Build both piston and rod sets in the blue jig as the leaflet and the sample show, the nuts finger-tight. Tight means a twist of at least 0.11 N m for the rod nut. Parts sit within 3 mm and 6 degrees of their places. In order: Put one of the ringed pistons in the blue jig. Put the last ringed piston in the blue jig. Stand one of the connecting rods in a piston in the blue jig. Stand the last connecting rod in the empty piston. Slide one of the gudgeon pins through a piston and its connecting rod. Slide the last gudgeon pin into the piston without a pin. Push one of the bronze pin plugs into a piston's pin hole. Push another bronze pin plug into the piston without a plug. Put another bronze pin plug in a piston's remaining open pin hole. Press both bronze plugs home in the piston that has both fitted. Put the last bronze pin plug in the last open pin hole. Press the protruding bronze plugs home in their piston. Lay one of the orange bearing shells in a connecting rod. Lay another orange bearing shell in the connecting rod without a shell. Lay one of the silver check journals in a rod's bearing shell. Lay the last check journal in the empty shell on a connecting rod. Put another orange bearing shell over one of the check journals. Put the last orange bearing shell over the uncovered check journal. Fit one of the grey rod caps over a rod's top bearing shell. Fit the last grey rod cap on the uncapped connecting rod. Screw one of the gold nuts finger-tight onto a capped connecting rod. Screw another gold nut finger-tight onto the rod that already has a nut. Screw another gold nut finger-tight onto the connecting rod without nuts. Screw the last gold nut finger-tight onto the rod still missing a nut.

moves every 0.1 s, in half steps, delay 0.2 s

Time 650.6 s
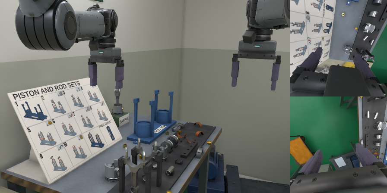C513 R578534440500600500411500545094e563485351 L467542476500600500589500455094e451495387

hold
L502496492503498499500
L509490480506492496500
L515482461509484492500
L523474442514478488500
L526468433518476485500
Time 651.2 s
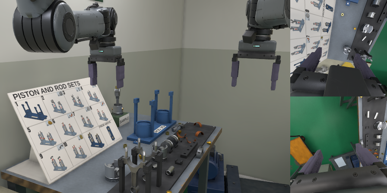C513 R578534440500600500411500545094e563485351 L468541473502600503591499459094e451496384

L525466428519474485500
L524464430519472485500
L524466430518472485500
L521472442514478488500
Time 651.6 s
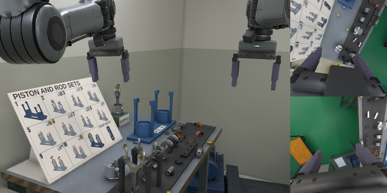C513 R578534440500600500411500545094e563485351 L473533458511598518597494477094e451500364

L515480461511484491500
L509488480506492494500
L503496490
L503500499500500500500
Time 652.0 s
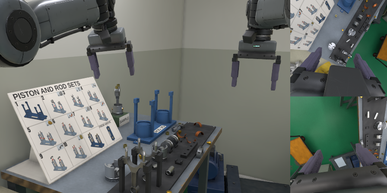C513 R578534440500600500411500545094e563485351 L477528447515594530599487491094e446499347

hold
hold
hold
B500499501
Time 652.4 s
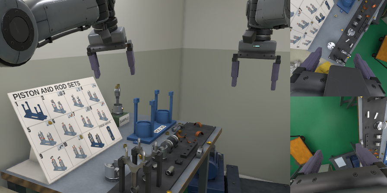C513 R578534440500600500411500545094e563485351 L478528447516594531599487491094e446499346

B501497505
B501495510
B502492516
B502489521
B503486526
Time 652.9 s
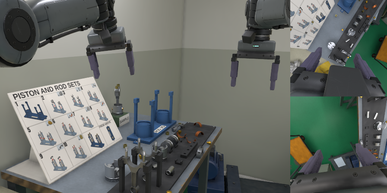C513 R577534441500600500410500543094e565485352 L477528446515594531599487493094e447499344

B504483530
B504481535
B505479540
B506477544
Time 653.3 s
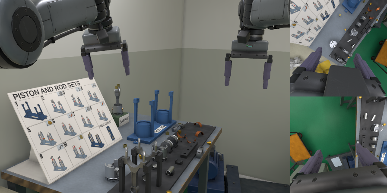C513 R573534446500600500407500537094e568485355 L473528443513594532599487500094e451499339

B506474548
B507472553
B508470557
B508468560
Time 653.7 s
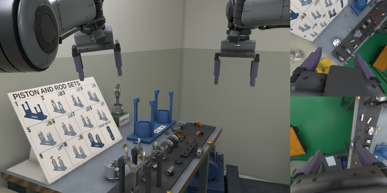C513 R567534453500600500403500524094e573485363 L468528437508594533598487513094e460499331

B508466564
B509464567
B510463570
B511461573
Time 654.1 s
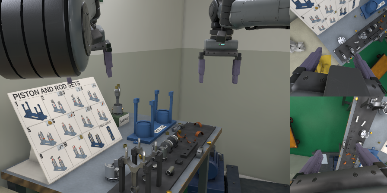C513 R556534461500600500400500506094e578485373 L462528426502594534594487531094e473499321

B511460576
L500500500 B511459578
B511458579
B512457581
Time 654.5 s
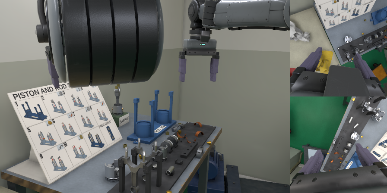C513 R539534468500600500402500480094e583485392 L456528412493594534583486554094e497499312

B512456583
B513456584
B513456584
B512455584
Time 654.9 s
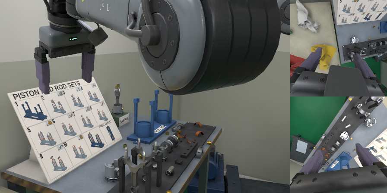C513 R523534471500600500409500459094e583485404 L455528398486594532569486571094e513499309

B512455584
B512456585
B513456584
B513456583
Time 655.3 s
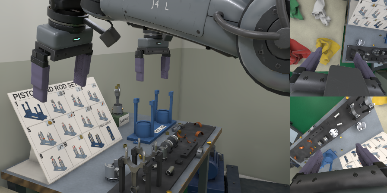C513 R504534470500600500422500437094e579485421 L457528381479594527549486586094e537499311

B512456582
B511458581
B511458579
B511459577
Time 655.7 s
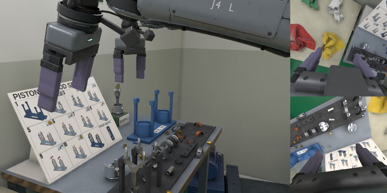C513 R484534463500600500444500417094e569485439 L464528365472594520522486597094e563499322

B511461575
B510462572
B510463569
B509465566
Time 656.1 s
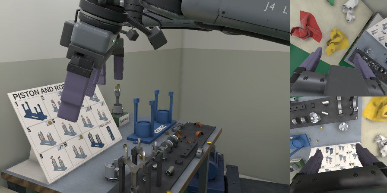C513 R471534455500600500462500408094e561485448 L472528355468594513501486599094e576499331

B509467562
B508469559
B507471555
B506473551
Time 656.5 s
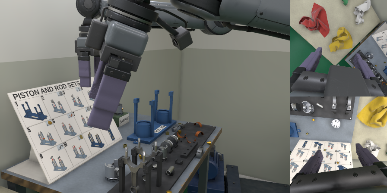C513 R460534444500600500482500402094e550485455 L482528346466594506481486597094e588499344

B506475547
B506477543
B505479538
B504482533
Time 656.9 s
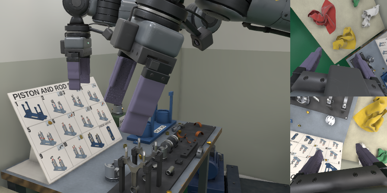C513 R454534434500600500498500400094e540485460 L491528341466594501466486593094e596499356

B503485529
B503488524
B502490519
B501492514
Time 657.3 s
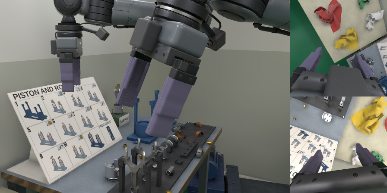C513 R450534427500600500509500400094e532485462 L498528339466594497455487588094e600499366

B501495509
hold
hold
hold
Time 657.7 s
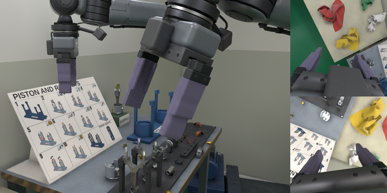C513 R449534424500600500513500401094e531485463 L500528338466594496452487587094e601499368

hold
hold
R508510507
R519524514500498500474
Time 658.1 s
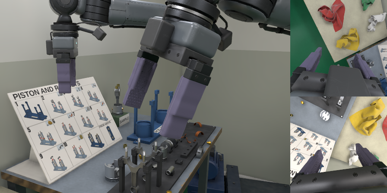C513 R449534424500600500513500401094e531485462 L500528338466594496452487587094e601499368

R531552521500488500500
R536576524500478500500
R541590528500470500500
R541592530500464500500
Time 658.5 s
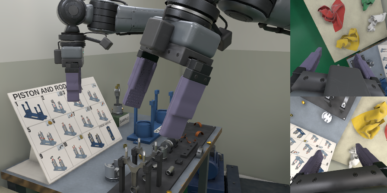C513 R454543427500600500519500402092e535488465 L500528338466594496452487587094e601499368

R541592530500462500500
R541592530500462500500
R543592530500464500500
R543592530500464500500
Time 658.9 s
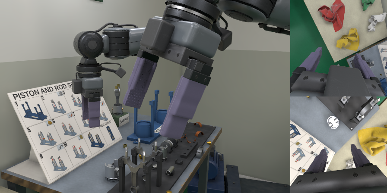C513 R464566435500600500548500412068e545494471 L500528338466594496452487587094e601499368

R541590530500464500500
R539588529500466500500
R534576524497476501500
R527558519497488501500
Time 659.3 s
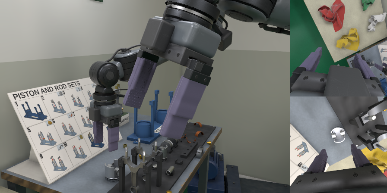C513 R472583441500600500568500426068e548496475 L500528338466594496452487587094e601499368

R515532511500496500500
hold
R498500499
hold
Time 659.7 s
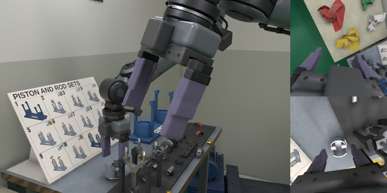C513 R476594444500600500574500433068e548496478 L500528338466594496452487587094e601499368

R500502500
R500516500
R500532500500498500500
R501534498
R498526499
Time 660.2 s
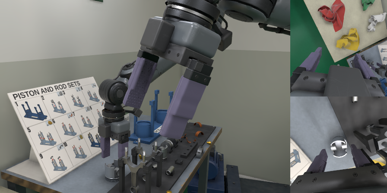C513 R476596444500600500574500432068e547496478 L500528338466594496452487587094e601499368

R500516500
hold
hold
R500500500500500500460
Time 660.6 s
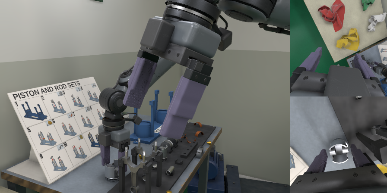C513 R476601444500600500574500433068e543494476 L500528338466594496452487587094e601499368

R500500500500500500460
R498498499500500500460
hold
R500500500500500500460
R500500500500500500460
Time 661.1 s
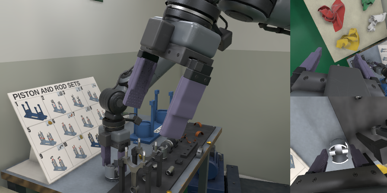C513 R476601444500600500574500433050e543494476 L500528338466594496452487587094e601499368

R500500500500500500490
R500500500500500500490
R500500500500500500490
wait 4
R500494500
R502486501
R501470503500498500500
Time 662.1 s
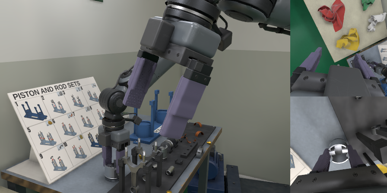C513 R476601444500600500574500433050e543494476 L500528338466594496452487587094e601499368

R502452507500490500500
R505432525500472500500
R511424545500456500500
R517432566500442500500
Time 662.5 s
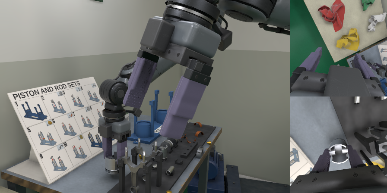C513 R477593445500600500578500438050e548496479 L500528338466594496452487587094e601499368

R520450582500434500500
R523468593501430498500
R525482600501430498500
R526492601500432500500
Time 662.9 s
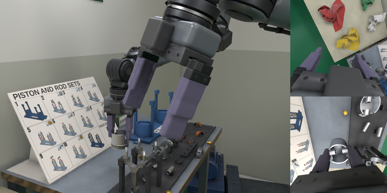C513 R481579461499600500598501478050e558498490 L500528338466594496452487587094e601499368

R526500601500432500500
R526506601499430497500
R524506602499430497500e503476576
R526508603500432500500e507470582
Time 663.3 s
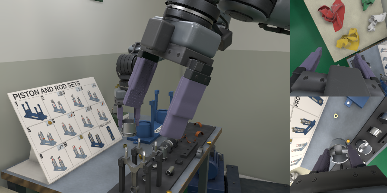C513 R486578483500600500595500532050e562497503 L500528338466594496452487587094e601499368

R529508600500434500500e509464585
R526506596500438500500e507460578
R524506590500444500500e508460568
R521506578500462500500e509468551
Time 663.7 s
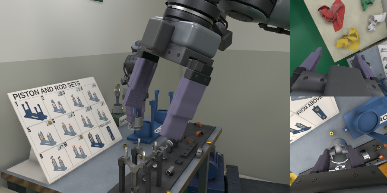C513 R492580505500600500567500575050e563490521 L500528338466594496452487587094e601499368

R521504566500480500500
R518502554500492500500
R516500547
R516500543
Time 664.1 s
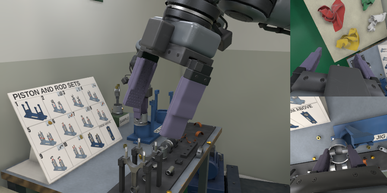C513 R497581523500600500546500589050e566482535 L500528338466594496452487587094e601499368

R516500537
R510500522500500500500
hold
R498500499
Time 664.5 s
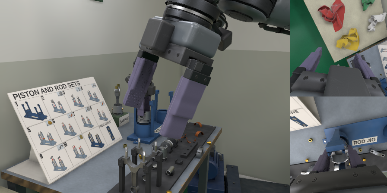C513 R500581530500600500546500589050e567480538 L500528338466594496452487587094e601499368

hold
hold
R498504499
R497510497
R497512497
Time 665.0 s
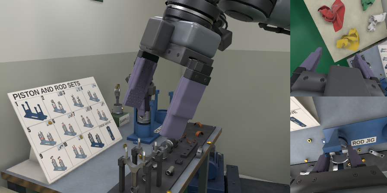C513 R500582531500600500545500589050e567480538 L500528338466594496452487587094e601499368

R500510500
R501510503
R500510500
hold
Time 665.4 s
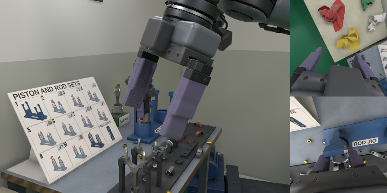C513 R500584530500600500545500589050e567480537 L500528338466594496452487587094e601499368

hold
hold
R500500500500500500510
hold
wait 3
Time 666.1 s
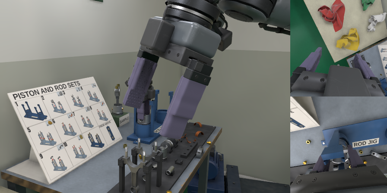C513 R500585530500600500545500589050e566481537 L500528338466594496452487587094e601499368

hold
hold
hold
R500480500
R500456500500500500508
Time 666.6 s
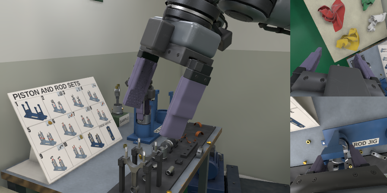C513 R500585530500600500545500589060e566481537 L500528338466594496452487587094e601499368

R500438500e518488516
R502430494e516488516
R504422487e510482520
R503420478e498468533
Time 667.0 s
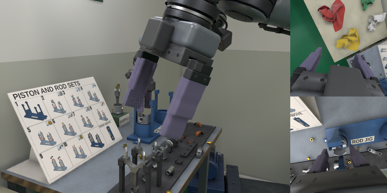C513 R500573530500600500545500589068e570478540 L500528338466594496452487587094e601499368

R508436461e490462537
R513458445e484466531
R518488432e481480515
R517514426e481498500
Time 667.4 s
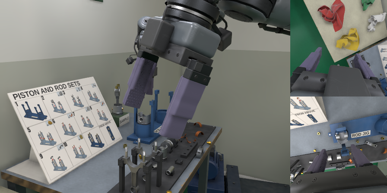C513 R501559524500600500545500589068e569472546 L500528338466594496452487587094e601499368

R519536422e489520482
R519550422
R519560422
R517564426
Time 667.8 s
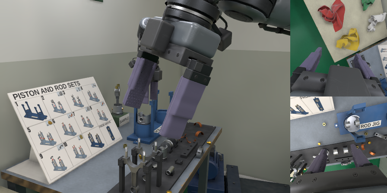C513 R505564507500600500545500589068e565472546 L500528338466594496452487587094e601499368

R517562428
R517562428
R519564428
R518562430
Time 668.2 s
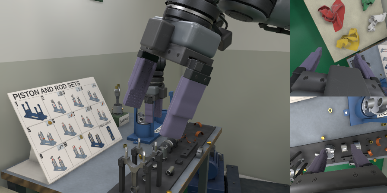C513 R509578491500600500545500589068e566481536 L500528338466594495452487587094e601499368

R513552439
R511540453
R506522475
hold
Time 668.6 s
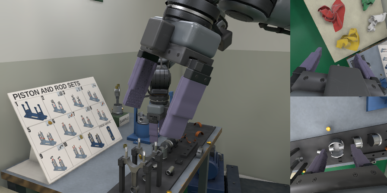C513 R513590476501600500545500589068e565488526 L500528338466594495452487587094e601499368

hold
hold
R502508501
R501518503500498500500
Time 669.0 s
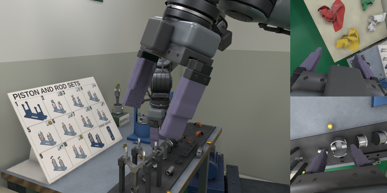C513 R513592474500600500545500589068e565489524 L500528338466594496452487587094e601499368

R500532500
R498538499
R500526500
hold
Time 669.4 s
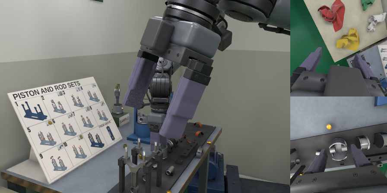C513 R513597475500600500545500589068e564490523 L500528338466594496452487587094e601499368

hold
R500498500500500500460
R500500500500500500460
R500500500500500500460
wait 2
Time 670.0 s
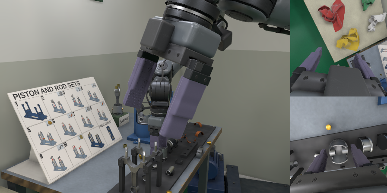C513 R513600475500600500545500589068e563490522 L500528338466594496452487587094e601499368

R500500500500500500460
R500500500500500500490
R500500500500500500490
R500500500500500500490
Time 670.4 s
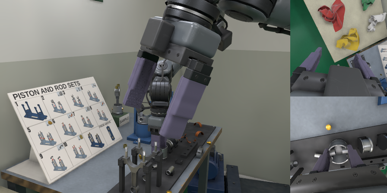C513 R513599475500600500545500589050e563490522 L500528338466594496452487587094e601499368

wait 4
R500494500
R502484501e511500506
R501454503e520494517
R500426506e521488526
R498406518e522484530
R499400529
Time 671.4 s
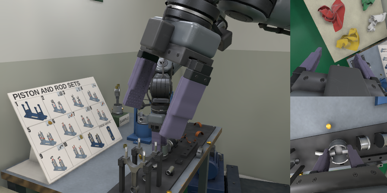C513 R514595475500600500545500589050e565490523 L500528338466594496452487587094e601499368

R501402544
R502410559
R503422575e491448567
R502436587e473416590
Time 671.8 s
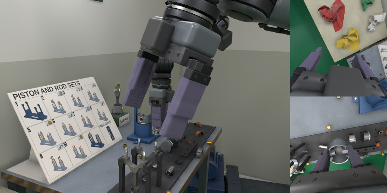C513 R513573481499600500545500589050e569485531 L500528338466594496452487587094e601499368

R502448597e473396598
R503458602e492398584
R505470602e508406566
R503476602500502500500e513410552
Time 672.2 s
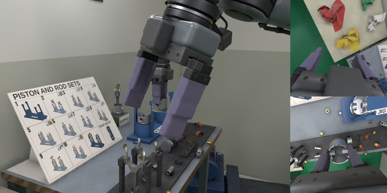C513 R514557502500600500545500590050e566463553 L500528338466594496452487587094e601499368

R502482604
R504484606
R505488609
R503492608e491420522
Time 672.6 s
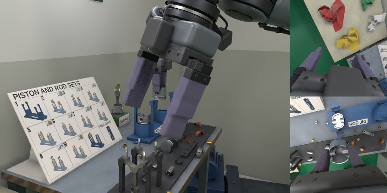C513 R515553522500600500545500589050e567449561 L500528338466594496452487587094e601499369

R501502608e489440513
R502514604e492468506
R502532591
R504552573
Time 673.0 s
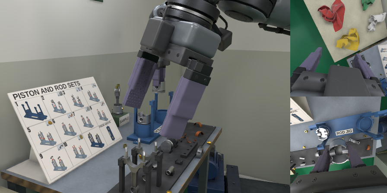C513 R515552549500600500545500589050e565430566 L500528338466594496452487587094e601499368

R505576544
R507592525
R516592528
R525580546
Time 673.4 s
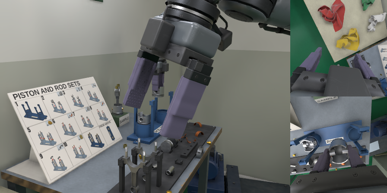C513 R516563562500600500545500589050e569441564 L500528338466594496452487587094e601499368

R528552555
R527526553
R524510550
R521504540
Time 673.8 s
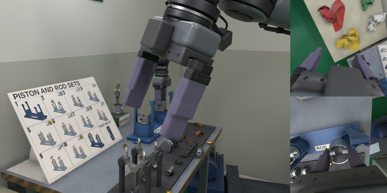C513 R521580571500600500545500589050e569455558 L500528338466594496452487587094e601499368

R512500523
hold
hold
hold
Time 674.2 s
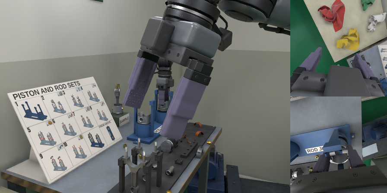C513 R525581580500600500545500589050e569456557 L500528338466594496452487587094e601499368

R498504499
R494510498499500497500
R495514496
R497512497
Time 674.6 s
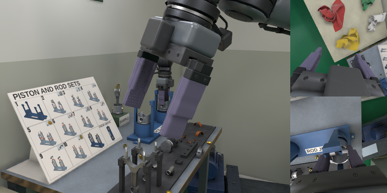C513 R524583580501600500545500589050e568457557 L500528338466594496452487587094e601499368

R502510501
R501510503
hold
hold
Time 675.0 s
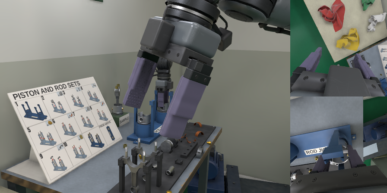C513 R524585580501600500545500589050e566459555 L500528338466594496452487587094e601499368

hold
R500500500500500500510
hold
hold
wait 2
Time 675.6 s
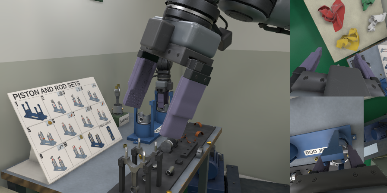C513 R524586579501600500545500589050e566460555 L500528338466594496452487587094e601499368

hold
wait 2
R500478500
R500456500
R499438497
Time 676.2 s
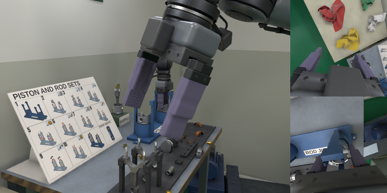C513 R524585579501600499545500589060e566460555 L500528338466594496452487587094e601499368

R498430487498500499474e519430533
R494428473e511424531
R491434457500500500500e502424526
R488446439e494434519
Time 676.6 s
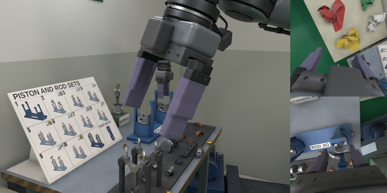C513 R524571578501600500545500589060e570448561 L500528338466594496452487587094e601499368

R486458424e490450512
R483470410
R481480403
R480490399
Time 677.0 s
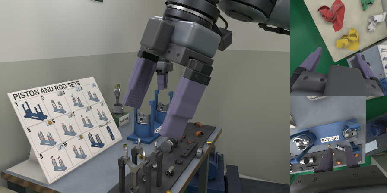C513 R521560563501600500545500589034e569433566 L500528338466594496452487587094e601499368

R479498397
R479504395
R479506395
R479508397
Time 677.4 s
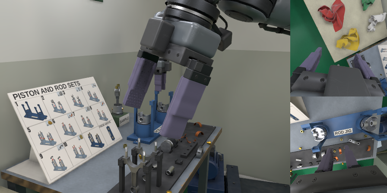C513 R517558540501600500545500589034e569439564 L500528338466594496452487587094e601499368

R479508397
R480508397
R480508397
R479506397
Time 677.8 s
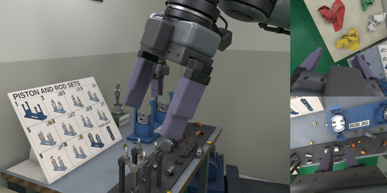C513 R512559517501600500545500589034e567456557 L500528338466594495452487587094e601499368

R479506397
R479508397e445544449
R480508397e428524456
R479506401e422518454
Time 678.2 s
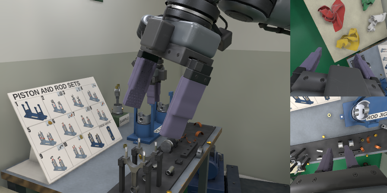C513 R508561494501600499545500589034e561471545 L500528338466594495452487587094e601499368

R480508399500500500500e423516446
R480508397e421512439
R479506397e420506435
R480506397e420500428
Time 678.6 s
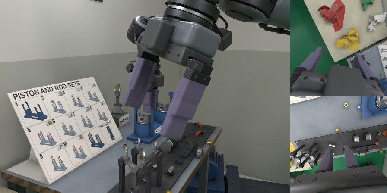C513 R503563469501600500545500589034e540477530 L500528338466594495452487587094e601499368

R480506397499500502500e431502421
R478508398
R480512399500500500500
R480516399
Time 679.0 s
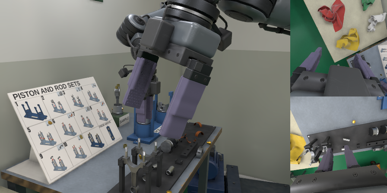C513 R499564449500600500545500589034e527477518 L500528338466594495452487587094e601499368

R481522402
R483530415
R487536431
R490540453
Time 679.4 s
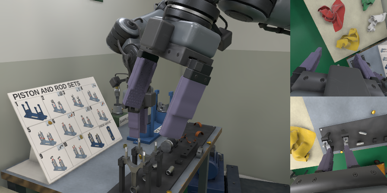C513 R494569425501600500545500589034e520481492 L500528338466594495452487587094e601499368

R494540473
R497526489
hold
R499502502
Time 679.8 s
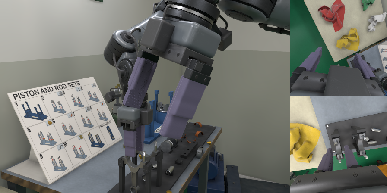C513 R493577418501600500545500589034e520481483 L500528338466594495452487587094e601499368

hold
hold
R501508498
R503520499502498501500
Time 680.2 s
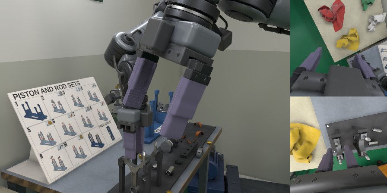C513 R493577418500600500545500589034e520481483 L500528338466594496452487587094e601499368

R503534499
R501544498
R501542498
R500530500
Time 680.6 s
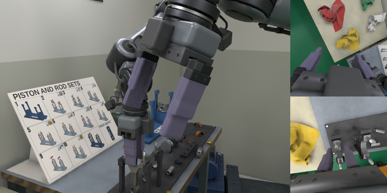C513 R493585417500600501545499590034e521482479 L500528338466594496452487587094e601499368

R500516500
hold
hold
R500498500498500499466
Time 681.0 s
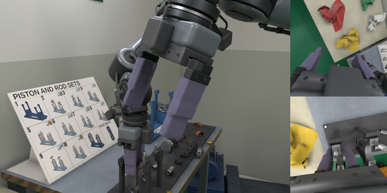C513 R493589417500600501545499590034e522482477 L500528338466594496452487587094e601499368

hold
R500500500
hold
hold
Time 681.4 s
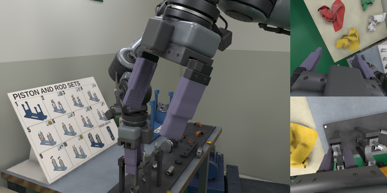C513 R493589417500600500545500590022e522482478 L500528338466594496452487587094e601499368

hold
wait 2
R500486500
R502468501
R500450500
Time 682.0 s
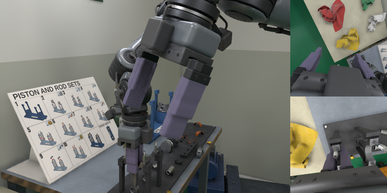C513 R493588417500600500545500589016e522482478 L500528338466594496452487587094e601499368

R499438504
R498420512
R502410521
R501412536e483482545
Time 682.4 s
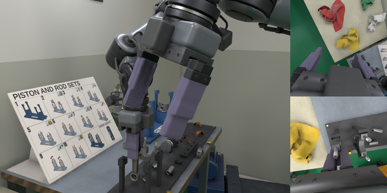C513 R494577418500600499545500590016e521482483 L500528338466594496452487587094e601499368

R501418549e468464555
R501432561e460448565
R504446573e462440574
R507460584e469436583
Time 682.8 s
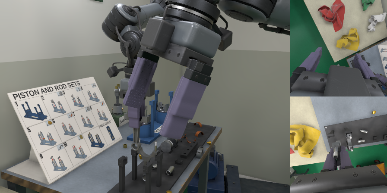C513 R494558427499600499544501590016e517477494 L500528338466594496452487587094e601499368

R506472592e478432588
R506484601e490428589
R506492605500502500500e507436590
R508498606
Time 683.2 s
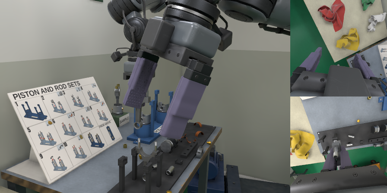C513 R495550445500600500544500590016e510463512 L500528338466594496452487587094e601499368

R509504604
R509506604
R506504605
R506504605
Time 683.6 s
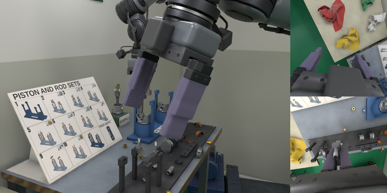C513 R496550469500600500545500589016e515453532 L500528338466594496452487587094e601499368

R507504603
R506506605
R504506604
R506508605
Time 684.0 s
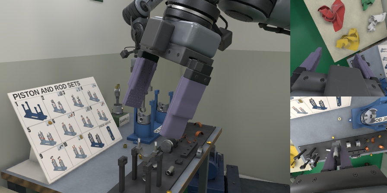C513 R498551492500600500545500589016e527446547 L500528338466594496452487587094e601499368

R507512603
R507516595
R505522583
R503528568
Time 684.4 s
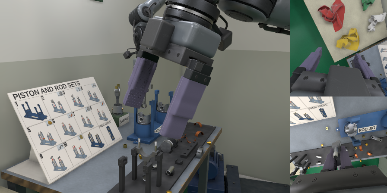C513 R499555517500600500545500589016e540437558 L500528338466594496452487587094e601499368

R503534556
R503536537
R502534520
R500520506
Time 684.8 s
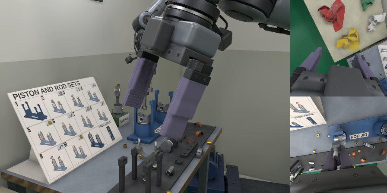C513 R500561529500600500545500589016e542437559 L500528338466594496452487587094e601499368

hold
hold
hold
hold
hold
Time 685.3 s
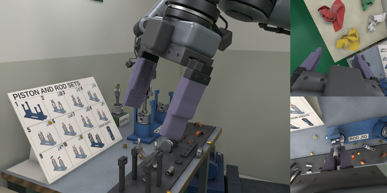C513 R500565530500600500545500589016e542439558 L500528338466594496452487587094e601499368

R498504499
R497512497
R497522497
R499528497
R502526501
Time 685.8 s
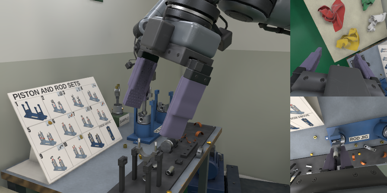C513 R499567530500600500545500589016e541440557 L500528338466594496452487587094e601499368

R502520501
hold
hold
hold
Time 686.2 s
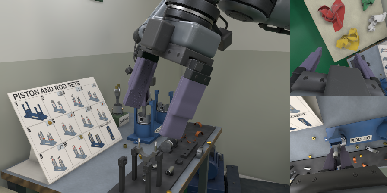C513 R500572530500600500545500589016e540444555 L500528338466594496452487587094e601499368

R497500501500500500512
hold
R500500500
hold
hold
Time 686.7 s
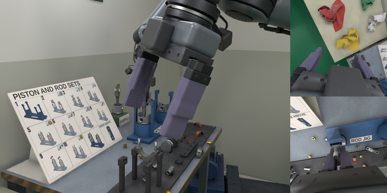C513 R499572530500600500545500589019e539444555 L500528338466594496452487587094e601499368

hold
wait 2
R500482500
R500464500
R499456502
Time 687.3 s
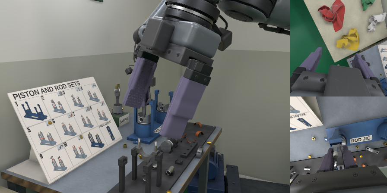C513 R500571530500600500545500589028e540443556 L500528338466594496452487587094e601499368

R501454498498500499506
R499446496
R499438489
R499436470
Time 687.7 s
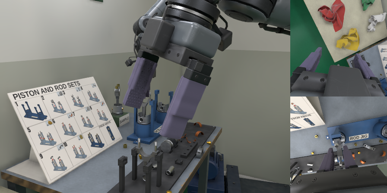C513 R500562530500600499545501589028e542439558 L500528338466594496452487587094e601499368

R501438450
R500454427
R500474408
R502494396501500498500e451532470
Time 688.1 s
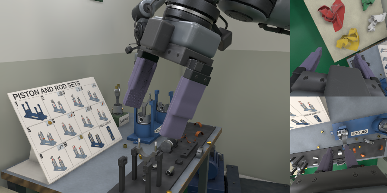C513 R500548522499600499545501589034e544433561 L500528338466594496452487587094e601499368

R503508394e443540461
R501520393e440548451
R502526396500500500500
R501528398
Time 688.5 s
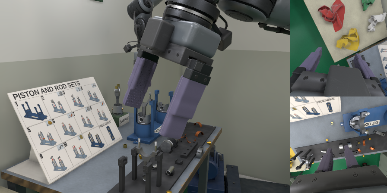C513 R500547499500600500545500589034e535439555 L500528338466594496452487587094e601499368

R503530398
R501532398
R501532398
R501532398
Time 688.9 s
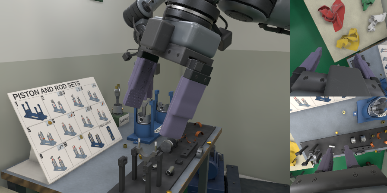C513 R501554473500600500545500589034e521454538 L500528338466594495452487587094e601499368

R503534398
R502538402
R501544406
R500548416
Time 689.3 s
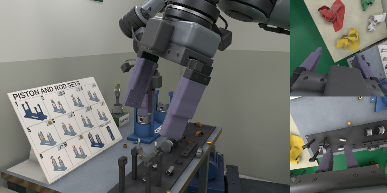C513 R501561454500600500545500589034e515462523 L500528338466594495452487587094e601499368

R501552431
R502552454
R500548473
R499528489
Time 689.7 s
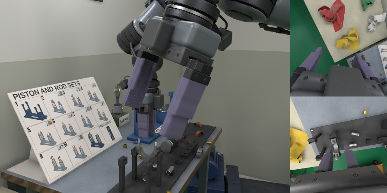C513 R502572437501600500545500589034e513471505 L500528338466594495452487587094e601499368

R499508497
hold
hold
R503508499
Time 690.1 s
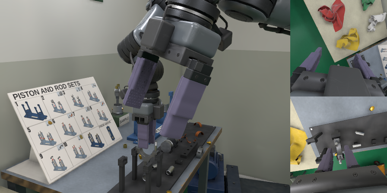C513 R501577434500600500545500589034e514473500 L500528338466594496452487587094e601499368

R503520497e498502487
R503536497
R498544499
R501542503
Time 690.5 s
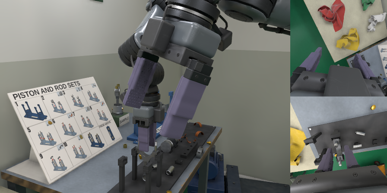C513 R502580434500600500545500589034e514474499 L500528338466594496452487587094e601499368

R500530500
R500516500
hold
hold
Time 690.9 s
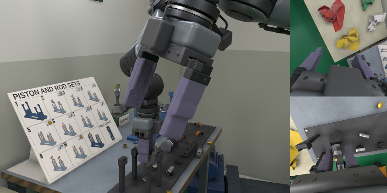C513 R502589434500600500545500589034e516476495 L500528338466594496452487587094e601499368

R500498500502500501466
hold
R498500499
hold
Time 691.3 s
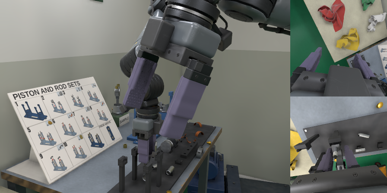C513 R502589434500600500545500589034e516476495 L500528338466594496452487587094e601499368

hold
hold
hold
hold
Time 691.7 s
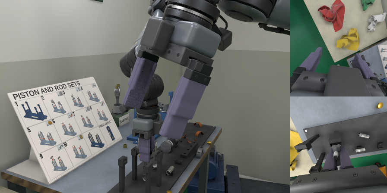C513 R502589434500600500545500589016e516476494 L500528338466594496452487587094e601499368

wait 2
R501484498
R502468501
R502452507
R502444520
R504438539
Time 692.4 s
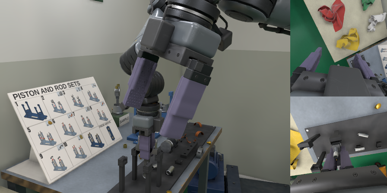C513 R502585434500600500545500589016e515475496 L500528338466594496452487587094e601499368

R509438557
R514444576
R514452586
R514458593
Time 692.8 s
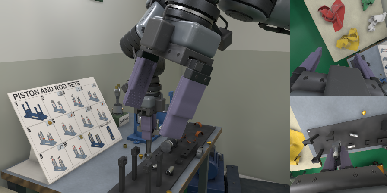C513 R503571444500600500545500589016e515468513 L500528338466594496452487587094e601499368

R516462595
R515468597
R517472598
R517474598
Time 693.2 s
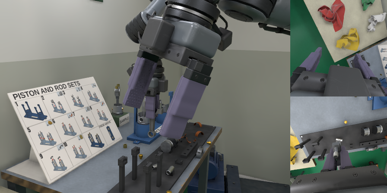C513 R506562462500600500545500589016e519461529 L500528338466594496452487587094e601499369

R517474598
R516474600
R516474600
R516474600
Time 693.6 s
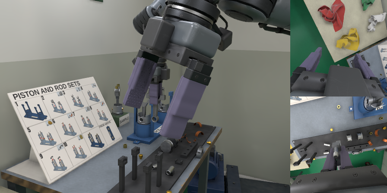C513 R510556487500600500545500589016e532447550 L500528338466594496452487587094e601499369

R517474598
R516474600
R515474597
R515476591
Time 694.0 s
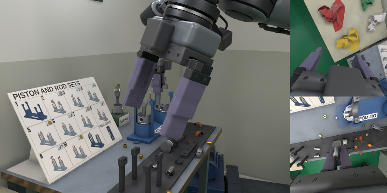C513 R514550509500600500545500589016e546434561 L500528338466594496452487587094e601499368

R514478586
R514476586
R515476591
R515476597
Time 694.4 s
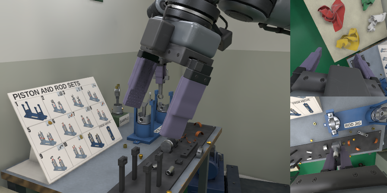C513 R517545529500600500545500589016e557422566 L500528338466594496452487587094e601499368

R516478600
R516484602e538470506
R516494600
R516510595
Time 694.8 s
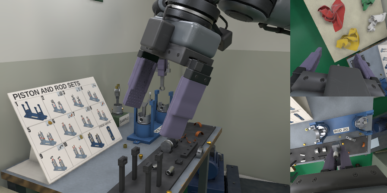C513 R519541548500600500545500589016e563414567 L500528338466594496452487587094e601499368

R517526592
R512544575500500500500
R510558560
R506572542
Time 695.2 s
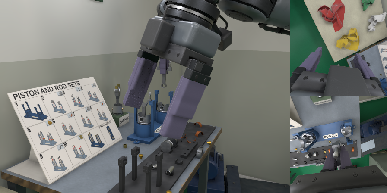C513 R523543569500600500545500589016e567412568 L500528338466594496452487587094e601499368

R506578527
R502564513
R501544504
R499522502
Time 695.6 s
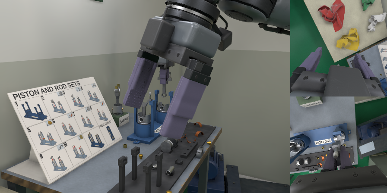C513 R525558579500600500545500589016e559423566 L500528338466594496452487587094e601499368

hold
hold
hold
hold
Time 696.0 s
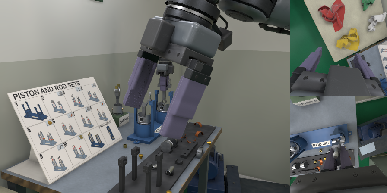C513 R525565579500600500545500589016e556428565 L500528338466594496452487587094e601499368

R498504499
R496512499
R496522499
R498526499
R500524500
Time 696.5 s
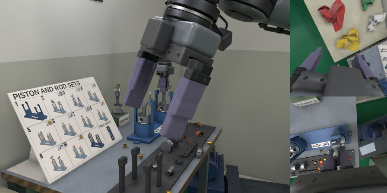C513 R524567579500600500545500589016e555429565 L500528338466594496452487587094e601499368

R500520500
R500510500
hold
hold
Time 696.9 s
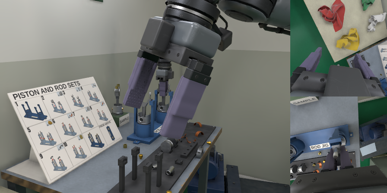C513 R524572579500600500545500589016e553434563 L500528338466594496452487587094e601499368

R498500499500500500512
hold
hold
R500498500
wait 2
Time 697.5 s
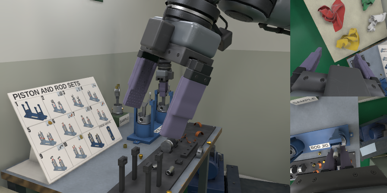C513 R524572579500600500545500589021e553434563 L500528338466594496452487587094e601499368

hold
hold
R500484500
R500466500
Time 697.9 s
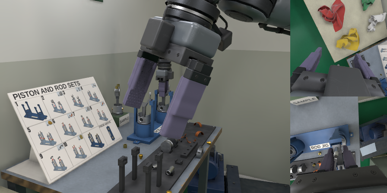C513 R524572579500600500545500589028e553434563 L500528338466594496452487587094e601499368

R499456502
R500454500
R499448496
R499440489
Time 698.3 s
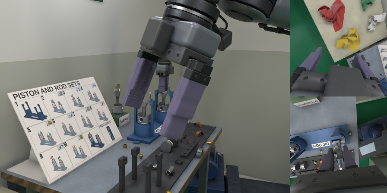C513 R524563579500600500545500589028e556426565 L500528338466594496452487587094e601499368

R500440473
R499446456
R500466433
R500486414
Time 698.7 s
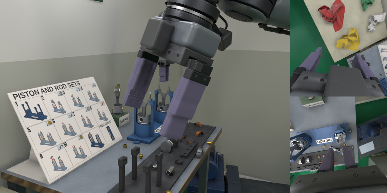C513 R524552575500600501545500589028e561419567 L500528338466594496452487587094e601499368

R499508403497494501500
R498524403497484501500
R498536403495472503500
R499540405495464503500
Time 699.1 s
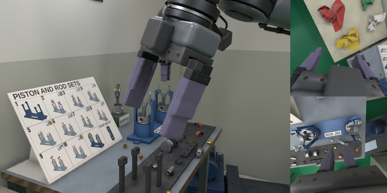C513 R524551554499600500540501592028e562417567 L500528338466594496452487587094e601499368

R501542406494458504500
R498544407494456506500
R500546408494456506500
R498544407494456506500e460550481
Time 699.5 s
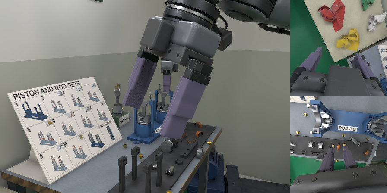C513 R524559535497600496514505599028e557424566 L500528338466594496452487587094e601499368

R498544407496454507500
R496542408496456507500
R502544408496456507500
R498544407495456509500
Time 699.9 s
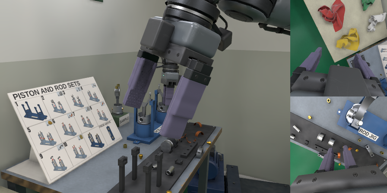C513 R523569514494599490480508598028e549436561 L500528338466594496452487587094e601499368

R498544407497456510500
R498544407497456510500
R498544407497456510500
R498544407496456511500
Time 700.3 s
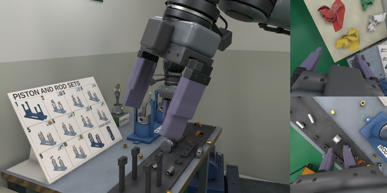C513 R523580491492598485444508582028e539453551 L500528338466594495452487587094e601499368

R498544407496458511500
R500544410498458512500e466552435
R498542409498462512500
R498540409499470510500
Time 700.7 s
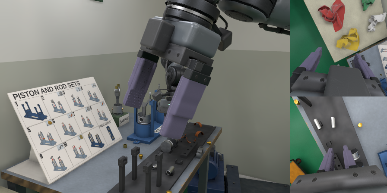C513 R524589473490597480422505563028e535463542 L500528338466594495452487587094e601499368

R502536423500480506500
R500528441499490502500
R498514468
R499504491
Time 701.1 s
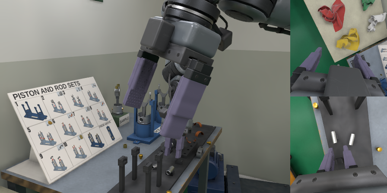C513 R524597455488597477411500546028e529473526 L500528338466594495452487587094e601499368

hold
hold
R503508499
R505520497
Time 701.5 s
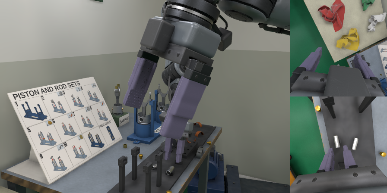C513 R523598452489597477411500545028e529476522 L500528338466594496452487587094e601499368

R504532499
R500536500
R500524500
hold
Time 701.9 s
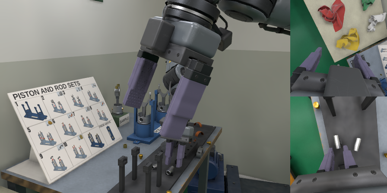C513 R524605452489597477411500545028e530479519 L500528338466594496452487587094e601499368

hold
R500500500499498502472
hold
R500500500500500500500
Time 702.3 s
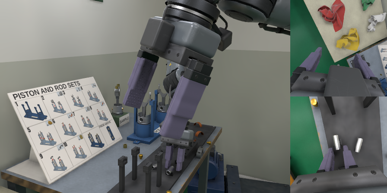C513 R524606452488597477411500545028e531479518 L500528338466594496452487587094e601499368

hold
hold
hold
hold
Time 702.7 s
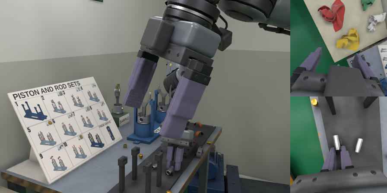C513 R524606452488597477411500545014e531479518 L500528338466594496452487587094e601499368

hold
R500492500
R499480502500502500500
R498462514503508499500
R499446529503518499500
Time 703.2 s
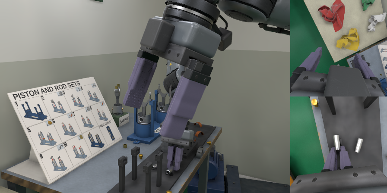C513 R524605452488597477411500545014e530479518 L500528338466594496452487587094e601499368

R499446556505542497500
R500456580506566496500
R499468588504578499500
R499480590506582502500
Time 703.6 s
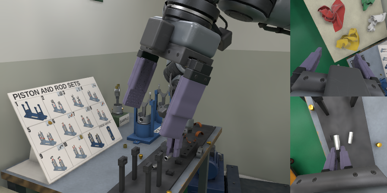C513 R524594461485597483424500565014e534471532 L500528338466594496452487587094e601499368

R499490590504584506500
R497494589501584509500
R499494590501584511500
R499496590500582515500
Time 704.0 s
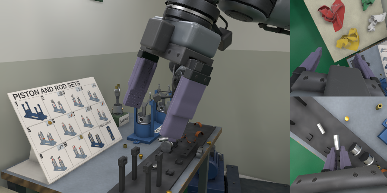C513 R523590481477597498477497597014e544468543 L500528338466594496452487587094e601499368

R497500589496582518500
R496500591495582522500
R496498591495580523500
R497498589493578527500e525494512
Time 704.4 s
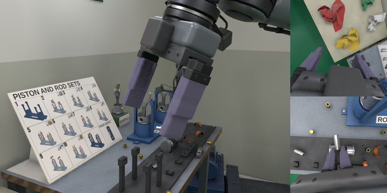C513 R522589501469594513540500592014e552465548 L500528338466594496452487587094e601499368

R495498589493578529500
R495498587492576533500
R495498589490574537500
R492498590490572539500
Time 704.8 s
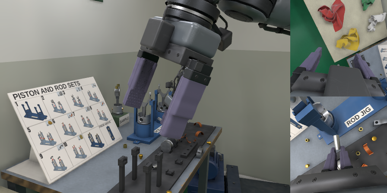C513 R521589519464589527580515558014e557464551 L500528338466594496452487587094e601499368

R490498589488572543500
R488498589486570544500
R487496592486564544500
R482496597488556543500
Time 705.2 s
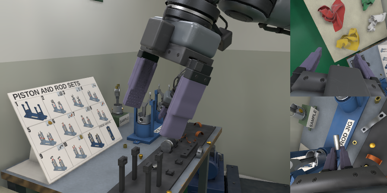C513 R519588539458581542590544506014e563465551 L500528338466594496452487587094e601499368

R483498585493536529500
R486498563495518515500
R491498535
hold
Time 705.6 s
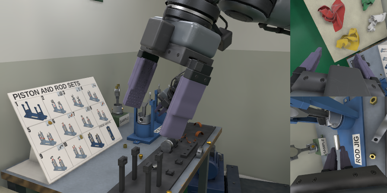C513 R516588559455572553568566468014e568466551 L500528338466594496452487587094e601499368

hold
hold
R503500503503498499500
R506502508505494497500
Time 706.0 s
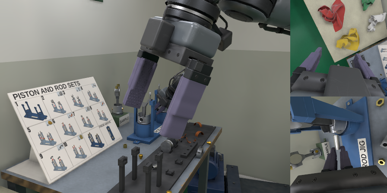C513 R515588563455572553566567466014e568466551 L500528338466594496452487587094e601499368

R513502519
R516502528
R516500530
R510498522
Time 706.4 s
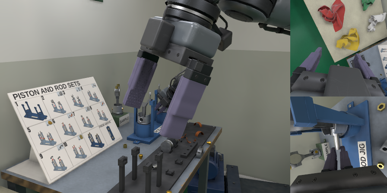C513 R516588565454571553567567469014e568466551 L500528338466594496452487587094e601499368

R505498510
Re493496502
hold
R500500500
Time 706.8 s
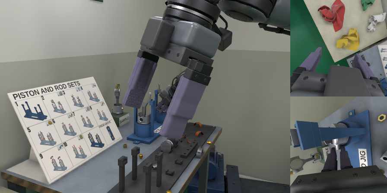C513 R518588570454571553567567469014e569465552 L500528338466594496452487587094e601499368

hold
R500500500500500500510
R500500500500500500506
hold
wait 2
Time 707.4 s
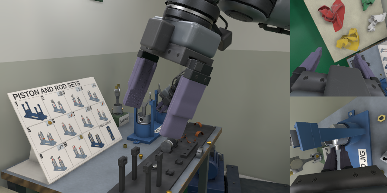C513 R519588570454571553567567469014e568464552 L500528338466594496452487587094e601499368

hold
hold
hold
R493498489500504500500
R487496483500508500500
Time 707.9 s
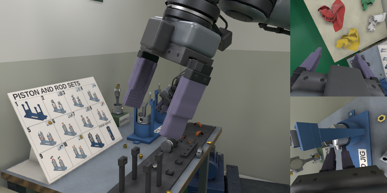C513 R519588570454571553567567469020e568464552 L500528338466594496452487587094e601499368

R485494489507512498500
R488492505517516493500
R491492510518518491500
R494492513513516492500
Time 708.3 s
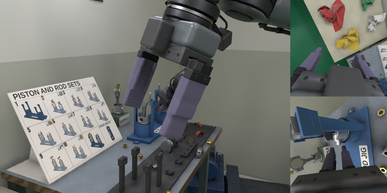C513 R516587568459569559566567467020e567466551 L500528338466594496452487587094e601499368

R503496518508508496500
R508498521
R510500520
R506500514
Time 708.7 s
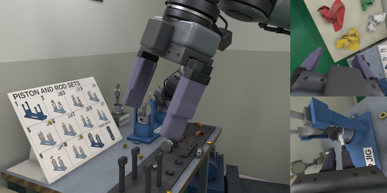C513 R516586571468566568566567467020e566467550 L500528338466594496452487587094e601499368

hold
hold
hold
R496500492
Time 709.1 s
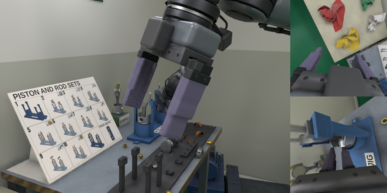C513 R517586574467565568566567467020e567467550 L500528338466594496452487587094e601499368

R492498480500500500507
R482486463
R475466454
R477436461
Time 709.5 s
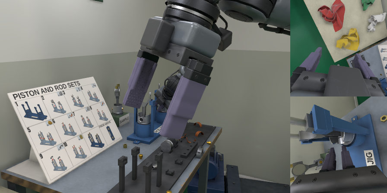C513 R516585571467566568566567467020e566467550 L500528338466594496452487587094e601499368

R483412474
R492400485
R496400486
R497412472
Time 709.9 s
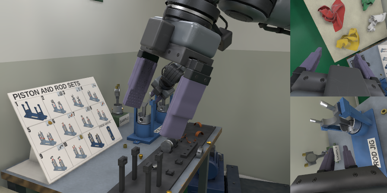C513 R511567563467566568566567467027e565455557 L500528338466594496452487587094e601499368

R495430450
R493454429
R492472413501502498500
R491490403494502498500
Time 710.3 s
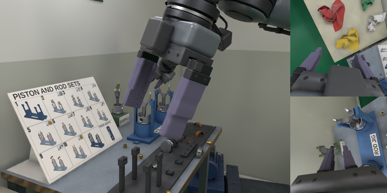C513 R510551552467566568566567467027e563447561 L500528338466594496452487587094e601499368

R493504397487502496500
R494516399479504493500
R497522405471506491500
R498524403468508490500
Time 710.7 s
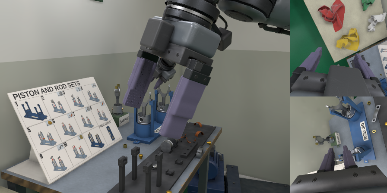C513 R509551530471573562567561459027e562457556 L500528338466594496452487587094e601499368

R497524398466508487500
R492524393464508488500
R494526393464508488500
R495526391466508487500
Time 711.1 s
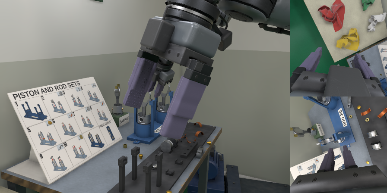C513 R508556510481587545569544443027e578473545 L500528338466594496452487587094e601499368

R496526389464510487500
R496532389464510487500
R497538390465510485500
R495544398473508487500
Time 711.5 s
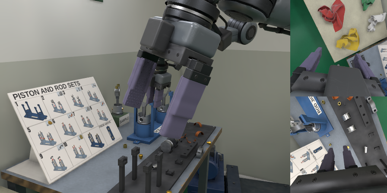C513 R508562487493598521568519429027e592492516 L500528338466594496452487587094e601499368

R493554405482504492500
R494566420490502497500
R495576431
R496586446e464506461
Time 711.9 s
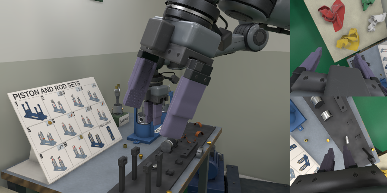C513 R507573465503600503565500424027e591498489 L500528338466594495452487587094e601499368

R496592461e463504457
R499586477e465502464
R499572489e471502474
R499546496
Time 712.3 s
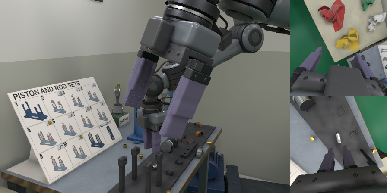C513 R506593454503600502565500424027e583500480 L500528338466594495452487587094e601499368

hold
hold
R502500501
hold
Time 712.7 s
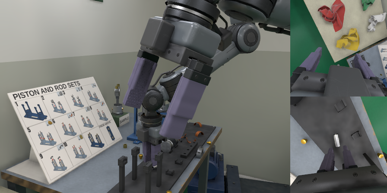C513 R506601453503600502565500424027e578500476 L500528338466594496452487587094e601499368

R501506503
R501516503
R499524502
R500530500
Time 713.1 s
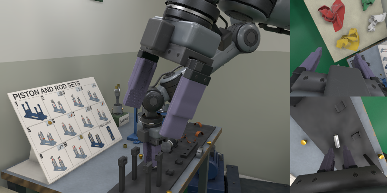C513 R506602454503600502565500424027e578500476 L500528338466594496452487587094e601499368

R500522500
hold
hold
R502500501500500500473
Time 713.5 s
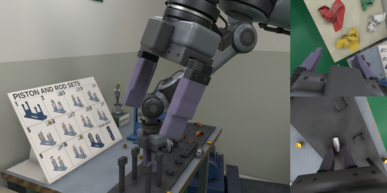C513 R506607454503600502565500424027e575500475 L500528338466594496452487587094e601499368

hold
hold
hold
hold
hold
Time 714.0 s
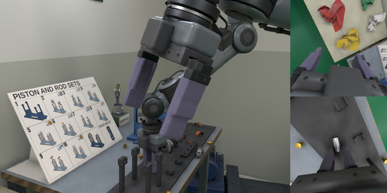C513 R507607454503600502565500424022e575500475 L500528338466594496452487587094e601499368

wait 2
R499494502
R498484506
R495474523503498505500
R489468549507494511500
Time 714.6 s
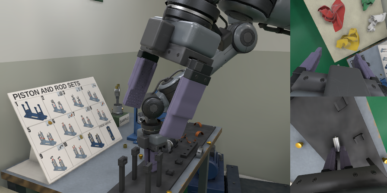C513 R507606454503600502565500424014e576500476 L500528338466594496452487587094e601499368

R483468579512486521500
R476470600519480531500
R476472608523478535500
R475470605524478535500e529484585
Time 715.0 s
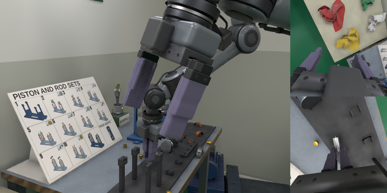C513 R504600464493600507569510428014e582500484 L500528338466594496452487587094e601499368

R473470605526478536500e521480580
R472472607529478534500e514478576
R472472608529480533500
R471474604528482530500
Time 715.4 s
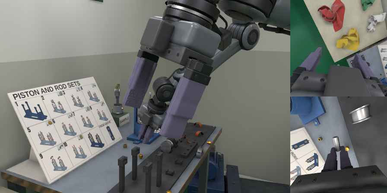C513 R498593488465591521573541445014e589496503 L500528338466594496452487587094e601499368

R474482586520488521500
R481490565511494512500
R491496535
R499500510502500501500
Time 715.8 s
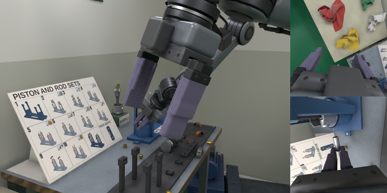C513 R492588510444576532568565465014e589492516 L500528338466594496452487587094e601499368

R500500500
hold
hold
R503500505499502502500
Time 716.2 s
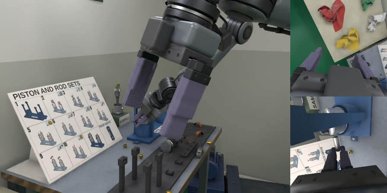C513 R491587514442574533567567467014e588491518 L500528338466594496452487587094e601499368

R505500510497502503500
R512502521
R516500530
R514500528
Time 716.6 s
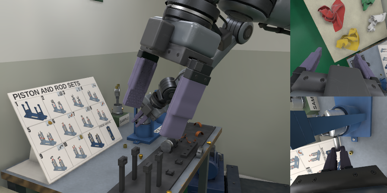C513 R491587515441574533565567466014e589491518 L500528338466594496452487587094e601499368

R512500521
R505500510
R501500503
hold
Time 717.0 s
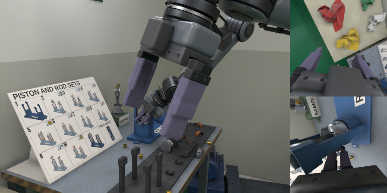C513 R494587521441574533565567465014e591489521 L500528338466594496452487587094e601499368

hold
R500500500500500500510
R500500500500500500506
hold
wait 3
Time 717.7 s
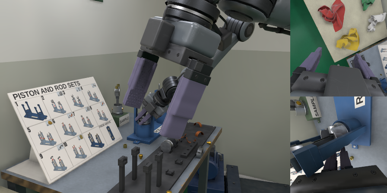C513 R494587521441574533565567465014e592489522 L500528338466594496452487587094e601499368

hold
hold
R492500493506506496500
R485500487513510494500
R484498491518516491500
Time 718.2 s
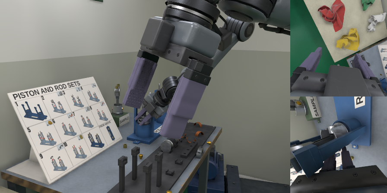C513 R494587521441574533565567465020e592489522 L500528338466594496452487587094e601499368

R491498503521522488500
R490496505523524488500
R491494503525524489500
R494494506523522488500
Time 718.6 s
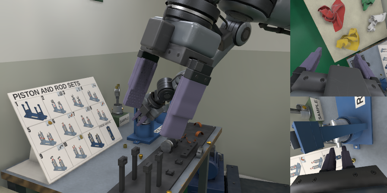C513 R492587520451573548566567466020e584494513 L500528338466594496452487587094e601499368

R495494509520520490500
R502496513513514494500
R509498518506506496500
R512500523503502499500
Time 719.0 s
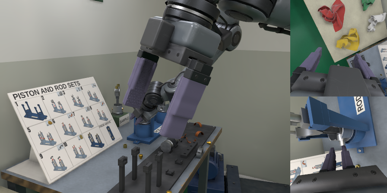C513 R490586522466567566566567466020e572498502 L500528338466594495452487587094e601499368

R507500517
R504500508
hold
hold
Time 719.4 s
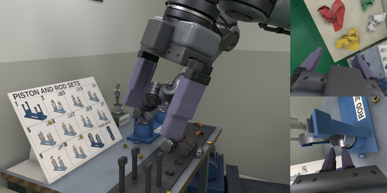C513 R492586525469565569566567466020e571498503 L500528338466594496452487587094e601499368

hold
R494500492
R489500482500500500507
R486504464494500506500
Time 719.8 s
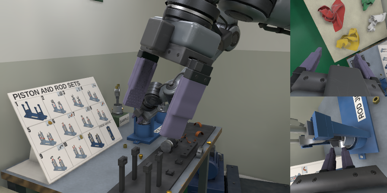C513 R492586526469565569566567466020e572498503 L500528338466594496452487587094e601499368

R487508454484500516500
R491512449473500525500
R494514448462500532500
R498516447455502534500
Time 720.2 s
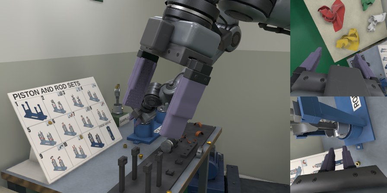C513 R489587517464568564560569460027e572498500 L500528338466594496452487587094e601499368

R500516448454502533500
R503516446452502531500
R504518447452502526500
R506518447450502524500
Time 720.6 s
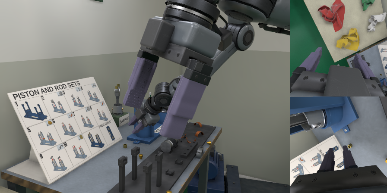C513 R489590506447574541542565437027e584497502 L500528338466594496452487587094e601499368

R509516446448502523500
R511518447448502519500
R512518449446502516500
R512516449445502514500
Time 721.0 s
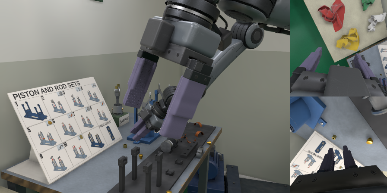C513 R490594494434574513531543415027e593496502 L500528338466594496452487587094e601499368

R515516448448500511500
R516518449458500507500
R515516454469500505500
R509510471485498501500
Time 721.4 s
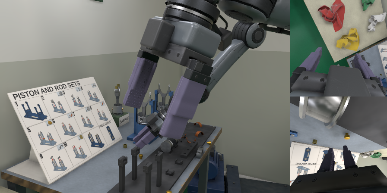C513 R493598483427567487527510404027e595495503 L500528338466594496452487587094e601499368

R501504492496498501500
hold
R499500502
hold
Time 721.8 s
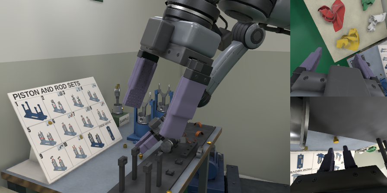C513 R495600478426564479527500404027e593496501 L500528338466594496452487587094e601499368

R501508503
R501518503
R499518502
R499514502
R500508500
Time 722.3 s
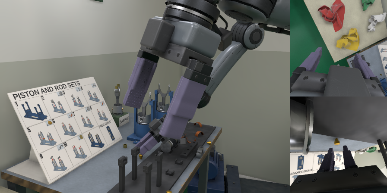C513 R495602478426564479527500404027e592496501 L500528338466594496452487587094e601499368

hold
hold
R502500501500500500473
hold
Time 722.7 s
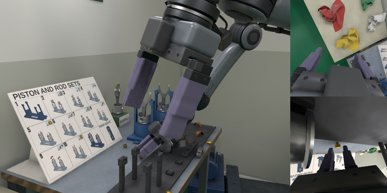C513 R495604478426564479527500404027e590497500 L500528338466594496452487587094e601499368

hold
hold
hold
hold
hold
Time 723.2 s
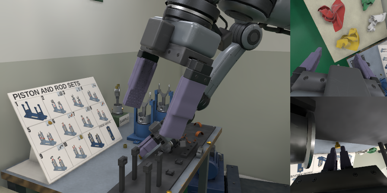C513 R495604478426564479527500404014e590497500 L500528338466594496452487587094e601499368

hold
R500494500
R501486504
R508470521507500498500
R518456542513502498500
R534462570529502495500
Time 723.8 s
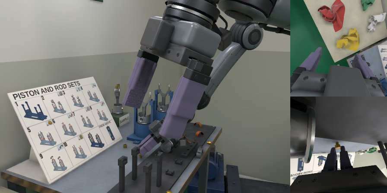C513 R495601479426564480527501404014e594496502 L500528338466594496452487587094e601499368

R543476589545502491500
R546486599554504488500
R547492601555504484500
R549494602556502482500
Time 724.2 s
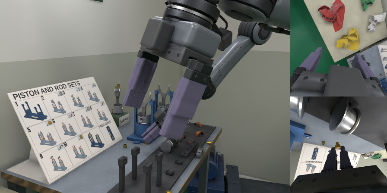C513 R503594495430571498527524407014e605490508 L500528338466594496452487587094e601499368

R547494601553502479500
R541494587547502479500
R536494572540502479500
R534496572536502478500
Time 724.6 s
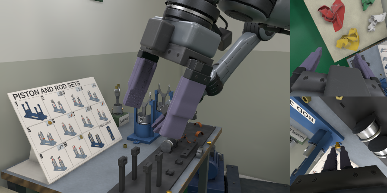C513 R512593515439575526530552420014e608488510 L500528338466594496452487587094e601499368

R532494577537502476500
R532492590541502471500
R531492600545504466500
R523490606544504462500
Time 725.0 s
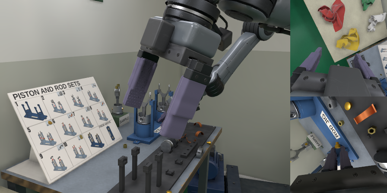C513 R520591532452573549540567438014e607488512 L500528338466594496452487587094e601499368

R510488606542504461500
R488490597534506467500
R470492581526506473500
R463494557514504483500
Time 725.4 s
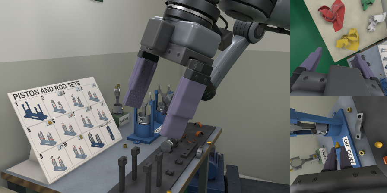C513 R525589555472564572558571460014e597491514 L500528338466594496452487587094e601499368

R466498533504502493500
R483500513
R493500502
hold
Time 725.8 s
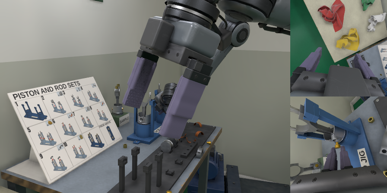C513 R518588568483557580566567466014e583494514 L500528338466594496452487587094e601499368

hold
R504502508503502499500
R510502516
R510500516503502499500
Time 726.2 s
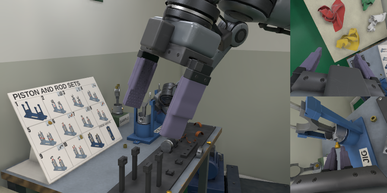C513 R517588568483557580566567466014e583494514 L500528338466594496452487587094e601499368

R510500514
R506500513
R506500513
hold
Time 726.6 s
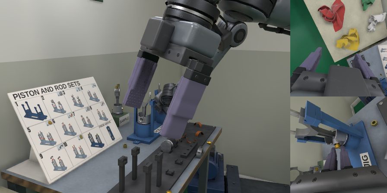C513 R519588571485556581566567466014e582494514 L500528338466594496452487587094e601499368

hold
hold
R499500502500500500510
R499500502500500500505
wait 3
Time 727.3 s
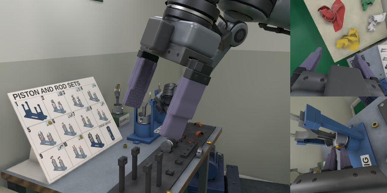C513 R520588573485556581567567466014e582493515 L500528338466594496452487587094e601499368

hold
hold
hold
R498498493
R493496483500500500540
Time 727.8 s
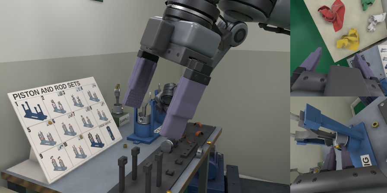C513 R519588573485556581566567466019e582493515 L500528338466594496452487587094e601499368

R483488467501496498540
R476478457499492496540
R480468464500486494540
R486460477501480490540e524482537
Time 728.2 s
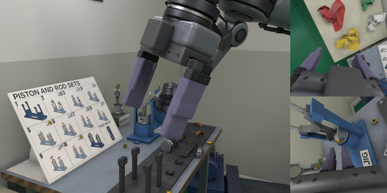C513 R517586568484556581568566468019e582494514 L500528338466594496452487587094e601499368

R490450486502474486540
R488440490505468483532
R492422493507456479500
R497408497510446476500
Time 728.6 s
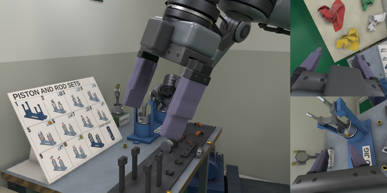C513 R513574562474557578580558484073e590487525 L500528338466594496452487587094e601499368

R511412504512446476500
R527432507513450479500
R548470515515452480500
R563506520516452482500
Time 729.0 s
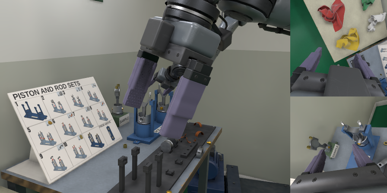C513 R516556562455558568588543522076e597467546 L500528338466594496452487587094e601499368

R567530521520452483500
R561544520521452486500
R550552520521454488500
R542558526523456488500
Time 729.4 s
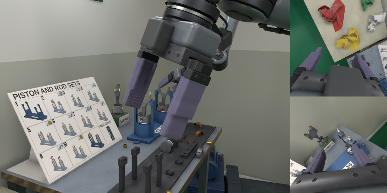C513 R528560566441556558580528554076e599458552 L500528338466594496452487587094e601499368

R521568532526454490500
R499574537526454490500
R471566537521466492500
R455552536514480496500
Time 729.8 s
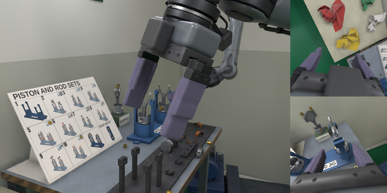C513 R535574572427551545557509582076e600464548 L500528338466594496452487587094e601499368

R457538528
R468524521501498498500
R478516516
R484510510500500500460
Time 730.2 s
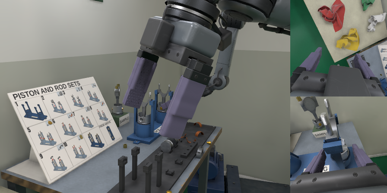C513 R526584579422549539545501589076e592477539 L500528338466594495452487587094e601499368

R492506504500502500460
R497502501500502500460
hold
hold
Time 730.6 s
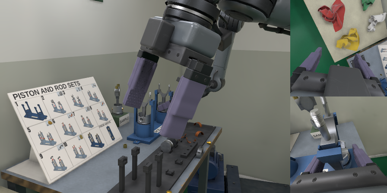C513 R523586581422550539545501589076e588480536 L500528338466594496452487587094e601499368

R500498500500500500460
R501500503500500500460
R499500502500500500490
R499500502501500498490
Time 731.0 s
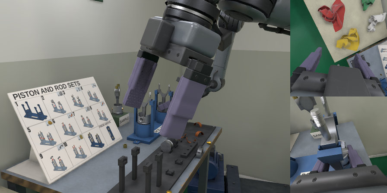C513 R523586581422550539545501589050e588480536 L500528338466594496452487587094e601499368

R501500503500500500490
hold
hold
hold
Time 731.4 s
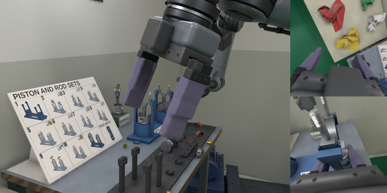C513 R523586581422550539545501589050e588480536 L500528338466594496452487587094e601499368

hold
hold
R499500502501500498518
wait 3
R501500498
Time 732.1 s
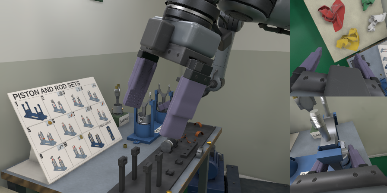C513 R523586581423550539545500589062e588480536 L500528338466594496452487587094e601499368

hold
hold
hold
R508494496
R518488491
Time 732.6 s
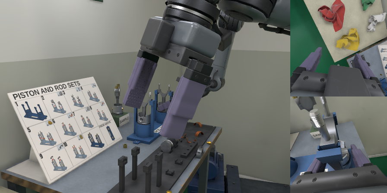C513 R523586581423550539545500589068e588480536 L500528338466594496452487587094e601499368

R524486491
R526484485
R534482471
R541484457
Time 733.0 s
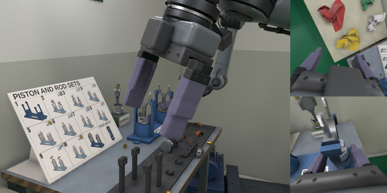C513 R527584579423550539545500589068e591477539 L500528338466594496452487587094e601499368

R537494445500498500500
R524506438499494497460
R516522425496488492460
R514532412496482486460
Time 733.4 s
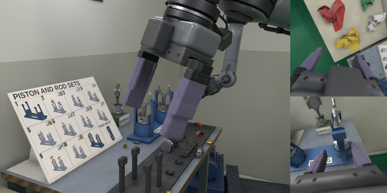C513 R535581571423551539545500589068e597473541 L500528338466594496452487587094e601499368

R510542404495478484464
R507548408494478486500
R505552424495484488500
R504550449497488491500
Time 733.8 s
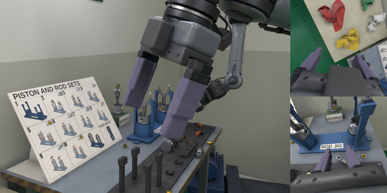C513 R538589549424560526531499595028e598475538 L500528338466594496452487587094e601499368

R500532475
R500510494
hold
hold
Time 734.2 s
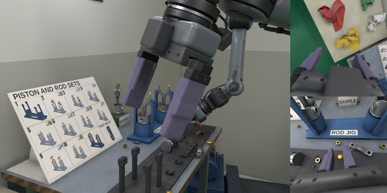C513 R538598540426564519525500597027e596479534 L500528338466594495452487587094e601499368

hold
hold
R499514502
R499526502498500499473
R499520497
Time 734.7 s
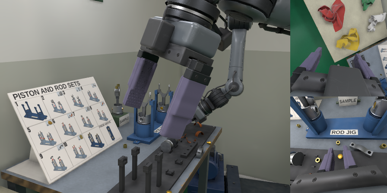C513 R539598540426564519525500597027e597479534 L500528338466594496452487587094e601499368

R500506500500500500500
hold
hold
hold
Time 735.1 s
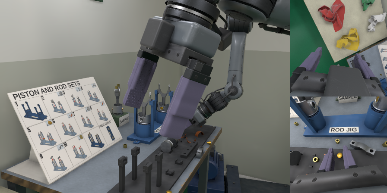C513 R538601540426564519524500597027e596482530 L500528338466594496452487587094e601499368

hold
hold
R500494500
R496486499503500499500
R485470489510498495500
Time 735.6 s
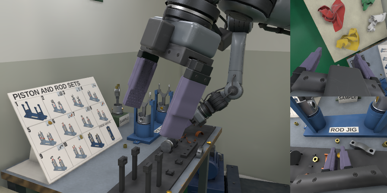C513 R539601540426564519524500597013e596482530 L500528338466594496452487587094e601499368

R471458474518496489500
R458464461534490479500
R450476453548486467500
R444486446555484461500
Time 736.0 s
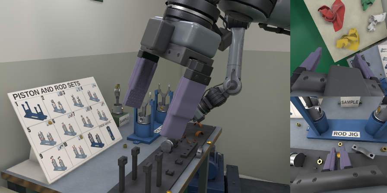C513 R535595537428566523523492597013e595477537 L500528338466594496452487587094e601499368

R444492446554484456500
R446496447551482453500e432540463
R446496447547482450500e405536463
R441494449544482447500e388528464
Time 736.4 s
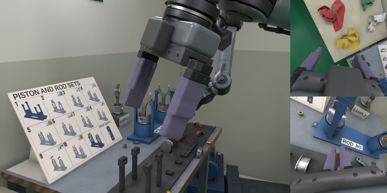C513 R524591526444571542504451587014e587481535 L500528338466594496452487587094e601499368

R439494453542482442500e384518461
R436494463538484441500e400512459
R433492472534484440500e423512452
R432492495528486440500e441510454
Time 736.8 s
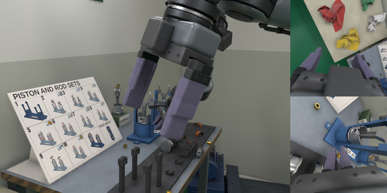C513 R511590514466572560468431564014e564487527 L500528338466594495452487587094e601499368

R435492519522488444500e451506457
R451494541515492459500e464500476
R473498546505496477500e478496495
R488500532501498490500
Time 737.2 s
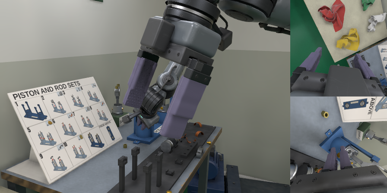C513 R496589513489566574432440543014e549489517 L500528338466594495452487587094e601499368

R496500511
hold
hold
R504500506
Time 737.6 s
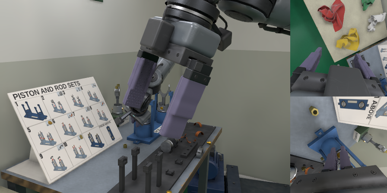C513 R492588519495565576425447540014e546488516 L500528338466594496452487587094e601499368

R507500511500502500500
R508502513
R506500513
R506500513e498494512
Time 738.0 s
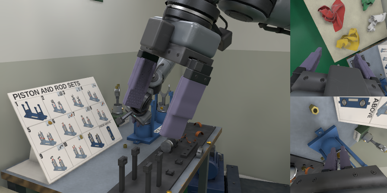C513 R493588520495565576425447541014e547488517 L500528338466594496452487587094e601499368

R506500513e496494511
Re498496506
hold
hold
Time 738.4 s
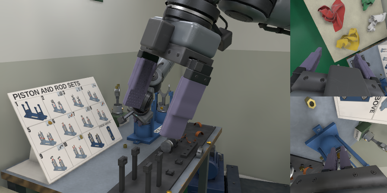C513 R494589523495565576426447541014e547487519 L500528338466594496452487587094e601499368

R501500503
hold
R503500505e495496503
Re493496502
hold
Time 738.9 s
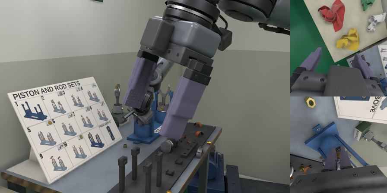C513 R495589523495565576426447541014e547487519 L500528338466594496452487587094e601499368

R503500505
hold
hold
R497500495
R492500485
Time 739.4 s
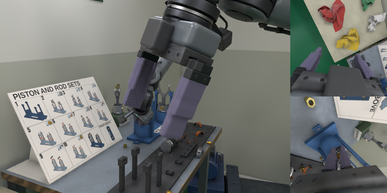C513 R495588523495565576426447541014e546487520 L500528338466594496452487587094e601499368

R488500477
R488500477
R494500487
R497500497
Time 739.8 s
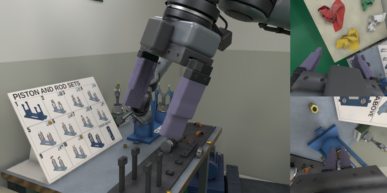C513 R493588520495565576426447541014e545487517 L500528338466594496452487587094e601499368

hold
R500500500
Re494498500
R504500506500498500500
R505500510
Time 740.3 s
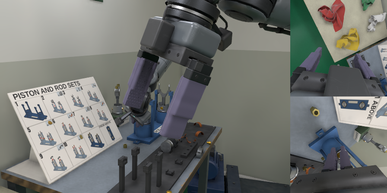C513 R492588519495565576426447541014e544488516 L500528338466594496452487587094e601499368

R508500513500498500500
R506500513e499494510
R508500515e497494510
R506500513
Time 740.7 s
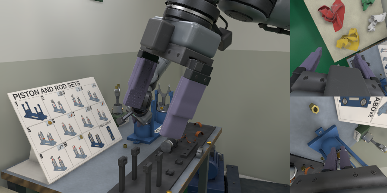C513 R493589521494565576425447540014e544487518 L500528338466594496452487587094e601499368

hold
R500500500
hold
hold
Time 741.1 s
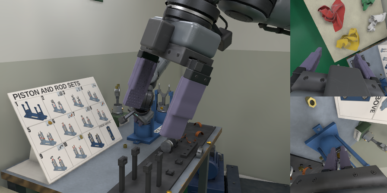C513 R495589523494565576425447540014e544486519 L500528338466594496452487587094e601499368

R500500500
R501500503
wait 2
R503500503
hold
R501500504500500500500
hold
R501500504500500500510
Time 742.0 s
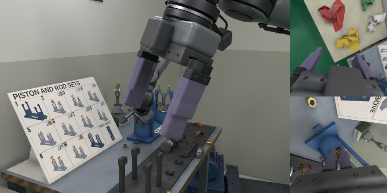C513 R495589523494565575425447540014e544486519 L500528338466594496452487587094e601499368

R503500505500500500505
hold
hold
hold
R501500503
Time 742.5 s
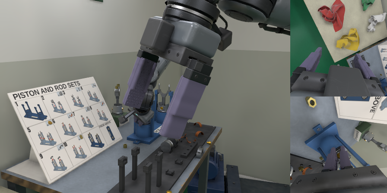C513 R495589523493566575425447540017e544486520 L500528338466594496452487587094e601499368

hold
hold
R496500494
R492498487
R490482480
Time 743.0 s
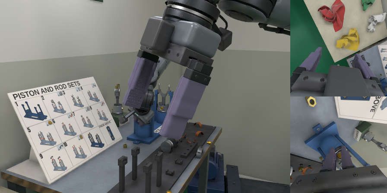C513 R495589523494565575425447540019e544486520 L500528338466594496452487587094e601499368

R490462480
R495438490
R499420496
R500410500
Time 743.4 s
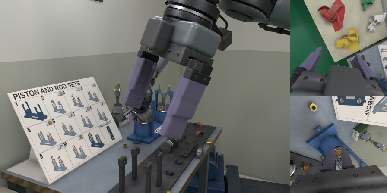C513 R493583519494566575425447540019e546485522 L500528338466594496452487587094e601499368

R497406501
R499406502e549498524
R500408500e545498517
R500422500
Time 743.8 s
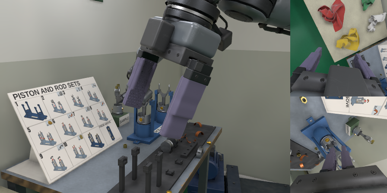C513 R493565519493566575425447540019e554485527 L500528338466594496452487587094e601499368

R500440500
R500466500
hold
hold
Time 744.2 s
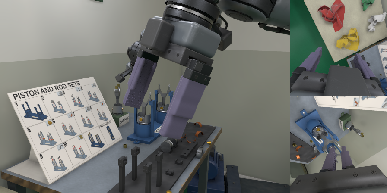C513 R493548519493566575425447540019e562485530 L500528338466594496452487587094e601499368

hold
R502480501
R500462500
R500456500
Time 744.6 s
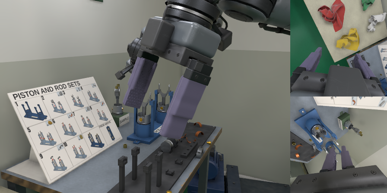C513 R493547519494565575425447540019e562485530 L500528338466594496452487587094e601499368

R500458500
R500474500
R500492500
hold
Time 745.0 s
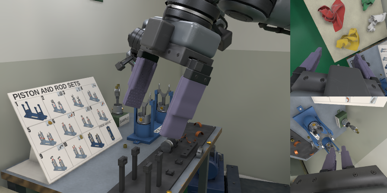C513 R493538519494565575425447540019e566486530 L500528338466594496452487587094e601499368

hold
B502504496
B507514485
B515528470
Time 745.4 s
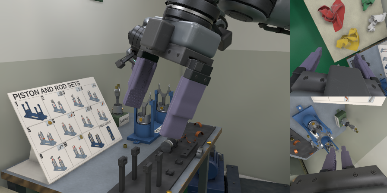C513 R493537520494565576425447540019e566486530 L500528338466594496452487587094e601499368

B522539458
B525544452
B524543453
B520536461
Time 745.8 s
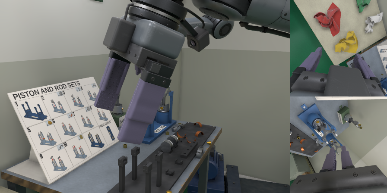C513 R497537515501565576429447547019e570486520 L486528333466594499461487591094e592499356

B513524474
B506510489
hold
hold
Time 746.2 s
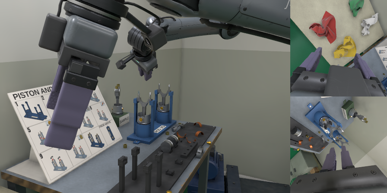C513 R501537509509565575435447554019e575486505 L471527330466594502471487595094e577499340

hold
hold
hold
R511492512501500504540
R524486524500502513540
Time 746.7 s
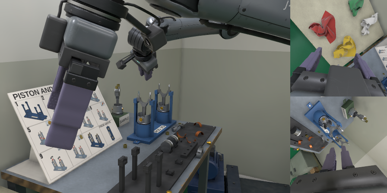C513 R501537510509565575435447554019e575486505 L471528331466594503470487595094e577499340

R537494541498506531540
R540506551497510549540
R537516548495512555540
R526526536494510553535
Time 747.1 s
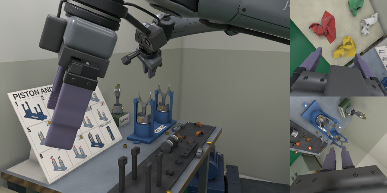C513 R506535515502566575443440555026e582480512 L471528330466594503470487595094e577499340

R518526523493508542500
R510518514493506527500
R504516506493504517500
R501516503494504513500
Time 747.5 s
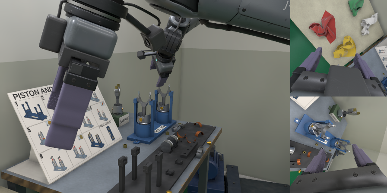C513 R512540523482566573473426561076e580457531 L471528331466594503470487595094e577499340

R503514503496504511500
R502514501496502511500
R503514505496502513500
R504516506496504513500
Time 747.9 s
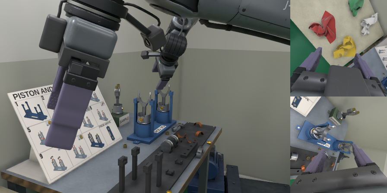C513 R513543524476567570484426565076e570448536 L471528331466594503470487595094e577499340

R507516504496504511500
R506518502496502513500
R503518503495502515500
R503518505495504515500
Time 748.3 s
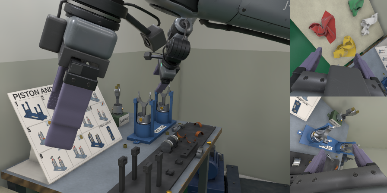C513 R513546525472567569492427568076e563443537 L471528331466594502470487595094e577499340

R503520503493504515500
R504520501493504515500
R501518504495502517500
R501520503493502517500e464504487
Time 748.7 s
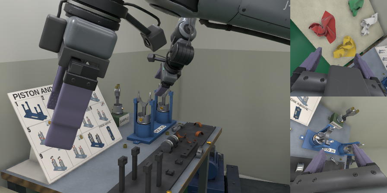C513 R513550525465566567503430571076e551439536 L471528331466594502470487595094e577499340

R497520501493504517500e490518491
R504524501492504518500e504536489
R501526498489502522500e499540485
R500526500488504524500e495540482
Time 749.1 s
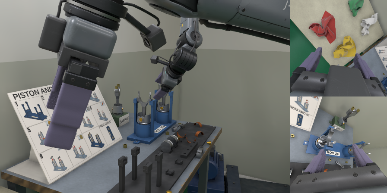C513 R513555526458564564515436575076e544443532 L471528331466594503470487595094e577499340

R496528499488504524500e495540482
R494534498485504529500e505548478
R490550499475506540500e525564474
R486562498466508548500e545576470
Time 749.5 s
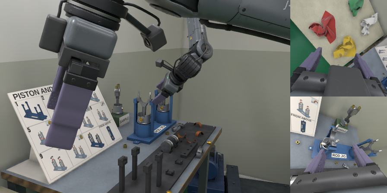C513 R513560525450562560526445579076e543449529 L471528331466594503470487595094e577499340

R483566501461506550500e557578468
R475564507462504547500e558572464
R466560514470504535500e544560462
R462552519479502520500e522544465
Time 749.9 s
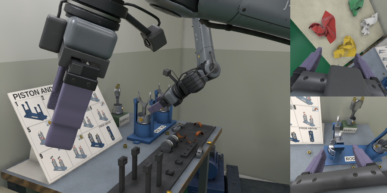C513 R509573525433556549544477587076e552465523 L471528330466594502470487595094e577499340

R464536520
R472520516497502501500
R479514512
R487510508501500498460
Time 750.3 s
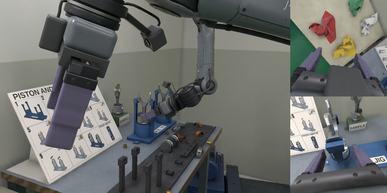C513 R502584529424550541548500588076e557475516 L471528330466594502470487595094e577499340

R494504504501500498460
R497500501500500500460
R500500500
R500500500500500500460
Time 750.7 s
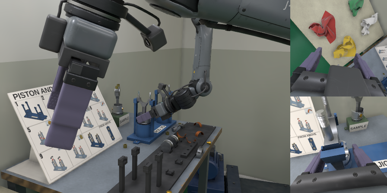C513 R498586531424550542548500588076e556476514 L471528331466594503470487595094e577499340

R500500500500500500460
R498500499500500500490
R500500500500500500490
R500500500500500500490
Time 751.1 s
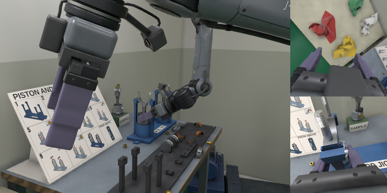C513 R498586531424550542548500588050e556476514 L471528331466594503470487595094e577499340

hold
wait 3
R498500499500500500518
hold
R500500500
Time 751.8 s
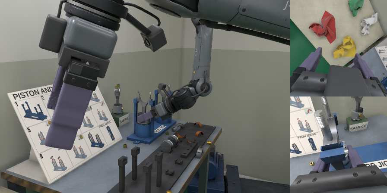C513 R498586531424550542548500588063e556476514 L471528331466594503470487595094e577499340

hold
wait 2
R508494494
R518488491
R523486488
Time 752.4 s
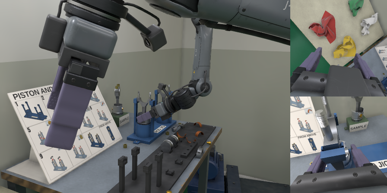C513 R498586531424550542548500588068e557476515 L471528331466594503470487595094e577499340

R523482488
R521466488
R518446491
R509426497
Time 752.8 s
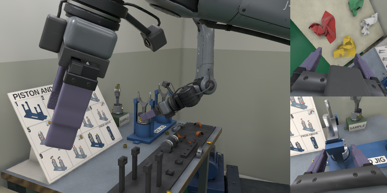C513 R503582528424550542548500588068e558473518 L471528330466594503470487595094e577499340

R503410499
R500400500e521430553
R497398501
R497398501
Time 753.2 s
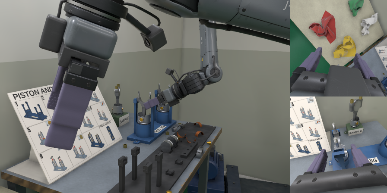C513 R505565527425551542548500587068e561459529 L471528331466594503470487595094e577499340

R497398501e536428537
R498412499
R498432499
R496460501
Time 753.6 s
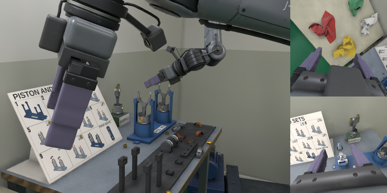C513 R505542527425550542549500587068e567444538 L471528331466594503470487595094e577499340

hold
hold
hold
hold
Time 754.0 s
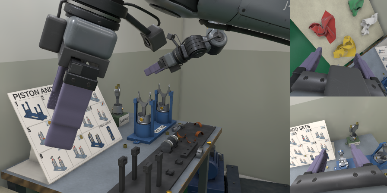C513 R505535527424550542548500588068e569440539 L471528331466594503470487595094e577499340

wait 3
B500496500
B502485500
B504470500
R500498506 B506456500
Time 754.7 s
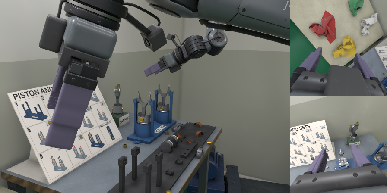C513 R505536527424550541548500588068e569440539 L471528331466594502470487595094e577499340

B507448501
B508447501
B507451500
B505459500
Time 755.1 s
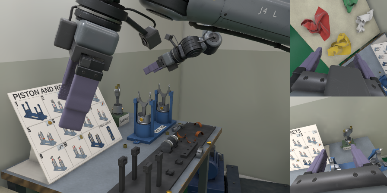C513 R504536545424550542548500588068e568440557 L470528348466594503470487595094e576499358

B503472500
B502488500
hold
hold
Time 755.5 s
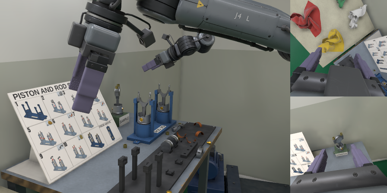C513 R503535565424550542548500588068e567440576 L469528368466594503470486595094e574499377

hold
hold
hold
R502494480
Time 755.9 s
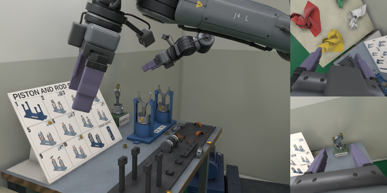C513 R503536564424550541548500588068e566440575 L469528367466594502470487595094e574499376

R503488457496500501460
R503498425484502505460e499532489
R505510401470506509460e507548483
R509516387453510510500e516544482
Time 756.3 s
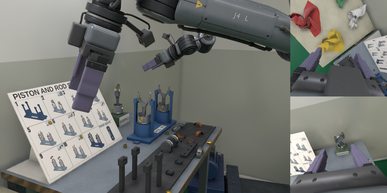C513 R503534557424551540548503588068e566444574 L469528367466594502470487595094e574499376

R507516387438514511462
R506516389431516512500
R506516384430516509500
R508518383429518505500
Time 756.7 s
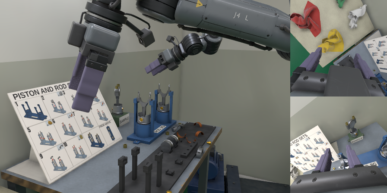C513 R505538533422558525554540574029e568452571 L469528367466594503470487595094e574499377

R509516385429520500500
R509516385428520496500
R509516385429520492500e486526485
R509514385430522488500e483530482
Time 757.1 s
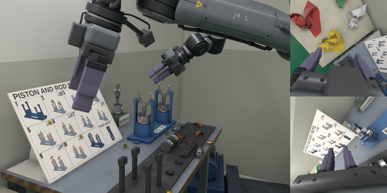C513 R506541510423563506560569540027e568457568 L469528367466594502470487595094e574499377

R509514385432522484500e486532479
R511514386433522481500e486532477
R511514386434522477500e485532474
R509514385433524472500e482534471
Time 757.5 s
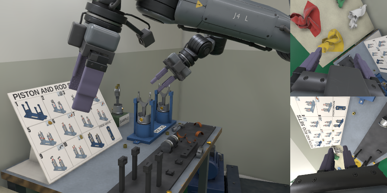C513 R509544485428567484569572490027e565464564 L469528367466594502470487595094e574499376

R511514386434524469500e483534467
R511516388440522466500e482536463
R513522389444520465500e484540457
R511532392455516471500e486548445
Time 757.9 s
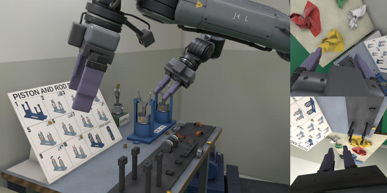C513 R511547459436567462575541448027e561472557 L469528367466594502470487595094e574499376

R511544401467512477500e489552436
R508556408483506486500e493554424
R505568420e495552417
R505582432498500499500e499544418
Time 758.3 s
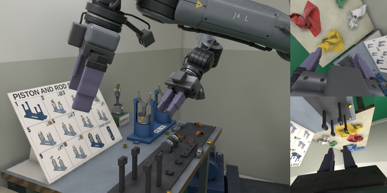C513 R514556433446564446571501430027e558486540 L469528367466594502470487595094e574499376

R506592449e502538421
R505592466e504530430
R503590478e504524434
R502584488e504518440
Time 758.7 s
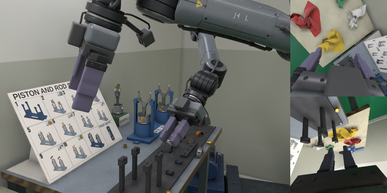C513 R515572420446564445571500430027e559493526 L469528367466594502470487595094e574499376

R499580496
R500574500
R502562501
R501536503
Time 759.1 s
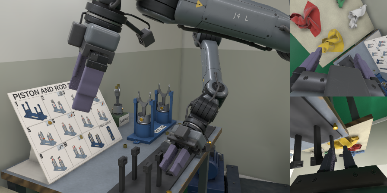C513 R515591417446564445571500430027e560498512 L469528367466594502470487595094e574499376

R499512502
hold
hold
hold
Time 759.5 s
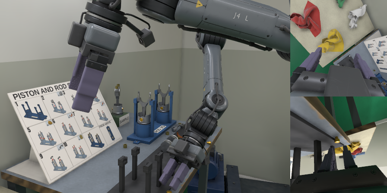C513 R515600417446564445571500430027e561499505 L469528367466594502470487595094e574499376

hold
hold
R499498497
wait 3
R504510501
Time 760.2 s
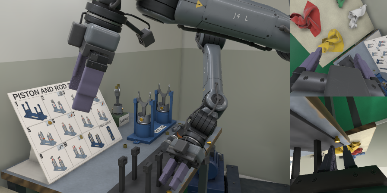C513 R515599417446564445571500430027e561499505 L469528367466594502470487595094e574499377

R506520502
R504520501
R500514500
hold
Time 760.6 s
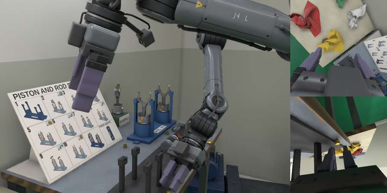C513 R516602417446564445571500430027e561499503 L469528367466594502470487595094e574499376

R500502500
R500500500500500500473
hold
hold
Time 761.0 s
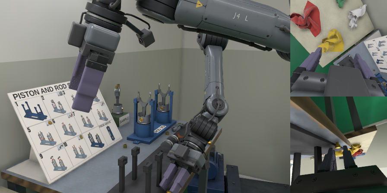C513 R516604417446564445571500430027e562500501 L469528367466594502470487595094e574499376

hold
hold
hold
hold
hold
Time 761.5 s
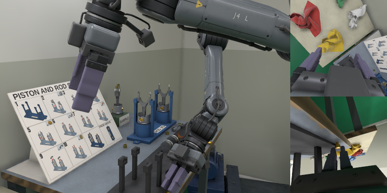C513 R516604417446564445571500430013e562500501 L469528367466594502470487595094e574499377

R500494500
R500484500
R499464502501502498500
R501444504497504497500e492490556
R500424513492512493500e498486573
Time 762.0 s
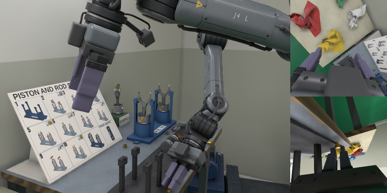C513 R516601417446564446571500430013e562499503 L469528367466594502470487595094e574499377

R501414523485520487500e510482579
R502420532483524482500e519480573
R503434543479528481500e525478567
R504446560475534479500e531476569
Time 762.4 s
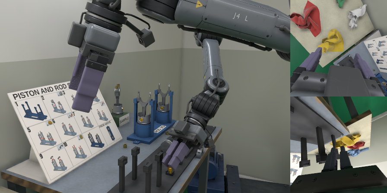C513 R516584421445565447562489423013e562497518 L469528367466594503470487595094e574499377

R505454577473538474500
R506470592471540474500
R506486601469542473500
R507500603467542473500
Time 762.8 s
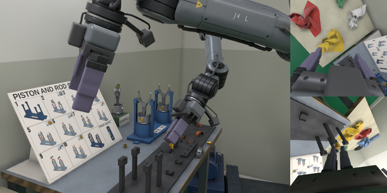C513 R517572438443565450532461414014e570489537 L469528367466594503470487595094e574499377

R507510603469542473500e525460552
R507516603468542475500e521462545
R508520601468542475500e521464538
R507522603466542474500
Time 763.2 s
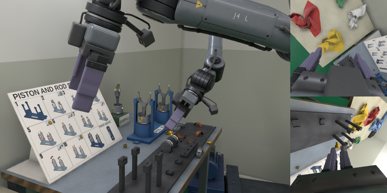C513 R518573458441565452499440420014e575482547 L469528367466594503470487595094e574499377

R507522603466542474500
R508522601468542475500
R508520601468544475500
R508520601466544476500
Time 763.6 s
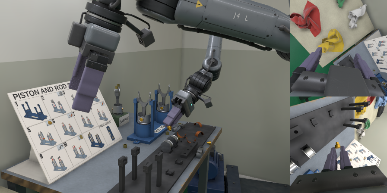C513 R520577481439565455463426443014e580474555 L469528367466594503470487595094e574499377

R504520604465542478500e508480515
R501520603465542478500
R494520603466542476500
R492520598466542476500
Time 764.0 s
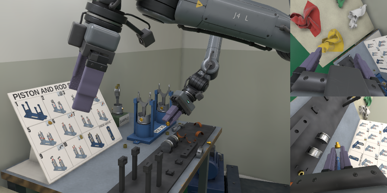C513 R521582504436565458437425480014e583469559 L469528367466594503470487595094e574499377

R483518598467542479500
R479514586472536483500e511506493
R477512572477528486500e514510490
R473510559482520490500e508514488
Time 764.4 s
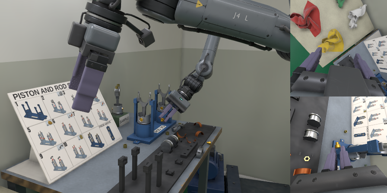C513 R517586528434565462425438523014e586467560 L469528367466594503470487595094e574499377

R470506549487514494500e499514489
R469504538493510496500e495512490
R469502530497506497500e490512491
R469502524e490512491
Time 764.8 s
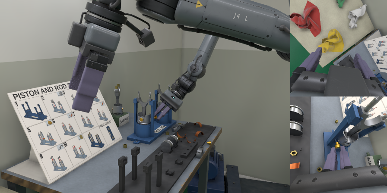C513 R511588539434565463425446539014e586471557 L469528367466594502470487595094e574499376

R471502520498502499500e488514492
R482500511e493508496
hold
R499500502
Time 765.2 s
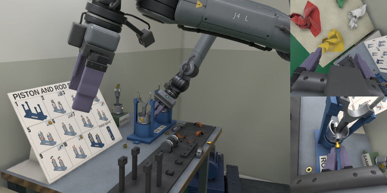C513 R505588543433565463426447541014e584473556 L469528367466594502470487595094e574499376

hold
R500500500
R498500493
R494498487502502501500
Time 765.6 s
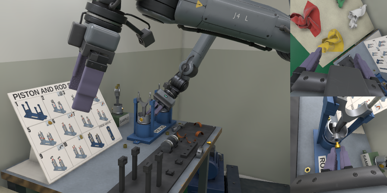C513 R505588543433565463426447541014e584473555 L469528367466594502470487595094e574499376

R492498485e511506493
R494500486e509508490
R494500486e507508492
R492500487e505506491
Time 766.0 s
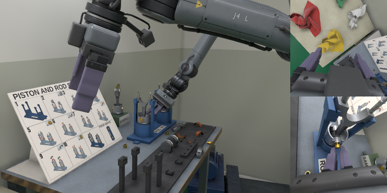C513 R504588541433565464426446541014e585473555 L469528367466594502470487595094e574499376

R496500492e504506493
Re504502495
R500500500
hold
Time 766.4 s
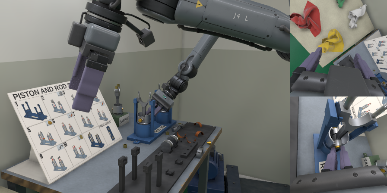C513 R503588539433565464426446541014e587475553 L469528367466594502470487595094e574499376

hold
R500500500500500500510
R500500500500500500505
hold
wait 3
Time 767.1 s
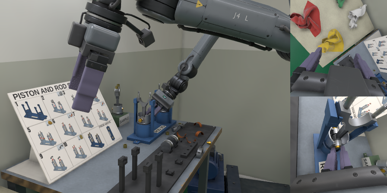C513 R503588539433565464426446541014e586475553 L469528367466594502470487595094e574499377

hold
hold
R504500508
R508496515502498501540e508498501
R510476520510494503540e525488506
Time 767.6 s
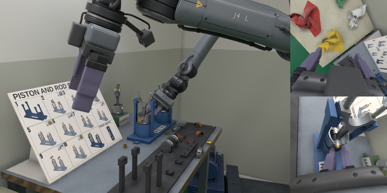C513 R503588539433565464426446541019e586475553 L469528367466594502470487595094e574499377

R511458518520486509540e536470518
R506444514540472519540
R499438508559460527540
R499442504567456528536
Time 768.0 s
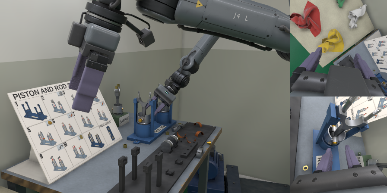C513 R505582543433566466426438528045e591472554 L469528367466594503470487595094e574499377

R499450504567456526500
R497452503570454524500
R499452502570454523500
R499452502571454521500
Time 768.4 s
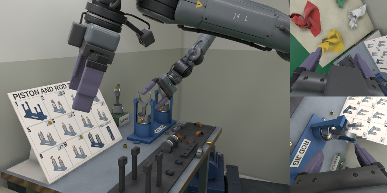C513 R505569544429566477441425469088e595460562 L469528367466594503470487595094e574499377

R500454500572454517500e483456528
R499454496573454515500
R501454492572456512500
R505458485572456511500
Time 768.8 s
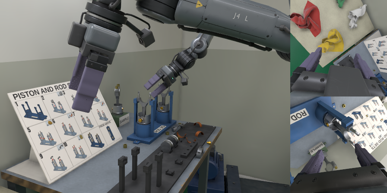C513 R505559544425565487472452417088e593450569 L469528367466594503470487595094e574499377

R505462477575454509500
R508472469576456505500
R510484463575456503500
R510498457575456501500
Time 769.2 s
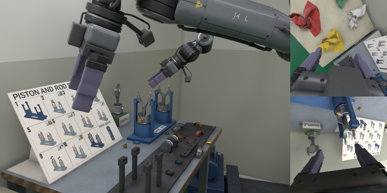C513 R506550540423564498506504400088e591444572 L469528367466594503470487595094e574499376

R508508456576456499500
R509516459576456497500
R508520463577458495500
R508528467576458493500
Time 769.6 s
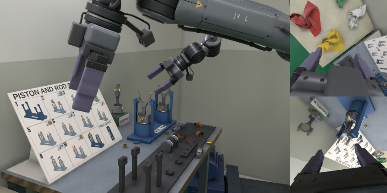C513 R508550531422562509536556425088e595452567 L469528367466594502470487595094e574499376

R507536473577458489500
R506538481578460487500
R504542487576462485500
R502546494577462483500e484550459
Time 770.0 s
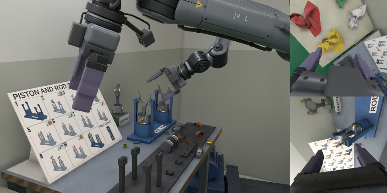C513 R510556524421559519556581482088e598465557 L469528367466594502470487595094e574499376

R501546498576462480500
R499546504576462478500
R496546505577464476500
R491548508576466474500
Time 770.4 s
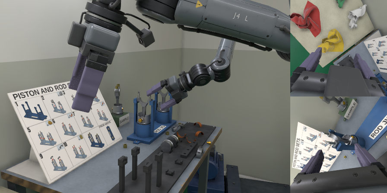C513 R510566523422555530562565544088e596476548 L469528367466594502470487595094e574499376

R484550512572468471500
R471552520560474475500
R460552527544480481500
R461540523523490488500
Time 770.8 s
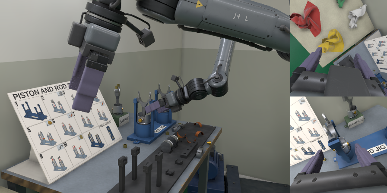C513 R507577526423550540554516583088e590486538 L469528367466594502470487595094e574499376

R469524519
R479516514
R484510510500500500500
R492506504
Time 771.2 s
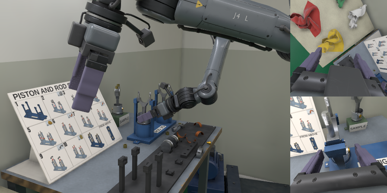C513 R499585530424549542549500587088e582491532 L469528367466594502470487595094e574499376

hold
hold
R500500500
hold
hold
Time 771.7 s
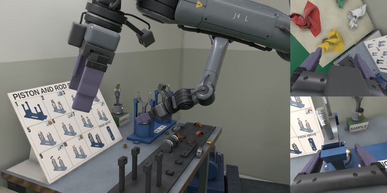C513 R498586531424549542548500588088e581491531 L469528367466594502470487595094e574499376

R500500500500500500460
R500500500500500500460
R500500500500500500460
R500500500500500500460
R500500500500500500460
R501500503500500500460
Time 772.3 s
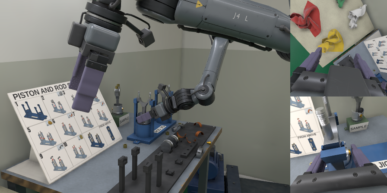C513 R498586531424549542548500588063e581491531 L469528367466594502470487595094e574499376

R501500503500500500460
R500500500500500500460
R500500500500500500460
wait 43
R500500500500500500513
hold
hold
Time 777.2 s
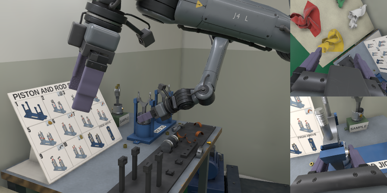C513 R498586531424549542548500588055e581491532 L469528367466594502470487595094e574499376

hold
hold
hold
R508494494
R518488491
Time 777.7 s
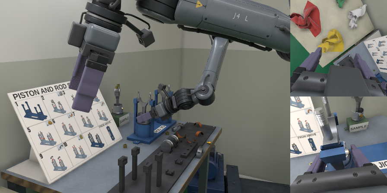C513 R498586531424549542548500588068e581491532 L469528367466594502470487595094e574499376

R523486488
R526486485
R542486480497500495500
R560490475495500488500
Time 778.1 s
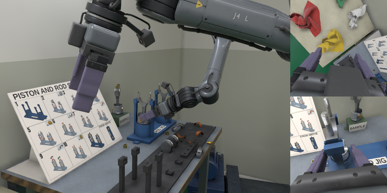C513 R502584529424549542548500588068e583490533 L469528367466594503470487595094e574499376

R574500480490500480500
R581514476484498470460
R591524479482498463460
R598530477479498460460e516458549
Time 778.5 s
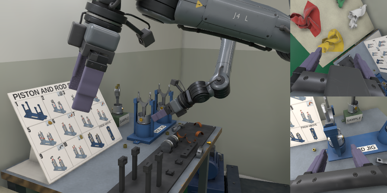C513 R516583524430561539548499588068e590486537 L469528367466594502470487595094e574499377

R602536478478496457500
R603538480478496457465
R603540480478498457500
R605540481476496457500
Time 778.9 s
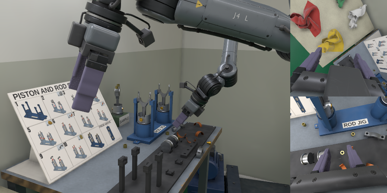C513 R540591519455586524545498589033e595475550 L469528367466594503470487595094e574499377

R603538480476496457500
R600536482477498459500
R587532484484498472500
R569524488491498482500
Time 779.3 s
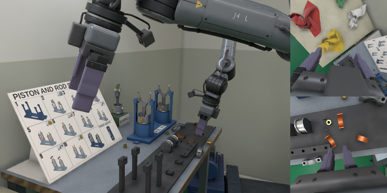C513 R560598515481598510543499591026e595471554 L469528367466594503470487595094e574499377

R540514492
hold
hold
hold
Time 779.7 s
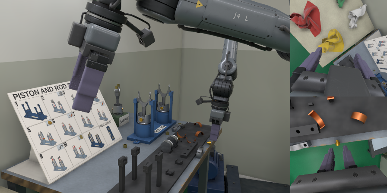C513 R573602513492600504542500591026e597470554 L469528367466594502470487595094e574499376

R498510499
R497520501
R498526499
R499528502
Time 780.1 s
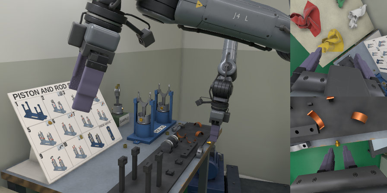C513 R572604513492600504542500591026e597471553 L469528367466594502470487595094e574499376

R500518500
hold
hold
R500500500500500500473
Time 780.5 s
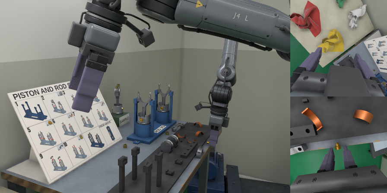C513 R572609513492600504542500591026e596474550 L469528367466594502470487595094e574499376

hold
hold
hold
hold
hold
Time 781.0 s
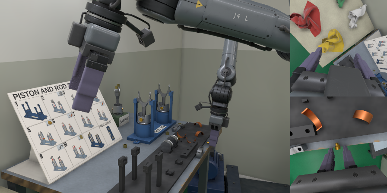C513 R572609513492600504542500591014e596474550 L469528367466594502470487595094e574499376

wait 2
R500494500
R499484502500502500500
R494464519497514501500
R486448537497532503500
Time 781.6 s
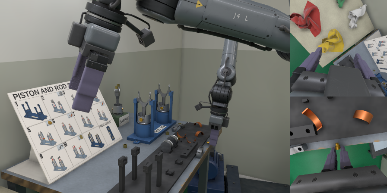C513 R572608513492600504542500591014e596474550 L469528367466594502470487595094e574499376

R480450550494558504500
R475462553494580506500
R477470553491588508500
R477476553491590508500e524472510
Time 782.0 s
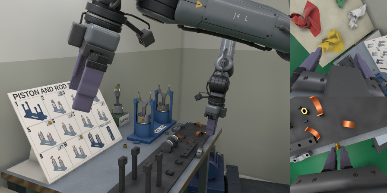C513 R569599520491600504563503577014e598466557 L469528367466594503470487595094e574499377

R477480551489590507500
R478482550489590507500
R477482553489590507500
R478482554489590507500
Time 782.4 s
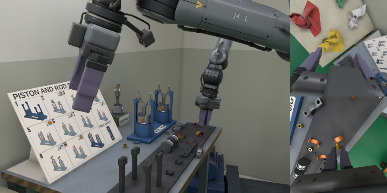C513 R564593532488599503597511520014e602459560 L469528367466594503470487595094e574499377

R479482552487588506500
R478482550487588508500
R477482551487590508500
R478482550485590508500
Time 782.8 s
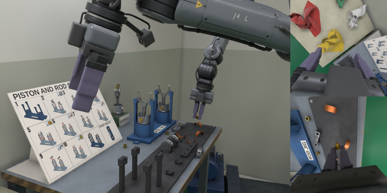C513 R558588545485599504583515446014e607454560 L469528367466594503470487595094e574499377

R477482551485588508500
R477482551485588508500
R477482551483590507500
R477482551483588507500
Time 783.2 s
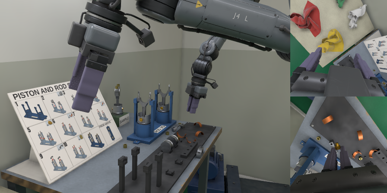C513 R553584556481598504529510405014e613455557 L469528367466594503470487595094e574499377

R477482551482588509500
R477482551480588508500
R475482551480588508500
R475484551481588507500
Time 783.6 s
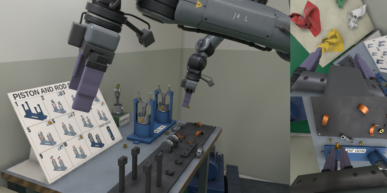C513 R549580566479598505470498405014e616458552 L469528367466594503470487595094e574499377

R477486551479588508500
R477490553479586508500
R477498553479586508500
R476508549479586508500
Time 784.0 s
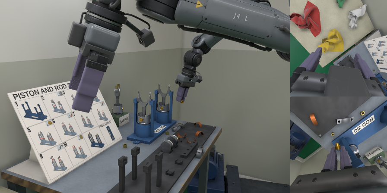C513 R544577578476597505418482446014e615466546 L469528367466594502470487595094e574499376

R480530536479582508500
R483548522479576506500
R476546515484558505500
R469534517491538503500
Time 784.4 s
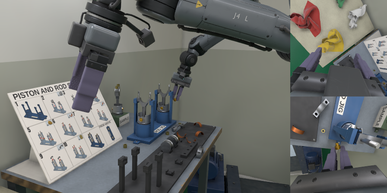C513 R539579588473596505404472510014e607477541 L469528367466594502470487595094e574499376

R469518519495520503500
R472506514497508501500
R485500508
R495500503
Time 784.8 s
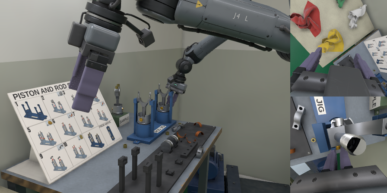C513 R533587592471596504414472543014e596483539 L469528367466594502470487595094e574499376

hold
hold
R497498495503500499500e506496502
R495498490
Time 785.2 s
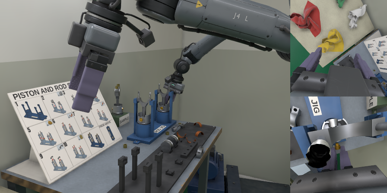C513 R531587593471596504414472543014e594483540 L469528367466594502470487595094e574499376

R494500487
R492500487
R494500487
R495500488
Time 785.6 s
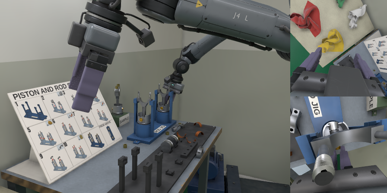C513 R530587590472596505414472543014e595483539 L469528367466594502470487595094e574499377

hold
hold
hold
R499500502500498500510
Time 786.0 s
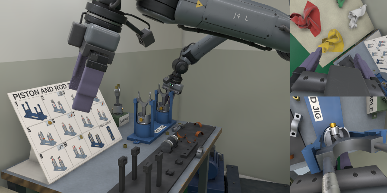C513 R529587589472596506414472543014e595484538 L469528367466594502470487595094e574499377

R499500502500498500505
R500500500
hold
hold
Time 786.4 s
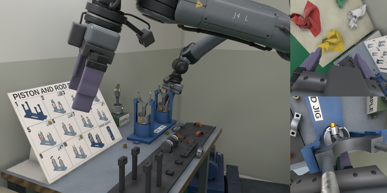C513 R529587589472596505414472542019e595484539 L469528367466594502470487595094e574499377

hold
hold
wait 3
R504500508
R508496515502500501540
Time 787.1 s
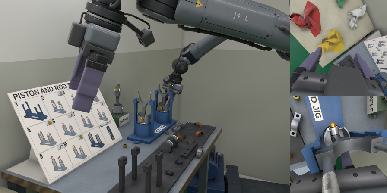C513 R529587589472596505414472542019e595484539 L469528367466594502470487595094e574499377

R508476521505496504540
R508454520508488507540
R503432516519472512540
R498416508531456521540
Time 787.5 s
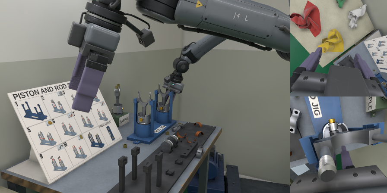C513 R530585591470595507414470541019e597482539 L469528367466594502470487595094e574499377

R495410503539450523540
R494410500543450522540
R493418496544454518528
R497430489543460516500
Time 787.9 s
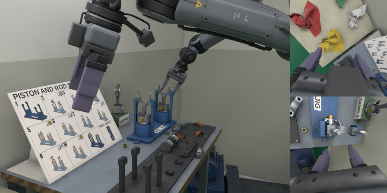C513 R530565594453587517412452501067e617473536 L469528367466594503470487595094e574499377

R500464475539466515500
R503500465538470512500
R503534457544468512500
R503554457555466513500
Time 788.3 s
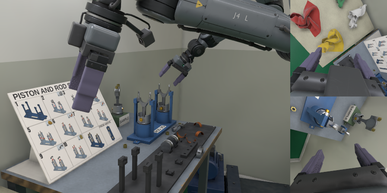C513 R529553591439575525422448465088e625469531 L469528367466594503470487595094e574499377

R505564459559468513500
R503568463562470509500
R503572470565472508500
R501574477563476507500
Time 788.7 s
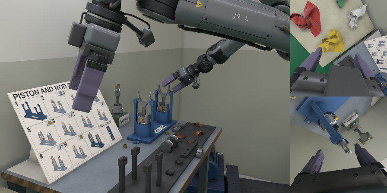C513 R530563582425557534439463430088e626474521 L469528367466594502470487595094e574499376

R492568491547484505500
R482560503527492502500
R475540513512498502500
R472522516
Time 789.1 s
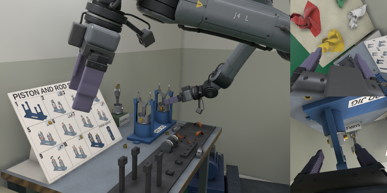C513 R529581577416535541456497410088e608488517 L469528367466594502470487595094e574499376

R477512514499500497500
R482508509
R490504505
hold
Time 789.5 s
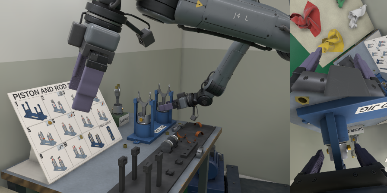C513 R524585580415533541456500410088e601491519 L469528367466594502470487595094e574499376

hold
hold
R501500503
R501500503500500500460
R501500503500500500460
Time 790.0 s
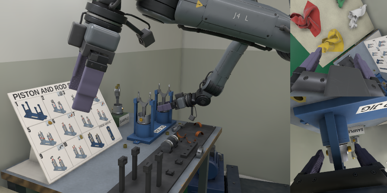C513 R523586580415534541456500410088e599491519 L469528367466594502470487595094e574499377

R500500500500500500460
R500500500
R500500500500500500460
R500500500500500500460
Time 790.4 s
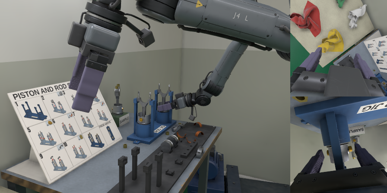C513 R523586581415534541456500410075e599491520 L469528367466594502470487595094e574499377

R500500500500500500460
R500500500500500500460
R500500500500500500460
hold
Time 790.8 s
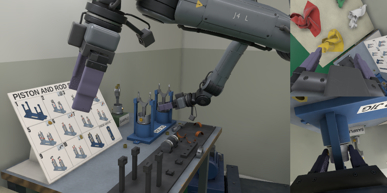C513 R523586581415534541456500410055e599491520 L469528367466594502470487595094e574499377

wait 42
R500500500500500500513
hold
hold
hold
hold
hold
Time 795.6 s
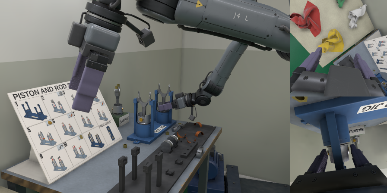C513 R523586581415534541456500410068e599491520 L469528367466594502470487595094e574499377

R510496495
R520492490
R527490488
R528488486
R538482481499500496500
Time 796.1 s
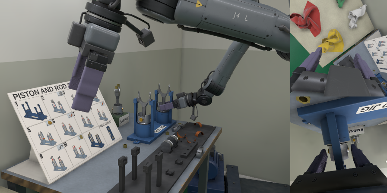C513 R525585580415534541456500410068e602490519 L469528367466594502470487595094e574499377

R547474477499498489500
R544460481497496478500
R529452482495494469500e588428522
R516464469496494467500e566436523
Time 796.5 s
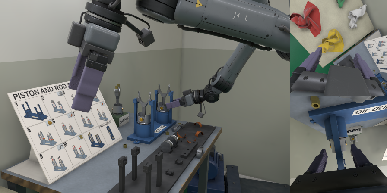C513 R534581576417538541457501410068e613485516 L469528367466594502470487595094e574499377

R508486450494494467460
R504512430491492463500
R504530422491488457500
R505538418491488455500
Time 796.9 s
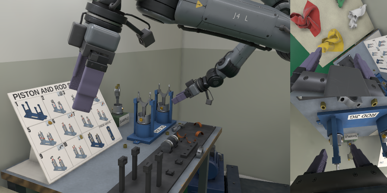C513 R538574569427559536461508408068e628472520 L469528367466594503470487595094e574499377

R508542416489488455500
R508544415487486454500
R508542416486484453500
R510540417483484455500
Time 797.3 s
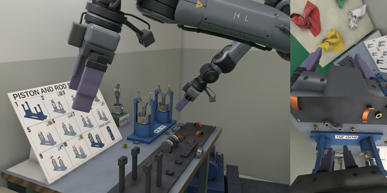C513 R540582551448582525473512404028e629471522 L469528367466594502470487595094e574499376

R510538417482484457500
R510540415482484457500
R508540415484484459500
R506534422486490470500
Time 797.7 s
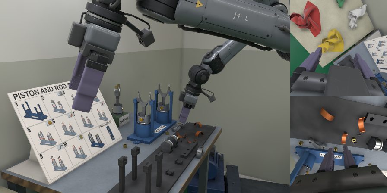C513 R542591532477597510489508401028e621477525 L469528367466594502470487595094e574499376

R504528436491494482500
R503518463
hold
R500500500
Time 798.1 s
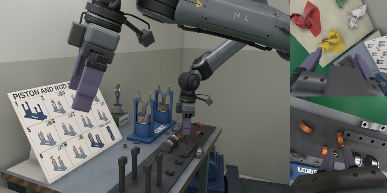C513 R544599514500600500499500400028e611486520 L469528367466594502470487595094e574499376

hold
R500502500
R501510503
R503518505503500499500
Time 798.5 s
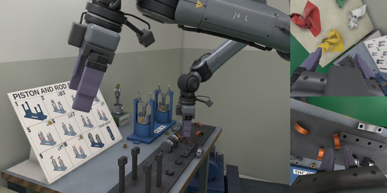C513 R543599514500600499499499400028e611486520 L469528367466594502470487595094e574499377

R503526503
R501530503
R499520502
hold
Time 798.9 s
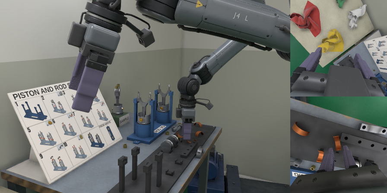C513 R544603514501600501499501400028e609487520 L469528367466594502470487595094e574499377

hold
R500498500500500500472
hold
R500500500
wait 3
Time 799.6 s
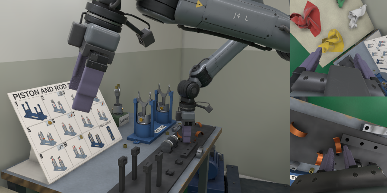C513 R544605515501600501499501400028e608487520 L469528367466594502470487595094e574499377

hold
hold
hold
hold
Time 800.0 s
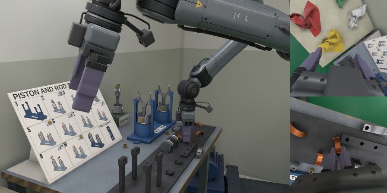C513 R544605515501600501499501400014e608487520 L469528367466594502470487595094e574499377

R500492500
R500484500500498500500
R503484503501484496500
R508490507503466490500
R511496512505452485500
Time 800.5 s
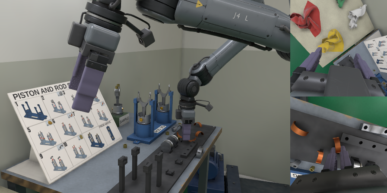C513 R544603515501600501501501400014e608487520 L469528367466594502470487595094e574499377

R515500513504444482500
R515502513503450484500
R513504513502464488500
R508504507501480492500
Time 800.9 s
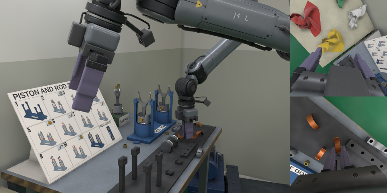C513 R547602517510599506537502407014e604486527 L469528367466594502470487595094e574499377

hold
hold
hold
R500506500
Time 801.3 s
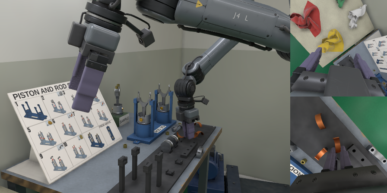C513 R548603518514599508549500413014e601486530 L469528367466594502470487595094e574499376

R500514500
R498514499
R498510499
R500506500
hold
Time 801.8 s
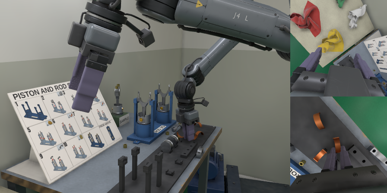C513 R548605518514599508549500413014e600487530 L469528367466594502470487595094e574499377

hold
hold
R500500500500500500510
hold
hold
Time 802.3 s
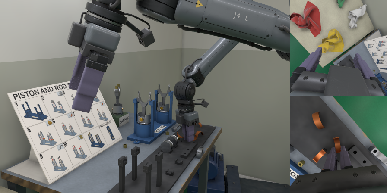C513 R548606518514599508549500413014e599487530 L469528367466594502470487595094e574499377

hold
hold
hold
hold
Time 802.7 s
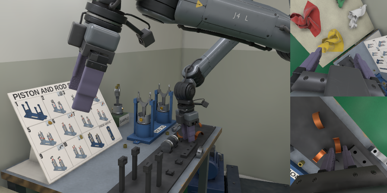C513 R548606518514599508549500413024e599487530 L469528367466594502470487595094e574499377

hold
hold
hold
hold
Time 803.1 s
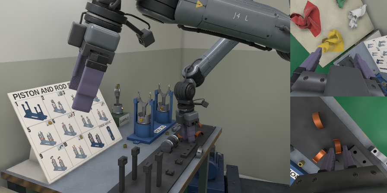C513 R548606518514599508549500413024e599487530 L469528367466594502470487595094e574499377

hold
hold
hold
hold
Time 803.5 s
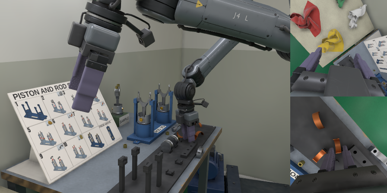C513 R548606518514599508549500413024e599487530 L469528367466594502470487595094e574499377

hold
R500480500
R502462501500500500504
R507466504499502502500
R512478508
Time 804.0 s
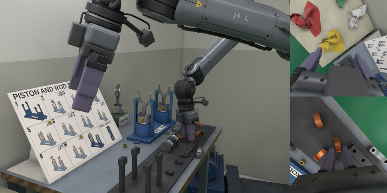C513 R548603518514599508549500413024e600487530 L469528367466594502470487595094e574499377

R520488511500502500500
R522496511500502500500
R515500507
hold
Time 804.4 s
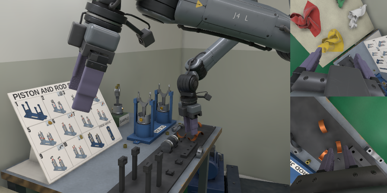C513 R551598520514599508547500412028e605483532 L469528367466594503470487595094e574499377

hold
hold
hold
hold
R500520500
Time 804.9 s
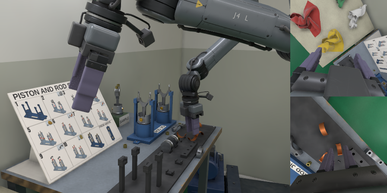C513 R552598521514599508547500412028e606482532 L469528367466594502470487595094e574499377

R500538500
R500538500
R500530500
R500516500
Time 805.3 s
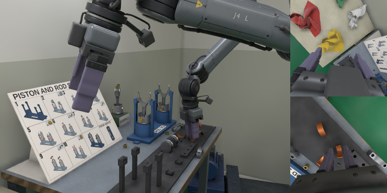C513 R552604521514599508547500412028e604484532 L469528367466594502470487595094e574499376

hold
R500500500
R500500500500502500472
hold
hold
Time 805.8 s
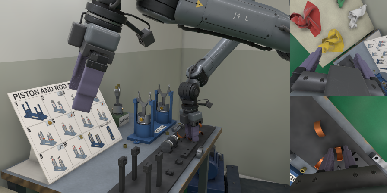C513 R552607521514599508547500412028e602485531 L469528367466594502470487595094e574499376

hold
hold
hold
hold
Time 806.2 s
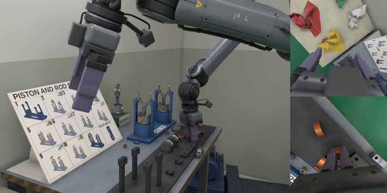C513 R552607521514599507546500411015e602485531 L469528367466594502470487595094e574499377

hold
R500492500
R500480500500498500500
R496458507498490499500
R489436515496478501500
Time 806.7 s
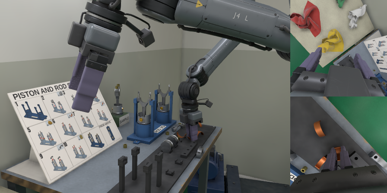C513 R552605521514599507547500412014e602485531 L469528367466594502470487595094e574499377

R473422531492452499500
R460418546490426499500
R448422559487412500500
R445430566487408500500
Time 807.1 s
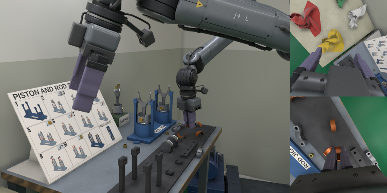C513 R547589527511599507575497434014e603478542 L469528367466594503470487595094e574499377

R442438570487408500500
R441444572489408501500
R440446575491408501500
R445448579491408501500
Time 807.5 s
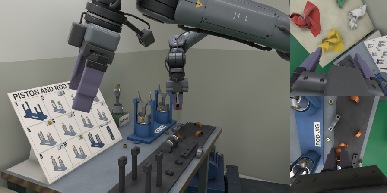C513 R535576540507600504599494490014e595469555 L469528367466594503470487595094e574499377

R454452586492408504500
R464456591494410504500
R479464592494416504500
R493472588496426505500
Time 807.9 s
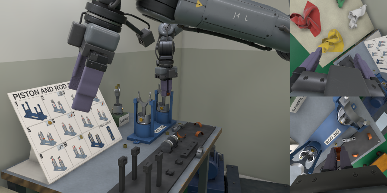C513 R524565558503600502582497557014e583455568 L469528367466594503470487595094e574499377

R505484569499450504500e495456517
R509492549499474502500
R512498533500490500500
R512498529500496500500
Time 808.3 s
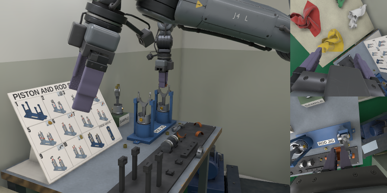C513 R523559576499600500546500589014e580441575 L469528367466594503470487595094e574499377

R508500515500498500500
R503500505
hold
hold
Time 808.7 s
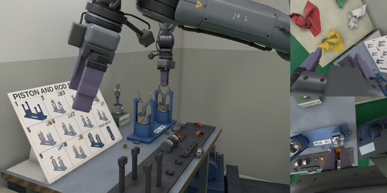C513 R525559579499600500544500590014e579439576 L469528367466594503470487595094e574499377

R498504499502500501500
R496510499
R498524499501500503500
R498536499
R501534498
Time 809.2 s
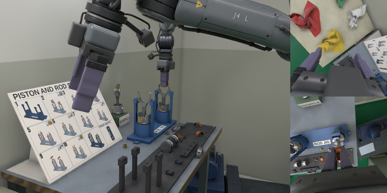C513 R524560580499600501544500590014e580440575 L469528367466594502470487595094e574499376

R498524499
R499512502
R500504500
hold
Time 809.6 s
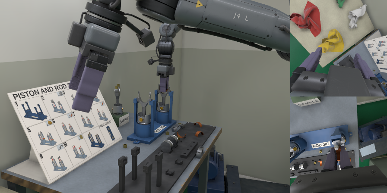C513 R524567580498600501544500590014e580447573 L469528367466594502470487595094e574499376

hold
R500500500500500500510
R500500500500500500507
hold
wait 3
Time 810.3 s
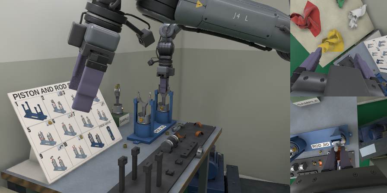C513 R524567580498600501544500590022e580447573 L469528367466594502470487595094e574499377

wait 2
R500480500
R500460500500500500506
R502446501
R504444495
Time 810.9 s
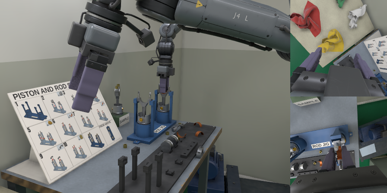C513 R524566579498600501544500590021e580445573 L469528367466594502470487595094e574499377

R505448483
R510458468
R517486447
R522518431
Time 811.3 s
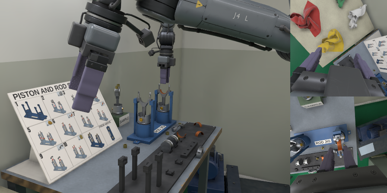C513 R525554578498600501544500590027e577429578 L469528367466594503470487595094e574499377

R526544426499502497500e553578485
R523558430e554598475
R518566430
R522570431
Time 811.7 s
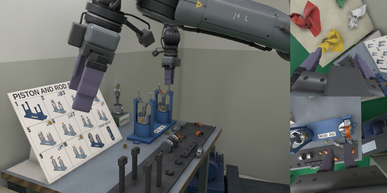C513 R530556564499600501545500589027e578430578 L469528367466594502470487595094e574499376

R521572433
R521572435
R523572436498500499500
R522572438
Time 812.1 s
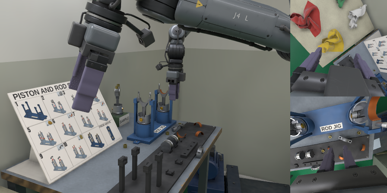C513 R534572549499600501545500589027e586450570 L469528367466594502470487595094e574499376

R520572439
R518574443500502500500
R513568458
R508554475
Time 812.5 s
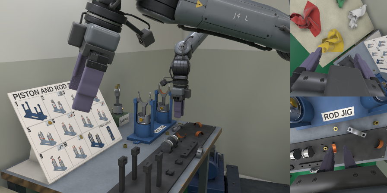C513 R539590534500600500545500589027e590469558 L469528367466594502470487595094e574499376

R504530489
hold
hold
hold
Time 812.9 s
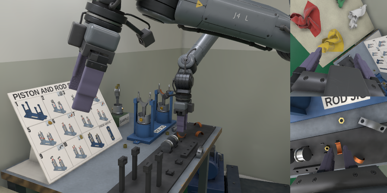C513 R541600529500600500546500589027e589474553 L469528367466594502470487595094e574499376

hold
hold
R499510502501498503500
R499522502503498505500
R500532500
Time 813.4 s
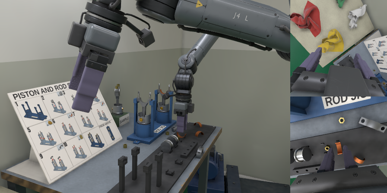C513 R541599529500600500546500589027e589474553 L469528367466594502470487595094e574499377

R498534499
R498522499
hold
hold
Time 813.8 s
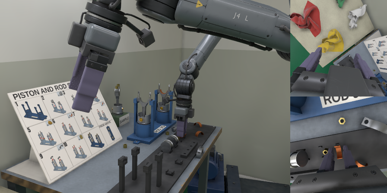C513 R541606529498600501545500589027e588477550 L469528367466594502470487595094e574499376

R498500499499500502472
hold
hold
hold
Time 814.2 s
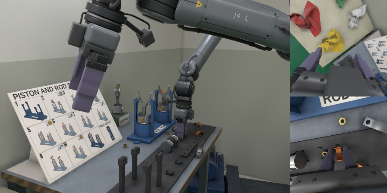C513 R541607529497600501545501589027e588478549 L469528367466594502470487595094e574499377

hold
hold
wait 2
R500492500
R499482502
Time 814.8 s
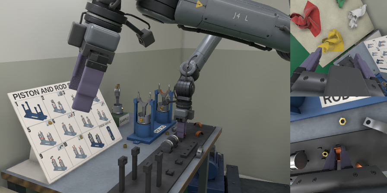C513 R541607529497600501545501589015e588478549 L469528367466594502470487595094e574499377

R489464509e508484515
R476448515501500498500
R460434525
R448426532
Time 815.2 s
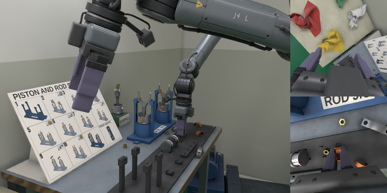C513 R540602530497600501545501589015e589475552 L469528367466594502470487595094e574499377

R442424536
R441424534499502497500
R440424531
R439424527499500497500
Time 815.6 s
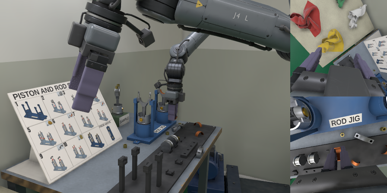C513 R529587536497600501545500589015e586468559 L469528367466594503470487595094e574499377

R436426517
R432430503
R432442482499500497500e453522489
R438458463
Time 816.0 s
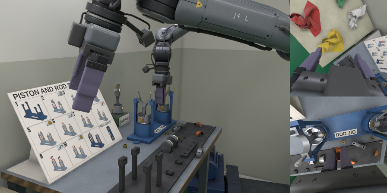C513 R516570542499600500545500589015e579464564 L469528367466594503470487595094e574499377

R454476460
R469488465e464512488
R482496471e468502496
R486498477e477504495
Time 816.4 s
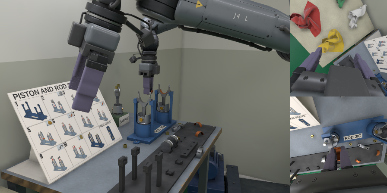C513 R503560536500600500545500589015e569469561 L469528367466594502470487595094e574499376

R494500487e489504494
R497500495
hold
hold
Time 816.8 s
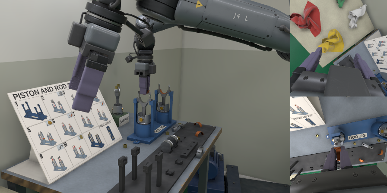C513 R500559531500600500545500589015e564469560 L469528367466594502470487595094e574499376

R500504500501500503500
R499510502
R500526500501500503500
R498538499
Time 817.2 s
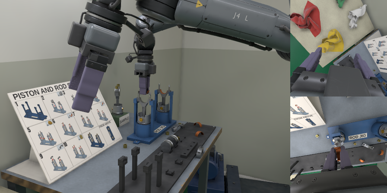C513 R499559530499600500545500589015e565469560 L469528367466594502470487595094e574499377

R500534500
R499522502
hold
R501504498
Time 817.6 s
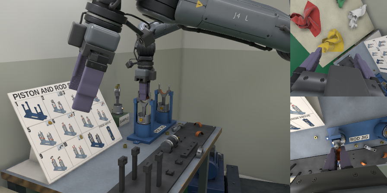C513 R499566530498600501545500589015e565471558 L469528367466594502470487595094e574499376

hold
R500500500
R500500500500500500510
R500500500500500500507
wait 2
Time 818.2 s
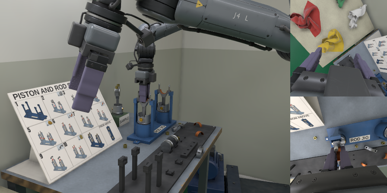C513 R499567531498600501545500589015e565472558 L469528367466594502470487595094e574499377

hold
hold
hold
hold
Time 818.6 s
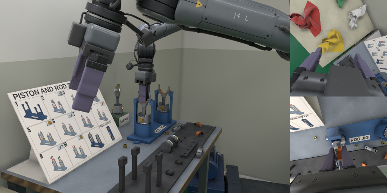C513 R499567531498600501545500589022e565472558 L469528367466594502470487595094e574499377

R500480500
R500460500500500500516
R500446500
R502438494e493472523
R508440482e485464527
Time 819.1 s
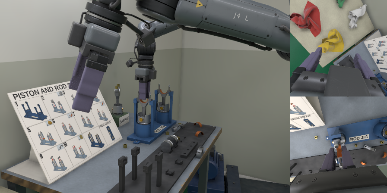C513 R500563530498600501545500589022e565470559 L469528367466594502470487595094e574499377

R519452468e481462526
R531484449e481476515
R537518436499500497500e491506495
R538542433e501530477
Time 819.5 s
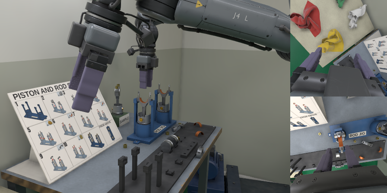C513 R502551526497600501545500589038e563463564 L469528367466594503470487595094e574499377

R536556434
R535568438
R537574438
R534576440
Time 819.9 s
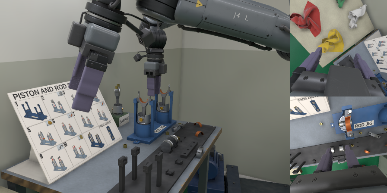C513 R510558512499600501545500589038e563467561 L469528367466594502470487595094e574499376

R533580441499500497500
R530584447
R525584454
R519576468
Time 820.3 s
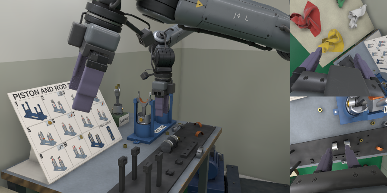C513 R518578497500600500545500589038e565479550 L469528367466594502470487595094e574499376

R510562482
R504534493
R503510499
hold
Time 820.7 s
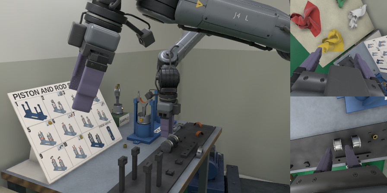C513 R522592491500600500545500589038e565484544 L469528367466594502470487595094e574499376

hold
R498508499
R498520499
R498532499
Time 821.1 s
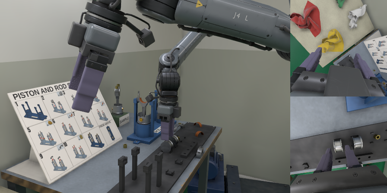C513 R522594491500600500545500589038e565484544 L469528367466594502470487595094e574499377

R500538500
R499532502
R498524499
R499512502
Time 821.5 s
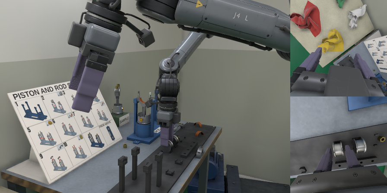C513 R522600491500600500546500589038e564486541 L469528367466594502470487595094e574499377

R500504500
hold
R501500498500498500462
hold
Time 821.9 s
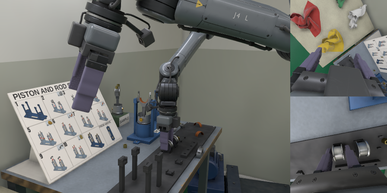C513 R521603491500600500546500589038e563487539 L469528367466594502470487595094e574499377

hold
hold
hold
hold
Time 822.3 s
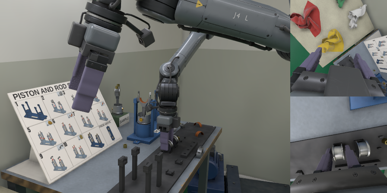C513 R522603491500600500545500589038e563487539 L469528367466594502470487595094e574499377

hold
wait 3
R500492500
R500480500
R499452502
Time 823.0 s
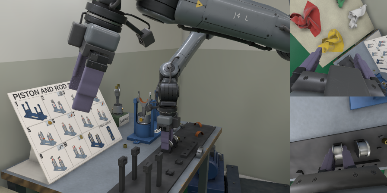C513 R522603491500600500545500589024e563487539 L469528367466594502470487595094e574499377

R496422505
R493404510500502500500
R491398514
R489398522
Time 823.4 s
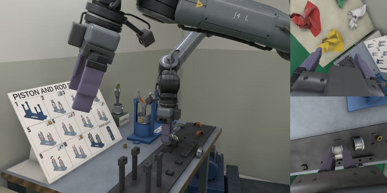C513 R521590492500600500545500589024e566482547 L469528367466594503470487595094e574499377

R481400532
R473408544
R468416555
R463428568e470450543
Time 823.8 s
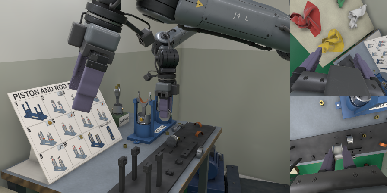C513 R519571496499600500545500589024e566477553 L469528367466594503470487595094e574499377

R456440578e463432551
R454452584e473434544
R455466582e488450532
R459484575500502500500e494468519
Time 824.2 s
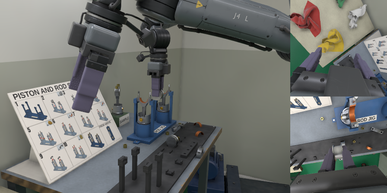C513 R511555511500600500545500589024e560466562 L469528367466594503470487595094e574499377

R462500566
R475520546
R486534525
R495526509
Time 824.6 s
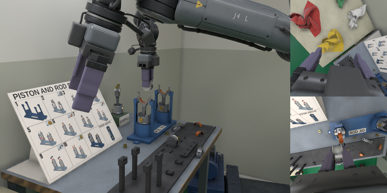C513 R502550527500600500546500589024e558457567 L469528367466594503470487595094e574499376

hold
hold
hold
R498506499
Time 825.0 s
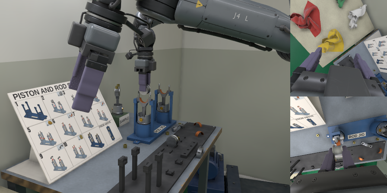C513 R500556530500600500546500589024e558459566 L469528367466594502470487595094e574499376

R498516499
R498520499500498500500
R500520500
R500518500
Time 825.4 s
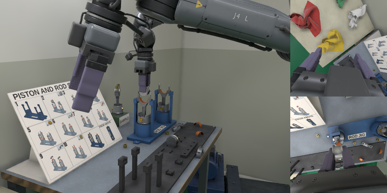C513 R499557530500600500546500589024e558460566 L469528367466594502470487595094e574499376

R500516500
R500514500
R502514501
R500514500
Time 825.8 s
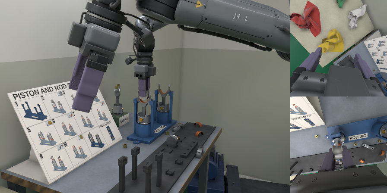C513 R499562530500600500545500589024e558462564 L469528367466594502470487595094e574499376

R500514500
hold
hold
hold
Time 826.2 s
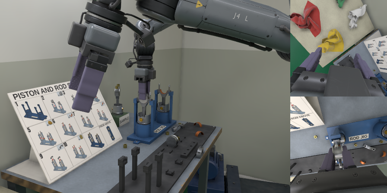C513 R500565530500600500545500589024e558463563 L469528367466594502470487595094e574499376

R498500499498500499510
R498500499498500499508
hold
hold
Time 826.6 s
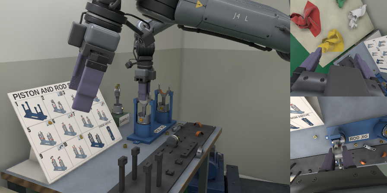C513 R500565530500600500545500589024e558463563 L469528367466594502470487595094e574499376

hold
hold
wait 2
R502488501
R502474501
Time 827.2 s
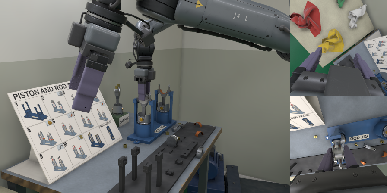C513 R499565530500600499545500589032e558463563 L469528367466594502470487595094e574499376

R499466502
R501464498502500501506
R513462487503500503500
R527466475504500508500
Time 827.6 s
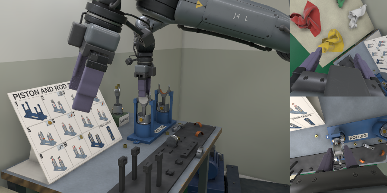C513 R499559531500600500545500589032e558460566 L469528367466594503470487595094e574499376

R543482463506500513500
R553498452508500515500
R560512444509500518500
R561524442510500520500
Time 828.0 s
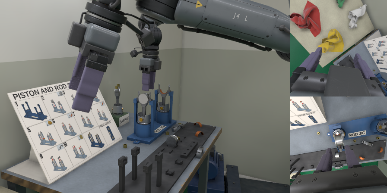C513 R505554526494600503545500589038e562457568 L469528367466594503470487595094e574499377

R559538446509500518500
R553548452506500514500
R544564462503498509500
R539582469
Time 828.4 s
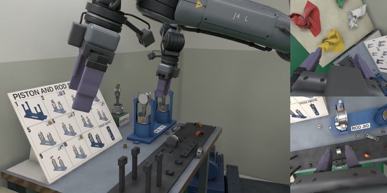C513 R518559513481598510546500589038e571458568 L469528367466594503470487595094e574499376

R527594475
R516600484
R507592492
R506574496
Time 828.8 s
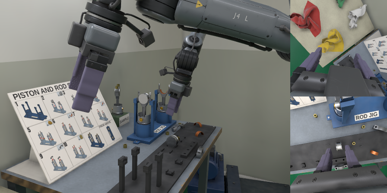C513 R527576506477597512545500589038e574467562 L469528367466594502470487595094e574499376

R503546499
hold
hold
hold
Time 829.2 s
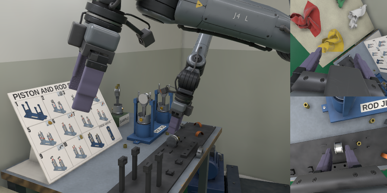C513 R528592505477597511545500589038e573475554 L469528367466594502470487595094e574499376

R498510499
R498520499
R498532499
R500542500
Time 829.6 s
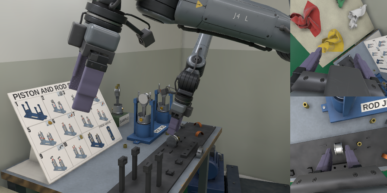C513 R528593505477597511545500589038e573476554 L469528367466594502470487595094e574499376

R501538498
R500528500
R499514502
hold
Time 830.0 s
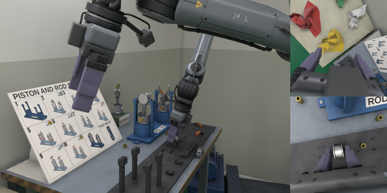C513 R528601505477597511545500589038e572480549 L469528367466594502470487595094e574499376

hold
R500500500500500500462
hold
hold
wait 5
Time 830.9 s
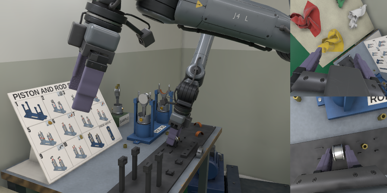C513 R528603505477597511545500589031e572481548 L469528367466594502470487595094e574499376

hold
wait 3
R500492500
R499480502
R499458516
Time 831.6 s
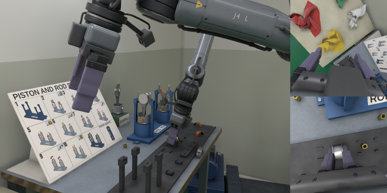C513 R528603505477597511545500589024e572481549 L469528367466594502470487595094e574499376

R498438531
R498432552501500498500
R498434566499500496500
R496438577496500492500
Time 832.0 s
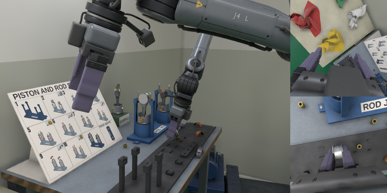C513 R528595508477597511545500589024e573475555 L469528367466594503470487595094e574499377

R497442581494500492500
R497444581494500492500
R497446581497500491500
R497446583497500491500
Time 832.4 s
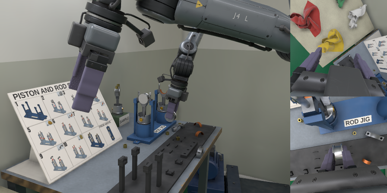C513 R527579526482598509545500589024e573455569 L469528367466594503470487595094e574499377

R497446583495500490500
R497446583497500491500
R497446583497500491500
R497446583494500492500
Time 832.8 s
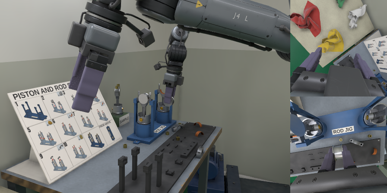C513 R526569542488599506545500590024e572443575 L469528367466594503470487595094e574499377

R496448585494500492500
R497454583497500491500
R498462579497500491500
R496474570
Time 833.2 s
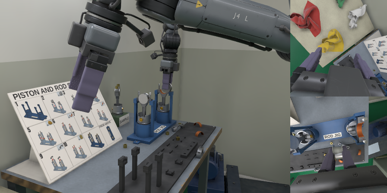C513 R526557561495600502545500590024e572428578 L469528367466594503470487595094e574499377

R498490560499500497500
R500512540
R498526525501500498500
R499520510
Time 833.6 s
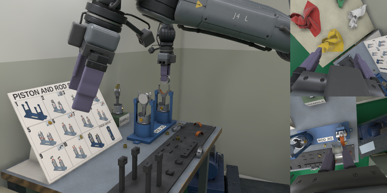C513 R525552576499600500544500590024e571423579 L469528367466594503470487595094e574499377

hold
R499498502
hold
R500500500
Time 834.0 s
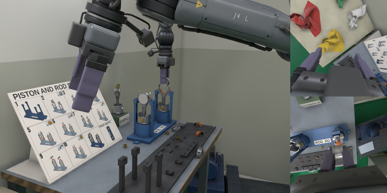C513 R525555579500600500544500590024e571427579 L469528367466594502470487595094e574499376

R498506499
R498514499498498499500
R498520499
R498522499
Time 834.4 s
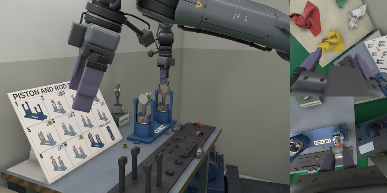C513 R525557579500600500544500590024e571428578 L469528367466594502470487595094e574499376

R500518500
R499514502
R499514502
R500514500
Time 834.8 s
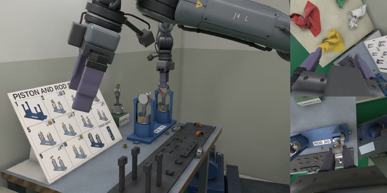C513 R524561579501600499544500590024e570432578 L469528367466594502470487595094e574499376

R500514500
R500512500
R500508500
hold
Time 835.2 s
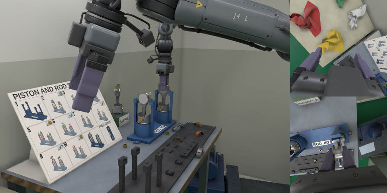C513 R524565579501600499544500590024e570436577 L469528367466594502470487595094e574499376

hold
hold
R500498500500500500510
R500500500500500500508
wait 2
R500498500
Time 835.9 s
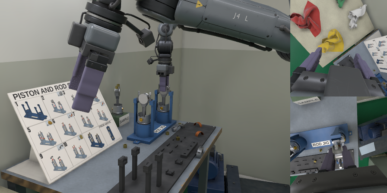C513 R524565579501600500544500590024e570437577 L469528367466594502470487595094e574499376

hold
hold
hold
R500488500
R500474500
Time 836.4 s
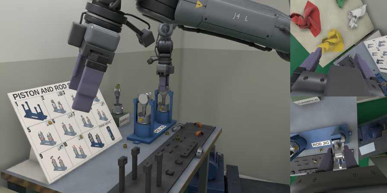C513 R524565579501600500544500590032e570437577 L469528367466594502470487595094e574499376

R499466502
R501462498500500500496
R506456494
R513456485
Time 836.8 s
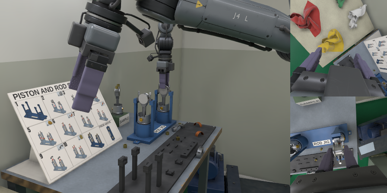C513 R524559579501600500544500590032e571430578 L469528367466594503470487595094e574499376

R529470467
R544492449
R553516439500490500500
R554532437500480500500
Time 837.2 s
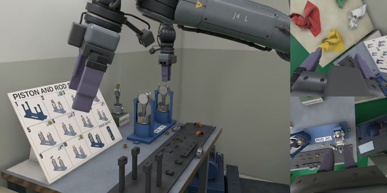C513 R528552576500600500544500590028e572422579 L469528367466594503470487595094e574499377

R556542436500466500500
R554548435500456500500
R554552437498452499500
R553554439498450499500
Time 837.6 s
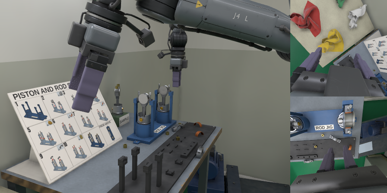C513 R540558562501600500529500596028e573423579 L469528367466594502470487595094e574499376

R550560442500450500500
R547564444499452502500
R546568449499452502500
R542574455500450500500
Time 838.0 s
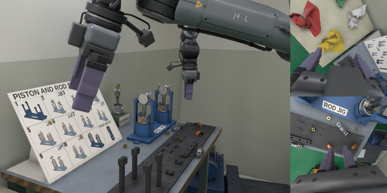C513 R552572547501600500488500599028e576437576 L469528367466594502470487595094e574499376

R534582460500452500500
R525584468500456500500
R516574482500470500500
R507558492500484500500
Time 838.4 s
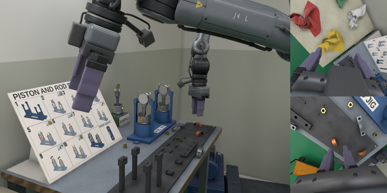C513 R560587538500600500457500590028e579450572 L469528367466594502470487595094e574499376

R503532499
hold
R500500500
hold
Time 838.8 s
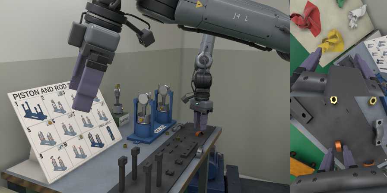C513 R563600536500600500444500583028e579461566 L469528367466594502470487595094e574499376

hold
R498508499
R498516499
R498516499
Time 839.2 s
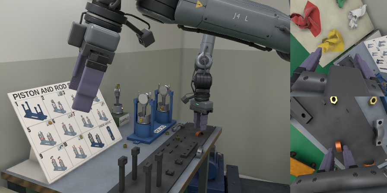C513 R563600536500600500444500583028e579461566 L469528367466594502470487595094e574499376

R500512500
hold
R500502500
R500500500500498500472
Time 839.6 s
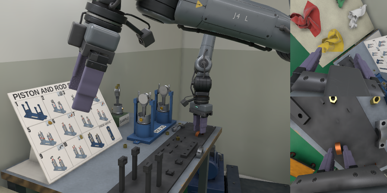C513 R562603536500600500444500583028e579464564 L469528367466594502470487595094e574499376

R500500500
hold
hold
hold
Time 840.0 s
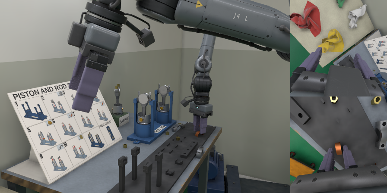C513 R562603536500600500443500582028e579464564 L469528367466594502470487595094e574499376

hold
hold
hold
R500494500
R497486501
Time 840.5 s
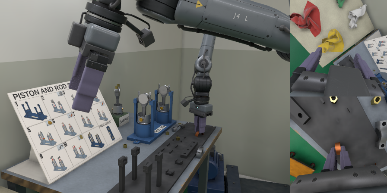C513 R562603536500600500443500582014e579464564 L469528367466594502470487595094e574499376

R486466510500504500500
R469450517500512500500
R451438528500528500500
R441436534500544500500
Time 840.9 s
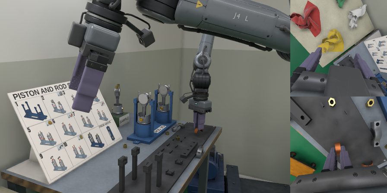C513 R560598537500600500445500584014e578461566 L469528367466594502470487595094e574499376

R436434536500554500500
R436436536500556500500
R436436536500556500500
R438436537500558500500
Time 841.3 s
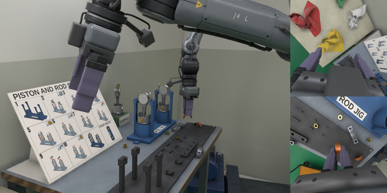C513 R547583544500600500477500597014e576450572 L469528367466594503470487595094e574499377

R437434539500558500500
R440436542500556500500
R445438547500550500500
R451438554500542500500
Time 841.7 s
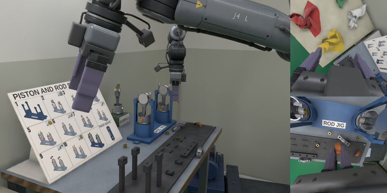C513 R532567554500600500525500597014e572438576 L469528367466594503470487595094e574499376

R460442565500526500500
R472448573
R488462572500502500500
R503476562
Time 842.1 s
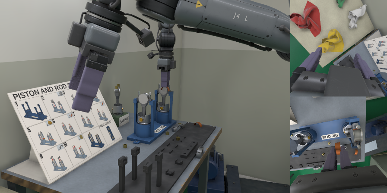C513 R523556565500600500544500590014e571431578 L469528367466594503470487595094e574499376

R512488548
R513496538
R508500520
hold
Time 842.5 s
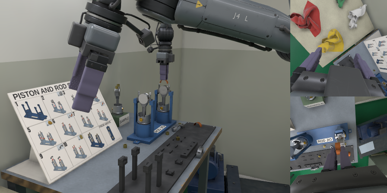C513 R524551578500600500545500590014e571423579 L469528367466594503470487595094e574499377

hold
hold
R498504499499500497500
R496510499497500495500
R497522497
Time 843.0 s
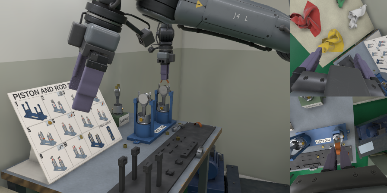C513 R525551580500600500544500590014e571423579 L469528367466594502470487595094e574499376

R499532497
R501530498
R500522500
R499510502500500500500
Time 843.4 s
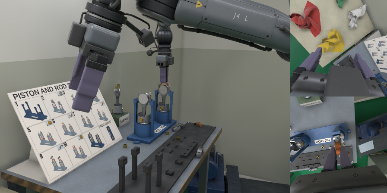C513 R524556579502600499544500590014e571430578 L469528367466594502470487595094e574499376

R500502500
R500500500
hold
R500500500500500500510
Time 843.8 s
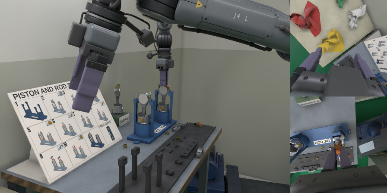C513 R524558579502600499544500590014e571431578 L469528367466594502470487595094e574499376

R500500500500500500508
hold
hold
hold
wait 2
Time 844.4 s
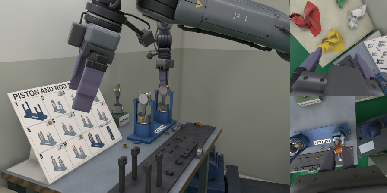C513 R524558579502600499544500590022e571432578 L469528367466594502470487595094e574499376

hold
R500492500
R502482501500500500506
R509464499
R521456494
R544474489
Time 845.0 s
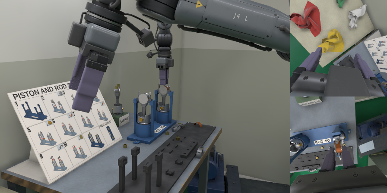C513 R524556579502600499544500590022e571430578 L469528367466594502470487595094e574499376

R565502481
R577530476501506503500
R576546478506512506500
R576556480510514509500
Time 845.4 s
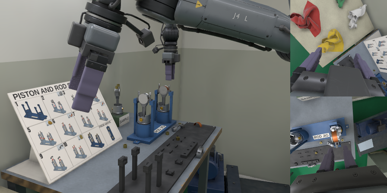C513 R533551577502600499544500590028e572418579 L469528367466594503470487595094e574499377

R573562481511518512500
R569568482511520512500
R564572483510520514500
R559576485510520514500
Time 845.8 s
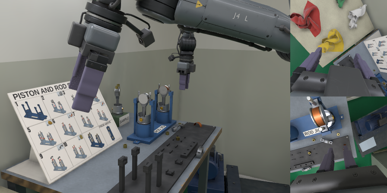C513 R550563572496600505554498584028e574421579 L469528367466594503470487595094e574499376

R553580485510518514500
R542586488510518514500
R532588491510518514500
R521578494507512511500
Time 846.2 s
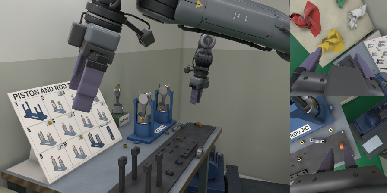C513 R563580569487598514567498575028e580437576 L469528367466594502470487595094e574499376

R509562497504506506500
R500534500
hold
R501500503500500500500
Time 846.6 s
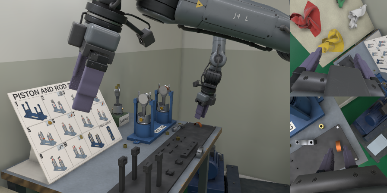C513 R568597568482596520574500568028e586455568 L469528367466594502470487595094e574499376

hold
R500502500
R498508499
R497516501
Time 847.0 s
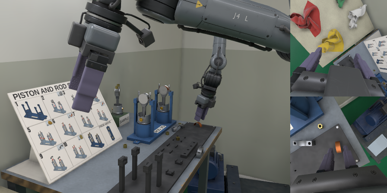C513 R568599568481596520574500568028e586457567 L469528367466594502470487595094e574499376

R498520499
R500520500
R498512499
hold
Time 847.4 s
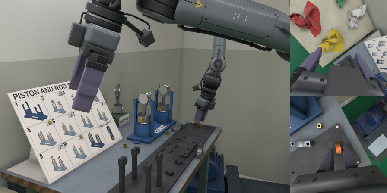C513 R568602568482596521574500568028e586459565 L469528367466594502470487595094e574499376

R499500502
R500500500500500500472
hold
hold
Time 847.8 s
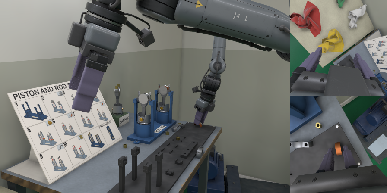C513 R568603568482596520574500568028e587461564 L469528367466594502470487595094e574499376

hold
hold
hold
hold
hold
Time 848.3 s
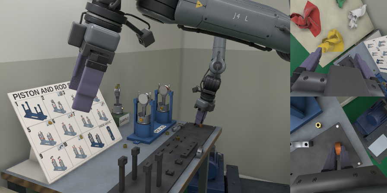C513 R568603568482596520574500568014e587461564 L469528367466594502470487595094e574499376

R500494500
R498484499
R485460493
R469438484
R450430473500496500500
R434432462498492499500
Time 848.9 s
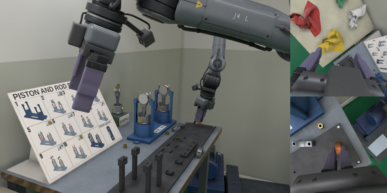C513 R567599567481596520574500568014e586457567 L469528367466594502470487595094e574499376

R424436457498488499500
R419440457500486500500
R420444455500486500500
R418444455500486500500
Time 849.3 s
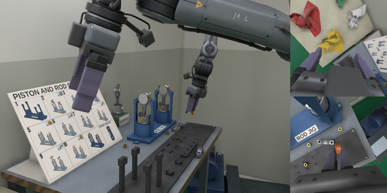C513 R553584560480596519570500572014e581445573 L469528367466594502470487595094e574499376

R420444455500486500500
R420442455498486499500
R420444455498486499500
R418444455500486500500
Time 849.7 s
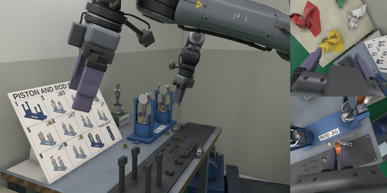C513 R533569548478596517560500580014e576439576 L469528367466594502470487595094e574499376

R418444453500484500500
R420444455500486500500
R425450459500488500500e467522492
R433462462500490500500
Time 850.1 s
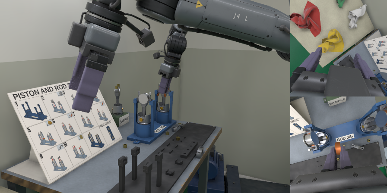C513 R515556538476596514551500586014e571441575 L469528367466594502470487595094e574499376

R448484471
R466506481
R482508490
hold
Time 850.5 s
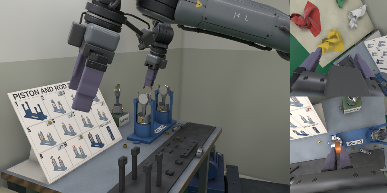C513 R503550531476596513546500589014e566446573 L469528367466594502470487595094e574499376

R500500500
hold
hold
hold
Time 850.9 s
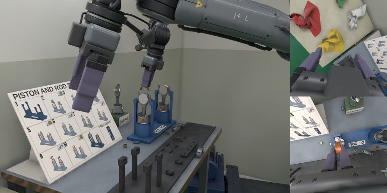C513 R501551530476596513546500589014e565449572 L469528367466594502470487595094e574499377

R501504498501498504500
R501510498501498509500
R503522499499498508500
R500532500
R500530500
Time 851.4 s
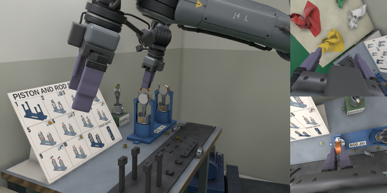C513 R501552530473595513545501589014e566448572 L469528367466594502470487595094e574499377

R501520498
R500510500
hold
hold
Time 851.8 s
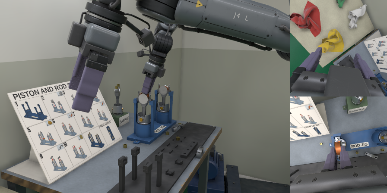C513 R501558530471595512545502589014e567451571 L469528367466594502470487595094e574499377

hold
R500498500500500500510
R500500500500500500507
R500500500
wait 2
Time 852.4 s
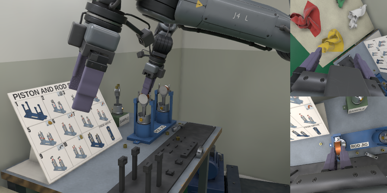C513 R501558530471595512545502589022e567451571 L469528367466594502470487595094e574499377

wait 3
R500492500
R502482501500500500508
R506470506501496498500
R519464514502492494500
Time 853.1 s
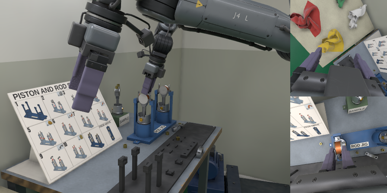C513 R501557529471595512545502589021e567450572 L469528367466594502470487595094e574499377

R536482526505484491500
R554510536507474485500
R565536540506464481500
R568552543505458477500
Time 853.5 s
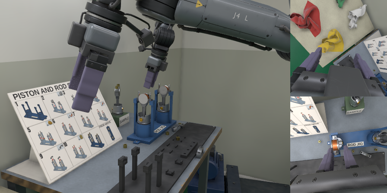C513 R505552533473596512539499592029e568444574 L469528367466594503470487595094e574499377

R569562545506454475500
R569566545504454476500
R570570543502452475500
R568570543502452475500
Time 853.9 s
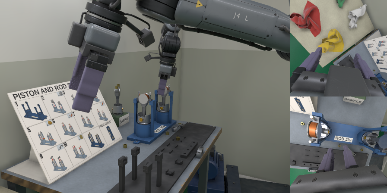C513 R520562542486598511508490599029e570442575 L469528367466594503470487595094e574499377

R566570542499452477500
R566570542497452476500
R564572542497456478500
R559572538495466484500
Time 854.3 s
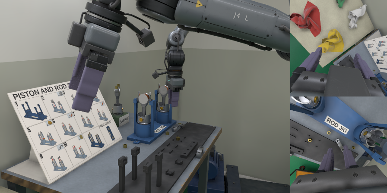C513 R535578552501600509470492595029e570447573 L469528367466594502470487595094e574499377

R545566529497480491500
R527556519
R512534508
R504510501500500500500
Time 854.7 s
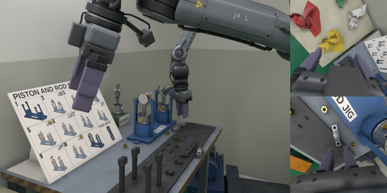C513 R547594560512599508446500584029e569457568 L469528367466594502470487595094e574499376

hold
hold
hold
hold
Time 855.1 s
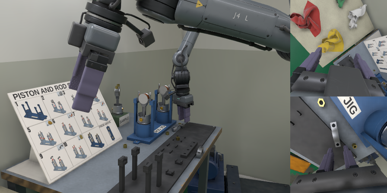C513 R549598561512599508446500584029e569460567 L469528367466594502470487595094e574499377

R500508500
R500518500500498500500
R501528498
R500532500
R500522500
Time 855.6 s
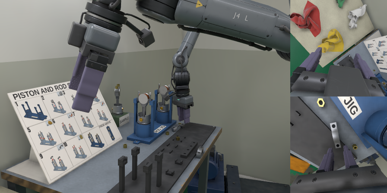C513 R549600561512599508445500584029e569462566 L469528367466594502470487595094e574499377

hold
R501500503
R502500501500500500470
hold
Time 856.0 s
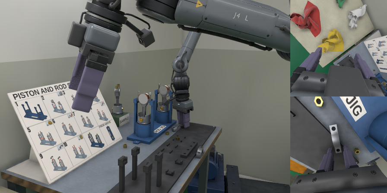C513 R549605561512599508445500584029e568465563 L469528367466594502470487595094e574499376

hold
hold
hold
hold
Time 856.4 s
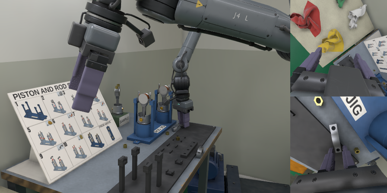C513 R549605561512599508445500584017e568465563 L469528367466594502470487595094e574499377

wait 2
R500494500
R500484500500502500500
R499462502500508500500
R498440499501516503500
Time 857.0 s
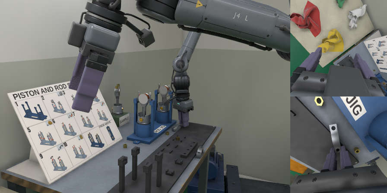C513 R549604561512599508445500584015e568465563 L469528367466594502470487595094e574499377

R496420501502530507500
R493410502499544508500
R490404505499552508500
R484402503499556508500
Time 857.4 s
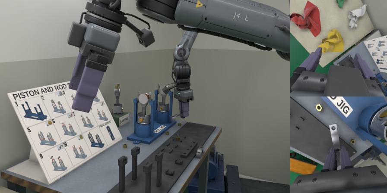C513 R548587561509599507465497594015e572449572 L469528367466594503470487595094e574499377

R475402505499558510500
R465404512499558510500
R449418521498558508500
R438434529496556507500
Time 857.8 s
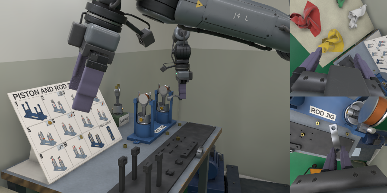C513 R543565563504600503508496600015e573429578 L469528367466594503470487595094e574499377

R449452534496544505500
R470468541499530504500
R488482543499518502500
R503492537499508502500
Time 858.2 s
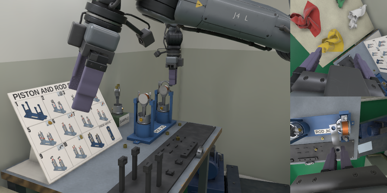C513 R532554570501600500541499591015e572421579 L469528367466594503470487595094e574499377

R506496521
R504500508500502500500
hold
hold
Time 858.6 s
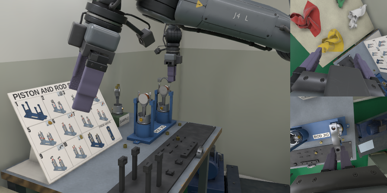C513 R533552575500600500544500590015e572419579 L469528367466594503470487595094e574499377

R499504497500498500500
R497512497
R499522497500498500500
R500528500
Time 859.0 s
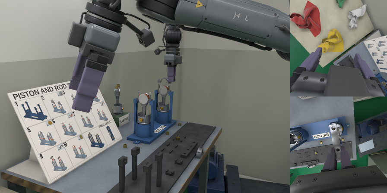C513 R533553575500600500544500590015e572419579 L469528367466594502470487595094e574499377

R500528500
R500522500
R500518500
R500514500
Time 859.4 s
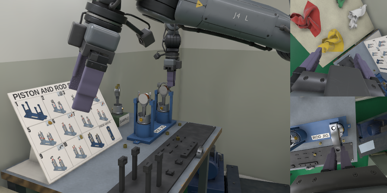C513 R533559575500600499544500590015e572425579 L469528367466594502470487595094e574499376

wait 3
R499500502500500500510
R499500502500500500508
hold
hold
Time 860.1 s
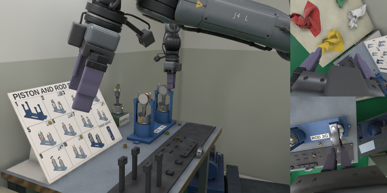C513 R533562575500600500544500590015e572428578 L469528367466594502470487595094e574499377

hold
hold
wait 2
R500484500
R501470498500500500506
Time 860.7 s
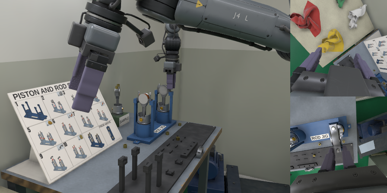C513 R533561575500600500544500590023e572428578 L469528367466594502470487595094e574499377

R502468488500502500500
R505474472500504500500
R508490456500508500500
R510508442500516500500
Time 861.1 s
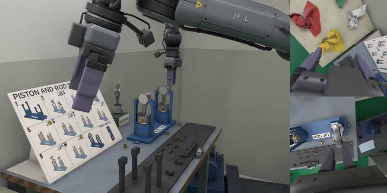C513 R533555572500600500545500589023e572422579 L469528367466594503470487595094e574499377

R513526426500528500500
R515538414500538500500
R516544411500544500500
R516546411500546500500
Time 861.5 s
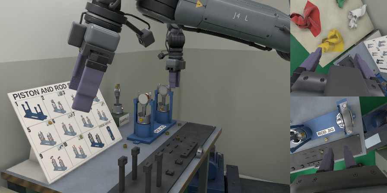C513 R535559559500600500559500581029e572425579 L469528367466594502470487595094e574499376

R516548411500546500500
R516548411500548500500
R516546411500548500500
R516546411500546500500
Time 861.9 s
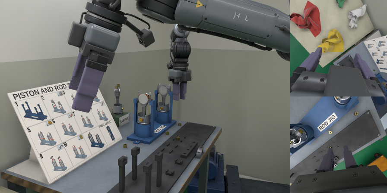C513 R539569540500600500583500556029e573439576 L469528367466594502470487595094e574499376

R516546411500546500500
R516546411500546500500
R514546412502546501500
R515546413502546501500
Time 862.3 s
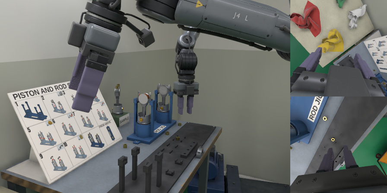C513 R543579520500600499598500522029e575455569 L469528367466594502470487595094e574499376

R515546413500546500500e511568445
R516546411500546500500
R514546410500542500500
R517546413500536500500
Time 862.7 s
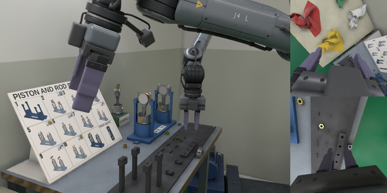C513 R547591498500600500598500482029e579475554 L469528367466594502470487595094e574499376

R513538426499524502500
R510528442499510502500
R503516470500504500500
hold
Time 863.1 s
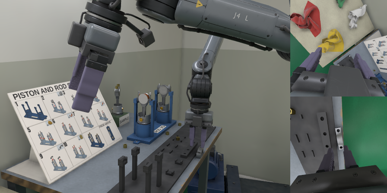C513 R550599483500600500593500464029e581484544 L469528367466594502470487595094e574499376

R499500502
hold
hold
hold
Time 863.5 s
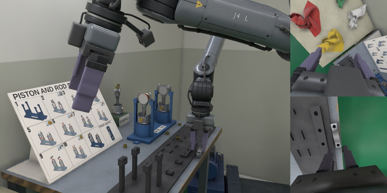C513 R550600480500600500593500463029e581486540 L469528367466594502470487595094e574499377

R499508502
R501520503
R500530500
R500534500
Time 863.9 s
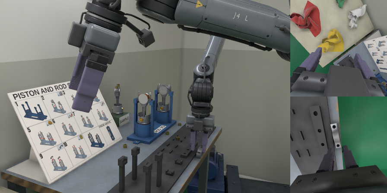C513 R550602480500600500593500463029e581487540 L469528367466594502470487595094e574499377

R500524500
R500508500
hold
R499498502500500500470
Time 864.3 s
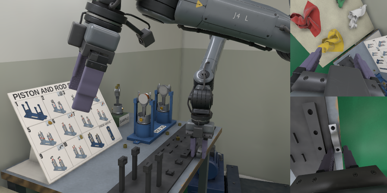C513 R550607480500600500593500463029e580488537 L469528367466594502470487595094e574499376

R500500500
hold
hold
hold
hold
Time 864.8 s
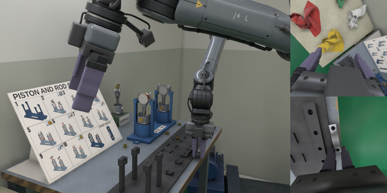C513 R550607480500600500593500463016e580488537 L469528367466594502470487595094e574499377

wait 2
R500494500
R497486501
R494470504
R485454508500496500500
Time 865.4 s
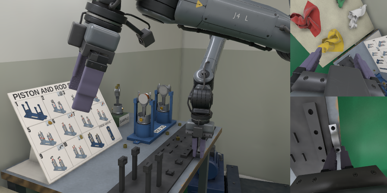C513 R550606480500600500593500463015e580488537 L469528367466594502470487595094e574499377

R467440519502484501500
R449428528500468500500
R436426536500446500500
R430432541500426500500
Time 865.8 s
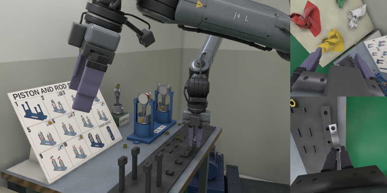C513 R545595483500600500596500471015e580485543 L469528367466594503470487595094e574499377

R428434540500418500500
R428434542501416498500
R428436542501416498500
R429436544501416498500
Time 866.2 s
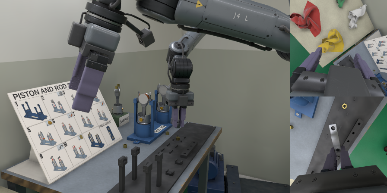C513 R530580492499600500596501527015e570478552 L469528367466594502470487595094e574499377

R432436548501418498500
R436438555500424500500
R446440565500448500500
R458444573500474500500
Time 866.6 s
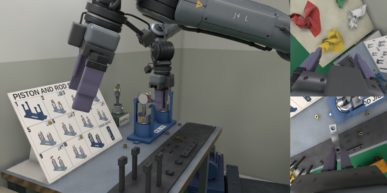C513 R514565502500600500562500579015e558471557 L469528367466594502470487595094e574499377

R475454578
R492468577500498500500
R505482563
R513492544
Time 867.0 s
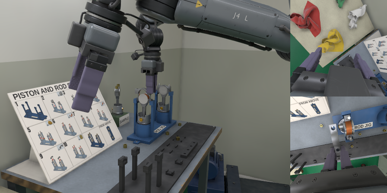C513 R506553520500600500545500589015e556457567 L469528367466594503470487595094e574499377

R509498524
hold
R500500500
hold
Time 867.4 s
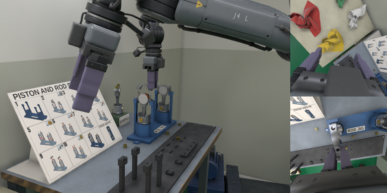C513 R508552526500600500546500589015e559452570 L469528367466594503470487595094e574499377

hold
hold
R499506497
R499514497499502502500
R499522497
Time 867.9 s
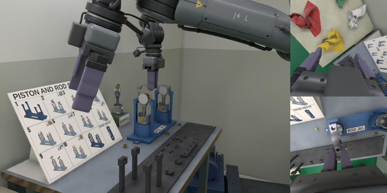C513 R508553526500600500546500589015e559452570 L469528367466594502470487595094e574499377

R499528502
R500528500
R500522500
R500516500
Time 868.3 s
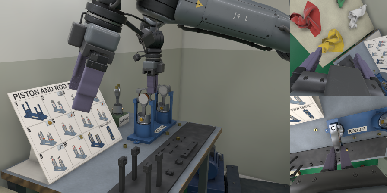C513 R508558526499600500546501589015e559454569 L469528367466594502470487595094e574499376

R500514500
R500508500
hold
hold
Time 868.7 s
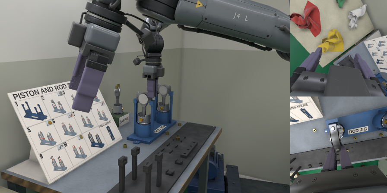C513 R508562526499600500546501589015e559456568 L469528367466594502470487595094e574499376

R500500500500500500510
R500500500500500500508
hold
hold
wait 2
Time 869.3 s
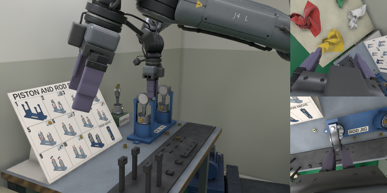C513 R508562526499600500546501589024e559456568 L469528367466594502470487595094e574499377

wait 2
R500484500
R502470501500500500503
R509470499
R523482495
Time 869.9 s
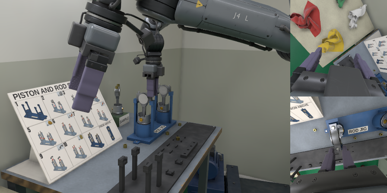C513 R508559526499600500546501589023e559456568 L469528367466594502470487595094e574499377

R538506493500498500500
R548530494500496500500
R558552489501494498500
R563564487500494500500
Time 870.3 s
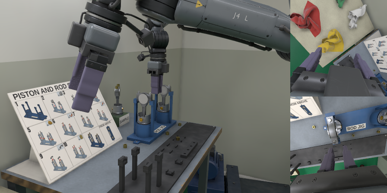C513 R514558525499600500545501589026e562452570 L469528367466594503470487595094e574499377

R565574487500492500500
R559580492500492500500
R549584492500492500500
R540588494500492500500
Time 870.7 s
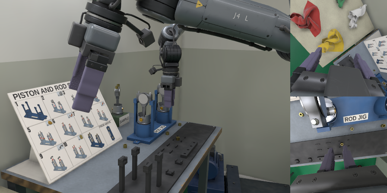C513 R527573523500600500541500591026e567456569 L469528367466594503470487595094e574499376

R529588495500494500500
R520584496500494500500
R511568497
R504548499
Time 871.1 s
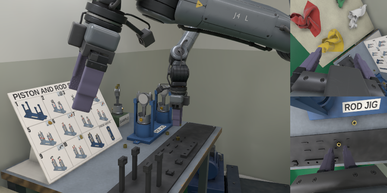C513 R536595521500600500535500594026e570468561 L469528367466594502470487595094e574499376

R500524500
hold
R499500502
hold
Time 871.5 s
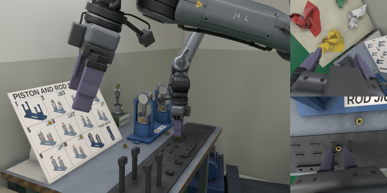C513 R536601521500600500535500594026e569472558 L469528367466594502470487595094e574499376

hold
R498508499500498500500
R498516499
R499520497
R498516499
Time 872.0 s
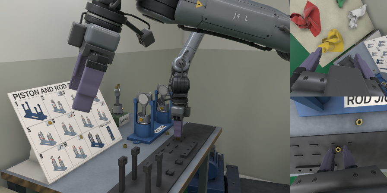C513 R536603521500600500534500594026e569472557 L469528367466594502470487595094e574499377

R499510502
hold
hold
R501500498500500500473
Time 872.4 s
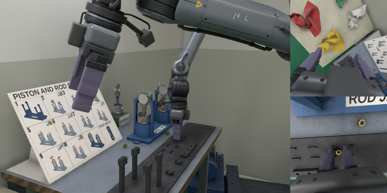C513 R536606521500600500534500594026e568475555 L469528367466594502470487595094e574499376

hold
hold
hold
hold
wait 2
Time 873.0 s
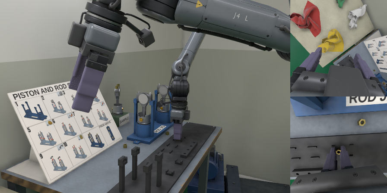C513 R536606521500600500534500594013e568475555 L469528367466594502470487595094e574499377

hold
R500494500
R500486500
R499474502
R499464502
R497458501
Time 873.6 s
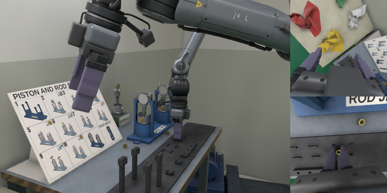C513 R536603521500600500534500594013e569473557 L469528367466594502470487595094e574499377

R494454498
R490438497500496500500
R486422498500486500500
R480416498500460500500
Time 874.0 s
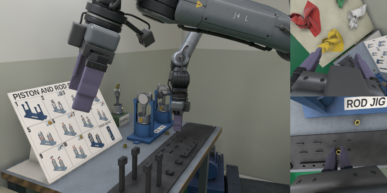C513 R535593521500600500533500594013e569466563 L469528367466594503470487595094e574499377

R478418495500432500500
R475420494499418497500
R472424495499414497500
R462428500500414500500
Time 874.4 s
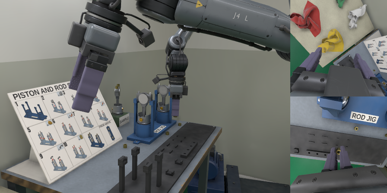C513 R531575520500600500497500600013e566456569 L469528367466594503470487595094e574499377

R456434505500414500500
R445444514501414498500
R437456520499418497500
R438470522498428499500
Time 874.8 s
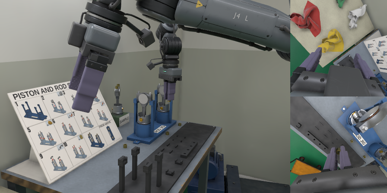C513 R524561520499600500442500582013e562450571 L469528367466594502470487595094e574499377

R444482524500440500500
R453492521500460500500
R463496516500480500500
R480500510
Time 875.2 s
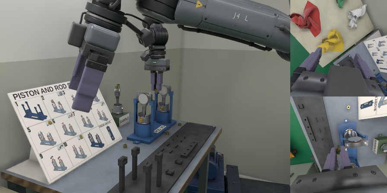C513 R511554525500600500408500539013e557448571 L469528367466594502470487595094e574499376

hold
R500500500
hold
hold
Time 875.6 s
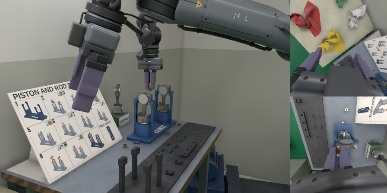C513 R506553527500600500405500531013e554449571 L469528367466594502470487595094e574499376

R501504498
R501510498500498500500
R501514498
R500514500
R498508499
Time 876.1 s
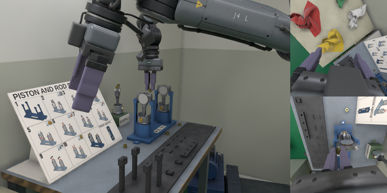C513 R506555527500600500405500530013e554449570 L469528367466594502470487595094e574499377

hold
hold
R500504500501546503500
R500504500501592503500
R500504500500608500500
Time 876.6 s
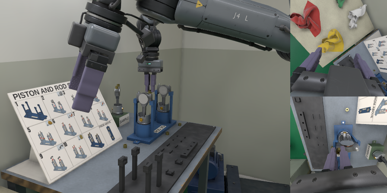C513 R506556527500600500405500530013e554450570 L469528367466594502470487595094e574499377

R500504500500610500500
R500504500499610502500
R501504498499610502500
R501504498500610500500
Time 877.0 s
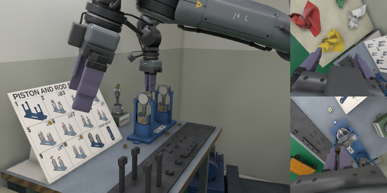C513 R506556527500600500460500591013e556452570 L469528367466594503470487595094e574499377

R501504498500612500500e501506496
R501504498500612500500
R501504498500610500500
R501504498500610500500
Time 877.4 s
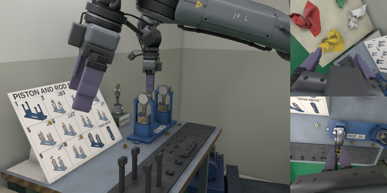C513 R506556527500600500531500595013e557453569 L469528367466594503470487595094e574499377

R501504498500610500500
R501504498500610500500
R501504498500610500500
R501504498499610502500
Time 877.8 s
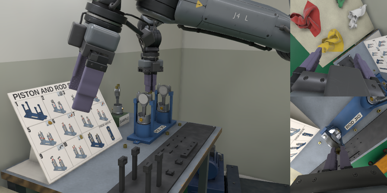C513 R506556527500600500595500532013e559456568 L469528367466594503470487595094e574499377

R501504498499610502500
R499504497500612500500
R499504497500612500500
R499504497499610502500
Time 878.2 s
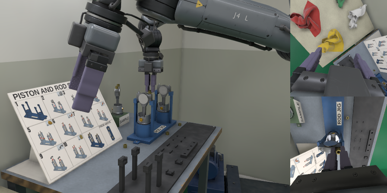C513 R506556527499600500592501461013e561457567 L469528367466594503470487595094e574499377

R499504497499610502500
R499504497498610499500
R499504497497610501500
R499504497499610502500
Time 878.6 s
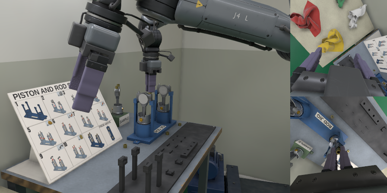C513 R506556527500600501523501403013e564461565 L469528367466594503470487595094e574499377

R499504497500612500500
R499504497500610500500
R501504498499602502510
R500504500499564502508
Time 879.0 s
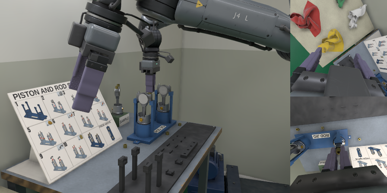C513 R506556527500600500452500412013e566464564 L469528367466594503470487595094e574499377

R500504500500524500500
hold
hold
hold
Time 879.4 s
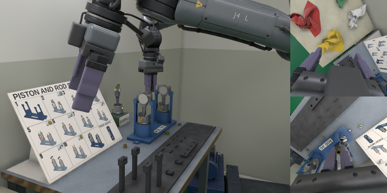C513 R506556527500600500417500445021e567467562 L469528367466594502470487595094e574499377

R500498500500492500500
R500498500500452500500
R498498499500408500500
R500500500500390500500
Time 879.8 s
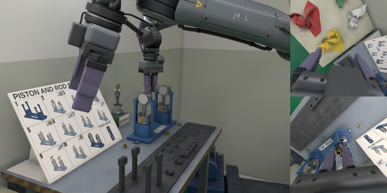C513 R506557527500600500418500443021e567467562 L469528367466594502470487595094e574499377

R500500500500386500500
R500500500500386500500
R500500500500386500500
R500500500500384500500
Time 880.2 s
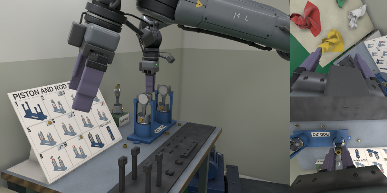C513 R506556527499600501481500402021e565463564 L469528367466594502470487595094e574499377

R500498500500386500500
R500498500501386498500
R500500500501386498500
R500500500500386500500
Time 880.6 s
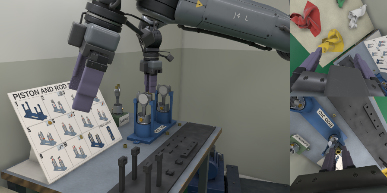C513 R506556527499600500563501422021e563459567 L469528367466594502470487595094e574499377

R502500501500386500500
R499500502500386500500
R500500500500386500500
R500498500500386500500
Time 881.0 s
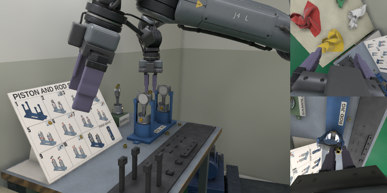C513 R506556527500600500600500498021e560457568 L469528367466594502470487595094e574499377

R500498500500386500500
R500500500500386500500
R500500500500386500500
R500500500500384500500
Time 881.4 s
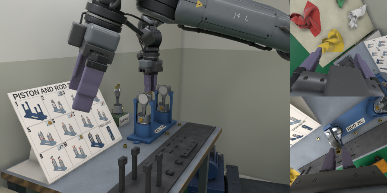C513 R506556527499600500557500582021e558454569 L469528367466594502470487595094e574499377

R500498500500384500500
R500498500500386500500
R500500500500386500500
R500500500500386500500
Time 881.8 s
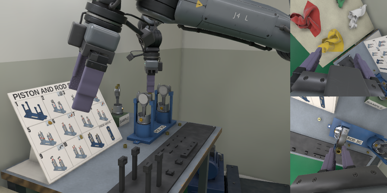C513 R506556527499600500484500599021e557452570 L469528367466594502470487595094e574499377

R500500500501394498479
R500500500500434500500
R500500500500476500500
R502500501
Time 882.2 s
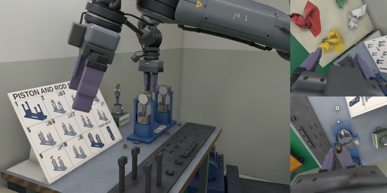C513 R506556527500600500413500549021e555450570 L469528367466594502470487595094e574499377

hold
hold
hold
hold
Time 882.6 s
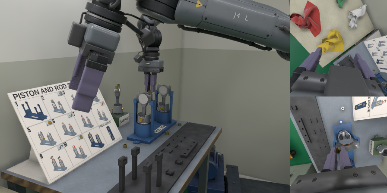C513 R506556527500600500410499544013e555450570 L469528367466594502470487595094e574499377

R500500500500550500500
R500500500500598500500
R500500500500612500500
R500500500499612502500
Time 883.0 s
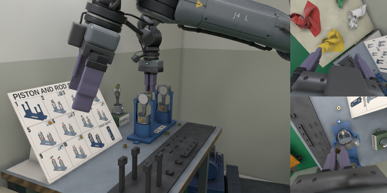C513 R506556527500600500425500566013e555450570 L469528367466594502470487595094e574499377

R500500500499614502500
R500500500500614500500
R500500500500614500500
R500500500500614500500
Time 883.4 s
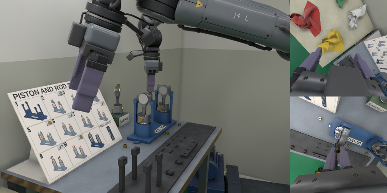C513 R506556527499600500501500600013e557452570 L469528367466594502470487595094e574499377

R500500500500614500500
R500500500500612500500
R500500500500612500500
R500500500500614500500
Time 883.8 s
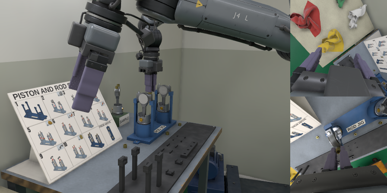C513 R506556527499600500577500564013e559454569 L469528367466594502470487595094e574499377

R500500500500614500500e503508497
R500500500500614500500
R500500500500614500500
R500500500500614500500
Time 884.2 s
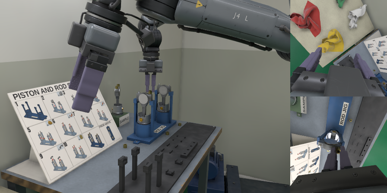C513 R506556527500600500596500472013e561457568 L469528367466594502470487595094e574499376

R500500500500614500500
R500500500500612500500
R500500500500612500500
R501500498500614500500
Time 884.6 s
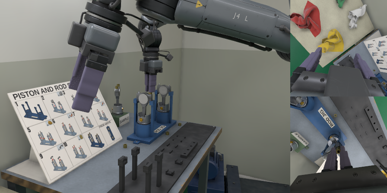C513 R506556527500600500541500409013e563460566 L469528367466594502470487595094e574499376

R501500498500614500500
R501500498500614500500
R501500498499614502500
R501500498499606502510
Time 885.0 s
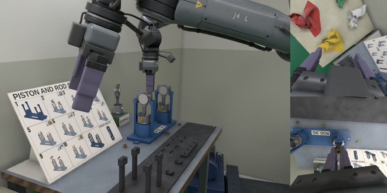C513 R506556527500600501457500410013e565464564 L469528367466594502470487595094e574499376

R501500498500566500508
hold
hold
hold
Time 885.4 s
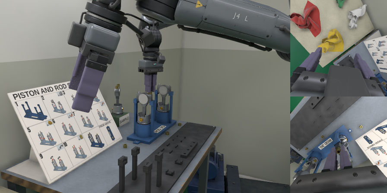C513 R506556527500600501418500442013e567466563 L469528367466594503470487595094e574499376

hold
R500500500498492499500
R500500500498452499500
R499500502500410500500
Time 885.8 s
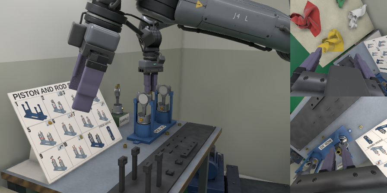C513 R506556527500600500419500441021e567466563 L469528367466594502470487595094e574499376

R499500502500390500500
R500500500500386500500
R500500500500384500500
R500500500500384500500
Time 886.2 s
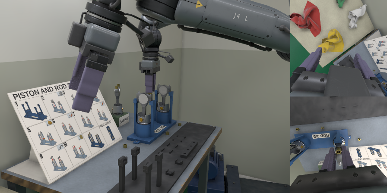C513 R506556527500600500484500401021e564463565 L469528367466594502470487595094e574499376

R498498499500386500500
R500500500500386500500
R499500502500386500500
R500500500500386500500
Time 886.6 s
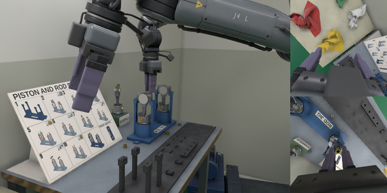C513 R506556527500600500557500418021e563460566 L469528367466594502470487595094e574499376

R500500500500386500500
R500500500500386500500
R500500500500386500500
R500500500500384500500
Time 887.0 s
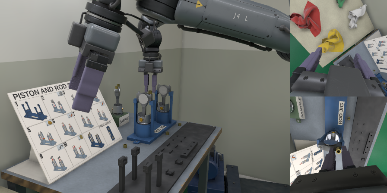C513 R506556527499600500600501490021e560457568 L469528367466594502470487595094e574499376

R500500500500386500500
R500498500500386500500
R500500500500386500500
R500500500500384500500
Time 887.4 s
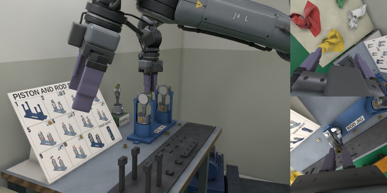C513 R506556527499600500563500577021e558454569 L469528367466594502470487595094e574499376

R500500500500386500500
R500500500500386500500
R500500500500386500500
R500500500500386500500
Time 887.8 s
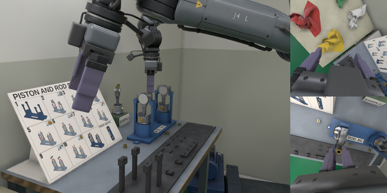C513 R506556527499600500492500600021e557453569 L469528367466594502470487595094e574499376

R500500500500384500500
R500500500500394500479
R502500501500434500500
hold
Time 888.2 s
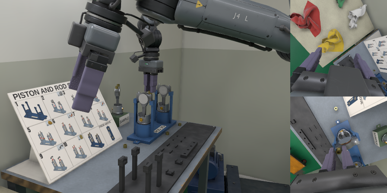C513 R506556527499600500419499558021e555451570 L469528367466594502470487595094e574499376

hold
hold
R500500500
hold
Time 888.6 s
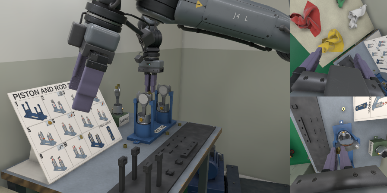C513 R506556527499600500409499542013e555450570 L469528367466594502470487595094e574499376

hold
R500500500500544500500
R500500500500590500500
R500500500500606500500
R500500500500606500500
R500500500500606500500
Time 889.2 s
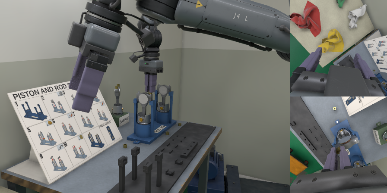C513 R506556527499600500435499576013e555451570 L469528367466594502470487595094e574499376

R500500500500606500500
R500500500500608500500
R500500500500608500500
R500500500500606500500
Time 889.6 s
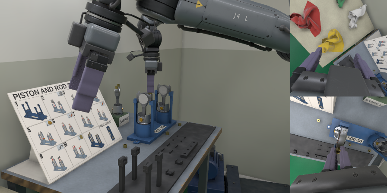C513 R506556527500600500511500599013e557453569 L469528367466594502470487595094e574499376

R500500500500606500500
R500500500500608500500
R500500500500608500500e505504497
R500500500500606500500
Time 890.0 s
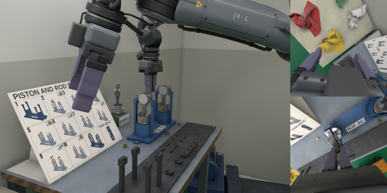C513 R506556527500600500580500560013e558455569 L469528367466594502470487595094e574499376

R500500500500606500500
R500500500500606500500
R500500500500606500500
R500500500502608501500
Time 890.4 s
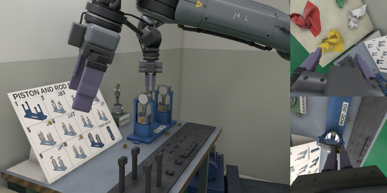C513 R506556527500600500599500483013e560456568 L469528367466594502470487595094e574499377

R500500500502608501500
R500500500499606502500
R501500498499606502500
R501500498500606500500
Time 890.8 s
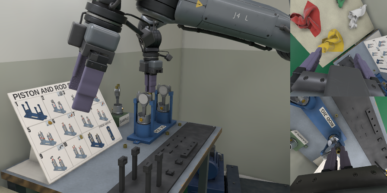C513 R506556527500600500555500416013e562459566 L469528367466594502470487595094e574499377

R501500498500608500500
R501500498500608500500
R501500498498606499500
R501500498497606501500
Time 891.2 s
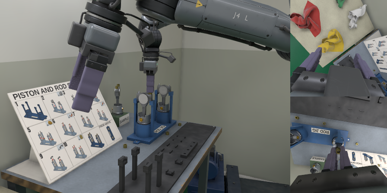C513 R506556527500600501477501403013e565462565 L469528367466594503470487595094e574499377

R501500498499600502510
R501500498500562500508
hold
hold
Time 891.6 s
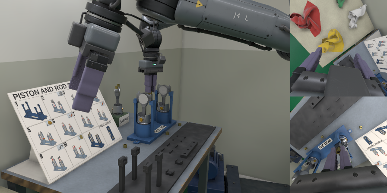C513 R506556527499600501417500444013e567466562 L469528367466594503470487595094e574499377

R497500501500492500500
R497500501500452500500
R500500500500408500500
R502500501500390500500
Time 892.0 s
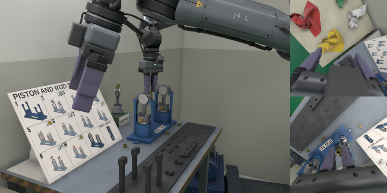C513 R506556527500600500419500441021e567466562 L469528367466594502470487595094e574499377

R500498500500386500500
R500498500500386500500
R500500500500386500500
R500500500500386500500
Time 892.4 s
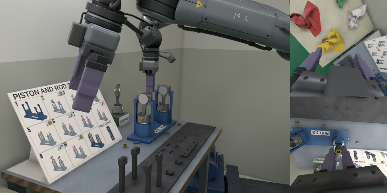C513 R506556527499600500489500401021e565463564 L469528367466594502470487595094e574499377

R500500500500386500500
R500500500501386498500
R499500502501384498500
R499500502500386500500
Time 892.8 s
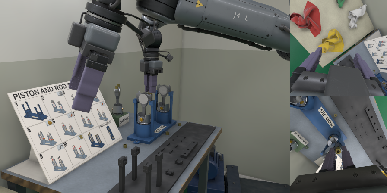C513 R506556527499600500569501427021e563459566 L469528367466594502470487595094e574499377

R500500500500386500500
R500500500500386500500
R500500500500386500500
R500500500500384500500
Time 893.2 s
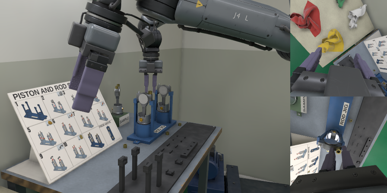C513 R506556527500600500599500517021e560456568 L469528367466594502470487595094e574499377

R498500499500386500500
R500500500500386500500
R502500501500386500500
R500500500500386500500
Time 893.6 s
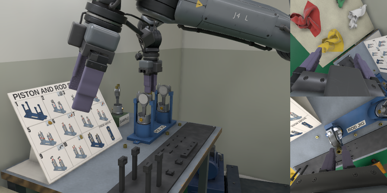C513 R505556527499600500560500580021e558454569 L469528367466594502470487595094e574499377

R500500500500386500500
R500498500500384500500
R500500500501384498500
R498500499500386500500
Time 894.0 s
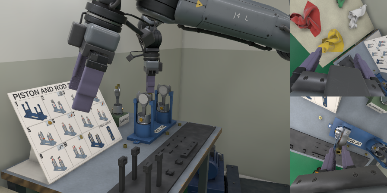C513 R506556527499600500466500594021e556452570 L469528367466594502470487595094e574499377

R500500500500394500479
R502500501500434500500
R500500500500478500500
hold
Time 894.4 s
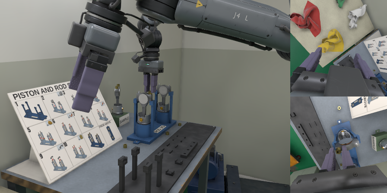C513 R506556527499600500414499551021e555450570 L469528367466594502470487595094e574499377

hold
hold
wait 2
R500500500500548500500
R500500500500596500500
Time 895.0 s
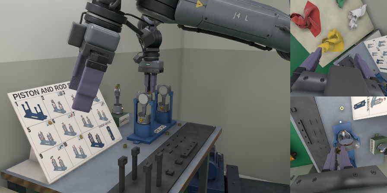C513 R506556527499600500412499548013e555450570 L469528367466594502470487595094e574499377

R500500500500612500500
R500500500500612500500
R500500500500614500500
R500500500499614502500
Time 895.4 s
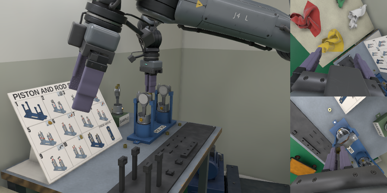C513 R506556527500600500452499588013e556452570 L469528367466594502470487595094e574499377

R500500500499614502500
R500500500500614500500
R500500500500614500500
R500500500500614500500
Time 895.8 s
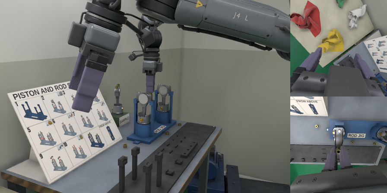C513 R506556527499600500546500589013e558454569 L469528367466594502470487595094e574499377

R500500500500612500500e503506499
R500500500500612500500
R500500500500614500500
R500500500500614500500
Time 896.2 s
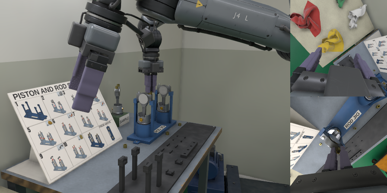C513 R506557527500600500597500523013e559456568 L469528367466594502470487595094e574499376

R500500500499614502500
R500500500499614502500
R500500500500614500500
R501500498500614500500
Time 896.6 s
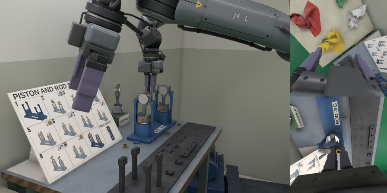C513 R506557527499600500586500450013e561458567 L469528367466594502470487595094e574499376

R501500498500614500500
R501500498500612500500
R501500498500612500500
R501500498498614499500
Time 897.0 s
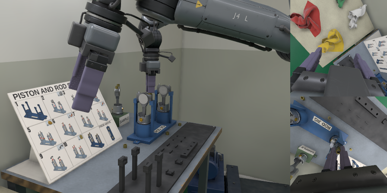C513 R506557527499600500507500400013e564462565 L469528367466594503470487595094e574499376

R501500498497614501500
R501500498500606500510
R501500498500566500508
hold
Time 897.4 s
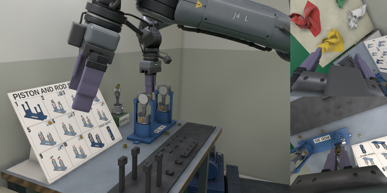C513 R506557527499600500437500423013e566465563 L469528367466594503470487595094e574499376

hold
R498500499500492500500
R500500500500452500500
R500500500500408500500
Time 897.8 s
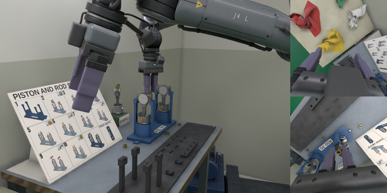C513 R506557527500600500417500444021e567466562 L469528367466594502470487595094e574499376

R499498502500390500500
R497498501500386500500
R500500500500386500500
R500500500500386500500
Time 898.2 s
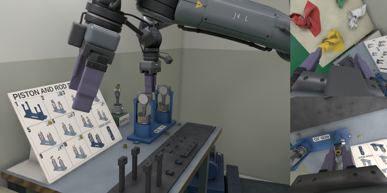C513 R506557527499600500461500408021e565464564 L469528367466594502470487595094e574499376

R500500500500386500500
R500500500500386500500
R499500502500386500500
R500500500501386498500
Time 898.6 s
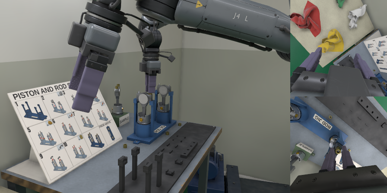C513 R506557527499600500555500416021e562459567 L469528367466594502470487595094e574499376

R500500500500386500500
R500500500500386500500
R501500503500386500500
R498500499500384500500
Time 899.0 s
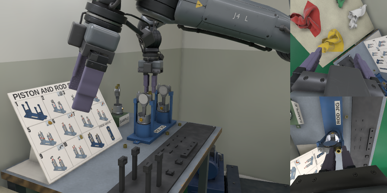C513 R506557527500600500599500488021e560457568 L469528367466594502470487595094e574499376

R500500500500384500500
R500500500500386500500
R502500501500386500500
R502500501500386500500
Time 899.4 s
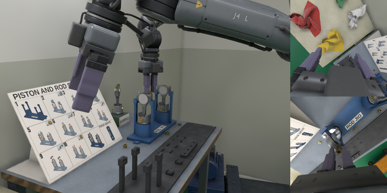C513 R506557527500600500580500560021e558455569 L469528367466594502470487595094e574499376

R500498500500386500500
R498500499500386500500
R498500499500386500500
R500500500500386500500
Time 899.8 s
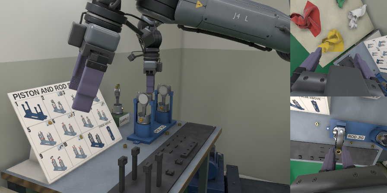C513 R506557527500600500494500600021e556452570 L469528367466594502470487595094e574499376

R502500501500386500500
R500500500500394500479
R500500500500434500500
R500500500500476500500
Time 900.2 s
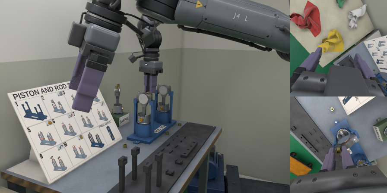C513 R506557527499600500427499568021e555451570 L469528367466594502470487595094e574499376

hold
hold
hold
hold
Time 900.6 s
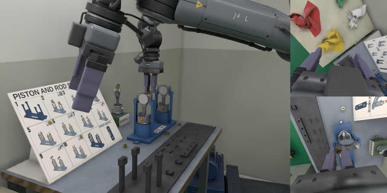C513 R506557527499600500410499544014e554450570 L469528367466594502470487595094e574499376

hold
R500500500500550500500
R500500500500598500500
R500500500500612500500
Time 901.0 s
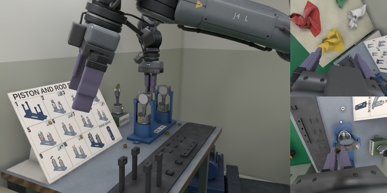C513 R506557527499600500418499557013e555451570 L469528367466594502470487595094e574499376

R500500500500614500500
R500500500500614500500
R500500500500614500500
R500500500499614502500
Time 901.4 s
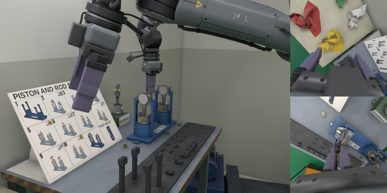C513 R506557527500600500479500598013e556452570 L469528367466594502470487595094e574499376

R500500500499614502500
R500500500500614500500
R498500499500614500500e501506496
R500500500500616500500
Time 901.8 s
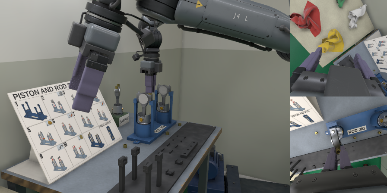C513 R506557527499600500561500579013e558454569 L469528367466594502470487595094e574499376

R500500500500616500500
R500500500500614500500
R500500500500614500500
R500500500500614500500
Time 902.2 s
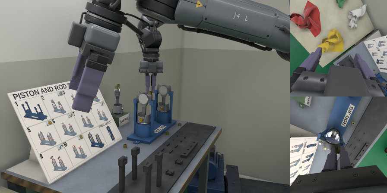C513 R506557527500600500600500503013e559456568 L469528367466594502470487595094e574499377

R500500500500614500500
R500500500499614502500
R500500500500614500500
R501500498500614500500
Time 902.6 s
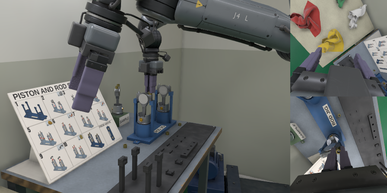C513 R506557527499600500558500419013e562459567 L469528367466594502470487595094e574499377

R501500498500614500500
R501500498500616500500
R499500497500608500500
R498500499500568500500
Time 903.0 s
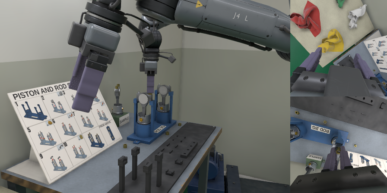C513 R506557527500600500476500403015e565463564 L469528367466594503470487595094e574499377

hold
hold
hold
R501500498499500502510
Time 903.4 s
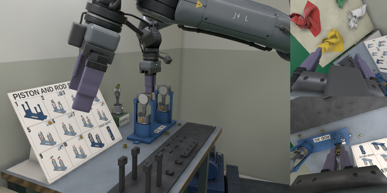C513 R506557527500600501448500414015e565464564 L469528367466594503470487595094e574499377

R501500498499500502508
hold
hold
hold
hold
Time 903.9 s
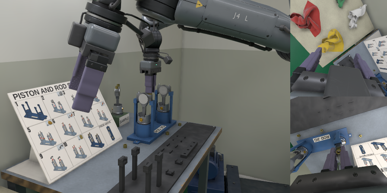C513 R506557527499600500448500414017e566464564 L469528367466594503470487595094e574499377

hold
hold
R499490502
R498480499500500500504
R490476493e482490505
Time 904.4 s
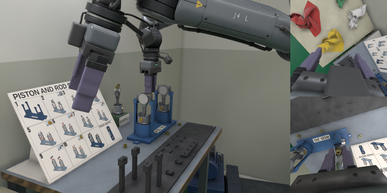C513 R506557527499600500448500414023e566464564 L469528367466594502470487595094e574499376

R481480481e466492502
R469494471500498500500e454502494
R461514464501492498500e450518480
R456530461501474498500
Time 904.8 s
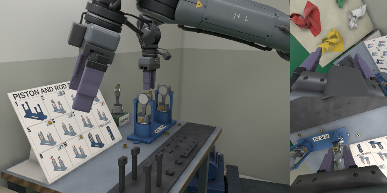C513 R503552524499600500448500414027e560463564 L469528367466594502470487595094e574499376

R453540458500458500500
R452554453500442500500
R452564453500432500500
R457574459500428500500
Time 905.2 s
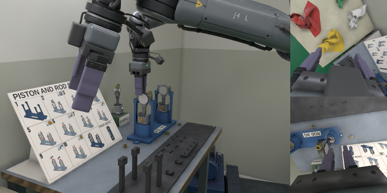C513 R494558516500600500465500406027e551468558 L469528367466594502470487595094e574499376

R464582468500426500500
R472588476500426500500
R479590481499428502500
R485592487499428502500
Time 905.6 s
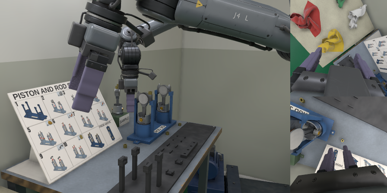C513 R485574507500600500518500402027e541475547 L469528367466594502470487595094e574499376

R492592491500432500500
R495580496500452500500
R496560499499474502500
R499532502
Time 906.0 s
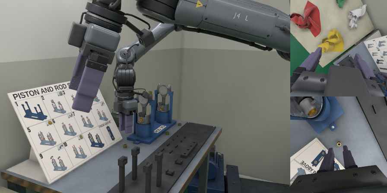C513 R481595504501600500566500425027e532479535 L469528367466594502470487595094e574499376

R501510503500498500500
hold
R500500500
hold
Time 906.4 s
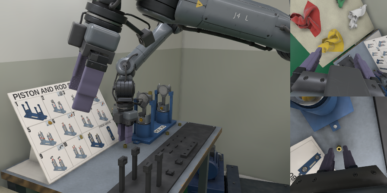C513 R481603504500600500574500433027e530481528 L469528367466594502470487595094e574499377

R500508500
R501516498
R501520496
R501516498
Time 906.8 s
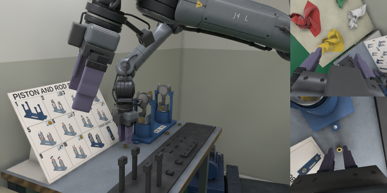C513 R481605504500600500574500433027e530482528 L469528367466594503470487595094e574499377

R500508500
R499502502
hold
R500500500500500500473
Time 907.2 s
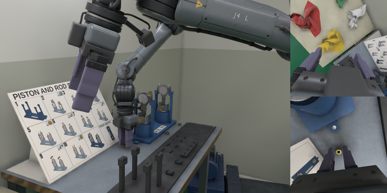C513 R481607504500600500574500433027e529483524 L469528367466594502470487595094e574499376

hold
hold
hold
hold
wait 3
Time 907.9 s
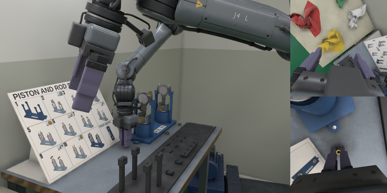C513 R481607504500600500574500433013e529483524 L469528367466594502470487595094e574499377

R500494500
R500486500500496500500
R499464502500482500500
R499442502500464500500
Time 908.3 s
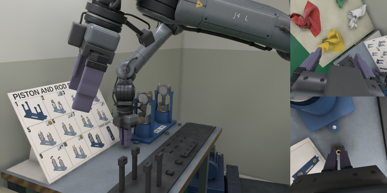C513 R481606503500600500575500434013e529482526 L469528367466594502470487595094e574499377

R501438504500442500500
R503444503500424500500
R503448503501416498500
R502450507501412498500
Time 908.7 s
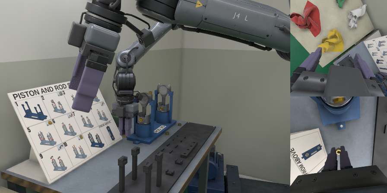C513 R481595504500600500593500463013e529478535 L469528367466594503470487595094e574499377

R502450507498412499500
R505448510499412497500
R505450512501412498500e481452532
R505450512500412500500
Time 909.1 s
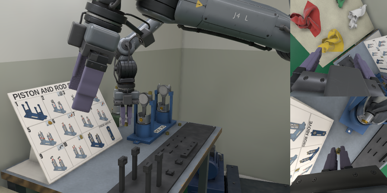C513 R482583505500600500596500528013e527469544 L469528367466594503470487595094e574499377

R508450515500412500500
R508452520501412498500
R508454521499412497500
R509456524499412497500
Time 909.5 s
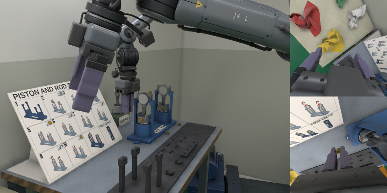C513 R484571509500600501549500587013e524456553 L469528367466594503470487595094e574499377

R512460529500410500500
R514462530500410500500
R516464535500412500500e510454528
R515468538500412500500
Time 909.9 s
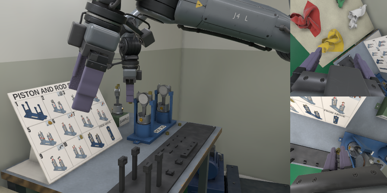C513 R486563514500600500492500600013e525449557 L469528367466594503470487595094e574499377

R516472541499412497500
R519474540499412497500
R519474546500414500500
R520478548500424500500
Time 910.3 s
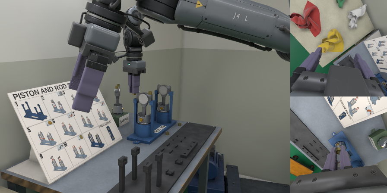C513 R490555524500600500425500567013e529438565 L469528367466594503470487595094e574499377

R518492542500448500500
R514506530501472498500
R507508517
R503504505500498500500
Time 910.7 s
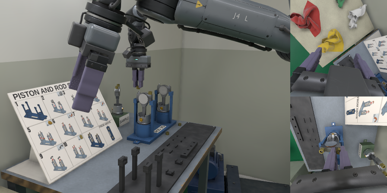C513 R494553533500600500405500531013e535434569 L469528367466594503470487595094e574499377

hold
hold
R499504497
R499508496497500501500
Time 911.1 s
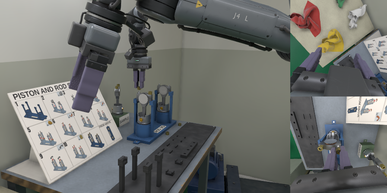C513 R494553534500600500405500530013e535434569 L469528367466594502470487595094e574499376

R499512496
R501514498
hold
hold
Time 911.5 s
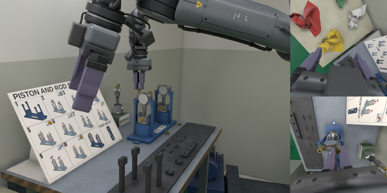C513 R494555533500600499405500530013e535434569 L469528367466594502470487595094e574499376

R500502500500544500500
R500504500501590498500
R500504500501606498500e504508499
R500504500500608500500
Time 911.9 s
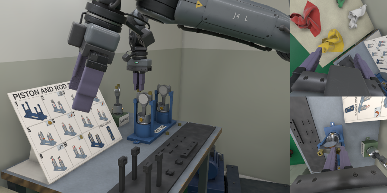C513 R494556533500600499419500559013e536436569 L469528367466594502470487595094e574499376

R501504498500608500500
R503504499500608500500
R503504499500608500500
R503504499501608498500e504510499
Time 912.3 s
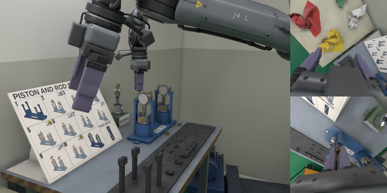C513 R494556533500600499478501597013e537437569 L469528367466594503470487595094e574499377

R503504499501608498500
R501504496500608500500
R501504496500608500500
R501504496500608500500e504508499
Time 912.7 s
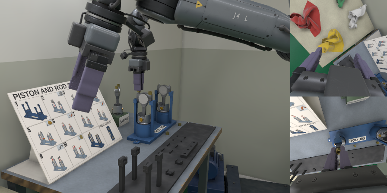C513 R494556533500600500564500577013e540440569 L469528367466594503470487595094e574499377

R501504496500608500500
R501504496498608499500
R501504496498610499500
R501504496500608500500
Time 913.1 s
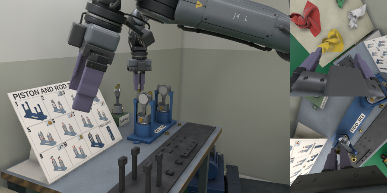C513 R494556533500600500599500517013e540441569 L469528367466594503470487595094e574499377

R501504498500608500500e503506499
R501504498498608499500
R501504498498608499500
R499504497500608500500
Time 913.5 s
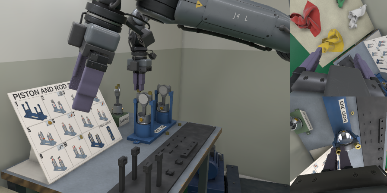C513 R494556533500600500580500440013e542443569 L469528367466594503470487595094e574499376

R499504497500608500500
R499504497500608500500
R499504497500608500500
R498504499500610500500e503506499
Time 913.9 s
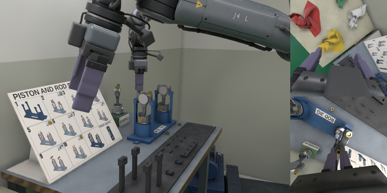C513 R494556533500600500511500401013e544445569 L469528367466594503470487595094e574499376

R498504499500610500500
R500504500500600500510
R498504499500562500508
R500502500500524500500
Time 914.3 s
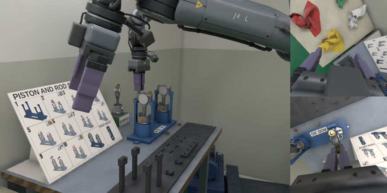C513 R494556533500600500435500424013e545447569 L469528367466594503470487595094e574499376

hold
hold
hold
R500500500500492500500
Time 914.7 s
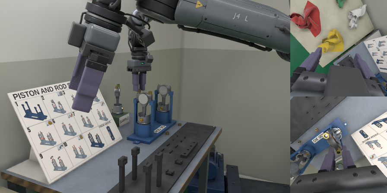C513 R494556533500600500422500437021e546448569 L469528367466594502470487595094e574499376

R500500500500452500500
R500500500500408500500
R500500500500388500500
R498498499498386499500e489484503
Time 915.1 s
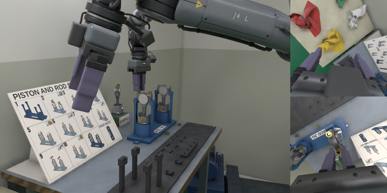C513 R494556533500600500449500414021e545448569 L469528367466594502470487595094e574499376

R500500500498386499500
R499500502500386500500
R502500501500386500500
R498498499499386502500
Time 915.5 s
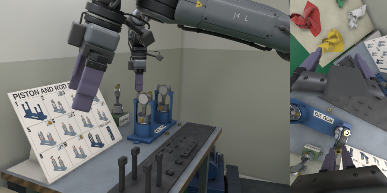C513 R494556533501600500533500406021e543445569 L469528367466594502470487595094e574499376

R500500500500384500500
R500500500500384500500e487488500
R498500499500386500500
R499498502500386500500
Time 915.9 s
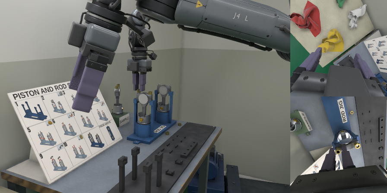C513 R494556533500600500594500465021e542443569 L469528367466594502470487595094e574499376

R502500501498386499500
R500500500500386500500
R500500500500386500500e488488498
R498500499500386500500
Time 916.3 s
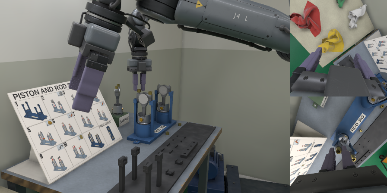C513 R494556533500600500592500540021e541442569 L469528367466594502470487595094e574499376

R497498501500386500500
R502500501500386500500
R500500500498386499500
R500500500498386499500e489484501
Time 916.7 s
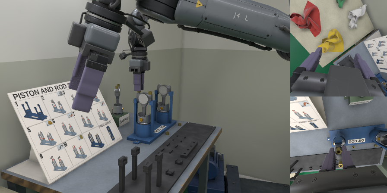C513 R494556533500600500529500596021e538439569 L469528367466594502470487595094e574499377

R500498500500384500500
R500498500500384500500
R501500498500386500500
R500500500500394500479
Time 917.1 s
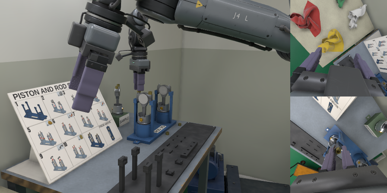C513 R494556533500600500436500577021e536436569 L469528367466594502470487595094e574499376

R500500500498434499500
R500500500498478499500
R500500500
hold
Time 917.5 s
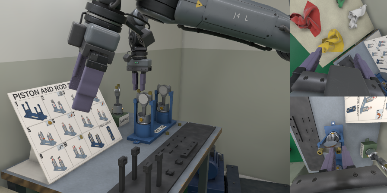C513 R494556533500600500407500536014e535435569 L469528367466594502470487595094e574499377

hold
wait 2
R500500500500548500500
R500500500502596501500e506504502
R500500500502612501500
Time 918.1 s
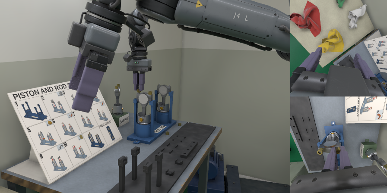C513 R494556533500600500409500541013e535435569 L469528367466594502470487595094e574499377

R500500500500612500500
R500500500500612500500
R501500498500614500500
R501500498500614500500
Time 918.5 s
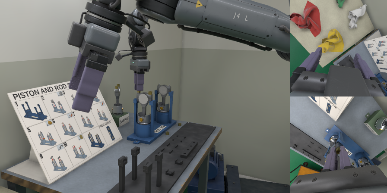C513 R494556533500600500480500598013e537438569 L469528367466594503470487595094e574499377

R500500500500614500500e504506499
R501500498500614500500
R501500498500614500500
R501500498500614500500
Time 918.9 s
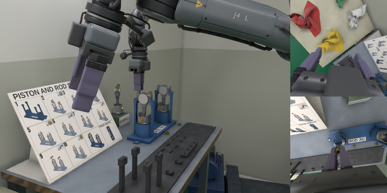C513 R494556533500600500553500585013e539439569 L469528367466594502470487595094e574499377

R501500498500614500500
R501500498500612500500
R501500498498612499500e504504501
R501500498498614499500
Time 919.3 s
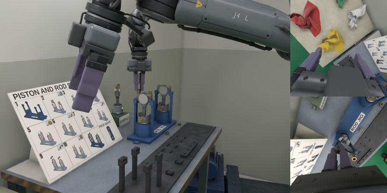C513 R494556533500600500599500514013e541442569 L469528367466594503470487595094e574499377

R501500498500614500500
R501500498500614500500
R501500498500614500500
R501500498500612500500
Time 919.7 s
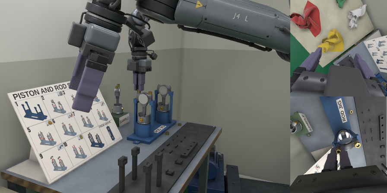C513 R494556533500600500575500434013e542444569 L469528367466594503470487595094e574499376

R500500500498614499500e504504499
R500500500498614499500
R500500500500614500500
R501500498500614500500
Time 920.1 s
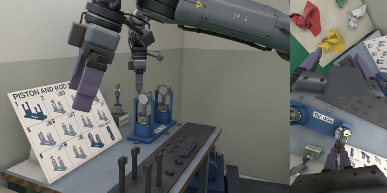C513 R494556533500600500498500400013e544446569 L469528367466594502470487595094e574499376

R500500500500606500510
R500500500500566500508
hold
hold
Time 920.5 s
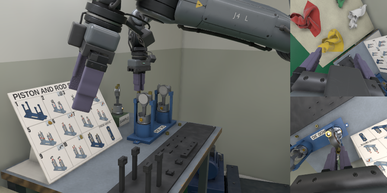C513 R494556533500600500427500431013e546448569 L469528367466594502470487595094e574499376

R500500500500492500500
R500500500500452500500
R500500500500408500500e489488501
R500500500500390500500
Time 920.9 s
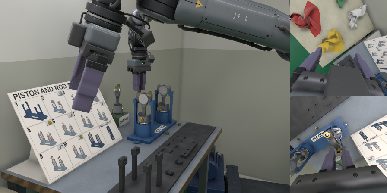C513 R494556533500600500430500429021e546448569 L469528367466594502470487595094e574499376

R498500499498386499500
R502500501498386499500
R500500500500386500500
R500500500500386500500
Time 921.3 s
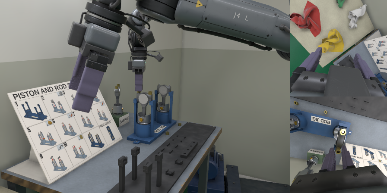C513 R494556533500600499516499401021e544446569 L469528367466594502470487595094e574499377

R500500500500384500500e487486502
R499498502500386500500
R499498502500386500500
R501500498500386500500
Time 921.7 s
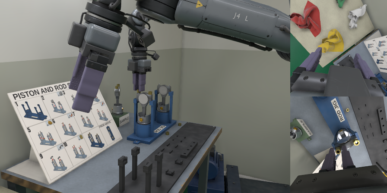C513 R494556533500600500586500449021e542443569 L469528367466594503470487595094e574500376

R500500500500386500500
R500500500498384499500
R500500500498384499500e489484501
R500500500500386500500
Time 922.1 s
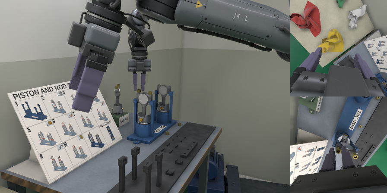C513 R494556533500600500594500533021e541442569 L469528367466594502470487595094e574499376

R498500499499386502500
R500502500500386500500
R502500501500386500500
R500500500500386500500
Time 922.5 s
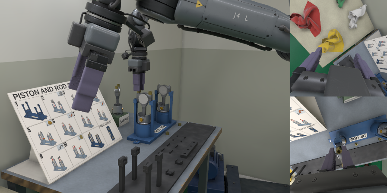C513 R494556533500600500546500589021e539440569 L469528367466594502470487595094e574499376

R500500500500386500500e488488498
R498498499498386499500
R500498500498386499500
R500500500500386500500
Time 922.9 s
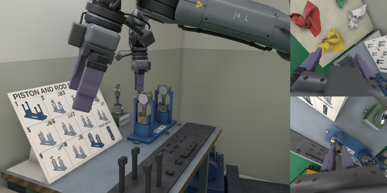C513 R494556533500600500461500592021e537438569 L469528367466594502470487595094e574499377

R500500500500394500479
R500500500500434500500
R502500501500476500500
hold
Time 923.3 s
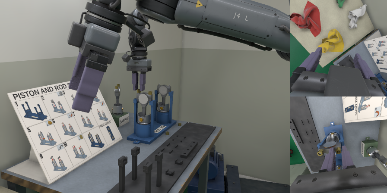C513 R494556533500600500407500537021e535436569 L469528367466594502470487595094e574499377

hold
R500500500
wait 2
R500500500500546500500e498500499
R500500500500590500500
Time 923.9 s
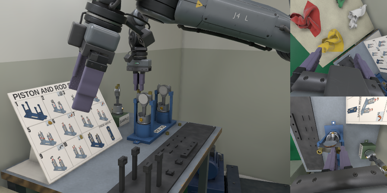C513 R494556533500600500405500532013e535435569 L469528367466594502470487595094e574499377

R500500500500604500500
R500500500500606500500
R500500500500608500500
R501500498500608500500
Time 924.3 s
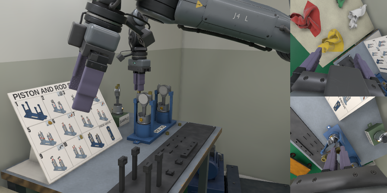C513 R494556533500600500443500582013e536437569 L469528367466594502470487595094e574499376

R501500498500606500500e504506499
R500500500500606500500
R500500500500606500500
R500500500500608500500
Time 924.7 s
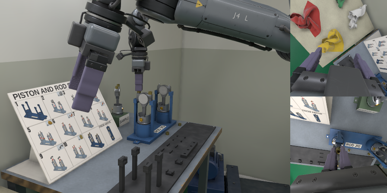C513 R494556533500600500521500598013e538439569 L469528367466594502470487595094e574499376

R500500500500608500500
R501500498500606500500
R501500498501606498500e503506499
R501500498501606498500
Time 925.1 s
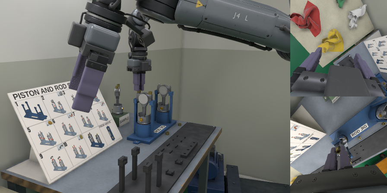C513 R494556533500600500586500551013e540441569 L469528367466594502470487595094e574499377

R501500498500606500500
R500500500500608500500
R500500500500608500500
R501500498500606500500e504506499
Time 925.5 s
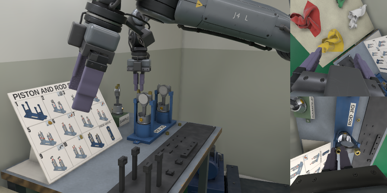C513 R494556533500600500596500473013e542443569 L469528367466594503470487595094e574499377

R500500500500606500500
R500500500500606500500
R500500500500608500500
R501500498500608500500
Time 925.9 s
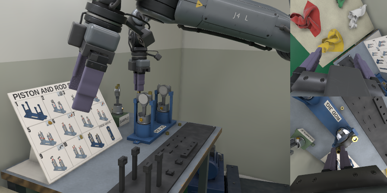C513 R494556533500600500546500411013e543444569 L469528367466594502470487595094e574499377

R501502498500606500500e503506499
R501502498498606499500
R501502498498606499500
R501502498500600500510
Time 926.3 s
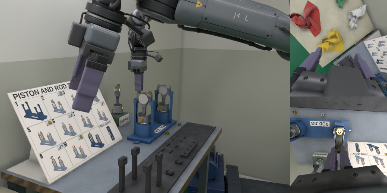C513 R494556533500600500467500406013e545447569 L469528367466594503470487595094e574499377

R501500498500562500508
R501500498500522500500
hold
hold
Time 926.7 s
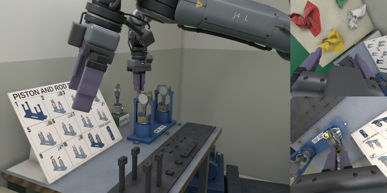C513 R494556533500600500421500439013e546448569 L469528367466594503470487595094e574499377

R499500502
R499500502500490500500
R500500500500450500500
R500500500498408499500e491488503
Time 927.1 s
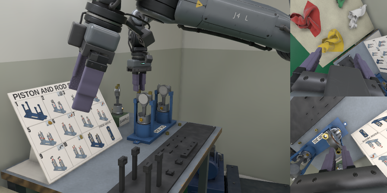C513 R494556533500600500421500439021e546448569 L469528367466594502470487595094e574499377

R500500500498390499500
R499500502500388500500
R500500500500386500500
R500500500500384500500
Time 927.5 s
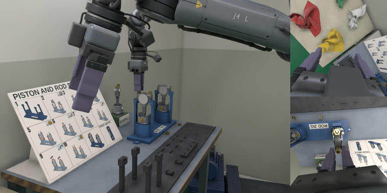C513 R494556533500600500487500401021e544446569 L469528367466594502470487595094e574499376

R500500500500386500500e491486501
R502500501500386500500
R498500499498386499500
R500500500498386499500
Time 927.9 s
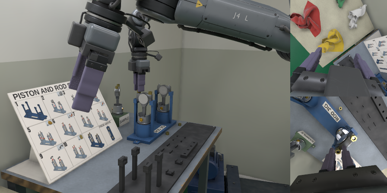C513 R494556533500600500560500420021e543445569 L469528367466594502470487595094e574499376

R500500500500386500500
R500500500500386500500
R500500500500384500500e489488501
R499498502499386502500
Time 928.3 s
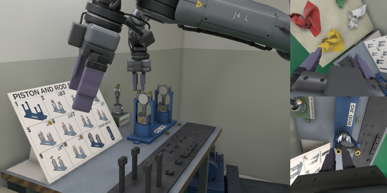C513 R494556533501600500600499505021e541443569 L469528367466594502470487595094e574499377

R500500500500386500500
R500500500500386500500
R498500499498386499500e489486501
R501500503500386500500
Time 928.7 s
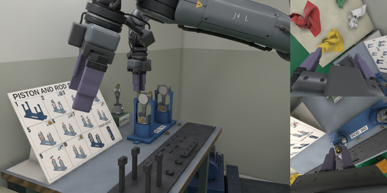C513 R494556533500600500568500573021e540441569 L469528367466594503470487595094e574499376

R500500500500386500500
R501500498498386499500
R500500500498384499500
R500500500500386500500e488486498
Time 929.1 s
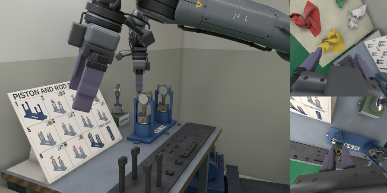C513 R494556533500600500478500597021e537438569 L469528367466594502470487595094e574499376

R500500500500386500500
R498500499500394500479
R502500501500434500500
R500500500500476500500
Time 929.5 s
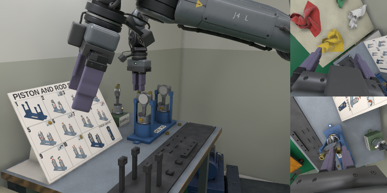C513 R494556533500600500417500556021e535436569 L469528367466594502470487595094e574499377

hold
hold
hold
hold
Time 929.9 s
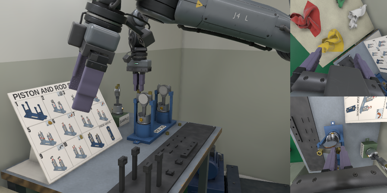C513 R494556533500600500407500538013e534436568 L469528367466594502470487595094e574499377

hold
R500500500500548500500
R500500500500598500500
R500500500500612500500e510506503
R500500500500612500500
R501500498500614500500
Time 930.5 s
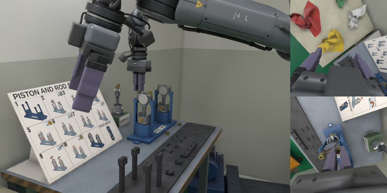C513 R494556533500600500435500576013e536437569 L469528367466594502470487595094e574499377

R501500498502614501500
R501500498500614500500
R500500500500614500500e508504502
R500500500500614500500
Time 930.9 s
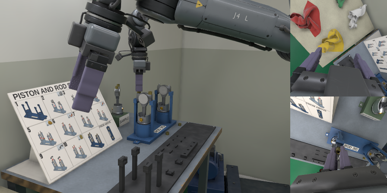C513 R494556533500600500505500600013e538439569 L469528367466594503470487595094e574499377

R501500498500614500500
R501500498500614500500
R501500498500612500500
R500500500500612500500
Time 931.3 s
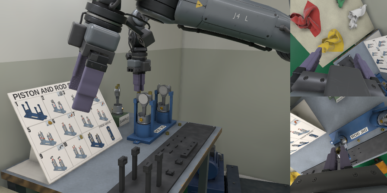C513 R494557533500600500579500561013e540441569 L469528367466594503470487595094e574499376

R500500500500614500500e504506499
R501500498500614500500
R501500498500614500500
R501500498500614500500
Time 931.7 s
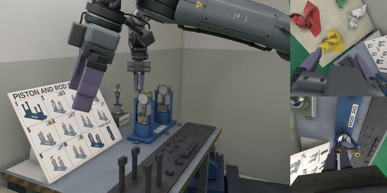C513 R494557533500600500598500479013e542443569 L469528367466594502470487595094e574499376

R501500498498614499500
R501500498498614499500e504504499
R501500498500614500500
R501500498500614500500
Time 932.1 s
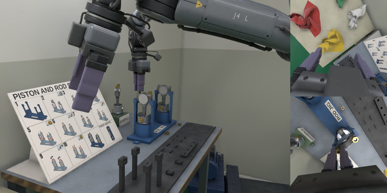C513 R494557533500600500547500412013e544445569 L469528367466594502470487595094e574499376

R500500500500614500500
R500500500498612499500
R501500498498606499510
R501500498500566500508e500502500
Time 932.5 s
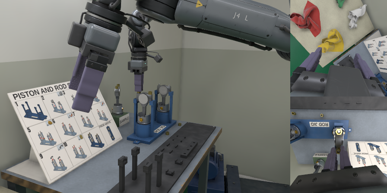C513 R494557533500600500463500407013e545447569 L469528367466594502470487595094e574499377

R501500498500522500500
hold
hold
hold
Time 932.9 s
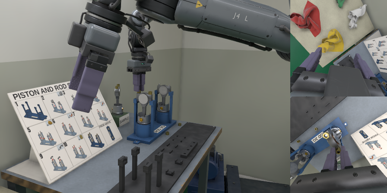C513 R494557533500600500423500436023e546448569 L469528367466594502470487595094e574499376

R499500502500492500500
R499500502500452500500
R500500500500408500500
R500500500500390500500
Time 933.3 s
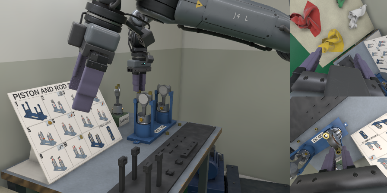C513 R494557533500600500424500435021e546448569 L469528367466594502470487595094e574499376

R500500500500386500500
R500498500500386500500e489484503
R500498500500386500500
R499500502500386500500
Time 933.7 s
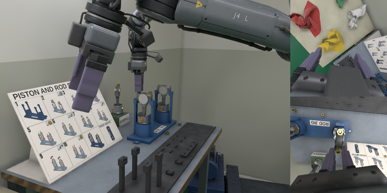C513 R494557533500600500491500400021e545447569 L469528367466594502470487595094e574499376

R502502501500386500500
R500500500500384500500
R498498499500386500500
R500500500498386499500
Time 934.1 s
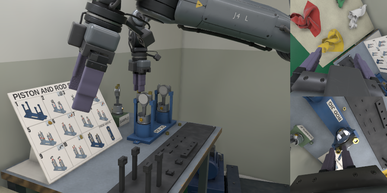C513 R494557533500600500578500437021e542444569 L469528367466594502470487595094e574499376

R500500500500386500500e487486500
R500500500500386500500
R498500499500386500500
R502500501500384500500
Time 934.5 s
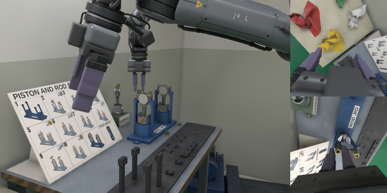C513 R494557533500600500598500519021e540441569 L469528367466594502470487595094e574499376

R500500500500384500500
R499500502500386500500
R500500500500386500500e487484500
R500500500498386499500
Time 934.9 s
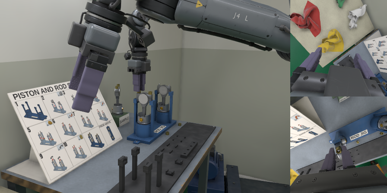C513 R494557533500600500548500588021e539440569 L469528367466594502470487595094e574499376

R498500499498386499500
R500500500500386500500
R500500500500386500500
R500500500500386500500
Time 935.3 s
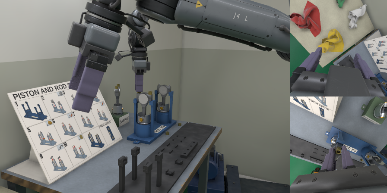C513 R494557533500600500474500597021e536438569 L469528367466594502470487595094e574499376

R500500500500394500479
R500500500498434499500
R500500500498476499500
R500500500500496500500
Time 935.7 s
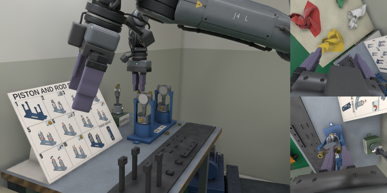C513 R494557533500600500410500545021e535436569 L469528367466594502470487595094e574499376

hold
hold
hold
hold
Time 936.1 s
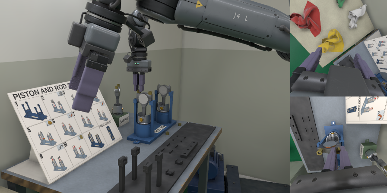C513 R494557533500600500406500535013e534436569 L469528367466594502470487595094e574499376

R500500500500546500500e500498500
R500500500500592500500
R500500500502606501500
R500500500502606501500
R500500500500606500500
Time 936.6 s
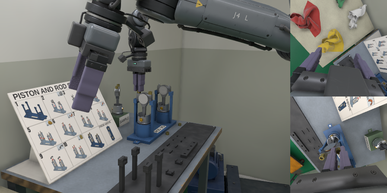C513 R494557533500600500438500578013e536437569 L469528367466594502470487595094e574499377

R500500500500608500500
R500500500500608500500
R500500500500606500500e504504501
R501500498500606500500
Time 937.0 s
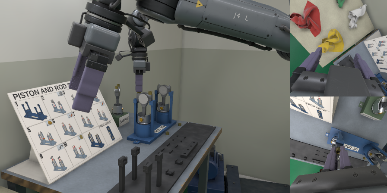C513 R494557533500600500505500600013e538439569 L469528367466594502470487595094e574499377

R501500498500608500500
R501500498500608500500
R501500498501606498500
R501500498500606500500
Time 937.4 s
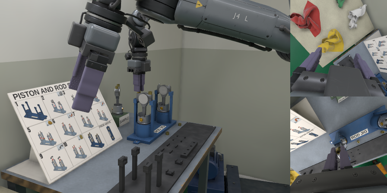C513 R494557533500600500576500565013e539440569 L469528367466594503470487595094e574499376

R501500498500608500500
R501500498498608499500e504504499
R501500498500606500500
R501500498500606500500
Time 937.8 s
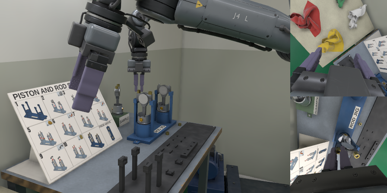C513 R494557533500600500598500479013e541443569 L469528367466594502470487595094e574499376

R501500498500608500500
R500500500498608499500
R500500500498606499500
R501500498500608500500e504502501
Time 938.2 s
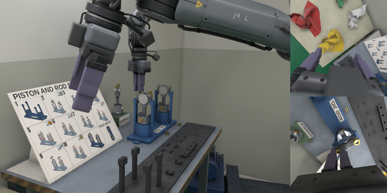C513 R494557533500600500560500420013e543445569 L469528367466594502470487595094e574499377

R501500498500608500500
R501500498500608500500
R501500498500602500500
R501500498500562500500
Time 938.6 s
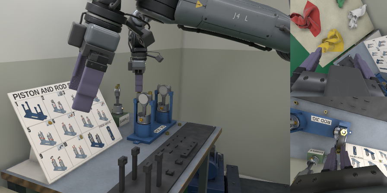C513 R494557533500600500484500401015e544446569 L469528367466594503470487595094e574499377

R498500499500522500500
hold
hold
R498500499500500500510
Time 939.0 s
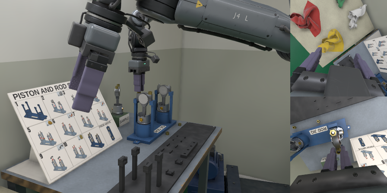C513 R494557533500600500448500415015e545448569 L469528367466594502470487595094e574499376

R498500499500500500508
hold
hold
R500500500
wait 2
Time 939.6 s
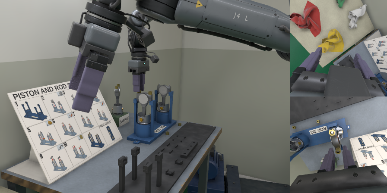C513 R493557533500600500448500415023e545448569 L469528367466594502470487595094e574499376

hold
R500490500
R504480501
R515470505500494500500
R533466508500486500500
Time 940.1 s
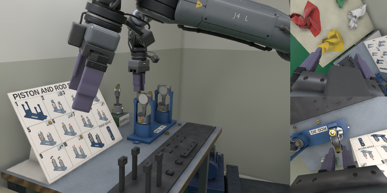C513 R494556533500600500448500415023e545447569 L469528367466594502470487595094e574499376

R558480516500474500500
R581502522498464499500
R589522524498462499500
R583536522500464500500
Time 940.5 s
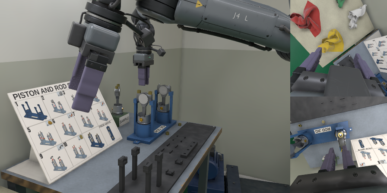C513 R501550535500600500458500409023e551442573 L469528367466594503470487595094e574499377

R570556518500476500500
R556572516500490500500
R542586513
R529592509e488544484
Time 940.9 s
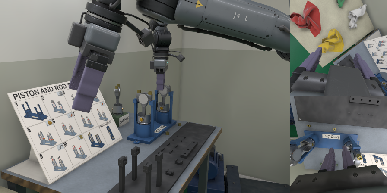C513 R519558540500600500482500402023e561438576 L469528367466594503470487595094e574499377

R520596504e482554477
R511596504e484562472
R510598501e482566465
R504596499e479566460
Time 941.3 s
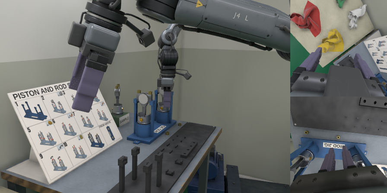C513 R526578542500600500483500402023e559447572 L469528367466594502470487595094e574499376

R500580500
R500562500
R499534502
R500510500
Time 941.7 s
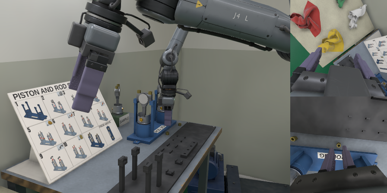C513 R527601542501600500482500402023e554464562 L469528367466594502470487595094e574499376

hold
hold
R501508498
R499516497
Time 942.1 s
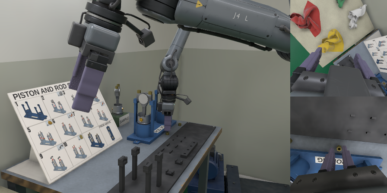C513 R527603542500600500482500402023e554465561 L469528367466594502470487595094e574499376

R499520497500502500500
R500516500
R500510500
hold
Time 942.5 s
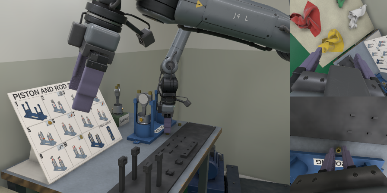C513 R527607542500600500481500402023e554468558 L469528367466594502470487595094e574499376

hold
R502498501500500500477
hold
hold
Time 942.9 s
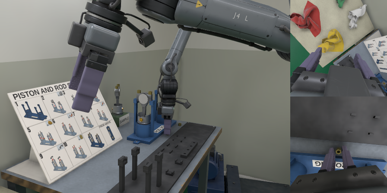C513 R527608542500600500481500402023e553469558 L469528367466594502470487595094e574499376

hold
hold
hold
hold
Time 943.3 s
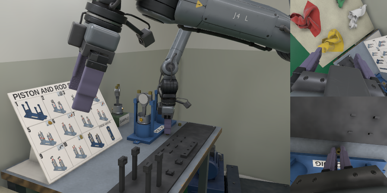C513 R527607542500600500481500402013e554469558 L469528367466594502470487595094e574499376

hold
R500496500
R500486500500496500500
R499462502500484500500
R499442502500466500500
R498436506500442500500
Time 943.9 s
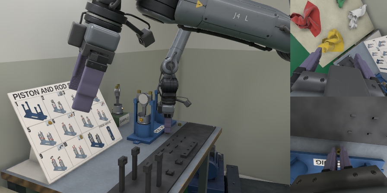C513 R527603542500600500487500401013e554465561 L469528367466594502470487595094e574499376

R499440504498422499500e494446532
R498446506498414499500e493450527
R498448508500412500500e499454523
R499450510500410500500e502456521
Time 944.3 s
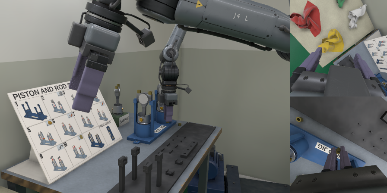C513 R527591543500600500532500405013e554456567 L469528367466594503470487595094e574499377

R498450512498410499500
R497452516498412499500
R496452518500412500500
R496454520500410500500
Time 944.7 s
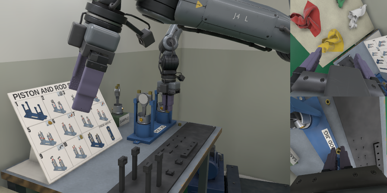C513 R526579546500600500589500454013e555444573 L469528367466594503470487595094e574499376

R495454523500410500500
R495456528500412500500
R495458530500412500500
R492462533500410500500
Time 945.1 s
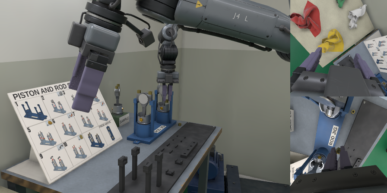C513 R525569550500600500599500512013e558438575 L469528367466594503470487595094e574499376

R491466535500410500500
R492470539500412500500
R492472544500410500500
R492474546500410500500
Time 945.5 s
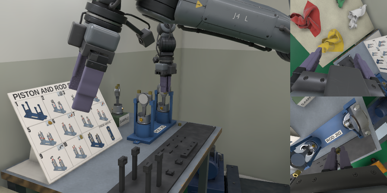C513 R524561558500600500570500572013e562431578 L469528367466594503470487595094e574499376

R490476545498412499500
R490478545498412499500
R491478548500412500500
R489478553500414500500
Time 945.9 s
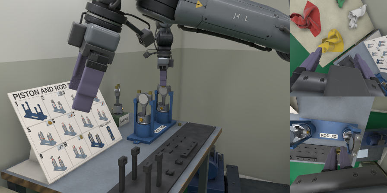C513 R521555569500600499501501600013e566426579 L469528367466594503470487595094e574499376

R488482557500422500500
R489498547500448500500
R493510534500474500500
R497510516500490500500
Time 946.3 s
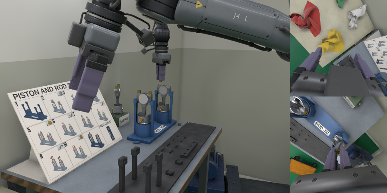C513 R519552579500600500451501587013e567424579 L469528367466594503470487595094e574499376

R500504506
hold
hold
R499504497499498502500
R497508497
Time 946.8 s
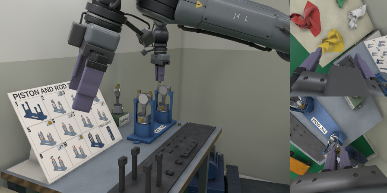C513 R519553583500600500445501583013e566426579 L469528367466594502470487595094e574499376

R499512497
R499512497
R500508500
hold
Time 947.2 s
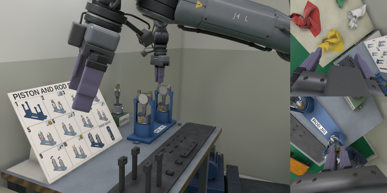C513 R518555582500600499444500583013e565426578 L469528367466594502470487595094e574499376

hold
R500502500502546501500
R500502500500594500500
R500502500500610500500
R500502500501610498500
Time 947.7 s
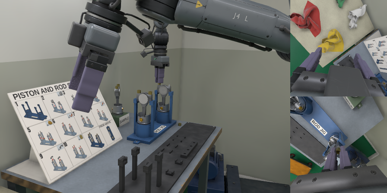C513 R518556582499600500456500590013e565427578 L469528367466594502470487595094e574499376

R500502500500610500500
R501502498500610500500
R501502498500610500500
R501502498500610500500
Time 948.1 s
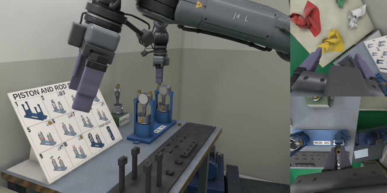C513 R518556582499600500546501589013e565427578 L469528367466594503470487595094e574499376

R501502498498610499500
R501502498498610499500
R499502497500610500500
R499502497500608500500
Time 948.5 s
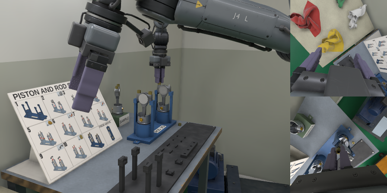C513 R518556582499600500594501535013e565428578 L469528367466594503470487595094e574499376

R499502497500608500500
R499502497500610500500
R499502497497610501500
R499502497497608501500
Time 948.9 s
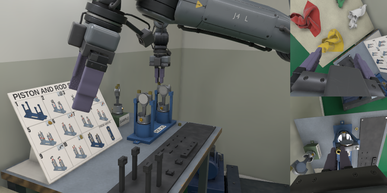C513 R518556582500600500589500455013e566428578 L469528367466594503470487595094e574499376

R499502497500608500500
R498502499500610500500e494498500
R498502499500610500500
R498502499500610500500
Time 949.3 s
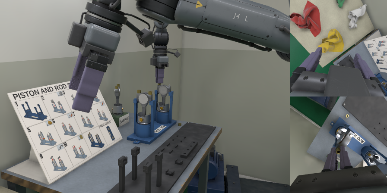C513 R518556582500600500526500404013e566428578 L469528367466594503470487595094e574499376

R498502499500610500500
R498502499499610502500
R498502499499608502500
R498502499500602500510
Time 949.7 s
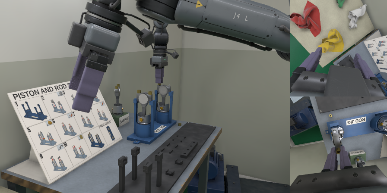C513 R518556582500600500446500416013e565428578 L469528367466594502470487595094e574499376

R498502499500564500508
hold
hold
R500502500500500500500
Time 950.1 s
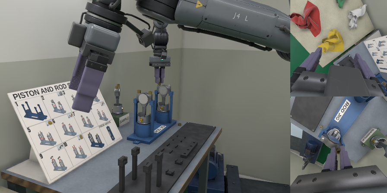C513 R518556582500600500405500469013e566428578 L469528367466594503470487595094e574499376

hold
R502500501500492500500
R500500500500452500500
R500500500500408500500
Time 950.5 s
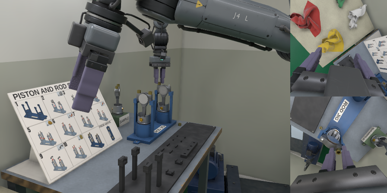C513 R518556582500600500404500471021e566429578 L469528367466594502470487595094e574499376

R500500500500388500500
R500500500500386500500
R500500500500386500500
R500500500500386500500
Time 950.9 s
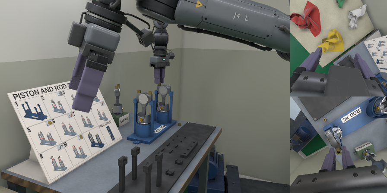C513 R518556582500600500436500423021e566429578 L469528367466594502470487595094e574499376

R500498500500386500500
R499498502500384500500
R499500502500384500500
R498500499500386500500
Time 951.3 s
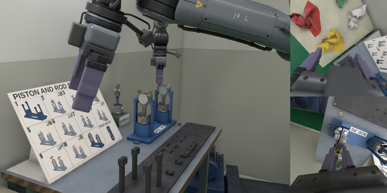C513 R518556582500600500528500404021e566428578 L469528367466594502470487595094e574499376

R498500499500386500500
R500500500500386500500e496494501
R502500501500386500500
R498498499499386502500
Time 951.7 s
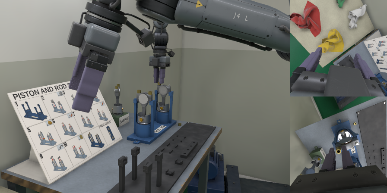C513 R518556582500600500587500450021e565428578 L469528367466594502470487595094e574499376

R503500499500386500500
R500500500500386500500
R500500500500386500500
R500500500500386500500
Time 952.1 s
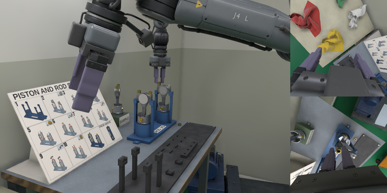C513 R518556582500600500590500545021e565428578 L469528367466594502470487595094e574499376

R500500500500384500500
R500500500500384500500
R500500500500386500500
R500500500500386500500
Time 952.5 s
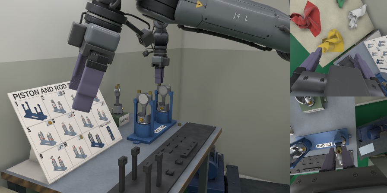C513 R518556582500600500534500594021e565428578 L469528367466594502470487595094e574499376

R500500500500386500500
R500500500500394500479
R500498500500434500500
R500498500500478500500
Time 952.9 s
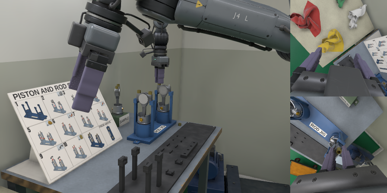C513 R518556582500600500441500581021e565428578 L469528367466594502470487595094e574499376

hold
hold
hold
hold
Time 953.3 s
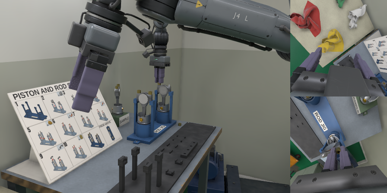C513 R518556582500600500427500568013e565428578 L469528367466594502470487595094e574499376

hold
R500502500500548500500
R500502500499596502500
R500502500499612502500
R500502500500612500500
R500502500500612500500
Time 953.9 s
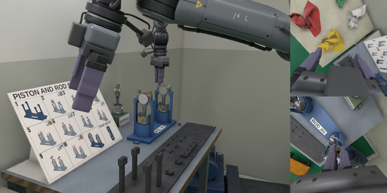C513 R518556582499600500455500589013e565428578 L469528367466594502470487595094e574499376

R501502498500614500500
R501502498500614500500
R501502498500614500500
R501502498498614499500
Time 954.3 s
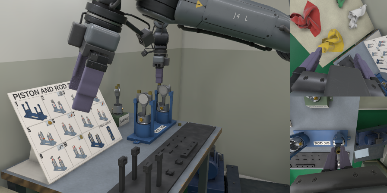C513 R518556582499600500539500592013e566428578 L469528367466594503470487595094e574499376

R501502498498614499500
R499502497500614500500
R499502497500614500500
R499502497500614500500
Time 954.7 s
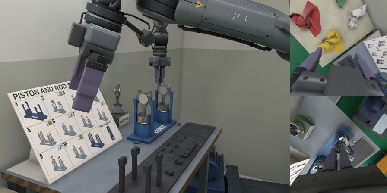C513 R518556582500600500598500520013e566428578 L469528367466594503470487595094e574499376

R499502497499612502500
R499502497499612502500
R499502497498614499500
R499502497498614499500
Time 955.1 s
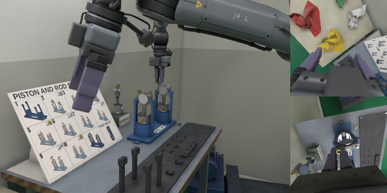C513 R518556582500600500585501447013e566429578 L469528367466594503470487595094e574499376

R498502499499614502500
R498502499500614500500e494496500
R498502499500614500500
R498502499500614500500
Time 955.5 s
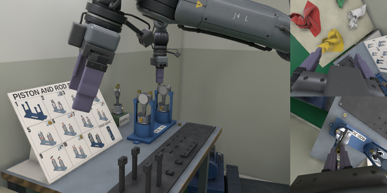C513 R519556582500600500503500400013e566429578 L469528367466594503470487595094e574499376

R498502499500614500500
R498502499500614500500
R498502499499606502510
R500502500499566502508
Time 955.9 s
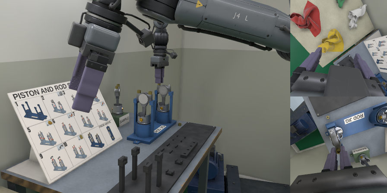C513 R518556582500600500434500425013e566429578 L469528367466594503470487595094e574499377

R500502500500522500500
hold
hold
R500500500
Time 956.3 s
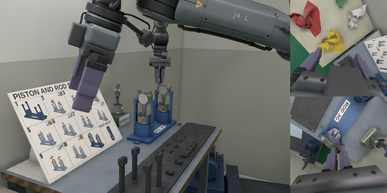C513 R518556582500600500406500467014e566429578 L469528367466594503470487595094e574499377

R499498502500492500500
R499500502500452500500
R500500500500408500500
R500500500500390500500
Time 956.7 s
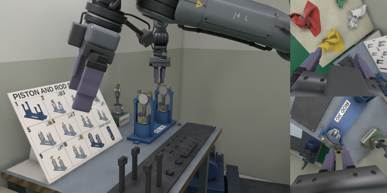C513 R518556582500600500408500460021e566429578 L469528367466594502470487595094e574499377

R500500500500386500500
R500500500500386500500
R500500500500386500500
R500500500500384500500
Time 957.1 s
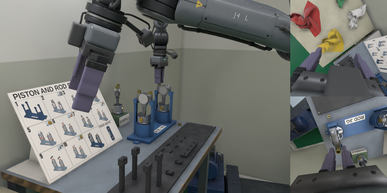C513 R518556582500600500457500410021e566429578 L469528367466594502470487595094e574499377

R500500500500384500500
R500500500500386500500
R500500500500386500500
R500500500500386500500
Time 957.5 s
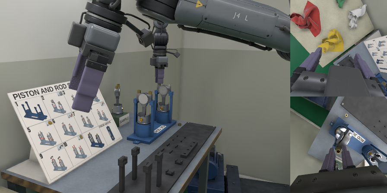C513 R518556582500600500552500415021e566429578 L469528367466594502470487595094e574499377

R500500500500386500500
R500500500500386500500
R500500500499386502500
R500500500499384502500
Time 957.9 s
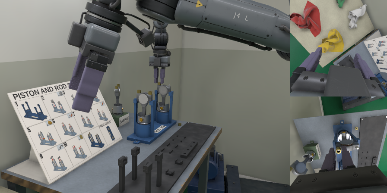C513 R518556582500600500596500474021e566429578 L469528367466594502470487595094e574499377

R500500500500384500500
R500500500500386500500
R500500500500386500500
R502500501502386501500
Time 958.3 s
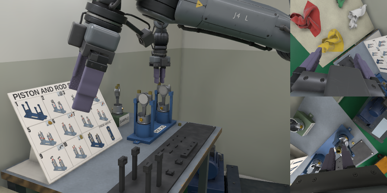C513 R518556582500600500575501566021e566429578 L469528367466594502470487595094e574499377

R500500500500386500500e496494501
R500500500500386500500
R497498501499386502500
R502500501500386500500
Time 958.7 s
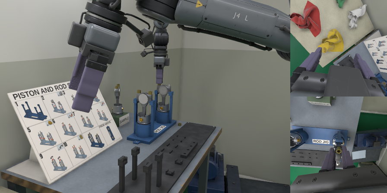C513 R518556582500600500498500600021e565428578 L469528367466594502470487595094e574499376

R500500500500392500479
R498500499500432500500
R500500500
hold
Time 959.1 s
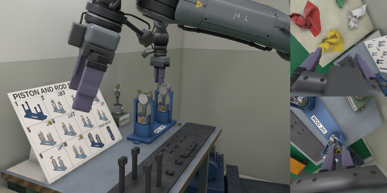C513 R518556582499600500431500572021e565428578 L469528367466594502470487595094e574499376

R500500500500500500500
hold
hold
hold
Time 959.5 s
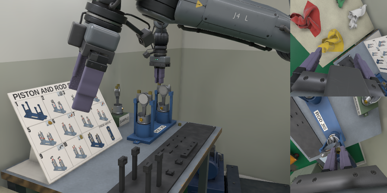C513 R518556582500600500424500565013e565428578 L469528367466594502470487595094e574499376

R500500500500546500500
R500500500500590500500
R500500500500606500500
R500500500500606500500
R500500500500606500500
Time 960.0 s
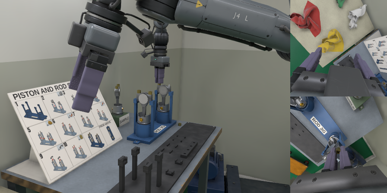C513 R518556582499600500450500587013e565428578 L469528367466594502470487595094e574499376

R501500498500606500500
R501500498500608500500
R501500498498608499500
R501500498498606499500
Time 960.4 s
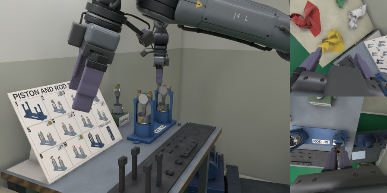C513 R518556582499600500528500596013e566428578 L469528367466594502470487595094e574499376

R501500498500606500500
R501500498500606500500
R501500498498606499500e496496501
R501500498498608499500
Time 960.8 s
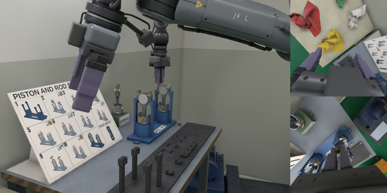C513 R518556582499600500593500536013e566429578 L469528367466594503470487595094e574499376

R499500497500608500500
R499500497500606500500
R499500497499606502500
R499500497499608502500
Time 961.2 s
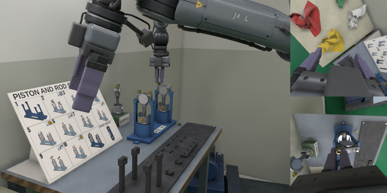C513 R518556582500600500594500465013e566428578 L469528367466594503470487595094e574499376

R498500499498608499500
R498500499498606499500
R498500499499606502500
R498500499499608502500
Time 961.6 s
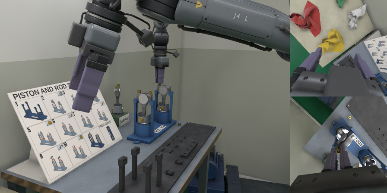C513 R518556582500600500539500408013e566429578 L469528367466594502470487595094e574499376

R498500499500606500500
R498500499500606500500
R498500499500608500500
R498500499499608502500
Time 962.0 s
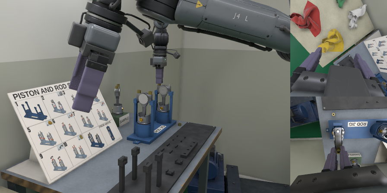C513 R518556582500600500460500408013e566429578 L469528367466594502470487595094e574499376

R498500499499600502510
R500500500500562500508
hold
hold
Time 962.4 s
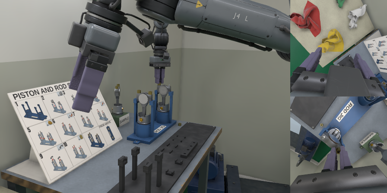C513 R518556582500600500407500464013e567429578 L469528367466594502470487595094e574499376

hold
hold
R499500502500492500500
R499500502500452500500
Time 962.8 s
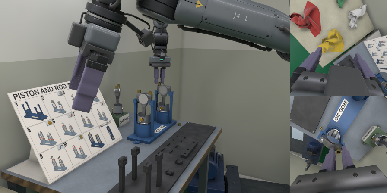C513 R518556582500600500404500473021e567430578 L469528367466594502470487595094e574499376

R500500500500410500500
R500500500500390500500
R500500500500386500500
R500500500500384500500
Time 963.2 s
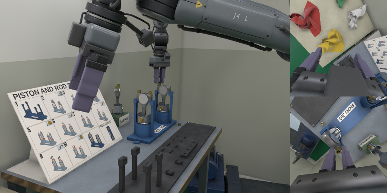C513 R518556582500600500419500441021e567429578 L469528367466594502470487595094e574499376

R502500501500386500500e496496501
R502500501500386500500
R498500499500386500500
R501502498501386498500
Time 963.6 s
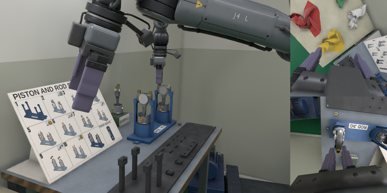C513 R518556582499600500493500400021e566429578 L469528367466594502470487595094e574499376

R500500500500386500500
R500500500500384500500
R500500500500384500500
R500500500500386500500
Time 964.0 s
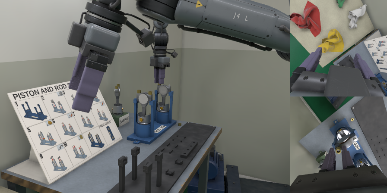C513 R518556582500600500572500431021e566429578 L469528367466594502470487595094e574499376

R500500500500386500500
R500500500500386500500
R500500500500386500500
R500500500500386500500
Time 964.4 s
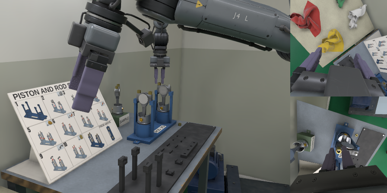C513 R518556582500600500598500522021e566429578 L469528367466594502470487595094e574499376

R500500500500386500500
R500500500500386500500
R500500500499384502500e497492501
R500500500499384502500
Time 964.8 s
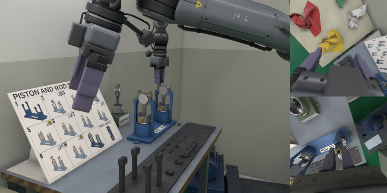C513 R518556582500600500547500588021e566429578 L469528367466594502470487595094e574499376

R497498501500386500500
R502500501501386498500
R500500500500394500479
R500500500500434500500
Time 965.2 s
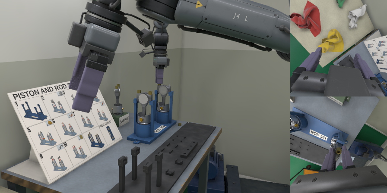C513 R518556582500600500472500596021e565428578 L469528367466594502470487595094e574499376

R500500500500476500500
hold
hold
hold
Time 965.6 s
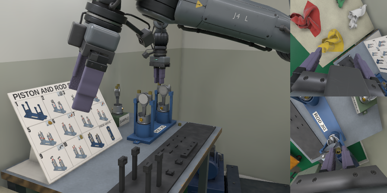C513 R518556582500600500428500570021e565428578 L469528367466594502470487595094e574499376

hold
hold
R500500500500548500500
R500500500500596500500
R500500500500612500500
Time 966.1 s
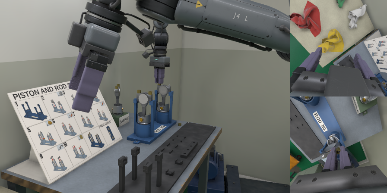C513 R518556582500600500428500570013e565428578 L469528367466594502470487595094e574499376

R500500500500614500500
R501500498500614500500
R501500498500614500500
R501500498500614500500
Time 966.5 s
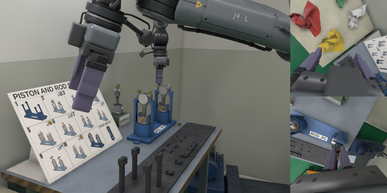C513 R518556582500600500499500600013e565428578 L469528367466594502470487595094e574499376

R501500498500614500500
R501500498500614500500
R501500498500614500500
R501500498497614501500
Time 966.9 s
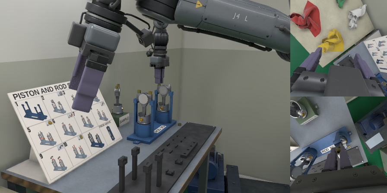C513 R518556582500600500576500565013e566429578 L469528367466594503470487595094e574499376

R501500498497612501500e496496501
R499500497500612500500
R499500497500614500500
R499500497500614500500
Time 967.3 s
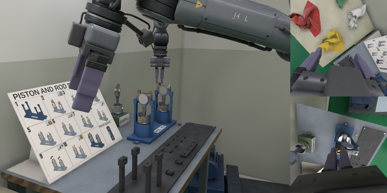C513 R518556582499600500599501485013e566429578 L469528367466594503470487595094e574499376

R499500497498614499500
R498500499497614501500
R498500499499614502500
R498500499500614500500
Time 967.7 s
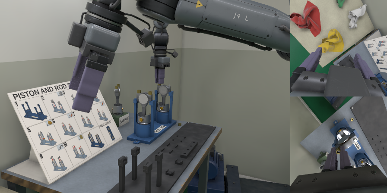C513 R519556582500600500552500415013e566429578 L469528367466594503470487595094e574499376

R498500499500614500500
R498500499500614500500
R498500499500614500500
R497500501499614502500
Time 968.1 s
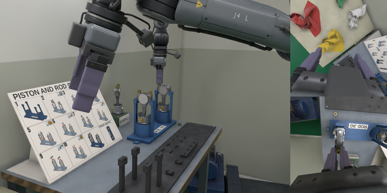C513 R519556582500600500459500409013e566429578 L469528367466594502470487595094e574499376

R497500501499606502510
R497500501500566500508
R500500500500522500500
hold
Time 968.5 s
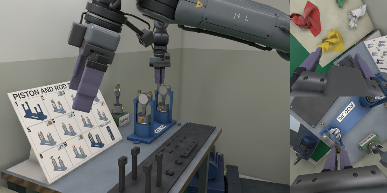C513 R518557582499600500408499460013e567430578 L469528367466594502470487595094e574499376

R502500501500492500500
R500500500500452500500
R500500500500408500500
R500500500500388500500
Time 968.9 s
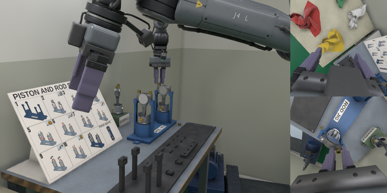C513 R518557582499600500405499468021e567430578 L469528367466594502470487595094e574499376

R500500500500386500500
R500500500500386500500
R502500501500386500500
R502500501500386500500
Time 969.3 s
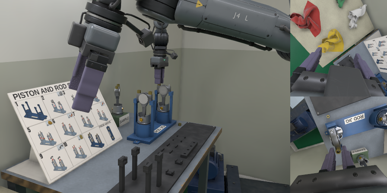C513 R518556582499600500465499406021e566430578 L469528367466594502470487595094e574499376

R500500500502384501500e491494501
R500500500502384501500
R497500501500386500500
R503502499501386498500
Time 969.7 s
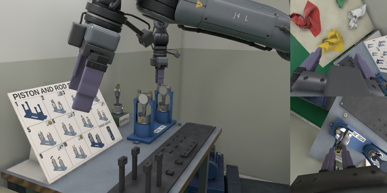C513 R519557582500600500540500408021e566429578 L469528367466594502470487595094e574499376

R499500497500386500500
R500498500500386500500
R499500502500386500500
R500500500500386500500
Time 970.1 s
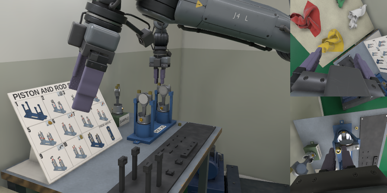C513 R518557582500600500596500471021e565429578 L469528367466594502470487595094e574499376

R500500500500386500500
R500500500500386500500
R500500500500384500500
R500500500500384500500
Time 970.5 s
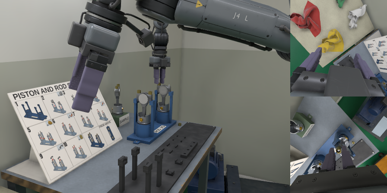C513 R518557582500600500584500555021e565429578 L469528367466594502470487595094e574499376

R500500500500386500500
R500500500500386500500
R500500500500386500500
R500500500500386500500
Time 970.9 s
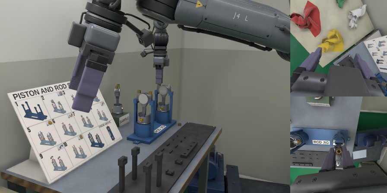C513 R518557582500600500501500600021e565429578 L469528367466594502470487595094e574499376

R500500500500394500479
R500500500500434500500
R500500500500476500500
hold
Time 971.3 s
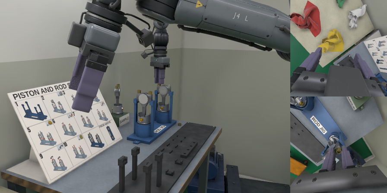C513 R518557582500600500433499575021e565428578 L469528367466594502470487595094e574499376

hold
hold
R500500500498548499500
R500500500498596499500
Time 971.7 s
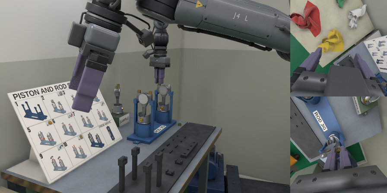C513 R518557582499600500426499567013e565428578 L469528367466594502470487595094e574499376

R500500500500614500500
R500500500500614500500
R501500498500614500500
R501500498500614500500
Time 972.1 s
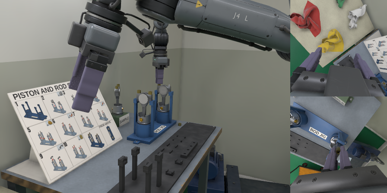C513 R518557582500600500485500599013e565429578 L469528367466594502470487595094e574499376

R501500498500614500500e496496501
R501500498500614500500
R501500498500612500500
R501500498500614500500
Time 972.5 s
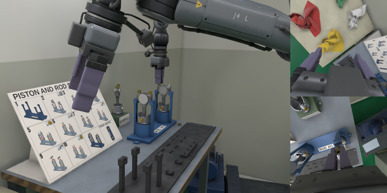C513 R518557582500600500566500575013e565429578 L469528367466594503470487595094e574499376

R501500498498614499500
R501500498497614501500
R499500497500614500500
R499500497500614500500
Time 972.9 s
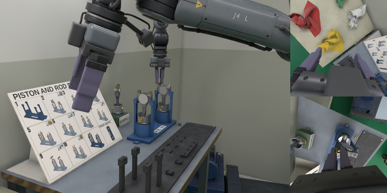C513 R518557582500600500600500499013e565429578 L469528367466594503470487595094e574499376

R498500499500614500500
R498500499497614501500
R498500499499612502500
R498500499500612500500
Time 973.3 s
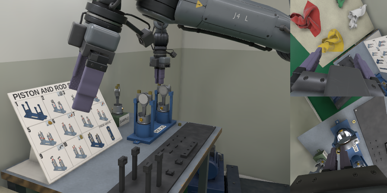C513 R518557582500600500564500423013e566429578 L469528367466594502470487595094e574499376

R498500499500614500500
R498500499500614500500
R498500499499614502500
R498500499499614502500
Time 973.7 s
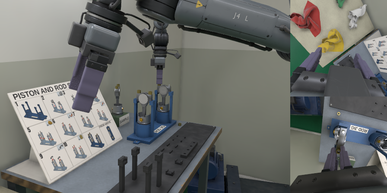C513 R518557582500600500483500401013e566430578 L469528367466594502470487595094e574499376

R498500499497614501500
R498500499498608499500
R501500498500568500500
hold
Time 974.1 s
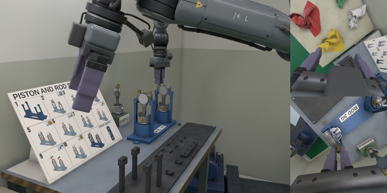C513 R518557582500600500410500456015e567430578 L469528367466594503470487595094e574499376

hold
hold
R498500499498500499510
R498500499500500500508
hold
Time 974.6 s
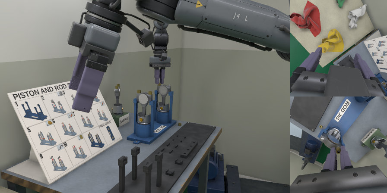C513 R518557582500600500406500466015e567430578 L469528367466594503470487595094e574499376

R500500500
hold
hold
hold
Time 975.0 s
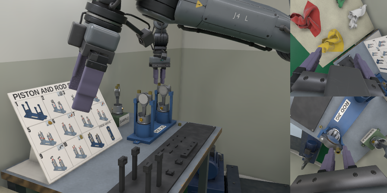C513 R518557582500600500406500466025e567430578 L469528367466594502470487595094e574499376

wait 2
R500490500
R500478500499498502504
R502462501501484509500
R504452499503466518500
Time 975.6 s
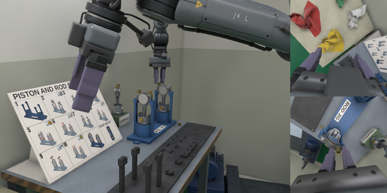C513 R518556582500600500406500466023e567429578 L469528367466594502470487595094e574499376

R516454497507452525500
R528466492510444528500
R537486489514440530500
R540504488517440531500
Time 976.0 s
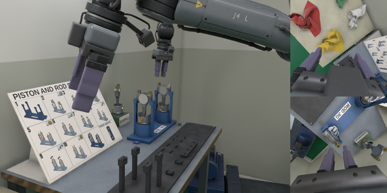C513 R520547582487599502417490445027e574417579 L469528367466594503470487595094e574499377

R542514488521442532500
R539522489526444531500
R535528490530446531500
R530536491531450529500
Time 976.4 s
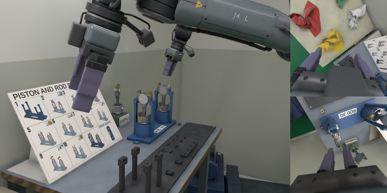C513 R528546579464593503453485413027e578409579 L469528367466594503470487595094e574499377

R530552491523464520500
R530566491513482513500
R525568493504494506500
R520566496502498501500
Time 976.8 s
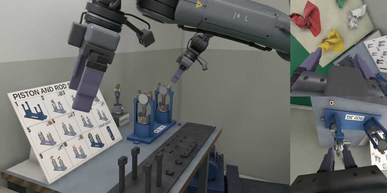C513 R536555577445583505488498401027e577422579 L469528367466594503470487595094e574499376

R511562497
R509564497
R509572499
R507582498
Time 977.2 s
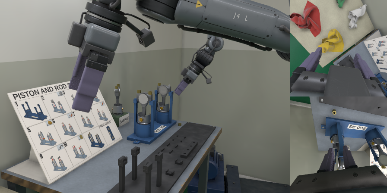C513 R540571576443582505491500400027e576441575 L469528367466594502470487595094e574499376

R505590497e493592458
R503592499
R498582499
R504564499
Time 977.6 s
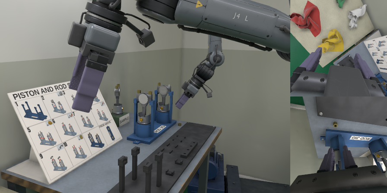C513 R542587576443582505491500400027e576456569 L469528367466594502470487595094e574499376

R502534501
R501510503
hold
R499500502
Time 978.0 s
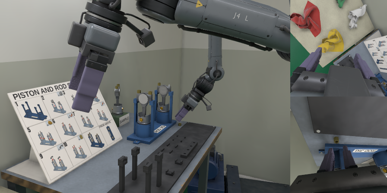C513 R542601575443582505491500400027e577471559 L469528367466594502470487595094e574499376

hold
R500510500
R500518500500498500500
R501524498
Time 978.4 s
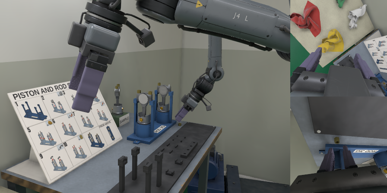C513 R542601576443582505491500400027e577471559 L469528367466594502470487595094e574499376

R500522500
hold
R502504501
hold
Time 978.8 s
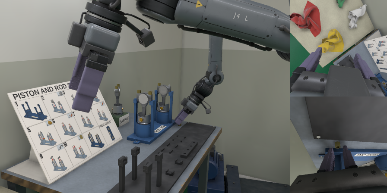C513 R542606576443582505492500400027e577476553 L469528367466594502470487595094e574499376

R500500500500500500473
hold
hold
hold
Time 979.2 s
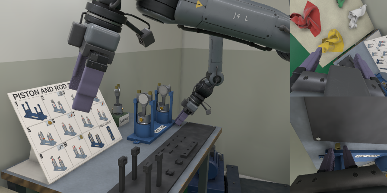C513 R542606576443582505492500400027e577477552 L469528367466594502470487595094e574499376

hold
hold
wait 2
R500494500
R501484498
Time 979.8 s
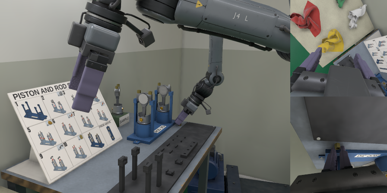C513 R542606576443582505492500400013e577477552 L469528367466594502470487595094e574499376

R501460496
R502434494
R503414490e491408568
R504404487499502502500
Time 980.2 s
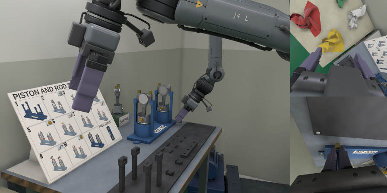C513 R542600575443582505492500400013e577471558 L469528367466594502470487595094e574499376

R505400483
R504400482498502499500
R496400486498502499500
R486402491499502502500
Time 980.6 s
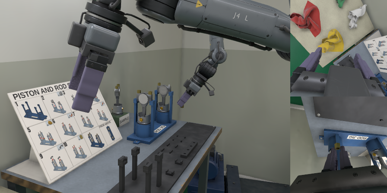C513 R544579572443582506490501400013e576450572 L469528367466594503470487595094e574499377

R468412502499502502500
R452424512
R445448520500502500500
R446470525
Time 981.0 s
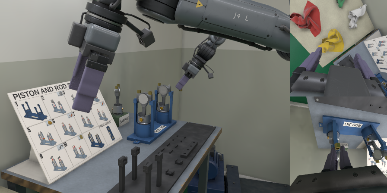C513 R539558572443582507488501401013e577429578 L469528367466594503470487595094e574499377

R456488519
R467494517
R482498509
hold
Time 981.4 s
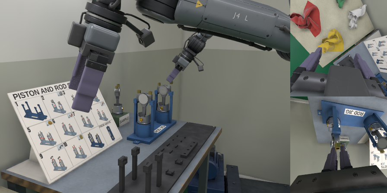C513 R528552576443582508488501401013e576421579 L469528367466594502470487595094e574499376

hold
R499504497497498501500
R499508497497496501500
R501512498
R500512500500498500500
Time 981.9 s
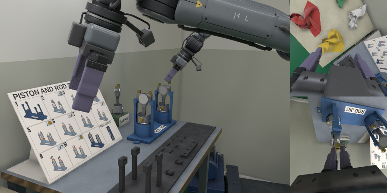C513 R527552577443582507488500401013e576421579 L469528367466594502470487595094e574499376

R500508500
hold
hold
R500500500500500500510
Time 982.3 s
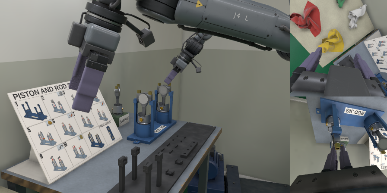C513 R527554576443582505490499401013e576423579 L469528367466594502470487595094e574499376

R500500500500500500508
hold
hold
hold
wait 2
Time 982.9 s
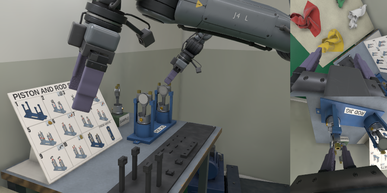C513 R527554576443582505490500401021e576423579 L469528367466594502470487595094e574499376

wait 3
R500490500500500500503
R500482500503496499500
R500484500514476494500
R500490500529454488500
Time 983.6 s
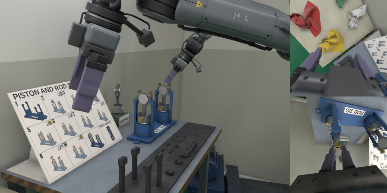C513 R527553576443582505490500400021e576422579 L469528367466594502470487595094e574499376

R502494501538438485500
R504496501543428484500
R503498499541424484500
R503498499541424484500
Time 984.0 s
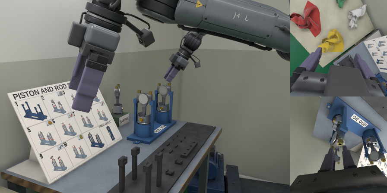C513 R527551577449586504535526410024e576417579 L469528367466594503470487595094e574499376

R502496501539422483500
R504498499537420482500
R503498499535420484500
R504498499533420483500
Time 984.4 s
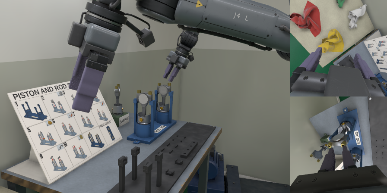C513 R528550576458591503581539456024e576414579 L469528367466594502470487595094e574499376

R504496501530418484500
R502496501528418484500
R502498501528418486500
R503498499526416485500
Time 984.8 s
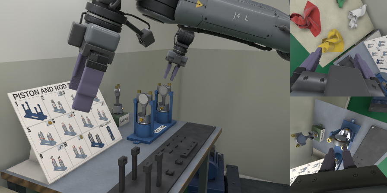C513 R529550576468595502593531521024e576412579 L469528367466594502470487595094e574499376

R504498499522416484500
R502498501519416485500
R502502501519414487500
R503504499517414487500
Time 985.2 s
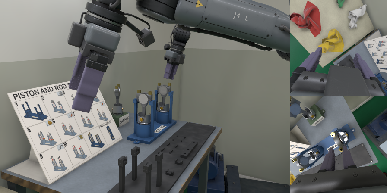C513 R529549576476597502568516571024e575412579 L469528367466594502470487595094e574499376

R503504499515414486500
R502504501513412485500
R504506501509414486500
R503506499506414487500
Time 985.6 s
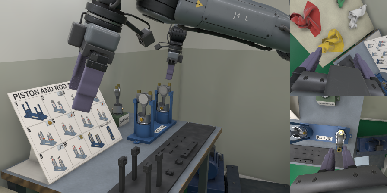C513 R530550576485599501510500600024e574413579 L469528367466594502470487595094e574499376

R503504499506412487500
R502504501504414487500
R502506501502426488500
R503506499501442492500
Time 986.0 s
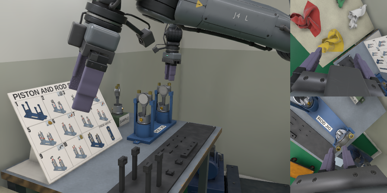C513 R530551576495600500446497584024e573417579 L469528367466594502470487595094e574499376

R500504500499466496500
hold
R500500500
hold
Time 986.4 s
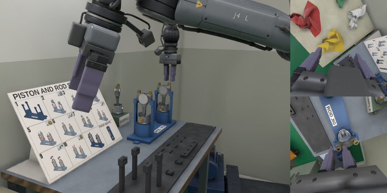C513 R530552576500600499420501560024e572420579 L469528367466594502470487595094e574499376

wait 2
R500508500502498501500
R500516500
R499518497
R499514497
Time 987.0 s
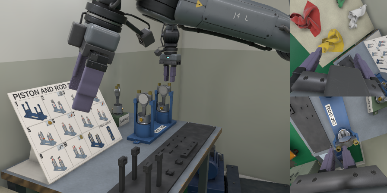C513 R530553576500600500419500559024e572421579 L469528367466594502470487595094e574499376

R500508500
hold
hold
R500500500500500500476
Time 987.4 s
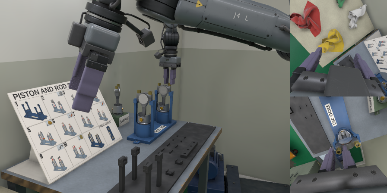C513 R530556576500600500419500559024e572424579 L469528367466594502470487595094e574499376

hold
hold
hold
hold
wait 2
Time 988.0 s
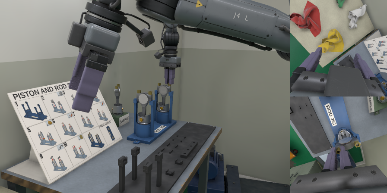C513 R530556576500600500419500559013e572424579 L469528367466594502470487595094e574499376

R500502500
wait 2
R500504500500544500500
R500504500500590500500
R500504500500606500500
R500504500500608500500
R500504500502608501500
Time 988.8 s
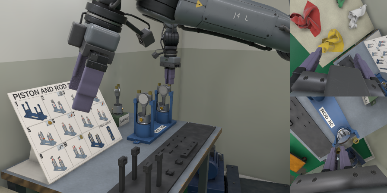C513 R530556576500600500451500587013e572424579 L469528367466594503470487595094e574499376

R500504500502608501500
R500504500500608500500
R500504500500608500500
R500504500500608500500
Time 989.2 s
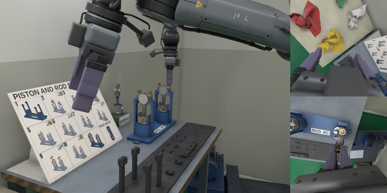C513 R530556576500600500520500598013e572424579 L469528367466594503470487595094e574499376

R500504500500608500500
R500504500502608501500
R499504497502608501500
R498504499500610500500
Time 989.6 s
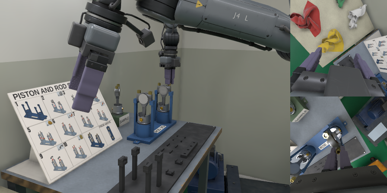C513 R530556576500600499585500552013e572424579 L469528367466594503470487595094e574499376

R500504500500608500500
R500504500500608500500
R500504500500608500500
R498504499500608500500
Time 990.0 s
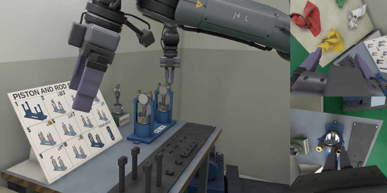C513 R530556576500600500593500464013e572424579 L469528367466594503470487595094e574499376

R498504499500608500500
R498504499500610500500
R498504499500610500500
R498504499500608500500
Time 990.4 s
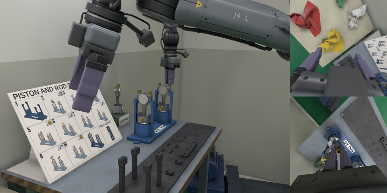C513 R530556576500600500547500412013e572424579 L469528367466594503470487595094e574499376

R498504499500608500500
R498504499502608501500
R498504499502608501500
R498504499499608502500
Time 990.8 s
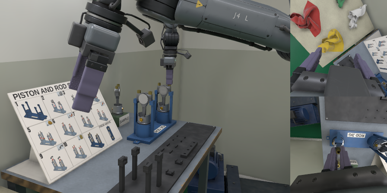C513 R530556576500600500468500405013e572424579 L469528367466594503470487595094e574499376

R498504499499602502510
R498504499500564500508
hold
hold
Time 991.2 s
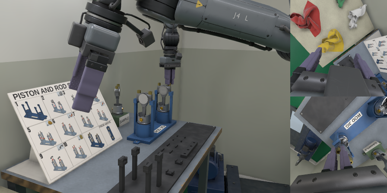C513 R530556576500600500410500456013e572424579 L469528367466594503470487595094e574499376

hold
R500502500
R502500501500494500500
R502498501500452500500
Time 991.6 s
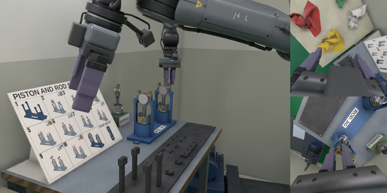C513 R530557576500600500406500465021e572425579 L469528367466594502470487595094e574499376

R500500500500408500500
R498500499500390500500
R500500500500386500500
R500498500500386500500
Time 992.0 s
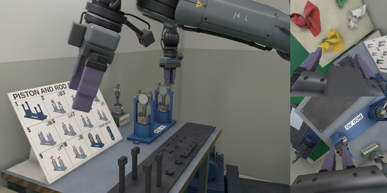C513 R530557576500600500432500427021e572424579 L469528367466594502470487595094e574499376

R500498500500386500500
R500500500500384500500
R500500500500384500500
R500500500500386500500
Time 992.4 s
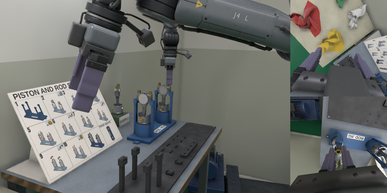C513 R530556576500600500501500400021e572424579 L469528367466594502470487595094e574499376

R500500500500386500500
R500500500500386500500
R500500500500386500500
R500500500500386500500
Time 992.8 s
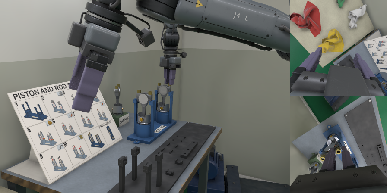C513 R530556576500600500584500446021e572424579 L469528367466594502470487595094e574499376

R500500500500386500500
R500498500500384500500
R500498500500386500500
R500500500500386500500
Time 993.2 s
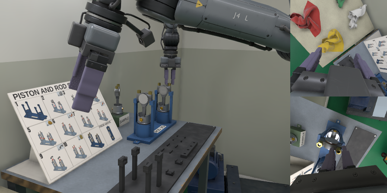C513 R530556576500600500598500518021e572424579 L469528367466594502470487595094e574499376

R500500500500386500500
R500500500500386500500
R500500500500384500500
R500500500500386500500
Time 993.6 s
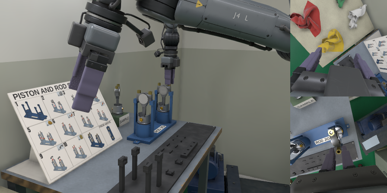C513 R530556576500600500549500587021e572424579 L469528367466594502470487595094e574499376

R500500500500386500500
R500500500500386500500
R500500500500394500479
R500498500500434500500
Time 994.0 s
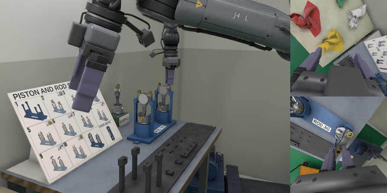C513 R530556576499600500455500589021e572424579 L469528367466594502470487595094e574499376

R500498500500476500500
R500500500
hold
hold
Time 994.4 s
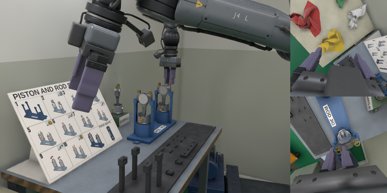C513 R530556576499600500423500564014e572423579 L469528367466594502470487595094e574499376

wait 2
R500500500500548500500
R500500500500596500500
R500502500500612500500
R500502500500614500500
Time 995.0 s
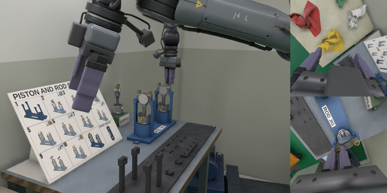C513 R530556576499600500441500581013e572423579 L469528367466594502470487595094e574499376

R500502500500614500500
R501502498500614500500
R501500498500614500500
R501500498500614500500
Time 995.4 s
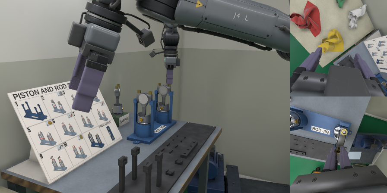C513 R530556576500600500513500599013e572424579 L469528367466594502470487595094e574499376

R501500498500614500500
R501500498500614500500
R501500498500614500500
R501502498500614500500
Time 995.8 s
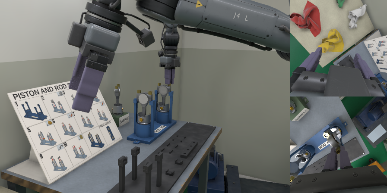C513 R530556576500600500584500554013e572424579 L469528367466594503470487595094e574499376

R501502498499614502500
R498502499499614502500
R498500499498614499500
R499500497500612500500
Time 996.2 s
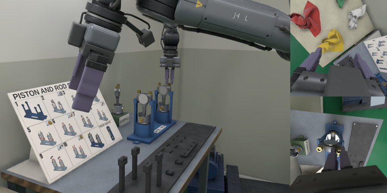C513 R530556576500600500596501471013e572424579 L469528367466594503470487595094e574499376

R499502497500612500500
R498502499500614500500
R498502499499614502500
R498502499499614502500
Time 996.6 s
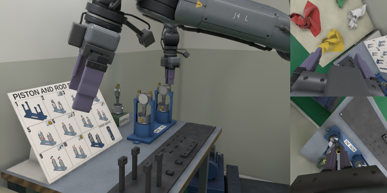C513 R530556576500600500540500408013e572424579 L469528367466594503470487595094e574499376

R498502499500614500500
R498502499500614500500
R498502499499614502500
R498500499499606502510
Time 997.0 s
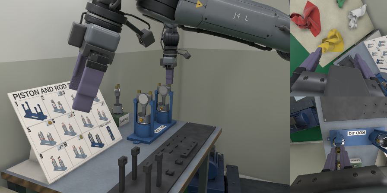C513 R530556576500600500456500410013e572424579 L469528367466594503470487595094e574499376

R498500499500566500508
R500500500500522500500
hold
R502500501500500500500
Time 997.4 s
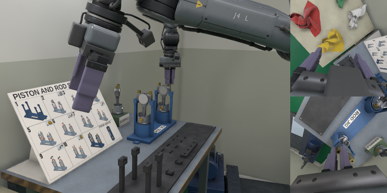C513 R530556576500600500408500462015e572424579 L469528367466594503470487595094e574499376

R500500500
R500500500500492500500
R500500500500452500500
R500500500500408500500
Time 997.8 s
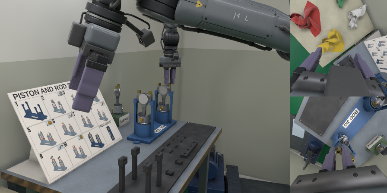C513 R530556576500600500408500461021e572424579 L469528367466594502470487595094e574499376

R500500500500390500500
R500500500500386500500
R500500500500384500500
R500500500500386500500
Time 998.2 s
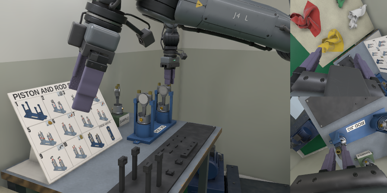C513 R530556576500600500443500418021e572424579 L469528367466594502470487595094e574499376

R500500500500386500500
R500500500500386500500
R500500500500386500500
R500500500500384500500
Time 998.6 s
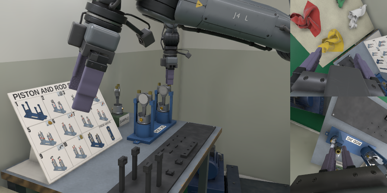C513 R530556576500600500526500403021e572424579 L469528367466594502470487595094e574499376

R499500502500384500500
R500500500500386500500
R500500500500386500500
R500500500500386500500
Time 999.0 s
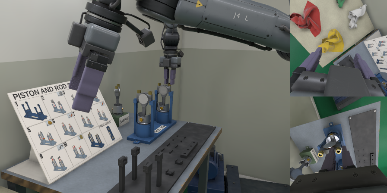C513 R530556576500600500591500458021e572424579 L469528367466594502470487595094e574499376

R500500500500386500500
R500500500500386500500
R500500500500384500500
R500500500500384500500
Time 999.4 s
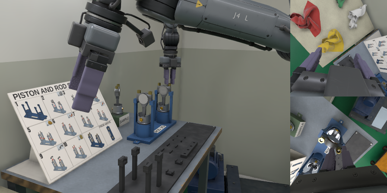C513 R530556576500600500585500552021e572424579 L469528367466594502470487595094e574499376

R500500500500386500500
R500500500500386500500
R500500500500386500500
R500500500500386500500
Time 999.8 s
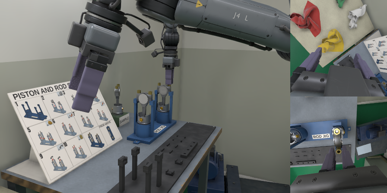C513 R530556576500600500525500597021e572424579 L469528367466594502470487595094e574499376

R500500500500386500500
R500500500500394500479
R500500500500434500500
R500500500500476500500
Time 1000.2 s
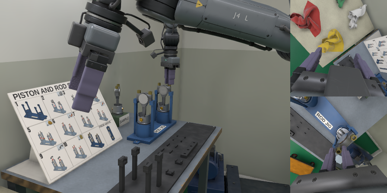C513 R530556576500600500442500582021e572424579 L469528367466594502470487595094e574499376

hold
hold
hold
hold
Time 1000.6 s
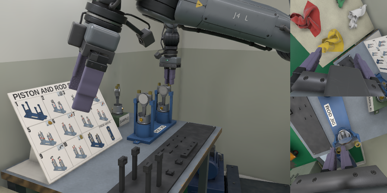C513 R530556576500600500421500561014e572424579 L469528367466594502470487595094e574499376

hold
R500500500500546500500
R500500500500592500500
R500500500500606500500
R500500500500606500500
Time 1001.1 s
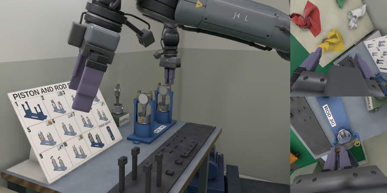C513 R530556576500600500438500578013e572424579 L469528367466594502470487595094e574499376

R500500500500606500500
R500500500500608500500
R501500498500608500500
R501500498500606500500
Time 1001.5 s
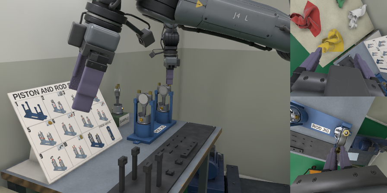C513 R530556576500600500503500600013e572424579 L469528367466594502470487595094e574499376

R501500498500606500500
R501500498500608500500
R501500498500608500500
R501500498500606500500
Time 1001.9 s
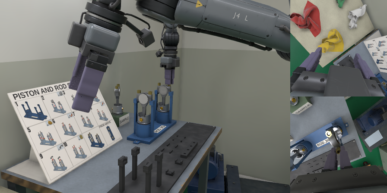C513 R530556576500600500575500566013e572424579 L469528367466594503470487595094e574499376

R501500498500606500500
R500500500500606500500
R500500500500608500500
R498500499500608500500
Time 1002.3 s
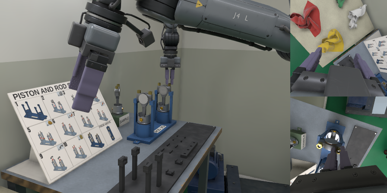C513 R530556576500600500600500491013e572424579 L469528367466594503470487595094e574499376

R498500499500606500500
R498500499499606502500
R498500499499608502500
R498500499500608500500
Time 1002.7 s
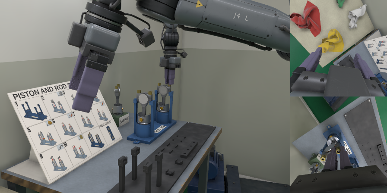C513 R530556576500600500562500421013e572424579 L469528367466594502470487595094e574499376

R498500499500606500500
R498500499500606500500
R500500500500606500500
R500500500500608500500
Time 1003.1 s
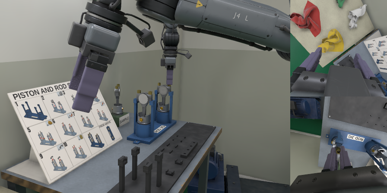C513 R530556576500600500485500401013e572424579 L469528367466594502470487595094e574499376

R500500500500608500500
R500500500500600500510
R500500500500562500508
R500500500500520500500
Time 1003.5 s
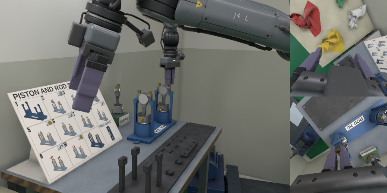C513 R530556576500600500417500443013e572424579 L469528367466594502470487595094e574499376

hold
R500500500500492500500
R500500500500452500500
R500500500500408500500
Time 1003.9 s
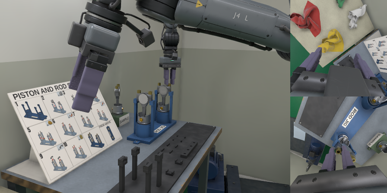C513 R530556576500600500405500468021e572424579 L469528367466594502470487595094e574499376

R500500500500388500500
R500500500500386500500
R500500500500386500500
R500500500500386500500
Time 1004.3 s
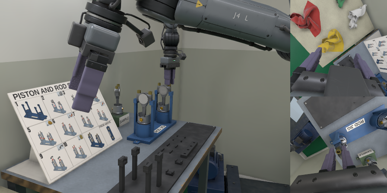C513 R530556576500600500438500421021e572424579 L469528367466594502470487595094e574499376

R500500500500386500500
R500500500500386500500
R500500500500386500500
R500500500500384500500
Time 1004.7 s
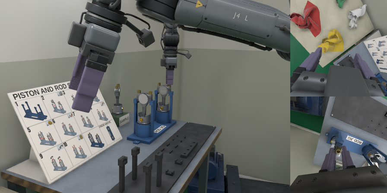C513 R530556576500600500530500405021e572424579 L469528367466594502470487595094e574499376

R500500500500384500500
R500500500500386500500
R500500500500386500500
R500500500500386500500
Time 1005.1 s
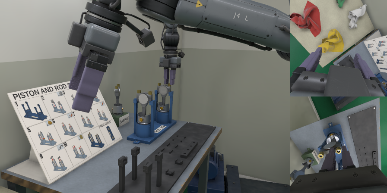C513 R530556576500600500588500453021e572424579 L469528367466594502470487595094e574499376

R500500500500386500500
R500500500500386500500
R500500500500386500500
R500500500500384500500
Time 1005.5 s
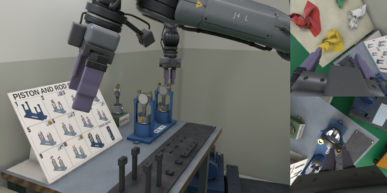C513 R530556576500600500589500546021e572424579 L469528367466594502470487595094e574499376

R500500500500386500500
R500500500500386500500
R500500500500384500500
R500500500500386500500
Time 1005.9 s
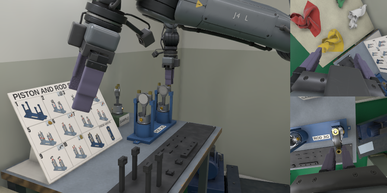C513 R530556576500600500532500595021e572424579 L469528367466594502470487595094e574499376

R500500500500386500500
R500500500500394500479
R500500500500434500500
R500500500500476500500
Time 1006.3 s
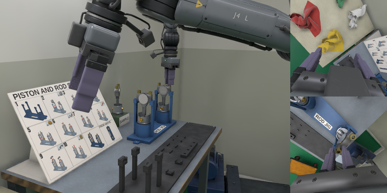C513 R530556576500600500448500585021e572424579 L469528367466594502470487595094e574499376

hold
hold
hold
R500500500500548500500
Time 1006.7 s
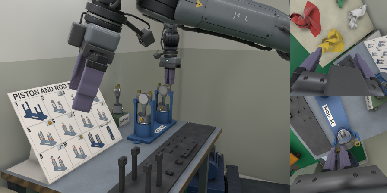C513 R530556576500600500425500566013e572424579 L469528367466594502470487595094e574499376

R500500500500596500500
R500500500500614500500
R500500500500614500500
R500500500500614500500
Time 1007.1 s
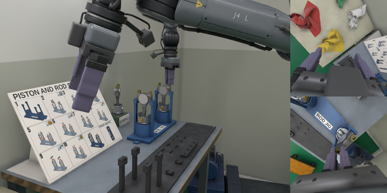C513 R530556576500600500462500593013e572424579 L469528367466594502470487595094e574499376

R500500500500614500500
R501500498500614500500
R501500498500614500500
R501500498500614500500
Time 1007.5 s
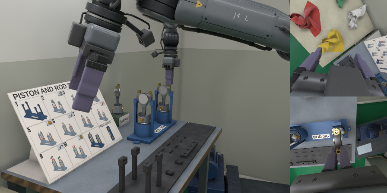C513 R530556576500600500556500583013e572424579 L469528367466594502470487595094e574499376

R501500498500614500500
R501500498500614500500
R501500498500614500500
R501500498500612500500
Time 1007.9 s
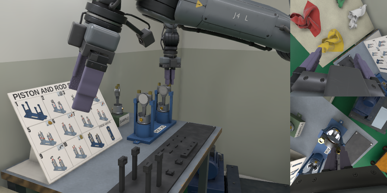C513 R530556576500600500599500511013e572424579 L469528367466594503470487595094e574499376

R500500500500612500500
R498500499500614500500
R498500499500614500500
R498500499500614500500
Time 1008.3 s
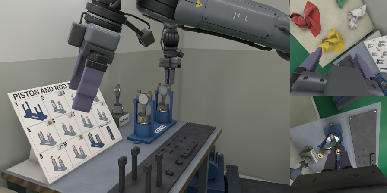C513 R530556576500600500580500440013e572424579 L469528367466594502470487595094e574499376

R498500499500614500500
R498500499499614502500
R500500500499614502500
R498500499500614500500
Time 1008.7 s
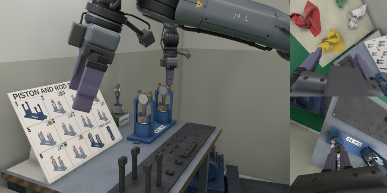C513 R530557576500600500506500400013e572425579 L469528367466594502470487595094e574499376

R498500499500614500500
R498500499500614500500
R500500500500606500510
R500500500499566502508
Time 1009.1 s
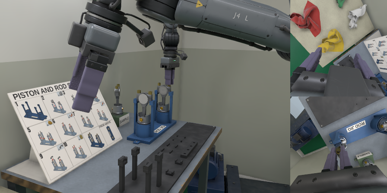C513 R530557576500600500421500439013e572425579 L469528367466594502470487595094e574499376

hold
R500500500500504500500
R500502500501492498500
R500500500500450500500
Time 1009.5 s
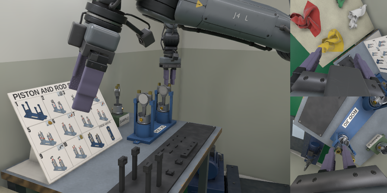C513 R530557576499600500406499465023e572424579 L469528367466594502470487595094e574499376

R500500500500408500500
R502500501500390500500
R500500500500386500500
R500500500500384500500
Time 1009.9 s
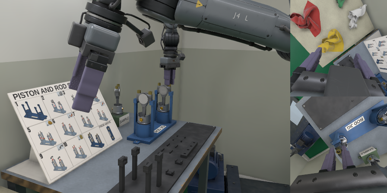C513 R530557576500600500432500427021e572425579 L469528367466594502470487595094e574499376

R498500499500386500500
R500500500500386500500
R500500500500386500500
R500500500500386500500
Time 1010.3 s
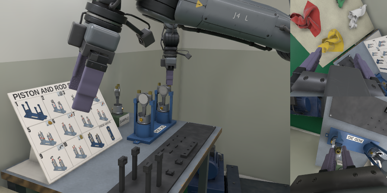C513 R530557576500600500513500401021e572425579 L469528367466594502470487595094e574499376

R500500500500384500500
R500500500500386500500
R500500500500386500500
R500500500500386500500
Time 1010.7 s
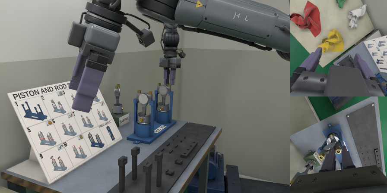C513 R530557576500600500590500456021e572425579 L469528367466594502470487595094e574499376

R500500500500384500500
R500500500500384500500
R500500500500386500500
R500500500500386500500
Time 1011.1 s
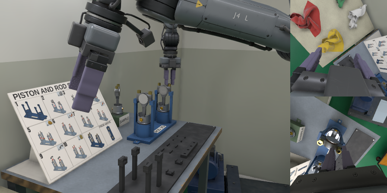C513 R530557576500600500595500530021e572425579 L469528367466594502470487595094e574499376

R500500500500386500500
R500500500500386500500
R500500500500386500500
R500500500500386500500
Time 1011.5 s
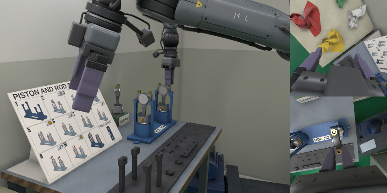C513 R530557576500600500538500592021e572425579 L469528367466594502470487595094e574499376

R500500500500386500500
R500500500500386500500
R500500500500392500479
R500500500500432500500
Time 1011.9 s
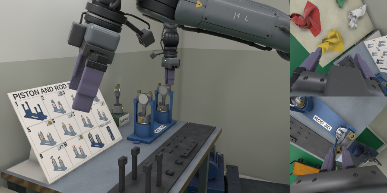C513 R530557576500600500454500589021e572425579 L469528367466594502470487595094e574499376

hold
hold
hold
hold
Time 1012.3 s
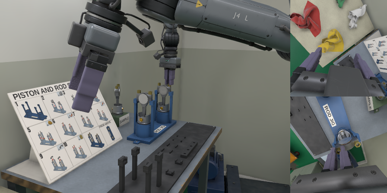C513 R530557576500600500423500563013e572425579 L469528367466594502470487595094e574499376

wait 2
R500500500500544500500
R500500500500590500500
R500500500500606500500
R500500500500608500500
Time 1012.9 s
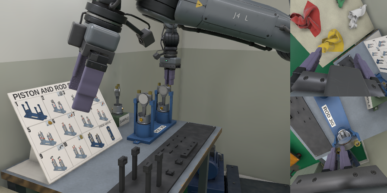C513 R530557576500600500432500573013e572425579 L469528367466594502470487595094e574499376

R500500500500608500500
R501500498500606500500
R501500498500606500500
R501500498499608502500
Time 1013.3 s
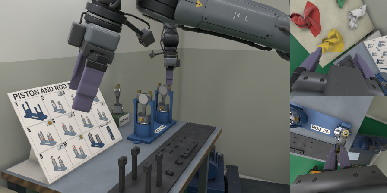C513 R530557576500600500507500600013e572425579 L469528367466594502470487595094e574499376

R501500498499608502500
R501500498500606500500
R501500498498606499500
R501500498498608499500
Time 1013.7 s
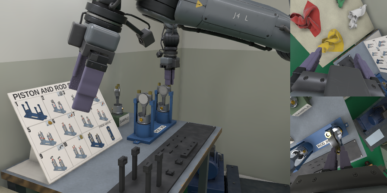C513 R530557576499600500577500563013e572425579 L469528367466594503470487595094e574499376

R501500498500608500500
R499500497500606500500
R499500497500606500500
R499500497500608500500
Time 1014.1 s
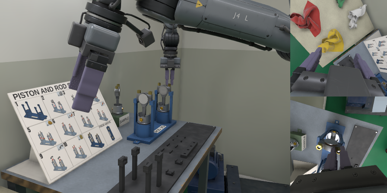C513 R530557576500600500597500477013e572425579 L469528367466594503470487595094e574499376

R499500497499608502500
R498500499499606502500
R498500499497608501500
R498500499498608499500
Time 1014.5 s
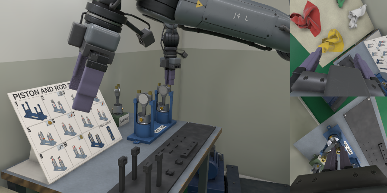C513 R531557576500600501559501419013e572425579 L469528367466594503470487595094e574499376

R498500499500608500500
R498500499500608500500
R498500499499608502500
R500500500500600500500
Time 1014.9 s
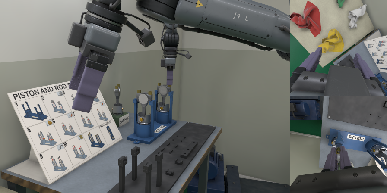C513 R531557576500600500471500404013e572425579 L469528367466594502470487595094e574499376

R501500498500562500500
R498500499500522500500
hold
hold
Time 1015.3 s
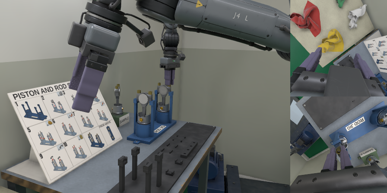C513 R530557576500600500425500434015e573425579 L469528367466594502470487595094e574499376

R500500500499500502510
R500500500499500502508
R498500499500500500500
hold
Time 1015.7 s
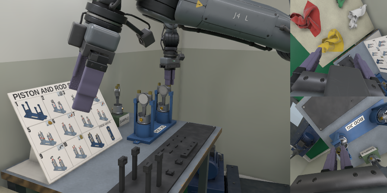C513 R530557576500600500423500436015e573425579 L469528367466594502470487595094e574499376

R500500500
hold
hold
hold
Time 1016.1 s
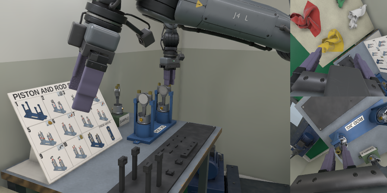C513 R530557576500600500423500436023e573425579 L469528367466594502470487595094e574499376

R500490500500500500540
R503478499500500500540
R515466492500500500540
R532458485500500500540
R552452477500500500540
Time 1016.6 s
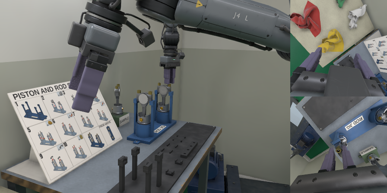C513 R530555576500600500423500436023e572422579 L469528367466594502470487595094e574499376

R563450468500500500540
R571448462500500500537
R570450464
R560458469
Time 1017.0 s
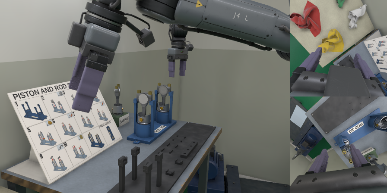C513 R541544571500600500423500436063e569405579 L469528367466594503470487595094e574499377

R545468477
R525482487
hold
hold
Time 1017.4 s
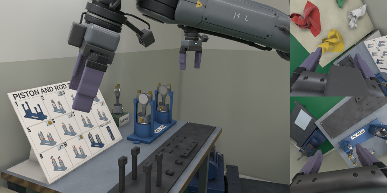C513 R554535564499600500423500436094e567391576 L469528367466594503470487595094e574499377

hold
hold
hold
hold
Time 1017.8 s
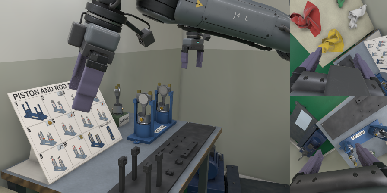C513 R555534564500600500423500436094e567390576 L469528367466594502470487595094e574499377

hold
hold
hold
hold
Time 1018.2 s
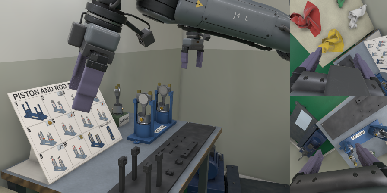C513 R555534564500600500423500436094e567390576 L469528367466594502470487595094e574499376

done
